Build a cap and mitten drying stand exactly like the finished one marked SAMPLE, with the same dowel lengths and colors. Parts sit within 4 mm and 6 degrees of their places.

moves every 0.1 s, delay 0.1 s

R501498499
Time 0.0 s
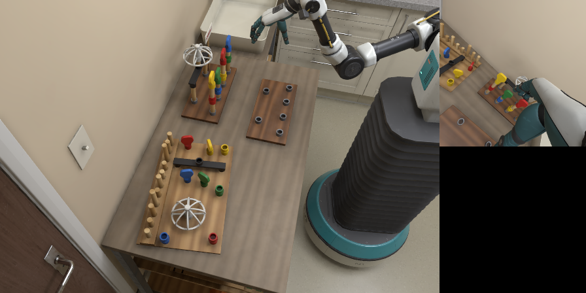C554 R540708514500600500401500510096t515488623i521606624m504606625r487607622l472604602e609722500

hold
Ri501500500r500489501l500498501
Ri502500500m501500500r500458494l502476507
Ri502500500m502500500r502437467l506446496
Rm502500500r503450448l507439468
Rr502477457l505462455
Rl501489465
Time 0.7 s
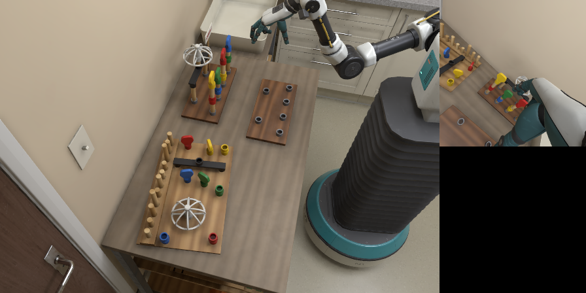C554 R540708514500600500401500510096t515488623i523606624m506606625r490540580l478541586e609722500

Rl500500486
Rr500500498l500502495
R501501498r500500498l500501497
R501508498r500500498e499510500
R501517499r500500498e498519500
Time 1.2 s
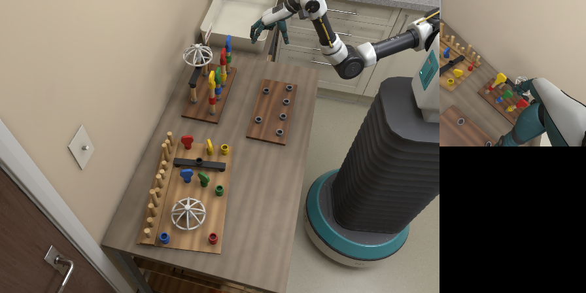C554 R539709514500600500401500510096t515488623i523606624m506606625r490539569l478539561e609723500

R500525499l501500499e498526500
R500524499e498525499
R501522498r500501499e498524499
R502518498e497521500
R502516498r500501499e496519500
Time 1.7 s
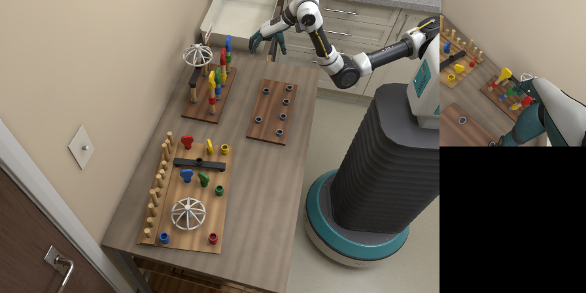C554 R539722514500600500401500510096t515488623i523606624m506606625r490540567l479539560e609737499

R501516499e495519500
R500517499e495520500
R499520499500500499500e496522500
R498522499e495522501
R499516499500500499500e495518501
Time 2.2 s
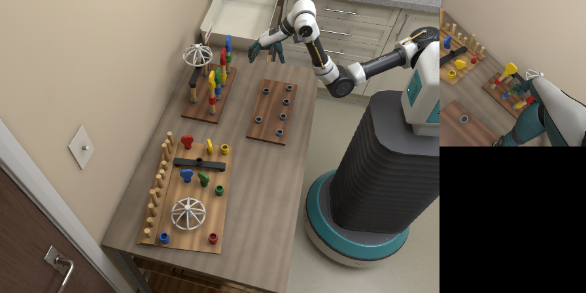C554 R539733514501600500401501510096t515488623i523606624m506606625r490540566l479539560e607748499

hold
hold
hold
hold
R500501499
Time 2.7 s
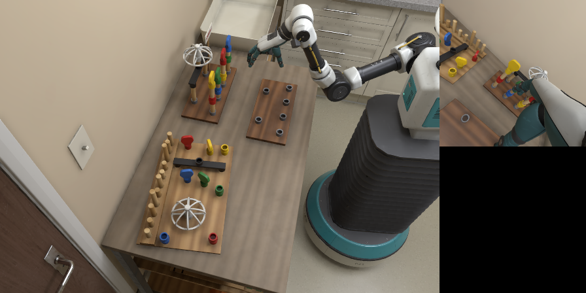C554 R539736514502600500401502510096t515488623i523606624m506606625r490540566l479539560e606750499

B501501501
B503505503
B507512505
B511520509
B515528513
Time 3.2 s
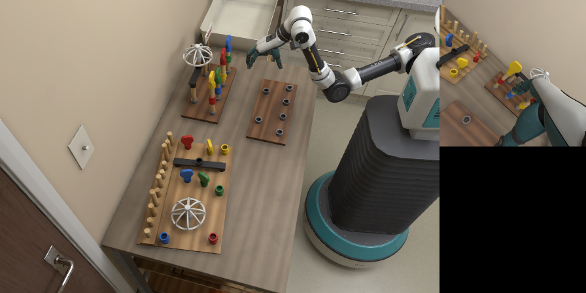C554 R536736510502600499400502509096t515488623i523606624m506606625r490540566l479539560e602750493

B518535516
B521540518
B524545520
B526550523
B529555525
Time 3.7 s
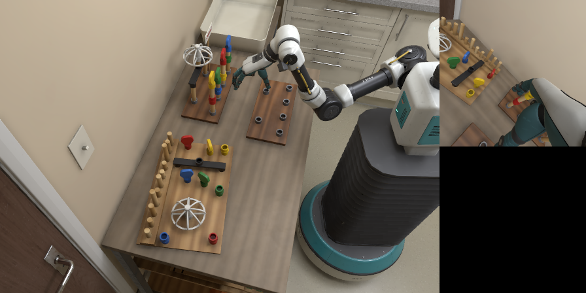C554 R520736479502600500400502502096t515488623i523606624m506606625r490540566l479539560e587750465

B530558527
B531560528
B532561528
B532561528
B531560528
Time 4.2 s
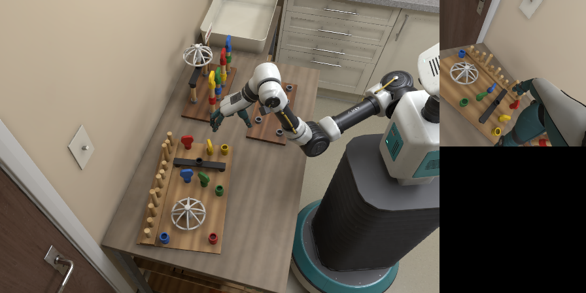C554 R501737429502600500400502491096t515488623i523606624m506606625r490540566l479539560e568750422

B531559527
B530558526
B528554525
B526550523
B524545521
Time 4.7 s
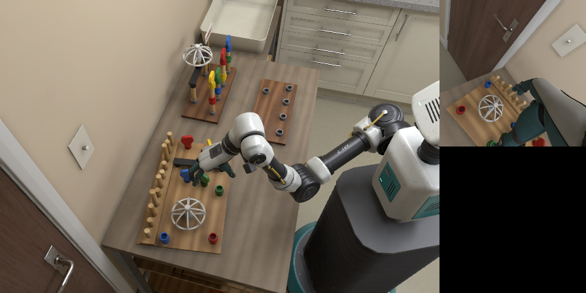C554 R487737380502600500402502481096t515488623i523606624m506606625r490540566l479539560e555750382

B521539518
B518534516
B514527512
B511520509
B507512506
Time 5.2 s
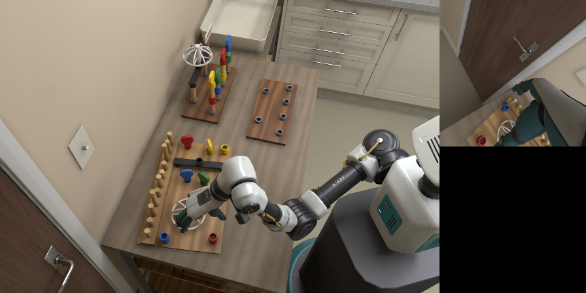C554 R482737350502600501403502476096t515488623i523606624m506606625r490540566l479539560e550750358

hold
hold
hold
hold
hold
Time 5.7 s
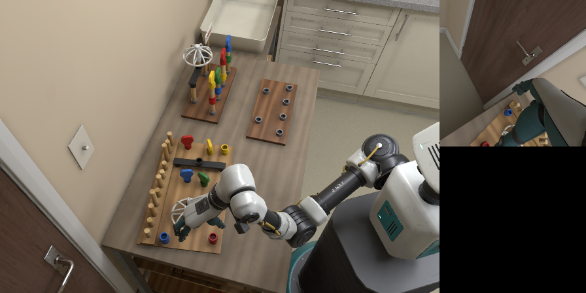C554 R481736348502600500403502475096t515488623i523606624m506606625r490540566l479539560e550750357

hold
hold
hold
hold
R495499511500501500500t500510501i500486501m500489500
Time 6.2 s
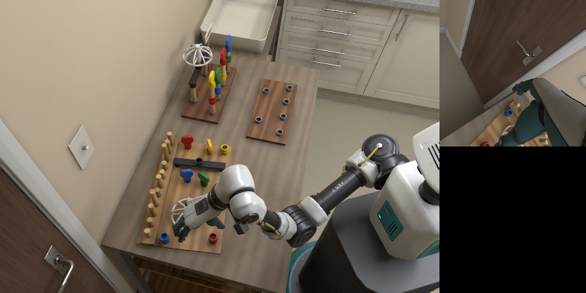C554 R481737347502600500403502475096t515488623i523606624m506606625r490540566l479539560e550750356

R489500524500502500500t500512501i500485501m500488500
R483501537500504500500t500514501i501487500m500488500
R479502544500505501500t500512500i501489500m500488500
R477503547500505501500t500512500i500488500m500488500
R478505547500504501500t500512500i500488500m500488500
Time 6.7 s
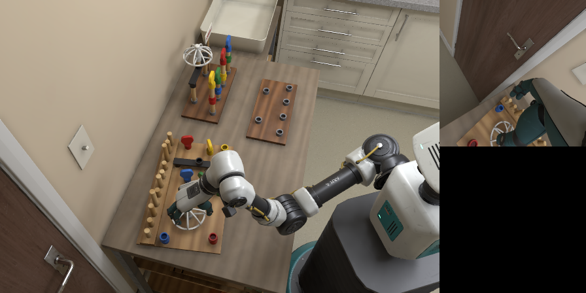C554 R472738364501600500402501481067t515505624i524585626m506589625r490540566l479539560e542751372

R479507546500504500500t500511500i500495500m500489500
R479509545500505500500t500503500i500496500m500495500
R478510545500505501500t500502500m500496500
R478513545500505501500t500501500
R479516545501505501500t501513498i499494499m500493498r500500498l500500498
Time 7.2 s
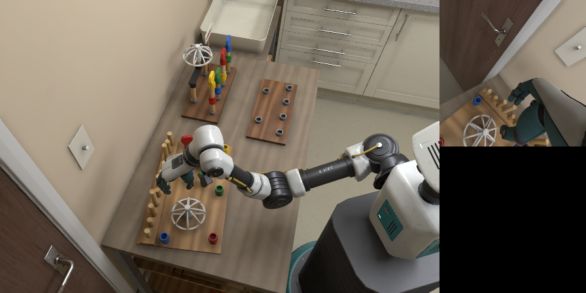C554 R460743389501600500401501489046t515516624i524576625m506577625r490540566l479539560e537752393

R479518544501504501500t500504500i500498500m500498500r500500499l500499500
R480520542500504501500t500499500i500501500m500501500
R481523541500505501500t499495501r500500501l500500501
R482527539500505501500
R482530538500505501500
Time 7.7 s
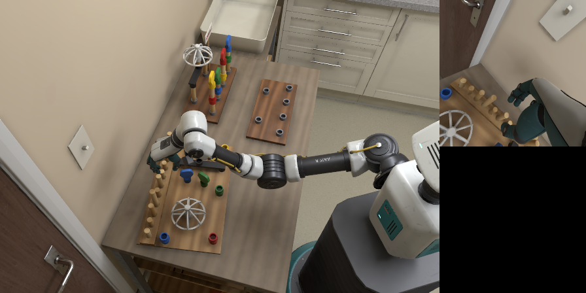C554 R448755413501600500400501497041t515519624i524575625m506575625r490540566l479539560e537751407

R484534534501505501500
R486537530501505501500
R489543525501505501500
R492544518500504501500
R496540511500503501500
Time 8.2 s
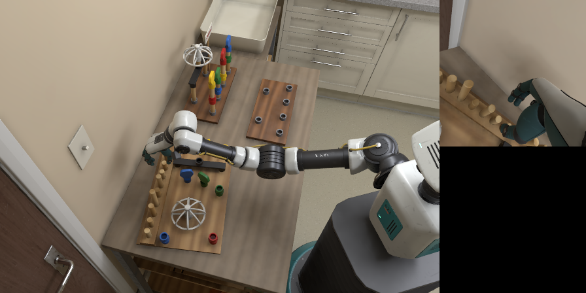C554 R440776430501600500400501506042t515518625i524575625m506576625r490540566l479539560e538753414

R499530505501503501500
R501515500
hold
hold
hold
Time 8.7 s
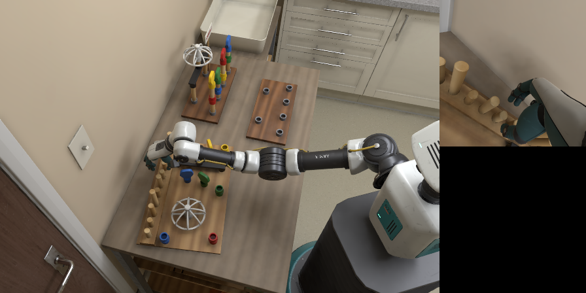C554 R439787432500600500400500509042t515518625i524575625m506576625r490540566l479539560e539756414

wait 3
R503496498
hold
R502497499
hold
hold
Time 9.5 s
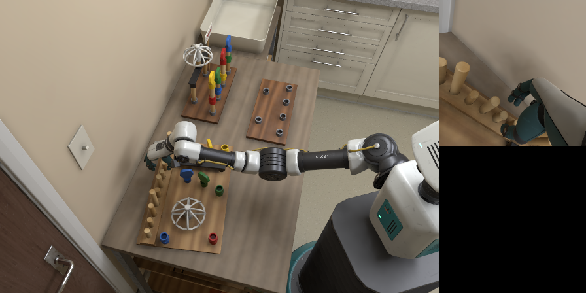C554 R439787432500600500400500509042t515518625i524575625m506576625r490540566l479539560e540756414

R501510500t500507500i500495500m500495500
R501521500499500500500
R502520500t500506500i500495500
R502511500t500505500i500495500m500495500
R502505499t500505500i500495500
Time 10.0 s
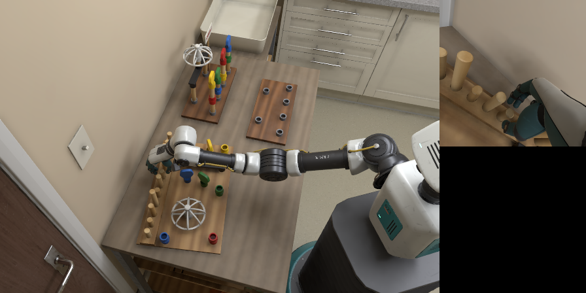C554 R439795432500600499400500509029t515526625i524569625m506570625r490540566l479539560e540758414

R502503499t500505500i500495500m500495500
Rt500505500i500495500m500495500
R501499499t500505500i500495500m500495500
Rt500505500i500495500m500495500
Rt500503500i500495500m500495500
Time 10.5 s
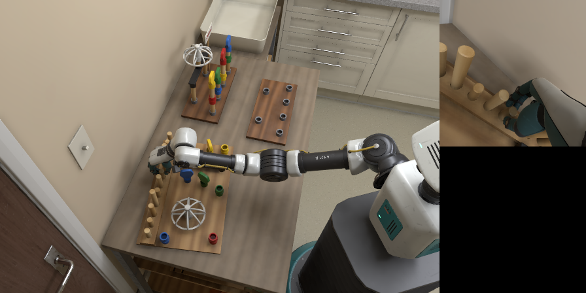C554 R439796432500600499400500509015t515532625i524562626m506562625r490540566l479539560e540758414

Rt500502499i500499500m501500500
R502496499t501508498i499498499m500499499r500500499
R502490500t501514496i499496498m500496498r500500497l501500497
R502481500t502516495i499492497m499493497
R503466499500502500500r500500497
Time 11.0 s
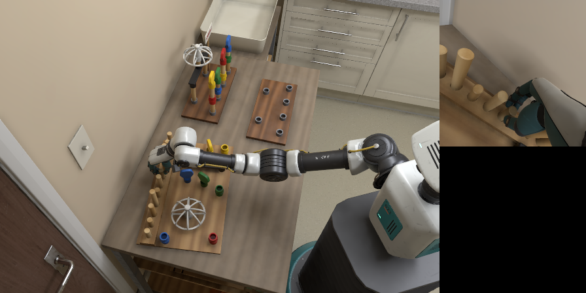C554 R439793432500600499400500509012t515534624i524561625m506562625r490540564l479539557e540758414

R506455498500504500500m500492497r500500497l501500497
R511453498500506500500
R515459497500506500500m500493497r500500497
R518469496500505500500t501514495r500500497l500500498
R520478495500504500500
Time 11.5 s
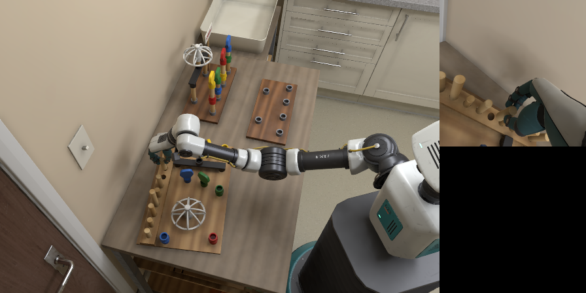C554 R444772431499600499402500518012t515534624i524561625m506561625r490540560l479539554e540757414

R518487496500503499500
R514493497500502499500r500501498l500501498
R509496498
R504497498500501500500
Rr500501499l500501499
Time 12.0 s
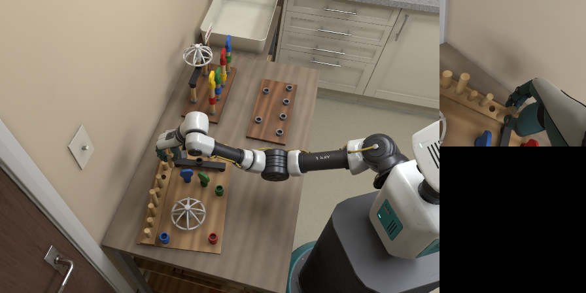C554 R450769430500600500403500522012t515534624i524561625m506561625r490540557l479540552e542761415

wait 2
Rr499502499l500501500
B500500498
B499501490
B498502479
B498504468
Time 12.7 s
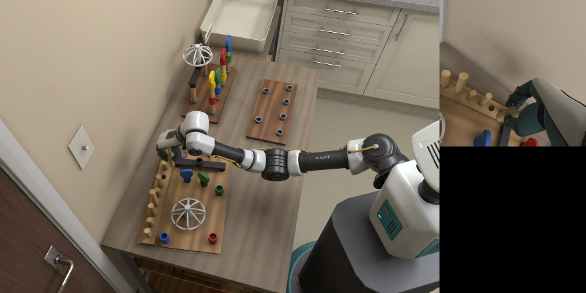C554 R451769433500600500403500524012t515534624i524561625m506561625r490543556l478542551e544761418

B497505459
B496506449
B495507441
B495508435
B495508429
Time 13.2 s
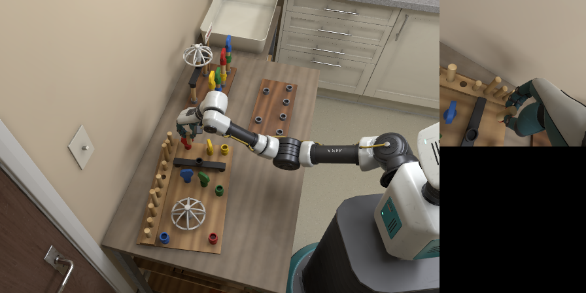C554 R471769463500600500409500542012t515534624i524561625m506561625r490543556l478542551e561761432

R501498499 B495508426
B494509423
B494509422
B494509423
B495509425
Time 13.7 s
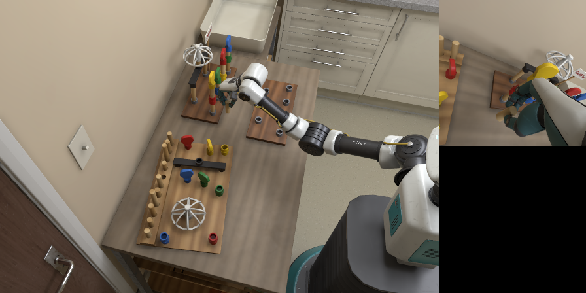C554 R512769502500600500425500566012t515534624i524561625m506561625r490543556l478542551e589761446

B495509429
B495508435
B496506442
B496505449
B497505459
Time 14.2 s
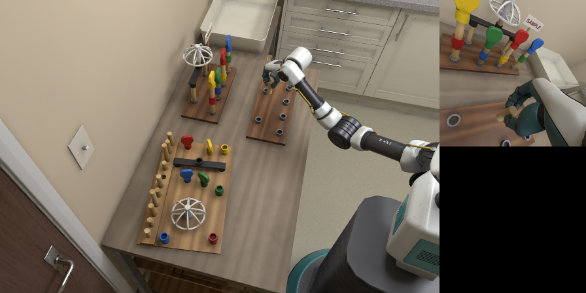C554 R555769524500600500444500583012t515534624i524561625m506561625r490543556l478542551e614761451

B498504469
B498502479
B499501490
hold
hold
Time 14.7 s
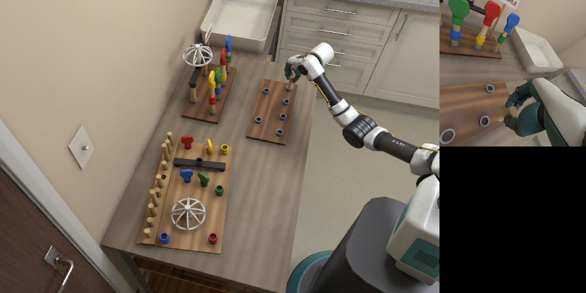C554 R571769529499600500452500587012t515534624i524561625m506561625r490543556l478542551e622761451

hold
Rt502514496i498491497
hold
hold
hold
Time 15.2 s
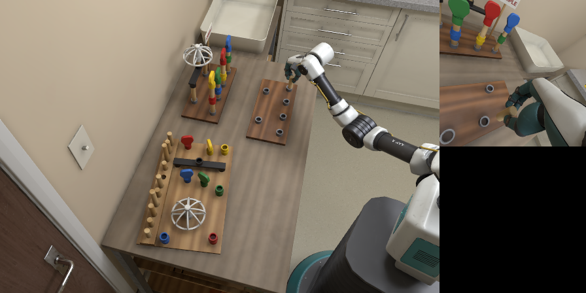C554 R571769529500600500451500587012t515534624i524561625m506561625r490543556l478542551e622761451

R499507496
R498517494501500501500
R498528494501499501500
R499531496501499502500
R500528497
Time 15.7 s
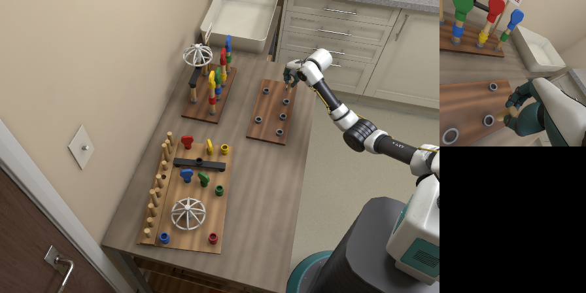C554 R570778528499600501451499587012t515534625i524561625m506561625r490543556l478542551e625768448

R500521498501500501500
R500513498
R500509498
R501505499
R501504499
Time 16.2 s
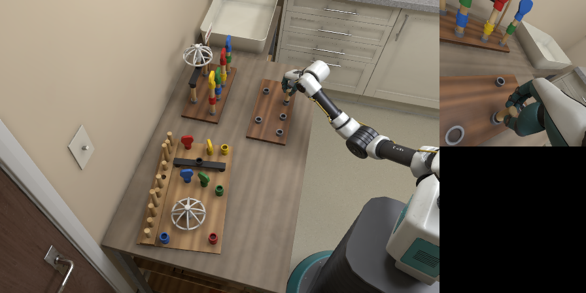C554 R569788527497600501451497587012t515534625i524561625m506561625r490543556l478542551e627772446

R501503499
R500502498
R500502498
R500503499
hold
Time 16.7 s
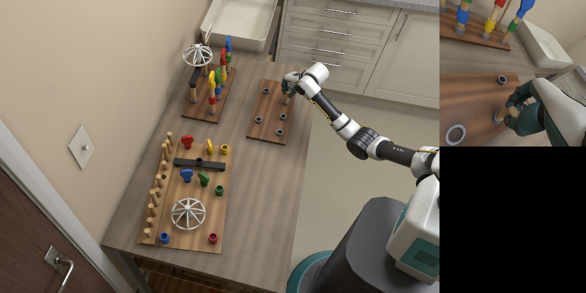C554 R569790527497600501451497587012t515534625i524561625m506561625r490543556l478542551e628772446

hold
Rt501511497i499494498m500495498
R501500499t500504499i500498499m500498499
Rt500499500i500501500m500501500
R500499498t500497500i500503500m500503500
R499498498499500500500t500495500i500505500m500505500
R498497497498500500500t500482499i501517500m500518500r500498504l501498503
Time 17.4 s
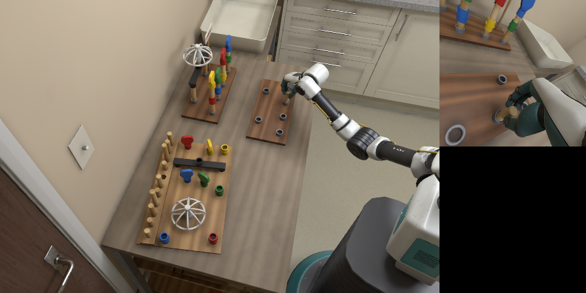C554 R569791527497600501451498587017t515531625i524563625m506563625r490543556l478542551e627772446

R493498490495500499500t500474499i500525500m500527500r500499504l500499503
R488501483492500499500i499520500m500520500r500498507l501498505
R491500480492500500500t500489500l500499503
R498499483495500500500r500500504
R502501489r500500502l500500502
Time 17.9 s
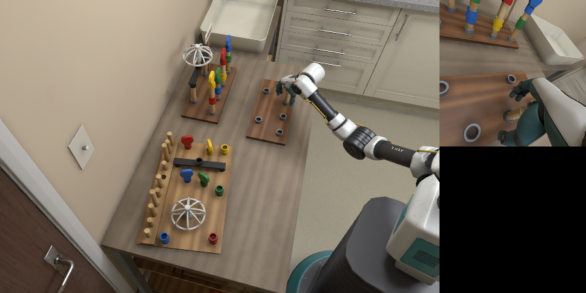C554 R566791521498600490451507587067t515505624i524588625m506588625r490540563l478540556e624771445

R502503494499500500500r500500502
R501504497r500500502
R500504498l501500502
R500506498r500500501
R500508498
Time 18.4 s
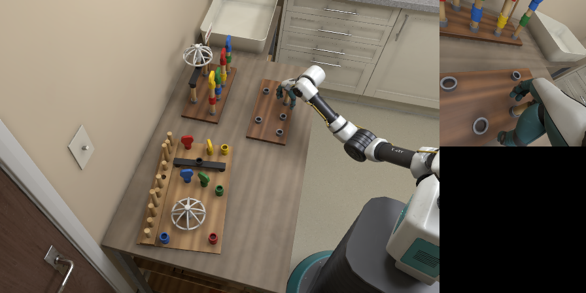C554 R566794519498599489451508587068t515505624i524588625m506588625r490540566l479539559e625773444

R500512497
R500517497
R500519497
R501521496
R501524495
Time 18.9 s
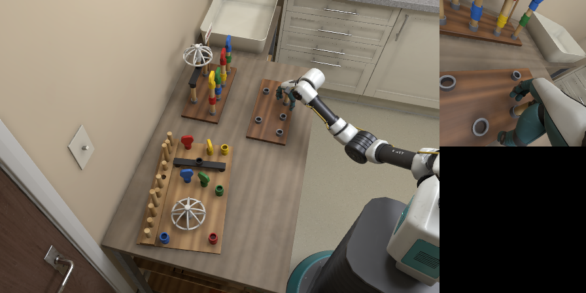C554 R566796519498600492451505587068t515505624i524588625m506588625r490540566l479539559e626774443

R500525495
hold
R500521494
hold
hold
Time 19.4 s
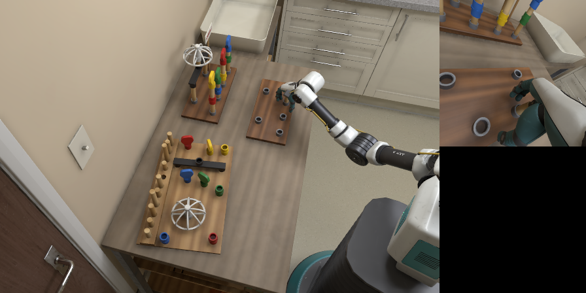C554 R566798519498600495451503587068t515505624i524588625m506588625r490540566l479539559e626775442

R500496498t500505500i500495500m500495500
R500474501
R500457503497501500500t500505500i500495500m500495500
R501450500501502500500t500503500m500498500
R504451500504503500500t501515499i500492500m500493500r500500498l500500498
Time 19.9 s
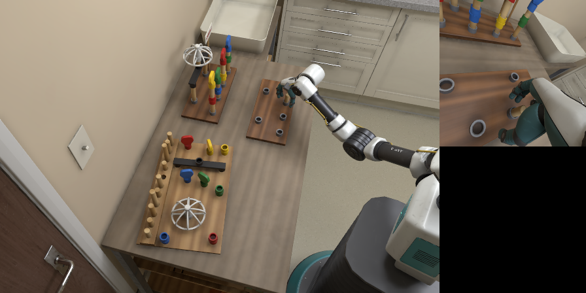C554 R566787521499600490452508587058t515510624i524583625m506583625r490540566l479539559e623769446

R505452504506505499500t500505500i500497500m500497500r500500499l500499500
R508462510506506499500t500498500i500501500m500500501r500500501
R508476512505505499500t499493500m500502500r500500501l500500501
R506488508
hold
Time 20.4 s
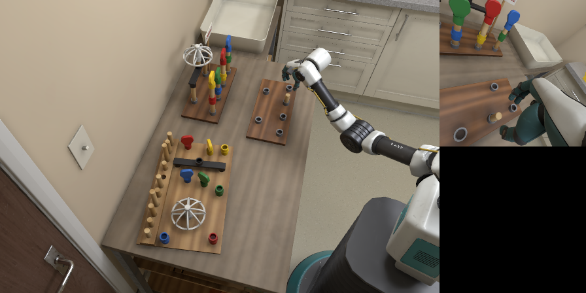C554 R569769525500600499459500591053t515513624i524581625m506581625r490540566l478539559e620763448

hold
hold
B500500502
B501500508
B501500517
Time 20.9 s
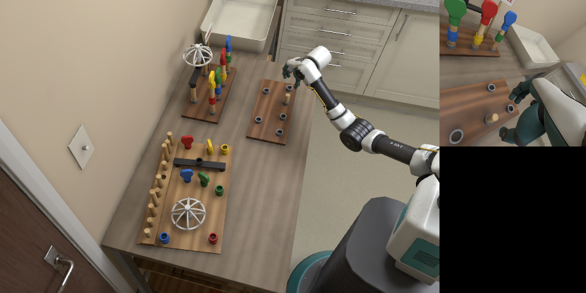C554 R568769525500600500458500591054t515512624i524582625m506581625r490540566l478539559e618763448

B502500527
B503500536
R500498498501500500500 B503500544
B503499550
B504499557
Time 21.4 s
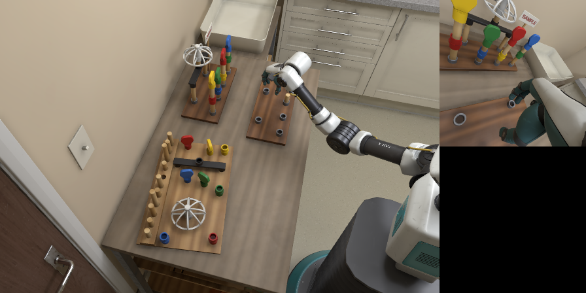C554 R541769513500600500445500584054t515512624i524582625m506581625r490540566l478539559e602763444

B505500564
B505500569
B505500573
B506500577
B506500580
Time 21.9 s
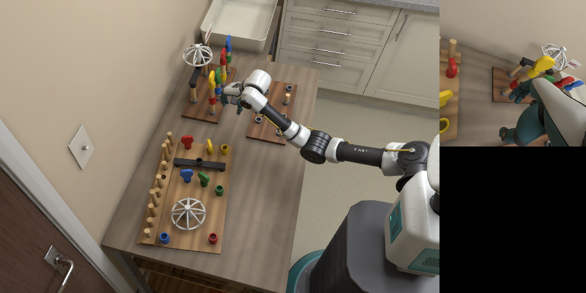C554 R497769481500600500425500566054t515512624i524582625m506581625r490540566l478539559e575763432

B506500580
B506500580
B506499580
B505499577
B505500573
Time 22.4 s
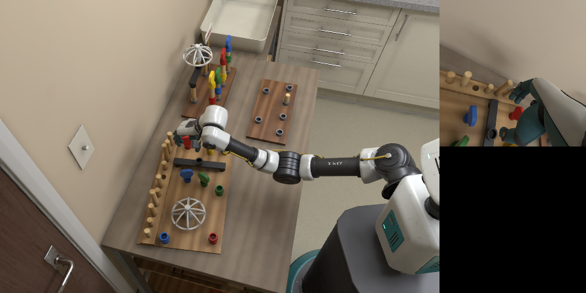C554 R460769433500600500408500540054t515512624i524582625m506581625r490540566l478539559e549763409

B505500568
B505500564
R501498500 B504500558
B504500552
B503500543
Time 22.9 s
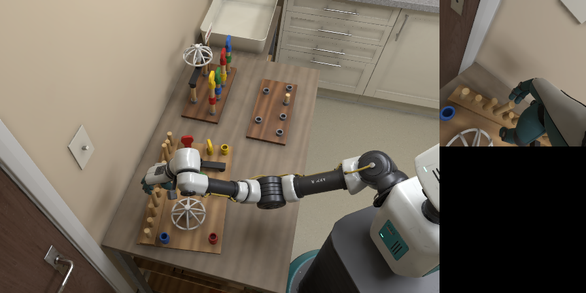C554 R442769389500600500402500518054t515512624i524582625m506581625r490540566l478539559e534763387

B502500536
B502499528
B502499518
B501500509
hold
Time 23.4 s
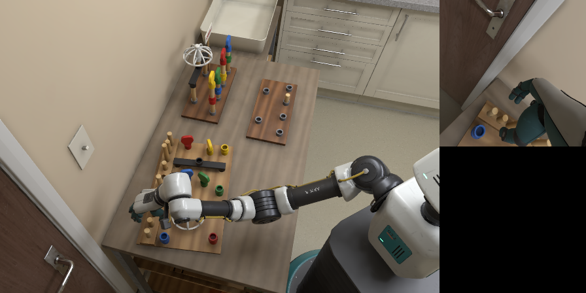C554 R438769371500600500400500508054t515512624i524582625m506581625r490540566l478539559e530763377

hold
hold
hold
hold
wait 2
R496502501t500506500i500495500m500495500
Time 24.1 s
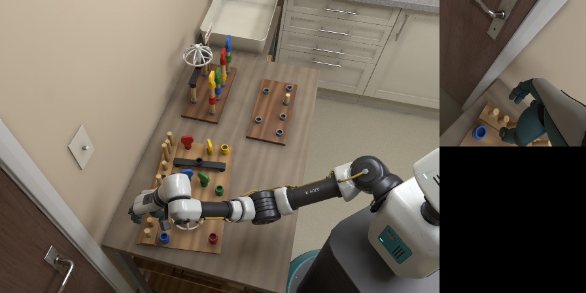C554 R438769371500600500400500508054t515512624i524582625m506581625r490540566l478539559e530763377

R489509503
R485524503i500495500m500495500
R486537503500501500500t500505500i500498500m500498500
R492538502t501514498i499494499m500494499r500500497l501500498
R498529501t500504500i500497500m500498500r500500499l501500500
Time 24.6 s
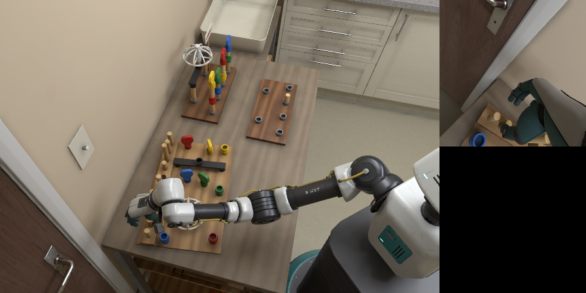C554 R431781372501600500400501509041t515519624i524576625m506575625r490540566l478539559e530763377

R501515500t500496500i500501500m500501500r500500501
R502504499m500503501l500500501
Ri500502500r500500501
hold
R502499500t500505500i500496500m500495500
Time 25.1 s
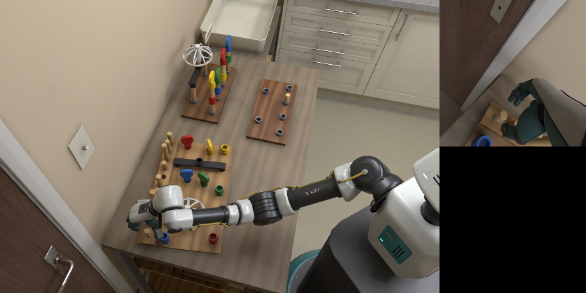C554 R431787372500600500400500509042t515518624i523576625m506575625r490540566l479539559e531765378

R501509500
R501519500i500496500m500495500
R502518499t500503500i500496500m500495500
R502511499t500503500i500496500m500495500
R501505500i500496500m500495500
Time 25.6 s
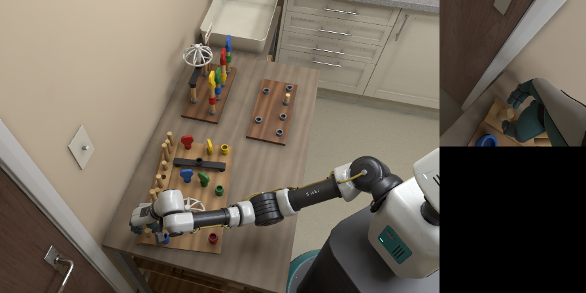C554 R431795372500600500400500509029t515524624i523569625m506567625r490540566l479539559e532768378

R502503500t500503500i500496500m500495500
R502501500t500503500i500496500m500495500
Rt500503500i500496500m500495500
Rt500503500i500496500m500495500
Rt500504500i500496500m500495500
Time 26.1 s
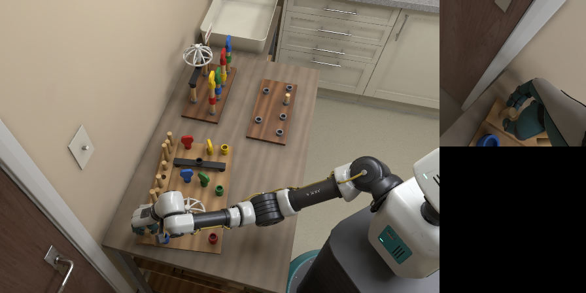C554 R431796372500600500400500509018t515528624i523563625m506560626r490540566l479539559e533768378

Ri500495500m500494500
R501496499t500499500i500495500m500500499
R501490499i500495500
R502481500t500505499i500499499m500496498
R504466502500501500500t501512497i499498498m500493498r500500498l500500498
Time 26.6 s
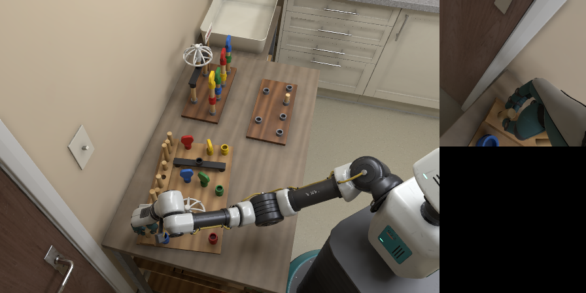C554 R431793372500600500400500509015t515528624i524558626m506558625r490540566l479539559e532767378

R506454504500502500500i499499499m500494499r500500497l501500497
R512452509500503500500t500511497i499497499r500500497
R518458514i500496499m499494498r500500497l501501497
R523468518500502500500t500511497i499495498m499493496r500500497
R524478520500502500500t500512497i499494498m499492496r500500497l500500498
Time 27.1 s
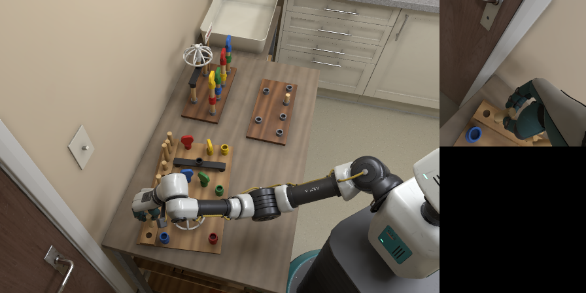C554 R438772378500600500401500513012t516530624i524559625m506556626r490540562l479540555e531765383

R521488517t500514496m500492496r500500497l500500498
R516493512500501499500l500500498
R509497506r500501497l500501498
Rl500501498
R502498500
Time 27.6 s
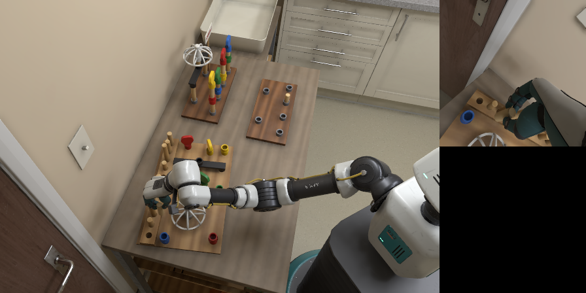C554 R444769384500600500401500515012t516530624i523559625m507556625r490541558l479541552e533767390

Rm499492496r500501499l500501499
hold
B500500494
Rr499501499 B499500485
B497501474
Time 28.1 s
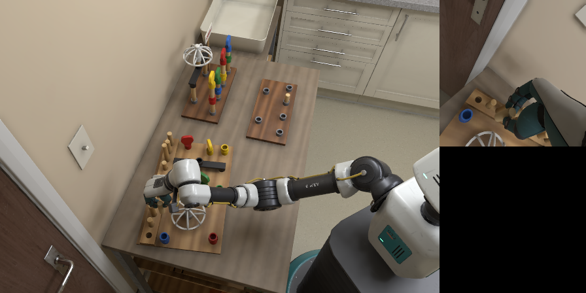C554 R445769388500600500401500517012t516530624i523559625m506556625r490542557l478542551e534767392

B496501464
R502497500 B496502454
B496502446
B495502439
B494502433
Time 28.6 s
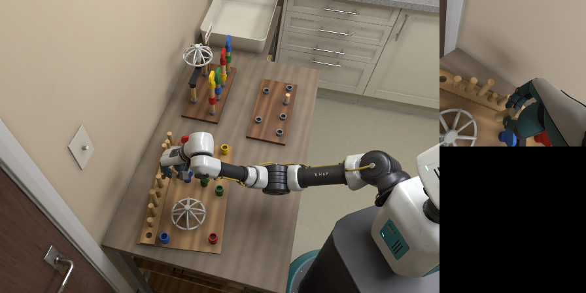C554 R458769421500600500406500534012t516530624i523559625m506556625r490542556l478542551e546767409

B494502427
B494503424
B493503423
B493503422
B494502423
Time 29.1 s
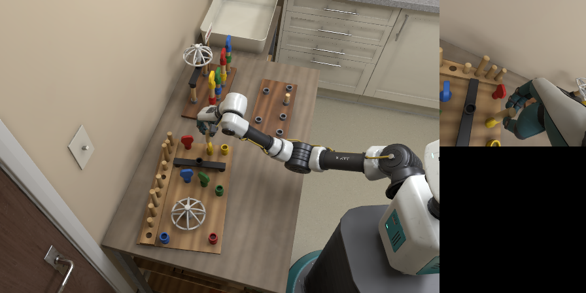C554 R491769468500600500420500560012t516530624i523559625m506556625r490542556l478542551e572767431

B494502426
B494502430
R501498499501500500500 B494503436
B495502443
B496502450
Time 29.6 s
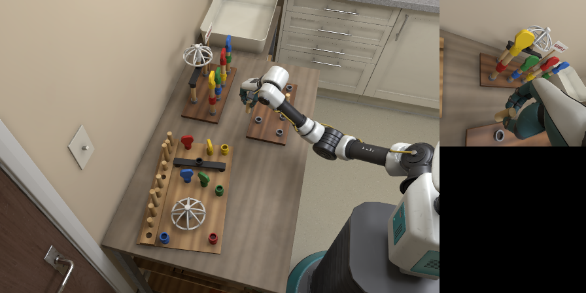C554 R530769500500600500438500579012t516530624i523559625m506556625r490542556l478542551e599767443

Rt499514497m499491496r500501500 B497501459
B497501470
B498501480
B499500490
hold
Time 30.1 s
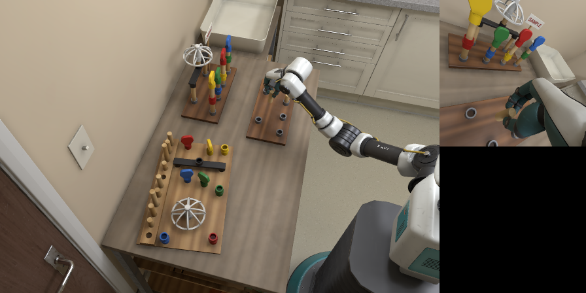C554 R548769510500600500447500585012t516531625i523559625m505556625r490543556l478542551e611767446

hold
hold
R501497498
hold
hold
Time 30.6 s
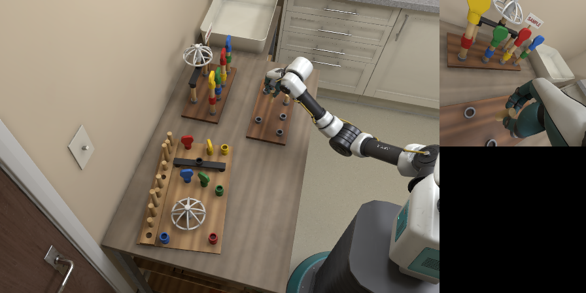C554 R548769510500600500447500585012t516531625i523559625m505556625r490543556l478542551e610767446

Rt498514495
hold
hold
hold
R508499497
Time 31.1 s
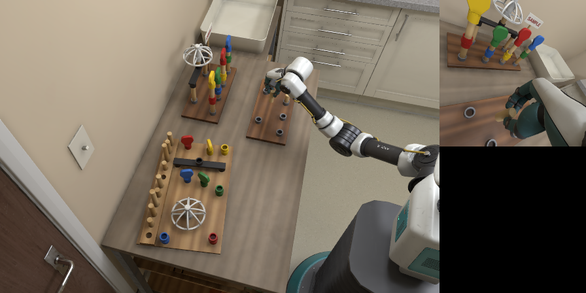C554 R548769510500600500447500585011t515531624i523559625m505556625r490543556l478542551e610767446

R516501495500501500500
R524507494500502499500
R528513493
R526522493500501499500
R521528494500502499500i499495499m500490495
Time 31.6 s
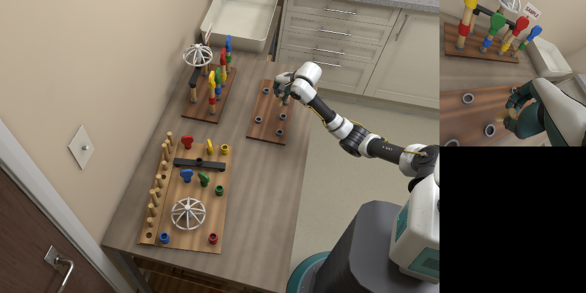C554 R560776507502600501449500586011t515531624i523559625m505556625r490543556l478542551e626774449

R513528496
R506522498500501500500
R502516498
R500511498
R500506499
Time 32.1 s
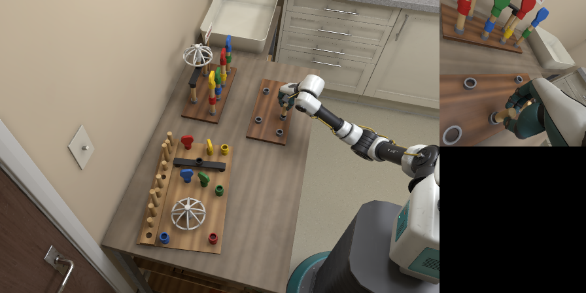C554 R563788507502600500450501587011t515530624i523558625m505556625r490543556l478542551e634779448

R501504499
R501503499
R500502499
R500502499
R500503498
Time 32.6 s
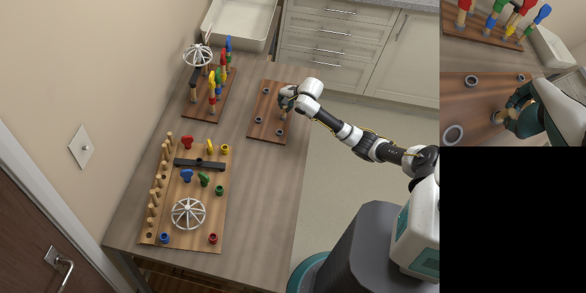C554 R563790507502600500450501587011t515531624i523558625m505556625r490543556l478542551e635780447

hold
hold
R501501499
Rt500513496
Rt500510497i500497498m500493496
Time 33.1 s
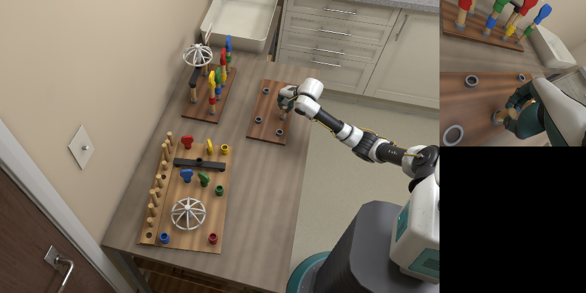C554 R563790507502600501450500587011t515530624i523558625m505556625r490543556l478542551e635780447

Rt500503500i500499500m500497499
R501500498t500499500i500501500m500501500
R500499498t500497500i500503500m500503500
R500498498t500496500i500505500m500506500
R499497498499500500500t500484500i500519500m500522500r500499502l501498502
R498497497498500501500t500475500i500527500m500532500r500498506l501497503
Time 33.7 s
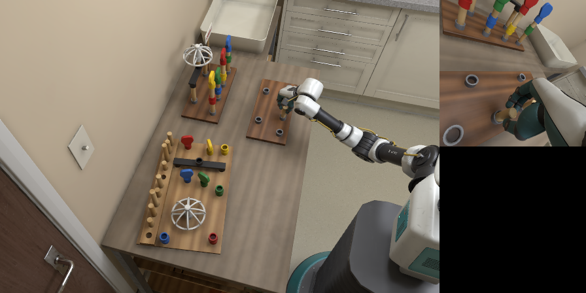C554 R563791507502600500450501587021t515526624i524563625m505561625r490543556l478542551e634780447

R493499491495501502500t500482500m501524500r500499504l500499504
R490500483492501503500l500499503
R493500479493500502500r500500502
R499500480496500502500l500500502
R503502487498500501500r500500502l501500502
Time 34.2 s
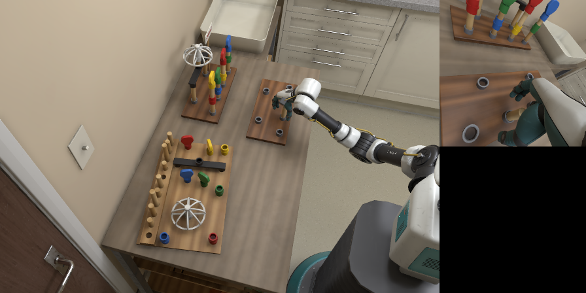C554 R560791500499600490451508587068t514505625i524588625m506588625r490541562l478539556e633781445

R503503494r500500502
R501504497r500500502l501500502
R500504498r500500502
R500506499l500500502
R501508499r500499501
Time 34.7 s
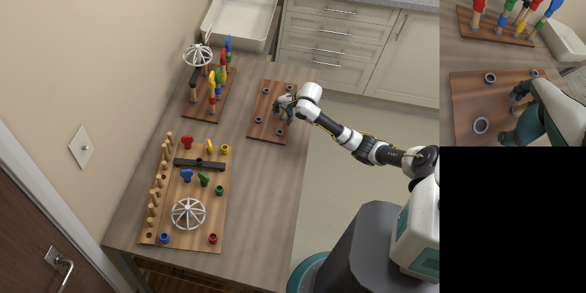C554 R560794497498599489451508587068t514505625i524588625m506588625r490541565l479539559e635782445

R501512497r500499501
R501513497r500499501
R501516497r500500501
R501518498r500500501
R500518498r500500501
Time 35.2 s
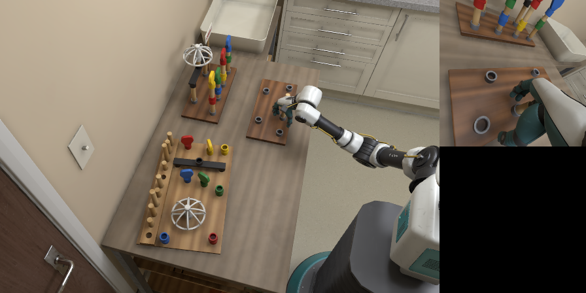C554 R561798497498600491451507587068t514505625i524588625m506588625r490540566l479539560e636784443

R501519497
R501520497
Rr500501501
hold
hold
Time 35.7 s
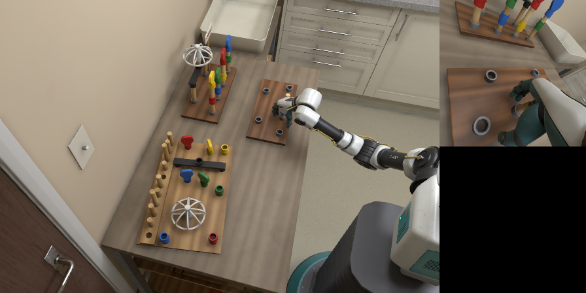C554 R560798498498600495450504587068t514505625i524588625m506588625r490539566l479539560e636785442

R500495499t501511500i500487500m500488500r500501501
R500472501r500501500
R499453503497500501500t500511500i500494500m500489500
R500447501500500501500t500503500i500497500m500496500
R502445504502500500500t500502500
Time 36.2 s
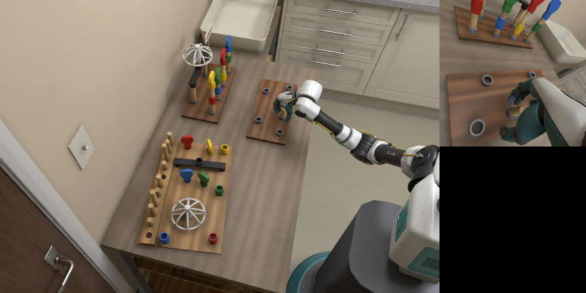C554 R560786499498600490451508587045t515516625i524577625m506576625r490540566l479539560e631778448

R503444511503499499500t500502500m500498500
R503447521503499499500t501511498i500494499m500494498r500500498l500500498
R504452530504499500500t500501500i500499500m500501500r499500500l501500500
R506461537504499500500i500501500m500502500r500500501l501500500
R506471539504499499500r500500501l500500501
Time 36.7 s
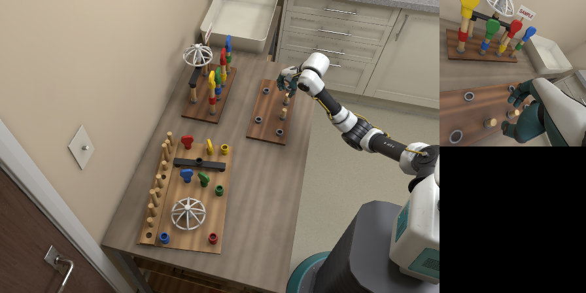C554 R562760510499600496449503586036t516522624i524573625m506573625r490540565l479539559e621763456

R505482534503500499500
R504491525503500500500
R503496512
hold
hold
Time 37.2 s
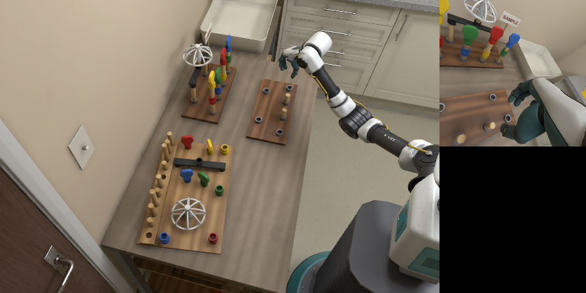C554 R564754524500600500449500586041t515518625i524575625m506575625r490540566l479539560e619756458

R500499498
hold
B500498506
B501496517
B502493528
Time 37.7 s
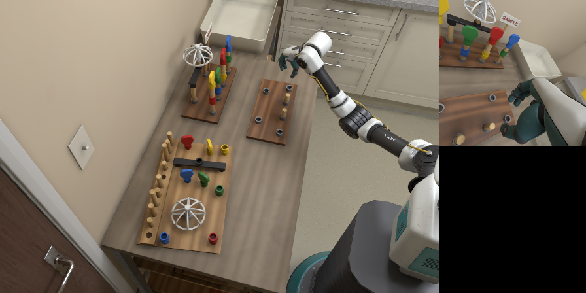C554 R561754523500600500448500585041t515518625i524575625m506575625r490540566l479539560e616756458

B502490539
B503488549
R501498499 B503486558
B504484564
B504482570
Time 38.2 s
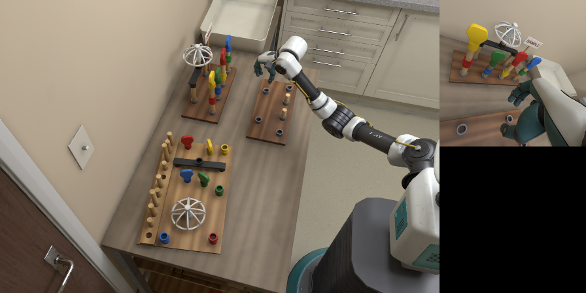C554 R531754512500600500433500574041t515518625i524575625m506575625r490540566l479539560e595756458

B505481575
B505482576
B505482575
B505482574
B505482570
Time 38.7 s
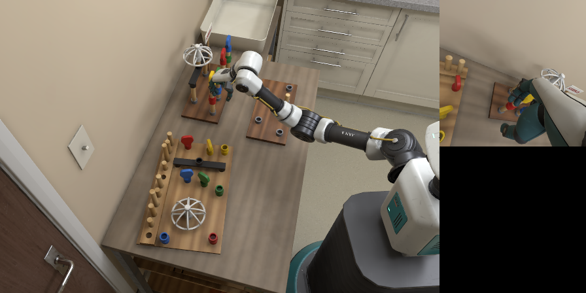C554 R488754484500600500415500552041t515518625i524575625m506575625r490540566l479539560e565756451

B504484564
B503486557
B503488549
B502490539
B501493528
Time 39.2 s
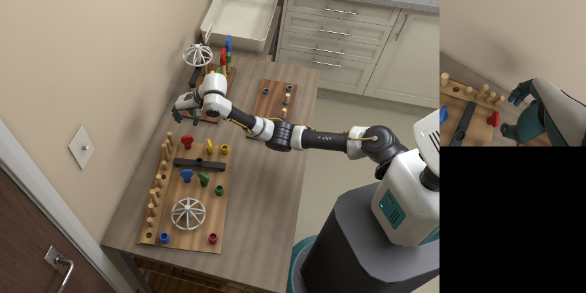C554 R461754455500600500405500532041t515518625i524575625m506575625r490540566l479539560e545756440

B501496517
hold
hold
hold
hold
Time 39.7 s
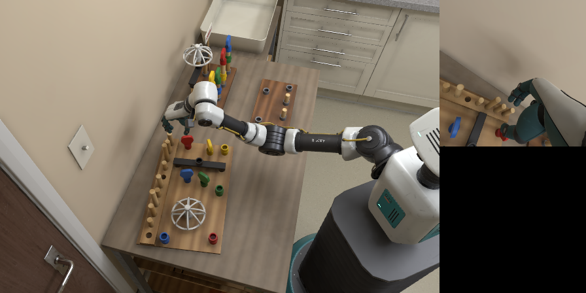C554 R457754449500600500404500528041t515518625i524575625m506575625r490540566l479539560e542756438

hold
hold
hold
hold
R497499507
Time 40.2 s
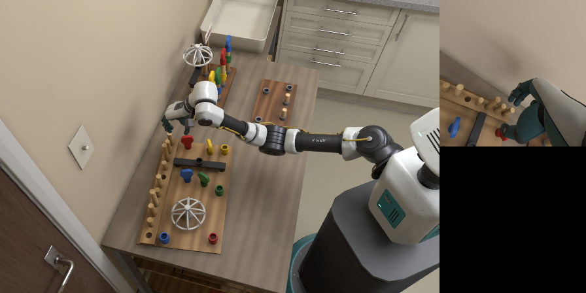C554 R457754449500600500404500528041t515518625i524575625m506575625r490540566l479539560e542756438

R492500515
R489503521
R487506524
R487510525
R487514524500499501500
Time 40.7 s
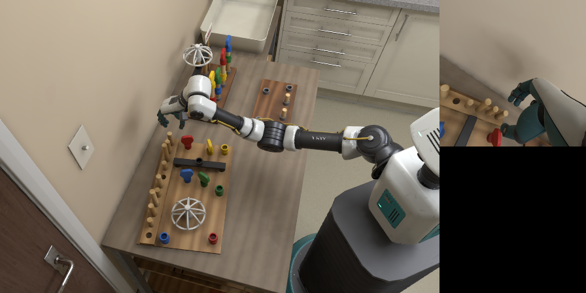C554 R451757460500600500404500528042t515518625i524575625m506575625r490540566l479539560e541751440

R488519521
R489522519
R491530517501500500500
R493535514
R496533509
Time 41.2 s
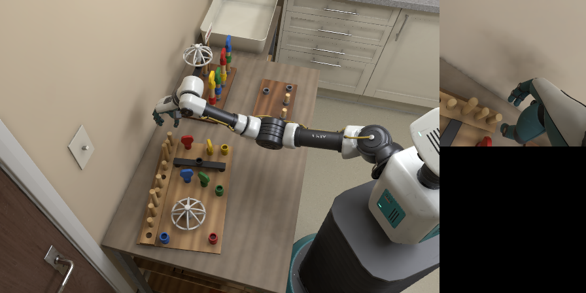C554 R444773470501600500404501527042t515518625i524575625m506575625r490540566l479539560e540749440

R500525504
R502513500
R502503499500499501500
hold
hold
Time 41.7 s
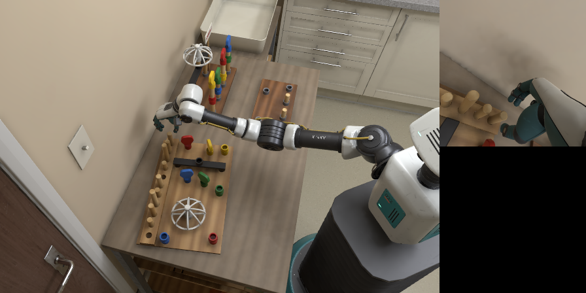C554 R443780472500600500403500526042t515518625i524575625m506575625r490540566l479539560e541751441

R503509499t500506499i500496500m500496500
R503519498t500506499
R502519498t500506500i500496500m500496500
R502511499i500496500m500496500
R502505499t500502500i500496500m500496500
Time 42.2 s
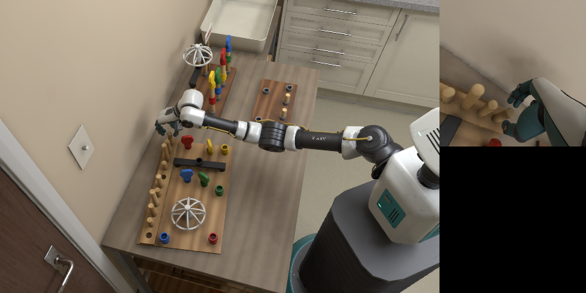C554 R444788471500600500403500526030t515525624i524570625m506570625r490540566l479539560e542754441

R502503499t500504500i500496500m500496500
Ri500496500m500496500
Rt500503500i500496500m500496500
R502497499501501500500t500504500i500496500m500496500
Ri500496500m500496500
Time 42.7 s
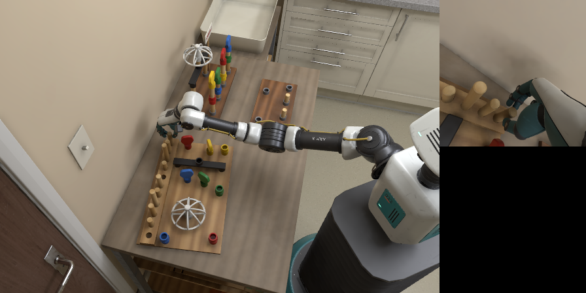C554 R444789471500600500404500527019t515529624i524564625m506564625r490540566l479539560e542755440

R502498499500500500500t500504500i500496500m500496500
R502497500t499504500i500496500m500496500
R503490500t499499500i500496500m500501500
R503481499t500503499i500499499m500499499
R505465497t501509497i499498499m500496498r500500498l500500498
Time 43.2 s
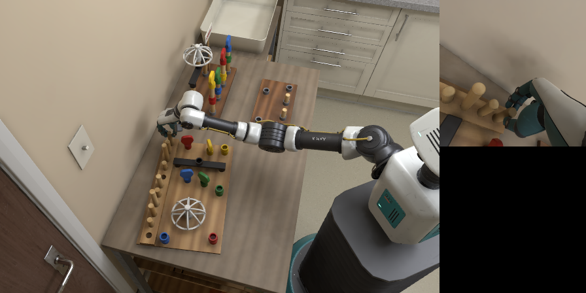C554 R444786471500600500404500527015t515530625i524560625m506562625r490540566l479539560e542754441

R507455495500501500500t502514496i499496499m500494498r500500497l501500497
R511456492t501510497i499496499m500495498r500500497
R515466490500501500500r500500497l501501497
R517475488500501500500i499495498r500500497
R518480487t501511497m499494498r500500497l501500498
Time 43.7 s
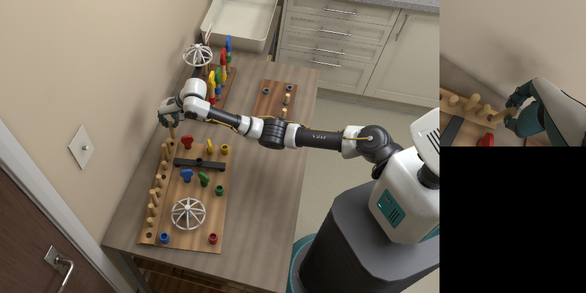C554 R449767467500600500404500528013t515533624i524560625m506561625r490540562l479540556e543753444

R520484486500501500500t501512497i499494498r500500497l500500498
R521487485t501513496m500493497l500500498
R522491484499501500500r500501497l500500498
R522493484l500501498
R524496483500501499500
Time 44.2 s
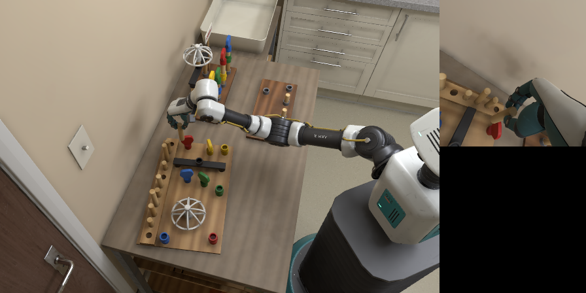C554 R460762459499600500405499530012t516533624i524560625m507561625r490541558l479540552e550759450

R524498482
R520498484r499501499l500501499
R516498488
R510498493
Rr500502499
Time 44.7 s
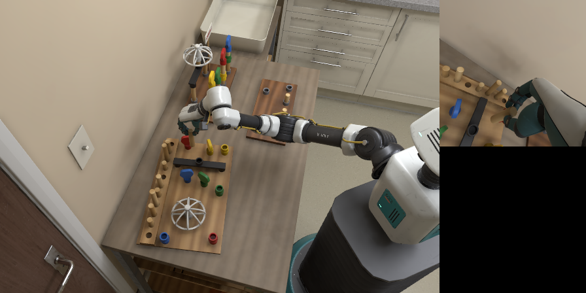C554 R469762453500600501405500531012t516533624i524560625m507561625r490542556l478541551e556761456

hold
hold
hold
hold
R501498499500501500500 B499500494
B498500483
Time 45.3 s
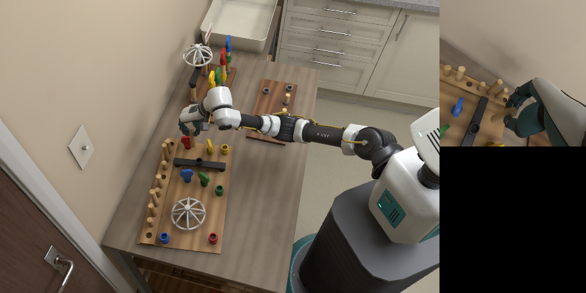C554 R469762453500600500405500531012t516533624i524560625m507561625r490543556l478541551e556761456

B497501471
B496501460
B495501450
B494501441
B494501435
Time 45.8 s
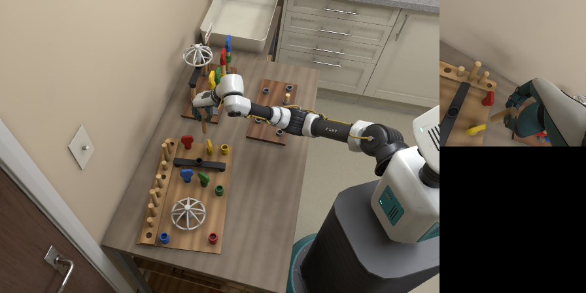C554 R484762477501600500411500545012t516533624i524560625m507561625r490543556l478541551e574761468

B493501429
B492501426
B492502423
R502497499 B493502424
B493502426
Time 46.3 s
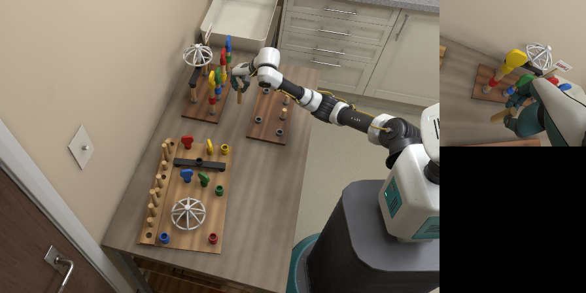C554 R524762515501600500427500568012t516533624i524560625m507561625r490543556l478541551e608761483

B493501432
B493501436
B494501444
B495501453
B497501464
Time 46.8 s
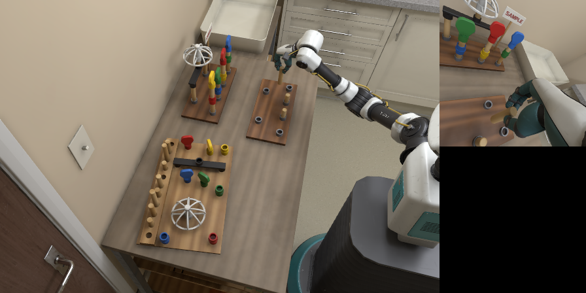C554 R567762539500600500445500584012t516533624i524560625m507561625r490543556l478541551e638761487

B498500475
B499500487
hold
hold
hold
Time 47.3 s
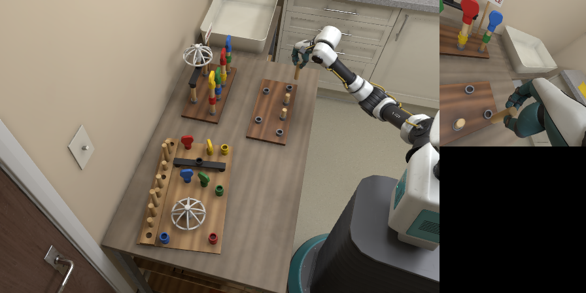C554 R578762543500600500451500587012t516533624i524560625m507561625r490543556l478541551e644761486

hold
hold
R498503505
R494510511501500500500
R493523513502500501500
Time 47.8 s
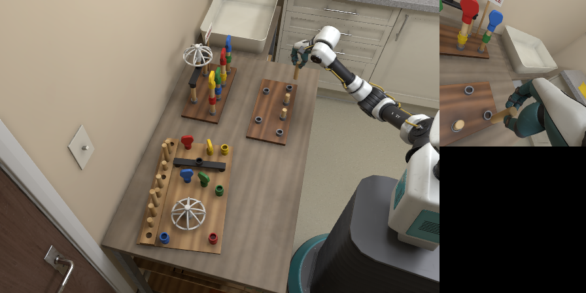C554 R577764545501600500451500587012t516533624i524560625m507561625r490543556l478541551e642762486

R495533511503500501500
R498532506
R500524502502500501500
R500515499
R500510498
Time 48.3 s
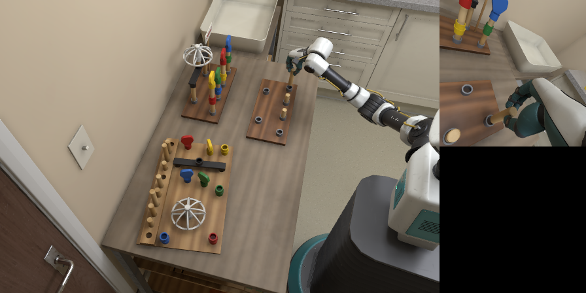C554 R575779549499600503451497587012t516533624i524560625m507561625r490543556l478541551e646768483

R500506499
R501504499
R501502499
R500502498
R500503498
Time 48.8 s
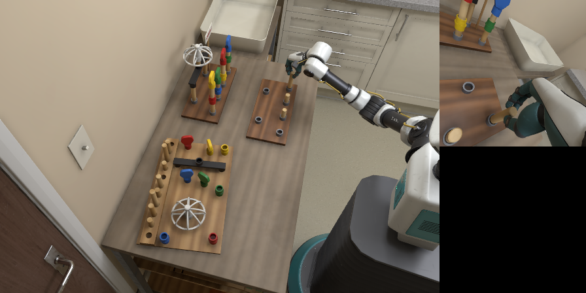C554 R575782549499600503451497587012t516533624i524560625m507561625r490543556l478541551e647769482

R501504499
R501502499
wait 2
Rt501506498i499497499m499496498
R501500499t500501500i500501500m500500501
Rt500498500i500502500m500502500
R501499498t500496500i500504500m501504500
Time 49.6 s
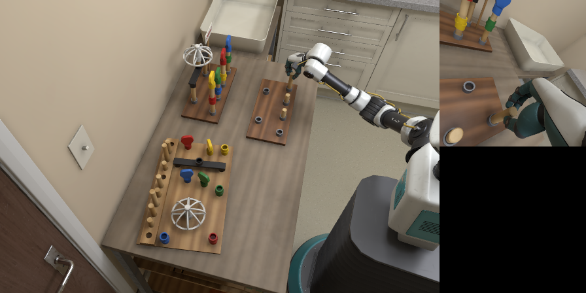C554 R575783549499600504451496587015t516532624i524561625m506562625r490543556l478541551e647769482

R500498498499500500500t500490500i500511500m500511500r500499502l500499501
R497497497497500500500t500477500i500523500m500522500r500496504l501497503
R492498490493500500500t500477500i500523500m500523500r500499505l501498505
R488500483490500501500m500515500r500499503
R493500481492500501500r500501504l500500502
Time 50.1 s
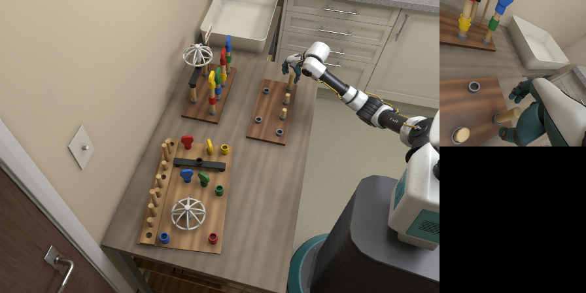C554 R572784546499600494451504587064t515507624i524587625m507587625r490541561l479539555e642769481

R499499483495500500500r500501503l500501503
R503500489497500500500r500501503l500500504
R503503495r500500502l500500502
R502504498l500500501
R500504498r500499501l501500501
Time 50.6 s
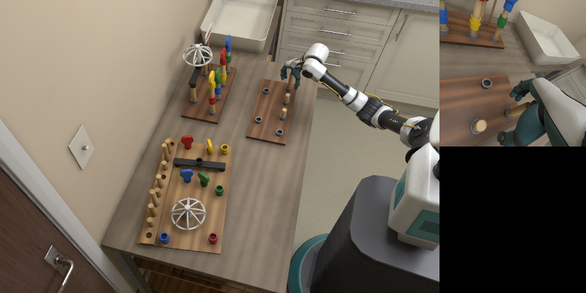C554 R572786541498599489451509586068t515505624i524588625m507588625r490541565l478539559e644770481

R500506498
R500509498r500499501
R501513497r500499501
R500517497
R500518498r500500501
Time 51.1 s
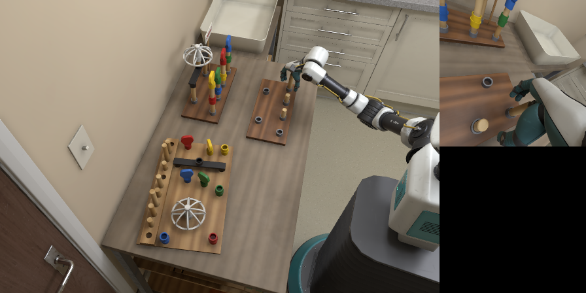C554 R572789541498600491451507587068t515505624i524588625m507588625r490540565l479539560e645772480

R500519498
R500520498
R500521497r499501502
R500522496
hold
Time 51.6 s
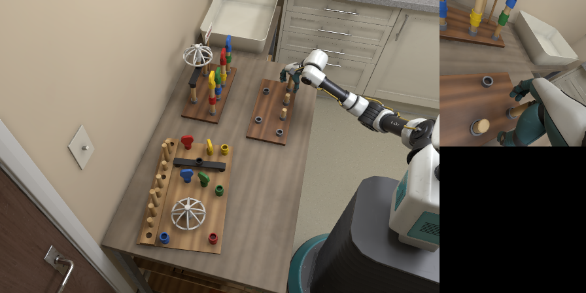C554 R572791541498600495451504587068t515505624i524588625m507588625r490540566l479539560e645773479

hold
R500498499t500508500i500493500m500494500r500501501
R501475501t500513500i500487500m500488500r500501500
R500457502498500500500t499507500i500493500m500492500
R501452498503500500500t500513499i499494500m499494499r500500498l500500499
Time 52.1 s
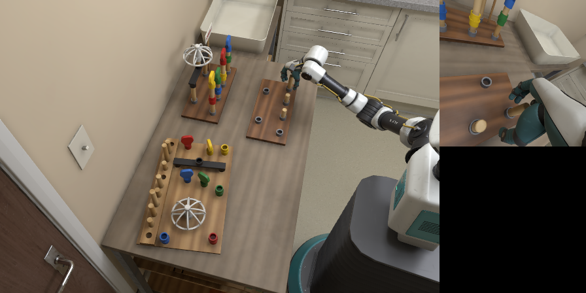C554 R572783542499600491451508587049t515515624i524578625m507579625r490540567l479539560e643769482

R501467495507500500500t500503500i500497500m500497500r500500499
R501482496508500499500i500498500m500498500
R500494498505500499500t501517497i500489499m500489498r500500498l500500499
Rt500501500i500499500m500499500r500500501l500500501
Rt500496501r500500501
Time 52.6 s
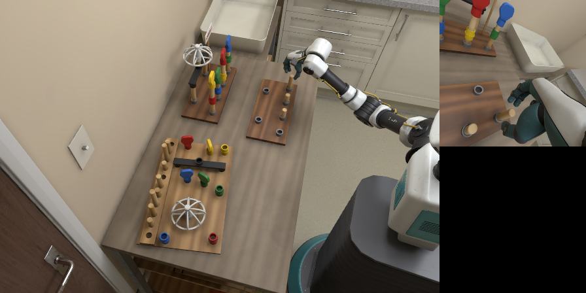C554 R572774542500600500451500587027t516528623i523570625m506570624r490540565l478539559e641769482

R501498498
Ri500502500
hold
B501501506
B503503517
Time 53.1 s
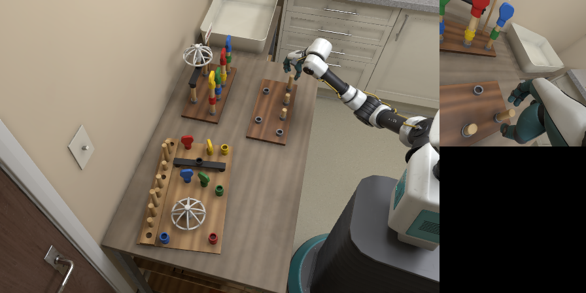C554 R571774541500600500450500587041t515518625i523575625m506575625r490540566l478539560e640768482

B504506529
B505509539
B507511549
B509513558
B509514565
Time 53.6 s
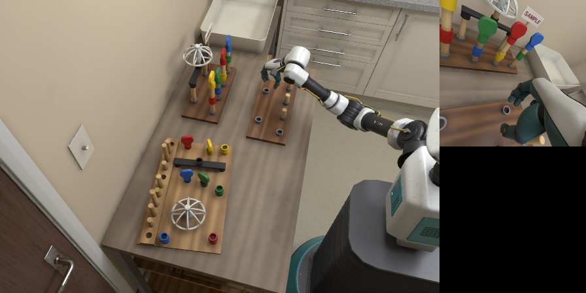C554 R540774523500600500437500578042t515518625i523575625m506575625r490540566l478539560e617769475

B510515571
B510516574
B510516575
B510516576
B510516574
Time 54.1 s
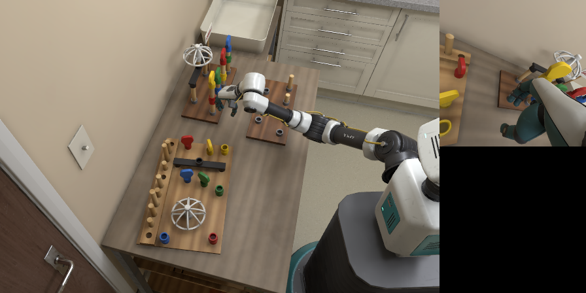C554 R493774479500600500418500557042t515518625i523575625m506575625r490540566l478539560e580768456

B510515570
B509514564
B508512557
B507510548
B505508538
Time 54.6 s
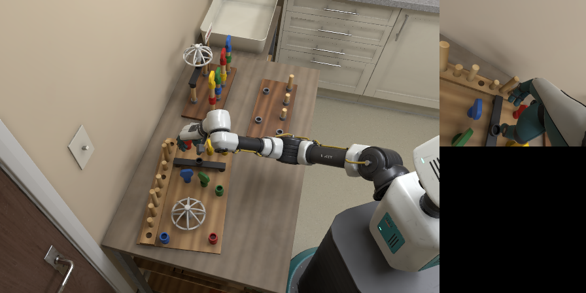C554 R464774435500600500407500536042t515518625i523575625m506575625r490540566l478539560e555768433

B504506528
B502503516
hold
hold
R494498499 B500500500
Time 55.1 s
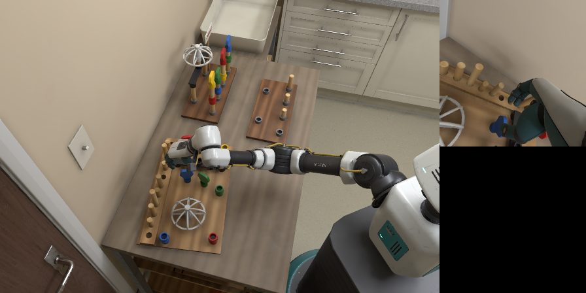C554 R459774424500600500405500531042t515518625i523575625m506575625r490540566l478539560e550768426

R485498496500499500500
R478498495
R475499496501499500500
R475500498500498501500
R477501499500498501500
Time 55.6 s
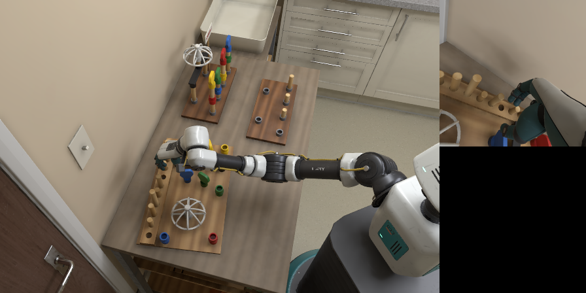C554 R448774422500600500404500529042t515518625i523575625m506575625r490540566l478539560e541765414

R478503499
R479505498
R484510498500499501500
R491511498
R497507499
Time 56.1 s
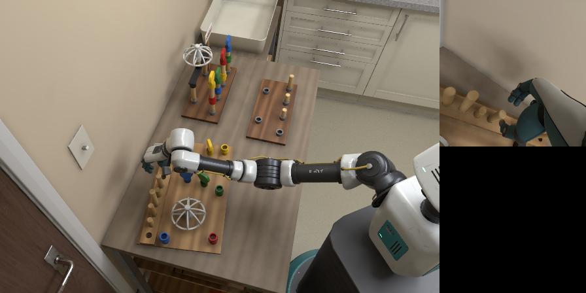C554 R438779422500600500404500527042t515518625i523575625m506575625r490540566l478539560e535760406

hold
R501498500501500500500
hold
R502498499
hold
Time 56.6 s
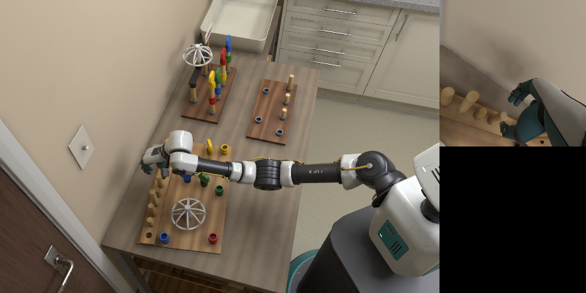C554 R437780422500600500404500527042t515518625i523575625m506575625r490540566l478539560e535760406

hold
R502509500t500507500i500496500m500495500
R502520499499499500500
R502519499i500496500m500495500
R501510500t500505500i500496500m500495500
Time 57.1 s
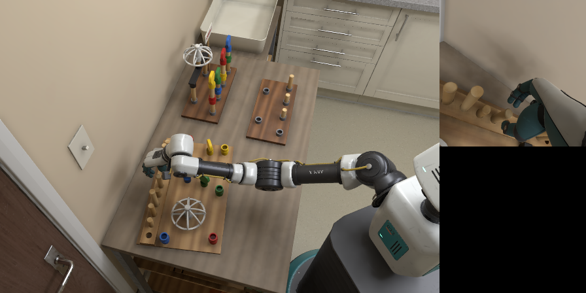C554 R437787422500600500403500526031t515524625i523571625m506570625r490540566l478539560e537763406

R501505500t500505500i500496500m500495500
R502504499t500505500i500496500m500495500
Rt499505500i500496500m500495500
Rt499505500i500496500m500495500
Rt500505500i500496500m500495500
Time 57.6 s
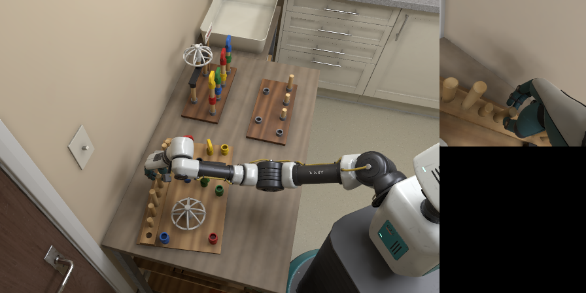C554 R437789422500600500403500526017t515531625i523565625m506563625r490540566l478539560e537764406

Rt500501500i500496500m500499500
Ri500496500
R501497499i500496500m500500499
R501490499t500504499i500501500m500499499
R502481500500501500500t501510497i500499499m500496498r500500499l501500499
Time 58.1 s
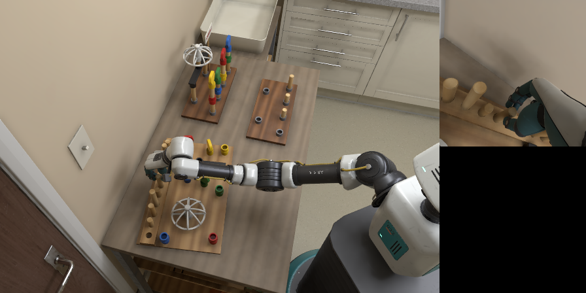C554 R437788422500600499403500526015t515531625i524561626m506562625r490540566l478539560e537763406

R503464502500503501500t501515496i499496498m500494498r500500497l501500497
R505452505500506501500i499493498m499493498
R509447513501509500500t501510497i499495499m499494498r500500497l501500497
R514454521500510499500r500500497l501500497
R515467525500509500500
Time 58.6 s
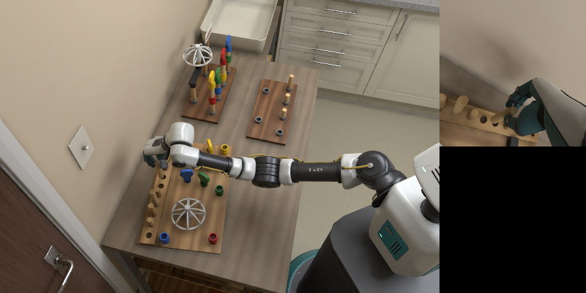C554 R440766427500600500407500537012t515534624i524561625m506562625r490540562l479539556e533755408

R514481523500506500500t500510497r500500497l500500498
R509492513500503500500r500501497l500500498
hold
R502498499r500501497l500501498
hold
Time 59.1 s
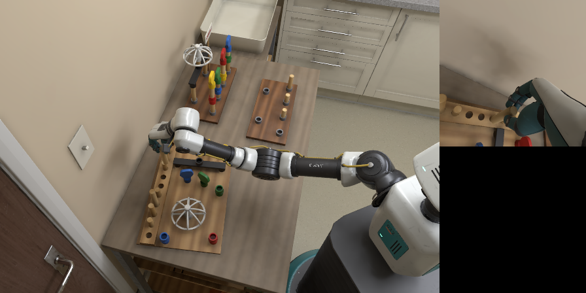C554 R444762433500600500410500543012t515534624i524561625m506562625r490541558l479540553e534754412

B499501499
Rr500501499l500501499 B494504492
B485512479
B475521465
Rt500509497i499495498r499501499 B466528452
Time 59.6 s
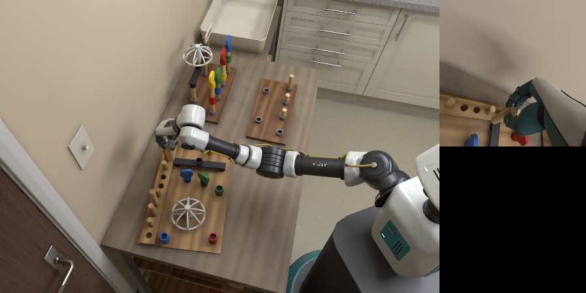C554 R456763443500600500412500548012t515534624i524561625m506562625r490542556l478541551e546755416

B459534442
B456538437
B455540434
B456538435
B459535439
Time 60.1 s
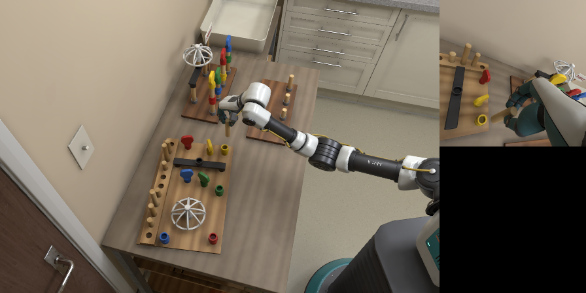C554 R514761469499600500426500567012t515533624i523561625m506561625r490542556l478541551e594754422

B464531447
B472524460
B481516473
B491507487
hold
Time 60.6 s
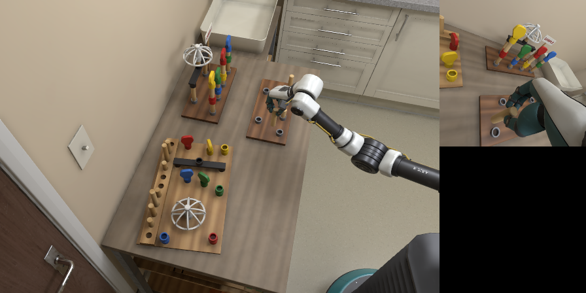C554 R549761477499600500436499577012t515533624i523561625m506561625r490542556l478541551e621754420

hold
hold
hold
hold
hold
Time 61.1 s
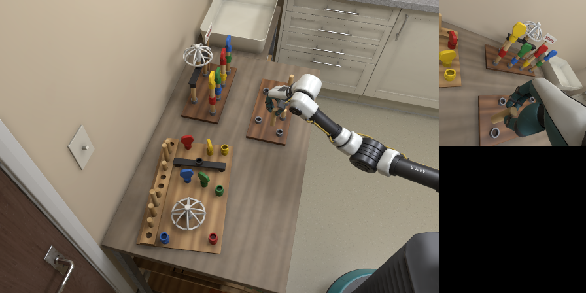C554 R547762478500600500436500577012t515533624i523561625m506561625r490542556l478541551e620754420

hold
hold
hold
hold
R511502504501503500500
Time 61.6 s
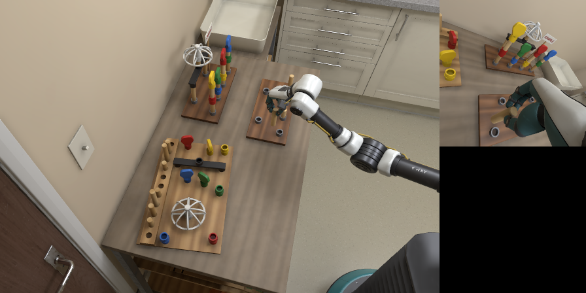C554 R547762478500600500436500577012t515533624i523561625m506561625r490542556l478541551e621754420

R521508510501507500500
R525521513502509501500
R522531512502510501500
R515533507502508500500
R507527502501506500500
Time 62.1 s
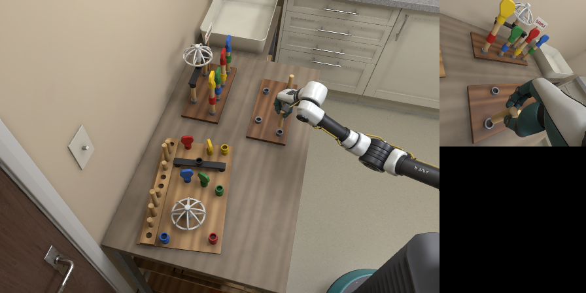C554 R557774484499600503448497585012t515533624i523561625m506561625r490542556l478541551e633763425

R502518499
R501511498
R502506499
R502503499
R501502499t499510498m500494498r500501500
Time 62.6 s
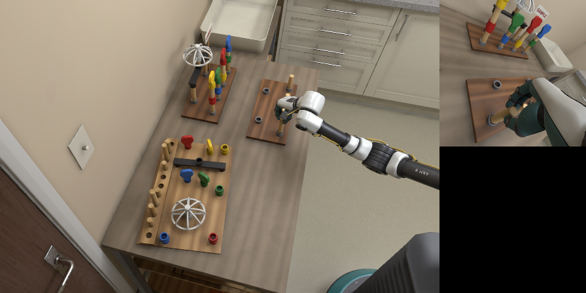C554 R557781484499600503450497587012t515533624i523561625m506561625r490542556l478541551e635766425

R501502499
R501504499
R501504499
hold
Rt501511496m500493497
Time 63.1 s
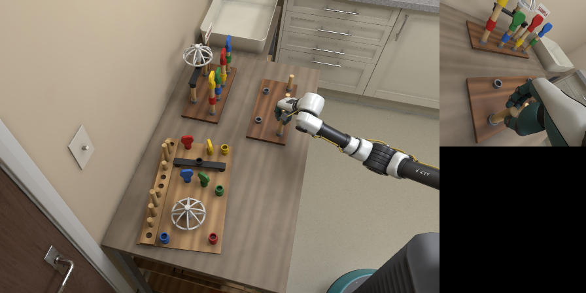C554 R557783484499600503450497587012t514533625i523560625m506561625r490543556l478541551e636767424

R501502499500500500500t501513496i499495499m500492497
Rt501514495i499494498m500491496
hold
Rt501511497i499496499m500494497
R501500498t500504499i500499500m500498499
Rt500499500i500501500m500501500
Rt500497500i500503500m500503500
R501499499t500495500i500505500m500505500
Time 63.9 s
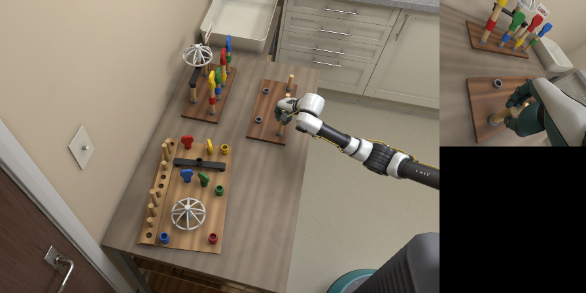C554 R557784484499600503450496587014t514532625i524561625m506562625r490543556l478541551e636767424

R500497499499500500500t501482499i500518500m500517500r500498503l500499501
R498496497497500501500t501474499i500526500m500525500r500499503l501498505
R493498490493500501500t501479500i500520500m500520500r500498506l500499504
R490501484490501500500m500510500r500500504
R494500482492500500500m500502500r500500502l500500502
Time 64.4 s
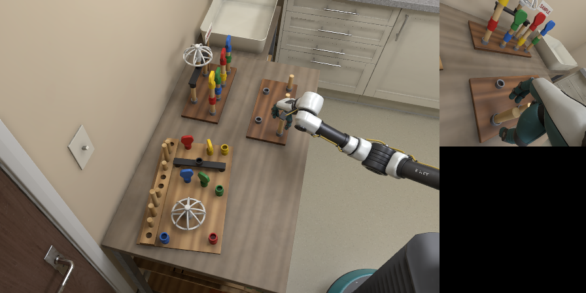C554 R555784481498600496450503587065t515507624i524587625m506588625r490541561l478540555e632765423

R500498483495500501500r500500502
R504500489r500500502l501500502
R504502495499500500500r500500502
R502505498r500500502l501500502
R500504499
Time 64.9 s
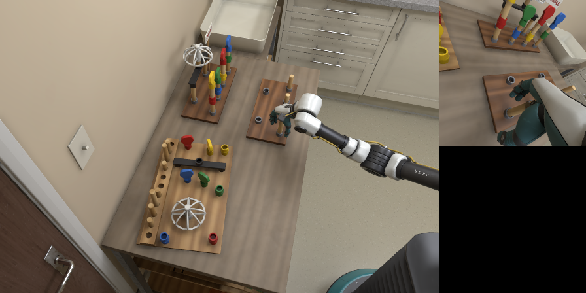C554 R555786476498599489451509586068t515505624i524588625m506588625r490541564l478540558e633767423

R500506498
R500508497r500499501l500500501
R500513496
R500516497r500499501
R500517498r500500501
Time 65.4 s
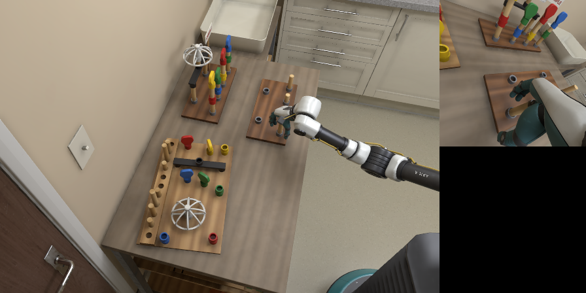C554 R554789475498600491450507587068t515505624i524588625m506588625r490540566l478539559e634768422

R501518497
R501518497
R500522495
R500523495
hold
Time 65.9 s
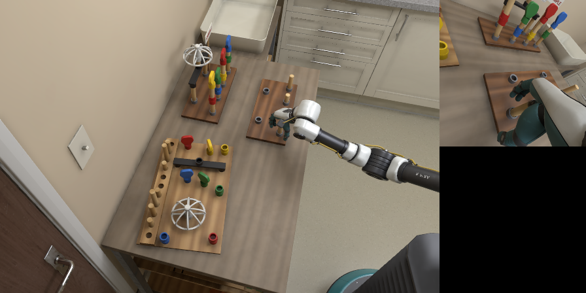C554 R554790476497600494450504587068t515505624i524588625m506588625r490540566l479540560e634769421

hold
R501498499t500512500i500488500m500488500
R502476502
R501460504497499501500t500511500i500494500m500490500
R502456502500498501500t500503500i500497500m500496500
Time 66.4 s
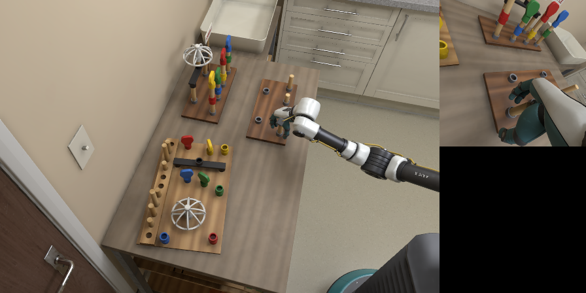C554 R554786477499600490450508586048t515515625i524577625m506578625r490540567l479540560e632765423

R501464508502496500500t500502500
R498474517503494500500t500506499i500495500m500496499r500500499l500500499
R496483523504493500500t500500499i500500501m500499500l500499500
R496488525504493500500t500499500i500500501m500501500
R496492524504493500500t500498501i500501500
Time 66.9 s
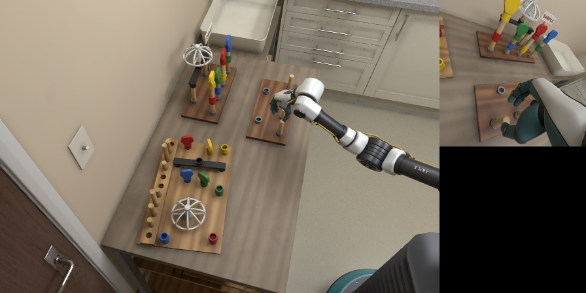C554 R553772485500600495442504581040t515519624i524575626m506574625r490540566l478539559e626755425

R497494521504494500500
R498495515504496500500
R499497510503497500500
R500498505
hold
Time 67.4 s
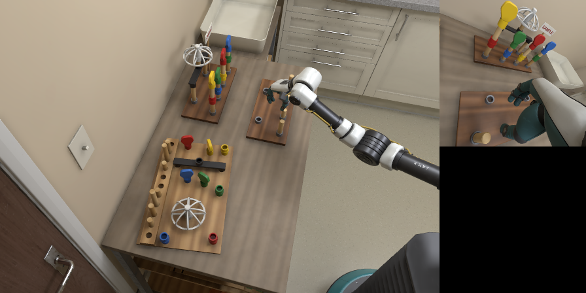C554 R551770495501600500435500576042t515518625i524575626m506576625r490540566l478539560e622748425

hold
hold
B502499503
B508495511
B516489522
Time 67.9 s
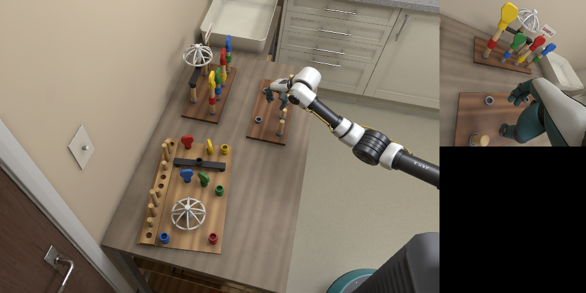C554 R548769494500600500434500575042t515518625i524575626m506576625r490540566l478539560e619749425

B525483532
B532478542
R497500500500500500500 B538475550
B542473555
B544473557
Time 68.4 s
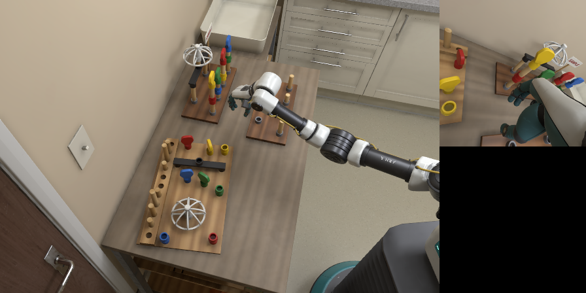C554 R502770482500600500423500563042t515518625i524575626m506576625r490540566l478539560e585748425

B544473557
B543474556
B539476551
B533479544
B525483534
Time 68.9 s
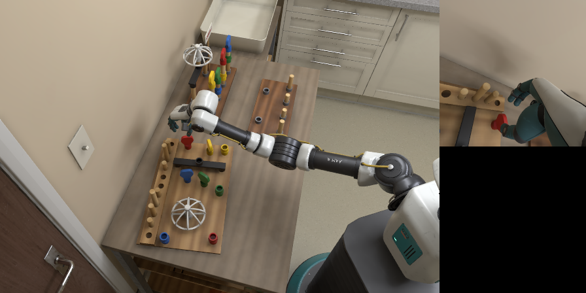C554 R451770457500600500411500546042t515518625i524575626m506576625r490540566l478539560e544749418

B518488524
B509494513
hold
hold
hold
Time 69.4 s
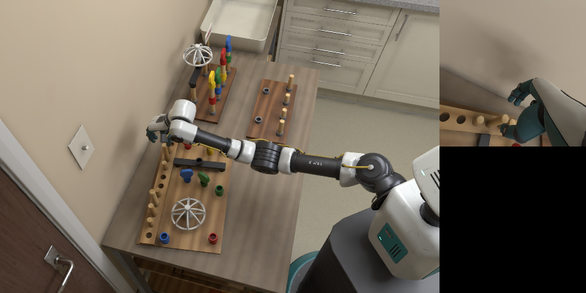C554 R441769449500600500409500542042t515518625i524575626m506576625r490540566l478539560e535749416

hold
hold
hold
hold
hold
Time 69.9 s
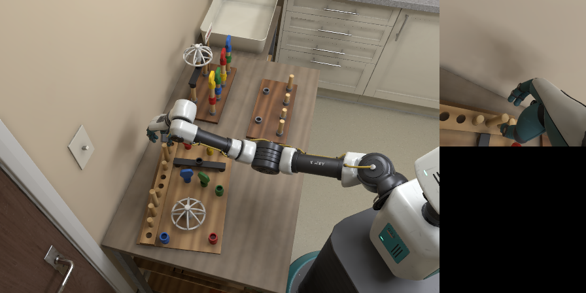C554 R440770449500600500409500542042t515518625i524575626m506576625r490540566l478539560e535749415

hold
hold
R503515503t500507499i500495500m500495500
R504529507
R504527506i500495500m500495500
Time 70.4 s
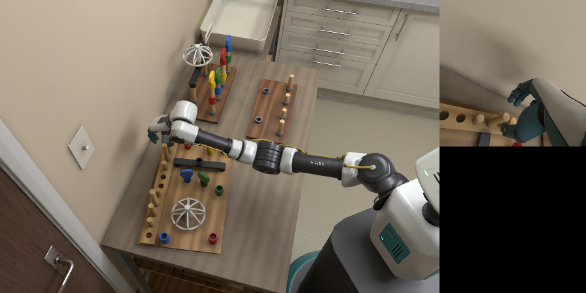C554 R441776451500600500409500542034t515523624i524572626m506572625r490540566l478539560e537752417

R503513502t500504500i500494500m500495500
R502506499i500495500m500495500
R502503498t500503500i500494500m500495500
Rt500503500i500494500m500495500
Rt500504500i500494500m500495500
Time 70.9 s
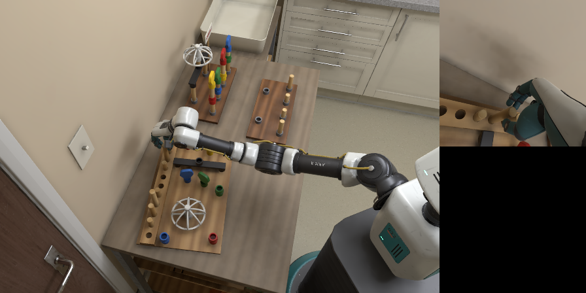C554 R441782452500600500409500542021t515528624i524563626m506565625r490540566l478539560e538754417

Ri500494500m500495500
Rt500504500i500494500m500495500
Rt500499500i500499500m500495500
R502497499m500497500
R502490499t500507499i499496499m500499499
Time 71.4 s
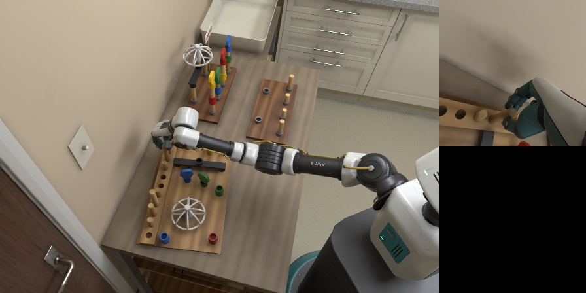C554 R441781452500600500409500542015t515528625i524559626m506558626r490540566l478539560e538754417

R502481499500501500500t501513497i499493498m500498498r500500497l501501498
R504465499500503500500t500509498i499495499m500499499l501501497
R508453498500505500500t501508498i499495498m500497498r500500497
R514451497500507500500t501509498i499494498m500496498r500500497l501500498
R520458496500507500500t502510497i499493497m500495498r500500497l501500498
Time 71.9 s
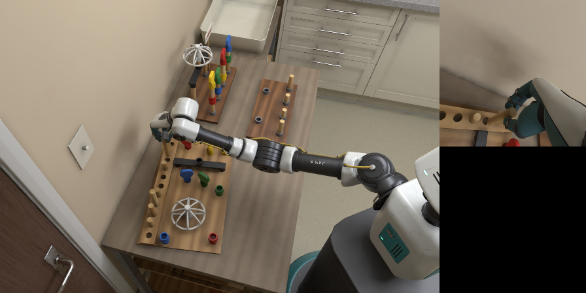C554 R444764451500600500412500548013t515531624i524558626m506559625r490540562l479540556e535748417

R523468496500506500500t502511497l500500498
R524476496500506500500t502513496i498493497m500495498r500500497l500500498
R525483496500505500500t502514496i498492498m499494498l500500498
R525488495499504500500r500501497l500501498
R521492496499503499500l500501498
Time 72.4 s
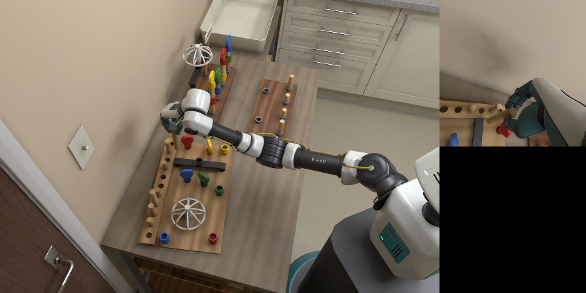C554 R456753449499600500418499557012t515531624i524558626m506559625r490540558l479540553e541752424

R516495497500503499500i498492497m500494497
R509497498
Rr500501499l500501499
R502498499
hold
Rr499502499
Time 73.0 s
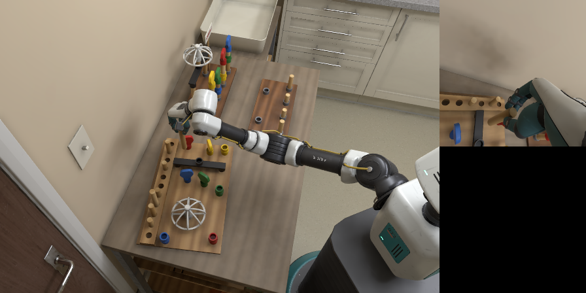C554 R460752448500600500419500559012t515531624i524557626m506559625r490541556l478542551e543753427

B500500493
B500499481
B500499468
B500499457
B501499445
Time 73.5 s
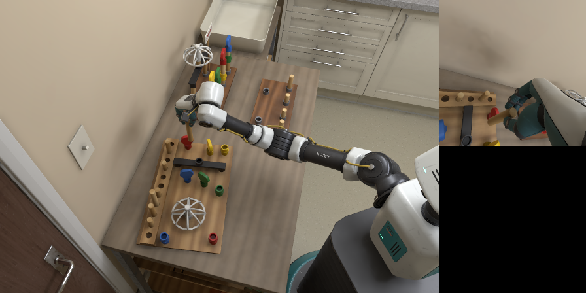C554 R470752464500600500425500566012t515531624i524557626m506559625r490543556l478542551e551753435

B501498437
B500498431
B500498427
R502497499 B500498426
B501498426
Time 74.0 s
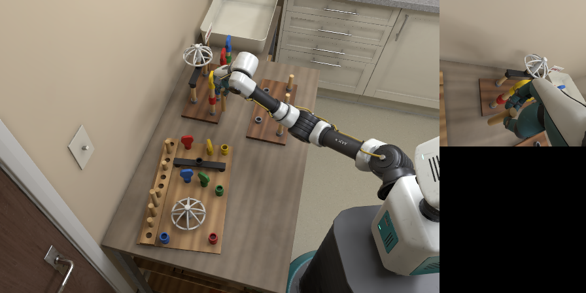C554 R506752503500600500445500584012t515531624i524557626m506559625r490543556l478542551e577753454

B501498430
B500498436
B500499445
B500499454
Rt503514496i499491497m500495498 B500499465
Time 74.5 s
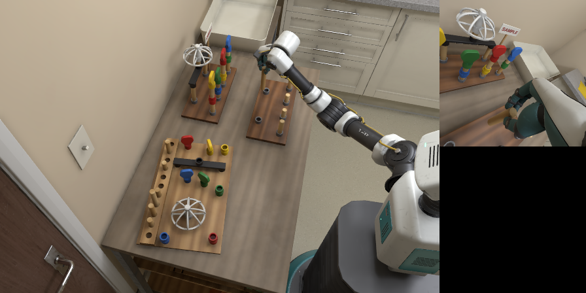C554 R545752528500600500466500594012t515531624i524557626m506559625r490543556l478542551e603753465

B500499479
B500500492
hold
hold
hold
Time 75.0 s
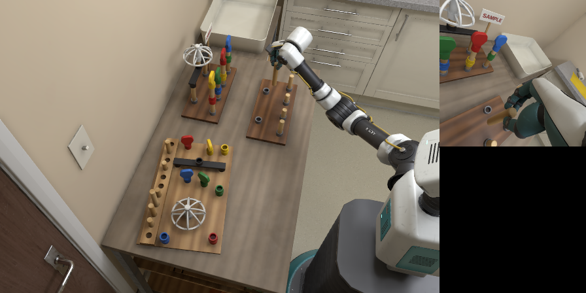C554 R552752532500600500469500595012t515531624i525557626m506559625r490543556l478542551e607753466

hold
hold
hold
hold
R499499505
R497501512500501501500
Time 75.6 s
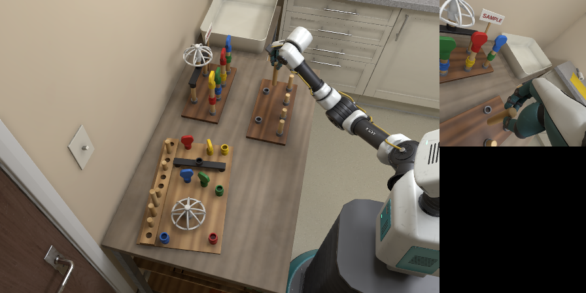C554 R552752532500600500469500595012t515531624i525557626m506559625r490543556l478542551e606752465

R495506518
R494513521501502501500
R494526522501503501500
R495535520501503501500
R497534512501502501500
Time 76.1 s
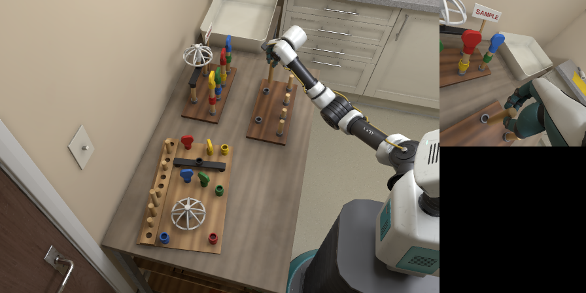C554 R549761543499600500473500596012t515531624i525557626m506559625r490543556l478542551e601751464

R500527504501502501500
R501518500
R501510499
R501506498
R501504498
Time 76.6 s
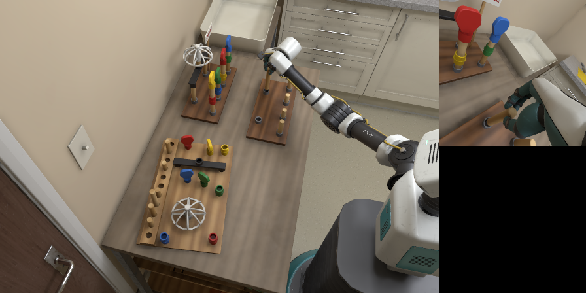C554 R548773546498600501475499597012t515531624i525557626m506559625r490543556l478542551e603755463

R501502499
R501502499
R501504498
R501505498t504515495i497491496
hold
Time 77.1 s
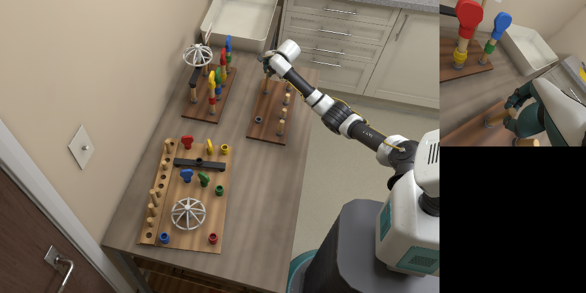C554 R548776546498600501475499597012t515531624i525557626m506559625r490543556l478542551e604756463

R501501498
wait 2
Rt501507498i499495498m500498499
R501500498t499500500i500501500m500500501
R501499498t500498500i500502500m500502500
Rt500496500i500504500m500504500
R500498499499500500500t500490500i501513500m500512499r500499502l500499501
R498497498498500501500t500478500i500525500m500524500r501497503l501497503
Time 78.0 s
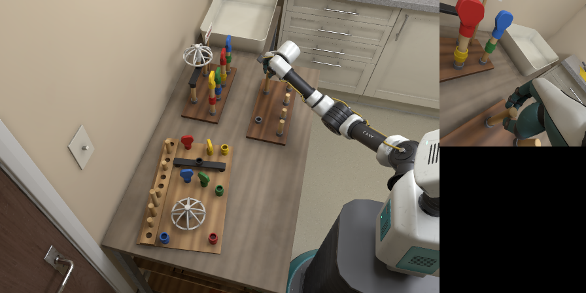C554 R548777546498600500475499597019t516528624i524561625m506562625r490543556l478542551e603756462

R491498492495500502500t500479500i499525500m500524500r500498506l501498505
R486500486493500502500r500499504l501499503
R489500482494500501500l500500502
R495499482496500500500i500502500r500500502l500500502
R500501487
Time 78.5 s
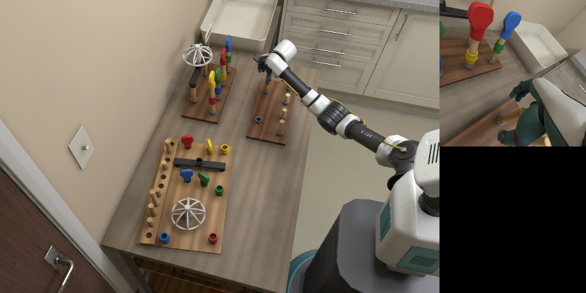C554 R543777540496600491475507596067t515505624i523588625m506588625r490541561l478539556e599756461

R502503493r500500502
R502504497r500500502l501500502
R501504498r500500502
R500505498r500500502
R500508497r500500502l500500501
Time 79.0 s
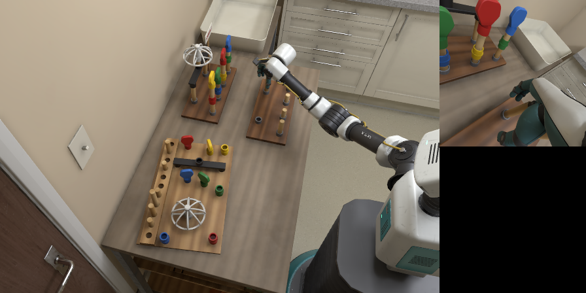C554 R543779538496599490475508596068t515505624i523589626m506588625r490540564l479539559e601758461

R499513496499500500500r500500502
R499517496r500500502
R499521497
R499523498
R499523497r500501502
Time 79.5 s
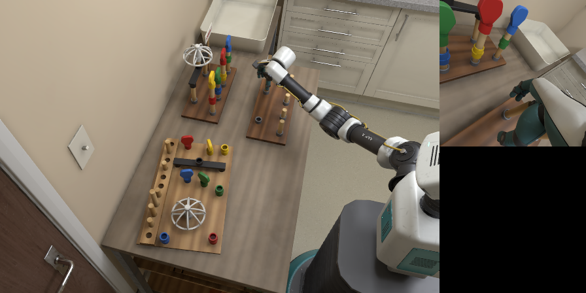C554 R543782538496600493475506597068t515505624i523589626m506588625r490540566l479539559e601759460

R498522495
R498523495
hold
Rr499501501
hold
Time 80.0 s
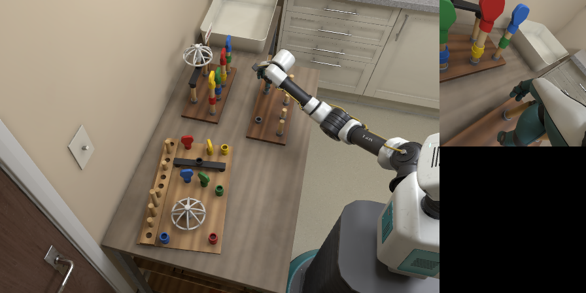C554 R543783538496600496475503597068t515505624i523589626m506588625r490540566l479539559e601760459

R499519497t500506500i500496500m500495500
R501499499r500501500
R503476501t500506500i500496500m500495500
R501459499t499501500i500501500m500500501
R496453489500500501500t500509500i500496500m500496500r500500499l500500499
R486466471503500500500t501518498i500491499m500491498r500500497l501500497
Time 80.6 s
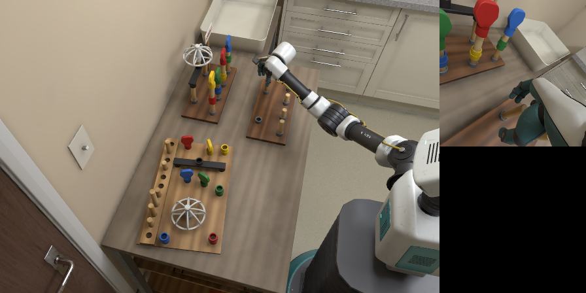C554 R543773538496599490475508596058t515511624i523585626m506584626r490541566l479539559e598754461

R476479459504501499500t500503500i500499500m500498500r500499500l501500500
R470492454504501498500t499493500i500501500r500500501l500500501
R469498455504501497500m500504501
R476504463504501498500m500502500l500500501
R484506474503500499500
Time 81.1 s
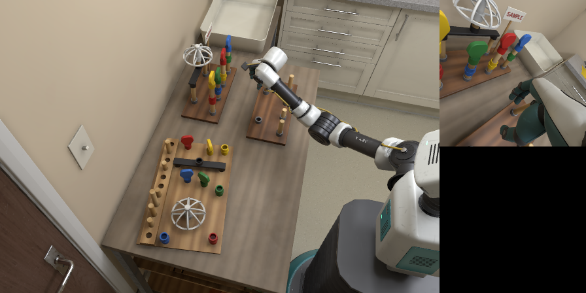C554 R529767517499600498476501597053t515513624i523582625m506581625r490540566l478539559e587762449

R493505486501500499500
hold
hold
hold
R500498498
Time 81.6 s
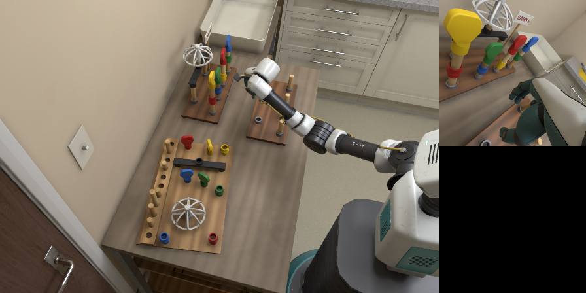C554 R526769513500600500477500597055t514512624i523582625m506582625r490540566l479539560e586763447

B500500503
B500500511
B500500523
B500500535
B501500546
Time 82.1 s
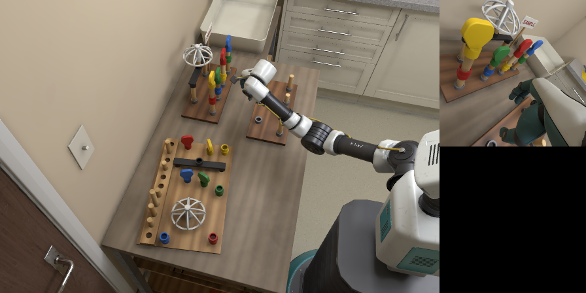C554 R518769507500600500472500596055t514512624i523582625m506582625r490540566l479539560e579763443

B501501555
B501501563
B500500569
B500500572
B501501575
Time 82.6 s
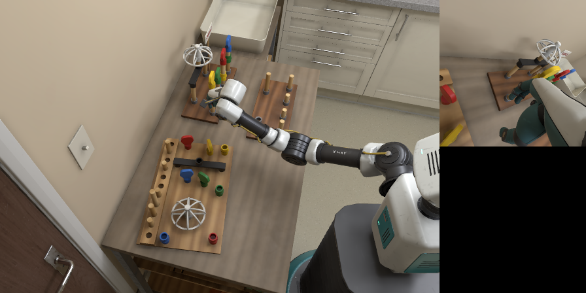C554 R483769476500600500450500587055t514512624i523582625m506582625r490540566l479539560e557763428

B501501576
B501500575
R501498499 B500500571
B500501565
B501501557
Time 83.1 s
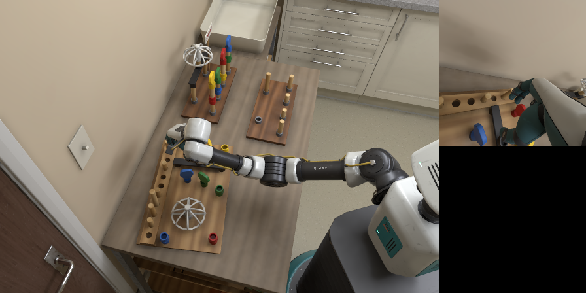C554 R453769430500600500428500570055t514512624i523582625m506582625r490540566l479539560e537763404

B501500548
B500500538
B500500527
B500500515
hold
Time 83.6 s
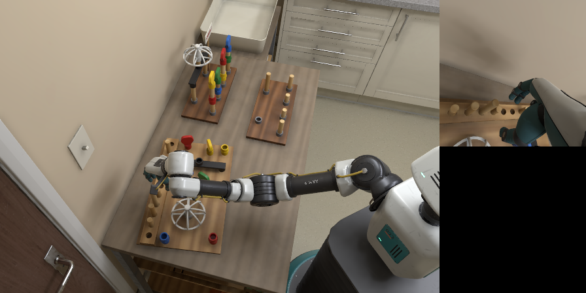C554 R442769402500600500419500558055t514512624i523582625m506582625r490540566l479539560e530763391

hold
hold
hold
hold
R495499500t501506500i500495500m500495500
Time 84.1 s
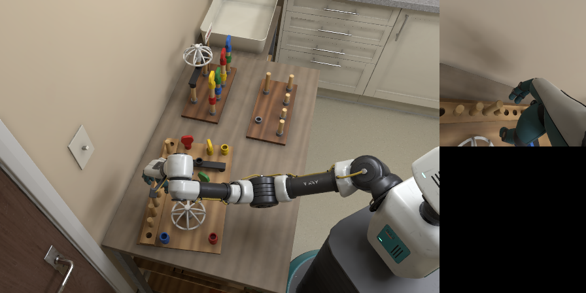C554 R442769402500600500418500558055t514512624i523582625m506582625r490540566l479539560e530763391

R489501501
R487504500i500495500m500495500
R488509500t500504500i500495500m500495500
R492517501i500495500m500495500
R496523501t500503500i500495500m500495500
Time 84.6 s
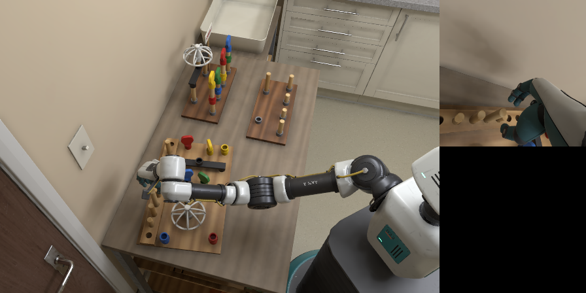C554 R435774402500600500418500558039t515519624i523574625m506574625r490540566l479539560e528760389

R499520500t500503500i500495500m500495500
R501512499t500503500i500495500m500495500
R502506499t500504500i500495500m500495500
R501503499i500495500m500495500
Rt500504500i500495500m500495500
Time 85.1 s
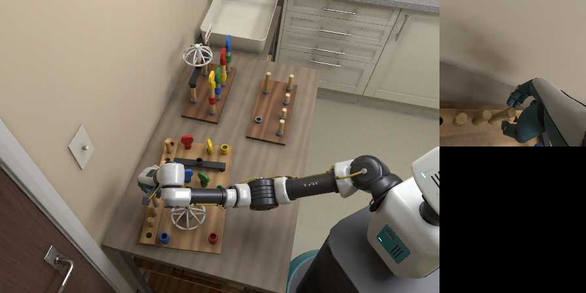C554 R435781402500600500418500558027t515524624i523566625m506566625r490540566l479539560e530763389

R502499500t500504500i500495500m500495500
Ri500495500m500495500
Rt500504500i500495500m500495500
Rt499504500i500495500m500495500
R501496500t499504500i500494500m500495500
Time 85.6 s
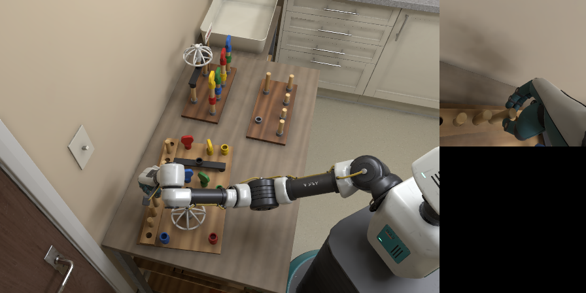C554 R435781402500600500418500558015t515528624i524559626m506559626r490540566l479539560e530764389

R501490500t500501500i500497500m500499500
R502480499t501506498i499498498m500497498r500500499l500500499
R503464498500498500500t502513497i499496498m500495497r500500497l500500498
R504450498500495500500t502516495i499494497m499493496l501500497
R508445495500493500500r500500497
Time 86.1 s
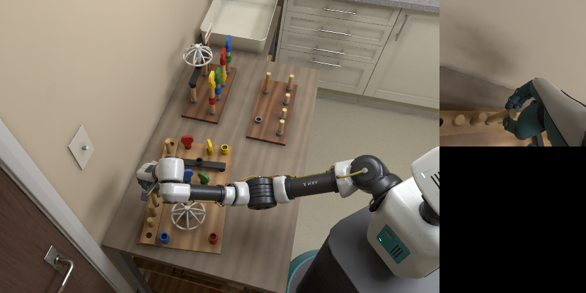C554 R435768402500600500416500555012t516530624i524557625m506557625r490540564l479539558e527758388

R513447493500492500500t501514496i498492498m499492497r500500497l501501497
R515462491500492500500r500500497
R514477491500494500500r500500497l500500498
R509491494i499492497r500500497l500500498
hold
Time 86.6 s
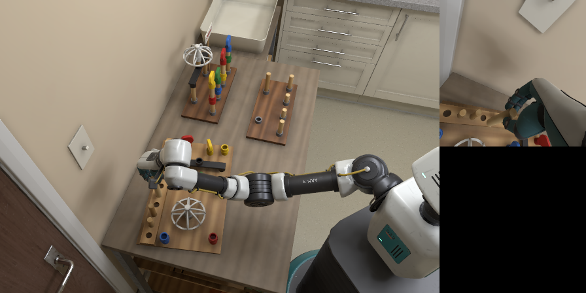C554 R441752398500600500411500545012t516530624i523557626m506557626r490540560l479540554e525754388

Rt500514496r500501497l500501498
hold
hold
Ri498494497r500501499l500501499 B499500494
B498501483
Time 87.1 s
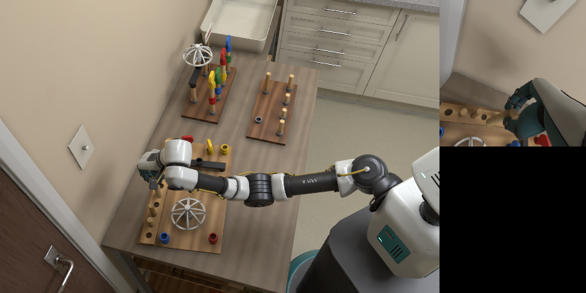C554 R441752399500600500411500546011t515530624i524556625m506557626r490541557l478541552e525754388

B497501471
R503497500i499493498r499501499 B496501461
B495502451
B494502441
B494502435
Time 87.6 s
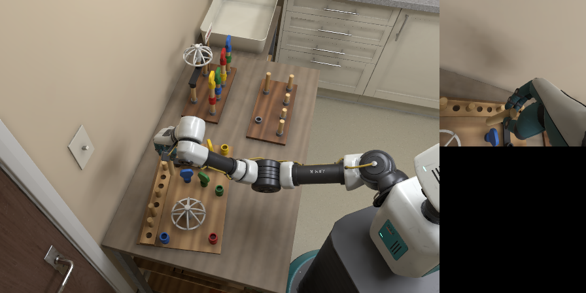C554 R455752429500600500420500560011t515530624i524556625m506557626r490542556l478541551e536754405

B493503429
B493503425
B492503423
B492503424
B493503427
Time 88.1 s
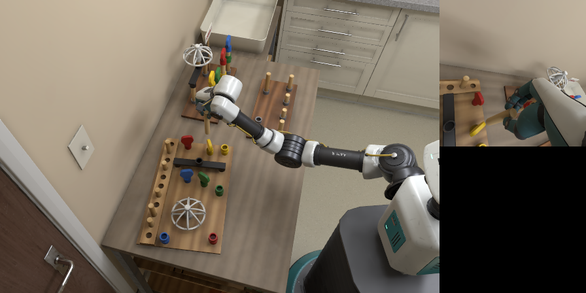C554 R490752476500600500440500580011t515530624i524556625m506557626r490542556l478541551e561754429

B494502430
B494502436
B494502443
B495502453
B496501463
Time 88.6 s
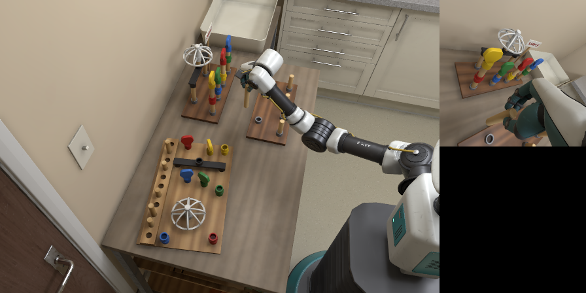C554 R527752505500600500460500592011t515530624i524556625m506557626r490542556l478541551e586754443

B497501474
B499501485
hold
hold
hold
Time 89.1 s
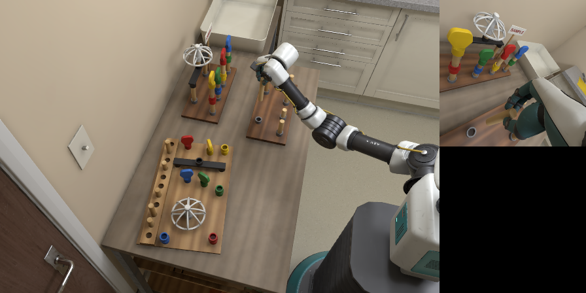C554 R536752510500600500465500594011t515530624i524556625m506557626r490542556l478541551e591754445

hold
hold
R501502491500497500500
R500510484501495500500
R500526481501492500500
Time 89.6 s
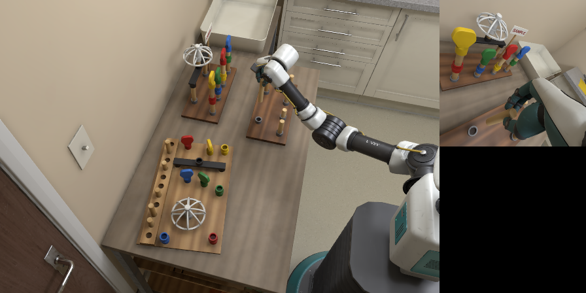C554 R536754507500600500462500592011t515530624i524556625m506557626r490542556l478541551e593757445

R500538482501491500500
R501538488501492500500
R501529494501494500500
R501519498
R501512498
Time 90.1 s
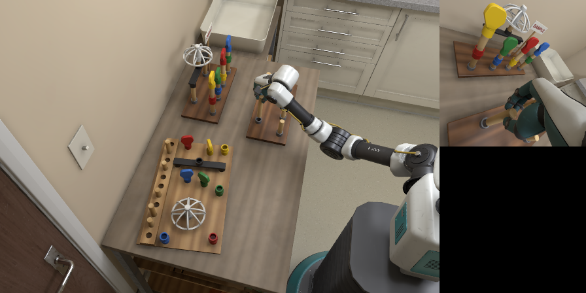C554 R536772502500600502451498587011t515530624i524556625m506557626r490542556l478541551e602770444

R500506498
R500503499
R501502499
R501503499
R501504499
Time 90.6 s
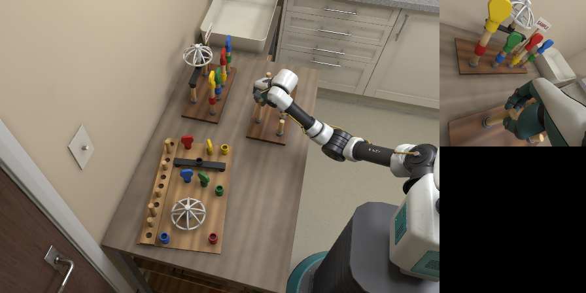C554 R536775502500600502451498587011t515530624i524556625m506557626r490542556l478541551e604772443

R501505498
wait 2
R500501499
hold
Rt501511497i498495498m500494497
Rt500504499i499498499m500498499
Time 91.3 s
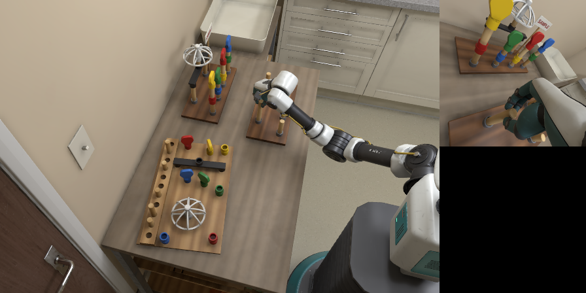C554 R536776502500600502451498587012t515529624i523556625m506557625r490542556l478541551e604772443

Rt500499500i500501500m500501500
R501500499t500497500i501503500m500503500
R501499498t500495500i500505500m500505500
R500497498499500500500t500484500i500521500m500521500r500500503l500499502
R498496497497500501500t500474500i500528500m500528500r500499504l501498505
R493498490494500501500t500482500i500524500m500523500r500498507l500499504
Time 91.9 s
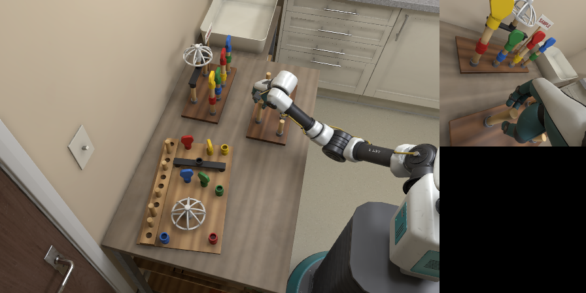C554 R535776502500600500451500587048t515513625i524576626m506577626r490542558l478540553e604772443

R490501483491500501500t500492500r500500504
R494500479492500501500r500500503l500500502
R502498481496500501500m501501500r500500502
R504501487498500501500r500500502
R503504494r500500502l501500502
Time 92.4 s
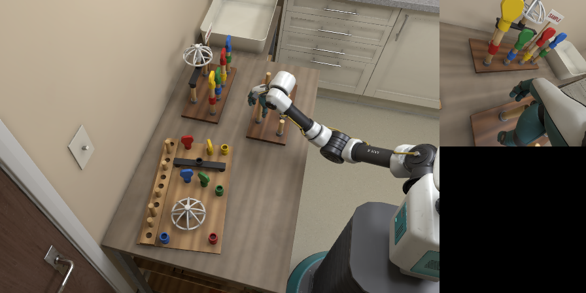C554 R533777493498599489451508587068t515505625i524588626m506588626r490541564l478540557e603773441

R501504498
R501504498
R500507498r500499501l500500501
R500510498
R500516497l500499501
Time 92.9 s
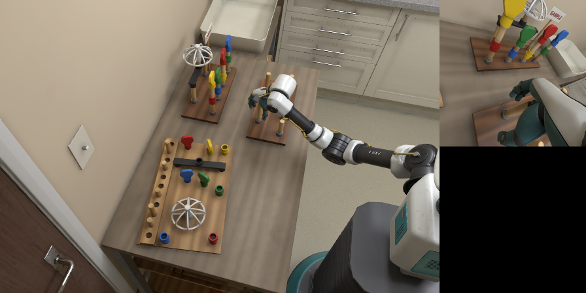C554 R534780493497600491451507587068t515505625i524588626m507588626r490540566l478540559e604774441

R500521497r500500501
R499523498
R500521498
R500520496
hold
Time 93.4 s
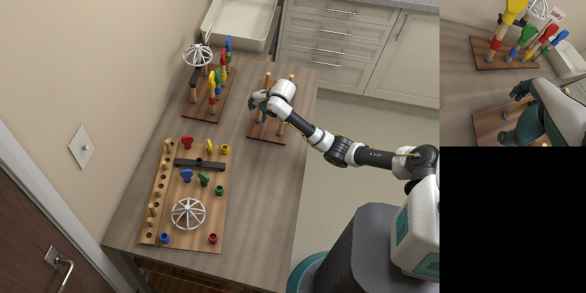C554 R533783493497600494451504587068t515505625i524588626m507588626r490540566l478539560e605776439

Rr500501501
hold
R500515497t500504500i500496500m500495500
R501495499r500501500
R500473501t500504500i500496500m500495500
R498457500497501501500t500504500i500495500m500495500
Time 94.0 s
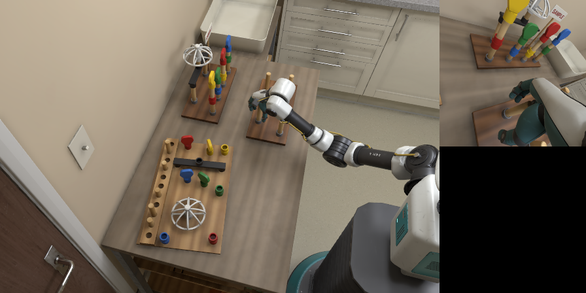C554 R533779494499600490451508587060t515509625i524585626m507583626r490541566l478539560e603773441

R495455492499502501500t500504500
R486469482501503500500t500504500
R477484476502504500500t500507500i499496500m500495499r500500499l501500499
R471496472502505499500t500501500i500499500m500500499r500499500l501500500
R469502471502506499500
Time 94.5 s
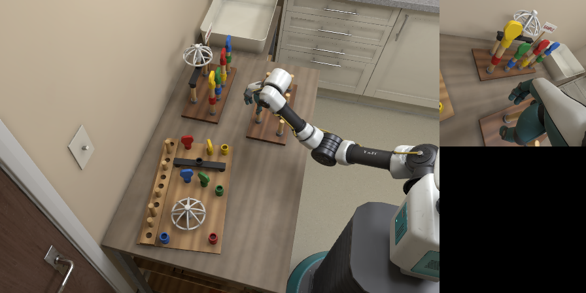C554 R524767485498600492456507590047t515516625i523579626m507578625r490540566l479539559e588766432

R466508468503506499500t500498500
R466513467503506500500
R466519467503506500500
R468525469503506499500
R472533473503506499500
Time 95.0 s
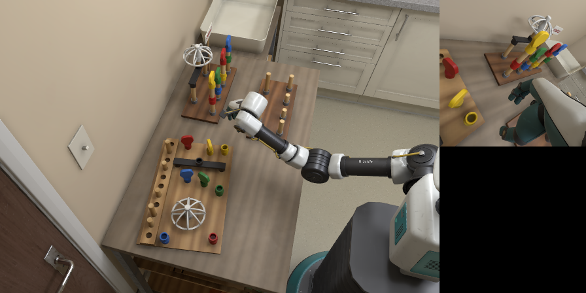C554 R506776469499600497467503594051t515514625i524580626m507580625r490540566l479539560e577764414

R478538478503506500500
R487537486502505500500
R495529493501504500500
R499515497
R500504498
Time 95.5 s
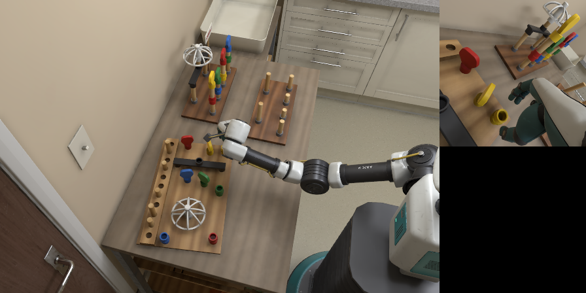C554 R499792463500600500475500597051t515514625i524580626m507580625r490540566l479539560e576766407

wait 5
R501498500
hold
hold
hold
R501509499t500505500i500495500m500495501
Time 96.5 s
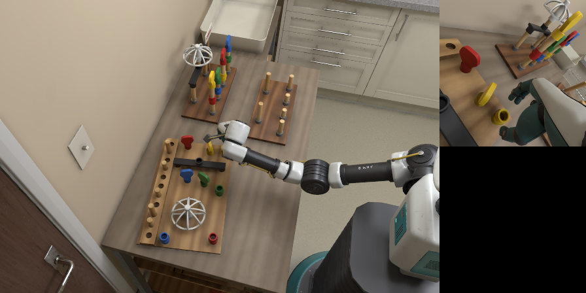C554 R499793463500600500475500597051t515514625i524580626m507580625r490540566l479539560e576766407

R501518499
R501517499t500505500i500495500m500495500
R501509499501500500500t500505500i500494500m500494500
R501505498t500505500i500494500m500494500
R501503498t500504500i500494500m500495500
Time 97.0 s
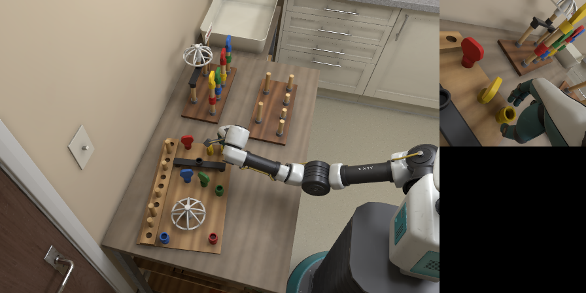C554 R499800463500600500475500597037t515520625i524572626m507572626r490540566l479539560e578769407

Rt500505500i500494500m500494500
R501499499t500505500i500494500m500494500
Rt500505500i500494500m500494500
Rt500503500i500494500m500494500
Rt500505499i499498499m500498499
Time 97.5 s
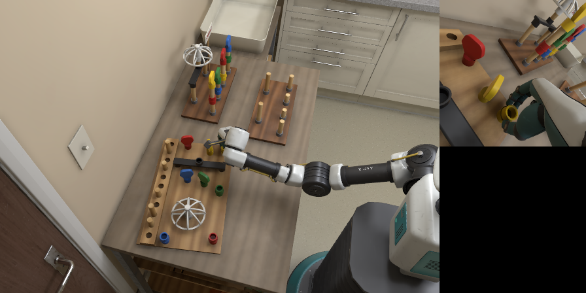C554 R499801463500600501475499597024t515525625i524564626m507564626r490540566l479539560e578769406

R501497499t501511497i499497498m500497498r500501498l500501498
R501491499t501517495i499495498m499495497r500500497l500500497
R501481500i499493498m499493497r500500497l501500497
R505466503500502500500i499491498m499492497r500500497l501500497
R510455508500503500500m500491497r500500497
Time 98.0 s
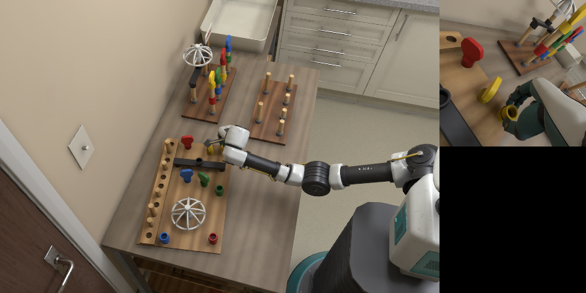C554 R499796463500600500475500597021t515528624i524564626m506565626r490540563l479539557e577767407

R518451515500503500500r500500497l500500498
R524456520500503499500m500492497r500500497l500500498
R529463525500503499500
R532467528500504500500t502515496i498493498r500501497l500501498
R535471530500504500500
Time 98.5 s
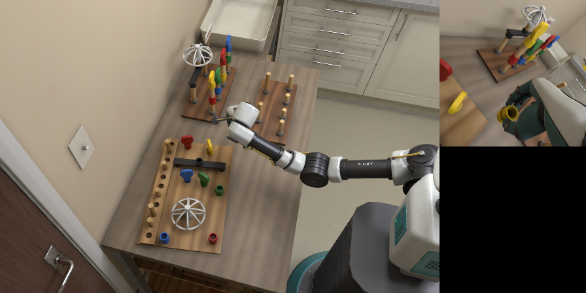C554 R511774474500600500481500598021t515527624i524563626m506564626r490540559l479539553e578764417

R536475531500503500500
R537479532500503500500r500501499l500501499
R537483533500503500500
R538487533500504499500
R539489534500504499500r499501499l500501499
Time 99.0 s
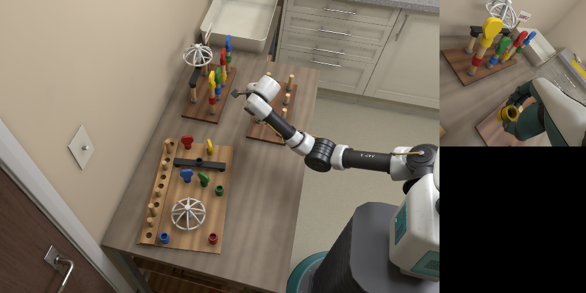C554 R530764492500600500487500599021t515527624i523563626m506564626r490541557l478541551e587764433

R539491534501503500500
R539493534501503500500
R540497534500504500500
R540501534500504500500
R538506534500503500500
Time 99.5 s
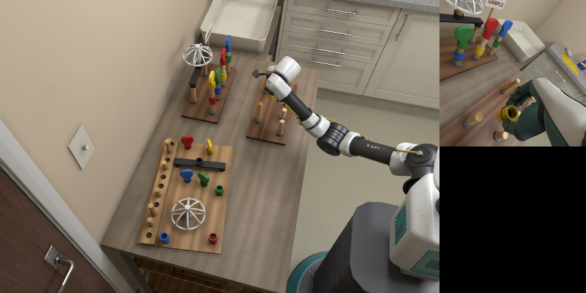C554 R550761511500600500493500600021t515527624i523563626m506564626r490542556l478542551e604764450

R537512533500503500500
R534521529501503500500
R530527525501503500500
R520528516500503500500
R510524507
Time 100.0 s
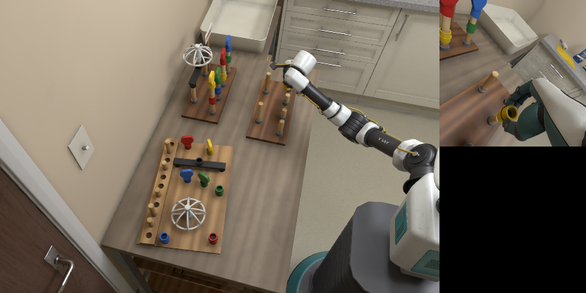C554 R568772527501600500499500600021t515527624i523563626m506564626r490542556l478542551e625764459

R503515501
R502504500501501500500
R501498499
hold
hold
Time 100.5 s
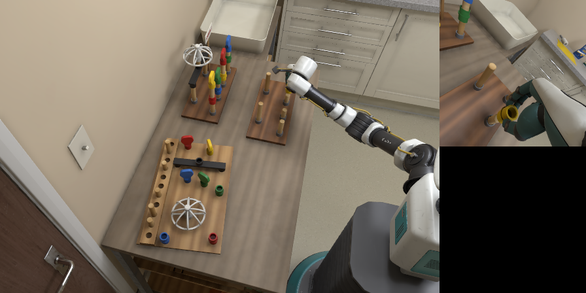C554 R569778528500600501501499600021t515527624i523563626m506564626r490542556l478542551e627766459

hold
R501501498501500501500
R500504498502499501500
R501506498502499501500
R500506499
R501506499
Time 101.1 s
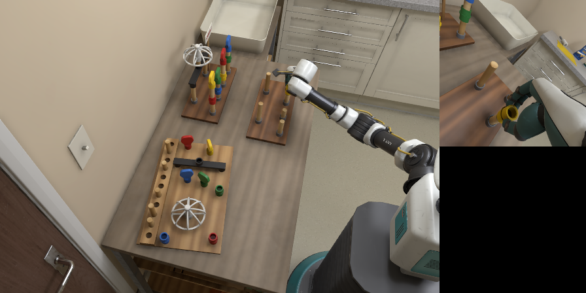C554 R569781528499600503500497600021t515527624i523563626m506564626r490542556l478542551e630767459

R501505498
R501503498
R500503499
R500506499
R501508499
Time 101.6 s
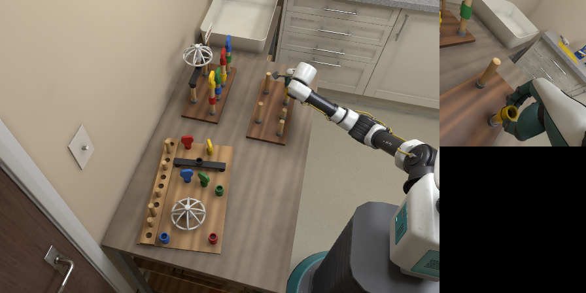C554 R569785528499600503500497600021t515527624i523563626m506564625r490542556l478542551e631768458

R501507499
R501505499
hold
R501499498
hold
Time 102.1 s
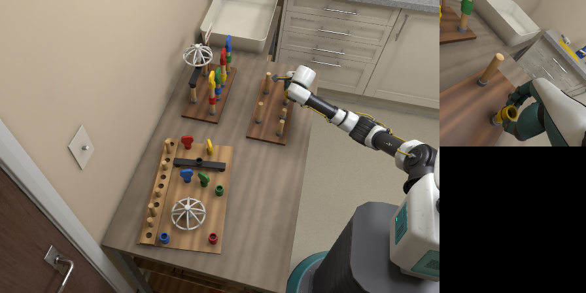C554 R569788528499600503500497600021t515527624i523563626m506564625r490542556l478542551e631769457

hold
R500498499t501511498i499494498m500494498r500501500
Rt500504499i500498499m500498499
Rt500499500i500501500m500501500r500499500
R501497499t500497500i500504500m500503500r500499500
R501492499t500496500i500505500m500505500
R501483499t500484500i500518500m500519500r500500503l500498504
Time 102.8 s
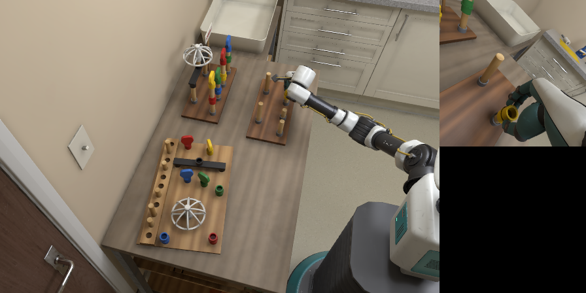C554 R569788528499600502500498600027t515524624i523566625m506566626r490542556l478542551e631769457

R501466498500500500500t500483500i500520500m500520500r500499504l500499503
R502452496499500499500t500488500r500499508l501498506
R504454494498499499500m500505500l501500503
R505467492i500501500m500501500l500500503
R504483494499500500500r500500502l500500502
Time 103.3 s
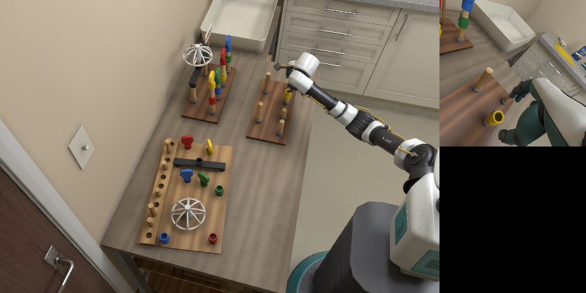C554 R570770527500600501499499600063t515508625i524586625m506586626r490540564l479540557e627762461

hold
R501498499r500500501
Rl501500501
hold
B500501505
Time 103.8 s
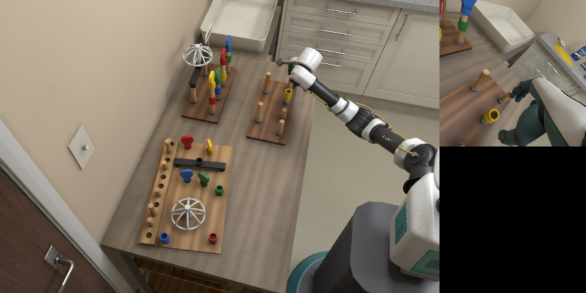C554 R571767526500600500500500600063t515508625i523586626m506586626r490540566l479540559e627762461

Rl500499501 B501502514
B502504524
B503506534
B503507542
B504508551
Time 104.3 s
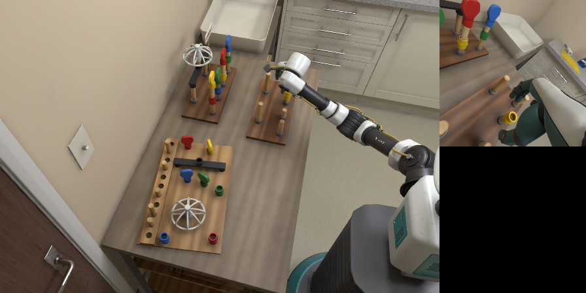C554 R551767516500600500489500599063t515508625i523586626m506586626r490540566l479539560e613762457

B504510558
B505511564
B505512569
B505513574
B505513578
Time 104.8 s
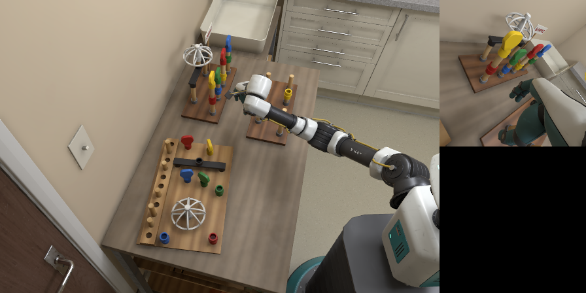C554 R506767482500600500465500594063t515508625i523586626m506586626r490540566l479539560e582762441

B505513578
B505513578
B505513578
B505513576
B505513574
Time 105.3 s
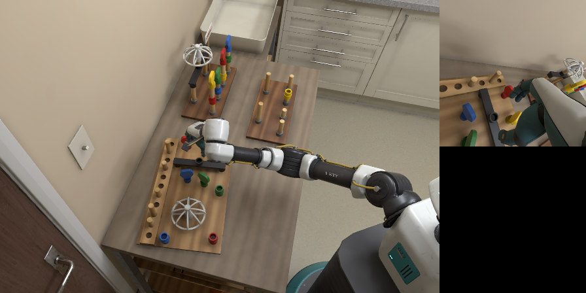C554 R468767430500600500439500579063t515508625i523586626m506586626r490540566l479539560e552762413

B505512570
B505510562
B504509556
B503508548
B503507541
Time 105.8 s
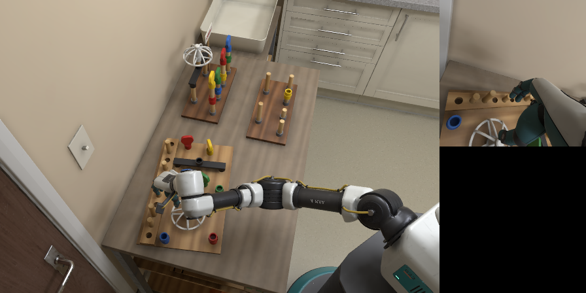C554 R449767382500600500422500562063t515508625i523586626m506586626r490540566l479539560e535762385

B503505531
B502504522
B501502512
hold
hold
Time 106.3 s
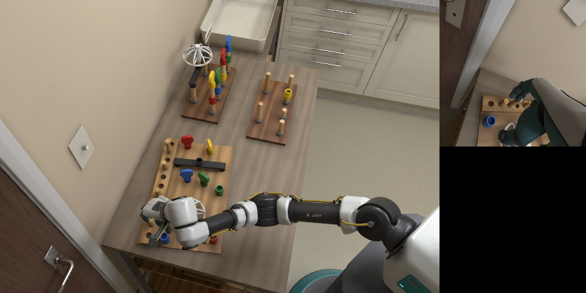C554 R445767366500600500418500557063t515508625i523586626m506586626r490540566l479539560e531762376

hold
hold
hold
R502510503t500504500i500496500m500495500
R501525507
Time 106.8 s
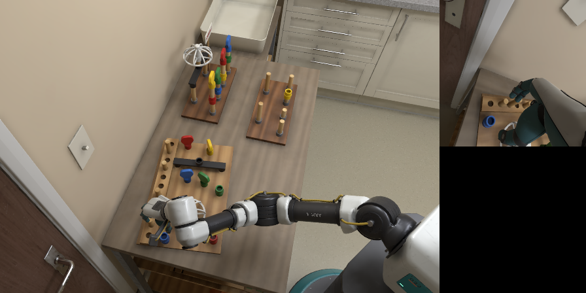C554 R445769367500600500418500557062t515508625i524585626m506585626r490540566l479539560e532762377

R501540508500501500500t500504500i500496500m500495500
R501547505t500501500i500499500m500499500
R502543502t501509500i500495500m500495499r500500499l500501499
R502533500t500502500i500498500m500499500r500499500l500501500
R502517500t501509499i500495499m500495499r500500499l500500499
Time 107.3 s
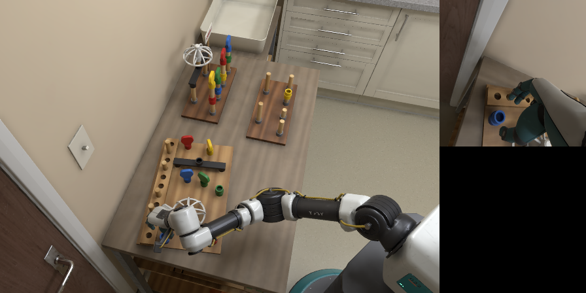C554 R445791369500600500418500557047t515516625i523579626m506579625r490540566l478539559e538769382

Rt500498500i500501500m500501500r500500501l501500501
hold
hold
hold
Rt500499500
R501504500500501500500t500505500i500495500m500495500
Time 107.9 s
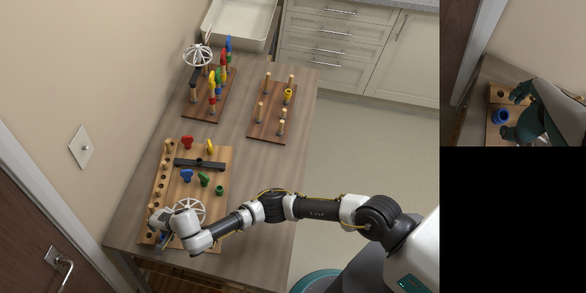C554 R445793369500600500418500557050t515515625i523580626m506579625r490540566l479539560e539769382

R501514499
R501518499t500505500i500495500m500495500
R501512500t500505500i500494500m500495500
R501506500t500504500i500494500m500495500
R502504500t500505500i500494500m500495500
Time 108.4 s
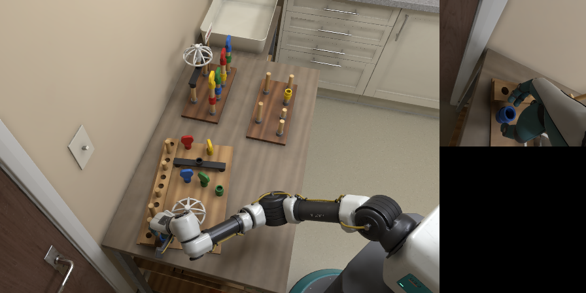C554 R445799369500600500419500558036t515521625i523572626m506572625r490540566l479539560e540772381

R502502500t500505500i500494500m500495500
Rt500505500i500494500m500495500
Rt500505500i500494500m500495500
Rt500501500i500498500m500495500
Rm500498500
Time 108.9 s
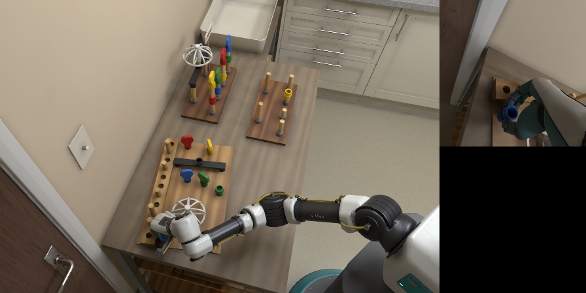C554 R445801369500600500419500558024t515526625i524565626m506565625r490540566l479539560e541772381

Rt500508498i500496499m500499499r500500499l500500499
R501494500t501514496i499493498m500497498r500500497l500500497
R501486500
R502472500t501511497i499493498m500495498r500500497l501500497
R503456500r500500497l501500498
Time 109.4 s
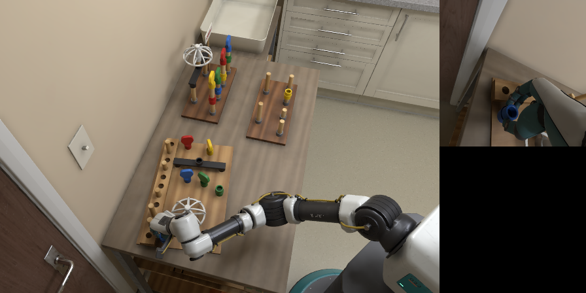C554 R445797369500600500419500558021t515528624i524564626m506565625r490540564l479539557e539771381

R504446500i499492498r500500497l501500498
R507443500t501511498r500500497l500500498
R509451500r500500497l500500498
R511462501500501500500t501512497m500495498l500500498
R510477501t501514496m500495498r500501497l500501498
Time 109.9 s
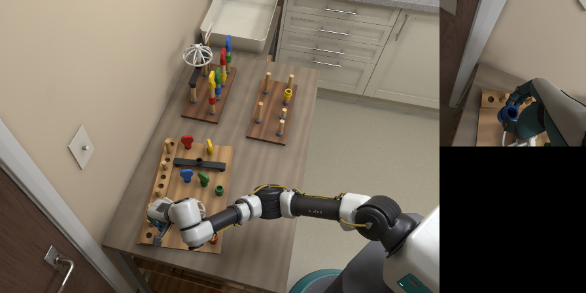C554 R448772369500600500419500558021t515527625i524563626m506564625r490540559l479540554e534761384

R506489500l500501498
Ri498492497m500494498
Rr500501499l500501499
hold
hold
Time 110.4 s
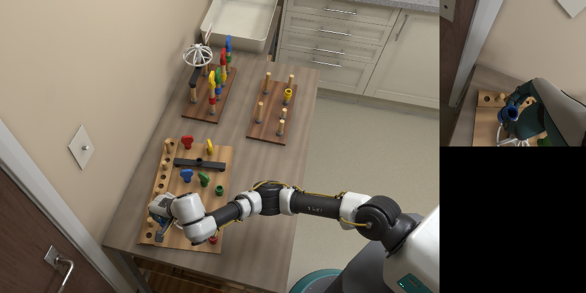C554 R449768369500600500419500559021t515528624i524564625m506564625r490541557l478541551e534760385

Rt502514496r499501499
Rt502515496 B500500495
Ri499491498r499502499 B500500486
B500500476
B500500466
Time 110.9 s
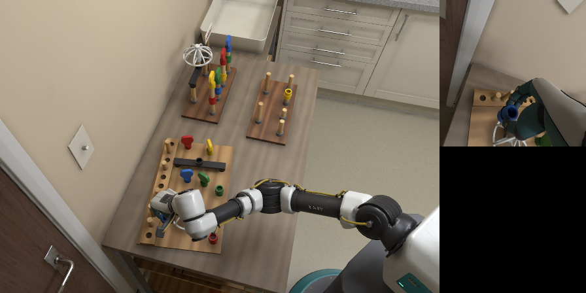C554 R451768376500600500421500562021t516528624i524564626m506564625r490543556l478541551e536760389

B501500457
B501500449
B501500441
B500500434
B500500430
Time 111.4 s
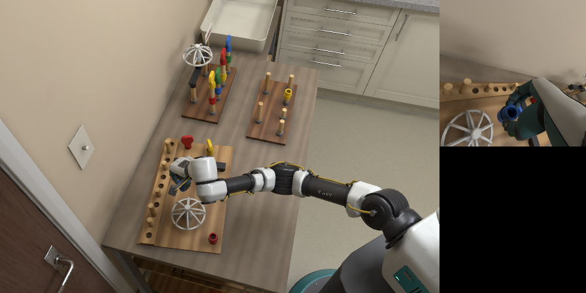C554 R466768413500600500436500577021t516528624i524563626m506564625r490543556l478541551e552760407

B501500426
B501500423
B501500421
B500501421
B500501421
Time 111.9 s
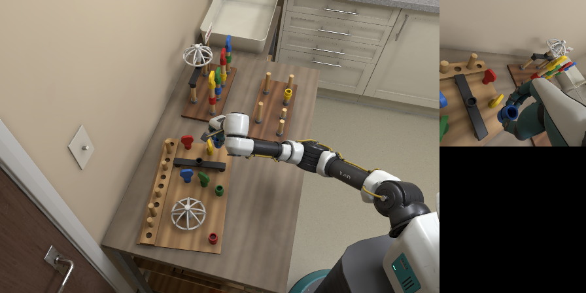C554 R501768458500600500461500592021t516528624i524563626m506564625r490543556l478541551e581760427

B501500424
B501500428
B501500433
B501500439
B501500446
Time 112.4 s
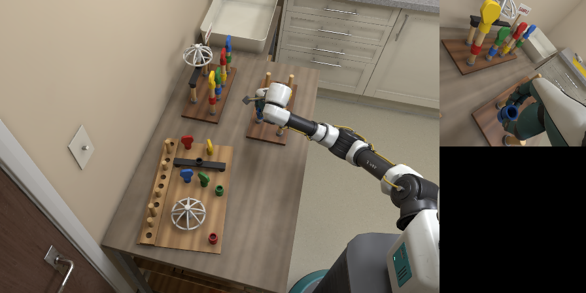C554 R542768488500600500487500599021t516528624i524563626m506564625r490543556l478541551e611760437

B500500454
B500500462
B500500471
B500500480
B500500491
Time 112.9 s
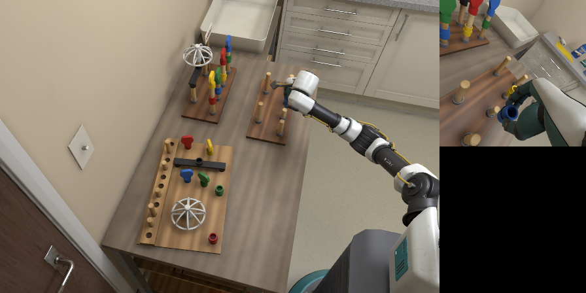C554 R566768499500600500501500600021t516528624i524563626m506564625r490543556l478541551e627760439

hold
hold
R499500504
R497503510501500501500
R495513514501500502500
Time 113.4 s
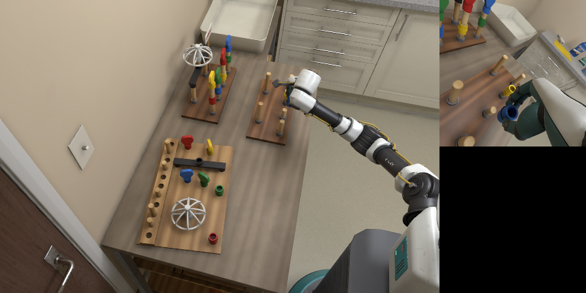C554 R565769501499600500501500600021t516528624i524563626m506564625r490543556l478541551e626761439

R495522514501500502500
R497523509501500502500
R499519503
R501513500501500501500
R501509499
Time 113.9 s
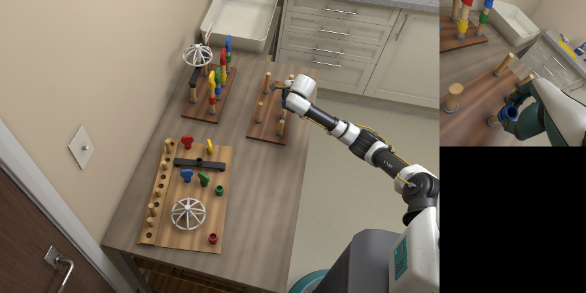C554 R563780506497600501501499600021t516528624i524563626m506564625r490543556l478541551e626764437

R501506499
R501505498
R501504498
R500503499
R500505499
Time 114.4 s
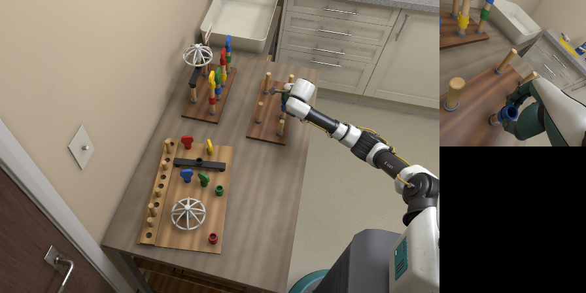C554 R563784506497600502501498600021t516528624i524563626m506564625r489543556l478541551e627765436

R501507498
R501507498
R500505499
R500502499
hold
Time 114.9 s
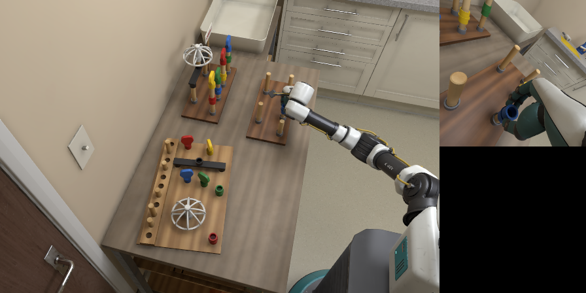C554 R563788506497600502501498600021t515528624i524563626m506564625r490543556l478541551e628767436

hold
Rt501508498i499495498m500497499
Rt501500500i500499500m500499500
Rt500498500i500502500m500502500
R500497498t500496500i500504500m500505500
R500492498t500490500i500513499m500511500r500499502l500499502
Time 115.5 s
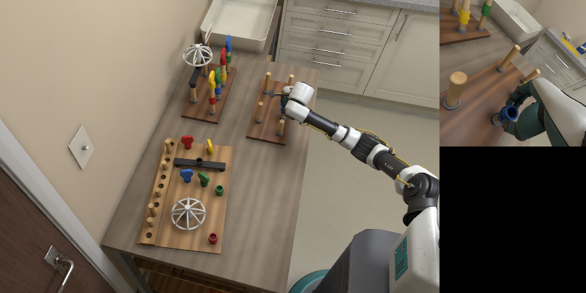C554 R563788506497600502501498600025t515525624i524565626m506565625r490543556l478541551e628767436

R500485497t500487500i499516499m500516500r501496503l500499504
R493474488t500491500i499512500m500510500r500499505l500499503
R484468477500499500500i500505500r500499503l501499505
R474478465r500501505
R468491457500498499500i500499500l501499504
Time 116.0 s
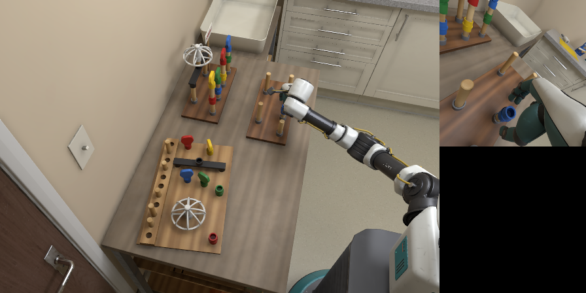C554 R558778500496600502500498600052t515514624i524581625m507580625r490541561l478540556e619768433

R466498454r500501503l500500502
R466498454r500500502l500500501
R466498454500499500500
R466498454r500499501
R466499454499499499500r500499501
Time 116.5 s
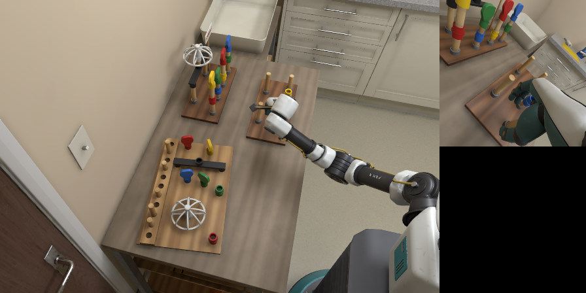C554 R540777476497600502498498600051t515513624i524580625m507580625r490541565l478539559e596776415

R465499453499498499500
R466498454
R466498454500499500500
R466498454500499500500
R466499454
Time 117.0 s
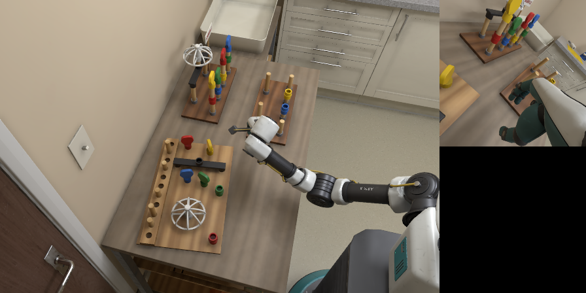C554 R521777452498600501496499600051t515513624i524580625m507580625r490540566l478539559e579775393

R466498454499499500500
R466499454499498499500
R466500454
R466504455500499500500
R470515459500499500500
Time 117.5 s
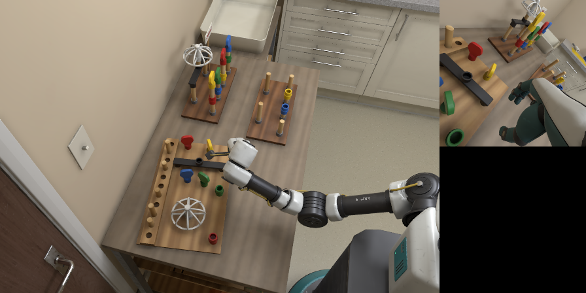C554 R503778428500600500494500600051t515513624i524580625m507580625r490540566l478539559e568768374

R476528466
R485533478500499500500
R493529490
R498517497
R501505499
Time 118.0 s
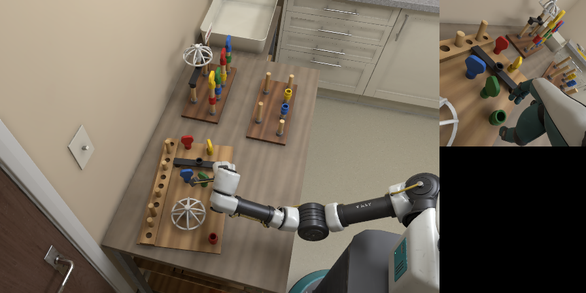C554 R493792415500600500492500600051t515513624i524580625m507580625r490540566l478539559e568769367

hold
hold
R501509499499499500500t500505500i500495500m500495500
R501519500
R502517500t500505500i500495500
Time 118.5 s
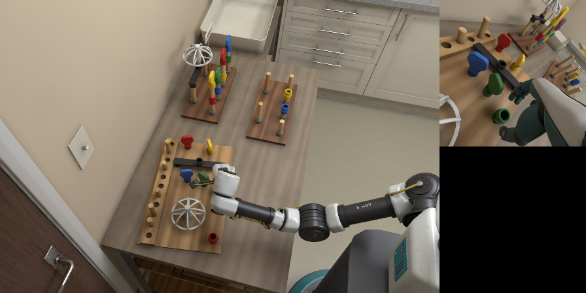C554 R493796415500600499491501600047t515515624i524577626m506577625r490540566l478539559e569771367

R501509499t500504500i500495500m500496500
R501504499t500504500i500495500m500496500
R500503499t499504500i500495500m500496500
Rt499504500i500495500m500496500
Rt500504500i500495500m500496500
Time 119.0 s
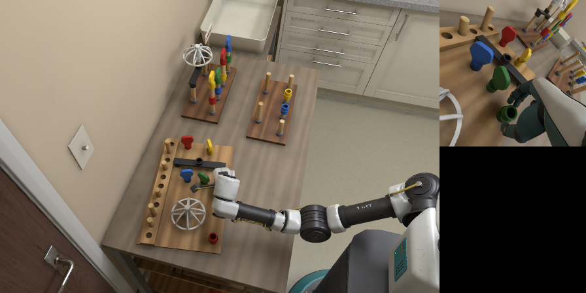C554 R493801416500600499491501600033t515522625i524569626m506571625r490540566l478539559e570772367

Rt500505500i500495500m500496500
Rt500505500i500494500m500496500
Rt500505500i500494500m500496501
R501497498t500500499i500499500m500496501
R501490499t500500499m500498500
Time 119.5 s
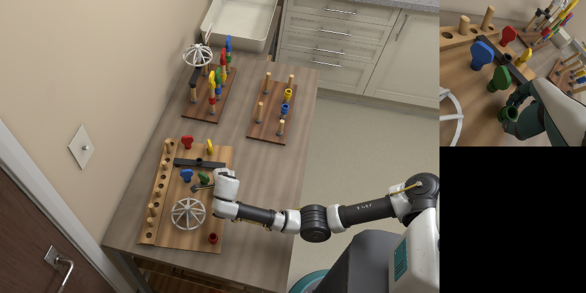C554 R493800416500600499491501600024t514525625i524563626m506565626r490540566l478539559e570772367

R501481500500499500500t501508498i499495498m500498498
R503468507501496500500t501515497i499492498m500496498r500500497l501500498
R505461515500492500500t502516497i499492498m500495498
R507460526500490500500r500500497l501500497
R509463535500490500500t502513497i499492498r500500497
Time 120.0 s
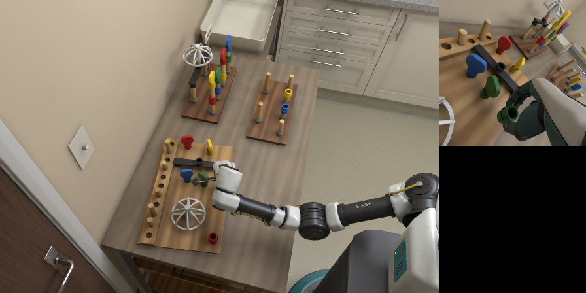C554 R494787420500600499483501599022t514527624i524563626m507565625r490540563l479539557e568769372

R511469542500490500500r500500497l501500498
R512473546500489500500r500500497l500500498
R512477548501489500500
R512479548501489500500r500501497l500500498
R513482550500489500500
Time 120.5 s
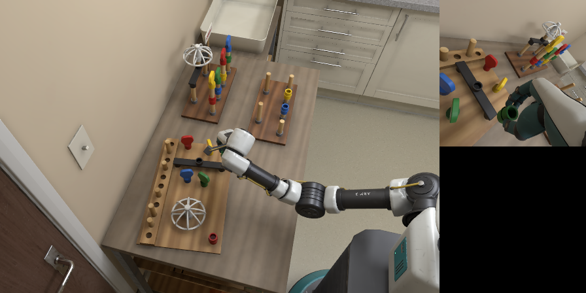C554 R500773444500600500464500593022t514527624i525563626m507565625r490540560l479539554e570765392

R513485550500489501500r500501498l500501498
R513488551500489501500t502514496i498491497m499494497r499501498
R513488551501489500500t502515496m499493497
R513490551501490500500r500501499l500501499
R513492550500490501500r500502499
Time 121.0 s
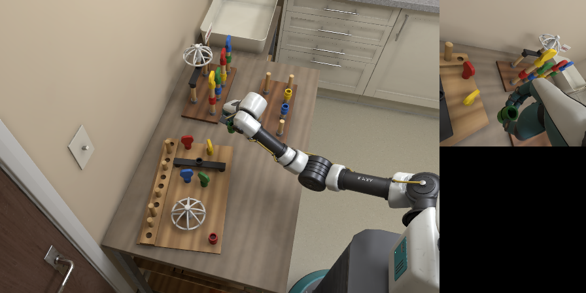C554 R506767472501600500446501584021t514527624i524562626m506564625r490541557l478541552e576756412

R512494547500490501500l500501499
R511496541501491501500
R508497529501494500500
R506497519501496500500
R502497508
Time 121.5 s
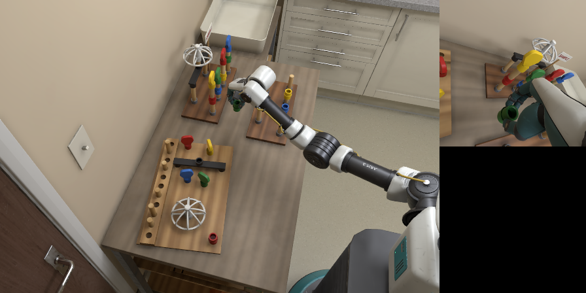C554 R511766494500600499434501575021t514527624i524562626m506564625r490543556l478542551e579744422

hold
R501498498
hold
B500499499
B499495495
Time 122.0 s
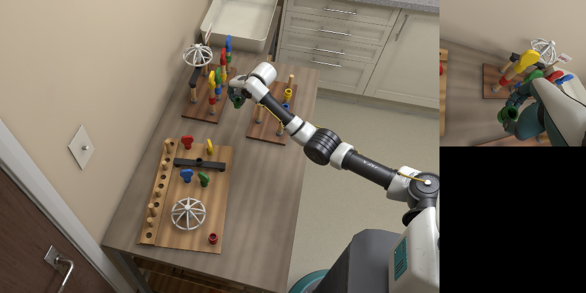C554 R512766496500600500433500574021t514527624i524562626m506564625r490543556l478542551e579743422

B496487489
B494478483
B492470477
B490464472
B488460468
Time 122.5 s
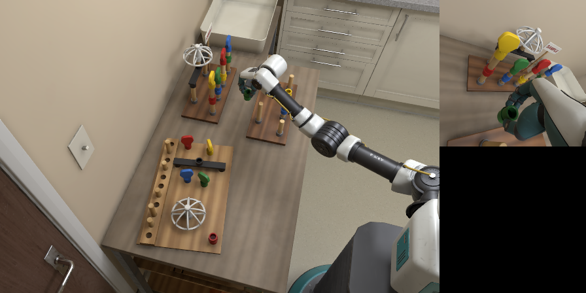C554 R529766513500600500438500578021t514527624i524562626m506564625r490543556l478542551e594743437

B488458466
B488460467
B489463470
B491468475
B493474479
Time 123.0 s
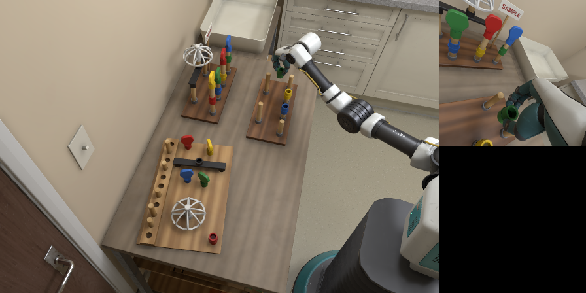C554 R565766543500600500448500585021t514527624i524562626m506564625r490543556l478542551e620744459

B495482485
B497492493
hold
hold
hold
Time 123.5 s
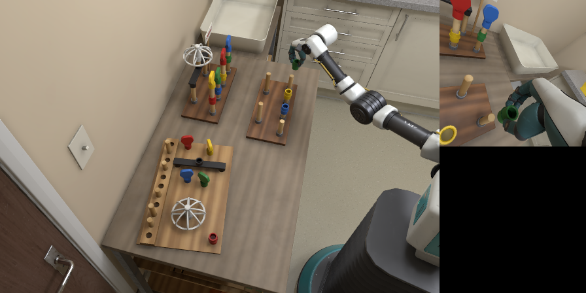C554 R576765550500600500451500587021t514527624i524562626m506564625r490543556l478542551e626744464

hold
hold
hold
hold
hold
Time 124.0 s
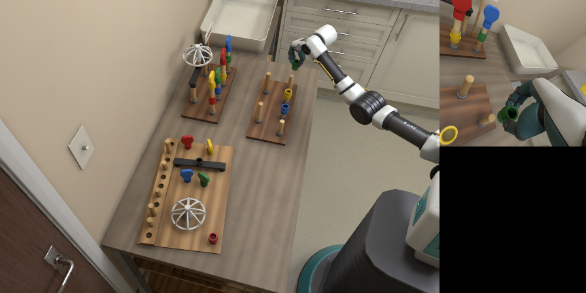C554 R577766551500600500451500587021t514527624i524562626m506564625r490543556l478542551e626743464

Rt503515496i498490497m500494498
hold
R500502498
R497513495501500501500
R495521493501499502500
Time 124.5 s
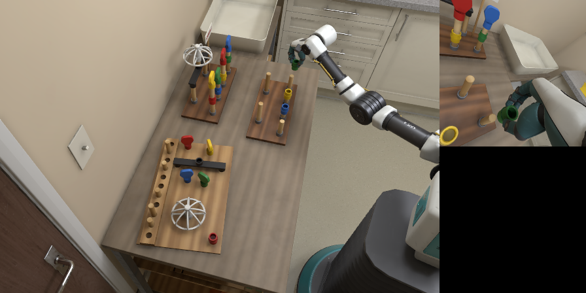C554 R576767551500600500451500587021t515527624i524562626m506564625r490543556l478542551e627745464

R497518495
R500510498500500501500
R501505498
R501504498
R501503498
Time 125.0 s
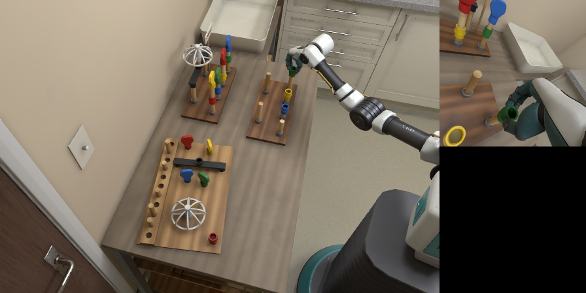C554 R575775549498600500450499587021t515527624i524562626m506564625r490543556l478542551e628750463

R501504498
R501506498
R501508498
R501507498
R501504498
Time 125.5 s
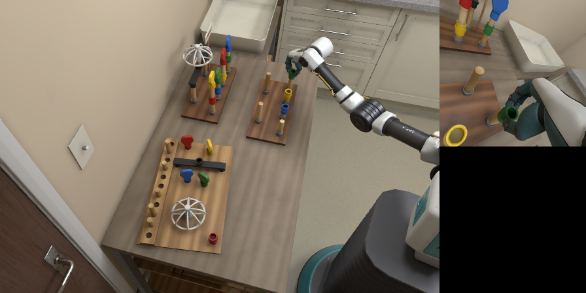C554 R575779549498600501450499587021t515527624i524562626m506564625r490543556l478542551e629753462

R501501498
hold
hold
hold
R500498498t502514497i498491497m500495498
Rt501506499i499496499m500498499
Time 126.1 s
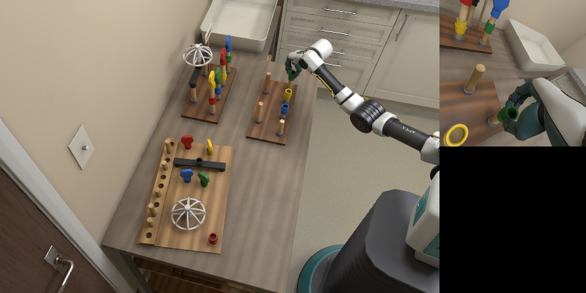C554 R575780549498600501450499587021t515527624i524562626m506564625r490543556l478542551e629753462

Rt500499500i500501500m500501500
R501497498t500498500i500503500m500503500
R501492498t500496500i500505500m500504500
R500485497500499500500t501488499i500516499m500513500r500499502l500499501
R495476488500495500500t501482499i500522499m500519500r500498506l501498505
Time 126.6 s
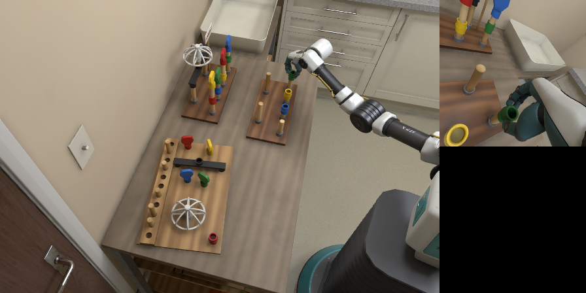C554 R575779549498600500450499587029t514523625i524567626m506568625r490543556l478542551e629752462

R490472477500490500500t500486500i500517500r500499504l500499504
R484478467500486500500i500508500m500508500r500497504l500499503
R480488460500484500500i500501500r500498504l501498503
R476495455500483500500
R475498453500482500500l501499502
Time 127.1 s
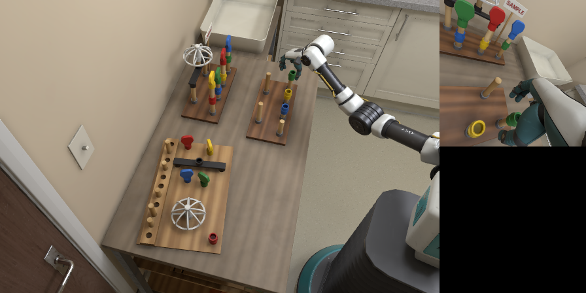C554 R567770534498600500432499574064t515507624i524586625m506586625r490539563l478539557e627757459

R475498452500481500500r500500502l500500501
R475498452499481500500l500501501
R475498452499481500500r500501501
R474498451500481500500r500501501l500501501
R475498452500481500500
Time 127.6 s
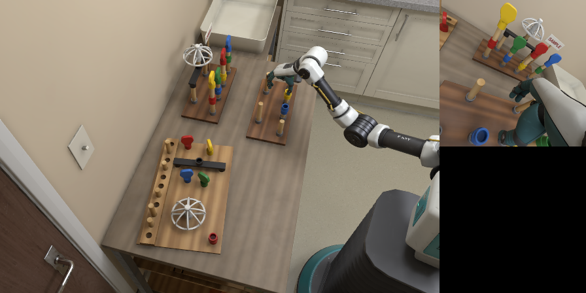C554 R553770510499600500411499546064t515507624i524586625m506586625r490540565l479539559e622764450

R475498452500481500500
R475498453500482500500
R475498453499482499500
R475497453500481500500
R475498451500481500500
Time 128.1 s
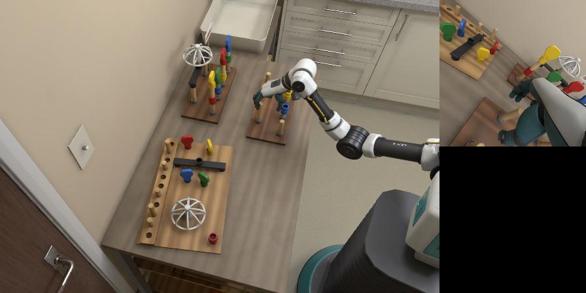C554 R539769485499600500401499513064t515507624i524586625m506586625r490540566l478539559e612764438

R475499451500482500500
R475498452500481500500
R475498452500481500500
R475498452500482500500
R475498452500481500500
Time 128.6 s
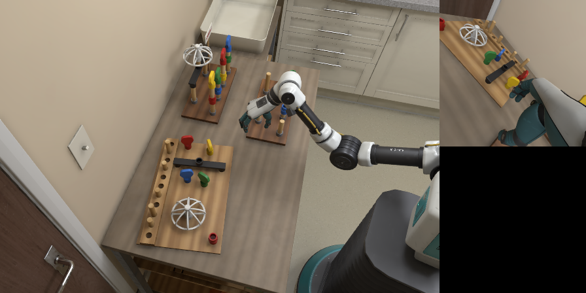C554 R526770459500600500402500479064t515507624i524586625m506586625r490540566l478539559e602761425

R475498452500481500500
R475501452500481500500
R477505455500482500500
R482509464500485500500
R488512476500490501500
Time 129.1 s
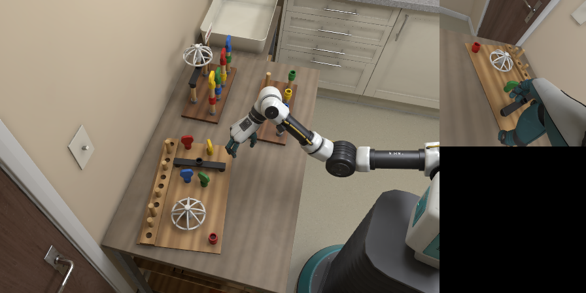C554 R513771435500600500415500447064t515507624i524586625m506586625r490540566l478539559e595752415

R495508487500495501500
R499502495500498500500
hold
hold
B500500501
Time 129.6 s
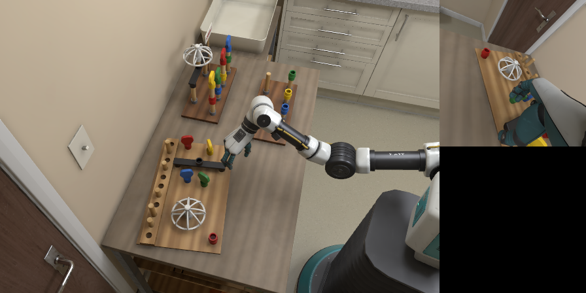C554 R510775431500600500419500441064t515507624i524586625m506586625r490540566l478539559e594751414

B500503510
B500507525
B501511541
B501515554
B501517563
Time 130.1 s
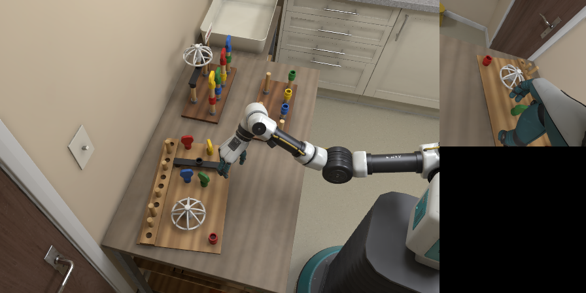C554 R502774414500600500425500434064t515507624i524586625m506586625r490540566l478539559e586751402

B501518565
B501516559
B500514550
B500510536
B500505519
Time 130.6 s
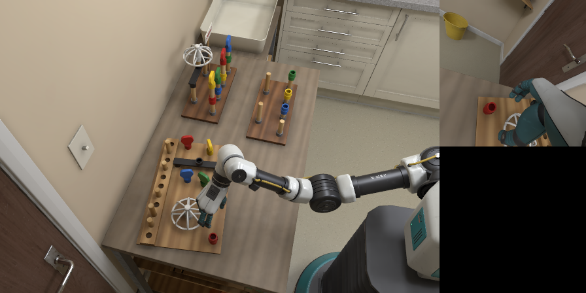C554 R488775371500600500441500419064t515507624i524586625m506586625r490540566l478539559e573751379

hold
hold
hold
hold
hold
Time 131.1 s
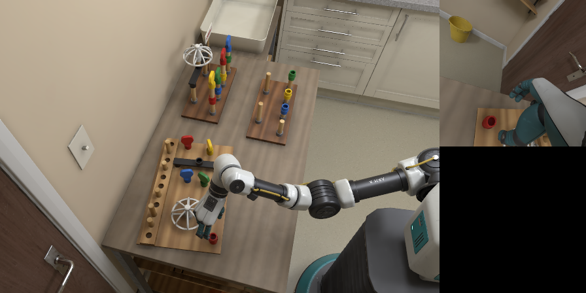C554 R488775368500600500443500418064t515507624i524586625m506586625r490540566l478539559e573751378

R501513499t500505500i500495500m500495500
R501529501
R501538502i500495500m500495500
R501535501t500504500i500495500m500495500
R501535500t500504500i500495500m500495500
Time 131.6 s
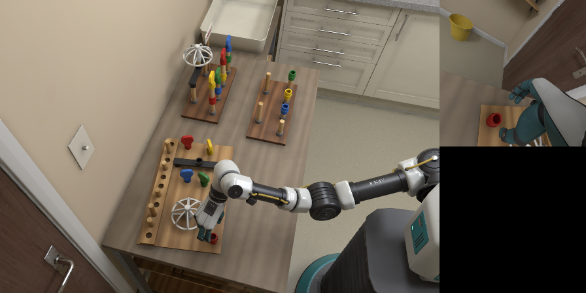C554 R488787368500600500443500418054t515512624i524581625m506581625r490540566l478539559e575757379

R501533499t500504500i500495500m500495500
R502523499t500504500i500495500m500495500
R502512499t500504500i500495500m500495500
R501505499t500504500i500495500m500495500
R501503499t500504500i500495500m500495500
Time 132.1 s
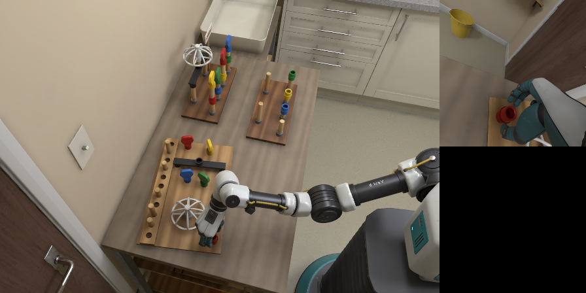C554 R488800368500600500443500418040t515518625i524572625m506573625r490540566l478539559e577760379

Rt500505500i500495500m500495500
Rt500505500i500495500m500495500
Rt500505500i500495500m500495500
Rt500505500i500495500m500495500
Rt500505500i500495500m500495500
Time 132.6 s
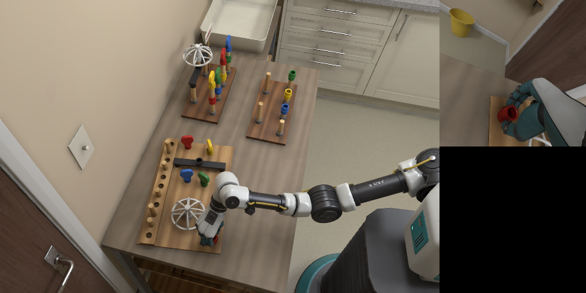C554 R488801368500600500443500418025t515524625i524565625m506565625r490540566l478539559e577760379

R501497499t500502500i500499500m500499500
R501491499t501508498i499498499m500497498r500500499
R501482501t501513496i499495498m500495497r500500497l501500497
R502468510500501500500t501516496i499493498m500493497
R503459521500502500500r500500497
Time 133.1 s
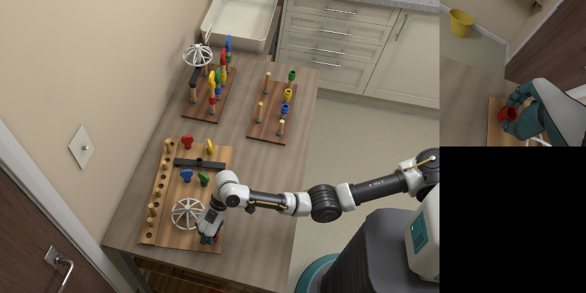C554 R488796369500600500443500418022t515526624i524564625m506564625r490540564l479539558e576759380

R505460533500502500500i499492498m499492498r500500497l501500498
R507466540500502500500m499492497r500500497l501501498
R509472545500502500500r500500497l500500498
R511476546m500493497r500500497l500500498
R513479548500501500500
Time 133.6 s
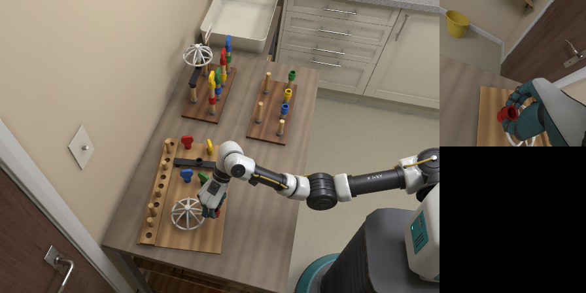C554 R491778389500600500439500420021t515526624i524563625m506563625r490540560l479540554e575756393

R514481549500502500500r500501497l500501498
R516484548
R518486547501502500500
R521488547r499501499l500501499
R523489547500502499500
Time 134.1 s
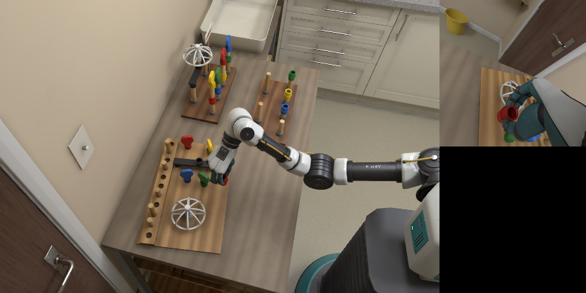C554 R499770415499600500437500422021t515526624i524563625m506563625r490541557l479541552e578756411

R524490547
R526491546500502500500r500502499
R528492545500502500500
R530493544500502500500
R532494543
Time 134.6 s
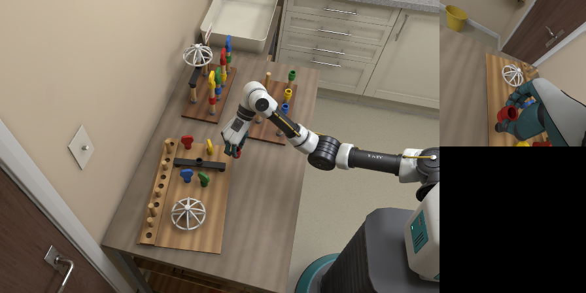C554 R512766441500600500434500424021t515526624i524563625m506563625r490543556l478541551e588756430

R533495541500502500500
R535496540
R537497539500502500500
R538497537500502500500
R539498535500502499500
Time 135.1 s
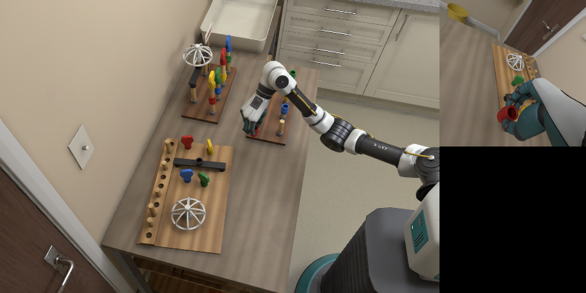C554 R530765463499600500432500427021t515526624i524563625m506563625r490543556l478541551e605755448

R541499534
R542499532500502500500
R541502528
R537506523500502500500
R526511515
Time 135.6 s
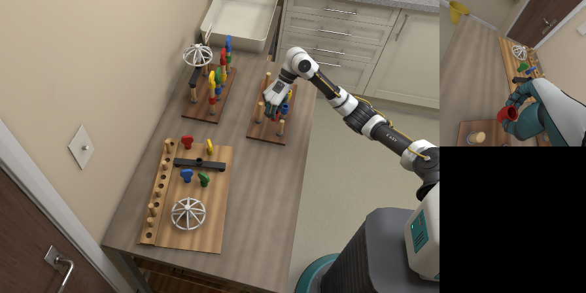C554 R552766481500600500430500429021t515526624i524563625m506563625r490543556l478541551e630750463

R516513508
R507509503
hold
hold
hold
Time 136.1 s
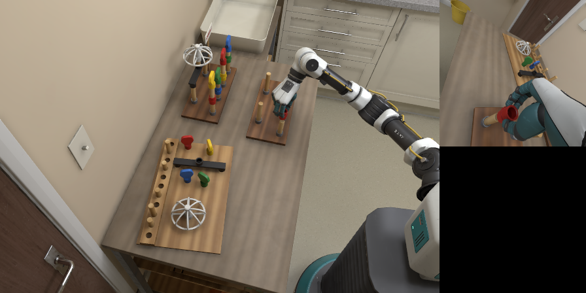C554 R557771484500600500429500429021t515526624i524563625m506563625r490543556l478541551e636749464

R503501498
R503504497499501501500
R502506498
R502507498
R501506498
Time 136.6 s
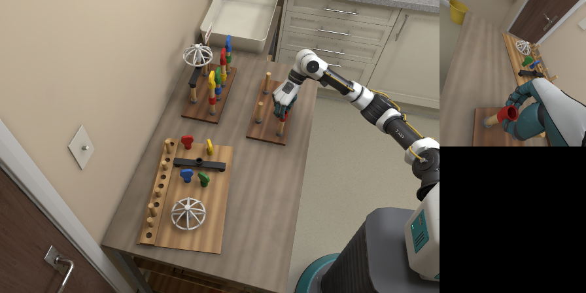C554 R558773484499600499429499430021t515526624i524563625m506563625r490543556l478541551e639748465

R501504499
R501504499
R501504499
R501506499
R501508499
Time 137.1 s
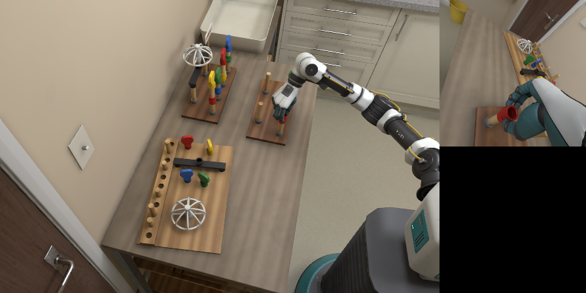C554 R558777484499600499429499430021t515526624i524563625m506563625r490543556l478541551e639749465

R501507499
R501505499
hold
hold
hold
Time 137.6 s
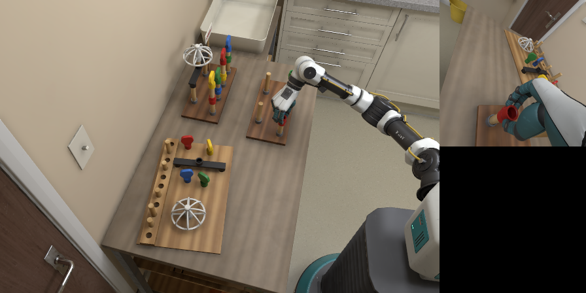C554 R557780484499600499429499430022t515526624i524563625m506563625r490543556l478541551e639750464

hold
Rt500511497i498494498m500495498
Rt500504499i499498499m500498499
Rt500499500i500501500m500501500
R501497499t500497500i501503500m500503500
R501493499t500495500i500505500m500505500
R501488498t500484500i500519500m500518500r500498504l500500503
R499480498500498500500t500481500i500523500m500523500l500499503
R497474499501497500500t500486500m500518500r500498507l501498506
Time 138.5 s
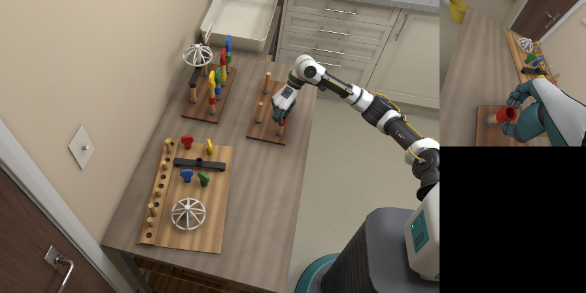C554 R558777484499600499429499430046t515515625i524576626m506576625r490542558l478541553e638750464

R492478500501496500500m500508500r500500504
R489486501501496499500i499502500r500500504l500500503
R489493500500497499500l500500502
R492495500501498500500r500500502
hold
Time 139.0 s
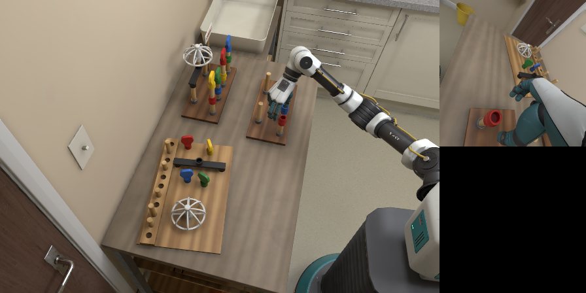C554 R552770485500600499433500425069t515505625i524589626m506589625r490541564l478540558e624751461

Rr500499501l500500501
R501498498500500500500r500499501
hold
hold
hold
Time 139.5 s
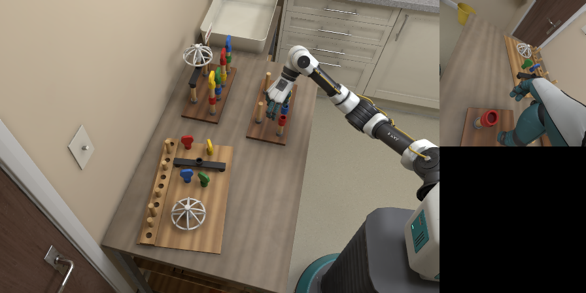C554 R552770485500600500434500425069t515505625i523589626m506589625r490540566l478539559e623751460

hold
hold
R502498498
hold
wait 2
B500498503
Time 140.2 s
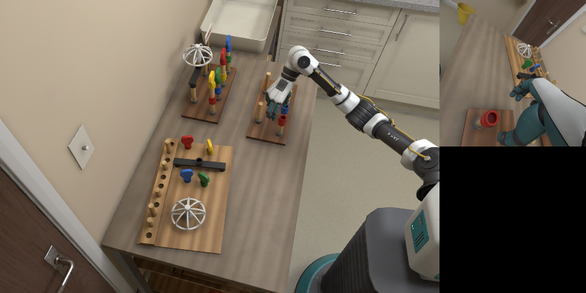C554 R552770485500600500434500425069t515505625i523589626m506589625r490540566l478539559e624751460

B502494514
B505488528
B507481542
B509476554
B511472563
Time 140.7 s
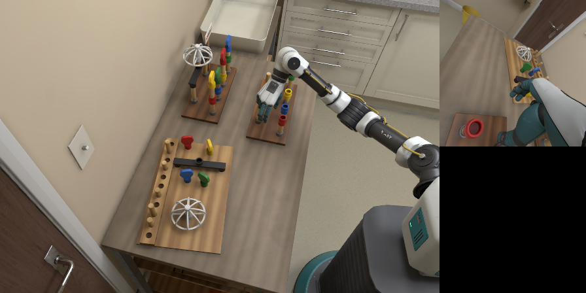C554 R537769481500600500442500419069t515505625i523589626m506589625r490540566l478539559e607751464

B513470568
B513470570
B513470570
B512471566
B510474559
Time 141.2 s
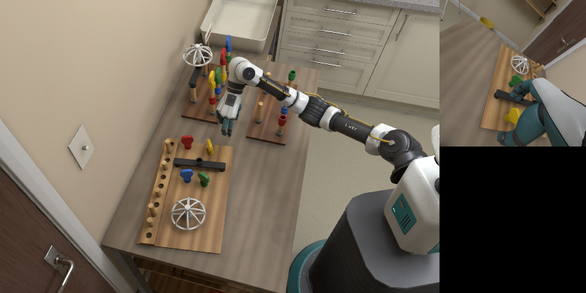C554 R499770463500600500465500406069t515505625i523589626m506589625r490540566l478539559e571751465

B508479549
B506484537
B504491522
B502497508
hold
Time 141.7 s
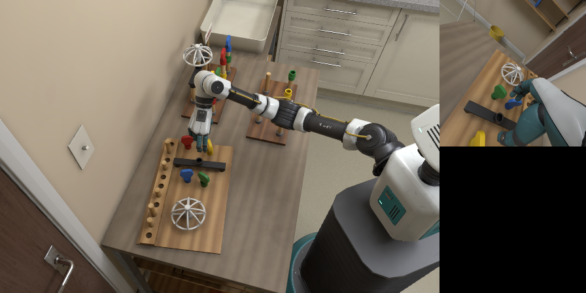C554 R480770449500600500479500402069t515505625i523589626m506589625r490540566l478539559e555751462

hold
hold
hold
hold
hold
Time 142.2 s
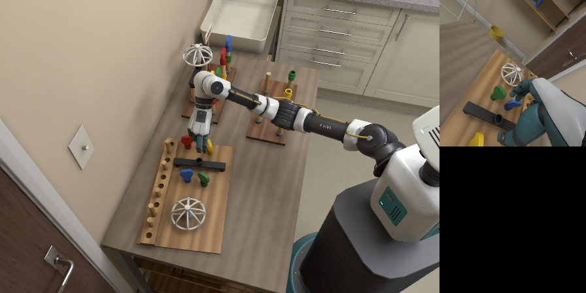C554 R480770449500600500478500402069t515505625i523589626m506589625r490540566l478539559e555751462

hold
hold
hold
R501499499m500499500
R497501498t500504500i500496500m500495500
R493504495500499500500
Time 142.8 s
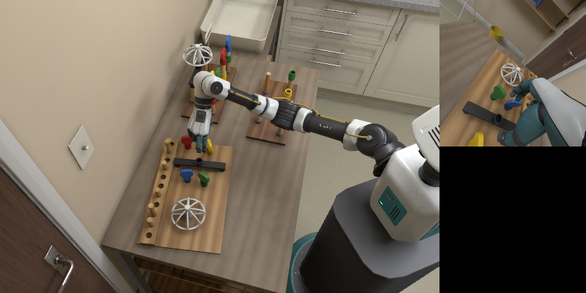C554 R480770449500600500478500402067t515506625i523588626m506587625r490540566l478539559e555751461

R490513493500497500500t500504500i500496500m500495500
R489524493500496500500t500500499i500501500m500499500
R491533495501496500500t500510500i500496500m500495499r500500499l501500499
R494535496501496501500t500502500i500497500m500499500r500500501l501500500
R498530498500496501500t500511499i500494499m500494499r500500499l501500499
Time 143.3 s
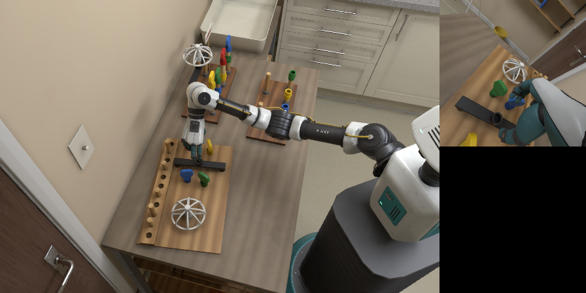C554 R474784446500600500485500401053t515514624i523583626m506581625r490540566l479539559e549754452

R501523499500497500500t500498500i500499500m500502501r500500501l500500501
R502512499t500497500i500501500m500502500
hold
hold
hold
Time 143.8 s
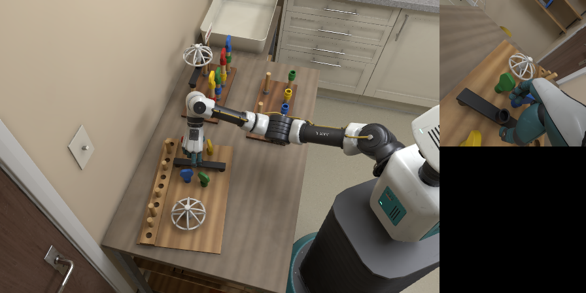C554 R474791446500600500487500401055t515512624i523582625m506582625r490540566l479539560e549756450

R501511500t500505500i500495500m500495500
R501524500
R502524499t500505500i500495500m500495500
R502517499t500504500i500495500m500495500
R502510499t500504500i500495500m500495500
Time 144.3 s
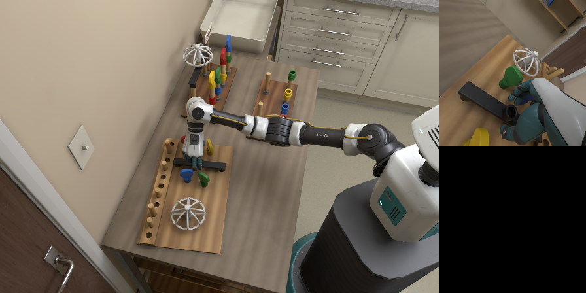C554 R473801446500600500487500401044t515517624i523576625m506576625r490540566l479539560e549758448

R502504499t500504500i500495500m500495500
R502500499t500504500i500495500m500495500
Rt500504500i500495500m500495500
Rt500504500i500495500m500495500
Rt500504500i500495500m500495500
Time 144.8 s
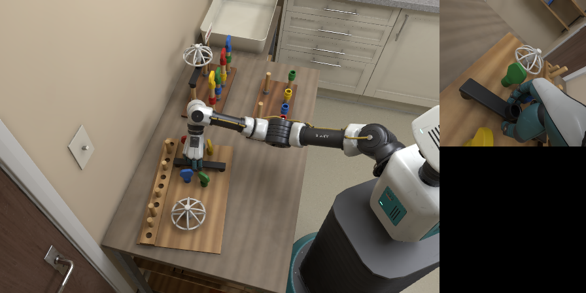C554 R473802446500600500487500401030t515523624i523568625m506568625r490540566l479539560e549758448

Rt500504500i500495500m500495500
R502497500t499500500i500499500m501500500
R502491500t500508498i500497499m500498499r500500499l500500499
R502483499500501501500t501516496i499494498m500494497r500500497l500500497
R502474499500504501500t502521494i499491497m499491496l501500497
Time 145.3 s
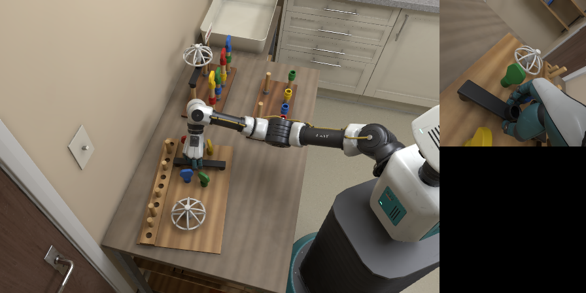C554 R473800446500600500487500401026t515525624i524566625m506566625r490540565l479539559e549758449

R503468499500507500500i499490497m499491496r500500497
R503465498500509500500i499489497m499490497r500500497l501501498
R502466498500510500500m500490497r500500497l500500498
R501467498500510500500r500500497l500500498
R501468498500511500500r500500497l500500498
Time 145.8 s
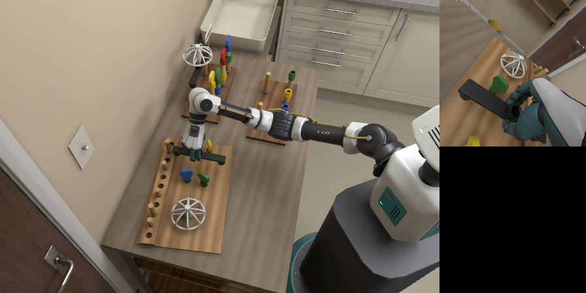C554 R474783446500600500471500404025t515526624i524565625m506565625r490540561l479540555e553756455

R501469497500512500500
R502471497499512500500i498490497r500501497l500501498
R502474497499512500500
R501476497500513500500
R501478496500513500500r499501499l500501498
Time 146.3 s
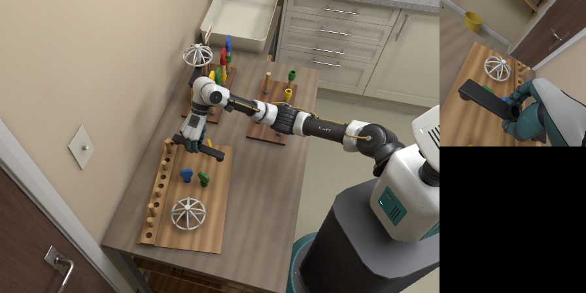C554 R473769444500600500450500413025t515526624i523565625m506565625r490541557l479541552e555754460

R501481496500513500500
R501484496500514500500
R501486496500515501500t503520494r500502499
R501489497500515501500
R501491496500514500500
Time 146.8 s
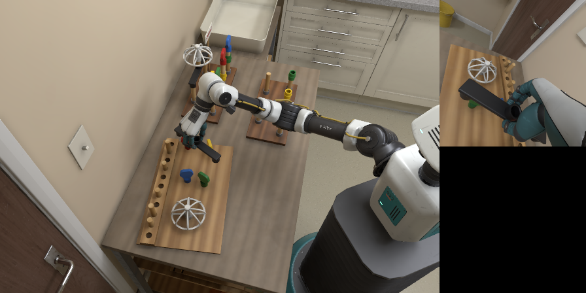C554 R473762443500600500430500429024t516526624i523565625m506565625r490543556l478542551e558753464

R501494497500512500500
R501496497500509500500
hold
hold
hold
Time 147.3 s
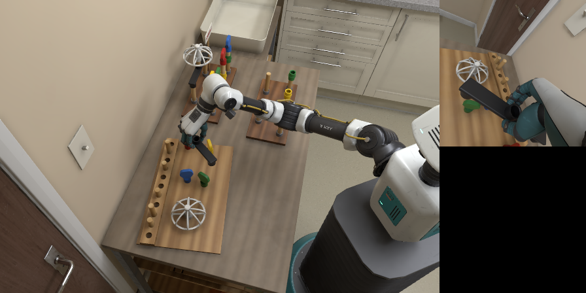C554 R473761442500600500421500439024t516526624i523565625m506565625r490543556l478542551e559754464

B500501497
B501503489
Rt501520494i499490497 B502506477
B503508465
B504511454
B505514444
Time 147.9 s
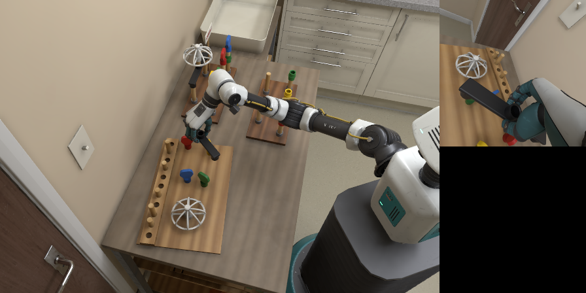C554 R479761452500600500416500446024t516526624i523565625m506565625r490543556l478542551e569754468

B505515438
B506517431
B506518427
B506518425
B507518425
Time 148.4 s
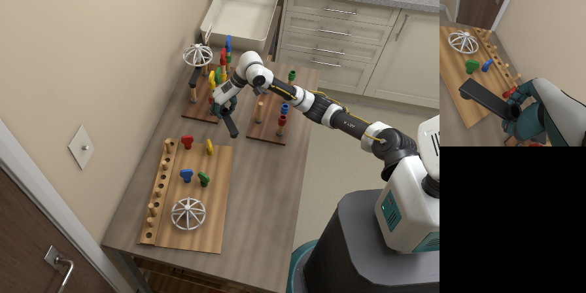C554 R505761481500600500405500469024t516526624i523565625m506565625r490543556l478542551e596754473

B507518426
B506517430
B505515436
B505513444
B504511453
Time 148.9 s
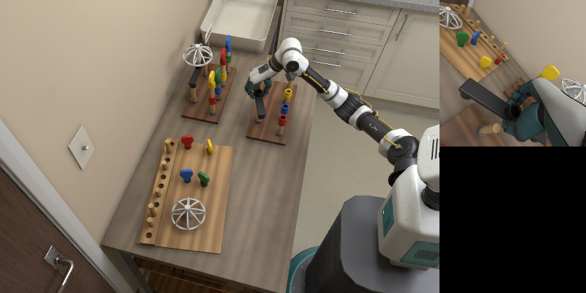C554 R538761502500600500400500495024t516526624i523565625m506565625r490543556l478542551e623754471

B503509464
B502506474
B501503486
hold
hold
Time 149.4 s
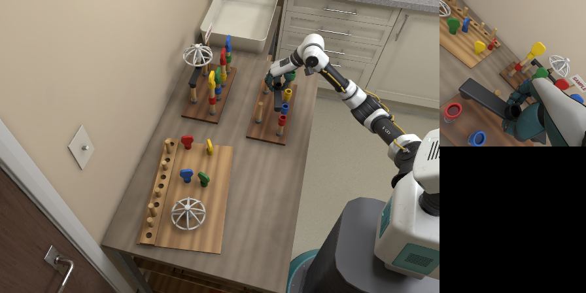C554 R552761508500600500400500506024t516526624i523565625m506565625r490543556l478542551e632754469

hold
hold
R497497503500502500500
R493498511500504500500
R488499517501506500500
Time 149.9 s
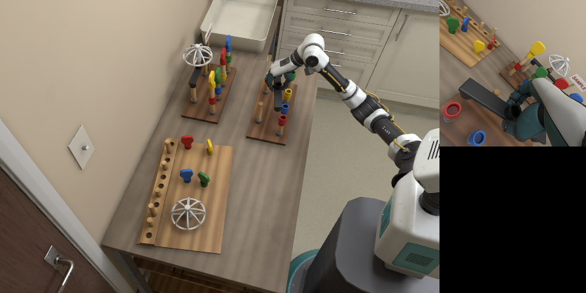C554 R551761510500600500400500508024t516526624i523565625m506565625r490543556l478542551e627755468

R485500521501508500500
R484502522501508500500
R485505521502508500500t500519495m499490496
R489508516502508500500
R493510511501506501500
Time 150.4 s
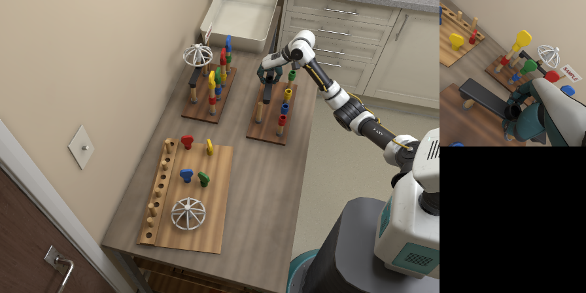C554 R543764521500600501402500521025t515526624i523565625m506565625r490543556l478542551e611754464

R497510505501503501500
R500508501
R501506499
R501504498
R501504498
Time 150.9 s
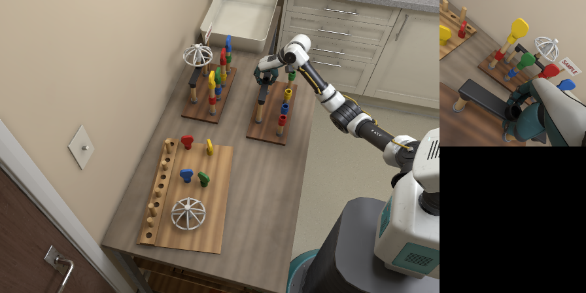C554 R542769524499600502403499525025t515525624i523565625m506565625r490543556l478542551e612756464

R501504498
R501505499
R501507499
R501507499t502520494
R500505498
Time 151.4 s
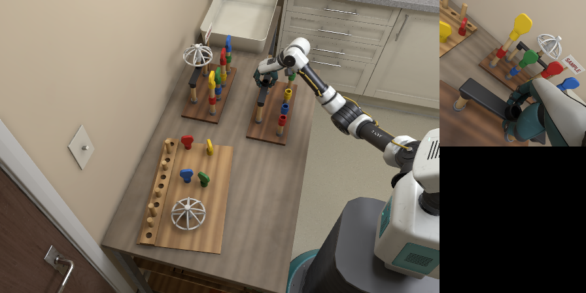C554 R542773524499600502403499525025t515525624i523565625m506565625r490543556l478542551e613758463

hold
R501499498
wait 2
Rt501510498i500495499m500495498
R501497499t500499500i500499500m500499500
Rt500498500i500502500m500502500
Rt500496500i500504500m500504500
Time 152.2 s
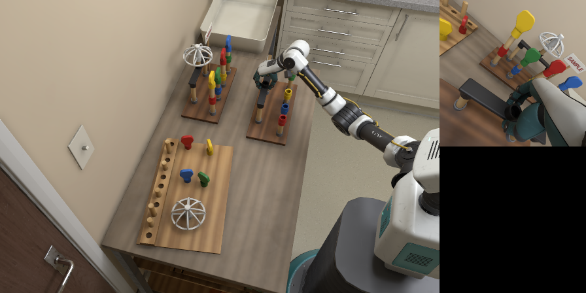C554 R542774524499600502403499525027t516524624i524566626m506566625r490543556l478542551e613758463

R501494498t500493500i500509500m500510500r500499502l500499501
R501487498i500508500r500497503l501498505
R500474498t500497500m500505500r500498506l500499504
R500463498r500499504l501498504
R500458498499500500500t500501500l500499504
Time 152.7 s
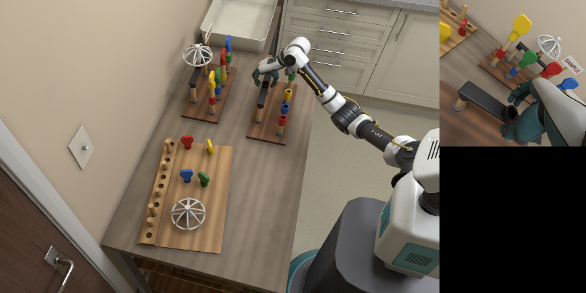C554 R542767524499600502403499525043t515517624i524575625m506575625r490540560l478540555e610754464

R501459499r500500502l501499504
R501466499499500499500r500500502
R501475498r500500502
R501486498r500500502
Rr500500502l500500501
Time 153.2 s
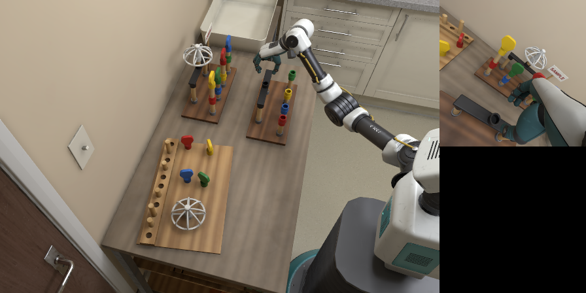C554 R542751524500600500403500525042t515518624i524575625m506575625r490540564l479539559e603745464

Rr500500502
hold
hold
B500500507
B500500519
B500500532
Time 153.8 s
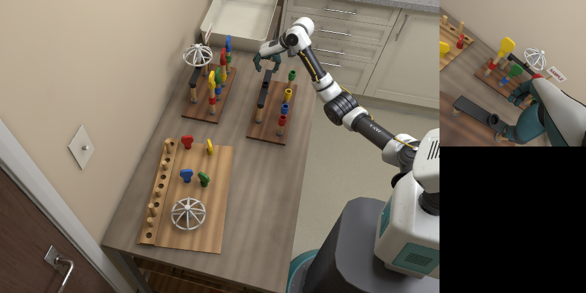C554 R539751523500600500403500523042t515518624i524575625m506575625r490540566l479539560e600745464

B500501543
B500501554
B500500563
R501497498 B500500569
B500501572
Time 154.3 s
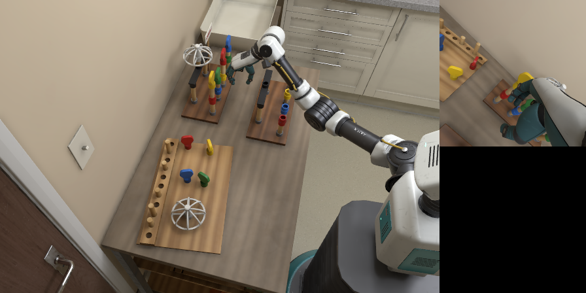C554 R506751501500600500400500504042t515518624i524575625m506575625r490540566l479539560e576744454

B500501574
B500501573
B500501569
B500501563
B500500555
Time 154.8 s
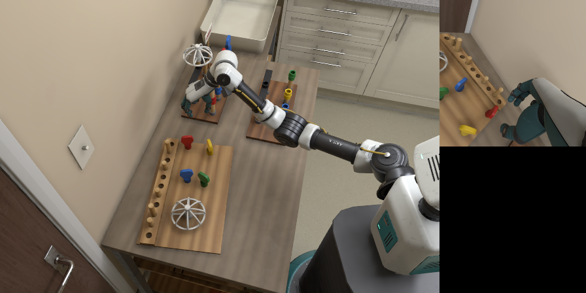C554 R469751460500600500403500477042t515518624i524575625m506575625r490540566l479539560e549744435

B500500546
B500500534
B500500522
hold
hold
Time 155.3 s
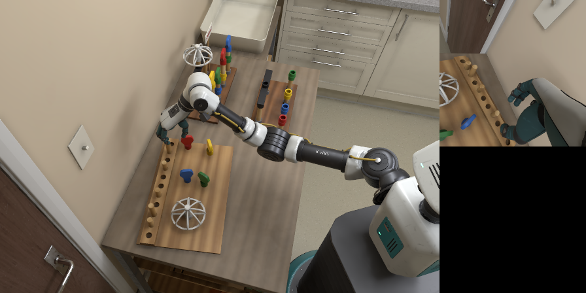C554 R455751437500600501407500463042t515518624i524575625m506575625r490540566l479539560e540744425

hold
hold
hold
hold
hold
hold
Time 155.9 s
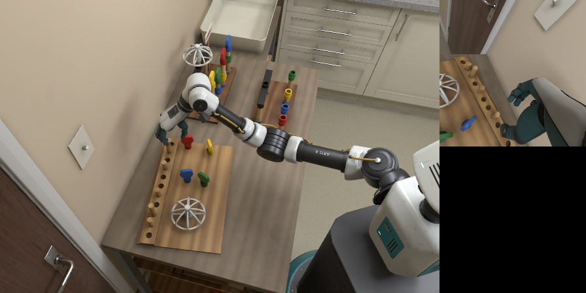C554 R455751438500600500407500464042t515518624i524575625m506575625r490540566l479539560e540744425

R496499491500503500500
R489501482500506500500
R482506473500509500500
R479511469500511500500
R478519466500512500500
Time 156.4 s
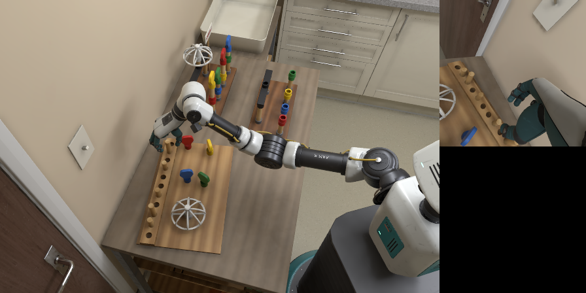C554 R448754428501600500403500475042t515518624i524575625m506575625r490540566l479539560e536746415

R479527467501513501500
R481535471501513501500
R484540476500513501500
R489545482500512500500
R492546487500512500500
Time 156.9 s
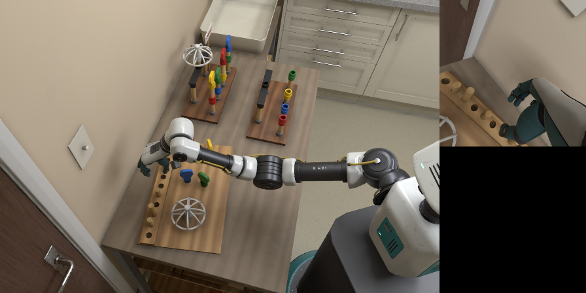C554 R438774414500600500400500499042t515518624i524575625m506575625r490540566l479539560e535754401

R496540492500510501500
R499529496500506501500
R501514498500503500500
R502503499
hold
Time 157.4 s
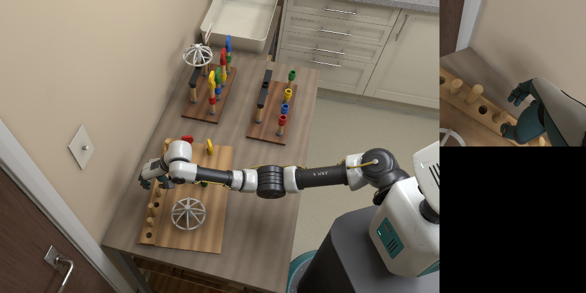C554 R436787412500600500400500509042t515518624i524575625m506575625r490540566l479539560e537759398

hold
R501510500t500505500i500495500m500495500
R501520500501500501500
R502520499t499505500i500495500m500495500
R502511499t499504500i500495500m500495500
R501505499t500504500i500495500m500495500
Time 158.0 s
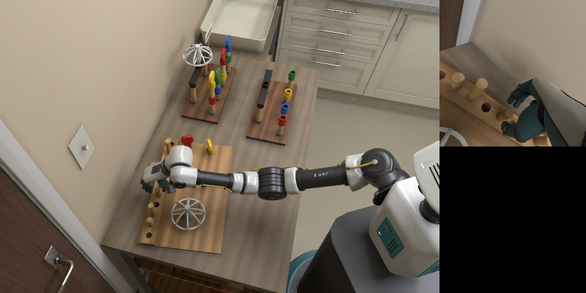C554 R436795412500600501400500509032t515523624i524570625m506570625r490540566l479539560e538762398

R502503499t500504500i500495500m500495500
Rt500504500i500495500m500495500
Rt500504500i500495500m500495500
R501498500t500505500i500495500m500495500
Rt500505500i500494500m500495500
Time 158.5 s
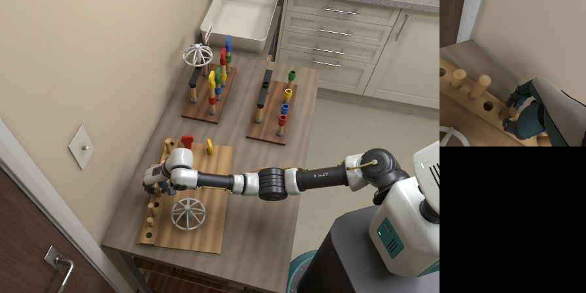C554 R436796412500600501400500509018t515529624i524562626m506562625r490540566l479539560e538762398

Rt500505500i500494500m500495500
R502496499t500503499i500498499m500499499
R502491499t501509497i499497498m500497498r500500499l500501499
R502482500t501514495i499495497m500495497r500500497l501500497
R502467500t501515495i498493497m500494497
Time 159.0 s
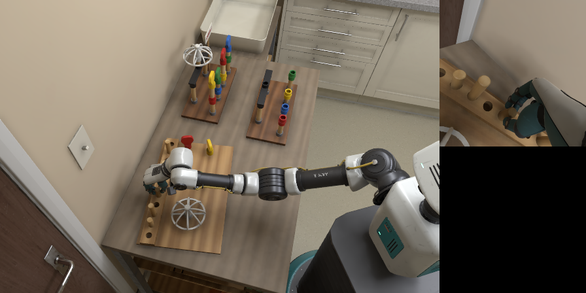C554 R436795412500600501400500509013t515531624i524559625m506559625r490540565l478539559e538762398

R504455501500499500500t501514496m500493497r500500497l501501497
R507449502i498492498r500500497l501500497
R511450505500499500500l501500498
R516453507r500500497l500500498
R520456510500499500500
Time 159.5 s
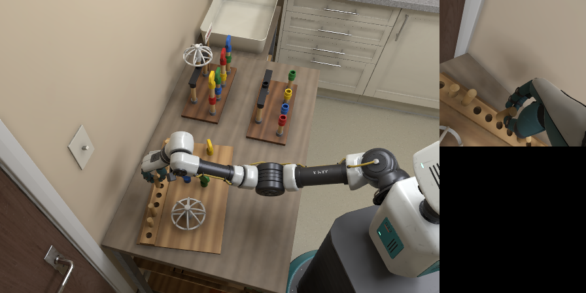C554 R439772414499600501400499508012t515532624i524559626m506559625r490540561l480539555e536756401

R524460513r500501497l500500498
R527467514500499499500
R528476514499498499500l500501498
R528482514r499501498
R524489513
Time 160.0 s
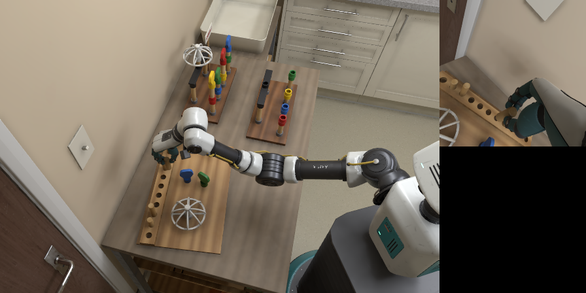C554 R452755421499600500400499506012t515532624i523559626m506559625r490541557l479540552e539756412

R519494510
R511497504r500502499l500501499
hold
hold
hold
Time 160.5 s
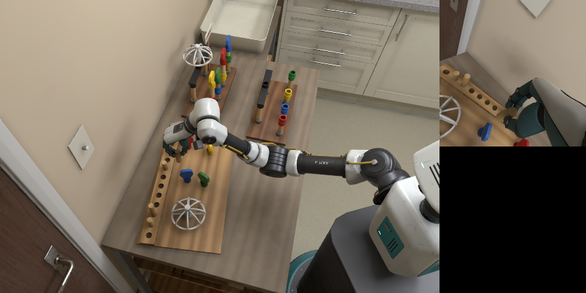C554 R458753425500600500400500506012t515532624i523559626m506559625r490543556l478541551e541758417

hold
B500501494
B499502483
B497504471
B496505460
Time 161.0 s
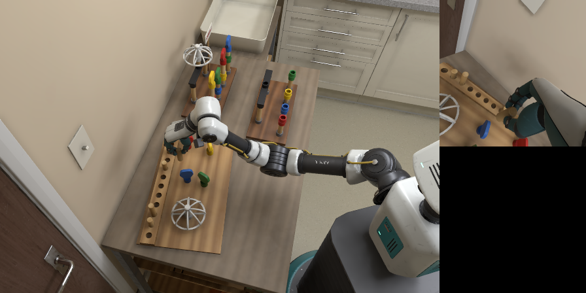C554 R461754430500600500400500509012t515532624i524559626m506559625r490543556l478541551e546758421

B496506450
B496507442
B495509434
B495509430
B495509425
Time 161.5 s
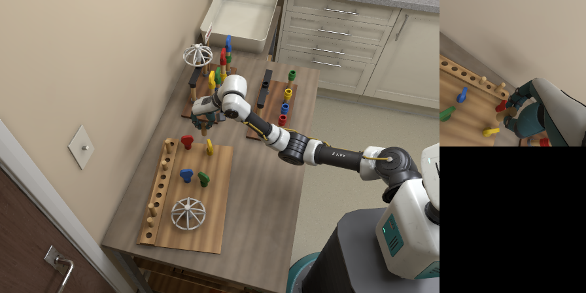C554 R486754461500600500405500530012t515532624i523559626m506559625r490543556l478541551e568758435

B495510424
B494510424
B494509426
R501498499501500500500 B495509429
B495509436
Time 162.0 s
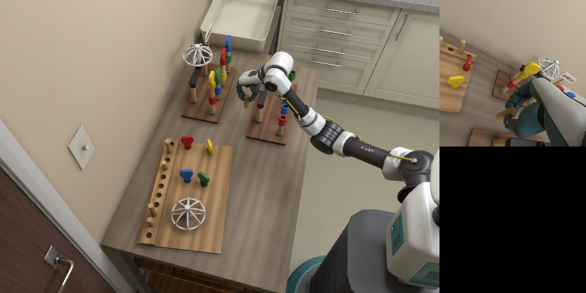C554 R529753493500600500417500556012t515532624i523559626m506559625r490543556l478541551e600758444

B496507443
B496506452
R500498499 B497505463
B498503474
B499501486
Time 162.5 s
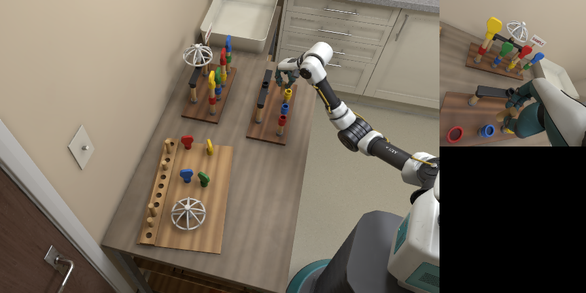C554 R561753506500600500429500570012t515532624i523559626m506559625r490543556l478541551e619758445

hold
hold
hold
hold
hold
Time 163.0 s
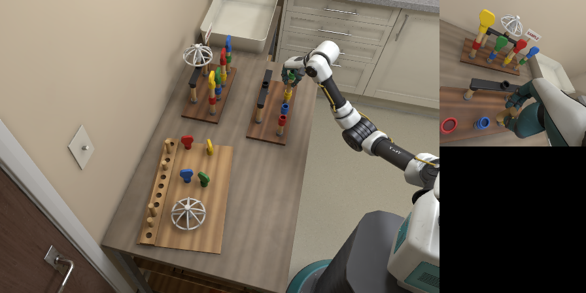C554 R563754507500600500430500571012t515532624i523559626m506559625r490543556l478541551e620758445

hold
hold
R500507497
R500516495500500501500
R501527495
R501532497500500501500
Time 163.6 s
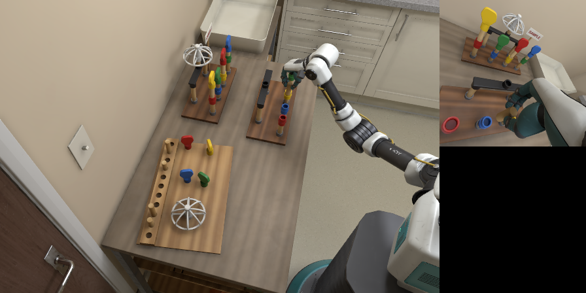C554 R563759506499600500430499571012t515532624i523559626m506559625r490543556l478541551e624763444

R501528498500499501500
R501520498
R501513498501500501500
R500510498
R500506499
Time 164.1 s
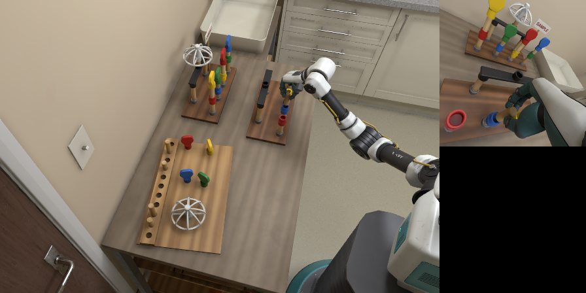C554 R564771506498600501430498571012t515532624i523559626m506559625r490543556l478541551e630769443

R500503499
R500503499
R500503498
R501503498
R501503498
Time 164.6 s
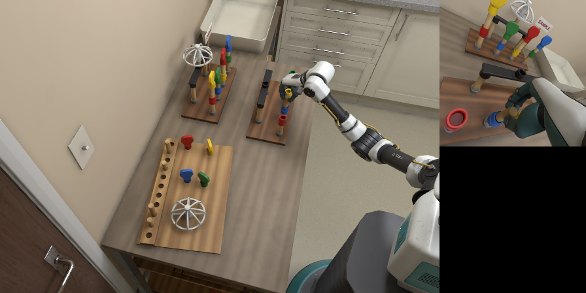C554 R563775506498600501430498571012t515532624i523559626m506559625r490543556l478541551e631770442

hold
hold
R500501499t501510497i499494498m500496498
Rt500503499i500498499m500498499
R500500499t500499500i500501500m500501500
Rt500497500i500504500m500503500
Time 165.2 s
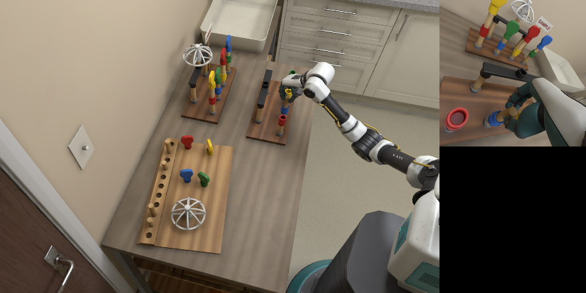C554 R563775506498600501430498571013t515531624i524559625m506559625r490543556l478541551e631770442

R499499498499500500500t500496500i500505500m500506500
R498498496497500499500t500483500i500518500m500518500r500498504l500499504
R495498488494500498500t500475500i500526500m500527500l500499503
R494500480492500498500t500480500m500521500r500498507l501498505
R498498478493500498500t500490500r500499504l500500503
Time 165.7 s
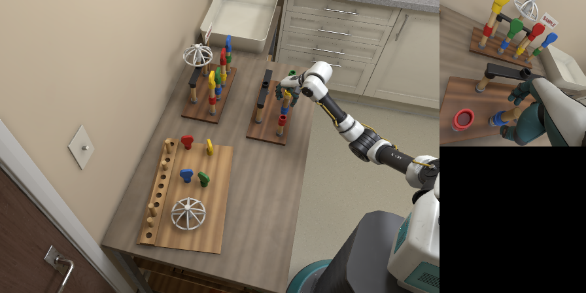C554 R562776502500600493430505571062t515508625i524585626m506585625r490541560l478540554e627770441

R503497481496500499500r500500504l500500503
R505499489r500500502l500500503
R504503495499500500500r500500502l501500502
R502505498r500500502
R500504498l501500501
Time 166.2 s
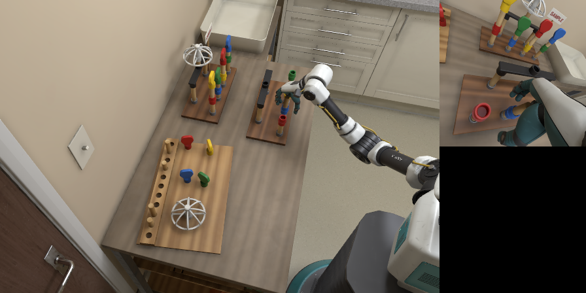C554 R563777497501599489430509571068t515505625i524588625m506588625r490541565l479540558e629771441

R500505498r500499501
R500508498l500499501
R501512498
R501516498r500500501
R500518498498500499500
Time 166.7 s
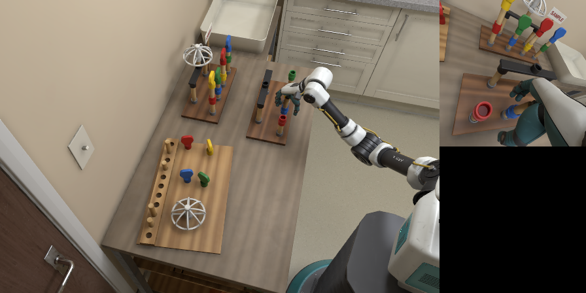C554 R563779497500600491430506571068t515505625i524588625m506588625r490539566l479539560e631773440

R499520497
R499524497r499501501
R499526497
R499523497r499502501
hold
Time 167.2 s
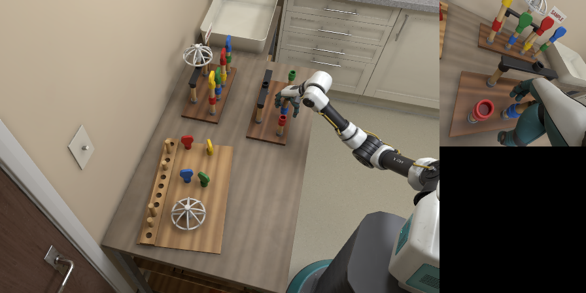C554 R563782497500600494430504572068t515505625i524588625m506588625r490540566l479539560e632775439

R498500501500500500500m500501500
R498500501
R498500500498500500500
hold
R501500497r501500501
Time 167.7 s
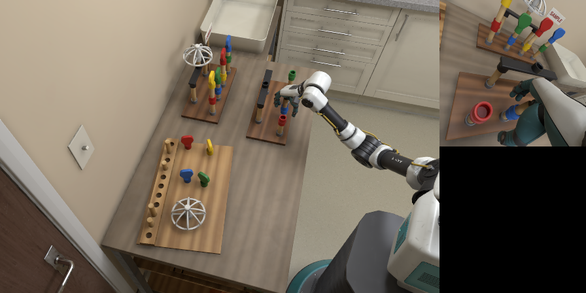C554 R562782498500600495430503572068t515505625i524588625m506589625r490541566l478539560e631775438

hold
Ri500499500m500499501
R501485499t500511500i500488500m500488501r500500499
R501462499m500488500
R500450498502500500500t500510500i500490500m500493500
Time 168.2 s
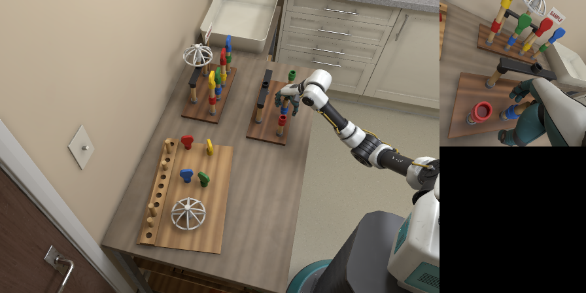C554 R563775498500600494430504572051t515513625i524579626m506579626r490541566l479539560e629772440

R500459497504500500500t500503500m500496500
R500475497504500500500t500502500
R501489498t500502499i500498499m500497499
Rt501511498i499494499m500494498r500500498l500500498
R501498499t500501500i500501500m500500499r500499500l501500500
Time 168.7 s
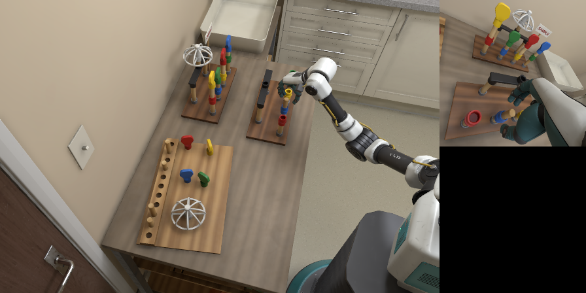C554 R563764497500600498430501572038t515520624i524573625m506574625r490541566l479539559e625768441

Ri500502501m500501501
Rm500503501l500500501 B500500503
B501499511
B502497522
B502496533
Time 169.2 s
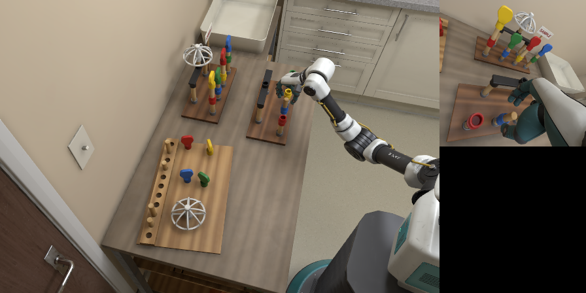C554 R557764495500600498428501569042t515519624i524575626m506575625r490540566l479539560e621768442

B503495542
B504495551
B505494560
B505493567
B505492571
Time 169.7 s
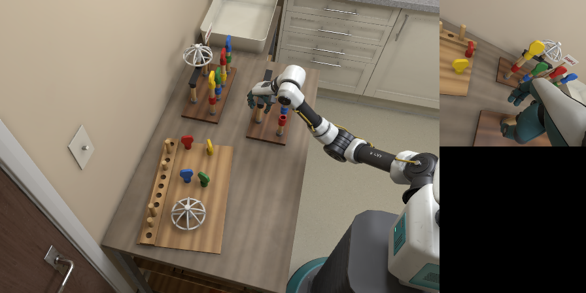C554 R524764479500600498415501553042t515519624i524575626m506575625r490540566l478539560e598768439

B506492575
R501498499 B506492577
B506492577
B506492577
B506492573
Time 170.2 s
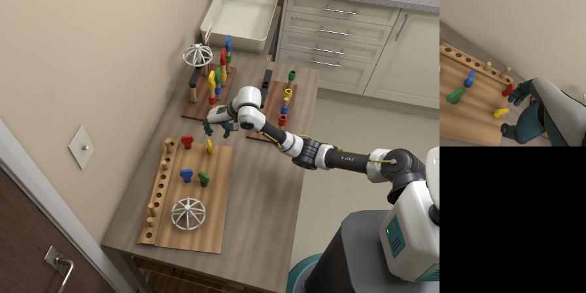C554 R485764445501600498404501526042t515519624i524575626m506575625r490540566l478539560e567768428

B505493570
B504493564
B504494557
B504495549
B503496539
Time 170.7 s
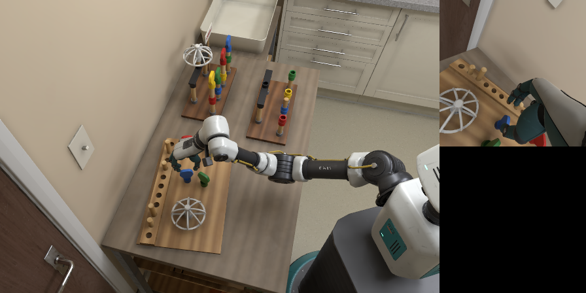C554 R463764411501600499400501503042t515519624i524575626m506575625r490540566l478539560e546768414

B502497529
B501498519
B501499508
hold
hold
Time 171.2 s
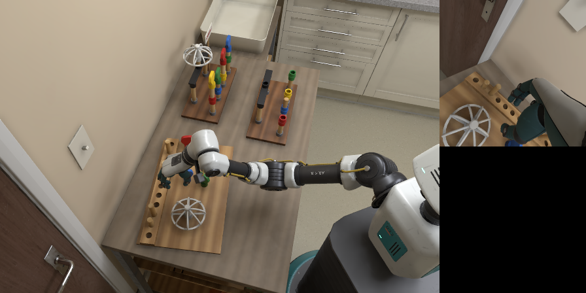C554 R458764401501600499400501497042t515519624i524575626m506575625r490540566l478539560e541768409

hold
hold
R496499512500503500500
R489500526500507500500
R484502539500511501500
R481505545501513501500
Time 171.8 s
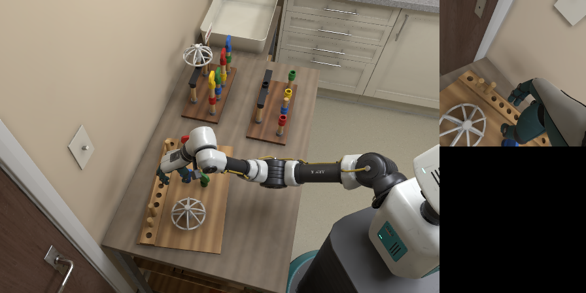C554 R455765408502600498400502504042t515519624i524575626m506575625r490540566l478539560e541765413

R481509546501513501500
R482512543501513501500
R484515538501512501500
R486519535501512501500
R488524530501511501500
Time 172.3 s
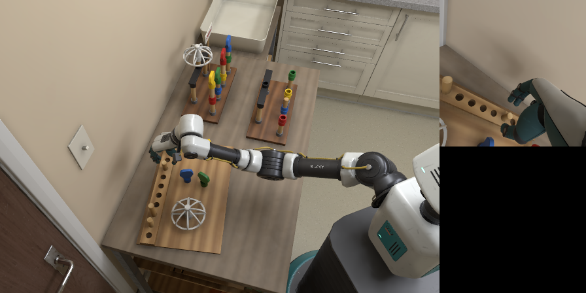C554 R444772431501600499404501527042t515519624i524575626m506576625r490540566l478539560e538759415

R490529526501511500500
R493530517501509501500
R497527508501507501500
R500516502501504501500
R501504500
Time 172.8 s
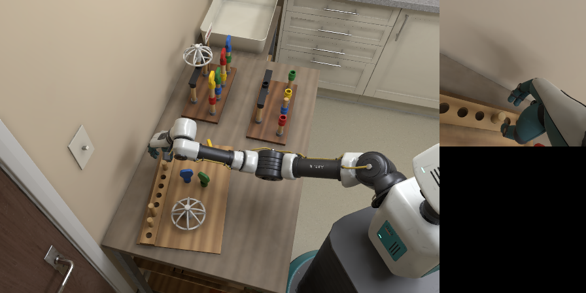C554 R440787442500600500409500542042t515519624i524575626m506576625r490540566l478539560e538760414

hold
hold
R502509499t500506500i500494500m500495500
R502520499500501499500
R502519499t500506500i500494500m500495500
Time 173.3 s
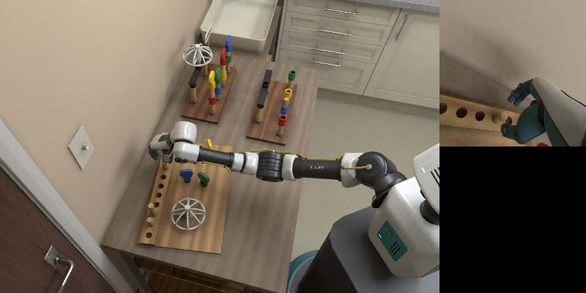C554 R440791442500600500410500543036t515521625i524572626m506573625r490540566l478539560e539761413

R501510499t500505500i500494500m500495500
R502505499t500504500i500494500m500495500
R502503499t500504500i500493500m500495500
Rt500505500i500493500m500495500
Rt500505500i500493500m500495500
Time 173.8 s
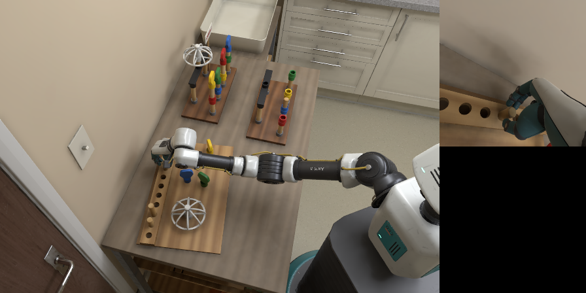C554 R440796442501600500410501543020t515528625i524562626m506565625r490540566l478539560e539762413

Rt500505500i500493500m500495500
Rt500500499i500498499m500495500
Rm500495500
R502497499t501504499i499495499m500499500
R502491499t501511498i499493499m500499499r500501499l500500499
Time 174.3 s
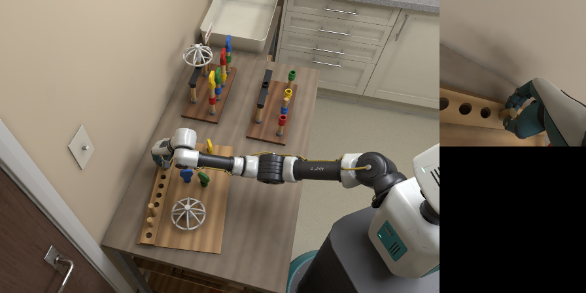C554 R440796442501600500410501543015t515529624i524558626m506559626r490540566l478539560e539762413

R502481499t501515497i499491498m500497498r500500497l501500497
R502465500500501501500
R503453501500502501500t502512497m500495498r500500497l501501497
R506448503500503500500m499495497r500500497l501501497
R509448504500503500500t503512497r500500497
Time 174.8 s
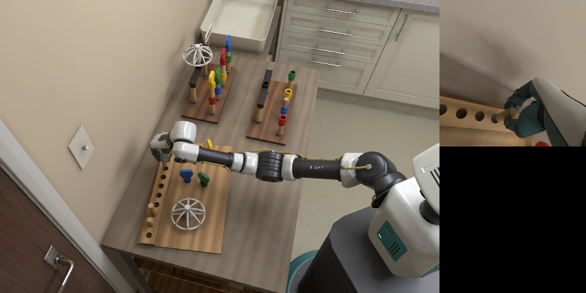C554 R440781442500600500411500545012t514531625i525557627m507560626r490540562l479539556e537757414

R512449506500504500500
R516450509500504500500t503513496i497491497m500495498r500500497l500500498
R520453512500504499500l500500498
R524456515500504499500r499501497l500500498
R529463519500503500500l500501499
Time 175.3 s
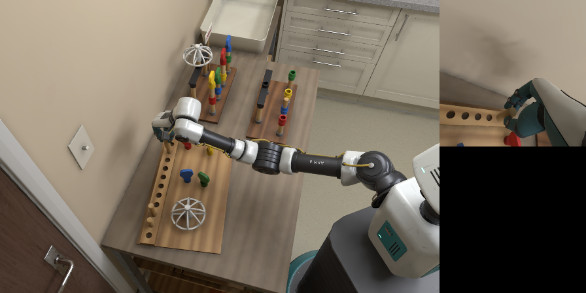C554 R448756447500600500414500551012t514532624i524557627m506559625r491540558l479540553e535749418

R533471521500503500500
R529481518500503500500t503514496i498490496r500501499l500501499
R521490512t503516496i498489496m500494498r500502499
R511496505l500501499
Rt503516495
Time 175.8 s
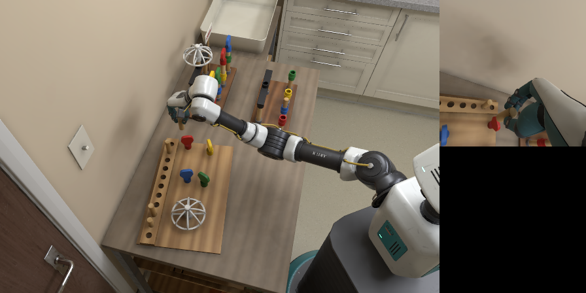C554 R461746456500600500417500555011t514532625i525557626m506559625r490542556l478541551e542748431

Rm500494497r500501499
hold
hold
B500500494
B500500483
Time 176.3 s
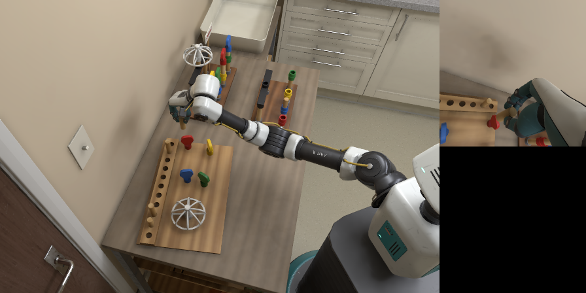C554 R461746456500600500417500555011t514532624i525557626m506559625r490543556l478542551e543748431

B500500471
B500499460
B500499450
R502498500 B500500442
Rt504516495 B500500435
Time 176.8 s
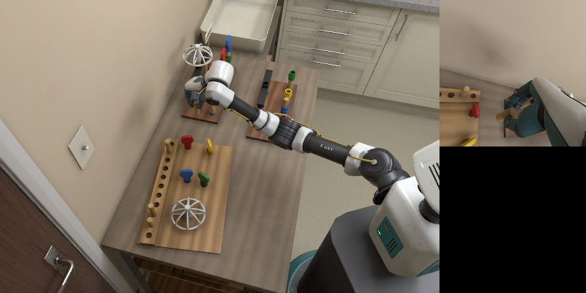C554 R478746480500600500425500567011t514532624i525557626m506559625r490543556l478542551e558748445

B500499430
B500499426
B500499423
B500499425
B500499427
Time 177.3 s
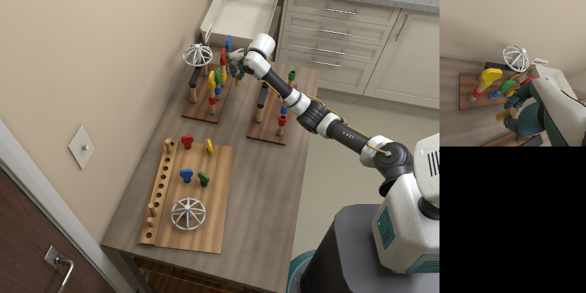C554 R521746517500600500447500585011t515532625i525557626m506559625r490543556l478542551e589748462

Rt504516495i496488495 B500500431
B500500438
B500500445
B500499454
B500499465
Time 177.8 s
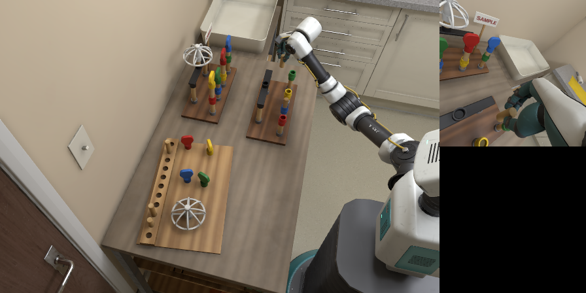C554 R566746539500600500469500595011t515532625i524557626m506559625r490543556l478542551e616748469

B500500477
B500500488
hold
hold
hold
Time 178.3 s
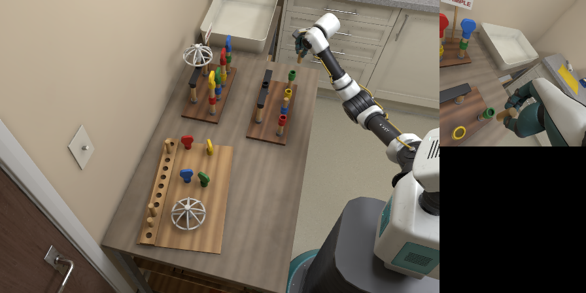C554 R577746542500600500474500597011t515532625i524557626m506559625r490543556l478542551e622748469

hold
R501498499
R499501504
R497507510500500501500
R495521514
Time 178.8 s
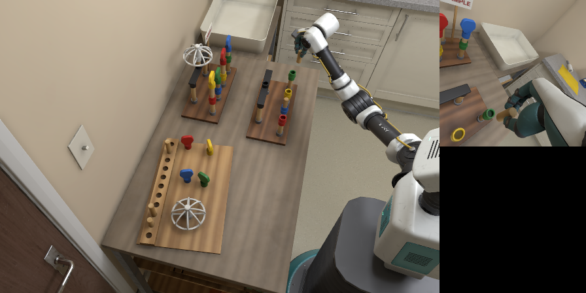C554 R577748545500600500474500597011t515532625i524557626m506559625r490543556l478542551e620748469

R496534514500500502500
R498535509
R501526503
R501516500
R500510498
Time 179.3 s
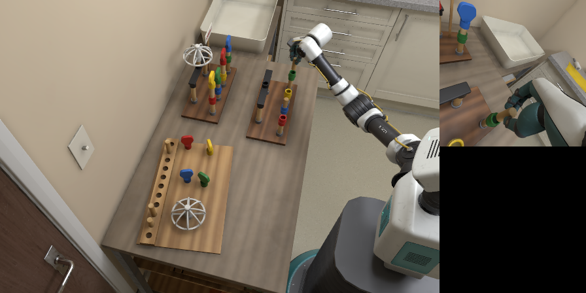C554 R575763550498600499474500597011t515532625i524557626m506559625r490543556l478542551e624753468

R500505498
R501503498
R501502499
R501502498500500501500
R500503498
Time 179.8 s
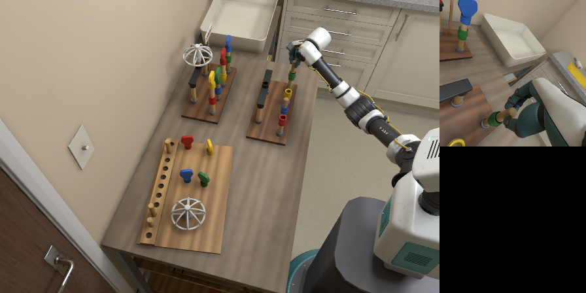C554 R575766550497600499474500597011t515532625i524557626m506559625r490543556l478542551e626754468

R501503498
hold
Ri498489496m500495498
hold
hold
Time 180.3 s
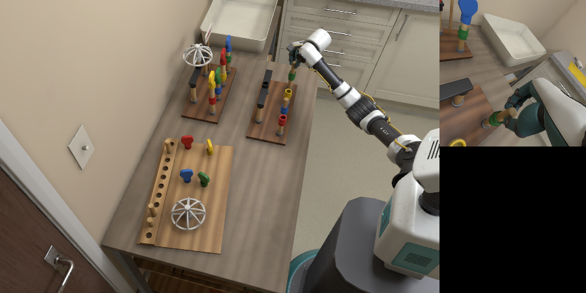C554 R575767550497600500474500597011t515532625i525557626m507559625r490543556l478542551e626755468

Rt501508498i498494498m500498499
R500500498t499500500i499500500m499500500
R500499498t500498500i499502500m500502500
Rt500496500i500504500m500504500
R500498499499500500500t500491499i501514499m500511500r500499502l500499501
R498497497498500500500t500479499i499525498m500523500r500498506l501497503
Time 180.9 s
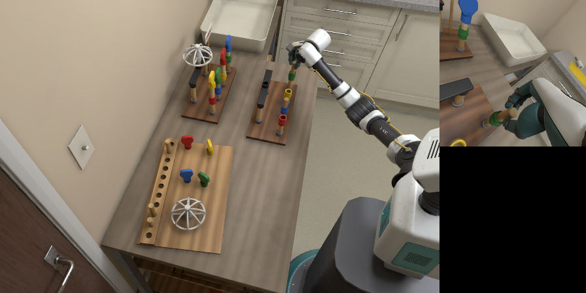C554 R575767550497600499474501597022t515527625i525563626m506564625r490543556l478542551e626755468

R491498491496500501500t500478500i499526499m500524501r500499504l500499504
R485501485494500501500r500497504l500499503
R488500482494500501500t500493500i500507500m500507500r500499505l500499505
R495499482
R501501487r500501503l501500504
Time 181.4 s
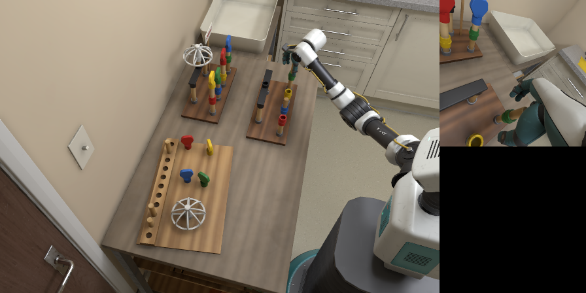C554 R570768543496599491474508596068t515505624i524588625m506588625r490540564l478539558e622755467

R503504493499501500500r500500502
R502504497
R500504498
R499506498
R499509498
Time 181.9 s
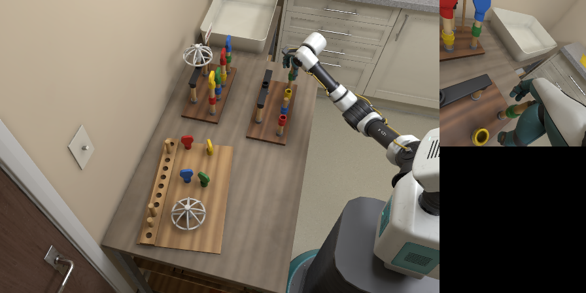C554 R570770542496599490475508597069t515505624i524588625m506588625r490540566l479539560e624757466

R498513498
R498516498r499501500
R499519498
R499521498
R498520499r500501501
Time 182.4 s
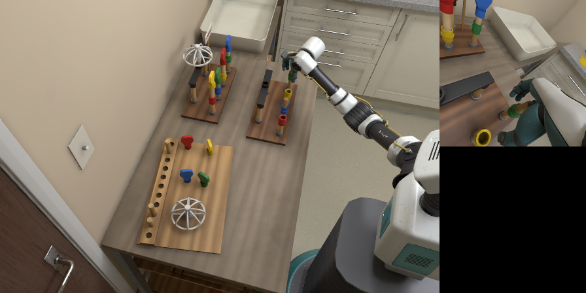C554 R570774542496600493475506597069t515505624i524588625m506588625r490540565l479539560e625759465

R498523497497499501500
R497523497
hold
R497523498
Rr500501502
R498519497t500506500i500493500m500494500r500501501
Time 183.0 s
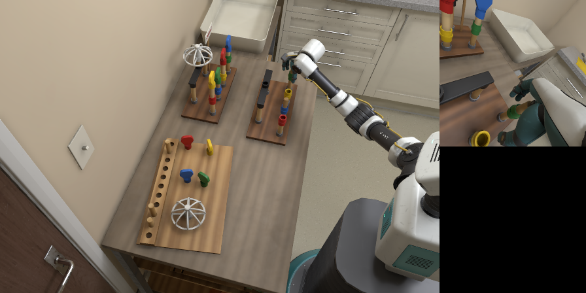C554 R570775542496600496475503597069t515505624i524588625m506588625r490540565l479539560e625760465

R500499499t500512500i500487500m500488500r500500501
R503476501t500512500m500488500
R503459501496499501500t501505500i500497500m500498500
R502449497499497501500t502521497i499490499m500491498r500500498l500500498
R498450495501494500500t503536489i498482496m499483494r500500497l500500497
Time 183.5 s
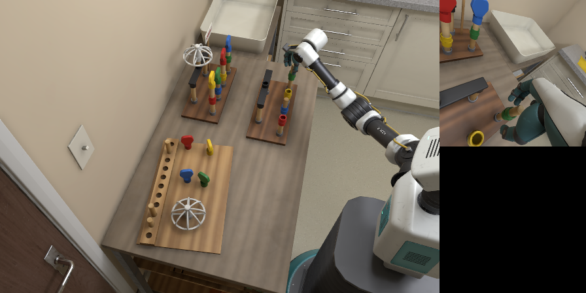C554 R570762543496599490473508596041t515520624i524576625m506577625r490540566l479539559e621753468

R497452498503492499500t500503500i500497500m500496500r500501500l500499500
R494456501504490499500t499485503i501507501m500506502r500500502l500500502
R491461503503490499500i501511502r500500502l500500502
R488467504504490499500
R486472503504489499500
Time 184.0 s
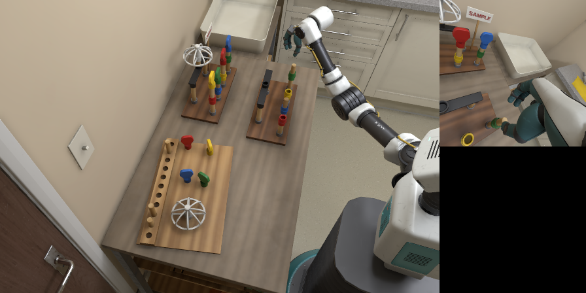C554 R567741544499600496457503590040t515520624i524575625m506575625r490540566l479539560e607739467

R487480503504490500500
R489488503503492500500
R494495501502495500500
hold
hold
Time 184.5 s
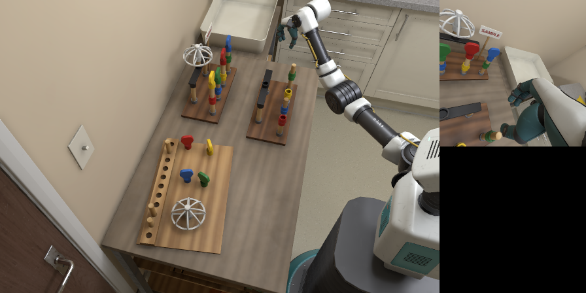C554 R562735546500600500446500584042t515518625i524575625m506575625r490540566l479539560e602732466

hold
B500500503
B500499511
B499497522
B499496533
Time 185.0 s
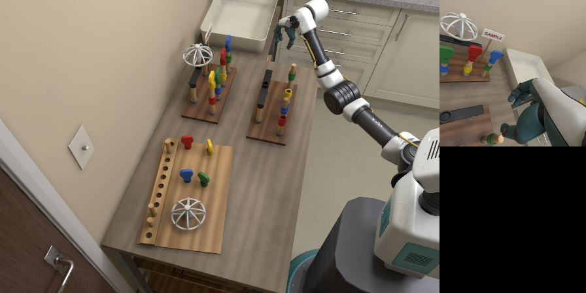C554 R555735544500600500443500582042t515518625i524575625m506575625r490540566l479539560e598732466

B499495545
B499494555
B498494562
B498493567
B498492573
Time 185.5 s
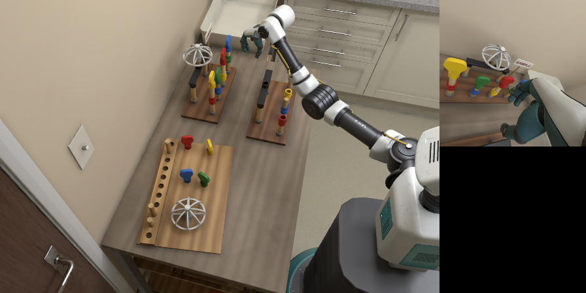C554 R517735526500600500427500568042t515518625i524575625m506575625r490540566l479539560e576732459

B498492576
R501499499 B498492577
B498492576
B498492572
B498492567
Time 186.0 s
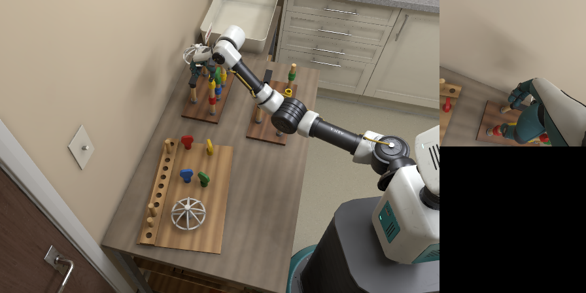C554 R472735490500600500410500545042t515518625i524575625m506575625r490540566l479539560e548732442

B499493561
B499494553
B499495545
B499497534
B499498523
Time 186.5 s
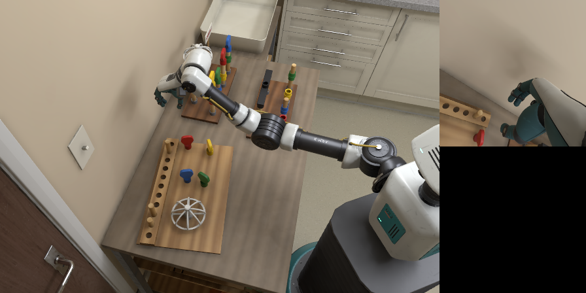C554 R449735460500600500404500527042t515518625i524575625m506575625r490540566l479539560e533732427

B500499510
hold
hold
hold
hold
R498506503
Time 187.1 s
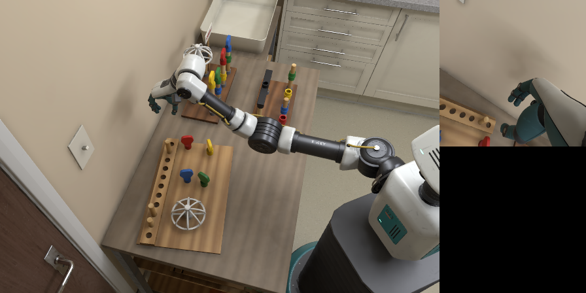C554 R448735457500600500403500525042t515518625i524575625m506575625r490540566l479539560e532732426

R494515507
R492531508
R493544508500501500500
R495551506
R497551504
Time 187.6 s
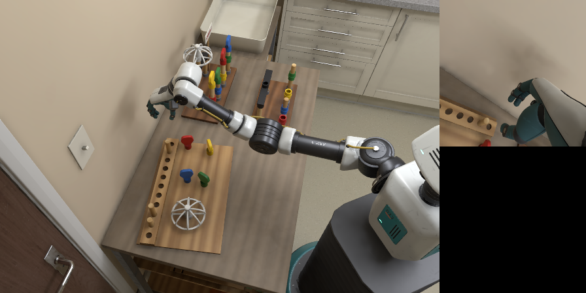C554 R444751460501600500403501526042t515518625i524575625m506575625r490540566l479539560e534739428

R499552501
R501550501
R501542500500501501500
R502530500
R502515499
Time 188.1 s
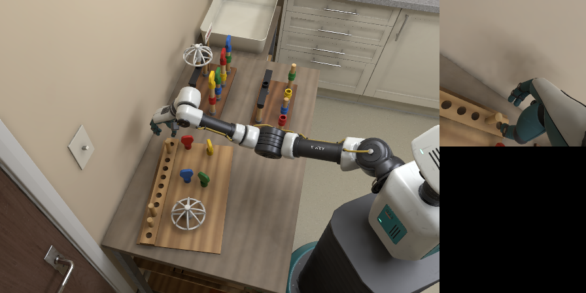C554 R442777462500600500404500526042t515518625i524575625m506575625r490540566l479539560e540752431

R502503499501500500500
R502498499
hold
R502500500t500506500i500496500m500495500
R502509500
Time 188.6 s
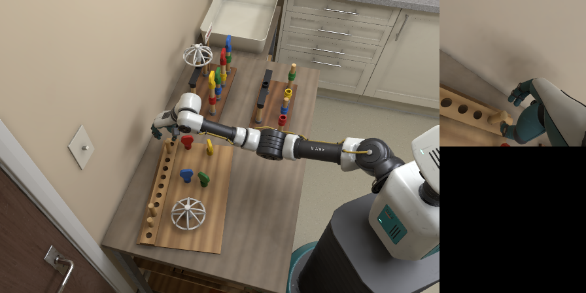C554 R442780462500600500404500526041t515519625i524575625m506575625r490540566l479539560e540753431

R502519499t500506500i500496500m500495500
R502519499t500505500i500496500m500495500
R502511499t500505500i500496500m500496500
R502505499t500504500i500496500m500495500
R502502498t500505500i500496500m500495500
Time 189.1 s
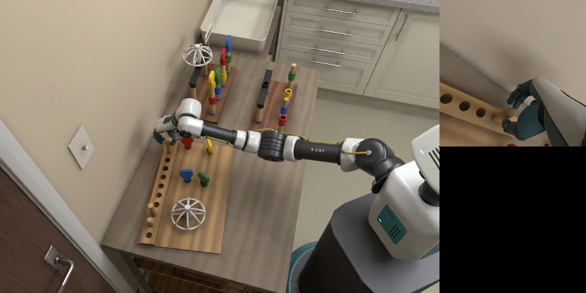C554 R442788462500600500404500526025t515528625i524568625m506567625r490540566l479539560e541756431

R502500499t500504500i500496500m500495500
Rt500504500i500496500m500495500
Rt499505500i500496500m500495500
Rt499500500i500496500m500501500
Ri500496500
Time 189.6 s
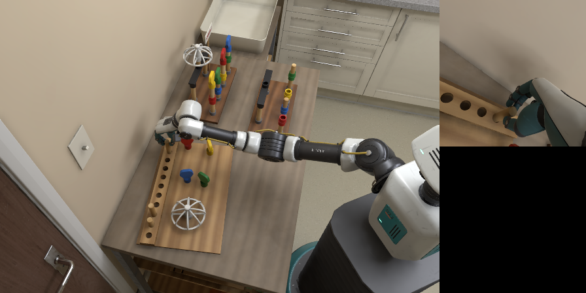C554 R442789462500600500404500526015t515532625i524562625m506561626r490540566l479539560e541756431

R502497499t500504499i500501500m500498499
R502490499t501511497i500499499m500495498r500500499l500500499
R502481499t502514496i499497499m500493498r500500497l501500497
R503465499500498500500i499495499
R503453499500496500500t501511497r500500497l501501497
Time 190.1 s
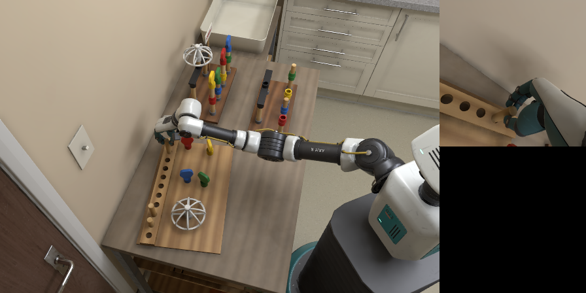C554 R442784462500600500403500526013t516534624i524562625m506561625r490540564l479539558e540753432

R504446498500495500500i499494498r500500497l501500497
R505446497500494500500m500493497r500500497l500500498
R507447496500493500500r500500497l500500498
R509449495500493500500r500500497l500500498
R513450492500493500500t500512496l500501498
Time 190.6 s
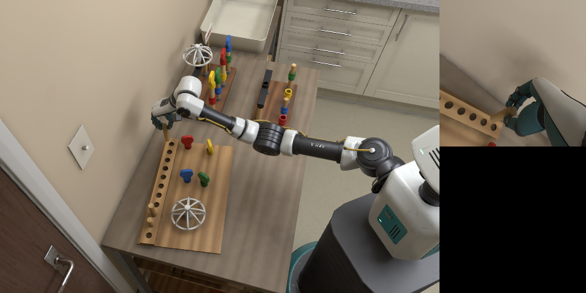C554 R444757460500600500401500516012t516533625i524561625m507561625r491540560l479540554e536741431

R515454490500493500500t500513496r500501498l500501498
R515467490500494500500
R512482492499496500500t501514496m499493497r499501499l500501499
R508494496i499494498m499492497r499501499l500501499
R504497499500499500500
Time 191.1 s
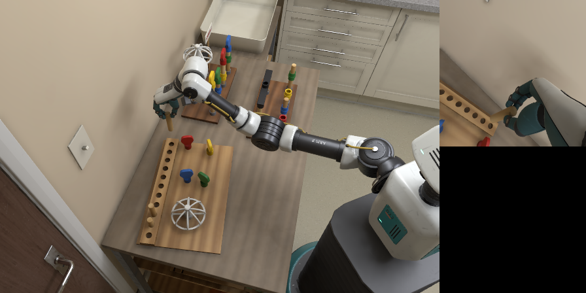C554 R450741456500600500400500506012t516534624i524562625m506561625r490541557l478541552e535737432

R502498499r500501499
Rr500501499
Rt501515495r500502499
hold
B500501497
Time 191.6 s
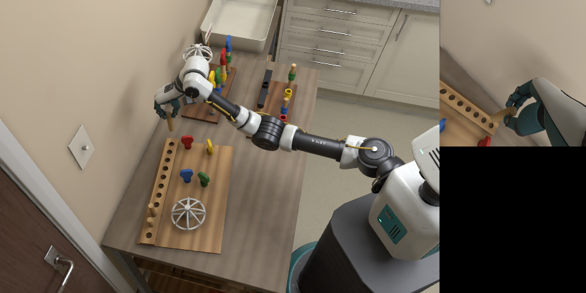C554 R450741456500600500400500505012t516534625i524561625m506561625r490543556l478542551e535737432

B500503489
B499506478
B498509466
B498511455
B499513446
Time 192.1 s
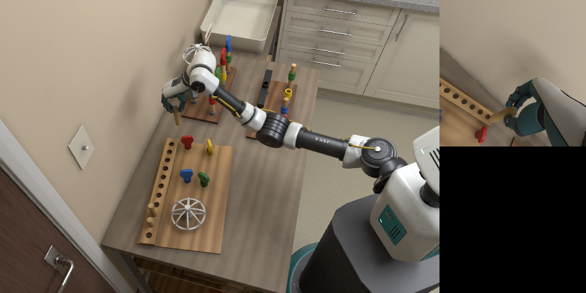C554 R460741468500600500401500513012t516534624i524562625m506561625r490543556l478542551e545738439

B499516438
B498518431
B498519426
B498519424
B498519423
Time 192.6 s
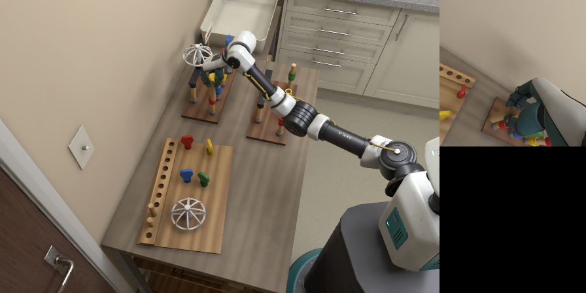C554 R498741500500600500407500538012t516534624i524562625m506561625r490543556l478542551e573737450

R501499499t500514496i499493498 B498519425
B498518429
B498517432
B498515440
B498513448
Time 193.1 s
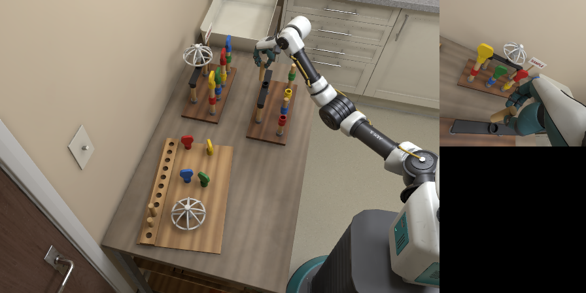C554 R546741523500600500421500562012t515534625i524561625m506560625r490543556l478542551e604737454

B499511458
B499508468
B499505480
B500502491
hold
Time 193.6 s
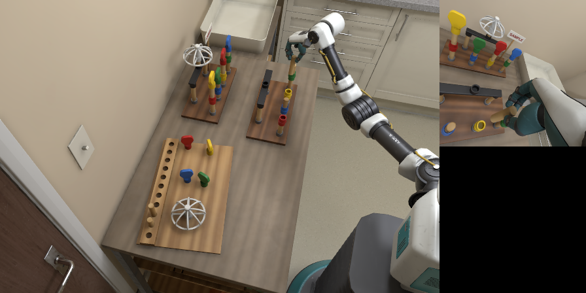C554 R570741529500600500430500571012t515534625i524561625m506560625r490543556l478542551e616737453

hold
hold
hold
Rm500491496
hold
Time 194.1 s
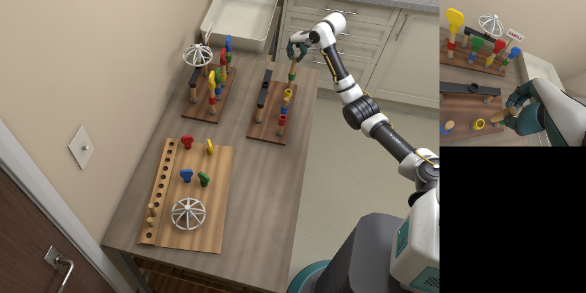C554 R570741529500600500430500571012t515534625i524561625m506560625r490543556l478542551e616737453

hold
R501505497
R500512495501500500500
R501520495
R501526496501500500500
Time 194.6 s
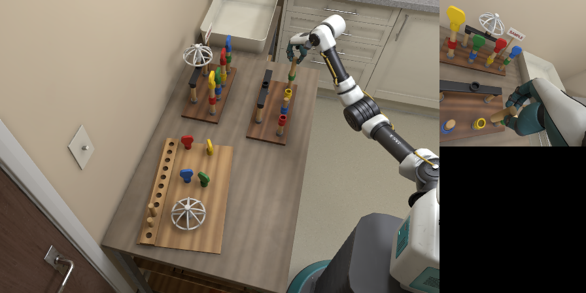C554 R570745528500600501430499571012t515534625i524561625m506560625r490543556l478542551e620743454

R501530497
R500531497501499501500
R501526497
R501520497501500500500
R501514498
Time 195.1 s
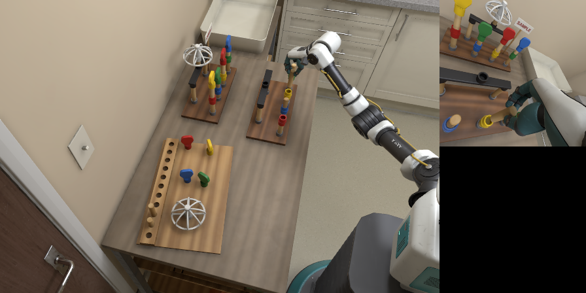C554 R570761527500600502429498571012t515534625i524561625m506560625r490543556l478542551e629752453

R500509498
R501505499
R501503499
R501503499
R501503498
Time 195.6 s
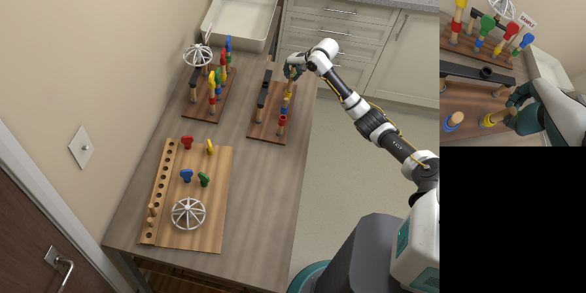C554 R570766527500600503430498571012t515534625i524561625m506560625r490543556l478542551e631754453

R501503498
R501503498
R501502498
hold
hold
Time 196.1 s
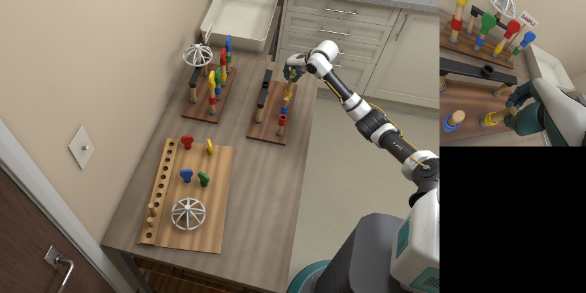C554 R570767527500600503430498571012t515534625i524561625m506560625r490543556l478542551e632755453

R500501499t501511497i499495499m500494498
R500500499t500504499i500498499m500498499
Rt500499500i500501500m500501500
Rt500497500i500503500m500503500
R500499498499500500500t500495500i500505500m500505500
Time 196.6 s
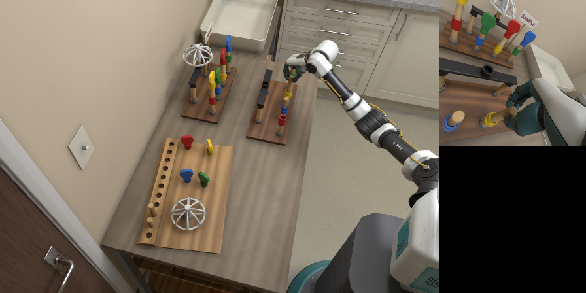C554 R570767528500600503430498571014t515532625i524562625m506561625r490543556l478542551e632755453

R498498496497500500500t500482499i501518500m500517500r500498503l500499504
R495498488494500499500t500473499i500526500m500526500l500499503
R494500480491500499500t500479499i499519500m500521500r500498506l501498506
R498500478491500499500l500499503
R503498482494500500500t500497500l500500503
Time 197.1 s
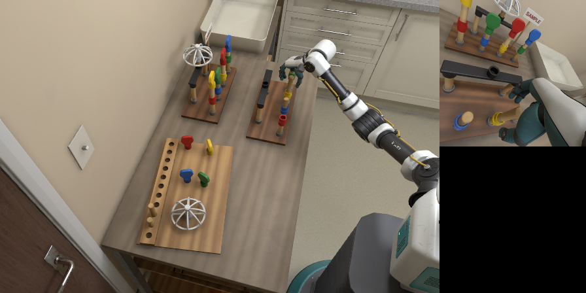C554 R567768522501600493430506571066t515507624i524587625m506587625r490541561l478540556e629755452

R505500489r500500502l500500502
R504503494r500500502
R502504497r500500502
R500504498r500500502l501500501
R499506499
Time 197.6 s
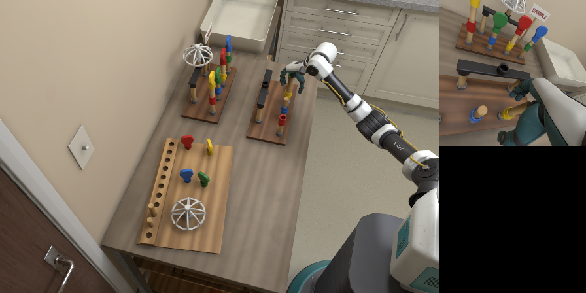C554 R569770518501599489430508571068t515505624i524588625m506589625r490541564l478539558e633756452

R499509499r500500502
R500513498
R500517497
R499519498r500500501
R500520498
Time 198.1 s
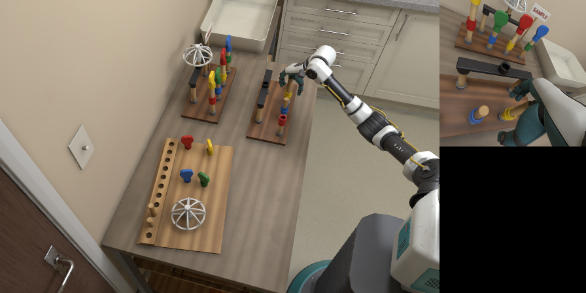C554 R568773518500600492430506571068t515505624i524588625m506589625r490540566l479539559e634758452

R500521498
R500522497
R499522497
R499522497r499501501
R499522497493500498500
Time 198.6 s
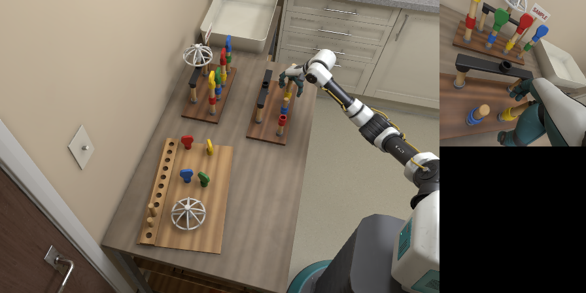C554 R568775519500600495430503571068t515505624i524588625m506589625r490539566l479539559e635759451

Rr499501502
hold
R499518497t500504500i500497500m500496500r500501501
R501498498t500510500i500495500r500501500
R503475500t501524498i499488500m500489499r500501498l500500498
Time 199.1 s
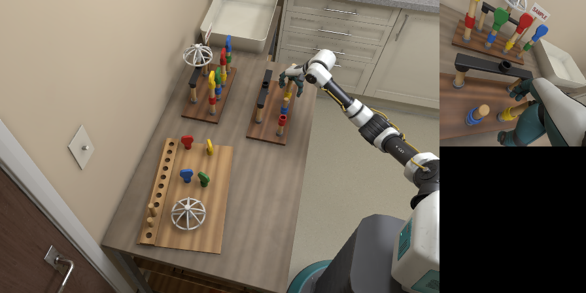C554 R569775519501600494430504571064t515507624i524586625m506587625r490540566l479539559e634758451

R503458500498500500500t502534494i499482499m500483497r500500497
R502452497503500501500t500493500i500503500m500501500r500500501l500500501
R502466494506500501500
R502482495508500501500r500500502
R501494498
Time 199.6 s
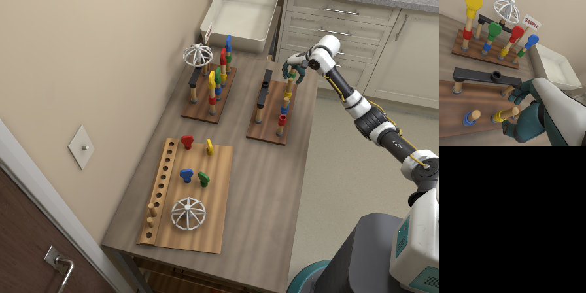C554 R569758519500600497430502571054t515514624i523583625m506583625r490540566l479539559e632753453

hold
R500498499500500500500
hold
hold
B502504507
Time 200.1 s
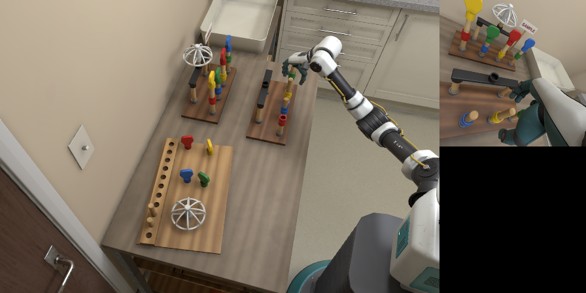C554 R569758519500600500430500571060t515509624i523585625m506584625r490540566l479539560e633753453

B505510519
B507517532
B510525543
B512531553
B514536563
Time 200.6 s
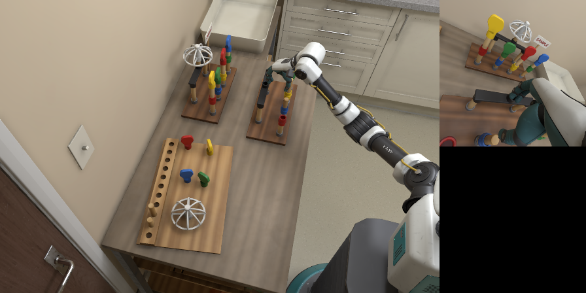C554 R543758503500600500423500563060t515509624i523585625m506584625r490540566l479539560e609754443

B515539569
B516541572
B516542575
B515541573
B514539569
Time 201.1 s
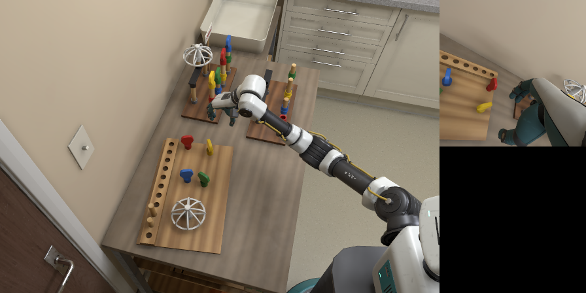C554 R485758452500600500408500540060t515509624i523585625m506584625r490540566l479539560e565753412

B514536564
B512531556
B510525545
B508518534
B505511521
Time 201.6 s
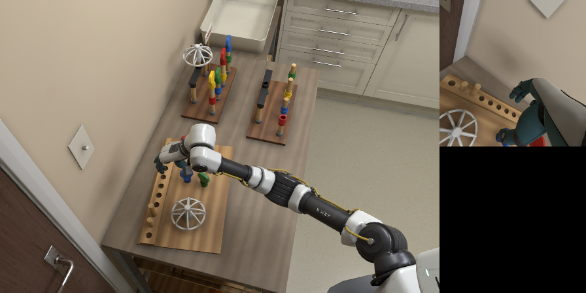C554 R454758405500600500402500521060t515509624i523585625m506584625r490540566l479539560e543753387

B502505509
hold
hold
hold
hold
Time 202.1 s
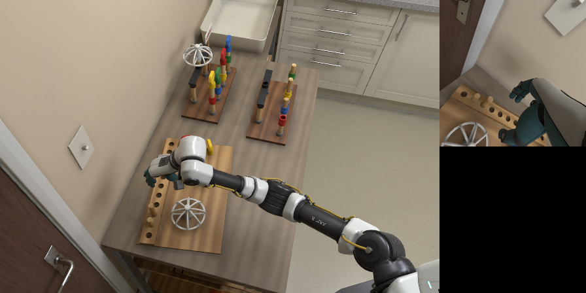C554 R449758397500600500402500517060t515509624i523585625m506584625r490540566l479539560e539753380

R494499496t500507500i500495500m500495500
R486502496500499500500
R478509493500498500500i500495500m500495500
R475518491500497500500t500504500i500495500m500495500
R476530490501496500500t500503500i500498500m500498500
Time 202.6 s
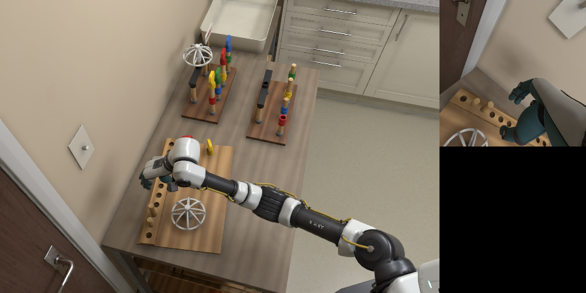C554 R441761394500600499401501515048t515516624i523579625m506579625r490540566l479539560e530753371

R480539492501496501500t501518497i500491499m500492498r500501498l500500498
R488538495501497501500t500506499i500496499m500497499r500500499l501500500
R496530498500498501500t501516497i499490499m500490498r500500498l501500498
R500516499t499491502i500503501m500503502r500500501l500500501
hold
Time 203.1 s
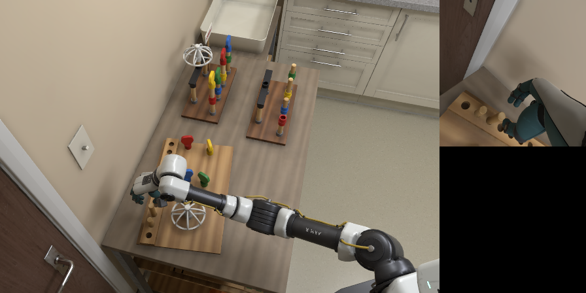C554 R433779392500600500400500509024t516530622i523570625m506570624r490540564l479540558e529757366

R502498499
Rm500502500
hold
hold
R502497500501500500500
hold
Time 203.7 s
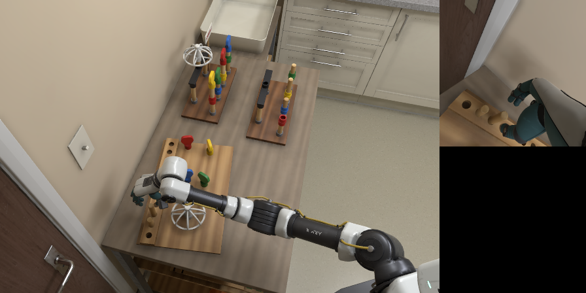C554 R433780392500600500400500510042t515518625i523575626m506576625r490540566l478540560e530757366

hold
hold
R501506499t500507500i500494500m500495500
R501514499499500500500
R502517499t500507500i500494500m500495500
R502514499t500506500i500494500m500495500
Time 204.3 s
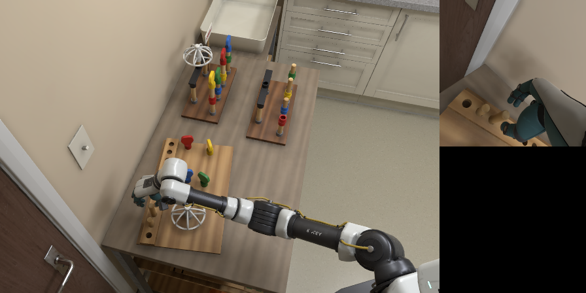C554 R433784392500600500400500509031t515524625i523570626m506571625r490540566l478540560e530759366

R502510499t500506500i500494500m500495500
R502506499t500506500i500494500m500495500
Rt500505500i500494500m500495500
Rt500506500i500494500m500495500
Rt500504500i500493500m500494500
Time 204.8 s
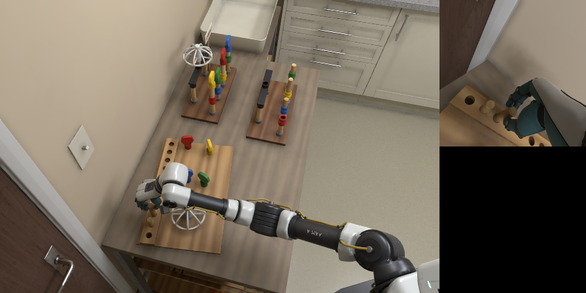C554 R434789392500600500400500509016t515532625i524562626m506564626r490540566l478540560e531760366

Rt500501499i500499499m500494499
Rt501508497i499496498m500498498
Rt502515496i499495498m500497498r500500497l501500498
R501491499t502515496
R502481499i499494498r500500497l501500497
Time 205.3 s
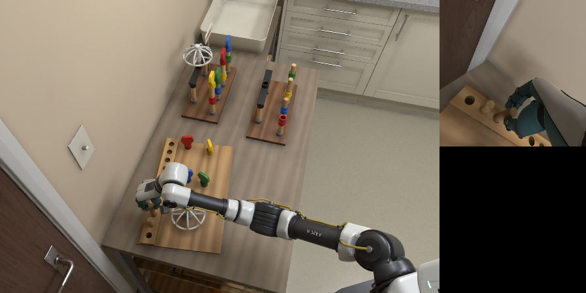C554 R433789392500600500400500510012t515533625i524560626m506562625r490540564l479540558e531760366

R502465500500502500500t501511497i499492498m500494498r500500497
R503453500500505500500l501500498
R504447500501507500500r500500497l500500498
R505447500500508500500t502512496l500500498
R508448501500508500500t502513496r500501497l500500498
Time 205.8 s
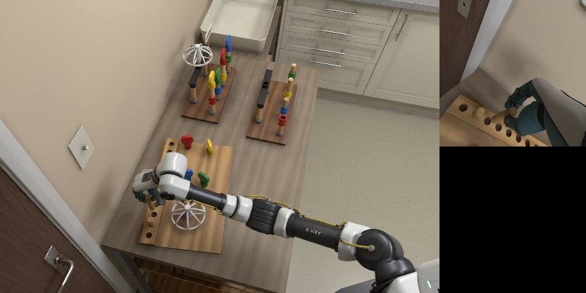C554 R434768392500600500401500517012t514533625i525559626m507562626r490540560l479540555e526752365

R510450503500509500500
R513461504500509500500r500501498l500501498
R513473504500508500500
R509486503
Rt503513496i498493497m499494497r500501499l500501499
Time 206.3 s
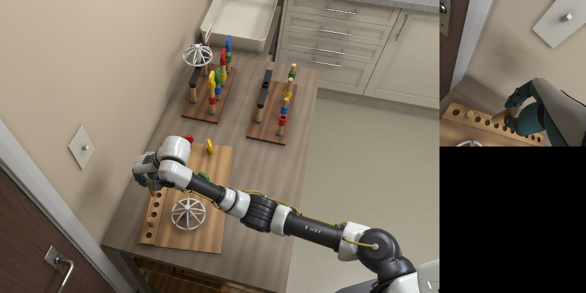C554 R439748395500600500405500532012t514534625i525559626m507562626r490541557l478541552e524746365

hold
hold
Rr499501499
B500500494
R502498499t502514496 B500500483
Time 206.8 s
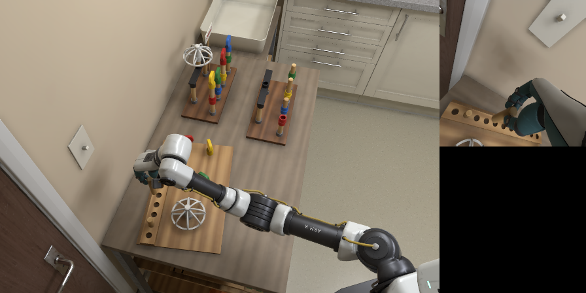C554 R439748395500600500405500532012t515533625i524559626m506561625r490542556l478542551e524746365

Rl500500499 B500499471
R503498500 B500499459
Ri498492498 B499499450
Rt502515495i498492497 B499499441
B500499434
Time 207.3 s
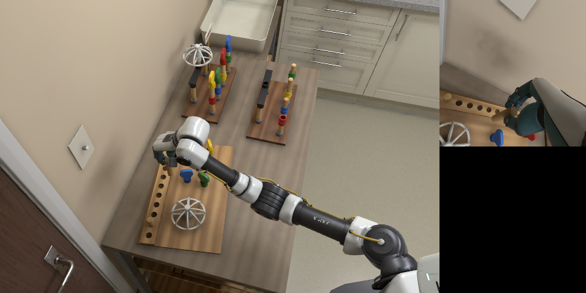C554 R457749420500600500411500545012t515534625i524560626m506561625r490543556l478542551e539746380

Ri498491497 B500499429
Rm500494497 B499498426
Rt503515495m500493497 B499498424
B499499424
B499499427
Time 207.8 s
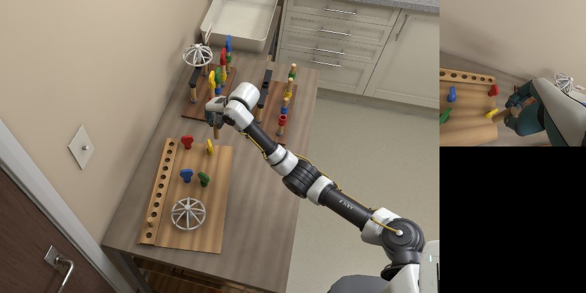C554 R501749459500600500427500568012t515534625i524560626m506562625r490543556l478542551e569746398

B500499432
B500499437
B500499446
B500499455
B500499466
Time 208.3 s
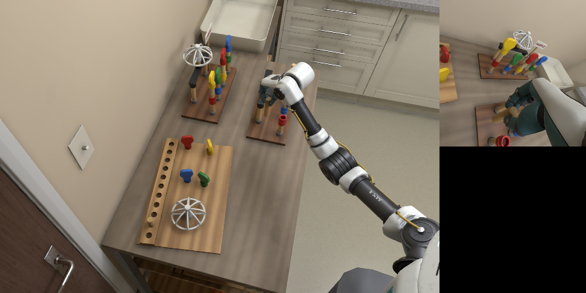C554 R546748481500600500446500584012t515534625i524560626m506562625r490543556l478542551e595746406

B499500477
B499500489
hold
hold
hold
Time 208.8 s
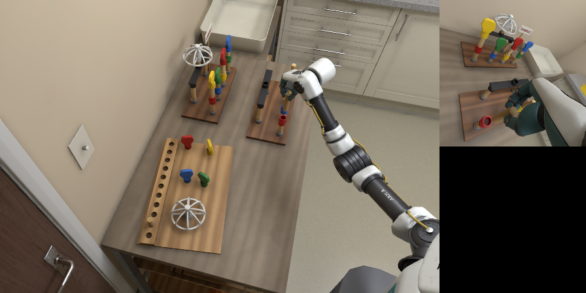C554 R558748485500600500451500587012t515534625i524560626m506562625r490543556l478542551e601746406

hold
hold
R501504496500500501500
R501510495500500502500
R501514496500500502500
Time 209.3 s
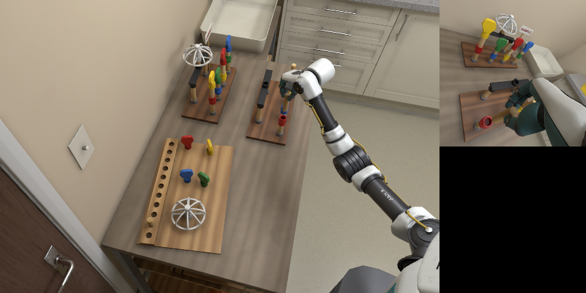C554 R558750484499600500450500587012t515534625i524560626m506562625r490543556l478542551e603748406

R501513498500500502500t501515495i498490497m500494498
R501511498
R501509498
R501506498
R500503499
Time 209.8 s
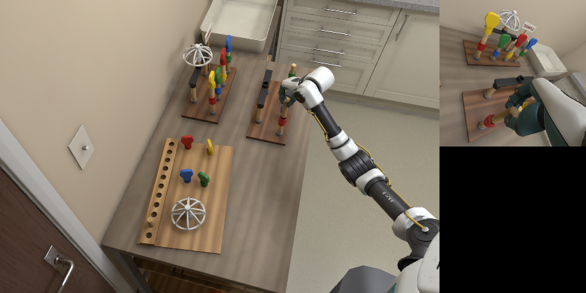C554 R558757484497600500450499587011t514534625i524559626m507562625r490543556l478542551e608753406

R500502499
R501503498
R501504498
R501504498t503515495
hold
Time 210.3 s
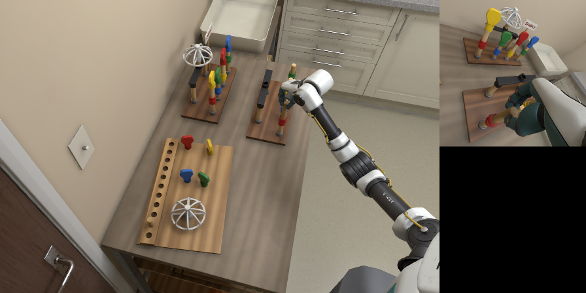C554 R558760484497600500450498587011t514534624i524559626m507562625r490543556l478542551e609754406

R500502498500500500500
R500502499
hold
Rt503511497i499493498m500495498
R501501498t501504499i500498499m500498499
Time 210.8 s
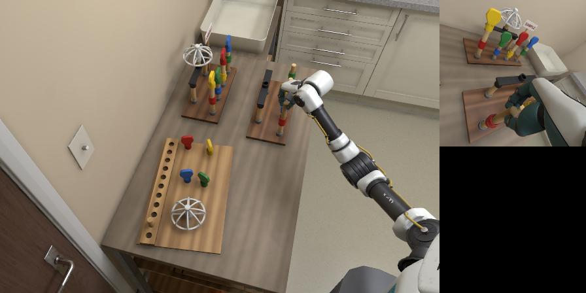C554 R558760484496600500450498587011t514534624i524559626m507562625r490543556l478542551e609754406

R501500498t500499500i500501500m500501500
Rt500497500i499503500m500503500
R500499499t500495500i499505500m500505500
R499498498499500500500t500483500i501518499m500517500r500500503l501499504
R497497496498500500500t501474500i500527499m500526500r500499504l500499503
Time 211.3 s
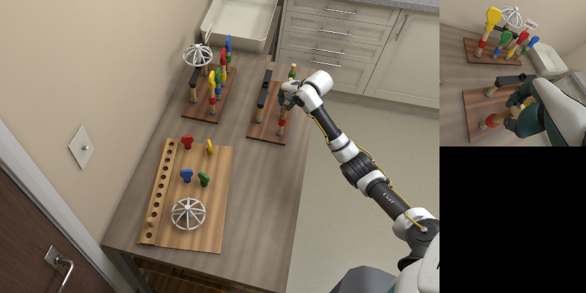C554 R558760484497600499450499587027t514527625i524567626m507570625r490543557l478541551e608754406

R493498489495500499500m500519500r500498507l501498505
R489500483493500499500i499511500r500499504l500499503
R491500482493500499500r500501503
R498498486t500499500r500500502l501500502
R502500490498500500500r500500502l501500502
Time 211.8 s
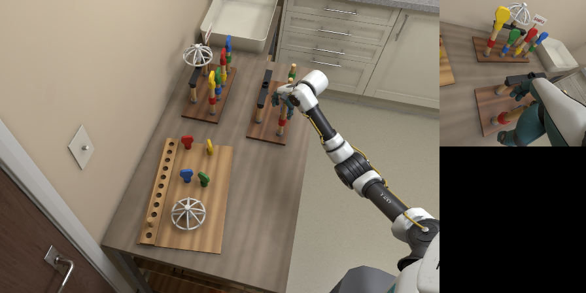C554 R554761477498599490451508587069t515505625i524589626m507589625r490542563l478539557e604754405

R503503494
R502504497r500500502l500500502
R500504498
R500505497r500499501
R501508495
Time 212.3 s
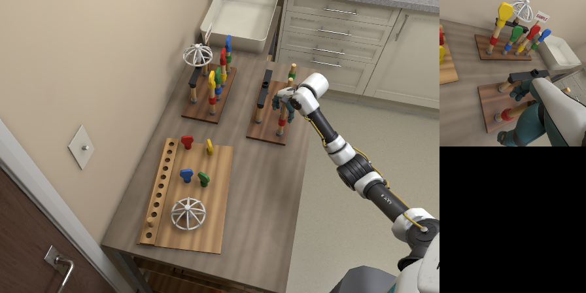C554 R554763476498599489451508587068t515505625i523589626m507589625r490541566l478539559e606756404

R501512496
R500516497
R499520498r500500501
R499523498
R498524499
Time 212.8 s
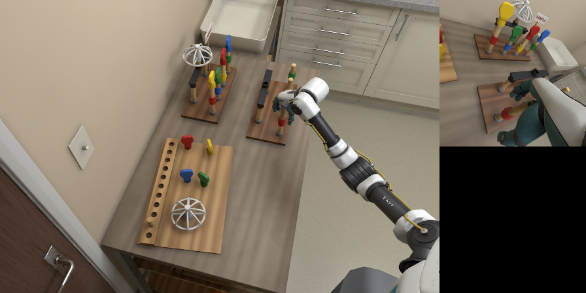C554 R555766476498600493451505587068t515505625i523589626m507589625r490540566l478539559e609758404

R497525498
R496523497
Rr500501501
hold
hold
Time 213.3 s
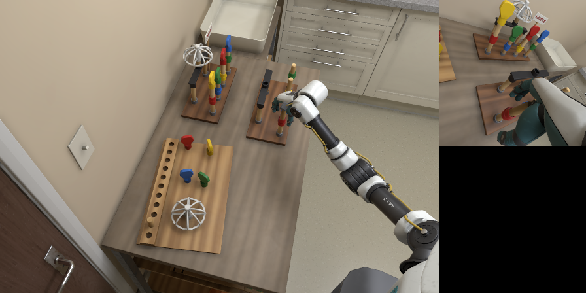C554 R554767476498600495451503587068t515505625i523589626m507589625r490540566l478539559e609759403

R500497498t500504500i500496500m500496500
R502475499
R497460499499499500500t500500499i500501500m499500500
R491460495504497500500t500509500i500497500m500495500r500500498l501500499
R485478491506496500500t500500499i500501500m500499500r500500499l501500500
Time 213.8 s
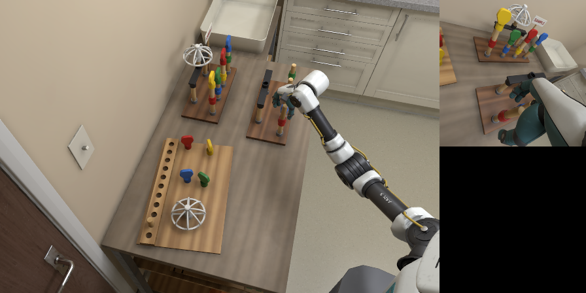C554 R553756476499600493449505586062t515509624i523587626m506586625r490540566l478539559e602753404

R485495492507496499500t500510500i500495500m500494499r500500498l500500499
R490503495505498499500t500497500i500499500m500501500r500500501l500500501
Rm500502500
R500498499r500500501
Ri500501500
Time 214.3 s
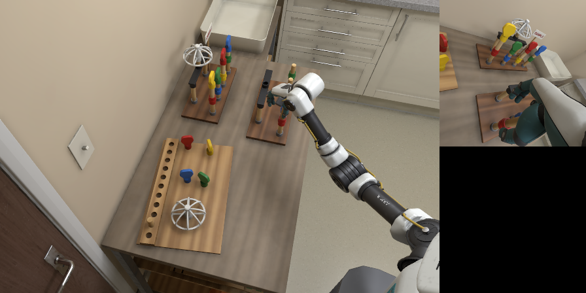C554 R548755475500600500446500584059t515510624i523584626m506584625r490540566l479539560e599755402

hold
B500500506
B500500517
B500500529
B501501539
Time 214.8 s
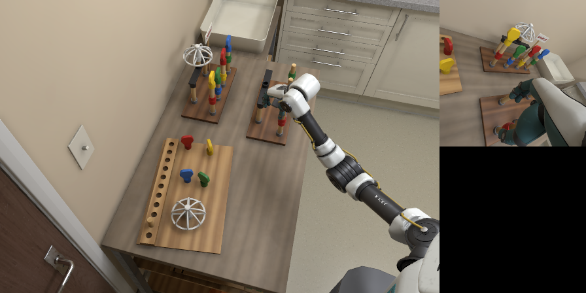C554 R540755471500600500442500582060t515509624i523584626m506585625r490540566l479539560e594755402

B501501549
B500501558
B500501566
B501501572
B501501574
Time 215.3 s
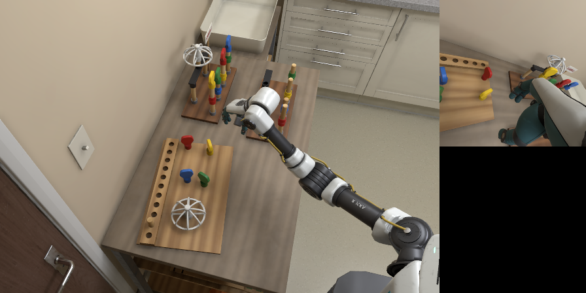C554 R499755449500600500425500566060t515509624i523584626m506585625r490540566l479539560e568755393

B501502576
B501502576
B501501573
B500501570
B500501565
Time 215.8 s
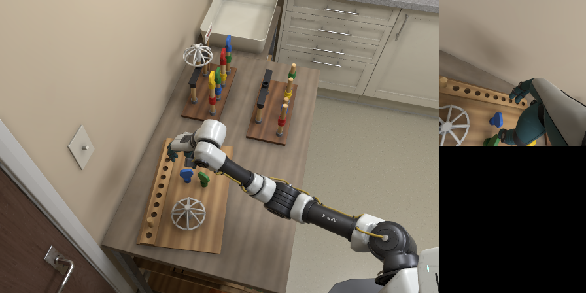C554 R457755409500600500410500543060t515509624i523584626m506585625r490540566l479539560e539755375

B500501558
B501501548
B501500538
B500500527
B500500516
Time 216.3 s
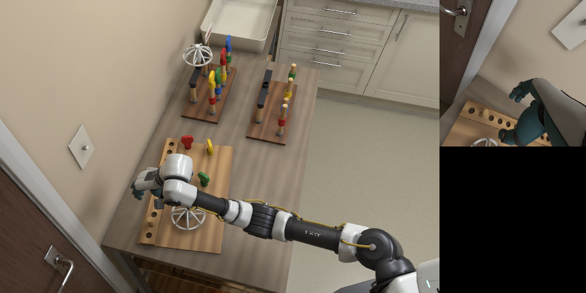C554 R438755380500600500404500526060t515509624i523584626m506585625r490540566l479539560e524755361

hold
hold
hold
hold
hold
R496506503t500505500i500492500m500495500
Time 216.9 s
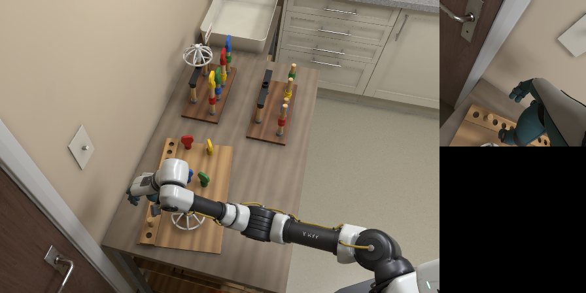C554 R438755378500600500403500526060t515509624i523584626m506585625r490540566l479539560e524755360

R492516507i500491500
R491531507t500505500i500496500m500495500
R492543506t500504500i500497500m500495500
R495549504t500504500m500495500
R497549502t500499500m500499500
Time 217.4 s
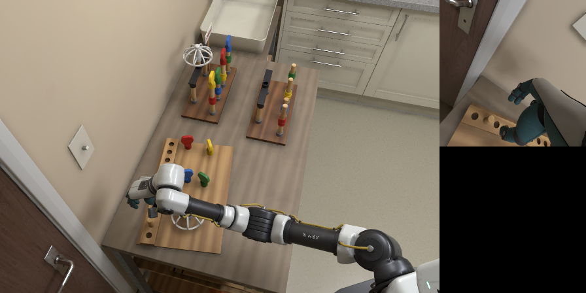C554 R433771382500600500403501526047t515515624i523577626m506578625r490540566l479539560e527760360

R499540501500501501500t500508499i500495499m500497499r500500499l500500499
R501529500t500502500i500500499m500499500r500500499l500499500
R502514499t500507499i500497499m500496499l500500499
R502504499t500498500i500502500m500500501r500500501l501500500
hold
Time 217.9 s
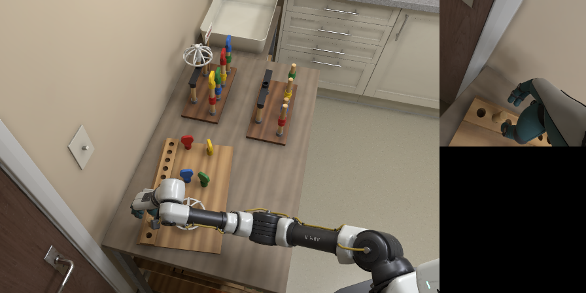C554 R432787382500600500404500526037t515521624i523573625m506574625r490540565l478539559e530766361

hold
R501509500t500504501i500496501m500495500
R501520500501500500500i500496500
R501520499t500505500i500495500m500494500
R501510499500500500500t500505500i500494500m500494500
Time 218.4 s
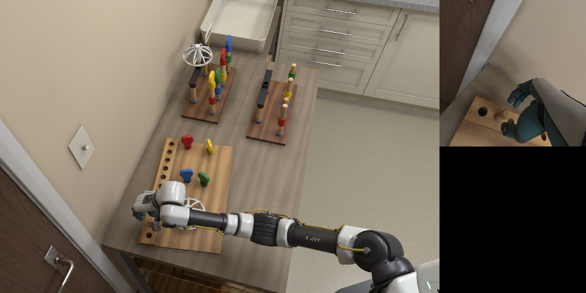C554 R432793382500600500404500526033t515522625i523571625m506570626r490540566l479539559e532768360

R502505499t500505500m500494500
R502503499t500505500i500495500m500494500
R501501499t500505500i500494500m500494500
Rt500505500i500494500m500494500
Rt500505500i500494500m500494500
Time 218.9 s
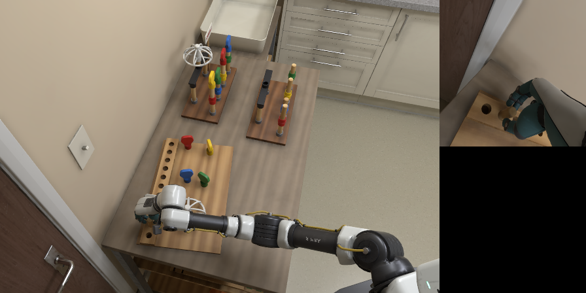C554 R432797382500600500404500526017t515529625i524563626m506561626r490540566l479539559e532768360

Rt500501500i500494500m500499500
Rt500504499i500498499m500498499
R502497499t500510497i499497498m500495497r500500498l500500499
R502490499t501516496i499495498m499493497r500500497l500500497
R501479500500499500500t501512497i499495499m499494498
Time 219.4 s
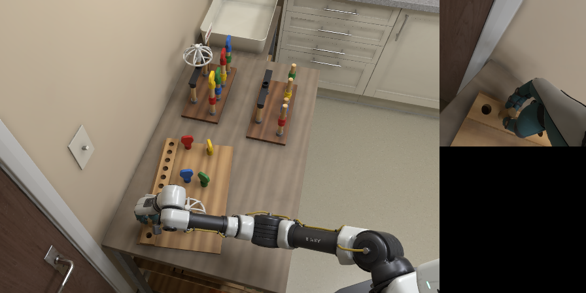C554 R432796382500600500404500526013t515531625i524559625m507559626r490540565l479539559e532768360

R501462500500496500500r500500497l501500497
R502449500500491500500i499494498m500494497r500500497
R504442502500487500500m500493497r500500497l501501498
R505444505500485500500t500511497r500500497l500500498
R505448507500485500500t500512496l500500498
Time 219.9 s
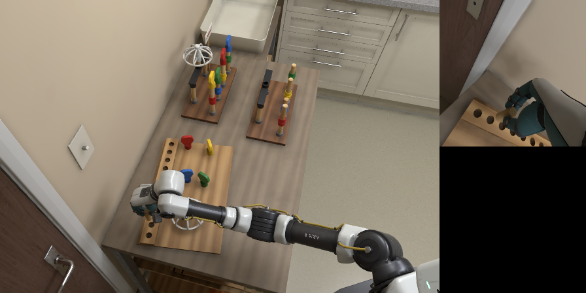C554 R433774383500600500401500512012t516532625i524559626m506559626r490540561l479540555e527757364

R505453507500484500500r500501497l500500498
R506460508500484500500t501513496l500501498
R507466508500485500500m500493497
R508472509500485500500r499501498l500501499
R508478509500486500500i498494498l500501499
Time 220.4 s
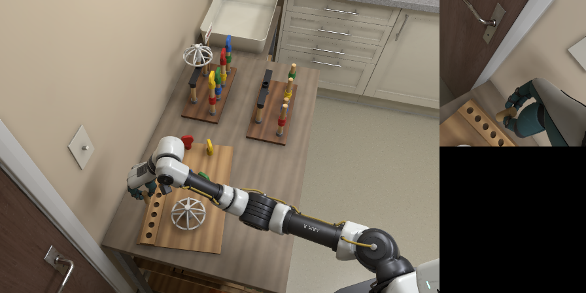C554 R435753388500600500401500483012t515532624i524559626m506559626r490541558l479541552e522741366

R507484509500486501500t501514496r500501499
R507488509500486501500r500502499
R506493508500489500500
R505495505500492500500i499493497
R504497501t501515495m500492496
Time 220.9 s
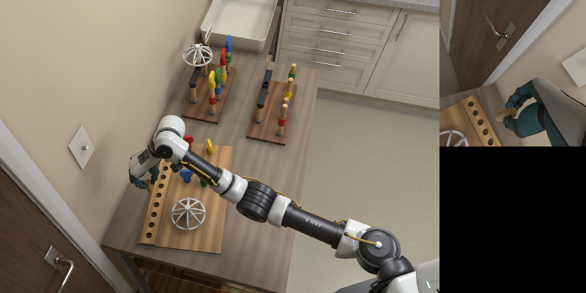C554 R438747393500600500408500461012t515532624i523559626m506559626r490543556l478541551e521731367

hold
hold
hold
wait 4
R503498498 B499499499
B497496496
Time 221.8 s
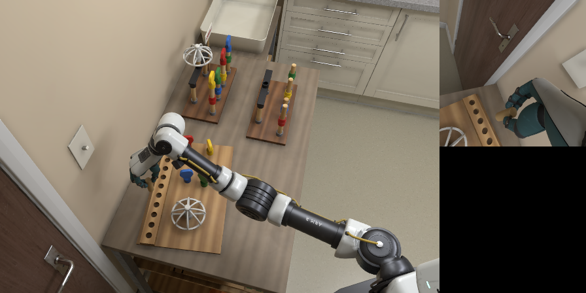C554 R438747393500600500409500459012t516532624i524559625m507559625r490543556l478541551e521731367

B494492492
R503499501500500500500 B491487488
B487483484
B484479481
R503497499 B481475478
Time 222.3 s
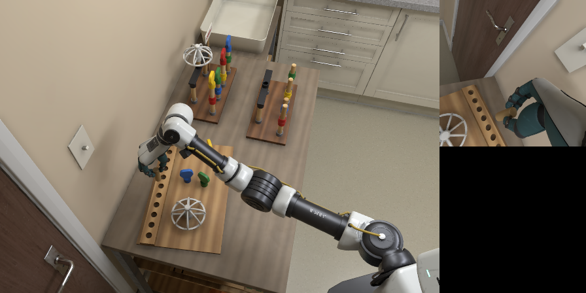C554 R446747408500600500407500463012t516532624i524559625m507559625r490543556l478541551e529731381

B479472474
B477471472
B475469470
B474467468
B473465467
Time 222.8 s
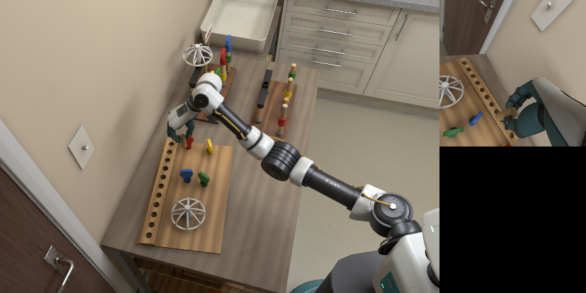C554 R468747444500600500404500473012t516532624i524559625m507559625r490543556l478541551e548731409

B473465466
B473464466
B473465467
B474466468
B475468469
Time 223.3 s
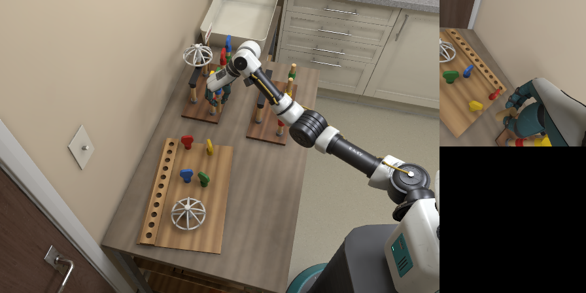C554 R500747484500600500401500485012t516532624i524559625m507559625r490543556l478541551e575731439

B476470471
B478472474
B481475476
B484478479
B487482483
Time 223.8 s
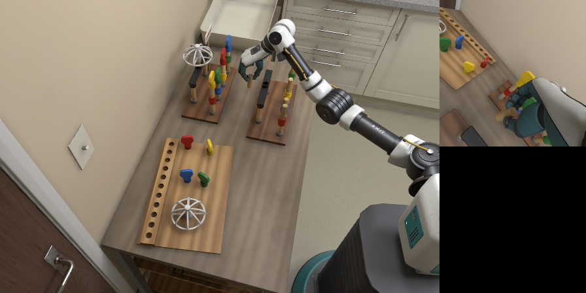C554 R529747513500600500400500496012t516532624i524559625m507559625r490543556l478541551e597731459

B490486487
B492490490
B495494495
hold
hold
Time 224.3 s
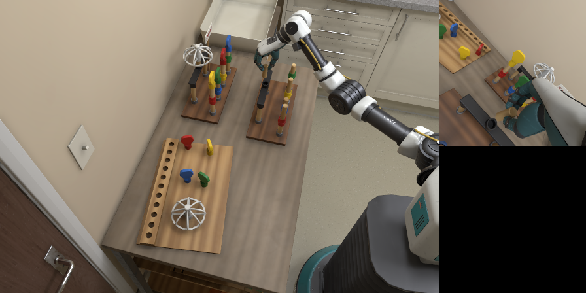C554 R540747523500600500400500499012t516532624i524559625m507559625r490543556l478541551e605731465

hold
hold
hold
hold
hold
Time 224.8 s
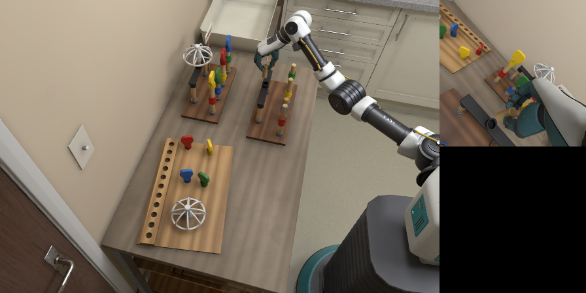C554 R540747523500600500400500499012t516532624i524559625m507559625r490543556l478541551e605730465

hold
R504501498
R506504500501500500500
R507509501502501500500
R505512500
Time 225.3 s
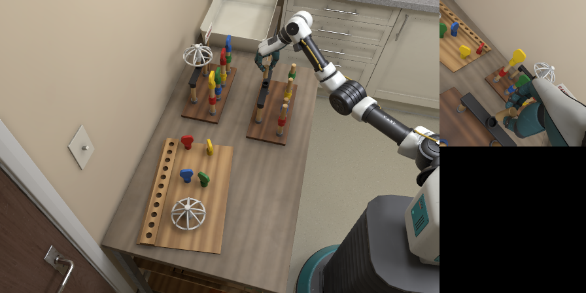C554 R541749523500600501400500499012t516532624i524559625m507559625r490543556l478541551e607734466

R504512499501501500500i499494498
R502509498
R501508497
R501507498
R502505498
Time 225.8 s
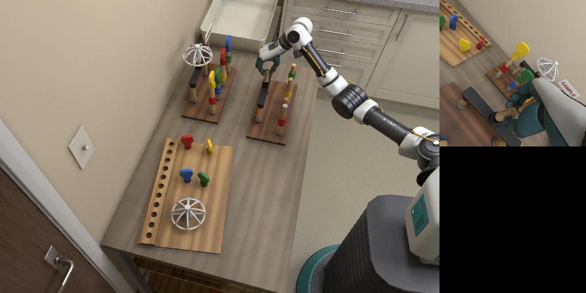C554 R542755523500600502400500501012t516532624i524559625m507559625r490543556l478541551e610739467

R502504499
R502503499
R501502498
R501502497
R501503497
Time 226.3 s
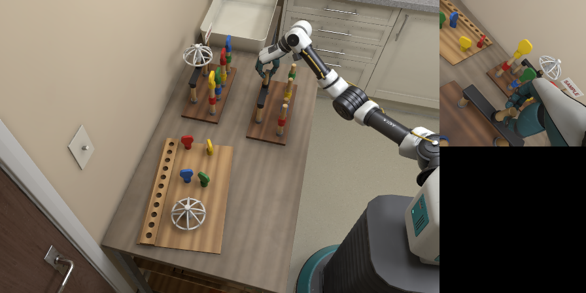C554 R542758524500600502400500501012t516532624i524559625m507559625r490543556l478541551e612741467

R502502498
hold
R501502499500500500500
hold
hold
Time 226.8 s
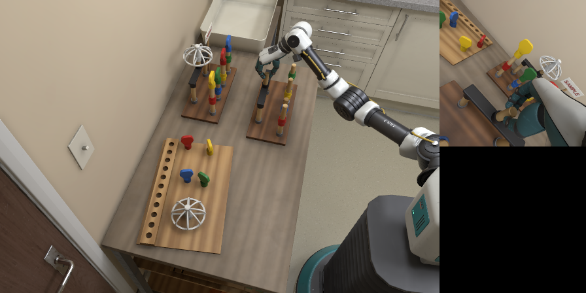C554 R542758523500600503400500501012t516532624i524559625m507559625r490543556l478541551e612742468

R501501498t501511497i499496499m499494498
Rt500504499i500499499m500498499
R501500498t500499500i500501500m500501500
Rt500497500i500503500m500503500
R501499497499500499500t500495500i500505500m500505500
R501498495498500498500t500483500i501518500m500519500r500498504l500500503
R505498487496500496500t500475500i500526500m500527500r500499503l500499503
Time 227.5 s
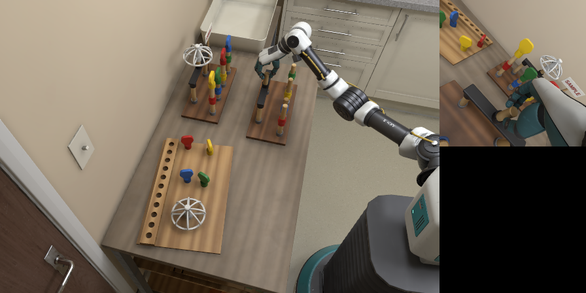C554 R542759523501600502400501501021t515527624i524564625m507563625r490543556l478541551e611741467

R510500480494500494500t500481500r500498507l501498506
R514499482494500495500i499511500r500500504
R516497489496500497500m500503500r500500504l500500503
R512500495r500500502l500500502
R506503498r500500502l500500502
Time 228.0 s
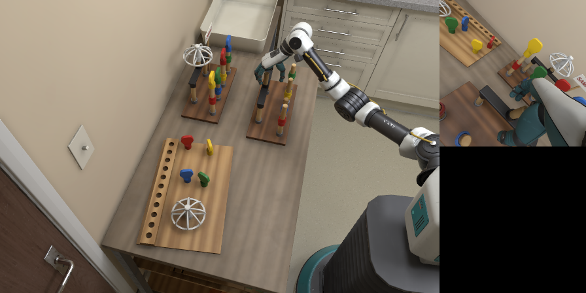C554 R548759516508599494400508500068t515505624i524588625m507589625r490541563l478540557e616744469

R502505498
R501504498r500499501
R501505498r500499501
R502508498r500499501
R502512498
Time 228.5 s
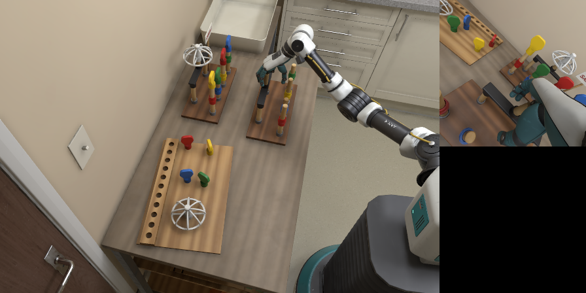C554 R548762516507600494400508500068t515505624i524588625m507589626r490540565l478539559e618746470

R501515498r500500501
R501517498
R501520498
R501522498497500497500
R501522498
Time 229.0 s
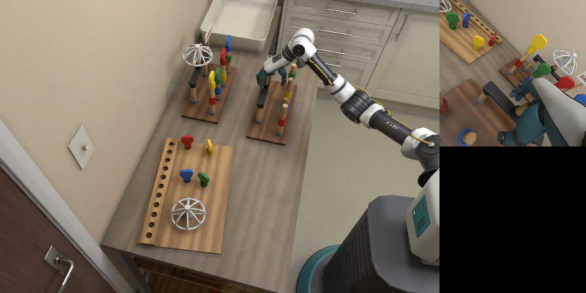C554 R548765516506600496400506501068t515505624i524588625m507589626r490540566l479539559e620749470

R501520497r499501501
hold
hold
R503495498t500505500i500495500m500495500
R505473499
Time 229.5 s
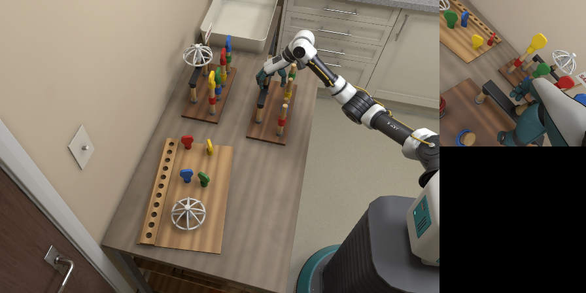C554 R548766517505600497400505501068t515505624i524588625m507589626r490540566l479540559e620748470

R502460498498498498500i500495500m500495500
R500462492501496501500t500505500r500500499
R495476484502491503500t500513499i500494500m500494499r500500497l501500498
R491489481504487505500t500504500i500498500m500497499r500500499l501500500
R490501483503488505500t500497500i500501500m500501500r500500501
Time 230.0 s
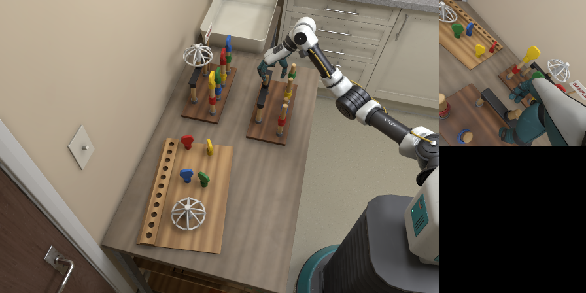C554 R546752513505600497400505491048t515517624i524580625m507580625r490540565l479540558e614743469

R493506488502491504500
R497504494501495503500
R500500497
hold
hold
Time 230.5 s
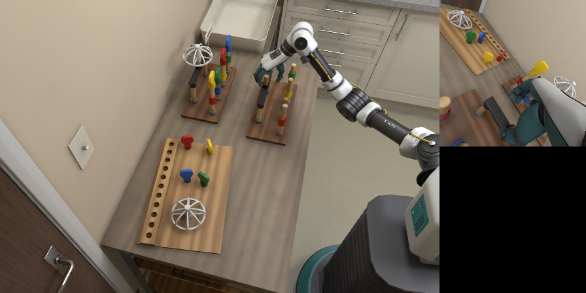C554 R543754510500600500402500480056t515512624i524582625m507583625r490540566l479540559e616745469

B500500501
B500500508
B500500521
R501498498 B500500535
B500500548
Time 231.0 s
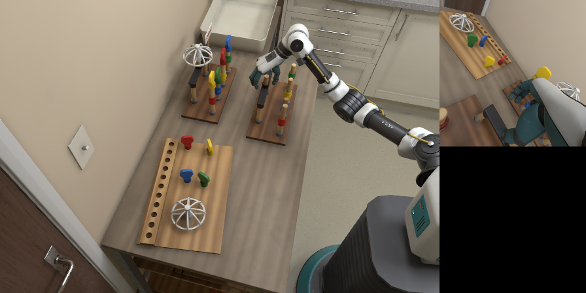C554 R534754503500600500403499474056t515511624i524582625m507583625r490540566l479540559e609745466

B501499558
B501499567
B500500570
B500500570
B500499568
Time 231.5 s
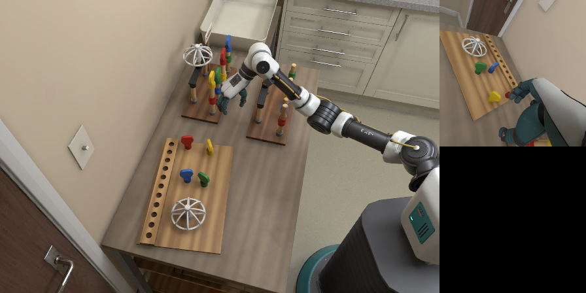C554 R500754468500600500413500451056t515511624i524582625m507583625r490540566l479540559e582745451

B500499563
B500500554
B501500541
B501500529
B500500514
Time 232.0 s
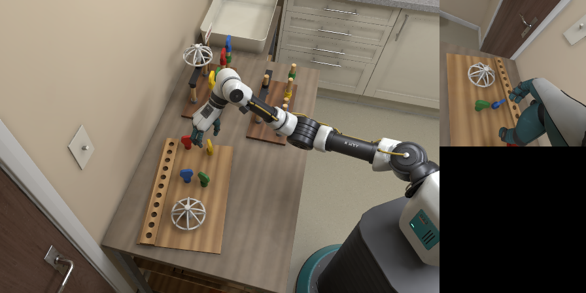C554 R482754437500600500423500436056t515511624i524582625m507583625r490540566l479540559e565745436

hold
hold
hold
hold
hold
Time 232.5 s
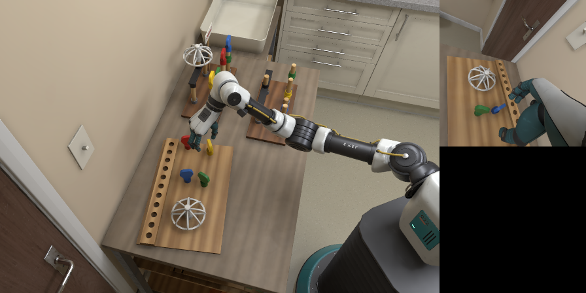C554 R481754436500600500424500435056t515511624i524582625m507583625r490540566l479540559e565745435

hold
hold
R500505490500497500500t500503500i500498500m500498500
R497514481500493500500t500505500i500495500m500495500
R496528477500491500500t500505500
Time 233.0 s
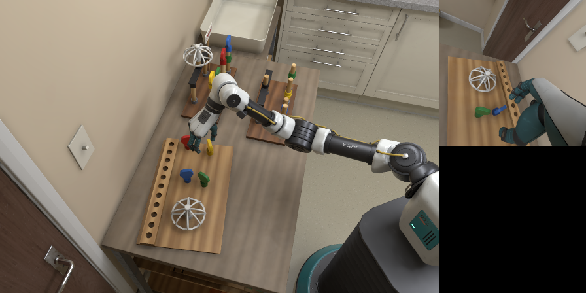C554 R480757432500600500427500432052t515514624i524580625m507581625r490540566l479540559e564747433

R496539481500491500500t500505500i500495500m500495500
R498547486500491500500t500504500i500495500m500495500
R500545491500491500500t500504500
R501538495500493500500t500509499i500495499m500495499r500500499
R502528498500495501500t499501500i500499500m500499500
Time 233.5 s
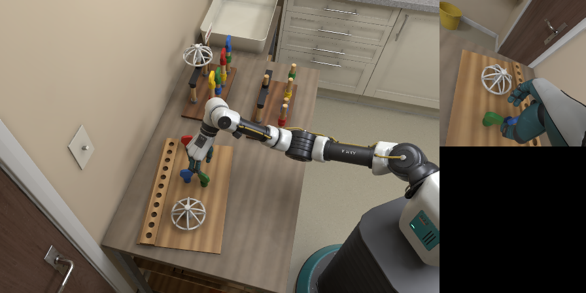C554 R479780426500600500439500421037t516521624i524573625m507573625r490540566l479540559e565755430

R502515499
hold
Rt500499500
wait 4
R501497500
hold
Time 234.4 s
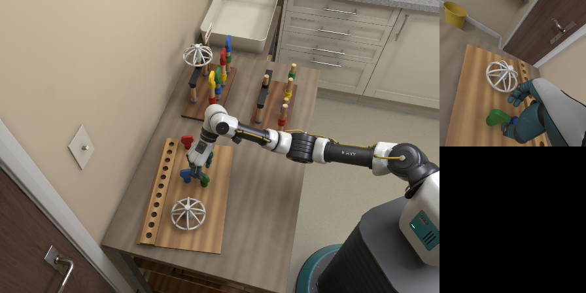C554 R478784426500600500440499420037t515521624i524573625m507573625r490540566l479540559e566756430

hold
hold
R502511499501500500500t500505500i500495500m500495500
R502522499
R502521499i500495500m500495500
R502512500500500500500t500504500i500495500m500495500
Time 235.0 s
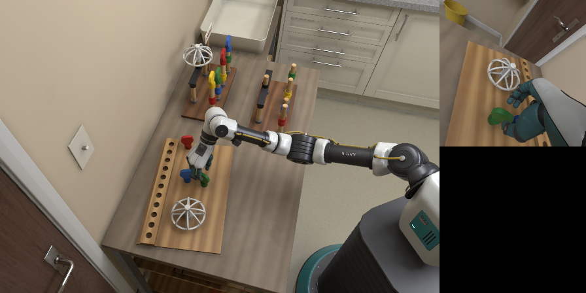C554 R478790426500600500440500420029t515525624i524569625m507569625r490540566l479540559e567758429

R502507499t500504500i500495500m500495500
R502504499t500504500i500494500m500495500
Rt500504500i500494500m500495500
Rt500504500i500494500m500495500
Rt500504500i500494500m500495500
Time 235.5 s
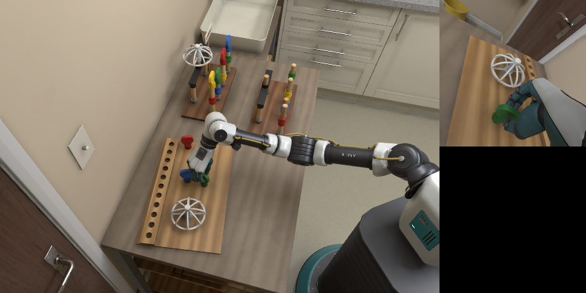C554 R479794426500600500440500420015t515530624i524560626m507561625r490540566l479540559e567759429

Rt500504500i500494500m500495500
Rt500504500i500494500m500495500
R502496499t500502499i500498499m500499499
R502490499t501508498i499497498m499497498
R502482500500501500500t501514495i498495497m499495497r500500497l500500497
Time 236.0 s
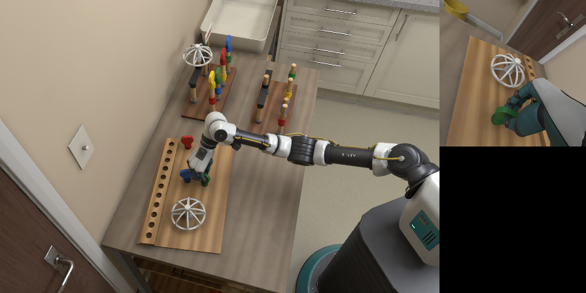C554 R479793426500600500440500420009t515532625i524555626m507557626r490540566l479540559e567759429

R502469501500505500500t502516495i498493497m499494497
R502459502500509500500t501514495r500500497
R503453506500512500500i498491497m500493497r500500497l501501498
R504451509500514500500l501501498
R504451515500516500500r500500497l500501498
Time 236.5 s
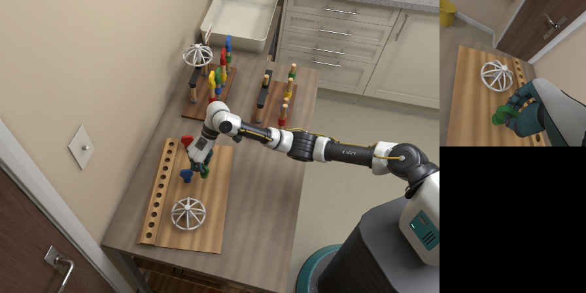C554 R479775428500600500429500429007t515534624i523556626m506557625r490540562l479540555e567754433

R504453519500517500500
R505459523500518500500t502514496i499492497r500501497l500500498
R506465526500518500500
R506474528500518500500r500501498l500501498
R506480528500518500500
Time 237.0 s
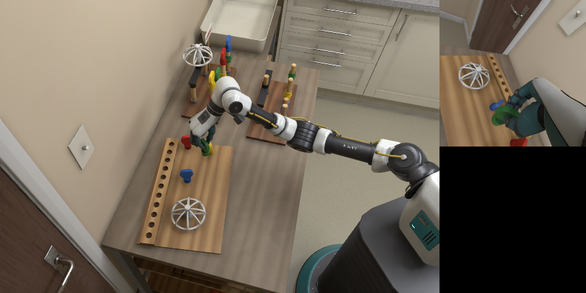C554 R481754440500600500410500455007t515533624i524555626m507556625r490541558l478541553e567747439

R505488523500515500500r500501498l500501498
R504493517501511500500
R503497509501506500500
Rr500502500
hold
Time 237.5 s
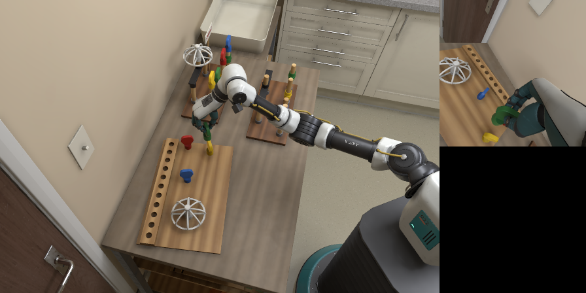C554 R482750449501600500403501475007t515533624i524555626m507556625r490542556l478542551e569746442

hold
hold
hold
R502499499
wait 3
B500501497
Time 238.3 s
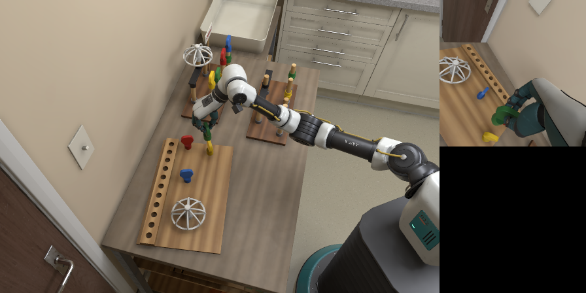C554 R482750449501600500403501475007t515533624i524555626m507556625r490544556l478542551e569746442

B498503486
B496507472
B495511458
R504496498500501501500 B494515446
B493517437
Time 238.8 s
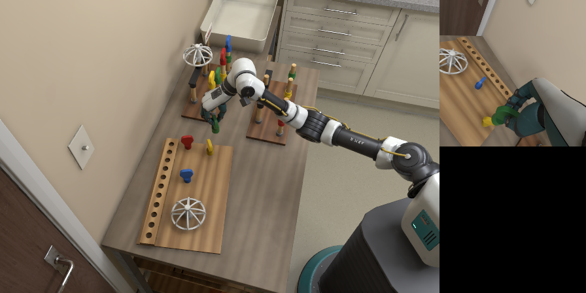C554 R495750464501600500401501485007t515533624i524555626m507556625r490544556l478542551e585746449

B492518432
B492518429
R501499500 B493518430
B493517434
B494515441
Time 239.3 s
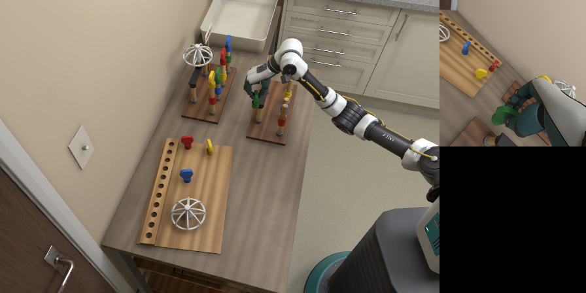C554 R537750493500600500401500512007t515533624i524555626m507556625r490544556l478542551e619746455

B495513451
B496510463
B497506477
hold
hold
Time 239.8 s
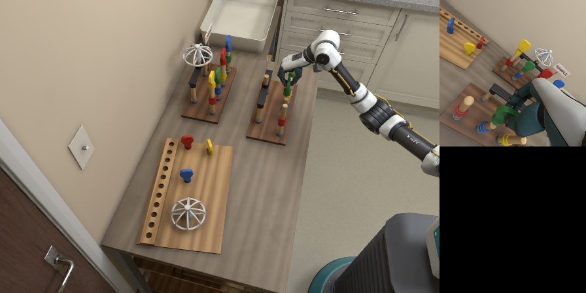C554 R562750504500600500403500526007t515533624i524555626m507556625r490544556l478542551e635746456

hold
hold
hold
hold
hold
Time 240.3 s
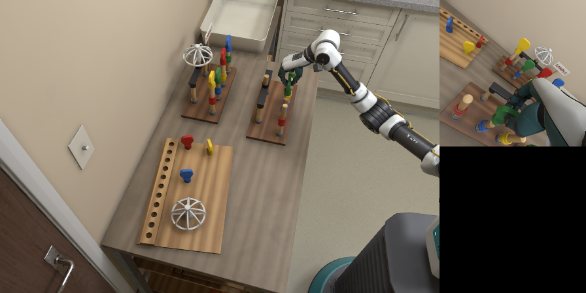C554 R562750505500600500403500526007t515533624i524555626m507556625r490544556l478542551e635746456

hold
R501499499
R503503502500503501500
R505509505500505502500
R505513504500505502500
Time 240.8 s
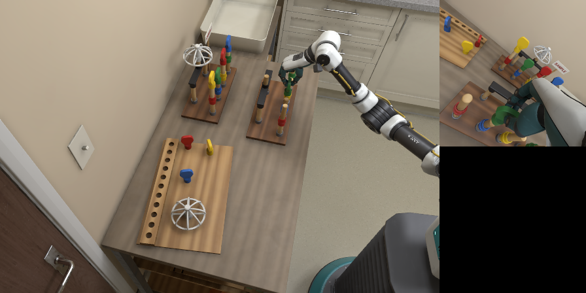C554 R562753506499600500404499529007t515533624i524555626m507556625r490544556l478542551e638747457

R503513501500504502500
R502511499
R501508499
R501506499
R501504498
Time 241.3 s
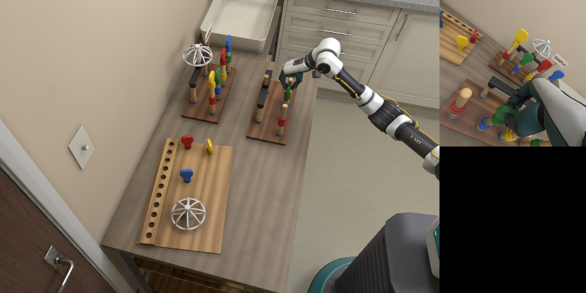C554 R563759507498600500405498533007t515533624i524555626m507556625r490544556l478542551e644749458

R501503498
R501504499
R501506499
R502507498
R502506497
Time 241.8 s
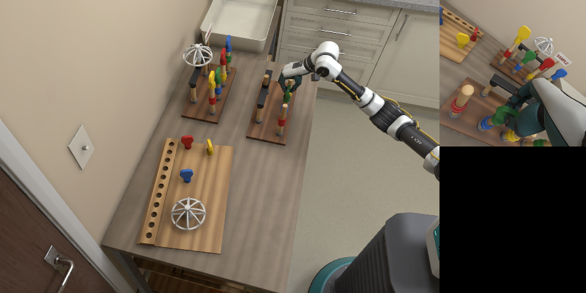C554 R563763507498600500405498533007t515533624i524555626m507556625r490544556l478542551e646750458

R502505497
hold
R501500498
hold
hold
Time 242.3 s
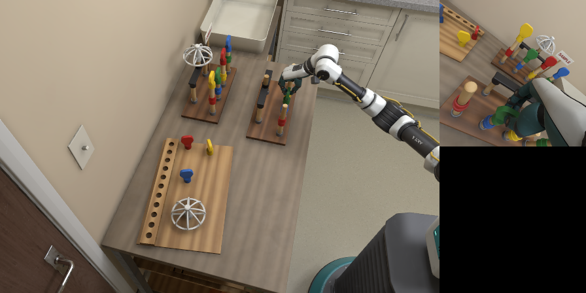C554 R563765506497600500405498533007t515533624i524555625m507556625r490544556l478542551e648751458

R501498499t502511497i498494498m499495498
R501497499t501504499i499498499m500498499
Rt500499500i500501500m500501500
R501497498t500497500i501503500m500503500
R501493498t500495500i500505500m500505500
R501486498t500485500i500518500m500516500r500498503l500498504
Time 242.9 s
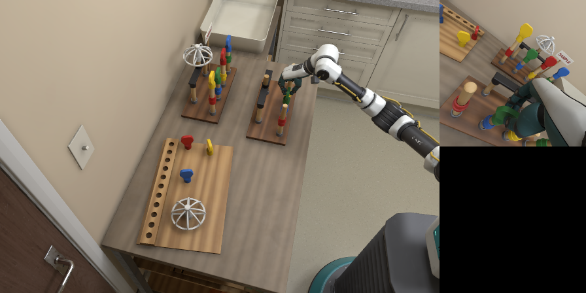C554 R563765506498600500405498533012t515531624i524557626m506559625r490544556l478542551e647750458

R501474499500500499500t500489500i500515500m500514500r500499503l500499503
R501466499t500494500r500498506l501498505
R501469498500500499500r500499503l501499502
R501478498500500498500l500500502
R501487499r500500502l500500502
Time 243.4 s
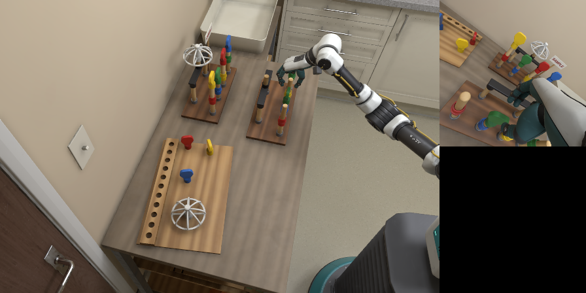C554 R563752506499600500405499533038t515520624i524573626m506573625r490541562l479539555e637746457

hold
hold
Rr500500502l500500502
hold
B505500504
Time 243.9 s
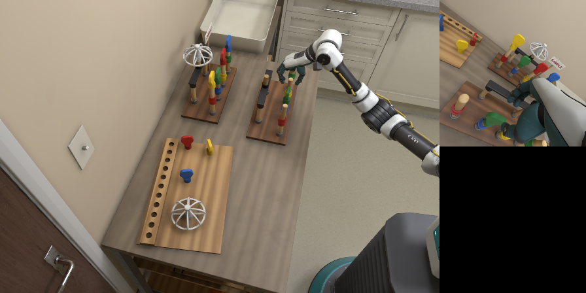C554 R563750506500600500405500533038t515520624i524573626m506573625r490541565l478539559e636746456

Rr500499501l501500501 B514501510
B523503516
B531504522
B538505527
B541505529
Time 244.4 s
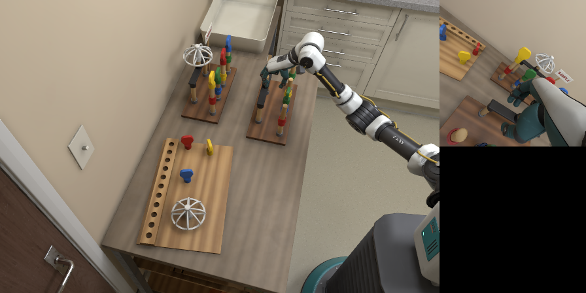C554 R538750499500600500403500526038t515520624i524573626m506573625r490540566l479539559e614746454

B542505530
B541505530
B538505527
B532505523
B525503519
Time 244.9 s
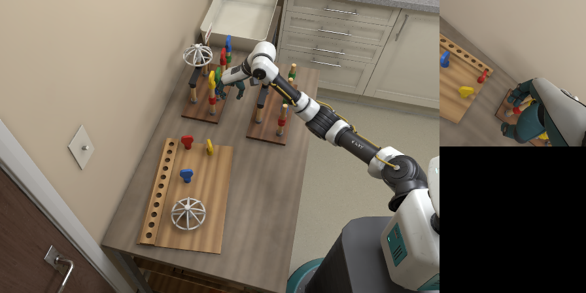C554 R499750484500600500401500516038t515520624i524573626m506573625r490540566l479539559e581746448

B516502513
B507501505
hold
hold
R501499498
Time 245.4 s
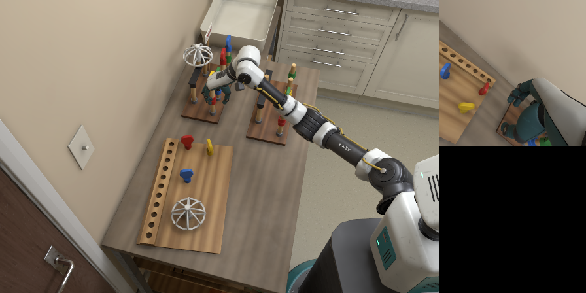C554 R493750481500600500401500514038t515520624i524573626m506573625r490540566l479539559e574746446

hold
hold
hold
hold
hold
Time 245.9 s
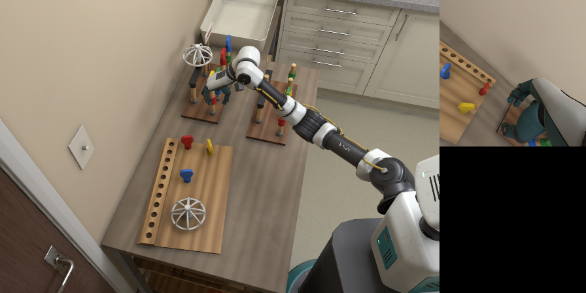C554 R492750481500600500401500513038t515520624i524573626m506573625r490540566l479539559e574746446

hold
hold
R498498493500504500500
R495498487500508500500
R491499481500511500500
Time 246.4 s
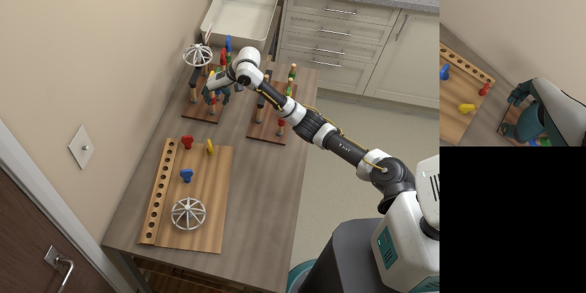C554 R491750478500600500402500519038t515520624i524573626m506573625r490540566l479539559e572748445

R489500478500514500500
R488500477500515500500
R488500478501514500500
R489501478501514500500
R490502479500514500500
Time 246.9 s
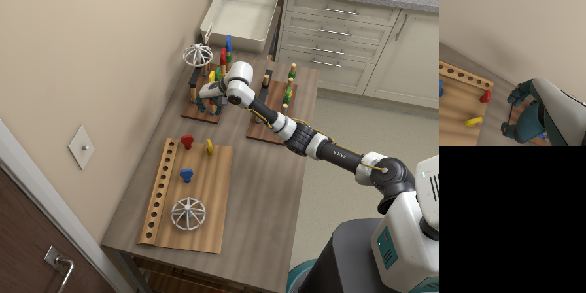C554 R484751467500600500410500543038t515520624i524573626m506573625r490540566l479539559e563754434

R490502479500514500500
R489502480500513500500
R489504479500513500500
R489505479500514500500
R489506479501514500500
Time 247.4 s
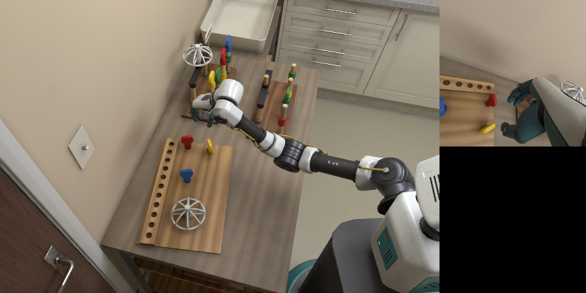C554 R478754457500600499424500565038t515520624i524573626m506573625r490540566l479539559e553758420

R489507478501514500500
R488508477500515500500
R488509476500516500500
R487512475500517500500
R486515474500518500500
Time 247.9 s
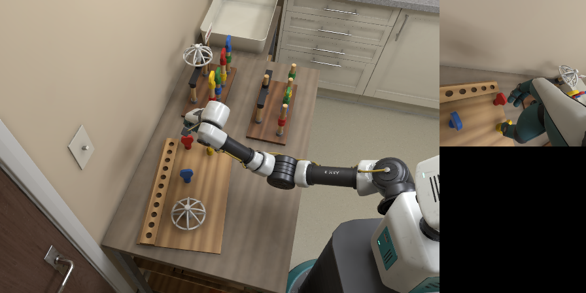C554 R471760445500600500445500584038t515520624i524573626m506573625r490540566l479539559e546759404

R487517476500517500500
R489518478501516500500
R490520480501515500500
R491522481500514500500
R492526484500513500500
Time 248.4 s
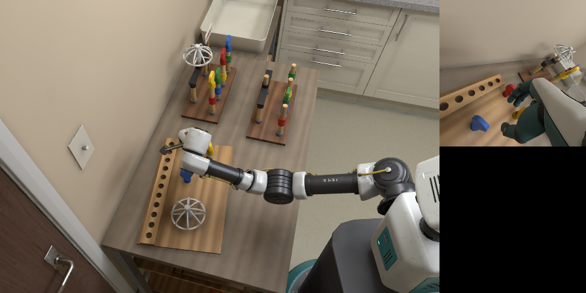C554 R464771434500600500473500596038t515520624i524573626m506573625r490540566l479539559e542757391

R494527488500512500500
R497526492500510500500
R499521495500507500500
R500512497500504500500
R501503499
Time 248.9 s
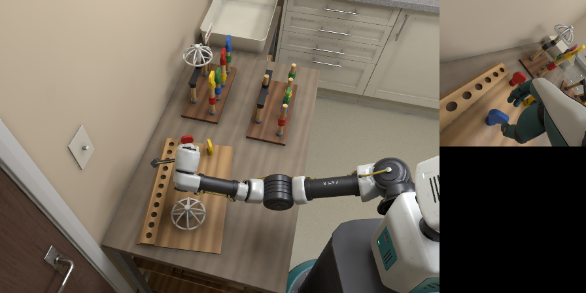C554 R462784430501600500488500599038t515520624i524573626m506573625r490540566l479539559e541756387

hold
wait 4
R501497500
hold
hold
R502498499
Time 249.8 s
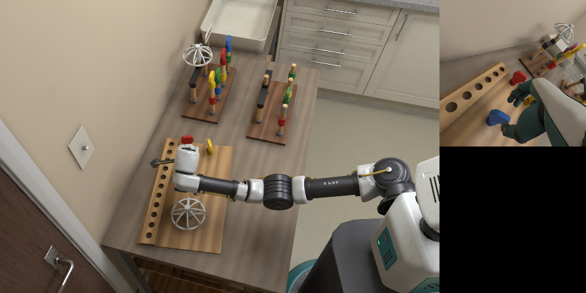C554 R462784431501600500488500599038t515520624i524573626m506573625r490540566l479539559e541756387

R502500499t500505500i499494500m500495500
R502511499
R502521499500499501500t500505500i500494500m500495500
R501520499t500504500i500494500m500495500
R501513499t500504500i500494500m500495500
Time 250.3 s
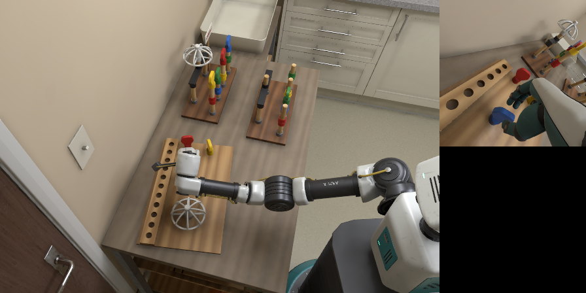C554 R462791431500600500488500599026t515526624i524566626m506567625r490540566l479539559e543759387

R501506499t500504500i500494500m500495500
R502503498t500505500i500494500m500495500
R502501499t500505500i500494500m500495500
Rt500505500i500494500m500495500
Rt500505500i500493500m500495500
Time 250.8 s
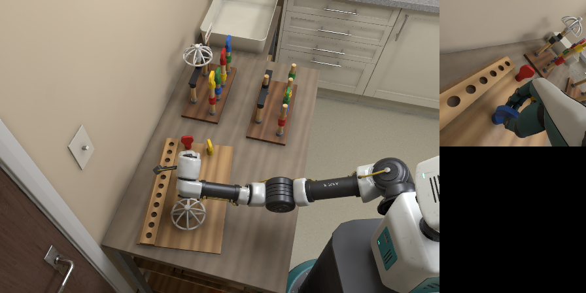C554 R462794430500600500487500599011t515532625i524557626m506559625r490540566l479539559e543760387

Rt499500500i500498499m500495500
R501498499t500503499i499496498m500499499
R501497499t501509497i499495498m500498498r500500499l500500499
R501490499t502516495i499493498m500496497r500500497l500500497
R502480499500499500500t502517494i498492497m499494497
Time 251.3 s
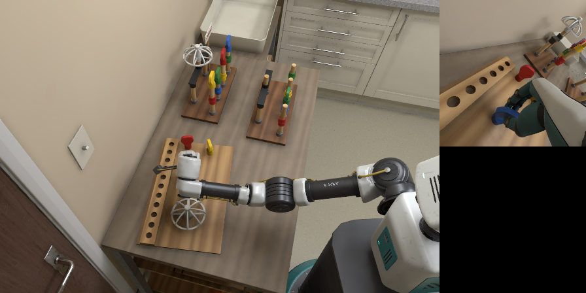C554 R462793431500600500487500599008t515533624i524555626m507558625r490540565l479539558e543760387

R502468501500494500500t502516495i498491497m499493497r500500497l501500497
R503460503500490500500r500500497l501501498
R505456506500487500500l501501498
R506458508500486500500r500500497l500500498
R508460511500486500500
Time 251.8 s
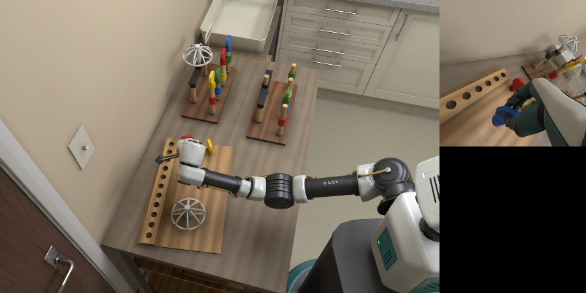C554 R463774433500600500470500595007t515534624i525555626m506557625r491540560l479540554e543758391

R509461513500486500500r499501497l500500498
R510464515500485500500
R511466517500484500500
R512467520500483500500r500501499l500501498
R513468522500482500500
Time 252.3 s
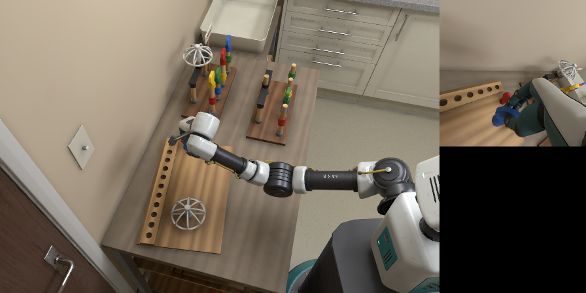C554 R468756442500600500444500583007t515534624i525555626m506557625r490541557l479541552e543755401

R514471523500481500500
R514475524500481500500i497491496r500501499
R514477524500482500500
R514480523500483501500
R514482522500483501500
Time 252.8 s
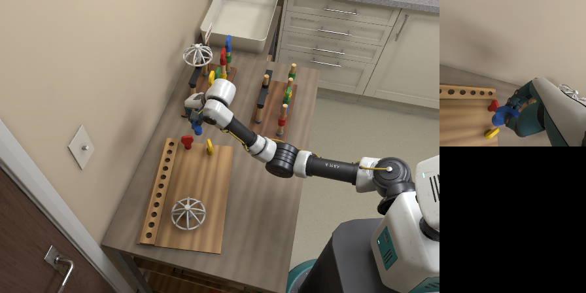C554 R474745454500600500422500562007t515534624i524555626m506557625r490542556l478541551e546750414

R514484523500483500500
R515485524500483500500
R515487524500482500500
R515489524500482500500
R515490524500482501500
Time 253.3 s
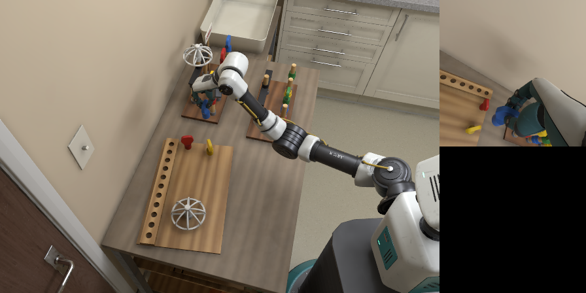C554 R482737468500600500405500530007t515534624i524555626m506557625r490542556l478541551e555742431

R514492523500483501500
R513494521500485501500
R512495519500486500500
R511496518500487500500
R509497514500489500500
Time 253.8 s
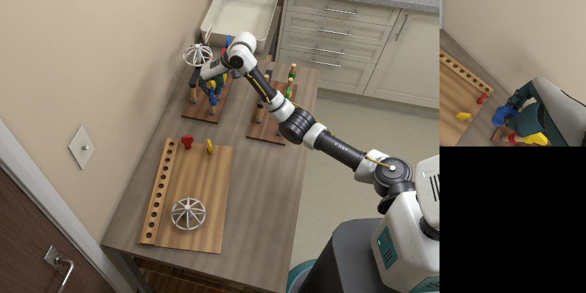C554 R488735480500600499400500502007t515534624i524555626m506557625r490542556l478541551e559733438

R507497509501493500500
R505497503501496500500
R503498500
hold
hold
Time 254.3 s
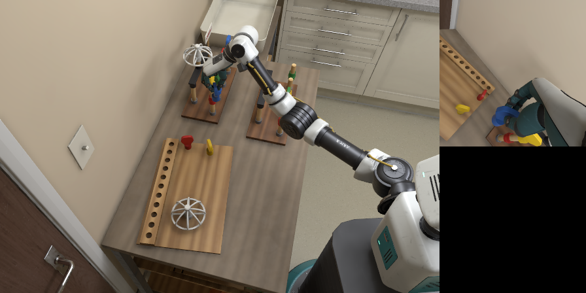C554 R490735483500600500400500495007t515534624i524555626m506557625r490542556l478541551e559730439

hold
hold
R502498497
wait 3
B499499498
B495494493
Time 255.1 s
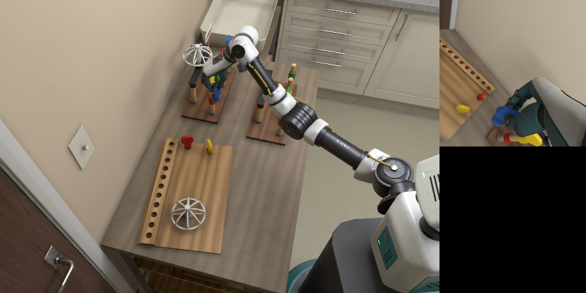C554 R490735483500600500400500495007t515534624i524555626m506557625r490542556l478541551e560730439

B490488485
B485483477
B480478470
B477474465
B474471462
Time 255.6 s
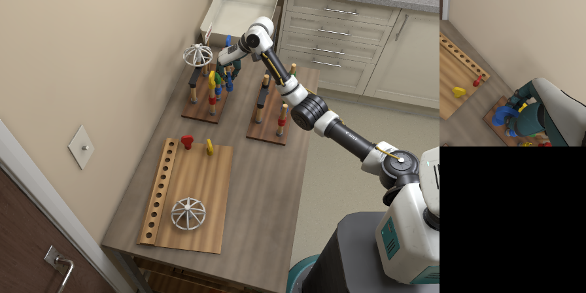C554 R510735503500600500400500503007t515534624i524555626m506557625r490542556l478541551e579730455

B473470459
Rt503515495r500501499l500501500 B473470459
B473471460
B475473463
B478476467
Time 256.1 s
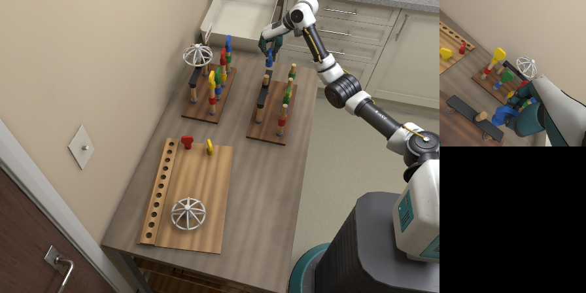C554 R552735535500600500402500518007t515534624i524555626m506557625r490543556l478542551e612730477

R500498496500500500500 B482479472
B487485479
R499498497 B492491487
hold
hold
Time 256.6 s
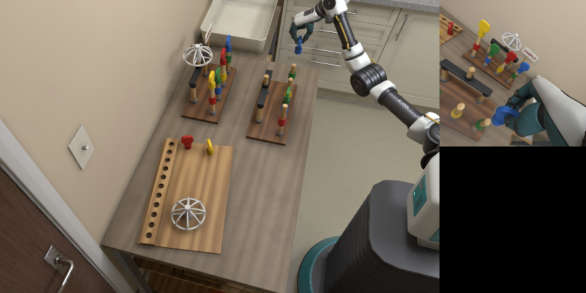C554 R576735550500600500404500527007t515534624i524555626m506557625r490543556l478542551e628730485

hold
hold
hold
hold
hold
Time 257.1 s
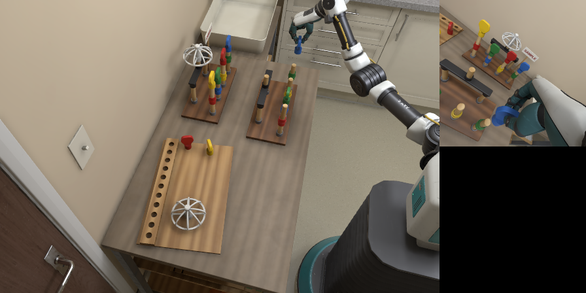C554 R575735549500600500404500526007t515534624i524555626m506557625r490543556l478542551e628730485

hold
hold
R500505499500502501500
R500513500499504502500
R501522500499505502500
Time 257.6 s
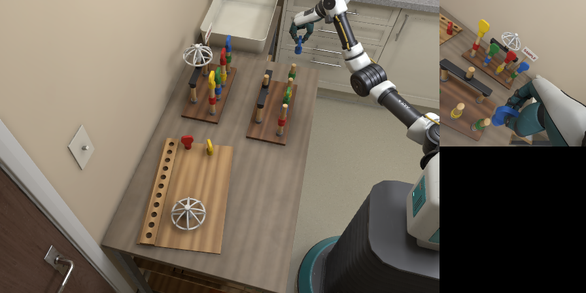C554 R575737549499600500404499528007t515534624i524555626m506557625r490543556l478542551e630733486

R501526499499505503500
R501524498499504502500
R501517498499502502500
R501512498
R501509498
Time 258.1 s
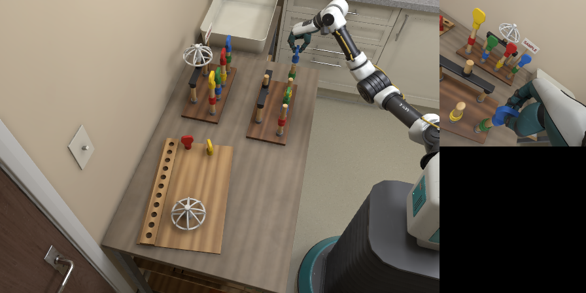C554 R575749550496600498406497534007t515534624i524555626m506557625r490543556l478542551e639743488

R501505498
R501504498
R501504498
R501504498
R501506498
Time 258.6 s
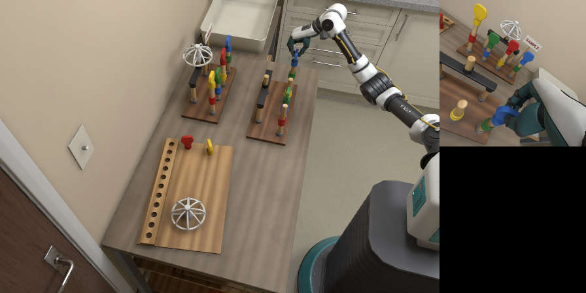C554 R575753550495600498406496534007t515534624i524555626m506557625r490543556l478542551e642745488

R501507498
R501507498
R501505499
hold
hold
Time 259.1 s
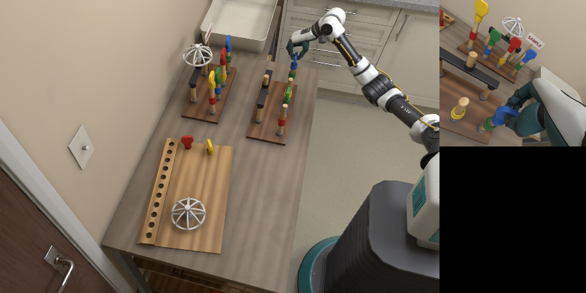C554 R575757550495600498406497534007t515534624i524555626m506557625r490543556l478542551e644746488

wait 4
R502498499
hold
hold
hold
R501498498t501508498i499495499m500497499
Rt499500500i500499500m500499500
Rt500498500i500502500m500502500
R501497498t500496500i500504500m500504500
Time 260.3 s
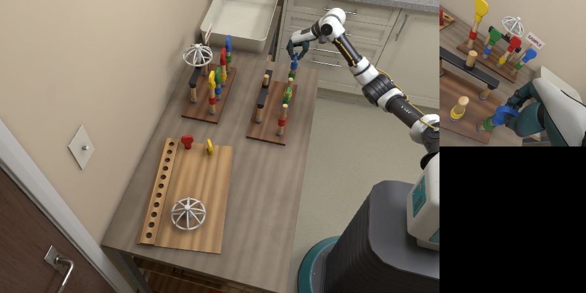C554 R575757550495600498406496534009t515532625i524555626m506557625r490543556l478542551e644746488

R501493498t500491500i501514499m500511500r500499502l500499501
R501486498500501500500t500486500i499518499m500515500r500496503l501497503
R501474499500504500500t500491500i499514499m500511500r500498506l500499504
R502463499501508499500t500496500i499506500r500499504l501498504
R503465499501513499500r500500503l501499506
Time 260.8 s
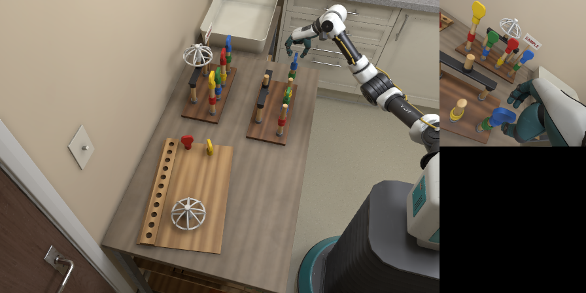C554 R575750550495600498408497538038t515520625i523573625m506572625r490540560l478540554e639742487

R505473500500517499500t500501500r500500502
R505480501500518499500r500500502l500500503
R505484502501519499500r500500502
R505488501501519499500r500500502
R506490501500519499500r500500502
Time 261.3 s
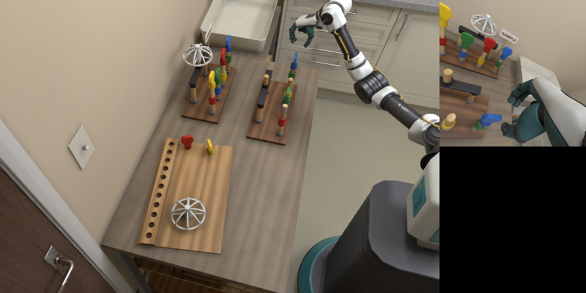C554 R577738551497600500424498565038t515520625i523574625m506573625r490540564l479539559e633741486

R506491501500519499500r500500502
R505493502500519499500
R505495502500519498500
R505496501500518498500
R504496501500515499500
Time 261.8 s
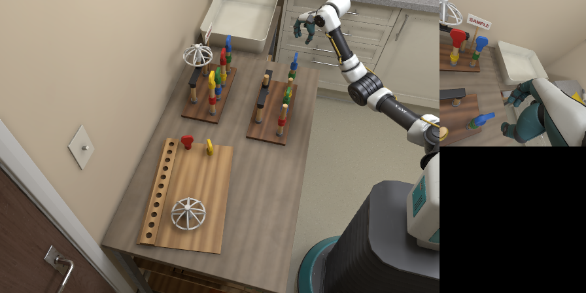C554 R579735553499600500451500587038t515520625i523573625m506573625r490540566l479539559e626740483

R504497500500511499500
R503498499500506499500
hold
R501498499
hold
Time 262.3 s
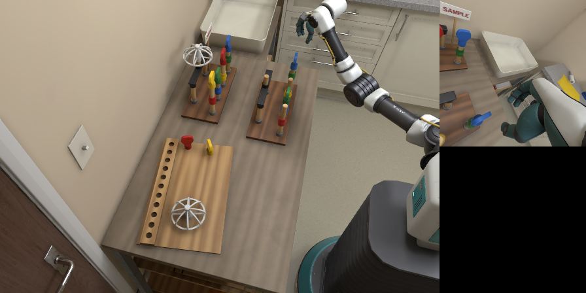C554 R581735554500600500464500593038t515520625i523573625m506573625r490540566l479539559e623739482

hold
B502500507
B506501519
B509502532
B513503543
B516504553
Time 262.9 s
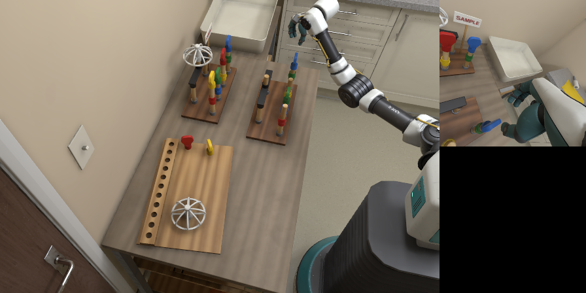C554 R565735548500600500457500590038t515520625i523573625m506573625r490540566l479539559e609739478

B519505562
B520506569
B521506573
B522506574
B521506572
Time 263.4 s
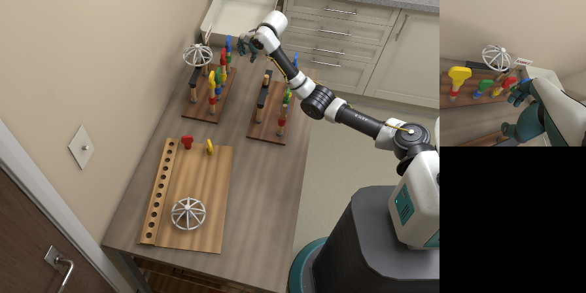C554 R510735517501600500436500577038t515520625i523573625m506573625r490540566l479539559e570739460

B520505570
B519505564
B516504555
B513503546
B510502535
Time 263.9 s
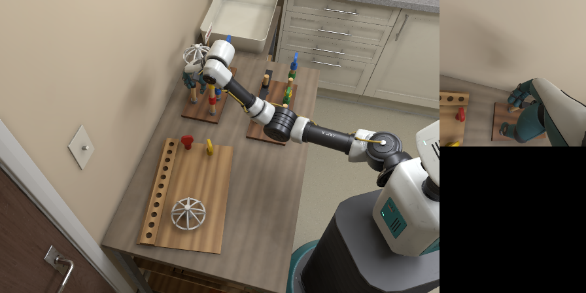C554 R467735476501600500419500559038t515520625i523573625m506573625r490540566l479539559e541739437

B506502521
B503501508
hold
hold
hold
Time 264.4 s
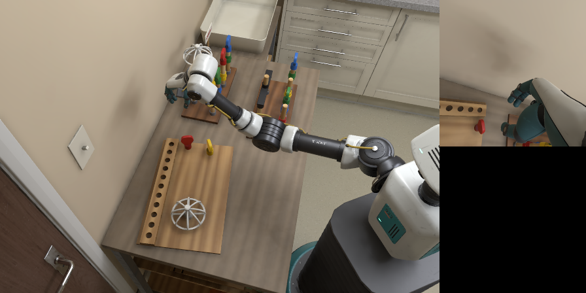C554 R459735466500600500416500555038t515520625i523573625m506573625r490540566l479539559e536739432

hold
hold
hold
hold
hold
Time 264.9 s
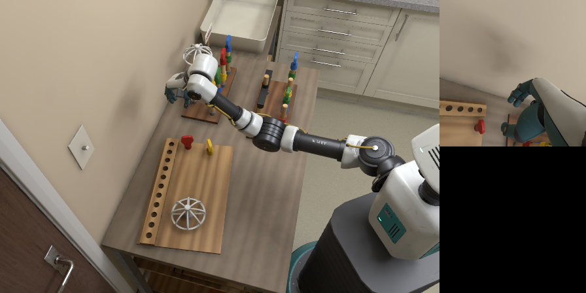C554 R459735466500600500416500555038t515520625i523573625m506573625r490540566l479539559e536739432

R502499500500504500500
R502500501500509500500
R503504502500514500500
R503508503500517500500
R503514504500518500500
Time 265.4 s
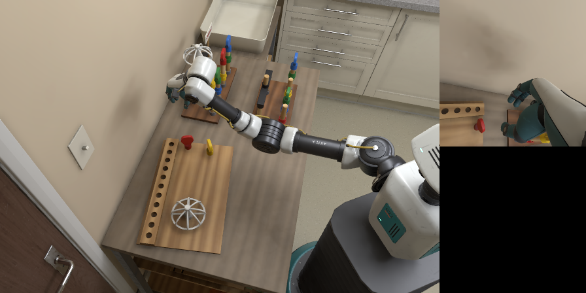C554 R460738467500600500428501569038t515520625i523573625m506573625r490540566l479539559e535740430

R503518504501518500500
R503523504501517500500
R503528503500517501500
R503533503500517501500
R503536502500516500500
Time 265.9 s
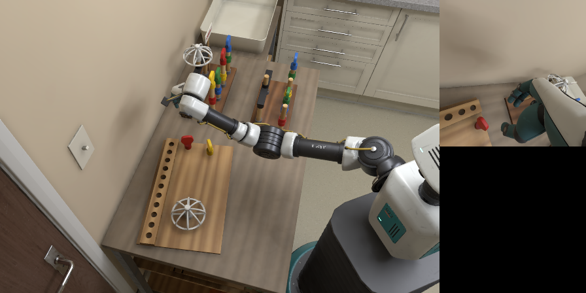C554 R460752469500600500454500589038t515520625i523573625m506573625r490540566l479539559e537747429

R503539501500515500500
R503541501500514500500
R502545501500514500500
R502546501500513500500
R502539500500510500500
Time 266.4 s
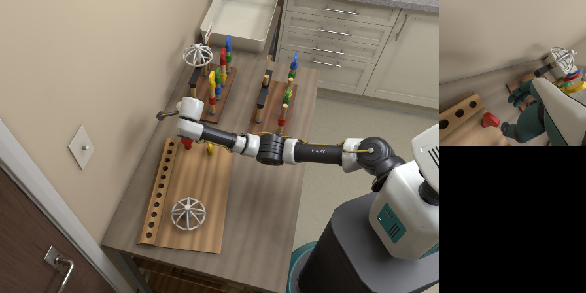C554 R461776470500600500478500598038t515520625i523573625m506573625r490540566l479539559e540756426

R502528499500507500500
R502514499
R502503500501501500500
R502498500
hold
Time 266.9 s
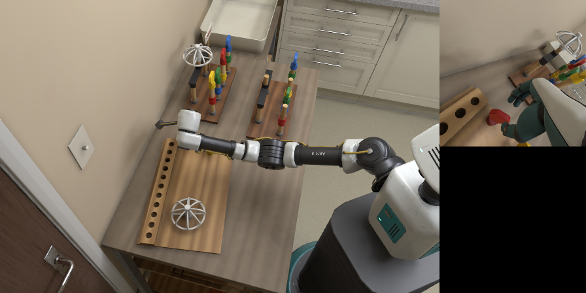C554 R461784470500600501485500599038t515520625i523573625m506573625r490540566l479539559e540758425

hold
hold
R501497499
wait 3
R502509500t500506500i500495500m500495500
R502520500499501501500
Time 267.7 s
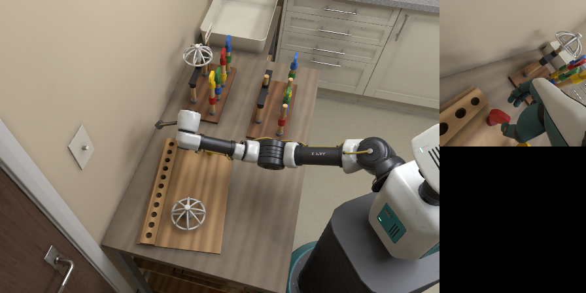C554 R461784470500600501485500599037t515521625i523573625m506573625r490540566l479539559e540759425

R502521499t500505500i500495500m500495500
R502514499t500505500i500495500m500495500
R502507499t500505500i500495500m500495500
R502503499t500505500i500495500m500495500
Rt500505500i500495500m500495500
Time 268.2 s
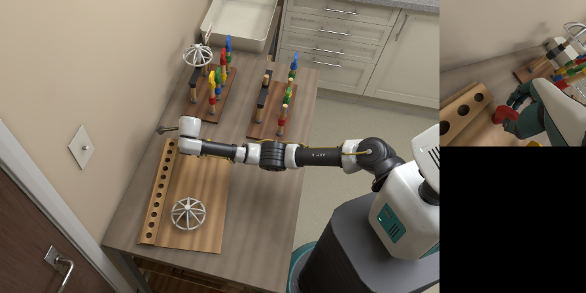C554 R461793471500600500486500599020t515530625i523565626m506564625r490540566l479539559e542761425

Rt500505500i500495500m500495500
Rt500505500i500494500m500495500
Rt500505500i500494500m500495500
Rt500501500i500498500m500499500
Rt500507497i500498498m500498498r500500499
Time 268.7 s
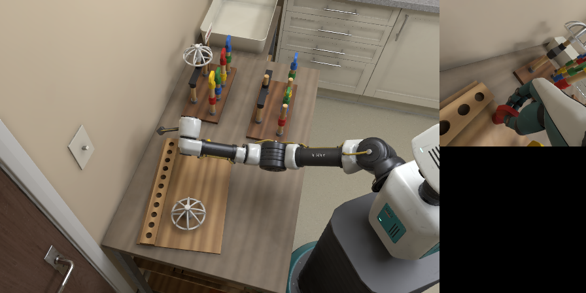C554 R461793470500600500486500599009t515534625i524558626m506558626r490540566l479539559e542761425

R502491499500499500500t501513495i499496497m500496497r500500497l500500498
R502480499500498500500t502516494i499494497m500493496l501500497
R502464499500493500500i499493498r500500497
R502453498500487500500t501513496m499493497r500500497l501501497
R502449497500484500500
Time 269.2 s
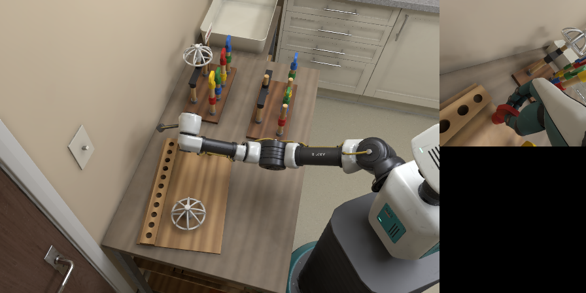C554 R461783470500600500478500598007t516536624i524558625m507559625r491540562l479539556e542759428

R502451495500482500500i498493498r500500497l500500498
R502455493500481500500r500500497l500500498
R502460492500481500500
R502464493500481500500r499501498l500501498
R502468492500481500500
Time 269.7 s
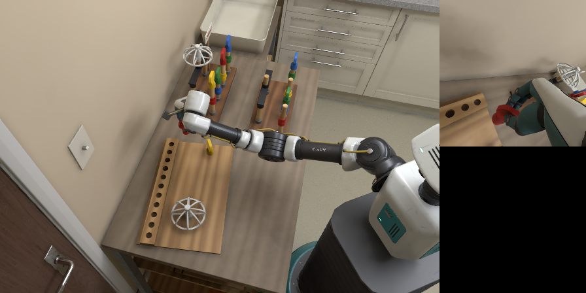C554 R461761467500600500447500585007t515536624i523558625m506558625r491540558l479540553e541754432

R502471492500481500500
R502474491500480500500r500501499l500501499
R502476492500480500500
R502479492500481500500
R502481491499481501500r500501499
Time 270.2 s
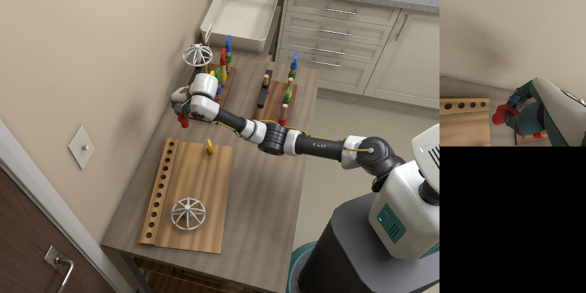C554 R461748463501600500420500561007t515536624i523558625m506558625r490541557l478541551e542749436

R502482491499481501500
R502484491500481500500
R502485491500481500500
R502487491500481500500
R503488491500481500500
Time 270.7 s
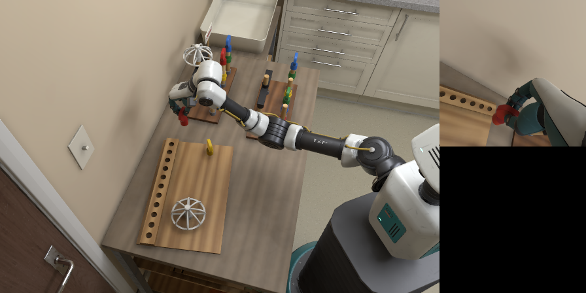C554 R461740459500600500404500529007t515536624i523558625m506558625r490542556l478541551e542745440

R503490491500481500500
R502491491499480501500
R502492491499481500500
R502493491500481500500
R502494491500481500500
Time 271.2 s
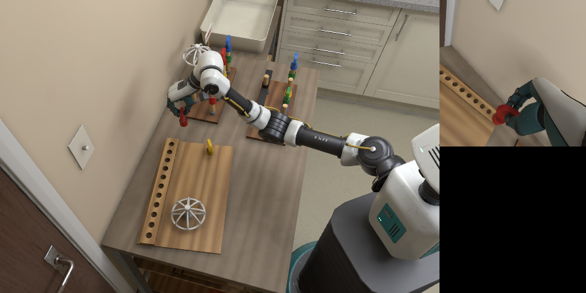C554 R462736454501600500400501494007t515536624i523558625m506558625r490542556l478541551e542741441

R502496491500482500500
R502496492500484501500
R502497494500488501500
R503497497499494500500
hold
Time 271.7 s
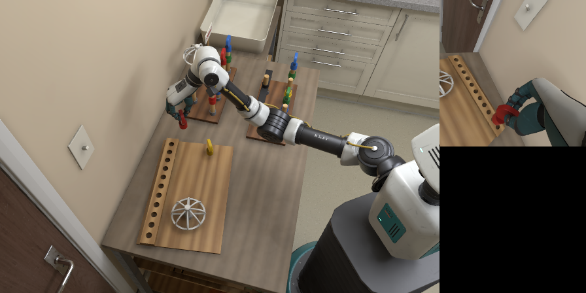C554 R462735451500600500406500466007t515536624i523558625m506558625r490542556l478541551e541738441

R502498499500500500500
hold
hold
B498501493
B495502481
B492503468
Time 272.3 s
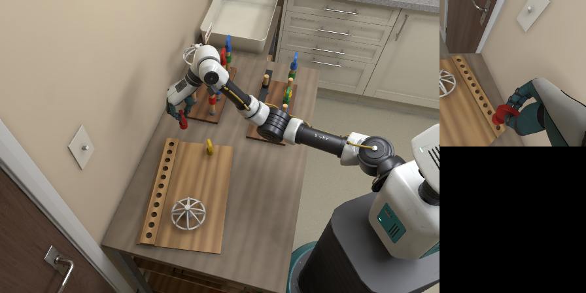C554 R463735453501600500406500467007t515536624i523558625m506558625r490542556l478541551e544738443

B490504456
B487505445
B485506437
B484506431
B483507427
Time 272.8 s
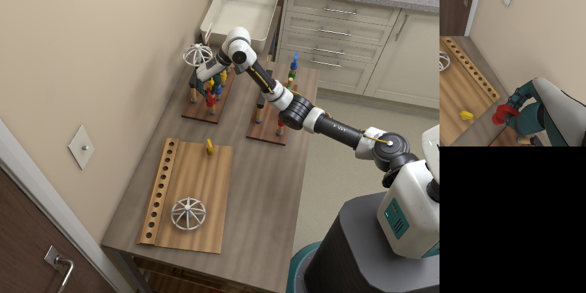C554 R493735485500600500401500487007t515536624i523558625m506558625r490542556l478541551e572738460

B482507427
B483507428
B484507431
B485506438
B487505447
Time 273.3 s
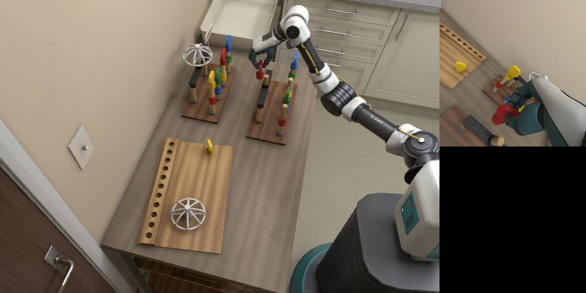C554 R543735517500600499401500514007t515536624i523558625m506558625r490542556l478541551e611738472

B490504458
B493503470
B496502482
hold
hold
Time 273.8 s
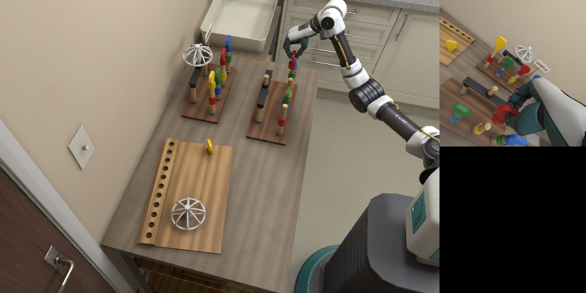C554 R568735527500600500403500526007t515536624i523558625m506558625r490542556l478541551e626738473

hold
hold
hold
hold
hold
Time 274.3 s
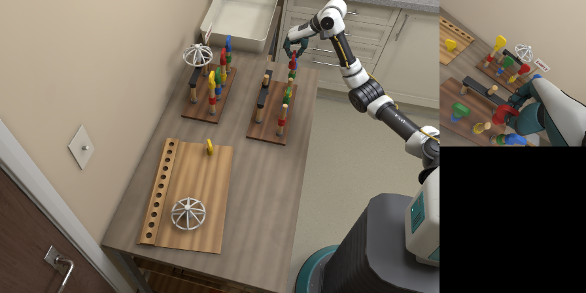C554 R567735527500600500403500526007t515536624i523558625m506558625r490542556l478541551e626738473

hold
R504505500
R507513501500500501500t502513496i499492497m500494498r500501499
R507521501500500502500
R505525500499500502500
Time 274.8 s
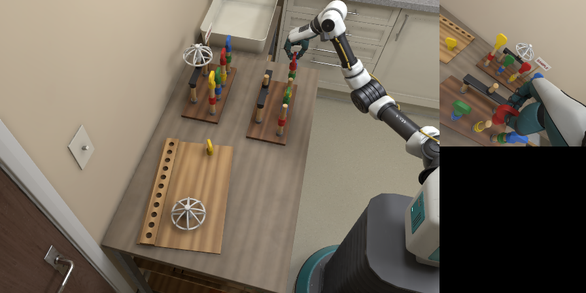C554 R568739527499600500403499526007t515536624i524558625m506558625r490543556l478541551e633742475

R503523500499500502500
R502517499
R501512498
R501509498
R501506498
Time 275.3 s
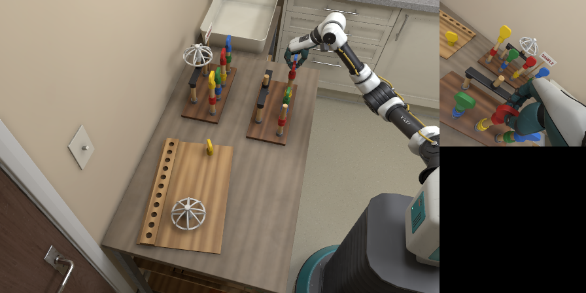C554 R569750528497600499403498526007t515536624i524558625m507558625r490543556l478541551e642746477

R501504499
R501503499
R501504498
R501506498
R501507498
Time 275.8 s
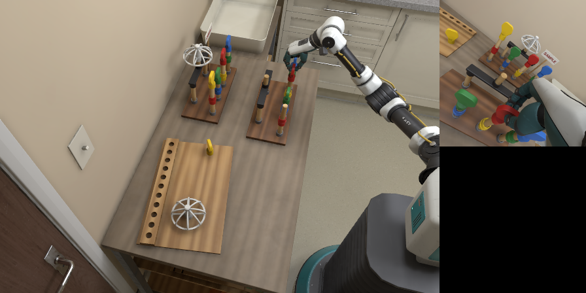C554 R569754528497600499403498526007t515536624i524558625m507558625r490543556l478541551e645747477

R501507499
R501505499
R501502499
hold
hold
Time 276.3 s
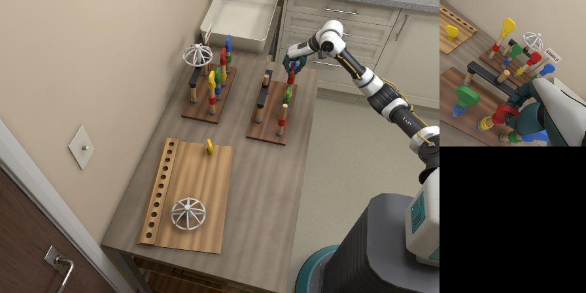C554 R569757528497600499403498526007t515536624i524558625m507558625r490543556l478541551e647747477

hold
hold
R501499498
hold
hold
R501499499t503514495m499494497
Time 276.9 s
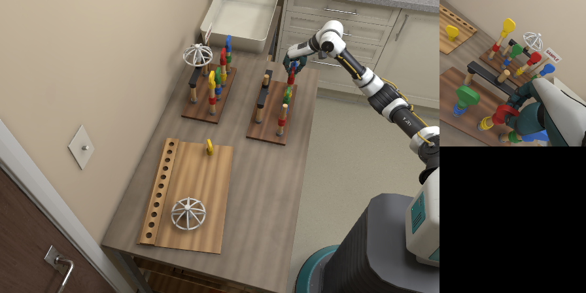C554 R569757528497600499403498526007t515536624i524558625m507558625r490543556l478541551e647747477

hold
Rt501508498i499496499m500497499
Rt500501500i500499500m501500500
R501498498t500498500i500502500m500502500
Rt500496500i500504500m500504500
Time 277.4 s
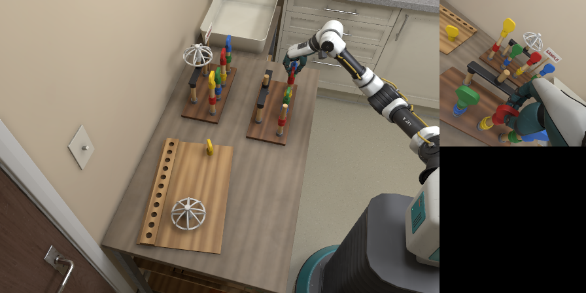C554 R569757528497600499403498526010t515534625i524559626m507559625r490543556l478541551e647747477

R501496499t500491500i500509500m500509500r500499502l500499502
R501492499t500480500i500521500m500520500r500498504
R500485498t500480500i500520500m500520500r500498507l500498505
R499475497501498500500
R493472495501496500500
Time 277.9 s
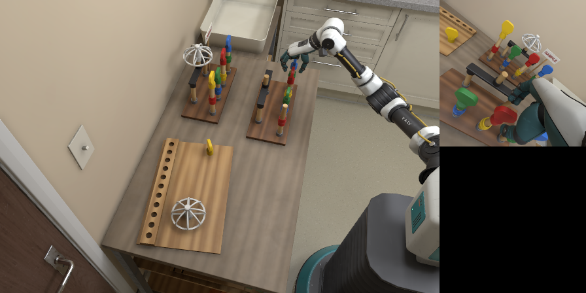C554 R569752528497600499403498525053t515513625i524581626m507581625r490541562l478539556e643746477

R485478492501493500500r500500502l501500502
R476487489500490499500r500500502
R470492487500488499500r500500502l501500502
R466496485501487499500r500500502l500500502
R466501484502487499500
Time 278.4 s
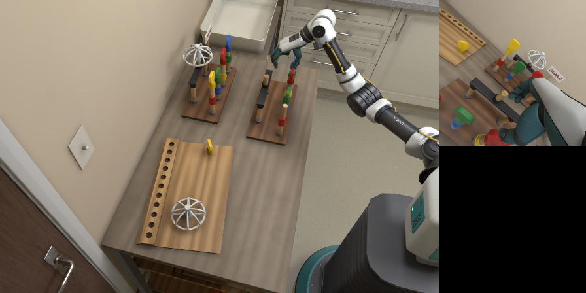C554 R556746523498600499400499507057t515511624i524582625m507583625r490541565l479539559e620740470

R471505486502489499500
R479510489501491499500
R488509493501493499500
R496505496
hold
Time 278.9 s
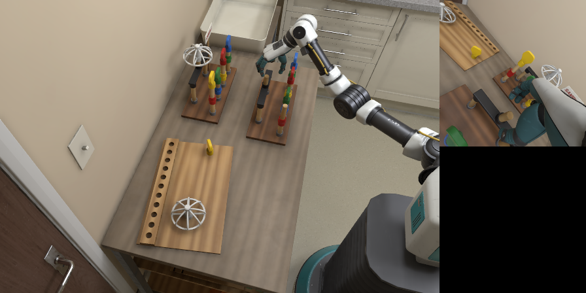C554 R545750518501600500400501491057t515511624i524582625m507583625r490541566l479539559e610736465

hold
hold
R501498498
hold
B504506505
B512517514
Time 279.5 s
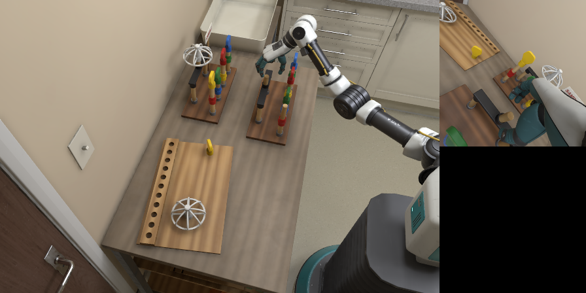C554 R544750518500600500400500491057t515511624i524582625m507583625r490541566l479539559e609736464

R498498495500500500500 B520529523
B527539531
B531545537
B532548539
B530546537
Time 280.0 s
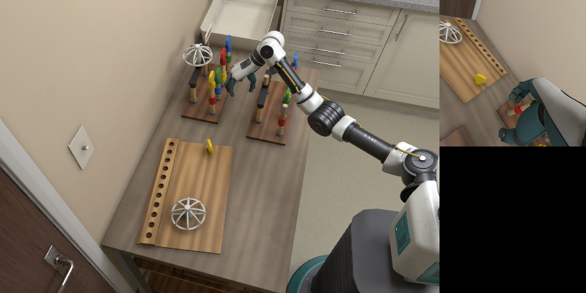C554 R505750484500600500402500479057t515511624i524582625m507583625r490541566l479539559e577737440

B526539532
B520530525
B512518515
hold
hold
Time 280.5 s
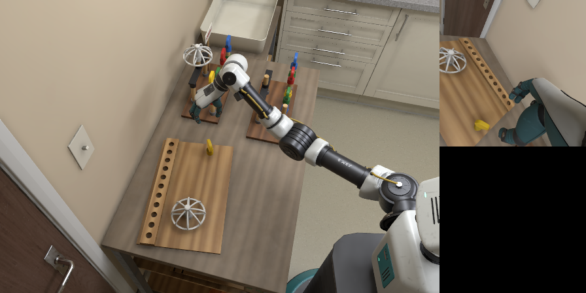C554 R483750461500600501404501472057t515511625i524582625m507583625r490541566l479539559e559737423

hold
hold
R497497493
hold
hold
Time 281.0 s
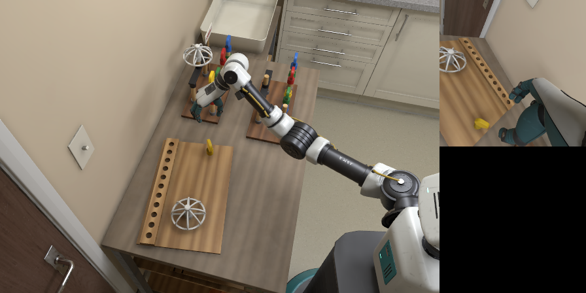C554 R484750462500600500404500472057t515511625i524582625m507583625r490541566l479539559e558736423

hold
R502511500t500502500i500498500m500498500
R501524499t500505500i500495500m500495500
R501537500
R501544500t500505500i500495500m500495500
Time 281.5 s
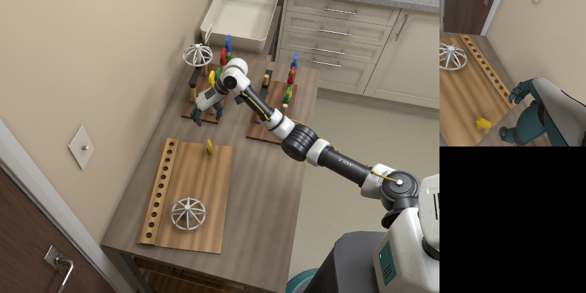C554 R484760463500600500404500472049t515514625i524578625m507579625r490541566l479539559e561742424

R502549500t500504500i500495500m500495500
R502547499t500504500
R502539499t499500500i500499500m499500500
R502528499t500508499i499496499m500496499r500500499l500500499
R501514498t500501500i500499500m500499500r500499500l501500500
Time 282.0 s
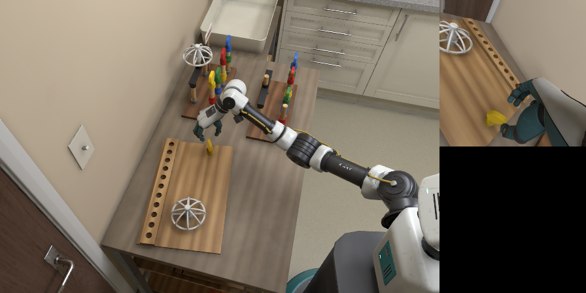C554 R484782463500600500404500472040t515519624i524573625m506574625r490541566l478539559e567754424

R501504498t501508498i500496499m500496499r500500499l500500499
Rt500498500i500502500m500501500r500500501l500500501
hold
Rm500502501
hold
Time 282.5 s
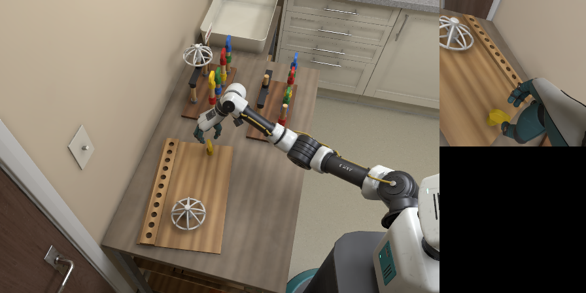C554 R484784463500600500404500472038t515520624i523573625m506574625r490540566l478539560e567754424

R502497499
hold
R502497498
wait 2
R501498499
R501504499t500505500i500496500m500495500
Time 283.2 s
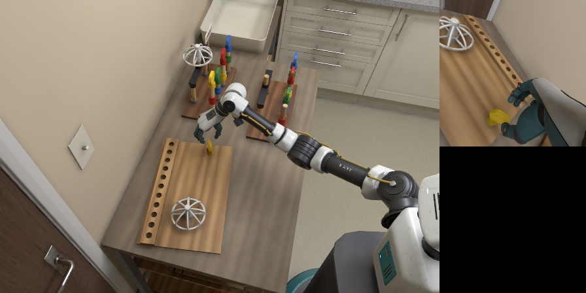C554 R484784463500600500404500472038t515520624i523574625m506574625r490540566l478539560e567754424

R500516499
R501522498m500495500
R501517498t500504500i500497500m500495500
R502509499i500497500m500495500
R501504499t500503501i500497501m500495500
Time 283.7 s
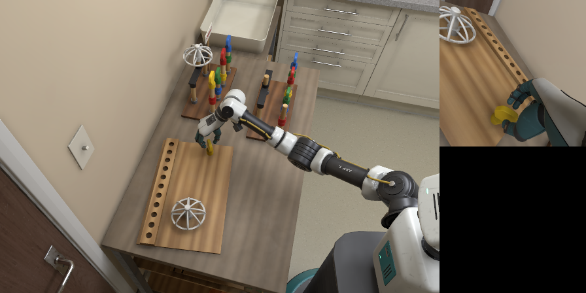C554 R484792463500600500404500472025t515527624i523568625m506566626r490540566l478539560e568757423

R502502498t500503500i500497500m500495499
R501500498t500504500i500496500m500495500
Rt500505500i500494500m500495500
Rm500495500
Rt500505500i500495500m500495500
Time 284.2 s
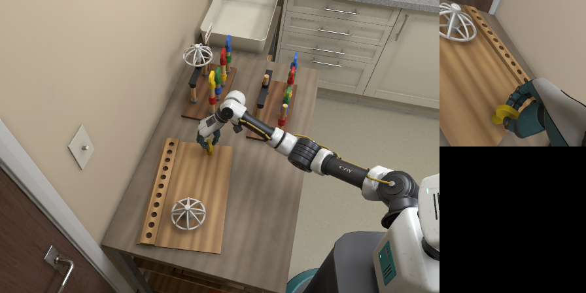C554 R484794463500600500404500472013t516532625i523562626m506558625r490540566l478539560e568757423

Rt499505500i500494500m500495500
R502493498t499501500m500500499
R502486498t500503499i500499499m500498499
R502474499500502500500t501509497i500498499m500496498r500500499l501500499
R503458499500505500500t502515495i499496498m499493497r500500497l501500497
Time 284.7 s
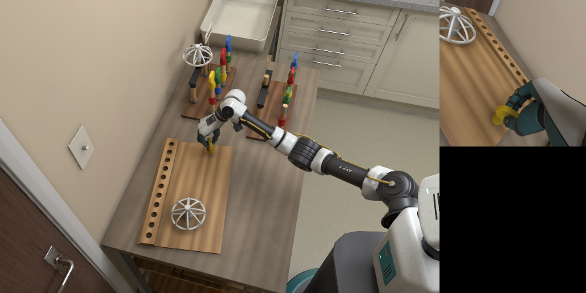C554 R484789463500600500404500473009t515533625i524558625m507557626r490540566l479539560e568756424

R504447500500507501500t501517494i499493497m499491496
R506444500500508501500t501515495r500500497l501500497
R508446500500508500500r500500497l500500498
R510446501500508499500i498493498l500500498
R513446502500508500500r500500497l500500498
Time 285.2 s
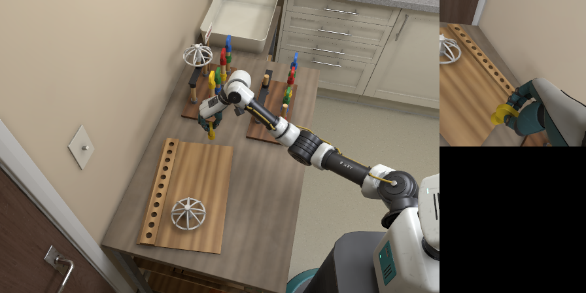C554 R487761464500600500401500486007t516535624i524558625m506556625r491540561l479539555e567749427

R517447503500508500500
R522451504500508500500r500500497l500501498
R527454505500509500500
R528464505500508500500
R526477505500507500500r499501498l500501498
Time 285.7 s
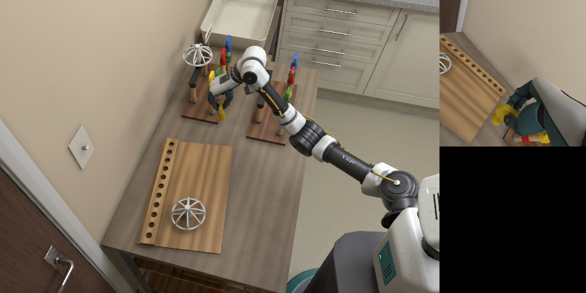C554 R498737467499600501400499502007t516535624i523558625m506556625r491540558l479540553e569742432

R519489503
hold
R502498499r500502499l500501499
R501498498
R501498498500501500500
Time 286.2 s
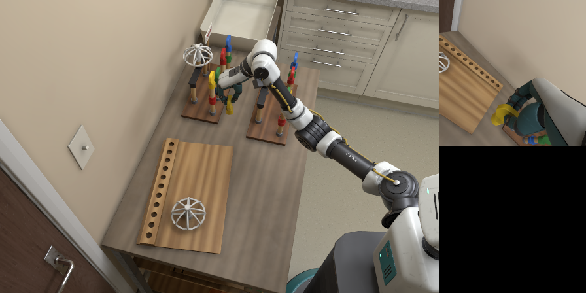C554 R503735468500600500400500505007t516535624i523558625m506556625r490542556l478542551e573741434

R502498499
R502498499500500500500
B496500495
B486501482
B474503464
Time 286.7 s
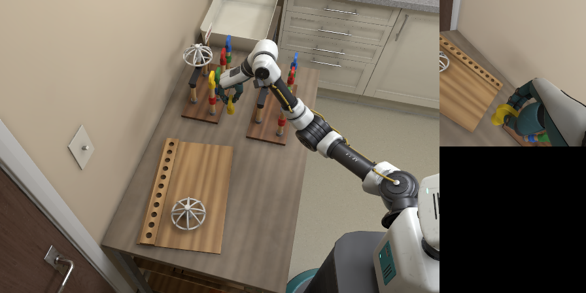C554 R507736470501600500400501508007t516535624i523558625m506556625r490543556l478542551e578742435

B464505450
R508494498 B460506446
B463505450
B472503462
B486501480
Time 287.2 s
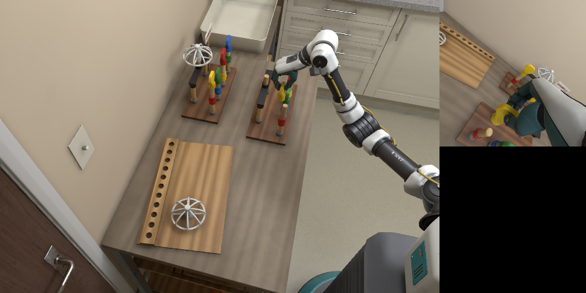C554 R558734484499600500403499526007t516535624i523558625m506556625r490543556l478542551e618741437

hold
hold
hold
hold
hold
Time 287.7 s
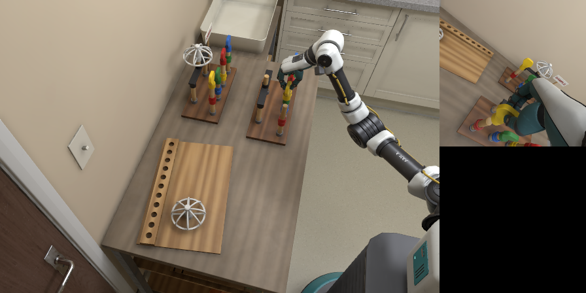C554 R557735485500600500404500527007t516535624i523558625m506556625r490543556l478542551e619741437

hold
hold
hold
hold
hold
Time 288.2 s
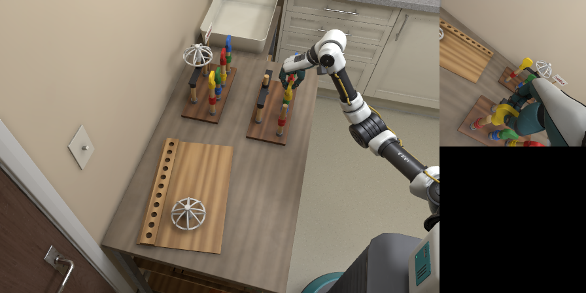C554 R558735485500600500404500527007t516535624i523558625m506556625r490543556l478542551e619741437

R501499498500498501500
R500502497501495501500
R500507497501494502500
R500511497500494502500
R501511497500495502500
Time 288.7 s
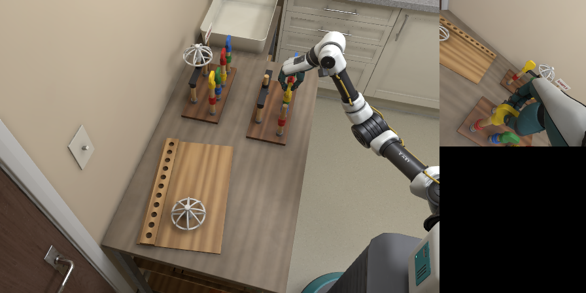C554 R557738484498600501402498519007t516535624i523558625m506556625r490543556l478542551e624743438

R501510498500497501500
R501509498
R500507498
R501506498
R501504499
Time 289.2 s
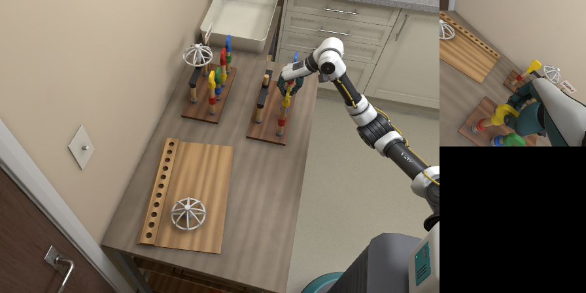C554 R557744484497600501401497517007t516535624i523558625m506556625r490543556l478542551e628746439

R501504499
R501504499
R501506498
R501507499
R501506499
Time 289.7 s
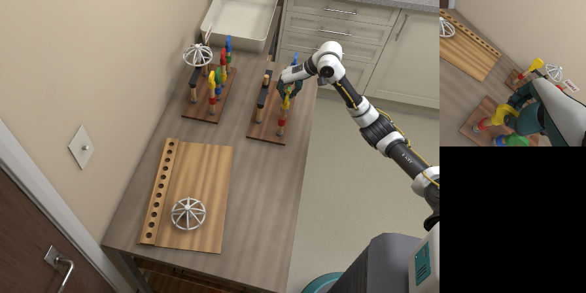C554 R557748484497600501401497517007t516535624i523558625m506556625r490543556l478542551e631747439

R501505499
hold
hold
hold
Rt500507498i500496499m500496498
Rt500501500i500499500m500499500
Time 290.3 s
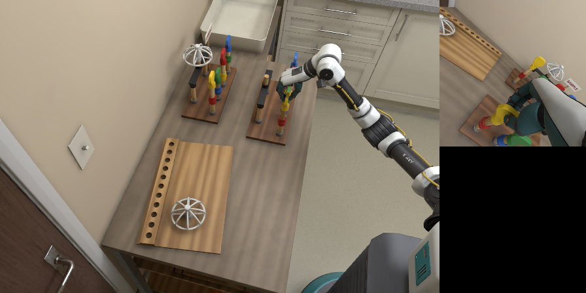C554 R557750484497600501401497517007t516535624i523558625m506556625r490543556l478542551e633748440

Rt500498500i500502500m500502500
R501497499t500496500i500504500m500504500
R501493499t500490499i500511499m500513499r500499502l500499501
R500487497t500483500i500517500m500520500r500497503l501497503
R498477494501502500500t500487500m500516500r500498506l500499504
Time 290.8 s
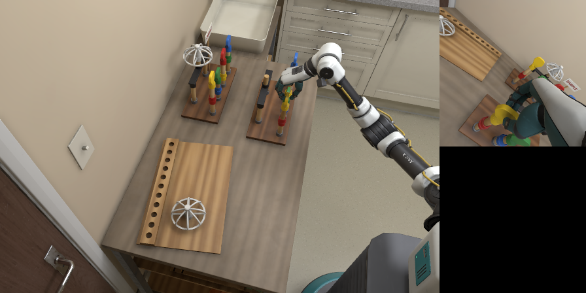C554 R557747484497600500401497517030t515524624i524569625m506569625r490541558l478541552e631747439

R494469489501505500500m500508500r500499504l500499503
R487473478500508499500r500500503l501499506
R480484468499511498500r500500502
R477495465499512498500r500500502
R479502467500511499500r500500502
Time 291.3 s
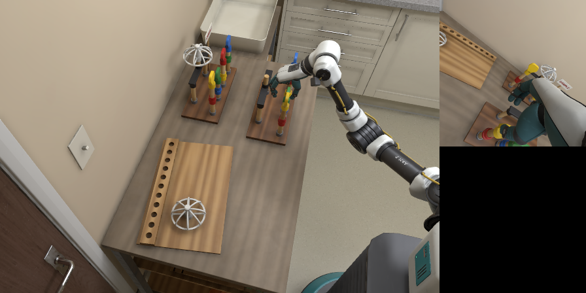C554 R549738473499600500405499532045t515516624i523577625m506577625r490540563l479539559e615748433

R484508474500510499500r500500502
R490512481499508499500r500500502
R495509490r500500502
R499502496500501500500
hold
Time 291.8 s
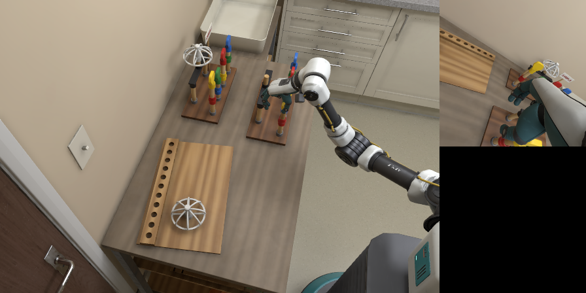C554 R544743465500600500410500543045t515516624i523577625m506577625r490540566l479539559e609754427

hold
B500500501
B500500508
B500500520
B500500534
B500500547
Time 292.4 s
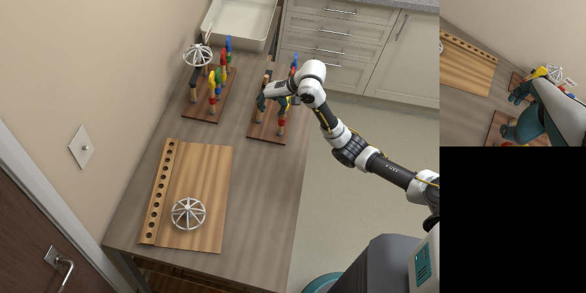C554 R536742459500600500407500537045t515516624i523577625m506577625r490540566l479539559e603754425

B500501558
B500501566
B499500570
B499500572
B500501570
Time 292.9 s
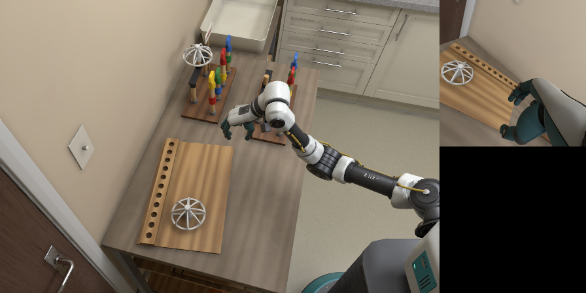C554 R503743426500600500401500513045t515516624i523577625m506577625r490540566l479539559e577754410

B500501565
B500500558
B500500549
B500500536
B500500522
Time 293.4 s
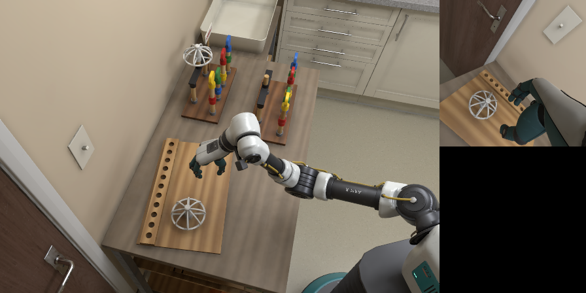C554 R484743394500600500400500492045t515516624i523577625m506577625r490540566l479539559e559754394

hold
hold
R500498499 B500500500
R494500499
R487503498500501500500
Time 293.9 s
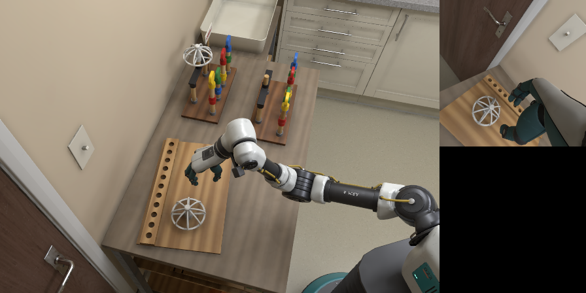C554 R482743392500600500400500490045t515516624i523577625m506577625r490540566l479539559e557754391

R480512498
R475521499500502500500
R476530500
R480537501501502501500
R486541500501503501500
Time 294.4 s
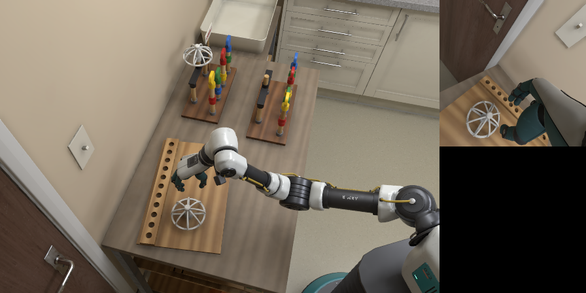C554 R470756392501600500400501493045t515516624i523577625m506577625r490540566l479539559e555756385

R490543500500503501500
R493543499500503501500
R495542499
R498536499500502500500
R500527500
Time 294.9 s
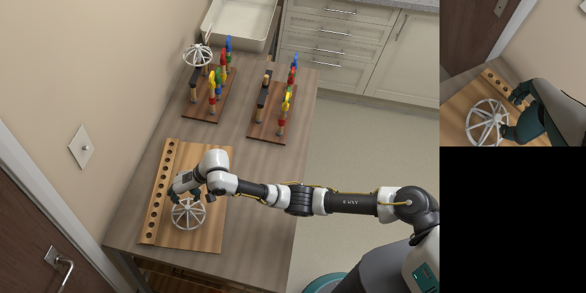C554 R465779392500600500400500498045t515516624i523577625m506577625r490540566l479539559e560766384

R501513499
hold
R502498499
hold
R501499500t500505500i500495500m500495500
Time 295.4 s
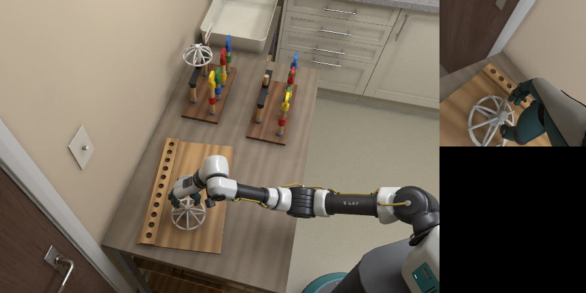C554 R465783392500600500400500499045t515516624i523577625m506577625r490540566l479539559e562767384

R501508500
R501516499t500505500i500495500m500495500
R502515499501500500500t500504500i500495500m500495500
R501507499t499504500i500495500m500495500
R501503499t499504500i500495500m500495500
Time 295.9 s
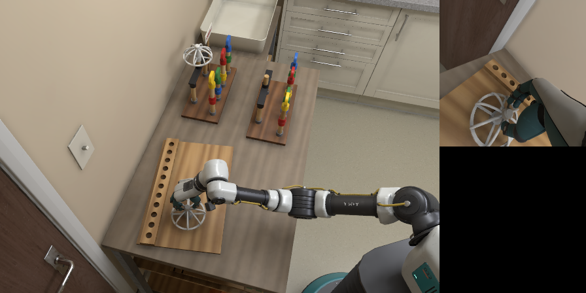C554 R465789392500600500400500499030t515523625i523569625m506569625r490540566l479539559e563770383

R501502499t500505500i500495500m500495500
Rt500505500i500495500m500495500
R502499499t500505500i500495500m500495500
Rt500505500i500495500m500495500
Rt500505500i500494500m500495500
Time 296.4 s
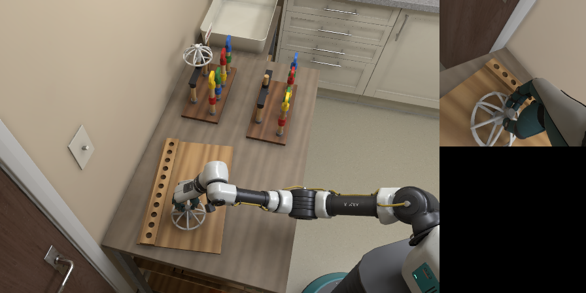C554 R465790392500600500400500499018t515529625i524561626m506562626r490540566l479539559e563770383

Rt500500499i500494500m500497500
Rt500507498i500498499m500498499r500500499
Rt501513496i499497498m500496497r500500497l500501498
Rt502519495i499495497m500495497l500500497
Rt502517495m499494497r500500497l501500497
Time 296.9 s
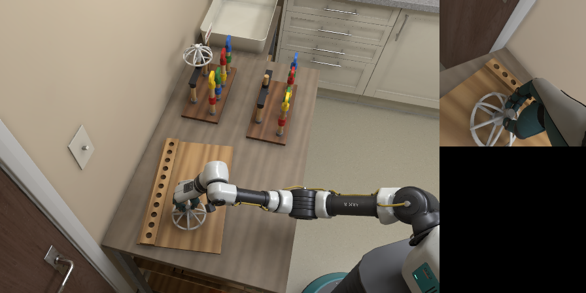C554 R465790392500600500400500499015t515530624i524560625m507561625r490540564l479539558e563770383

Rt501515496i499493498r500500497l501500498
Rm499493497r500500497l501501498
R501497499r500500497l500500498
R501491500
R501481500r500501497l500500498
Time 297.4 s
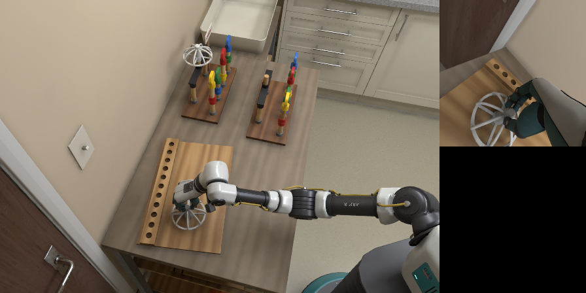C554 R465790392500600500400500499014t515531624i524560626m506561625r491540560l479539554e563770383

R502465501500499501500
R502452502500498500500
R502445505500497500500i498492497r499501498l500501499
R503445507500497500500
R504447511500497500500
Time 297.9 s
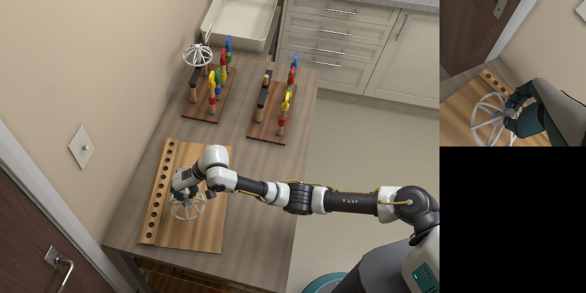C554 R466767394500600500400500495014t515531624i524560625m506561625r490541557l479540552e557759385

R505449514500497500500t502514496r500502499l500501499
R506450518500497500500
R507452522500497500500
R508455527500497500500
R509459531500497500500
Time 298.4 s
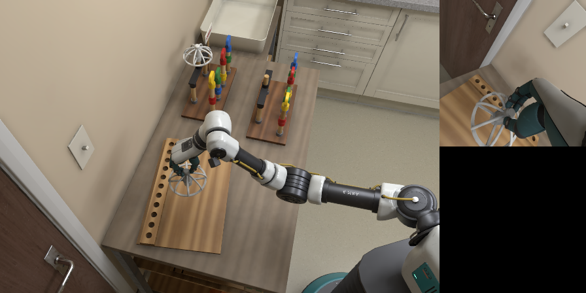C554 R468742405500600500401500489014t515531624i524560625m505561625r490543556l478541551e551741388

R510465535500497500500
R511472538500497500500
R510483532501498501500
R508491524501499501500
R505496512
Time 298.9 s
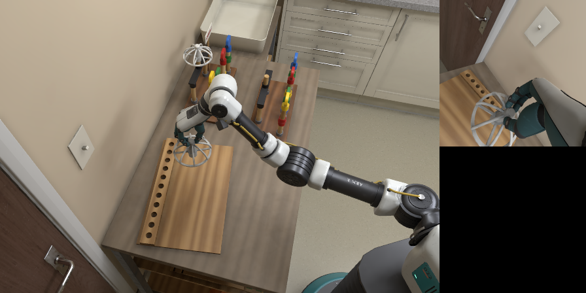C554 R472731423500600500401500485014t515531624i524560625m505561625r490543556l478541551e552726394

hold
hold
hold
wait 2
R502499499
hold
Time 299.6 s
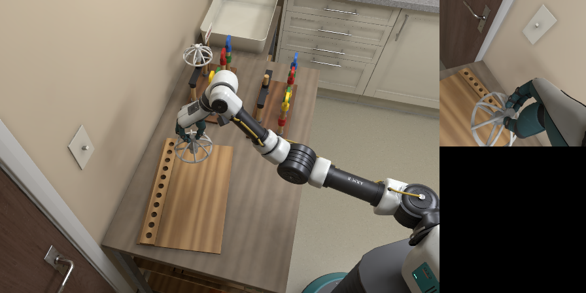C554 R472730424500600500401500485014t515531624i524560625m505561625r490543556l478541551e552725394

hold
hold
B499498497
B497492487
B495484473
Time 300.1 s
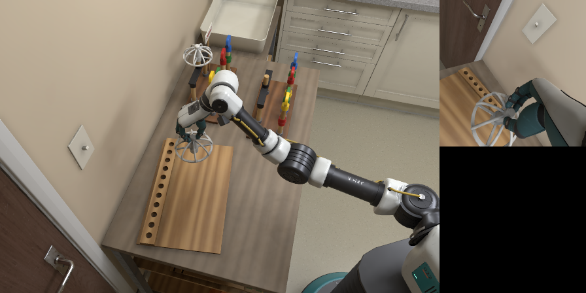C554 R474730427500600501401500486014t515531624i524560625m505561625r490543556l478541551e553725397

B492476460
B489469449
R503498501 B487464441
B486463437
B485463437
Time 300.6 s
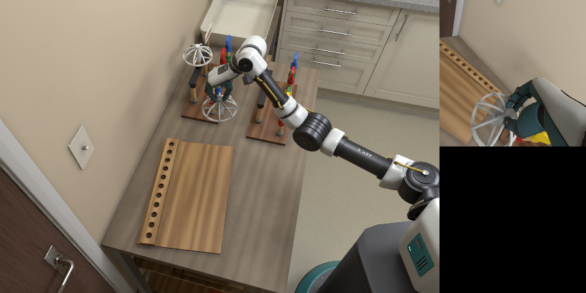C554 R502731479500600500400500506014t515531624i524560625m505561625r490543556l478541551e574725432

B486464440
B488467445
B490473454
B492479464
B495487478
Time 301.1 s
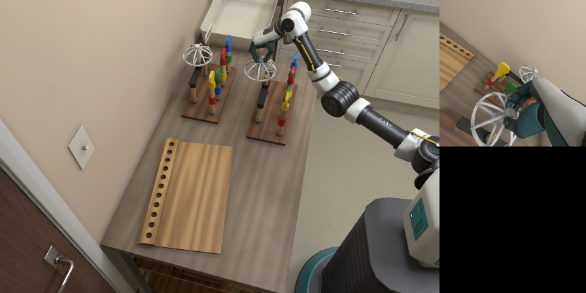C554 R539731521500600500403500525014t515531624i524560625m505561625r490543556l478541551e600726461

B499495492
hold
Ri498491497m501494498
hold
hold
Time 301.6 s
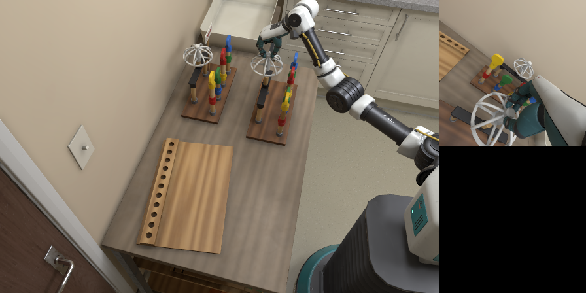C554 R541730522500600501404500527014t515531624i524560625m507561625r490543556l478541551e601725463

hold
hold
hold
R501499497
R503504498
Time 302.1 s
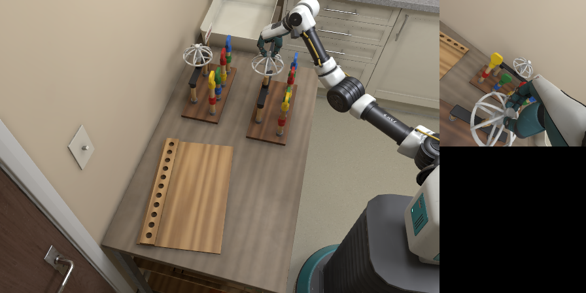C554 R541731523500600501404500527014t515531624i524560625m507561625r490543556l478541551e602726463

R504509498501501501500
R504513499
R503514499501501500500
R501511498501500500500
R501508497
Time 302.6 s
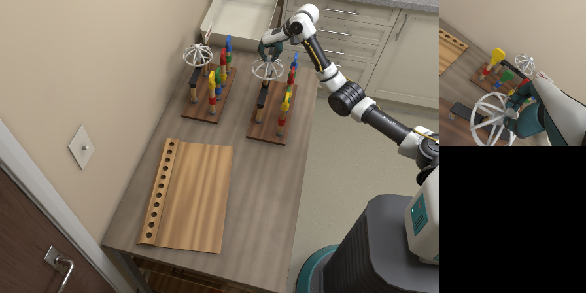C554 R542738523500600502404499528014t515531624i524560625m507561625r490543556l478541551e606734465

R502506498
R502504499
R501504498
R501504498
R501505498
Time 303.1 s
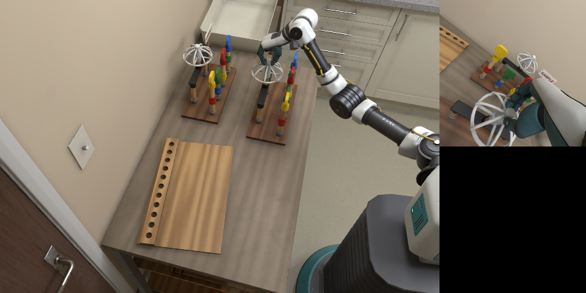C554 R542741523499600502404499528014t515531624i524560625m507561625r490543556l478541551e608738466

R501507499
R501507499
R501505499
hold
R501499498
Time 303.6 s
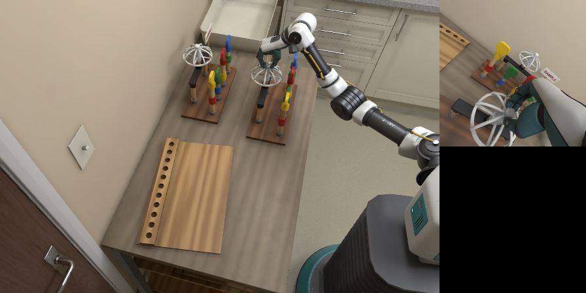C554 R542745523499600502404499528014t515531624i524560625m507561625r490543556l478541551e609740467

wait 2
Rt501507498i499496499m500497499
R501498499t501500500i500500501m500499500
Rt500498500i500502500m500502500
Rt500496500i500504500m500504500
R501494498t500491500i500512499m500512500r500499502l500499501
R503488498t500482499i500519499m500518499r500497503l501497503
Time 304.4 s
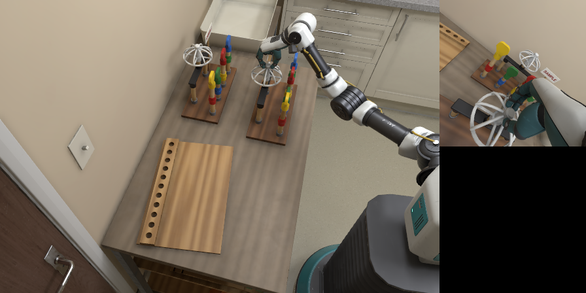C554 R542745523500600502404499528025t515526625i524565626m507566626r490543556l478541551e609739466

R509476500t500487500i500514500m500514500r500498506l501498505
R518467502t500494500m500507500r500499504l500499503
R530468506l500500502
R539477508r500500502l500500502
R542486509
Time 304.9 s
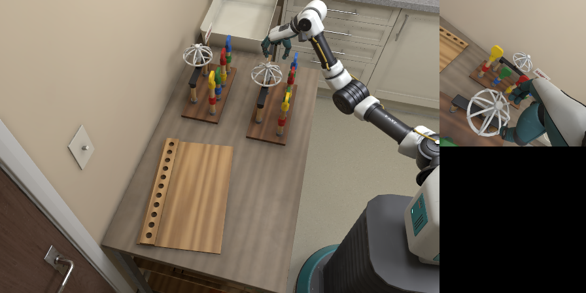C554 R553732526499600502404499528050t515514625i524579626m507580625r490540562l478539556e613734470

R538492508r500500502
R529495505r500500502l501500502
R519496502r500500502
R510497500r500500502
Rl500500501
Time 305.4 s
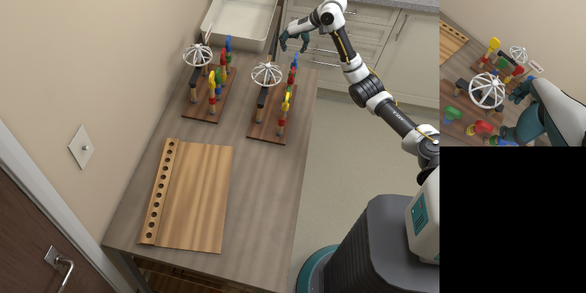C554 R566730529499600502404499528050t515514625i524579626m507580625r490540565l479539559e626734476

hold
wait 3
R502498499
hold
hold
hold
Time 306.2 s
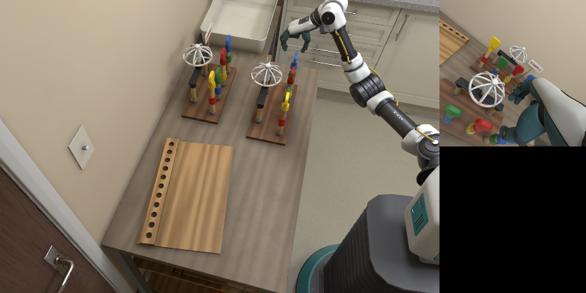C554 R566730530499600502404499528050t515514625i524579626m507580625r490540566l479539560e626734476

hold
hold
hold
hold
hold
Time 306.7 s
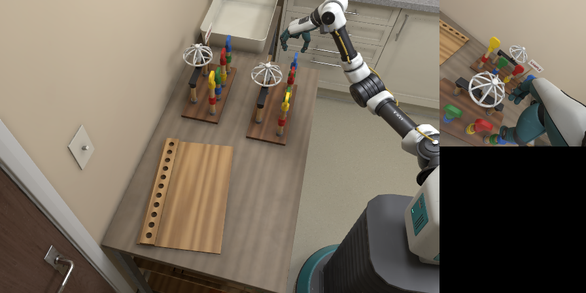C554 R566730530499600502404499528050t515514625i524579626m507580625r490540566l479539560e626734476

hold
hold
hold
hold
hold
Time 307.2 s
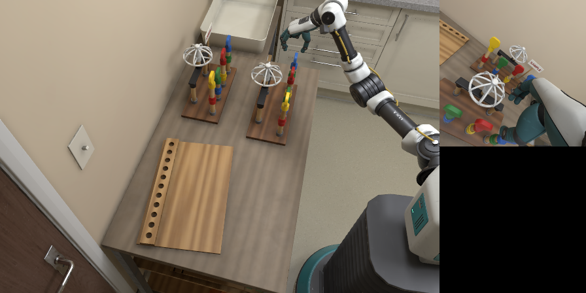C554 R566730530499600502404499528050t515514625i524579626m507580625r490540566l479539560e626734476

done
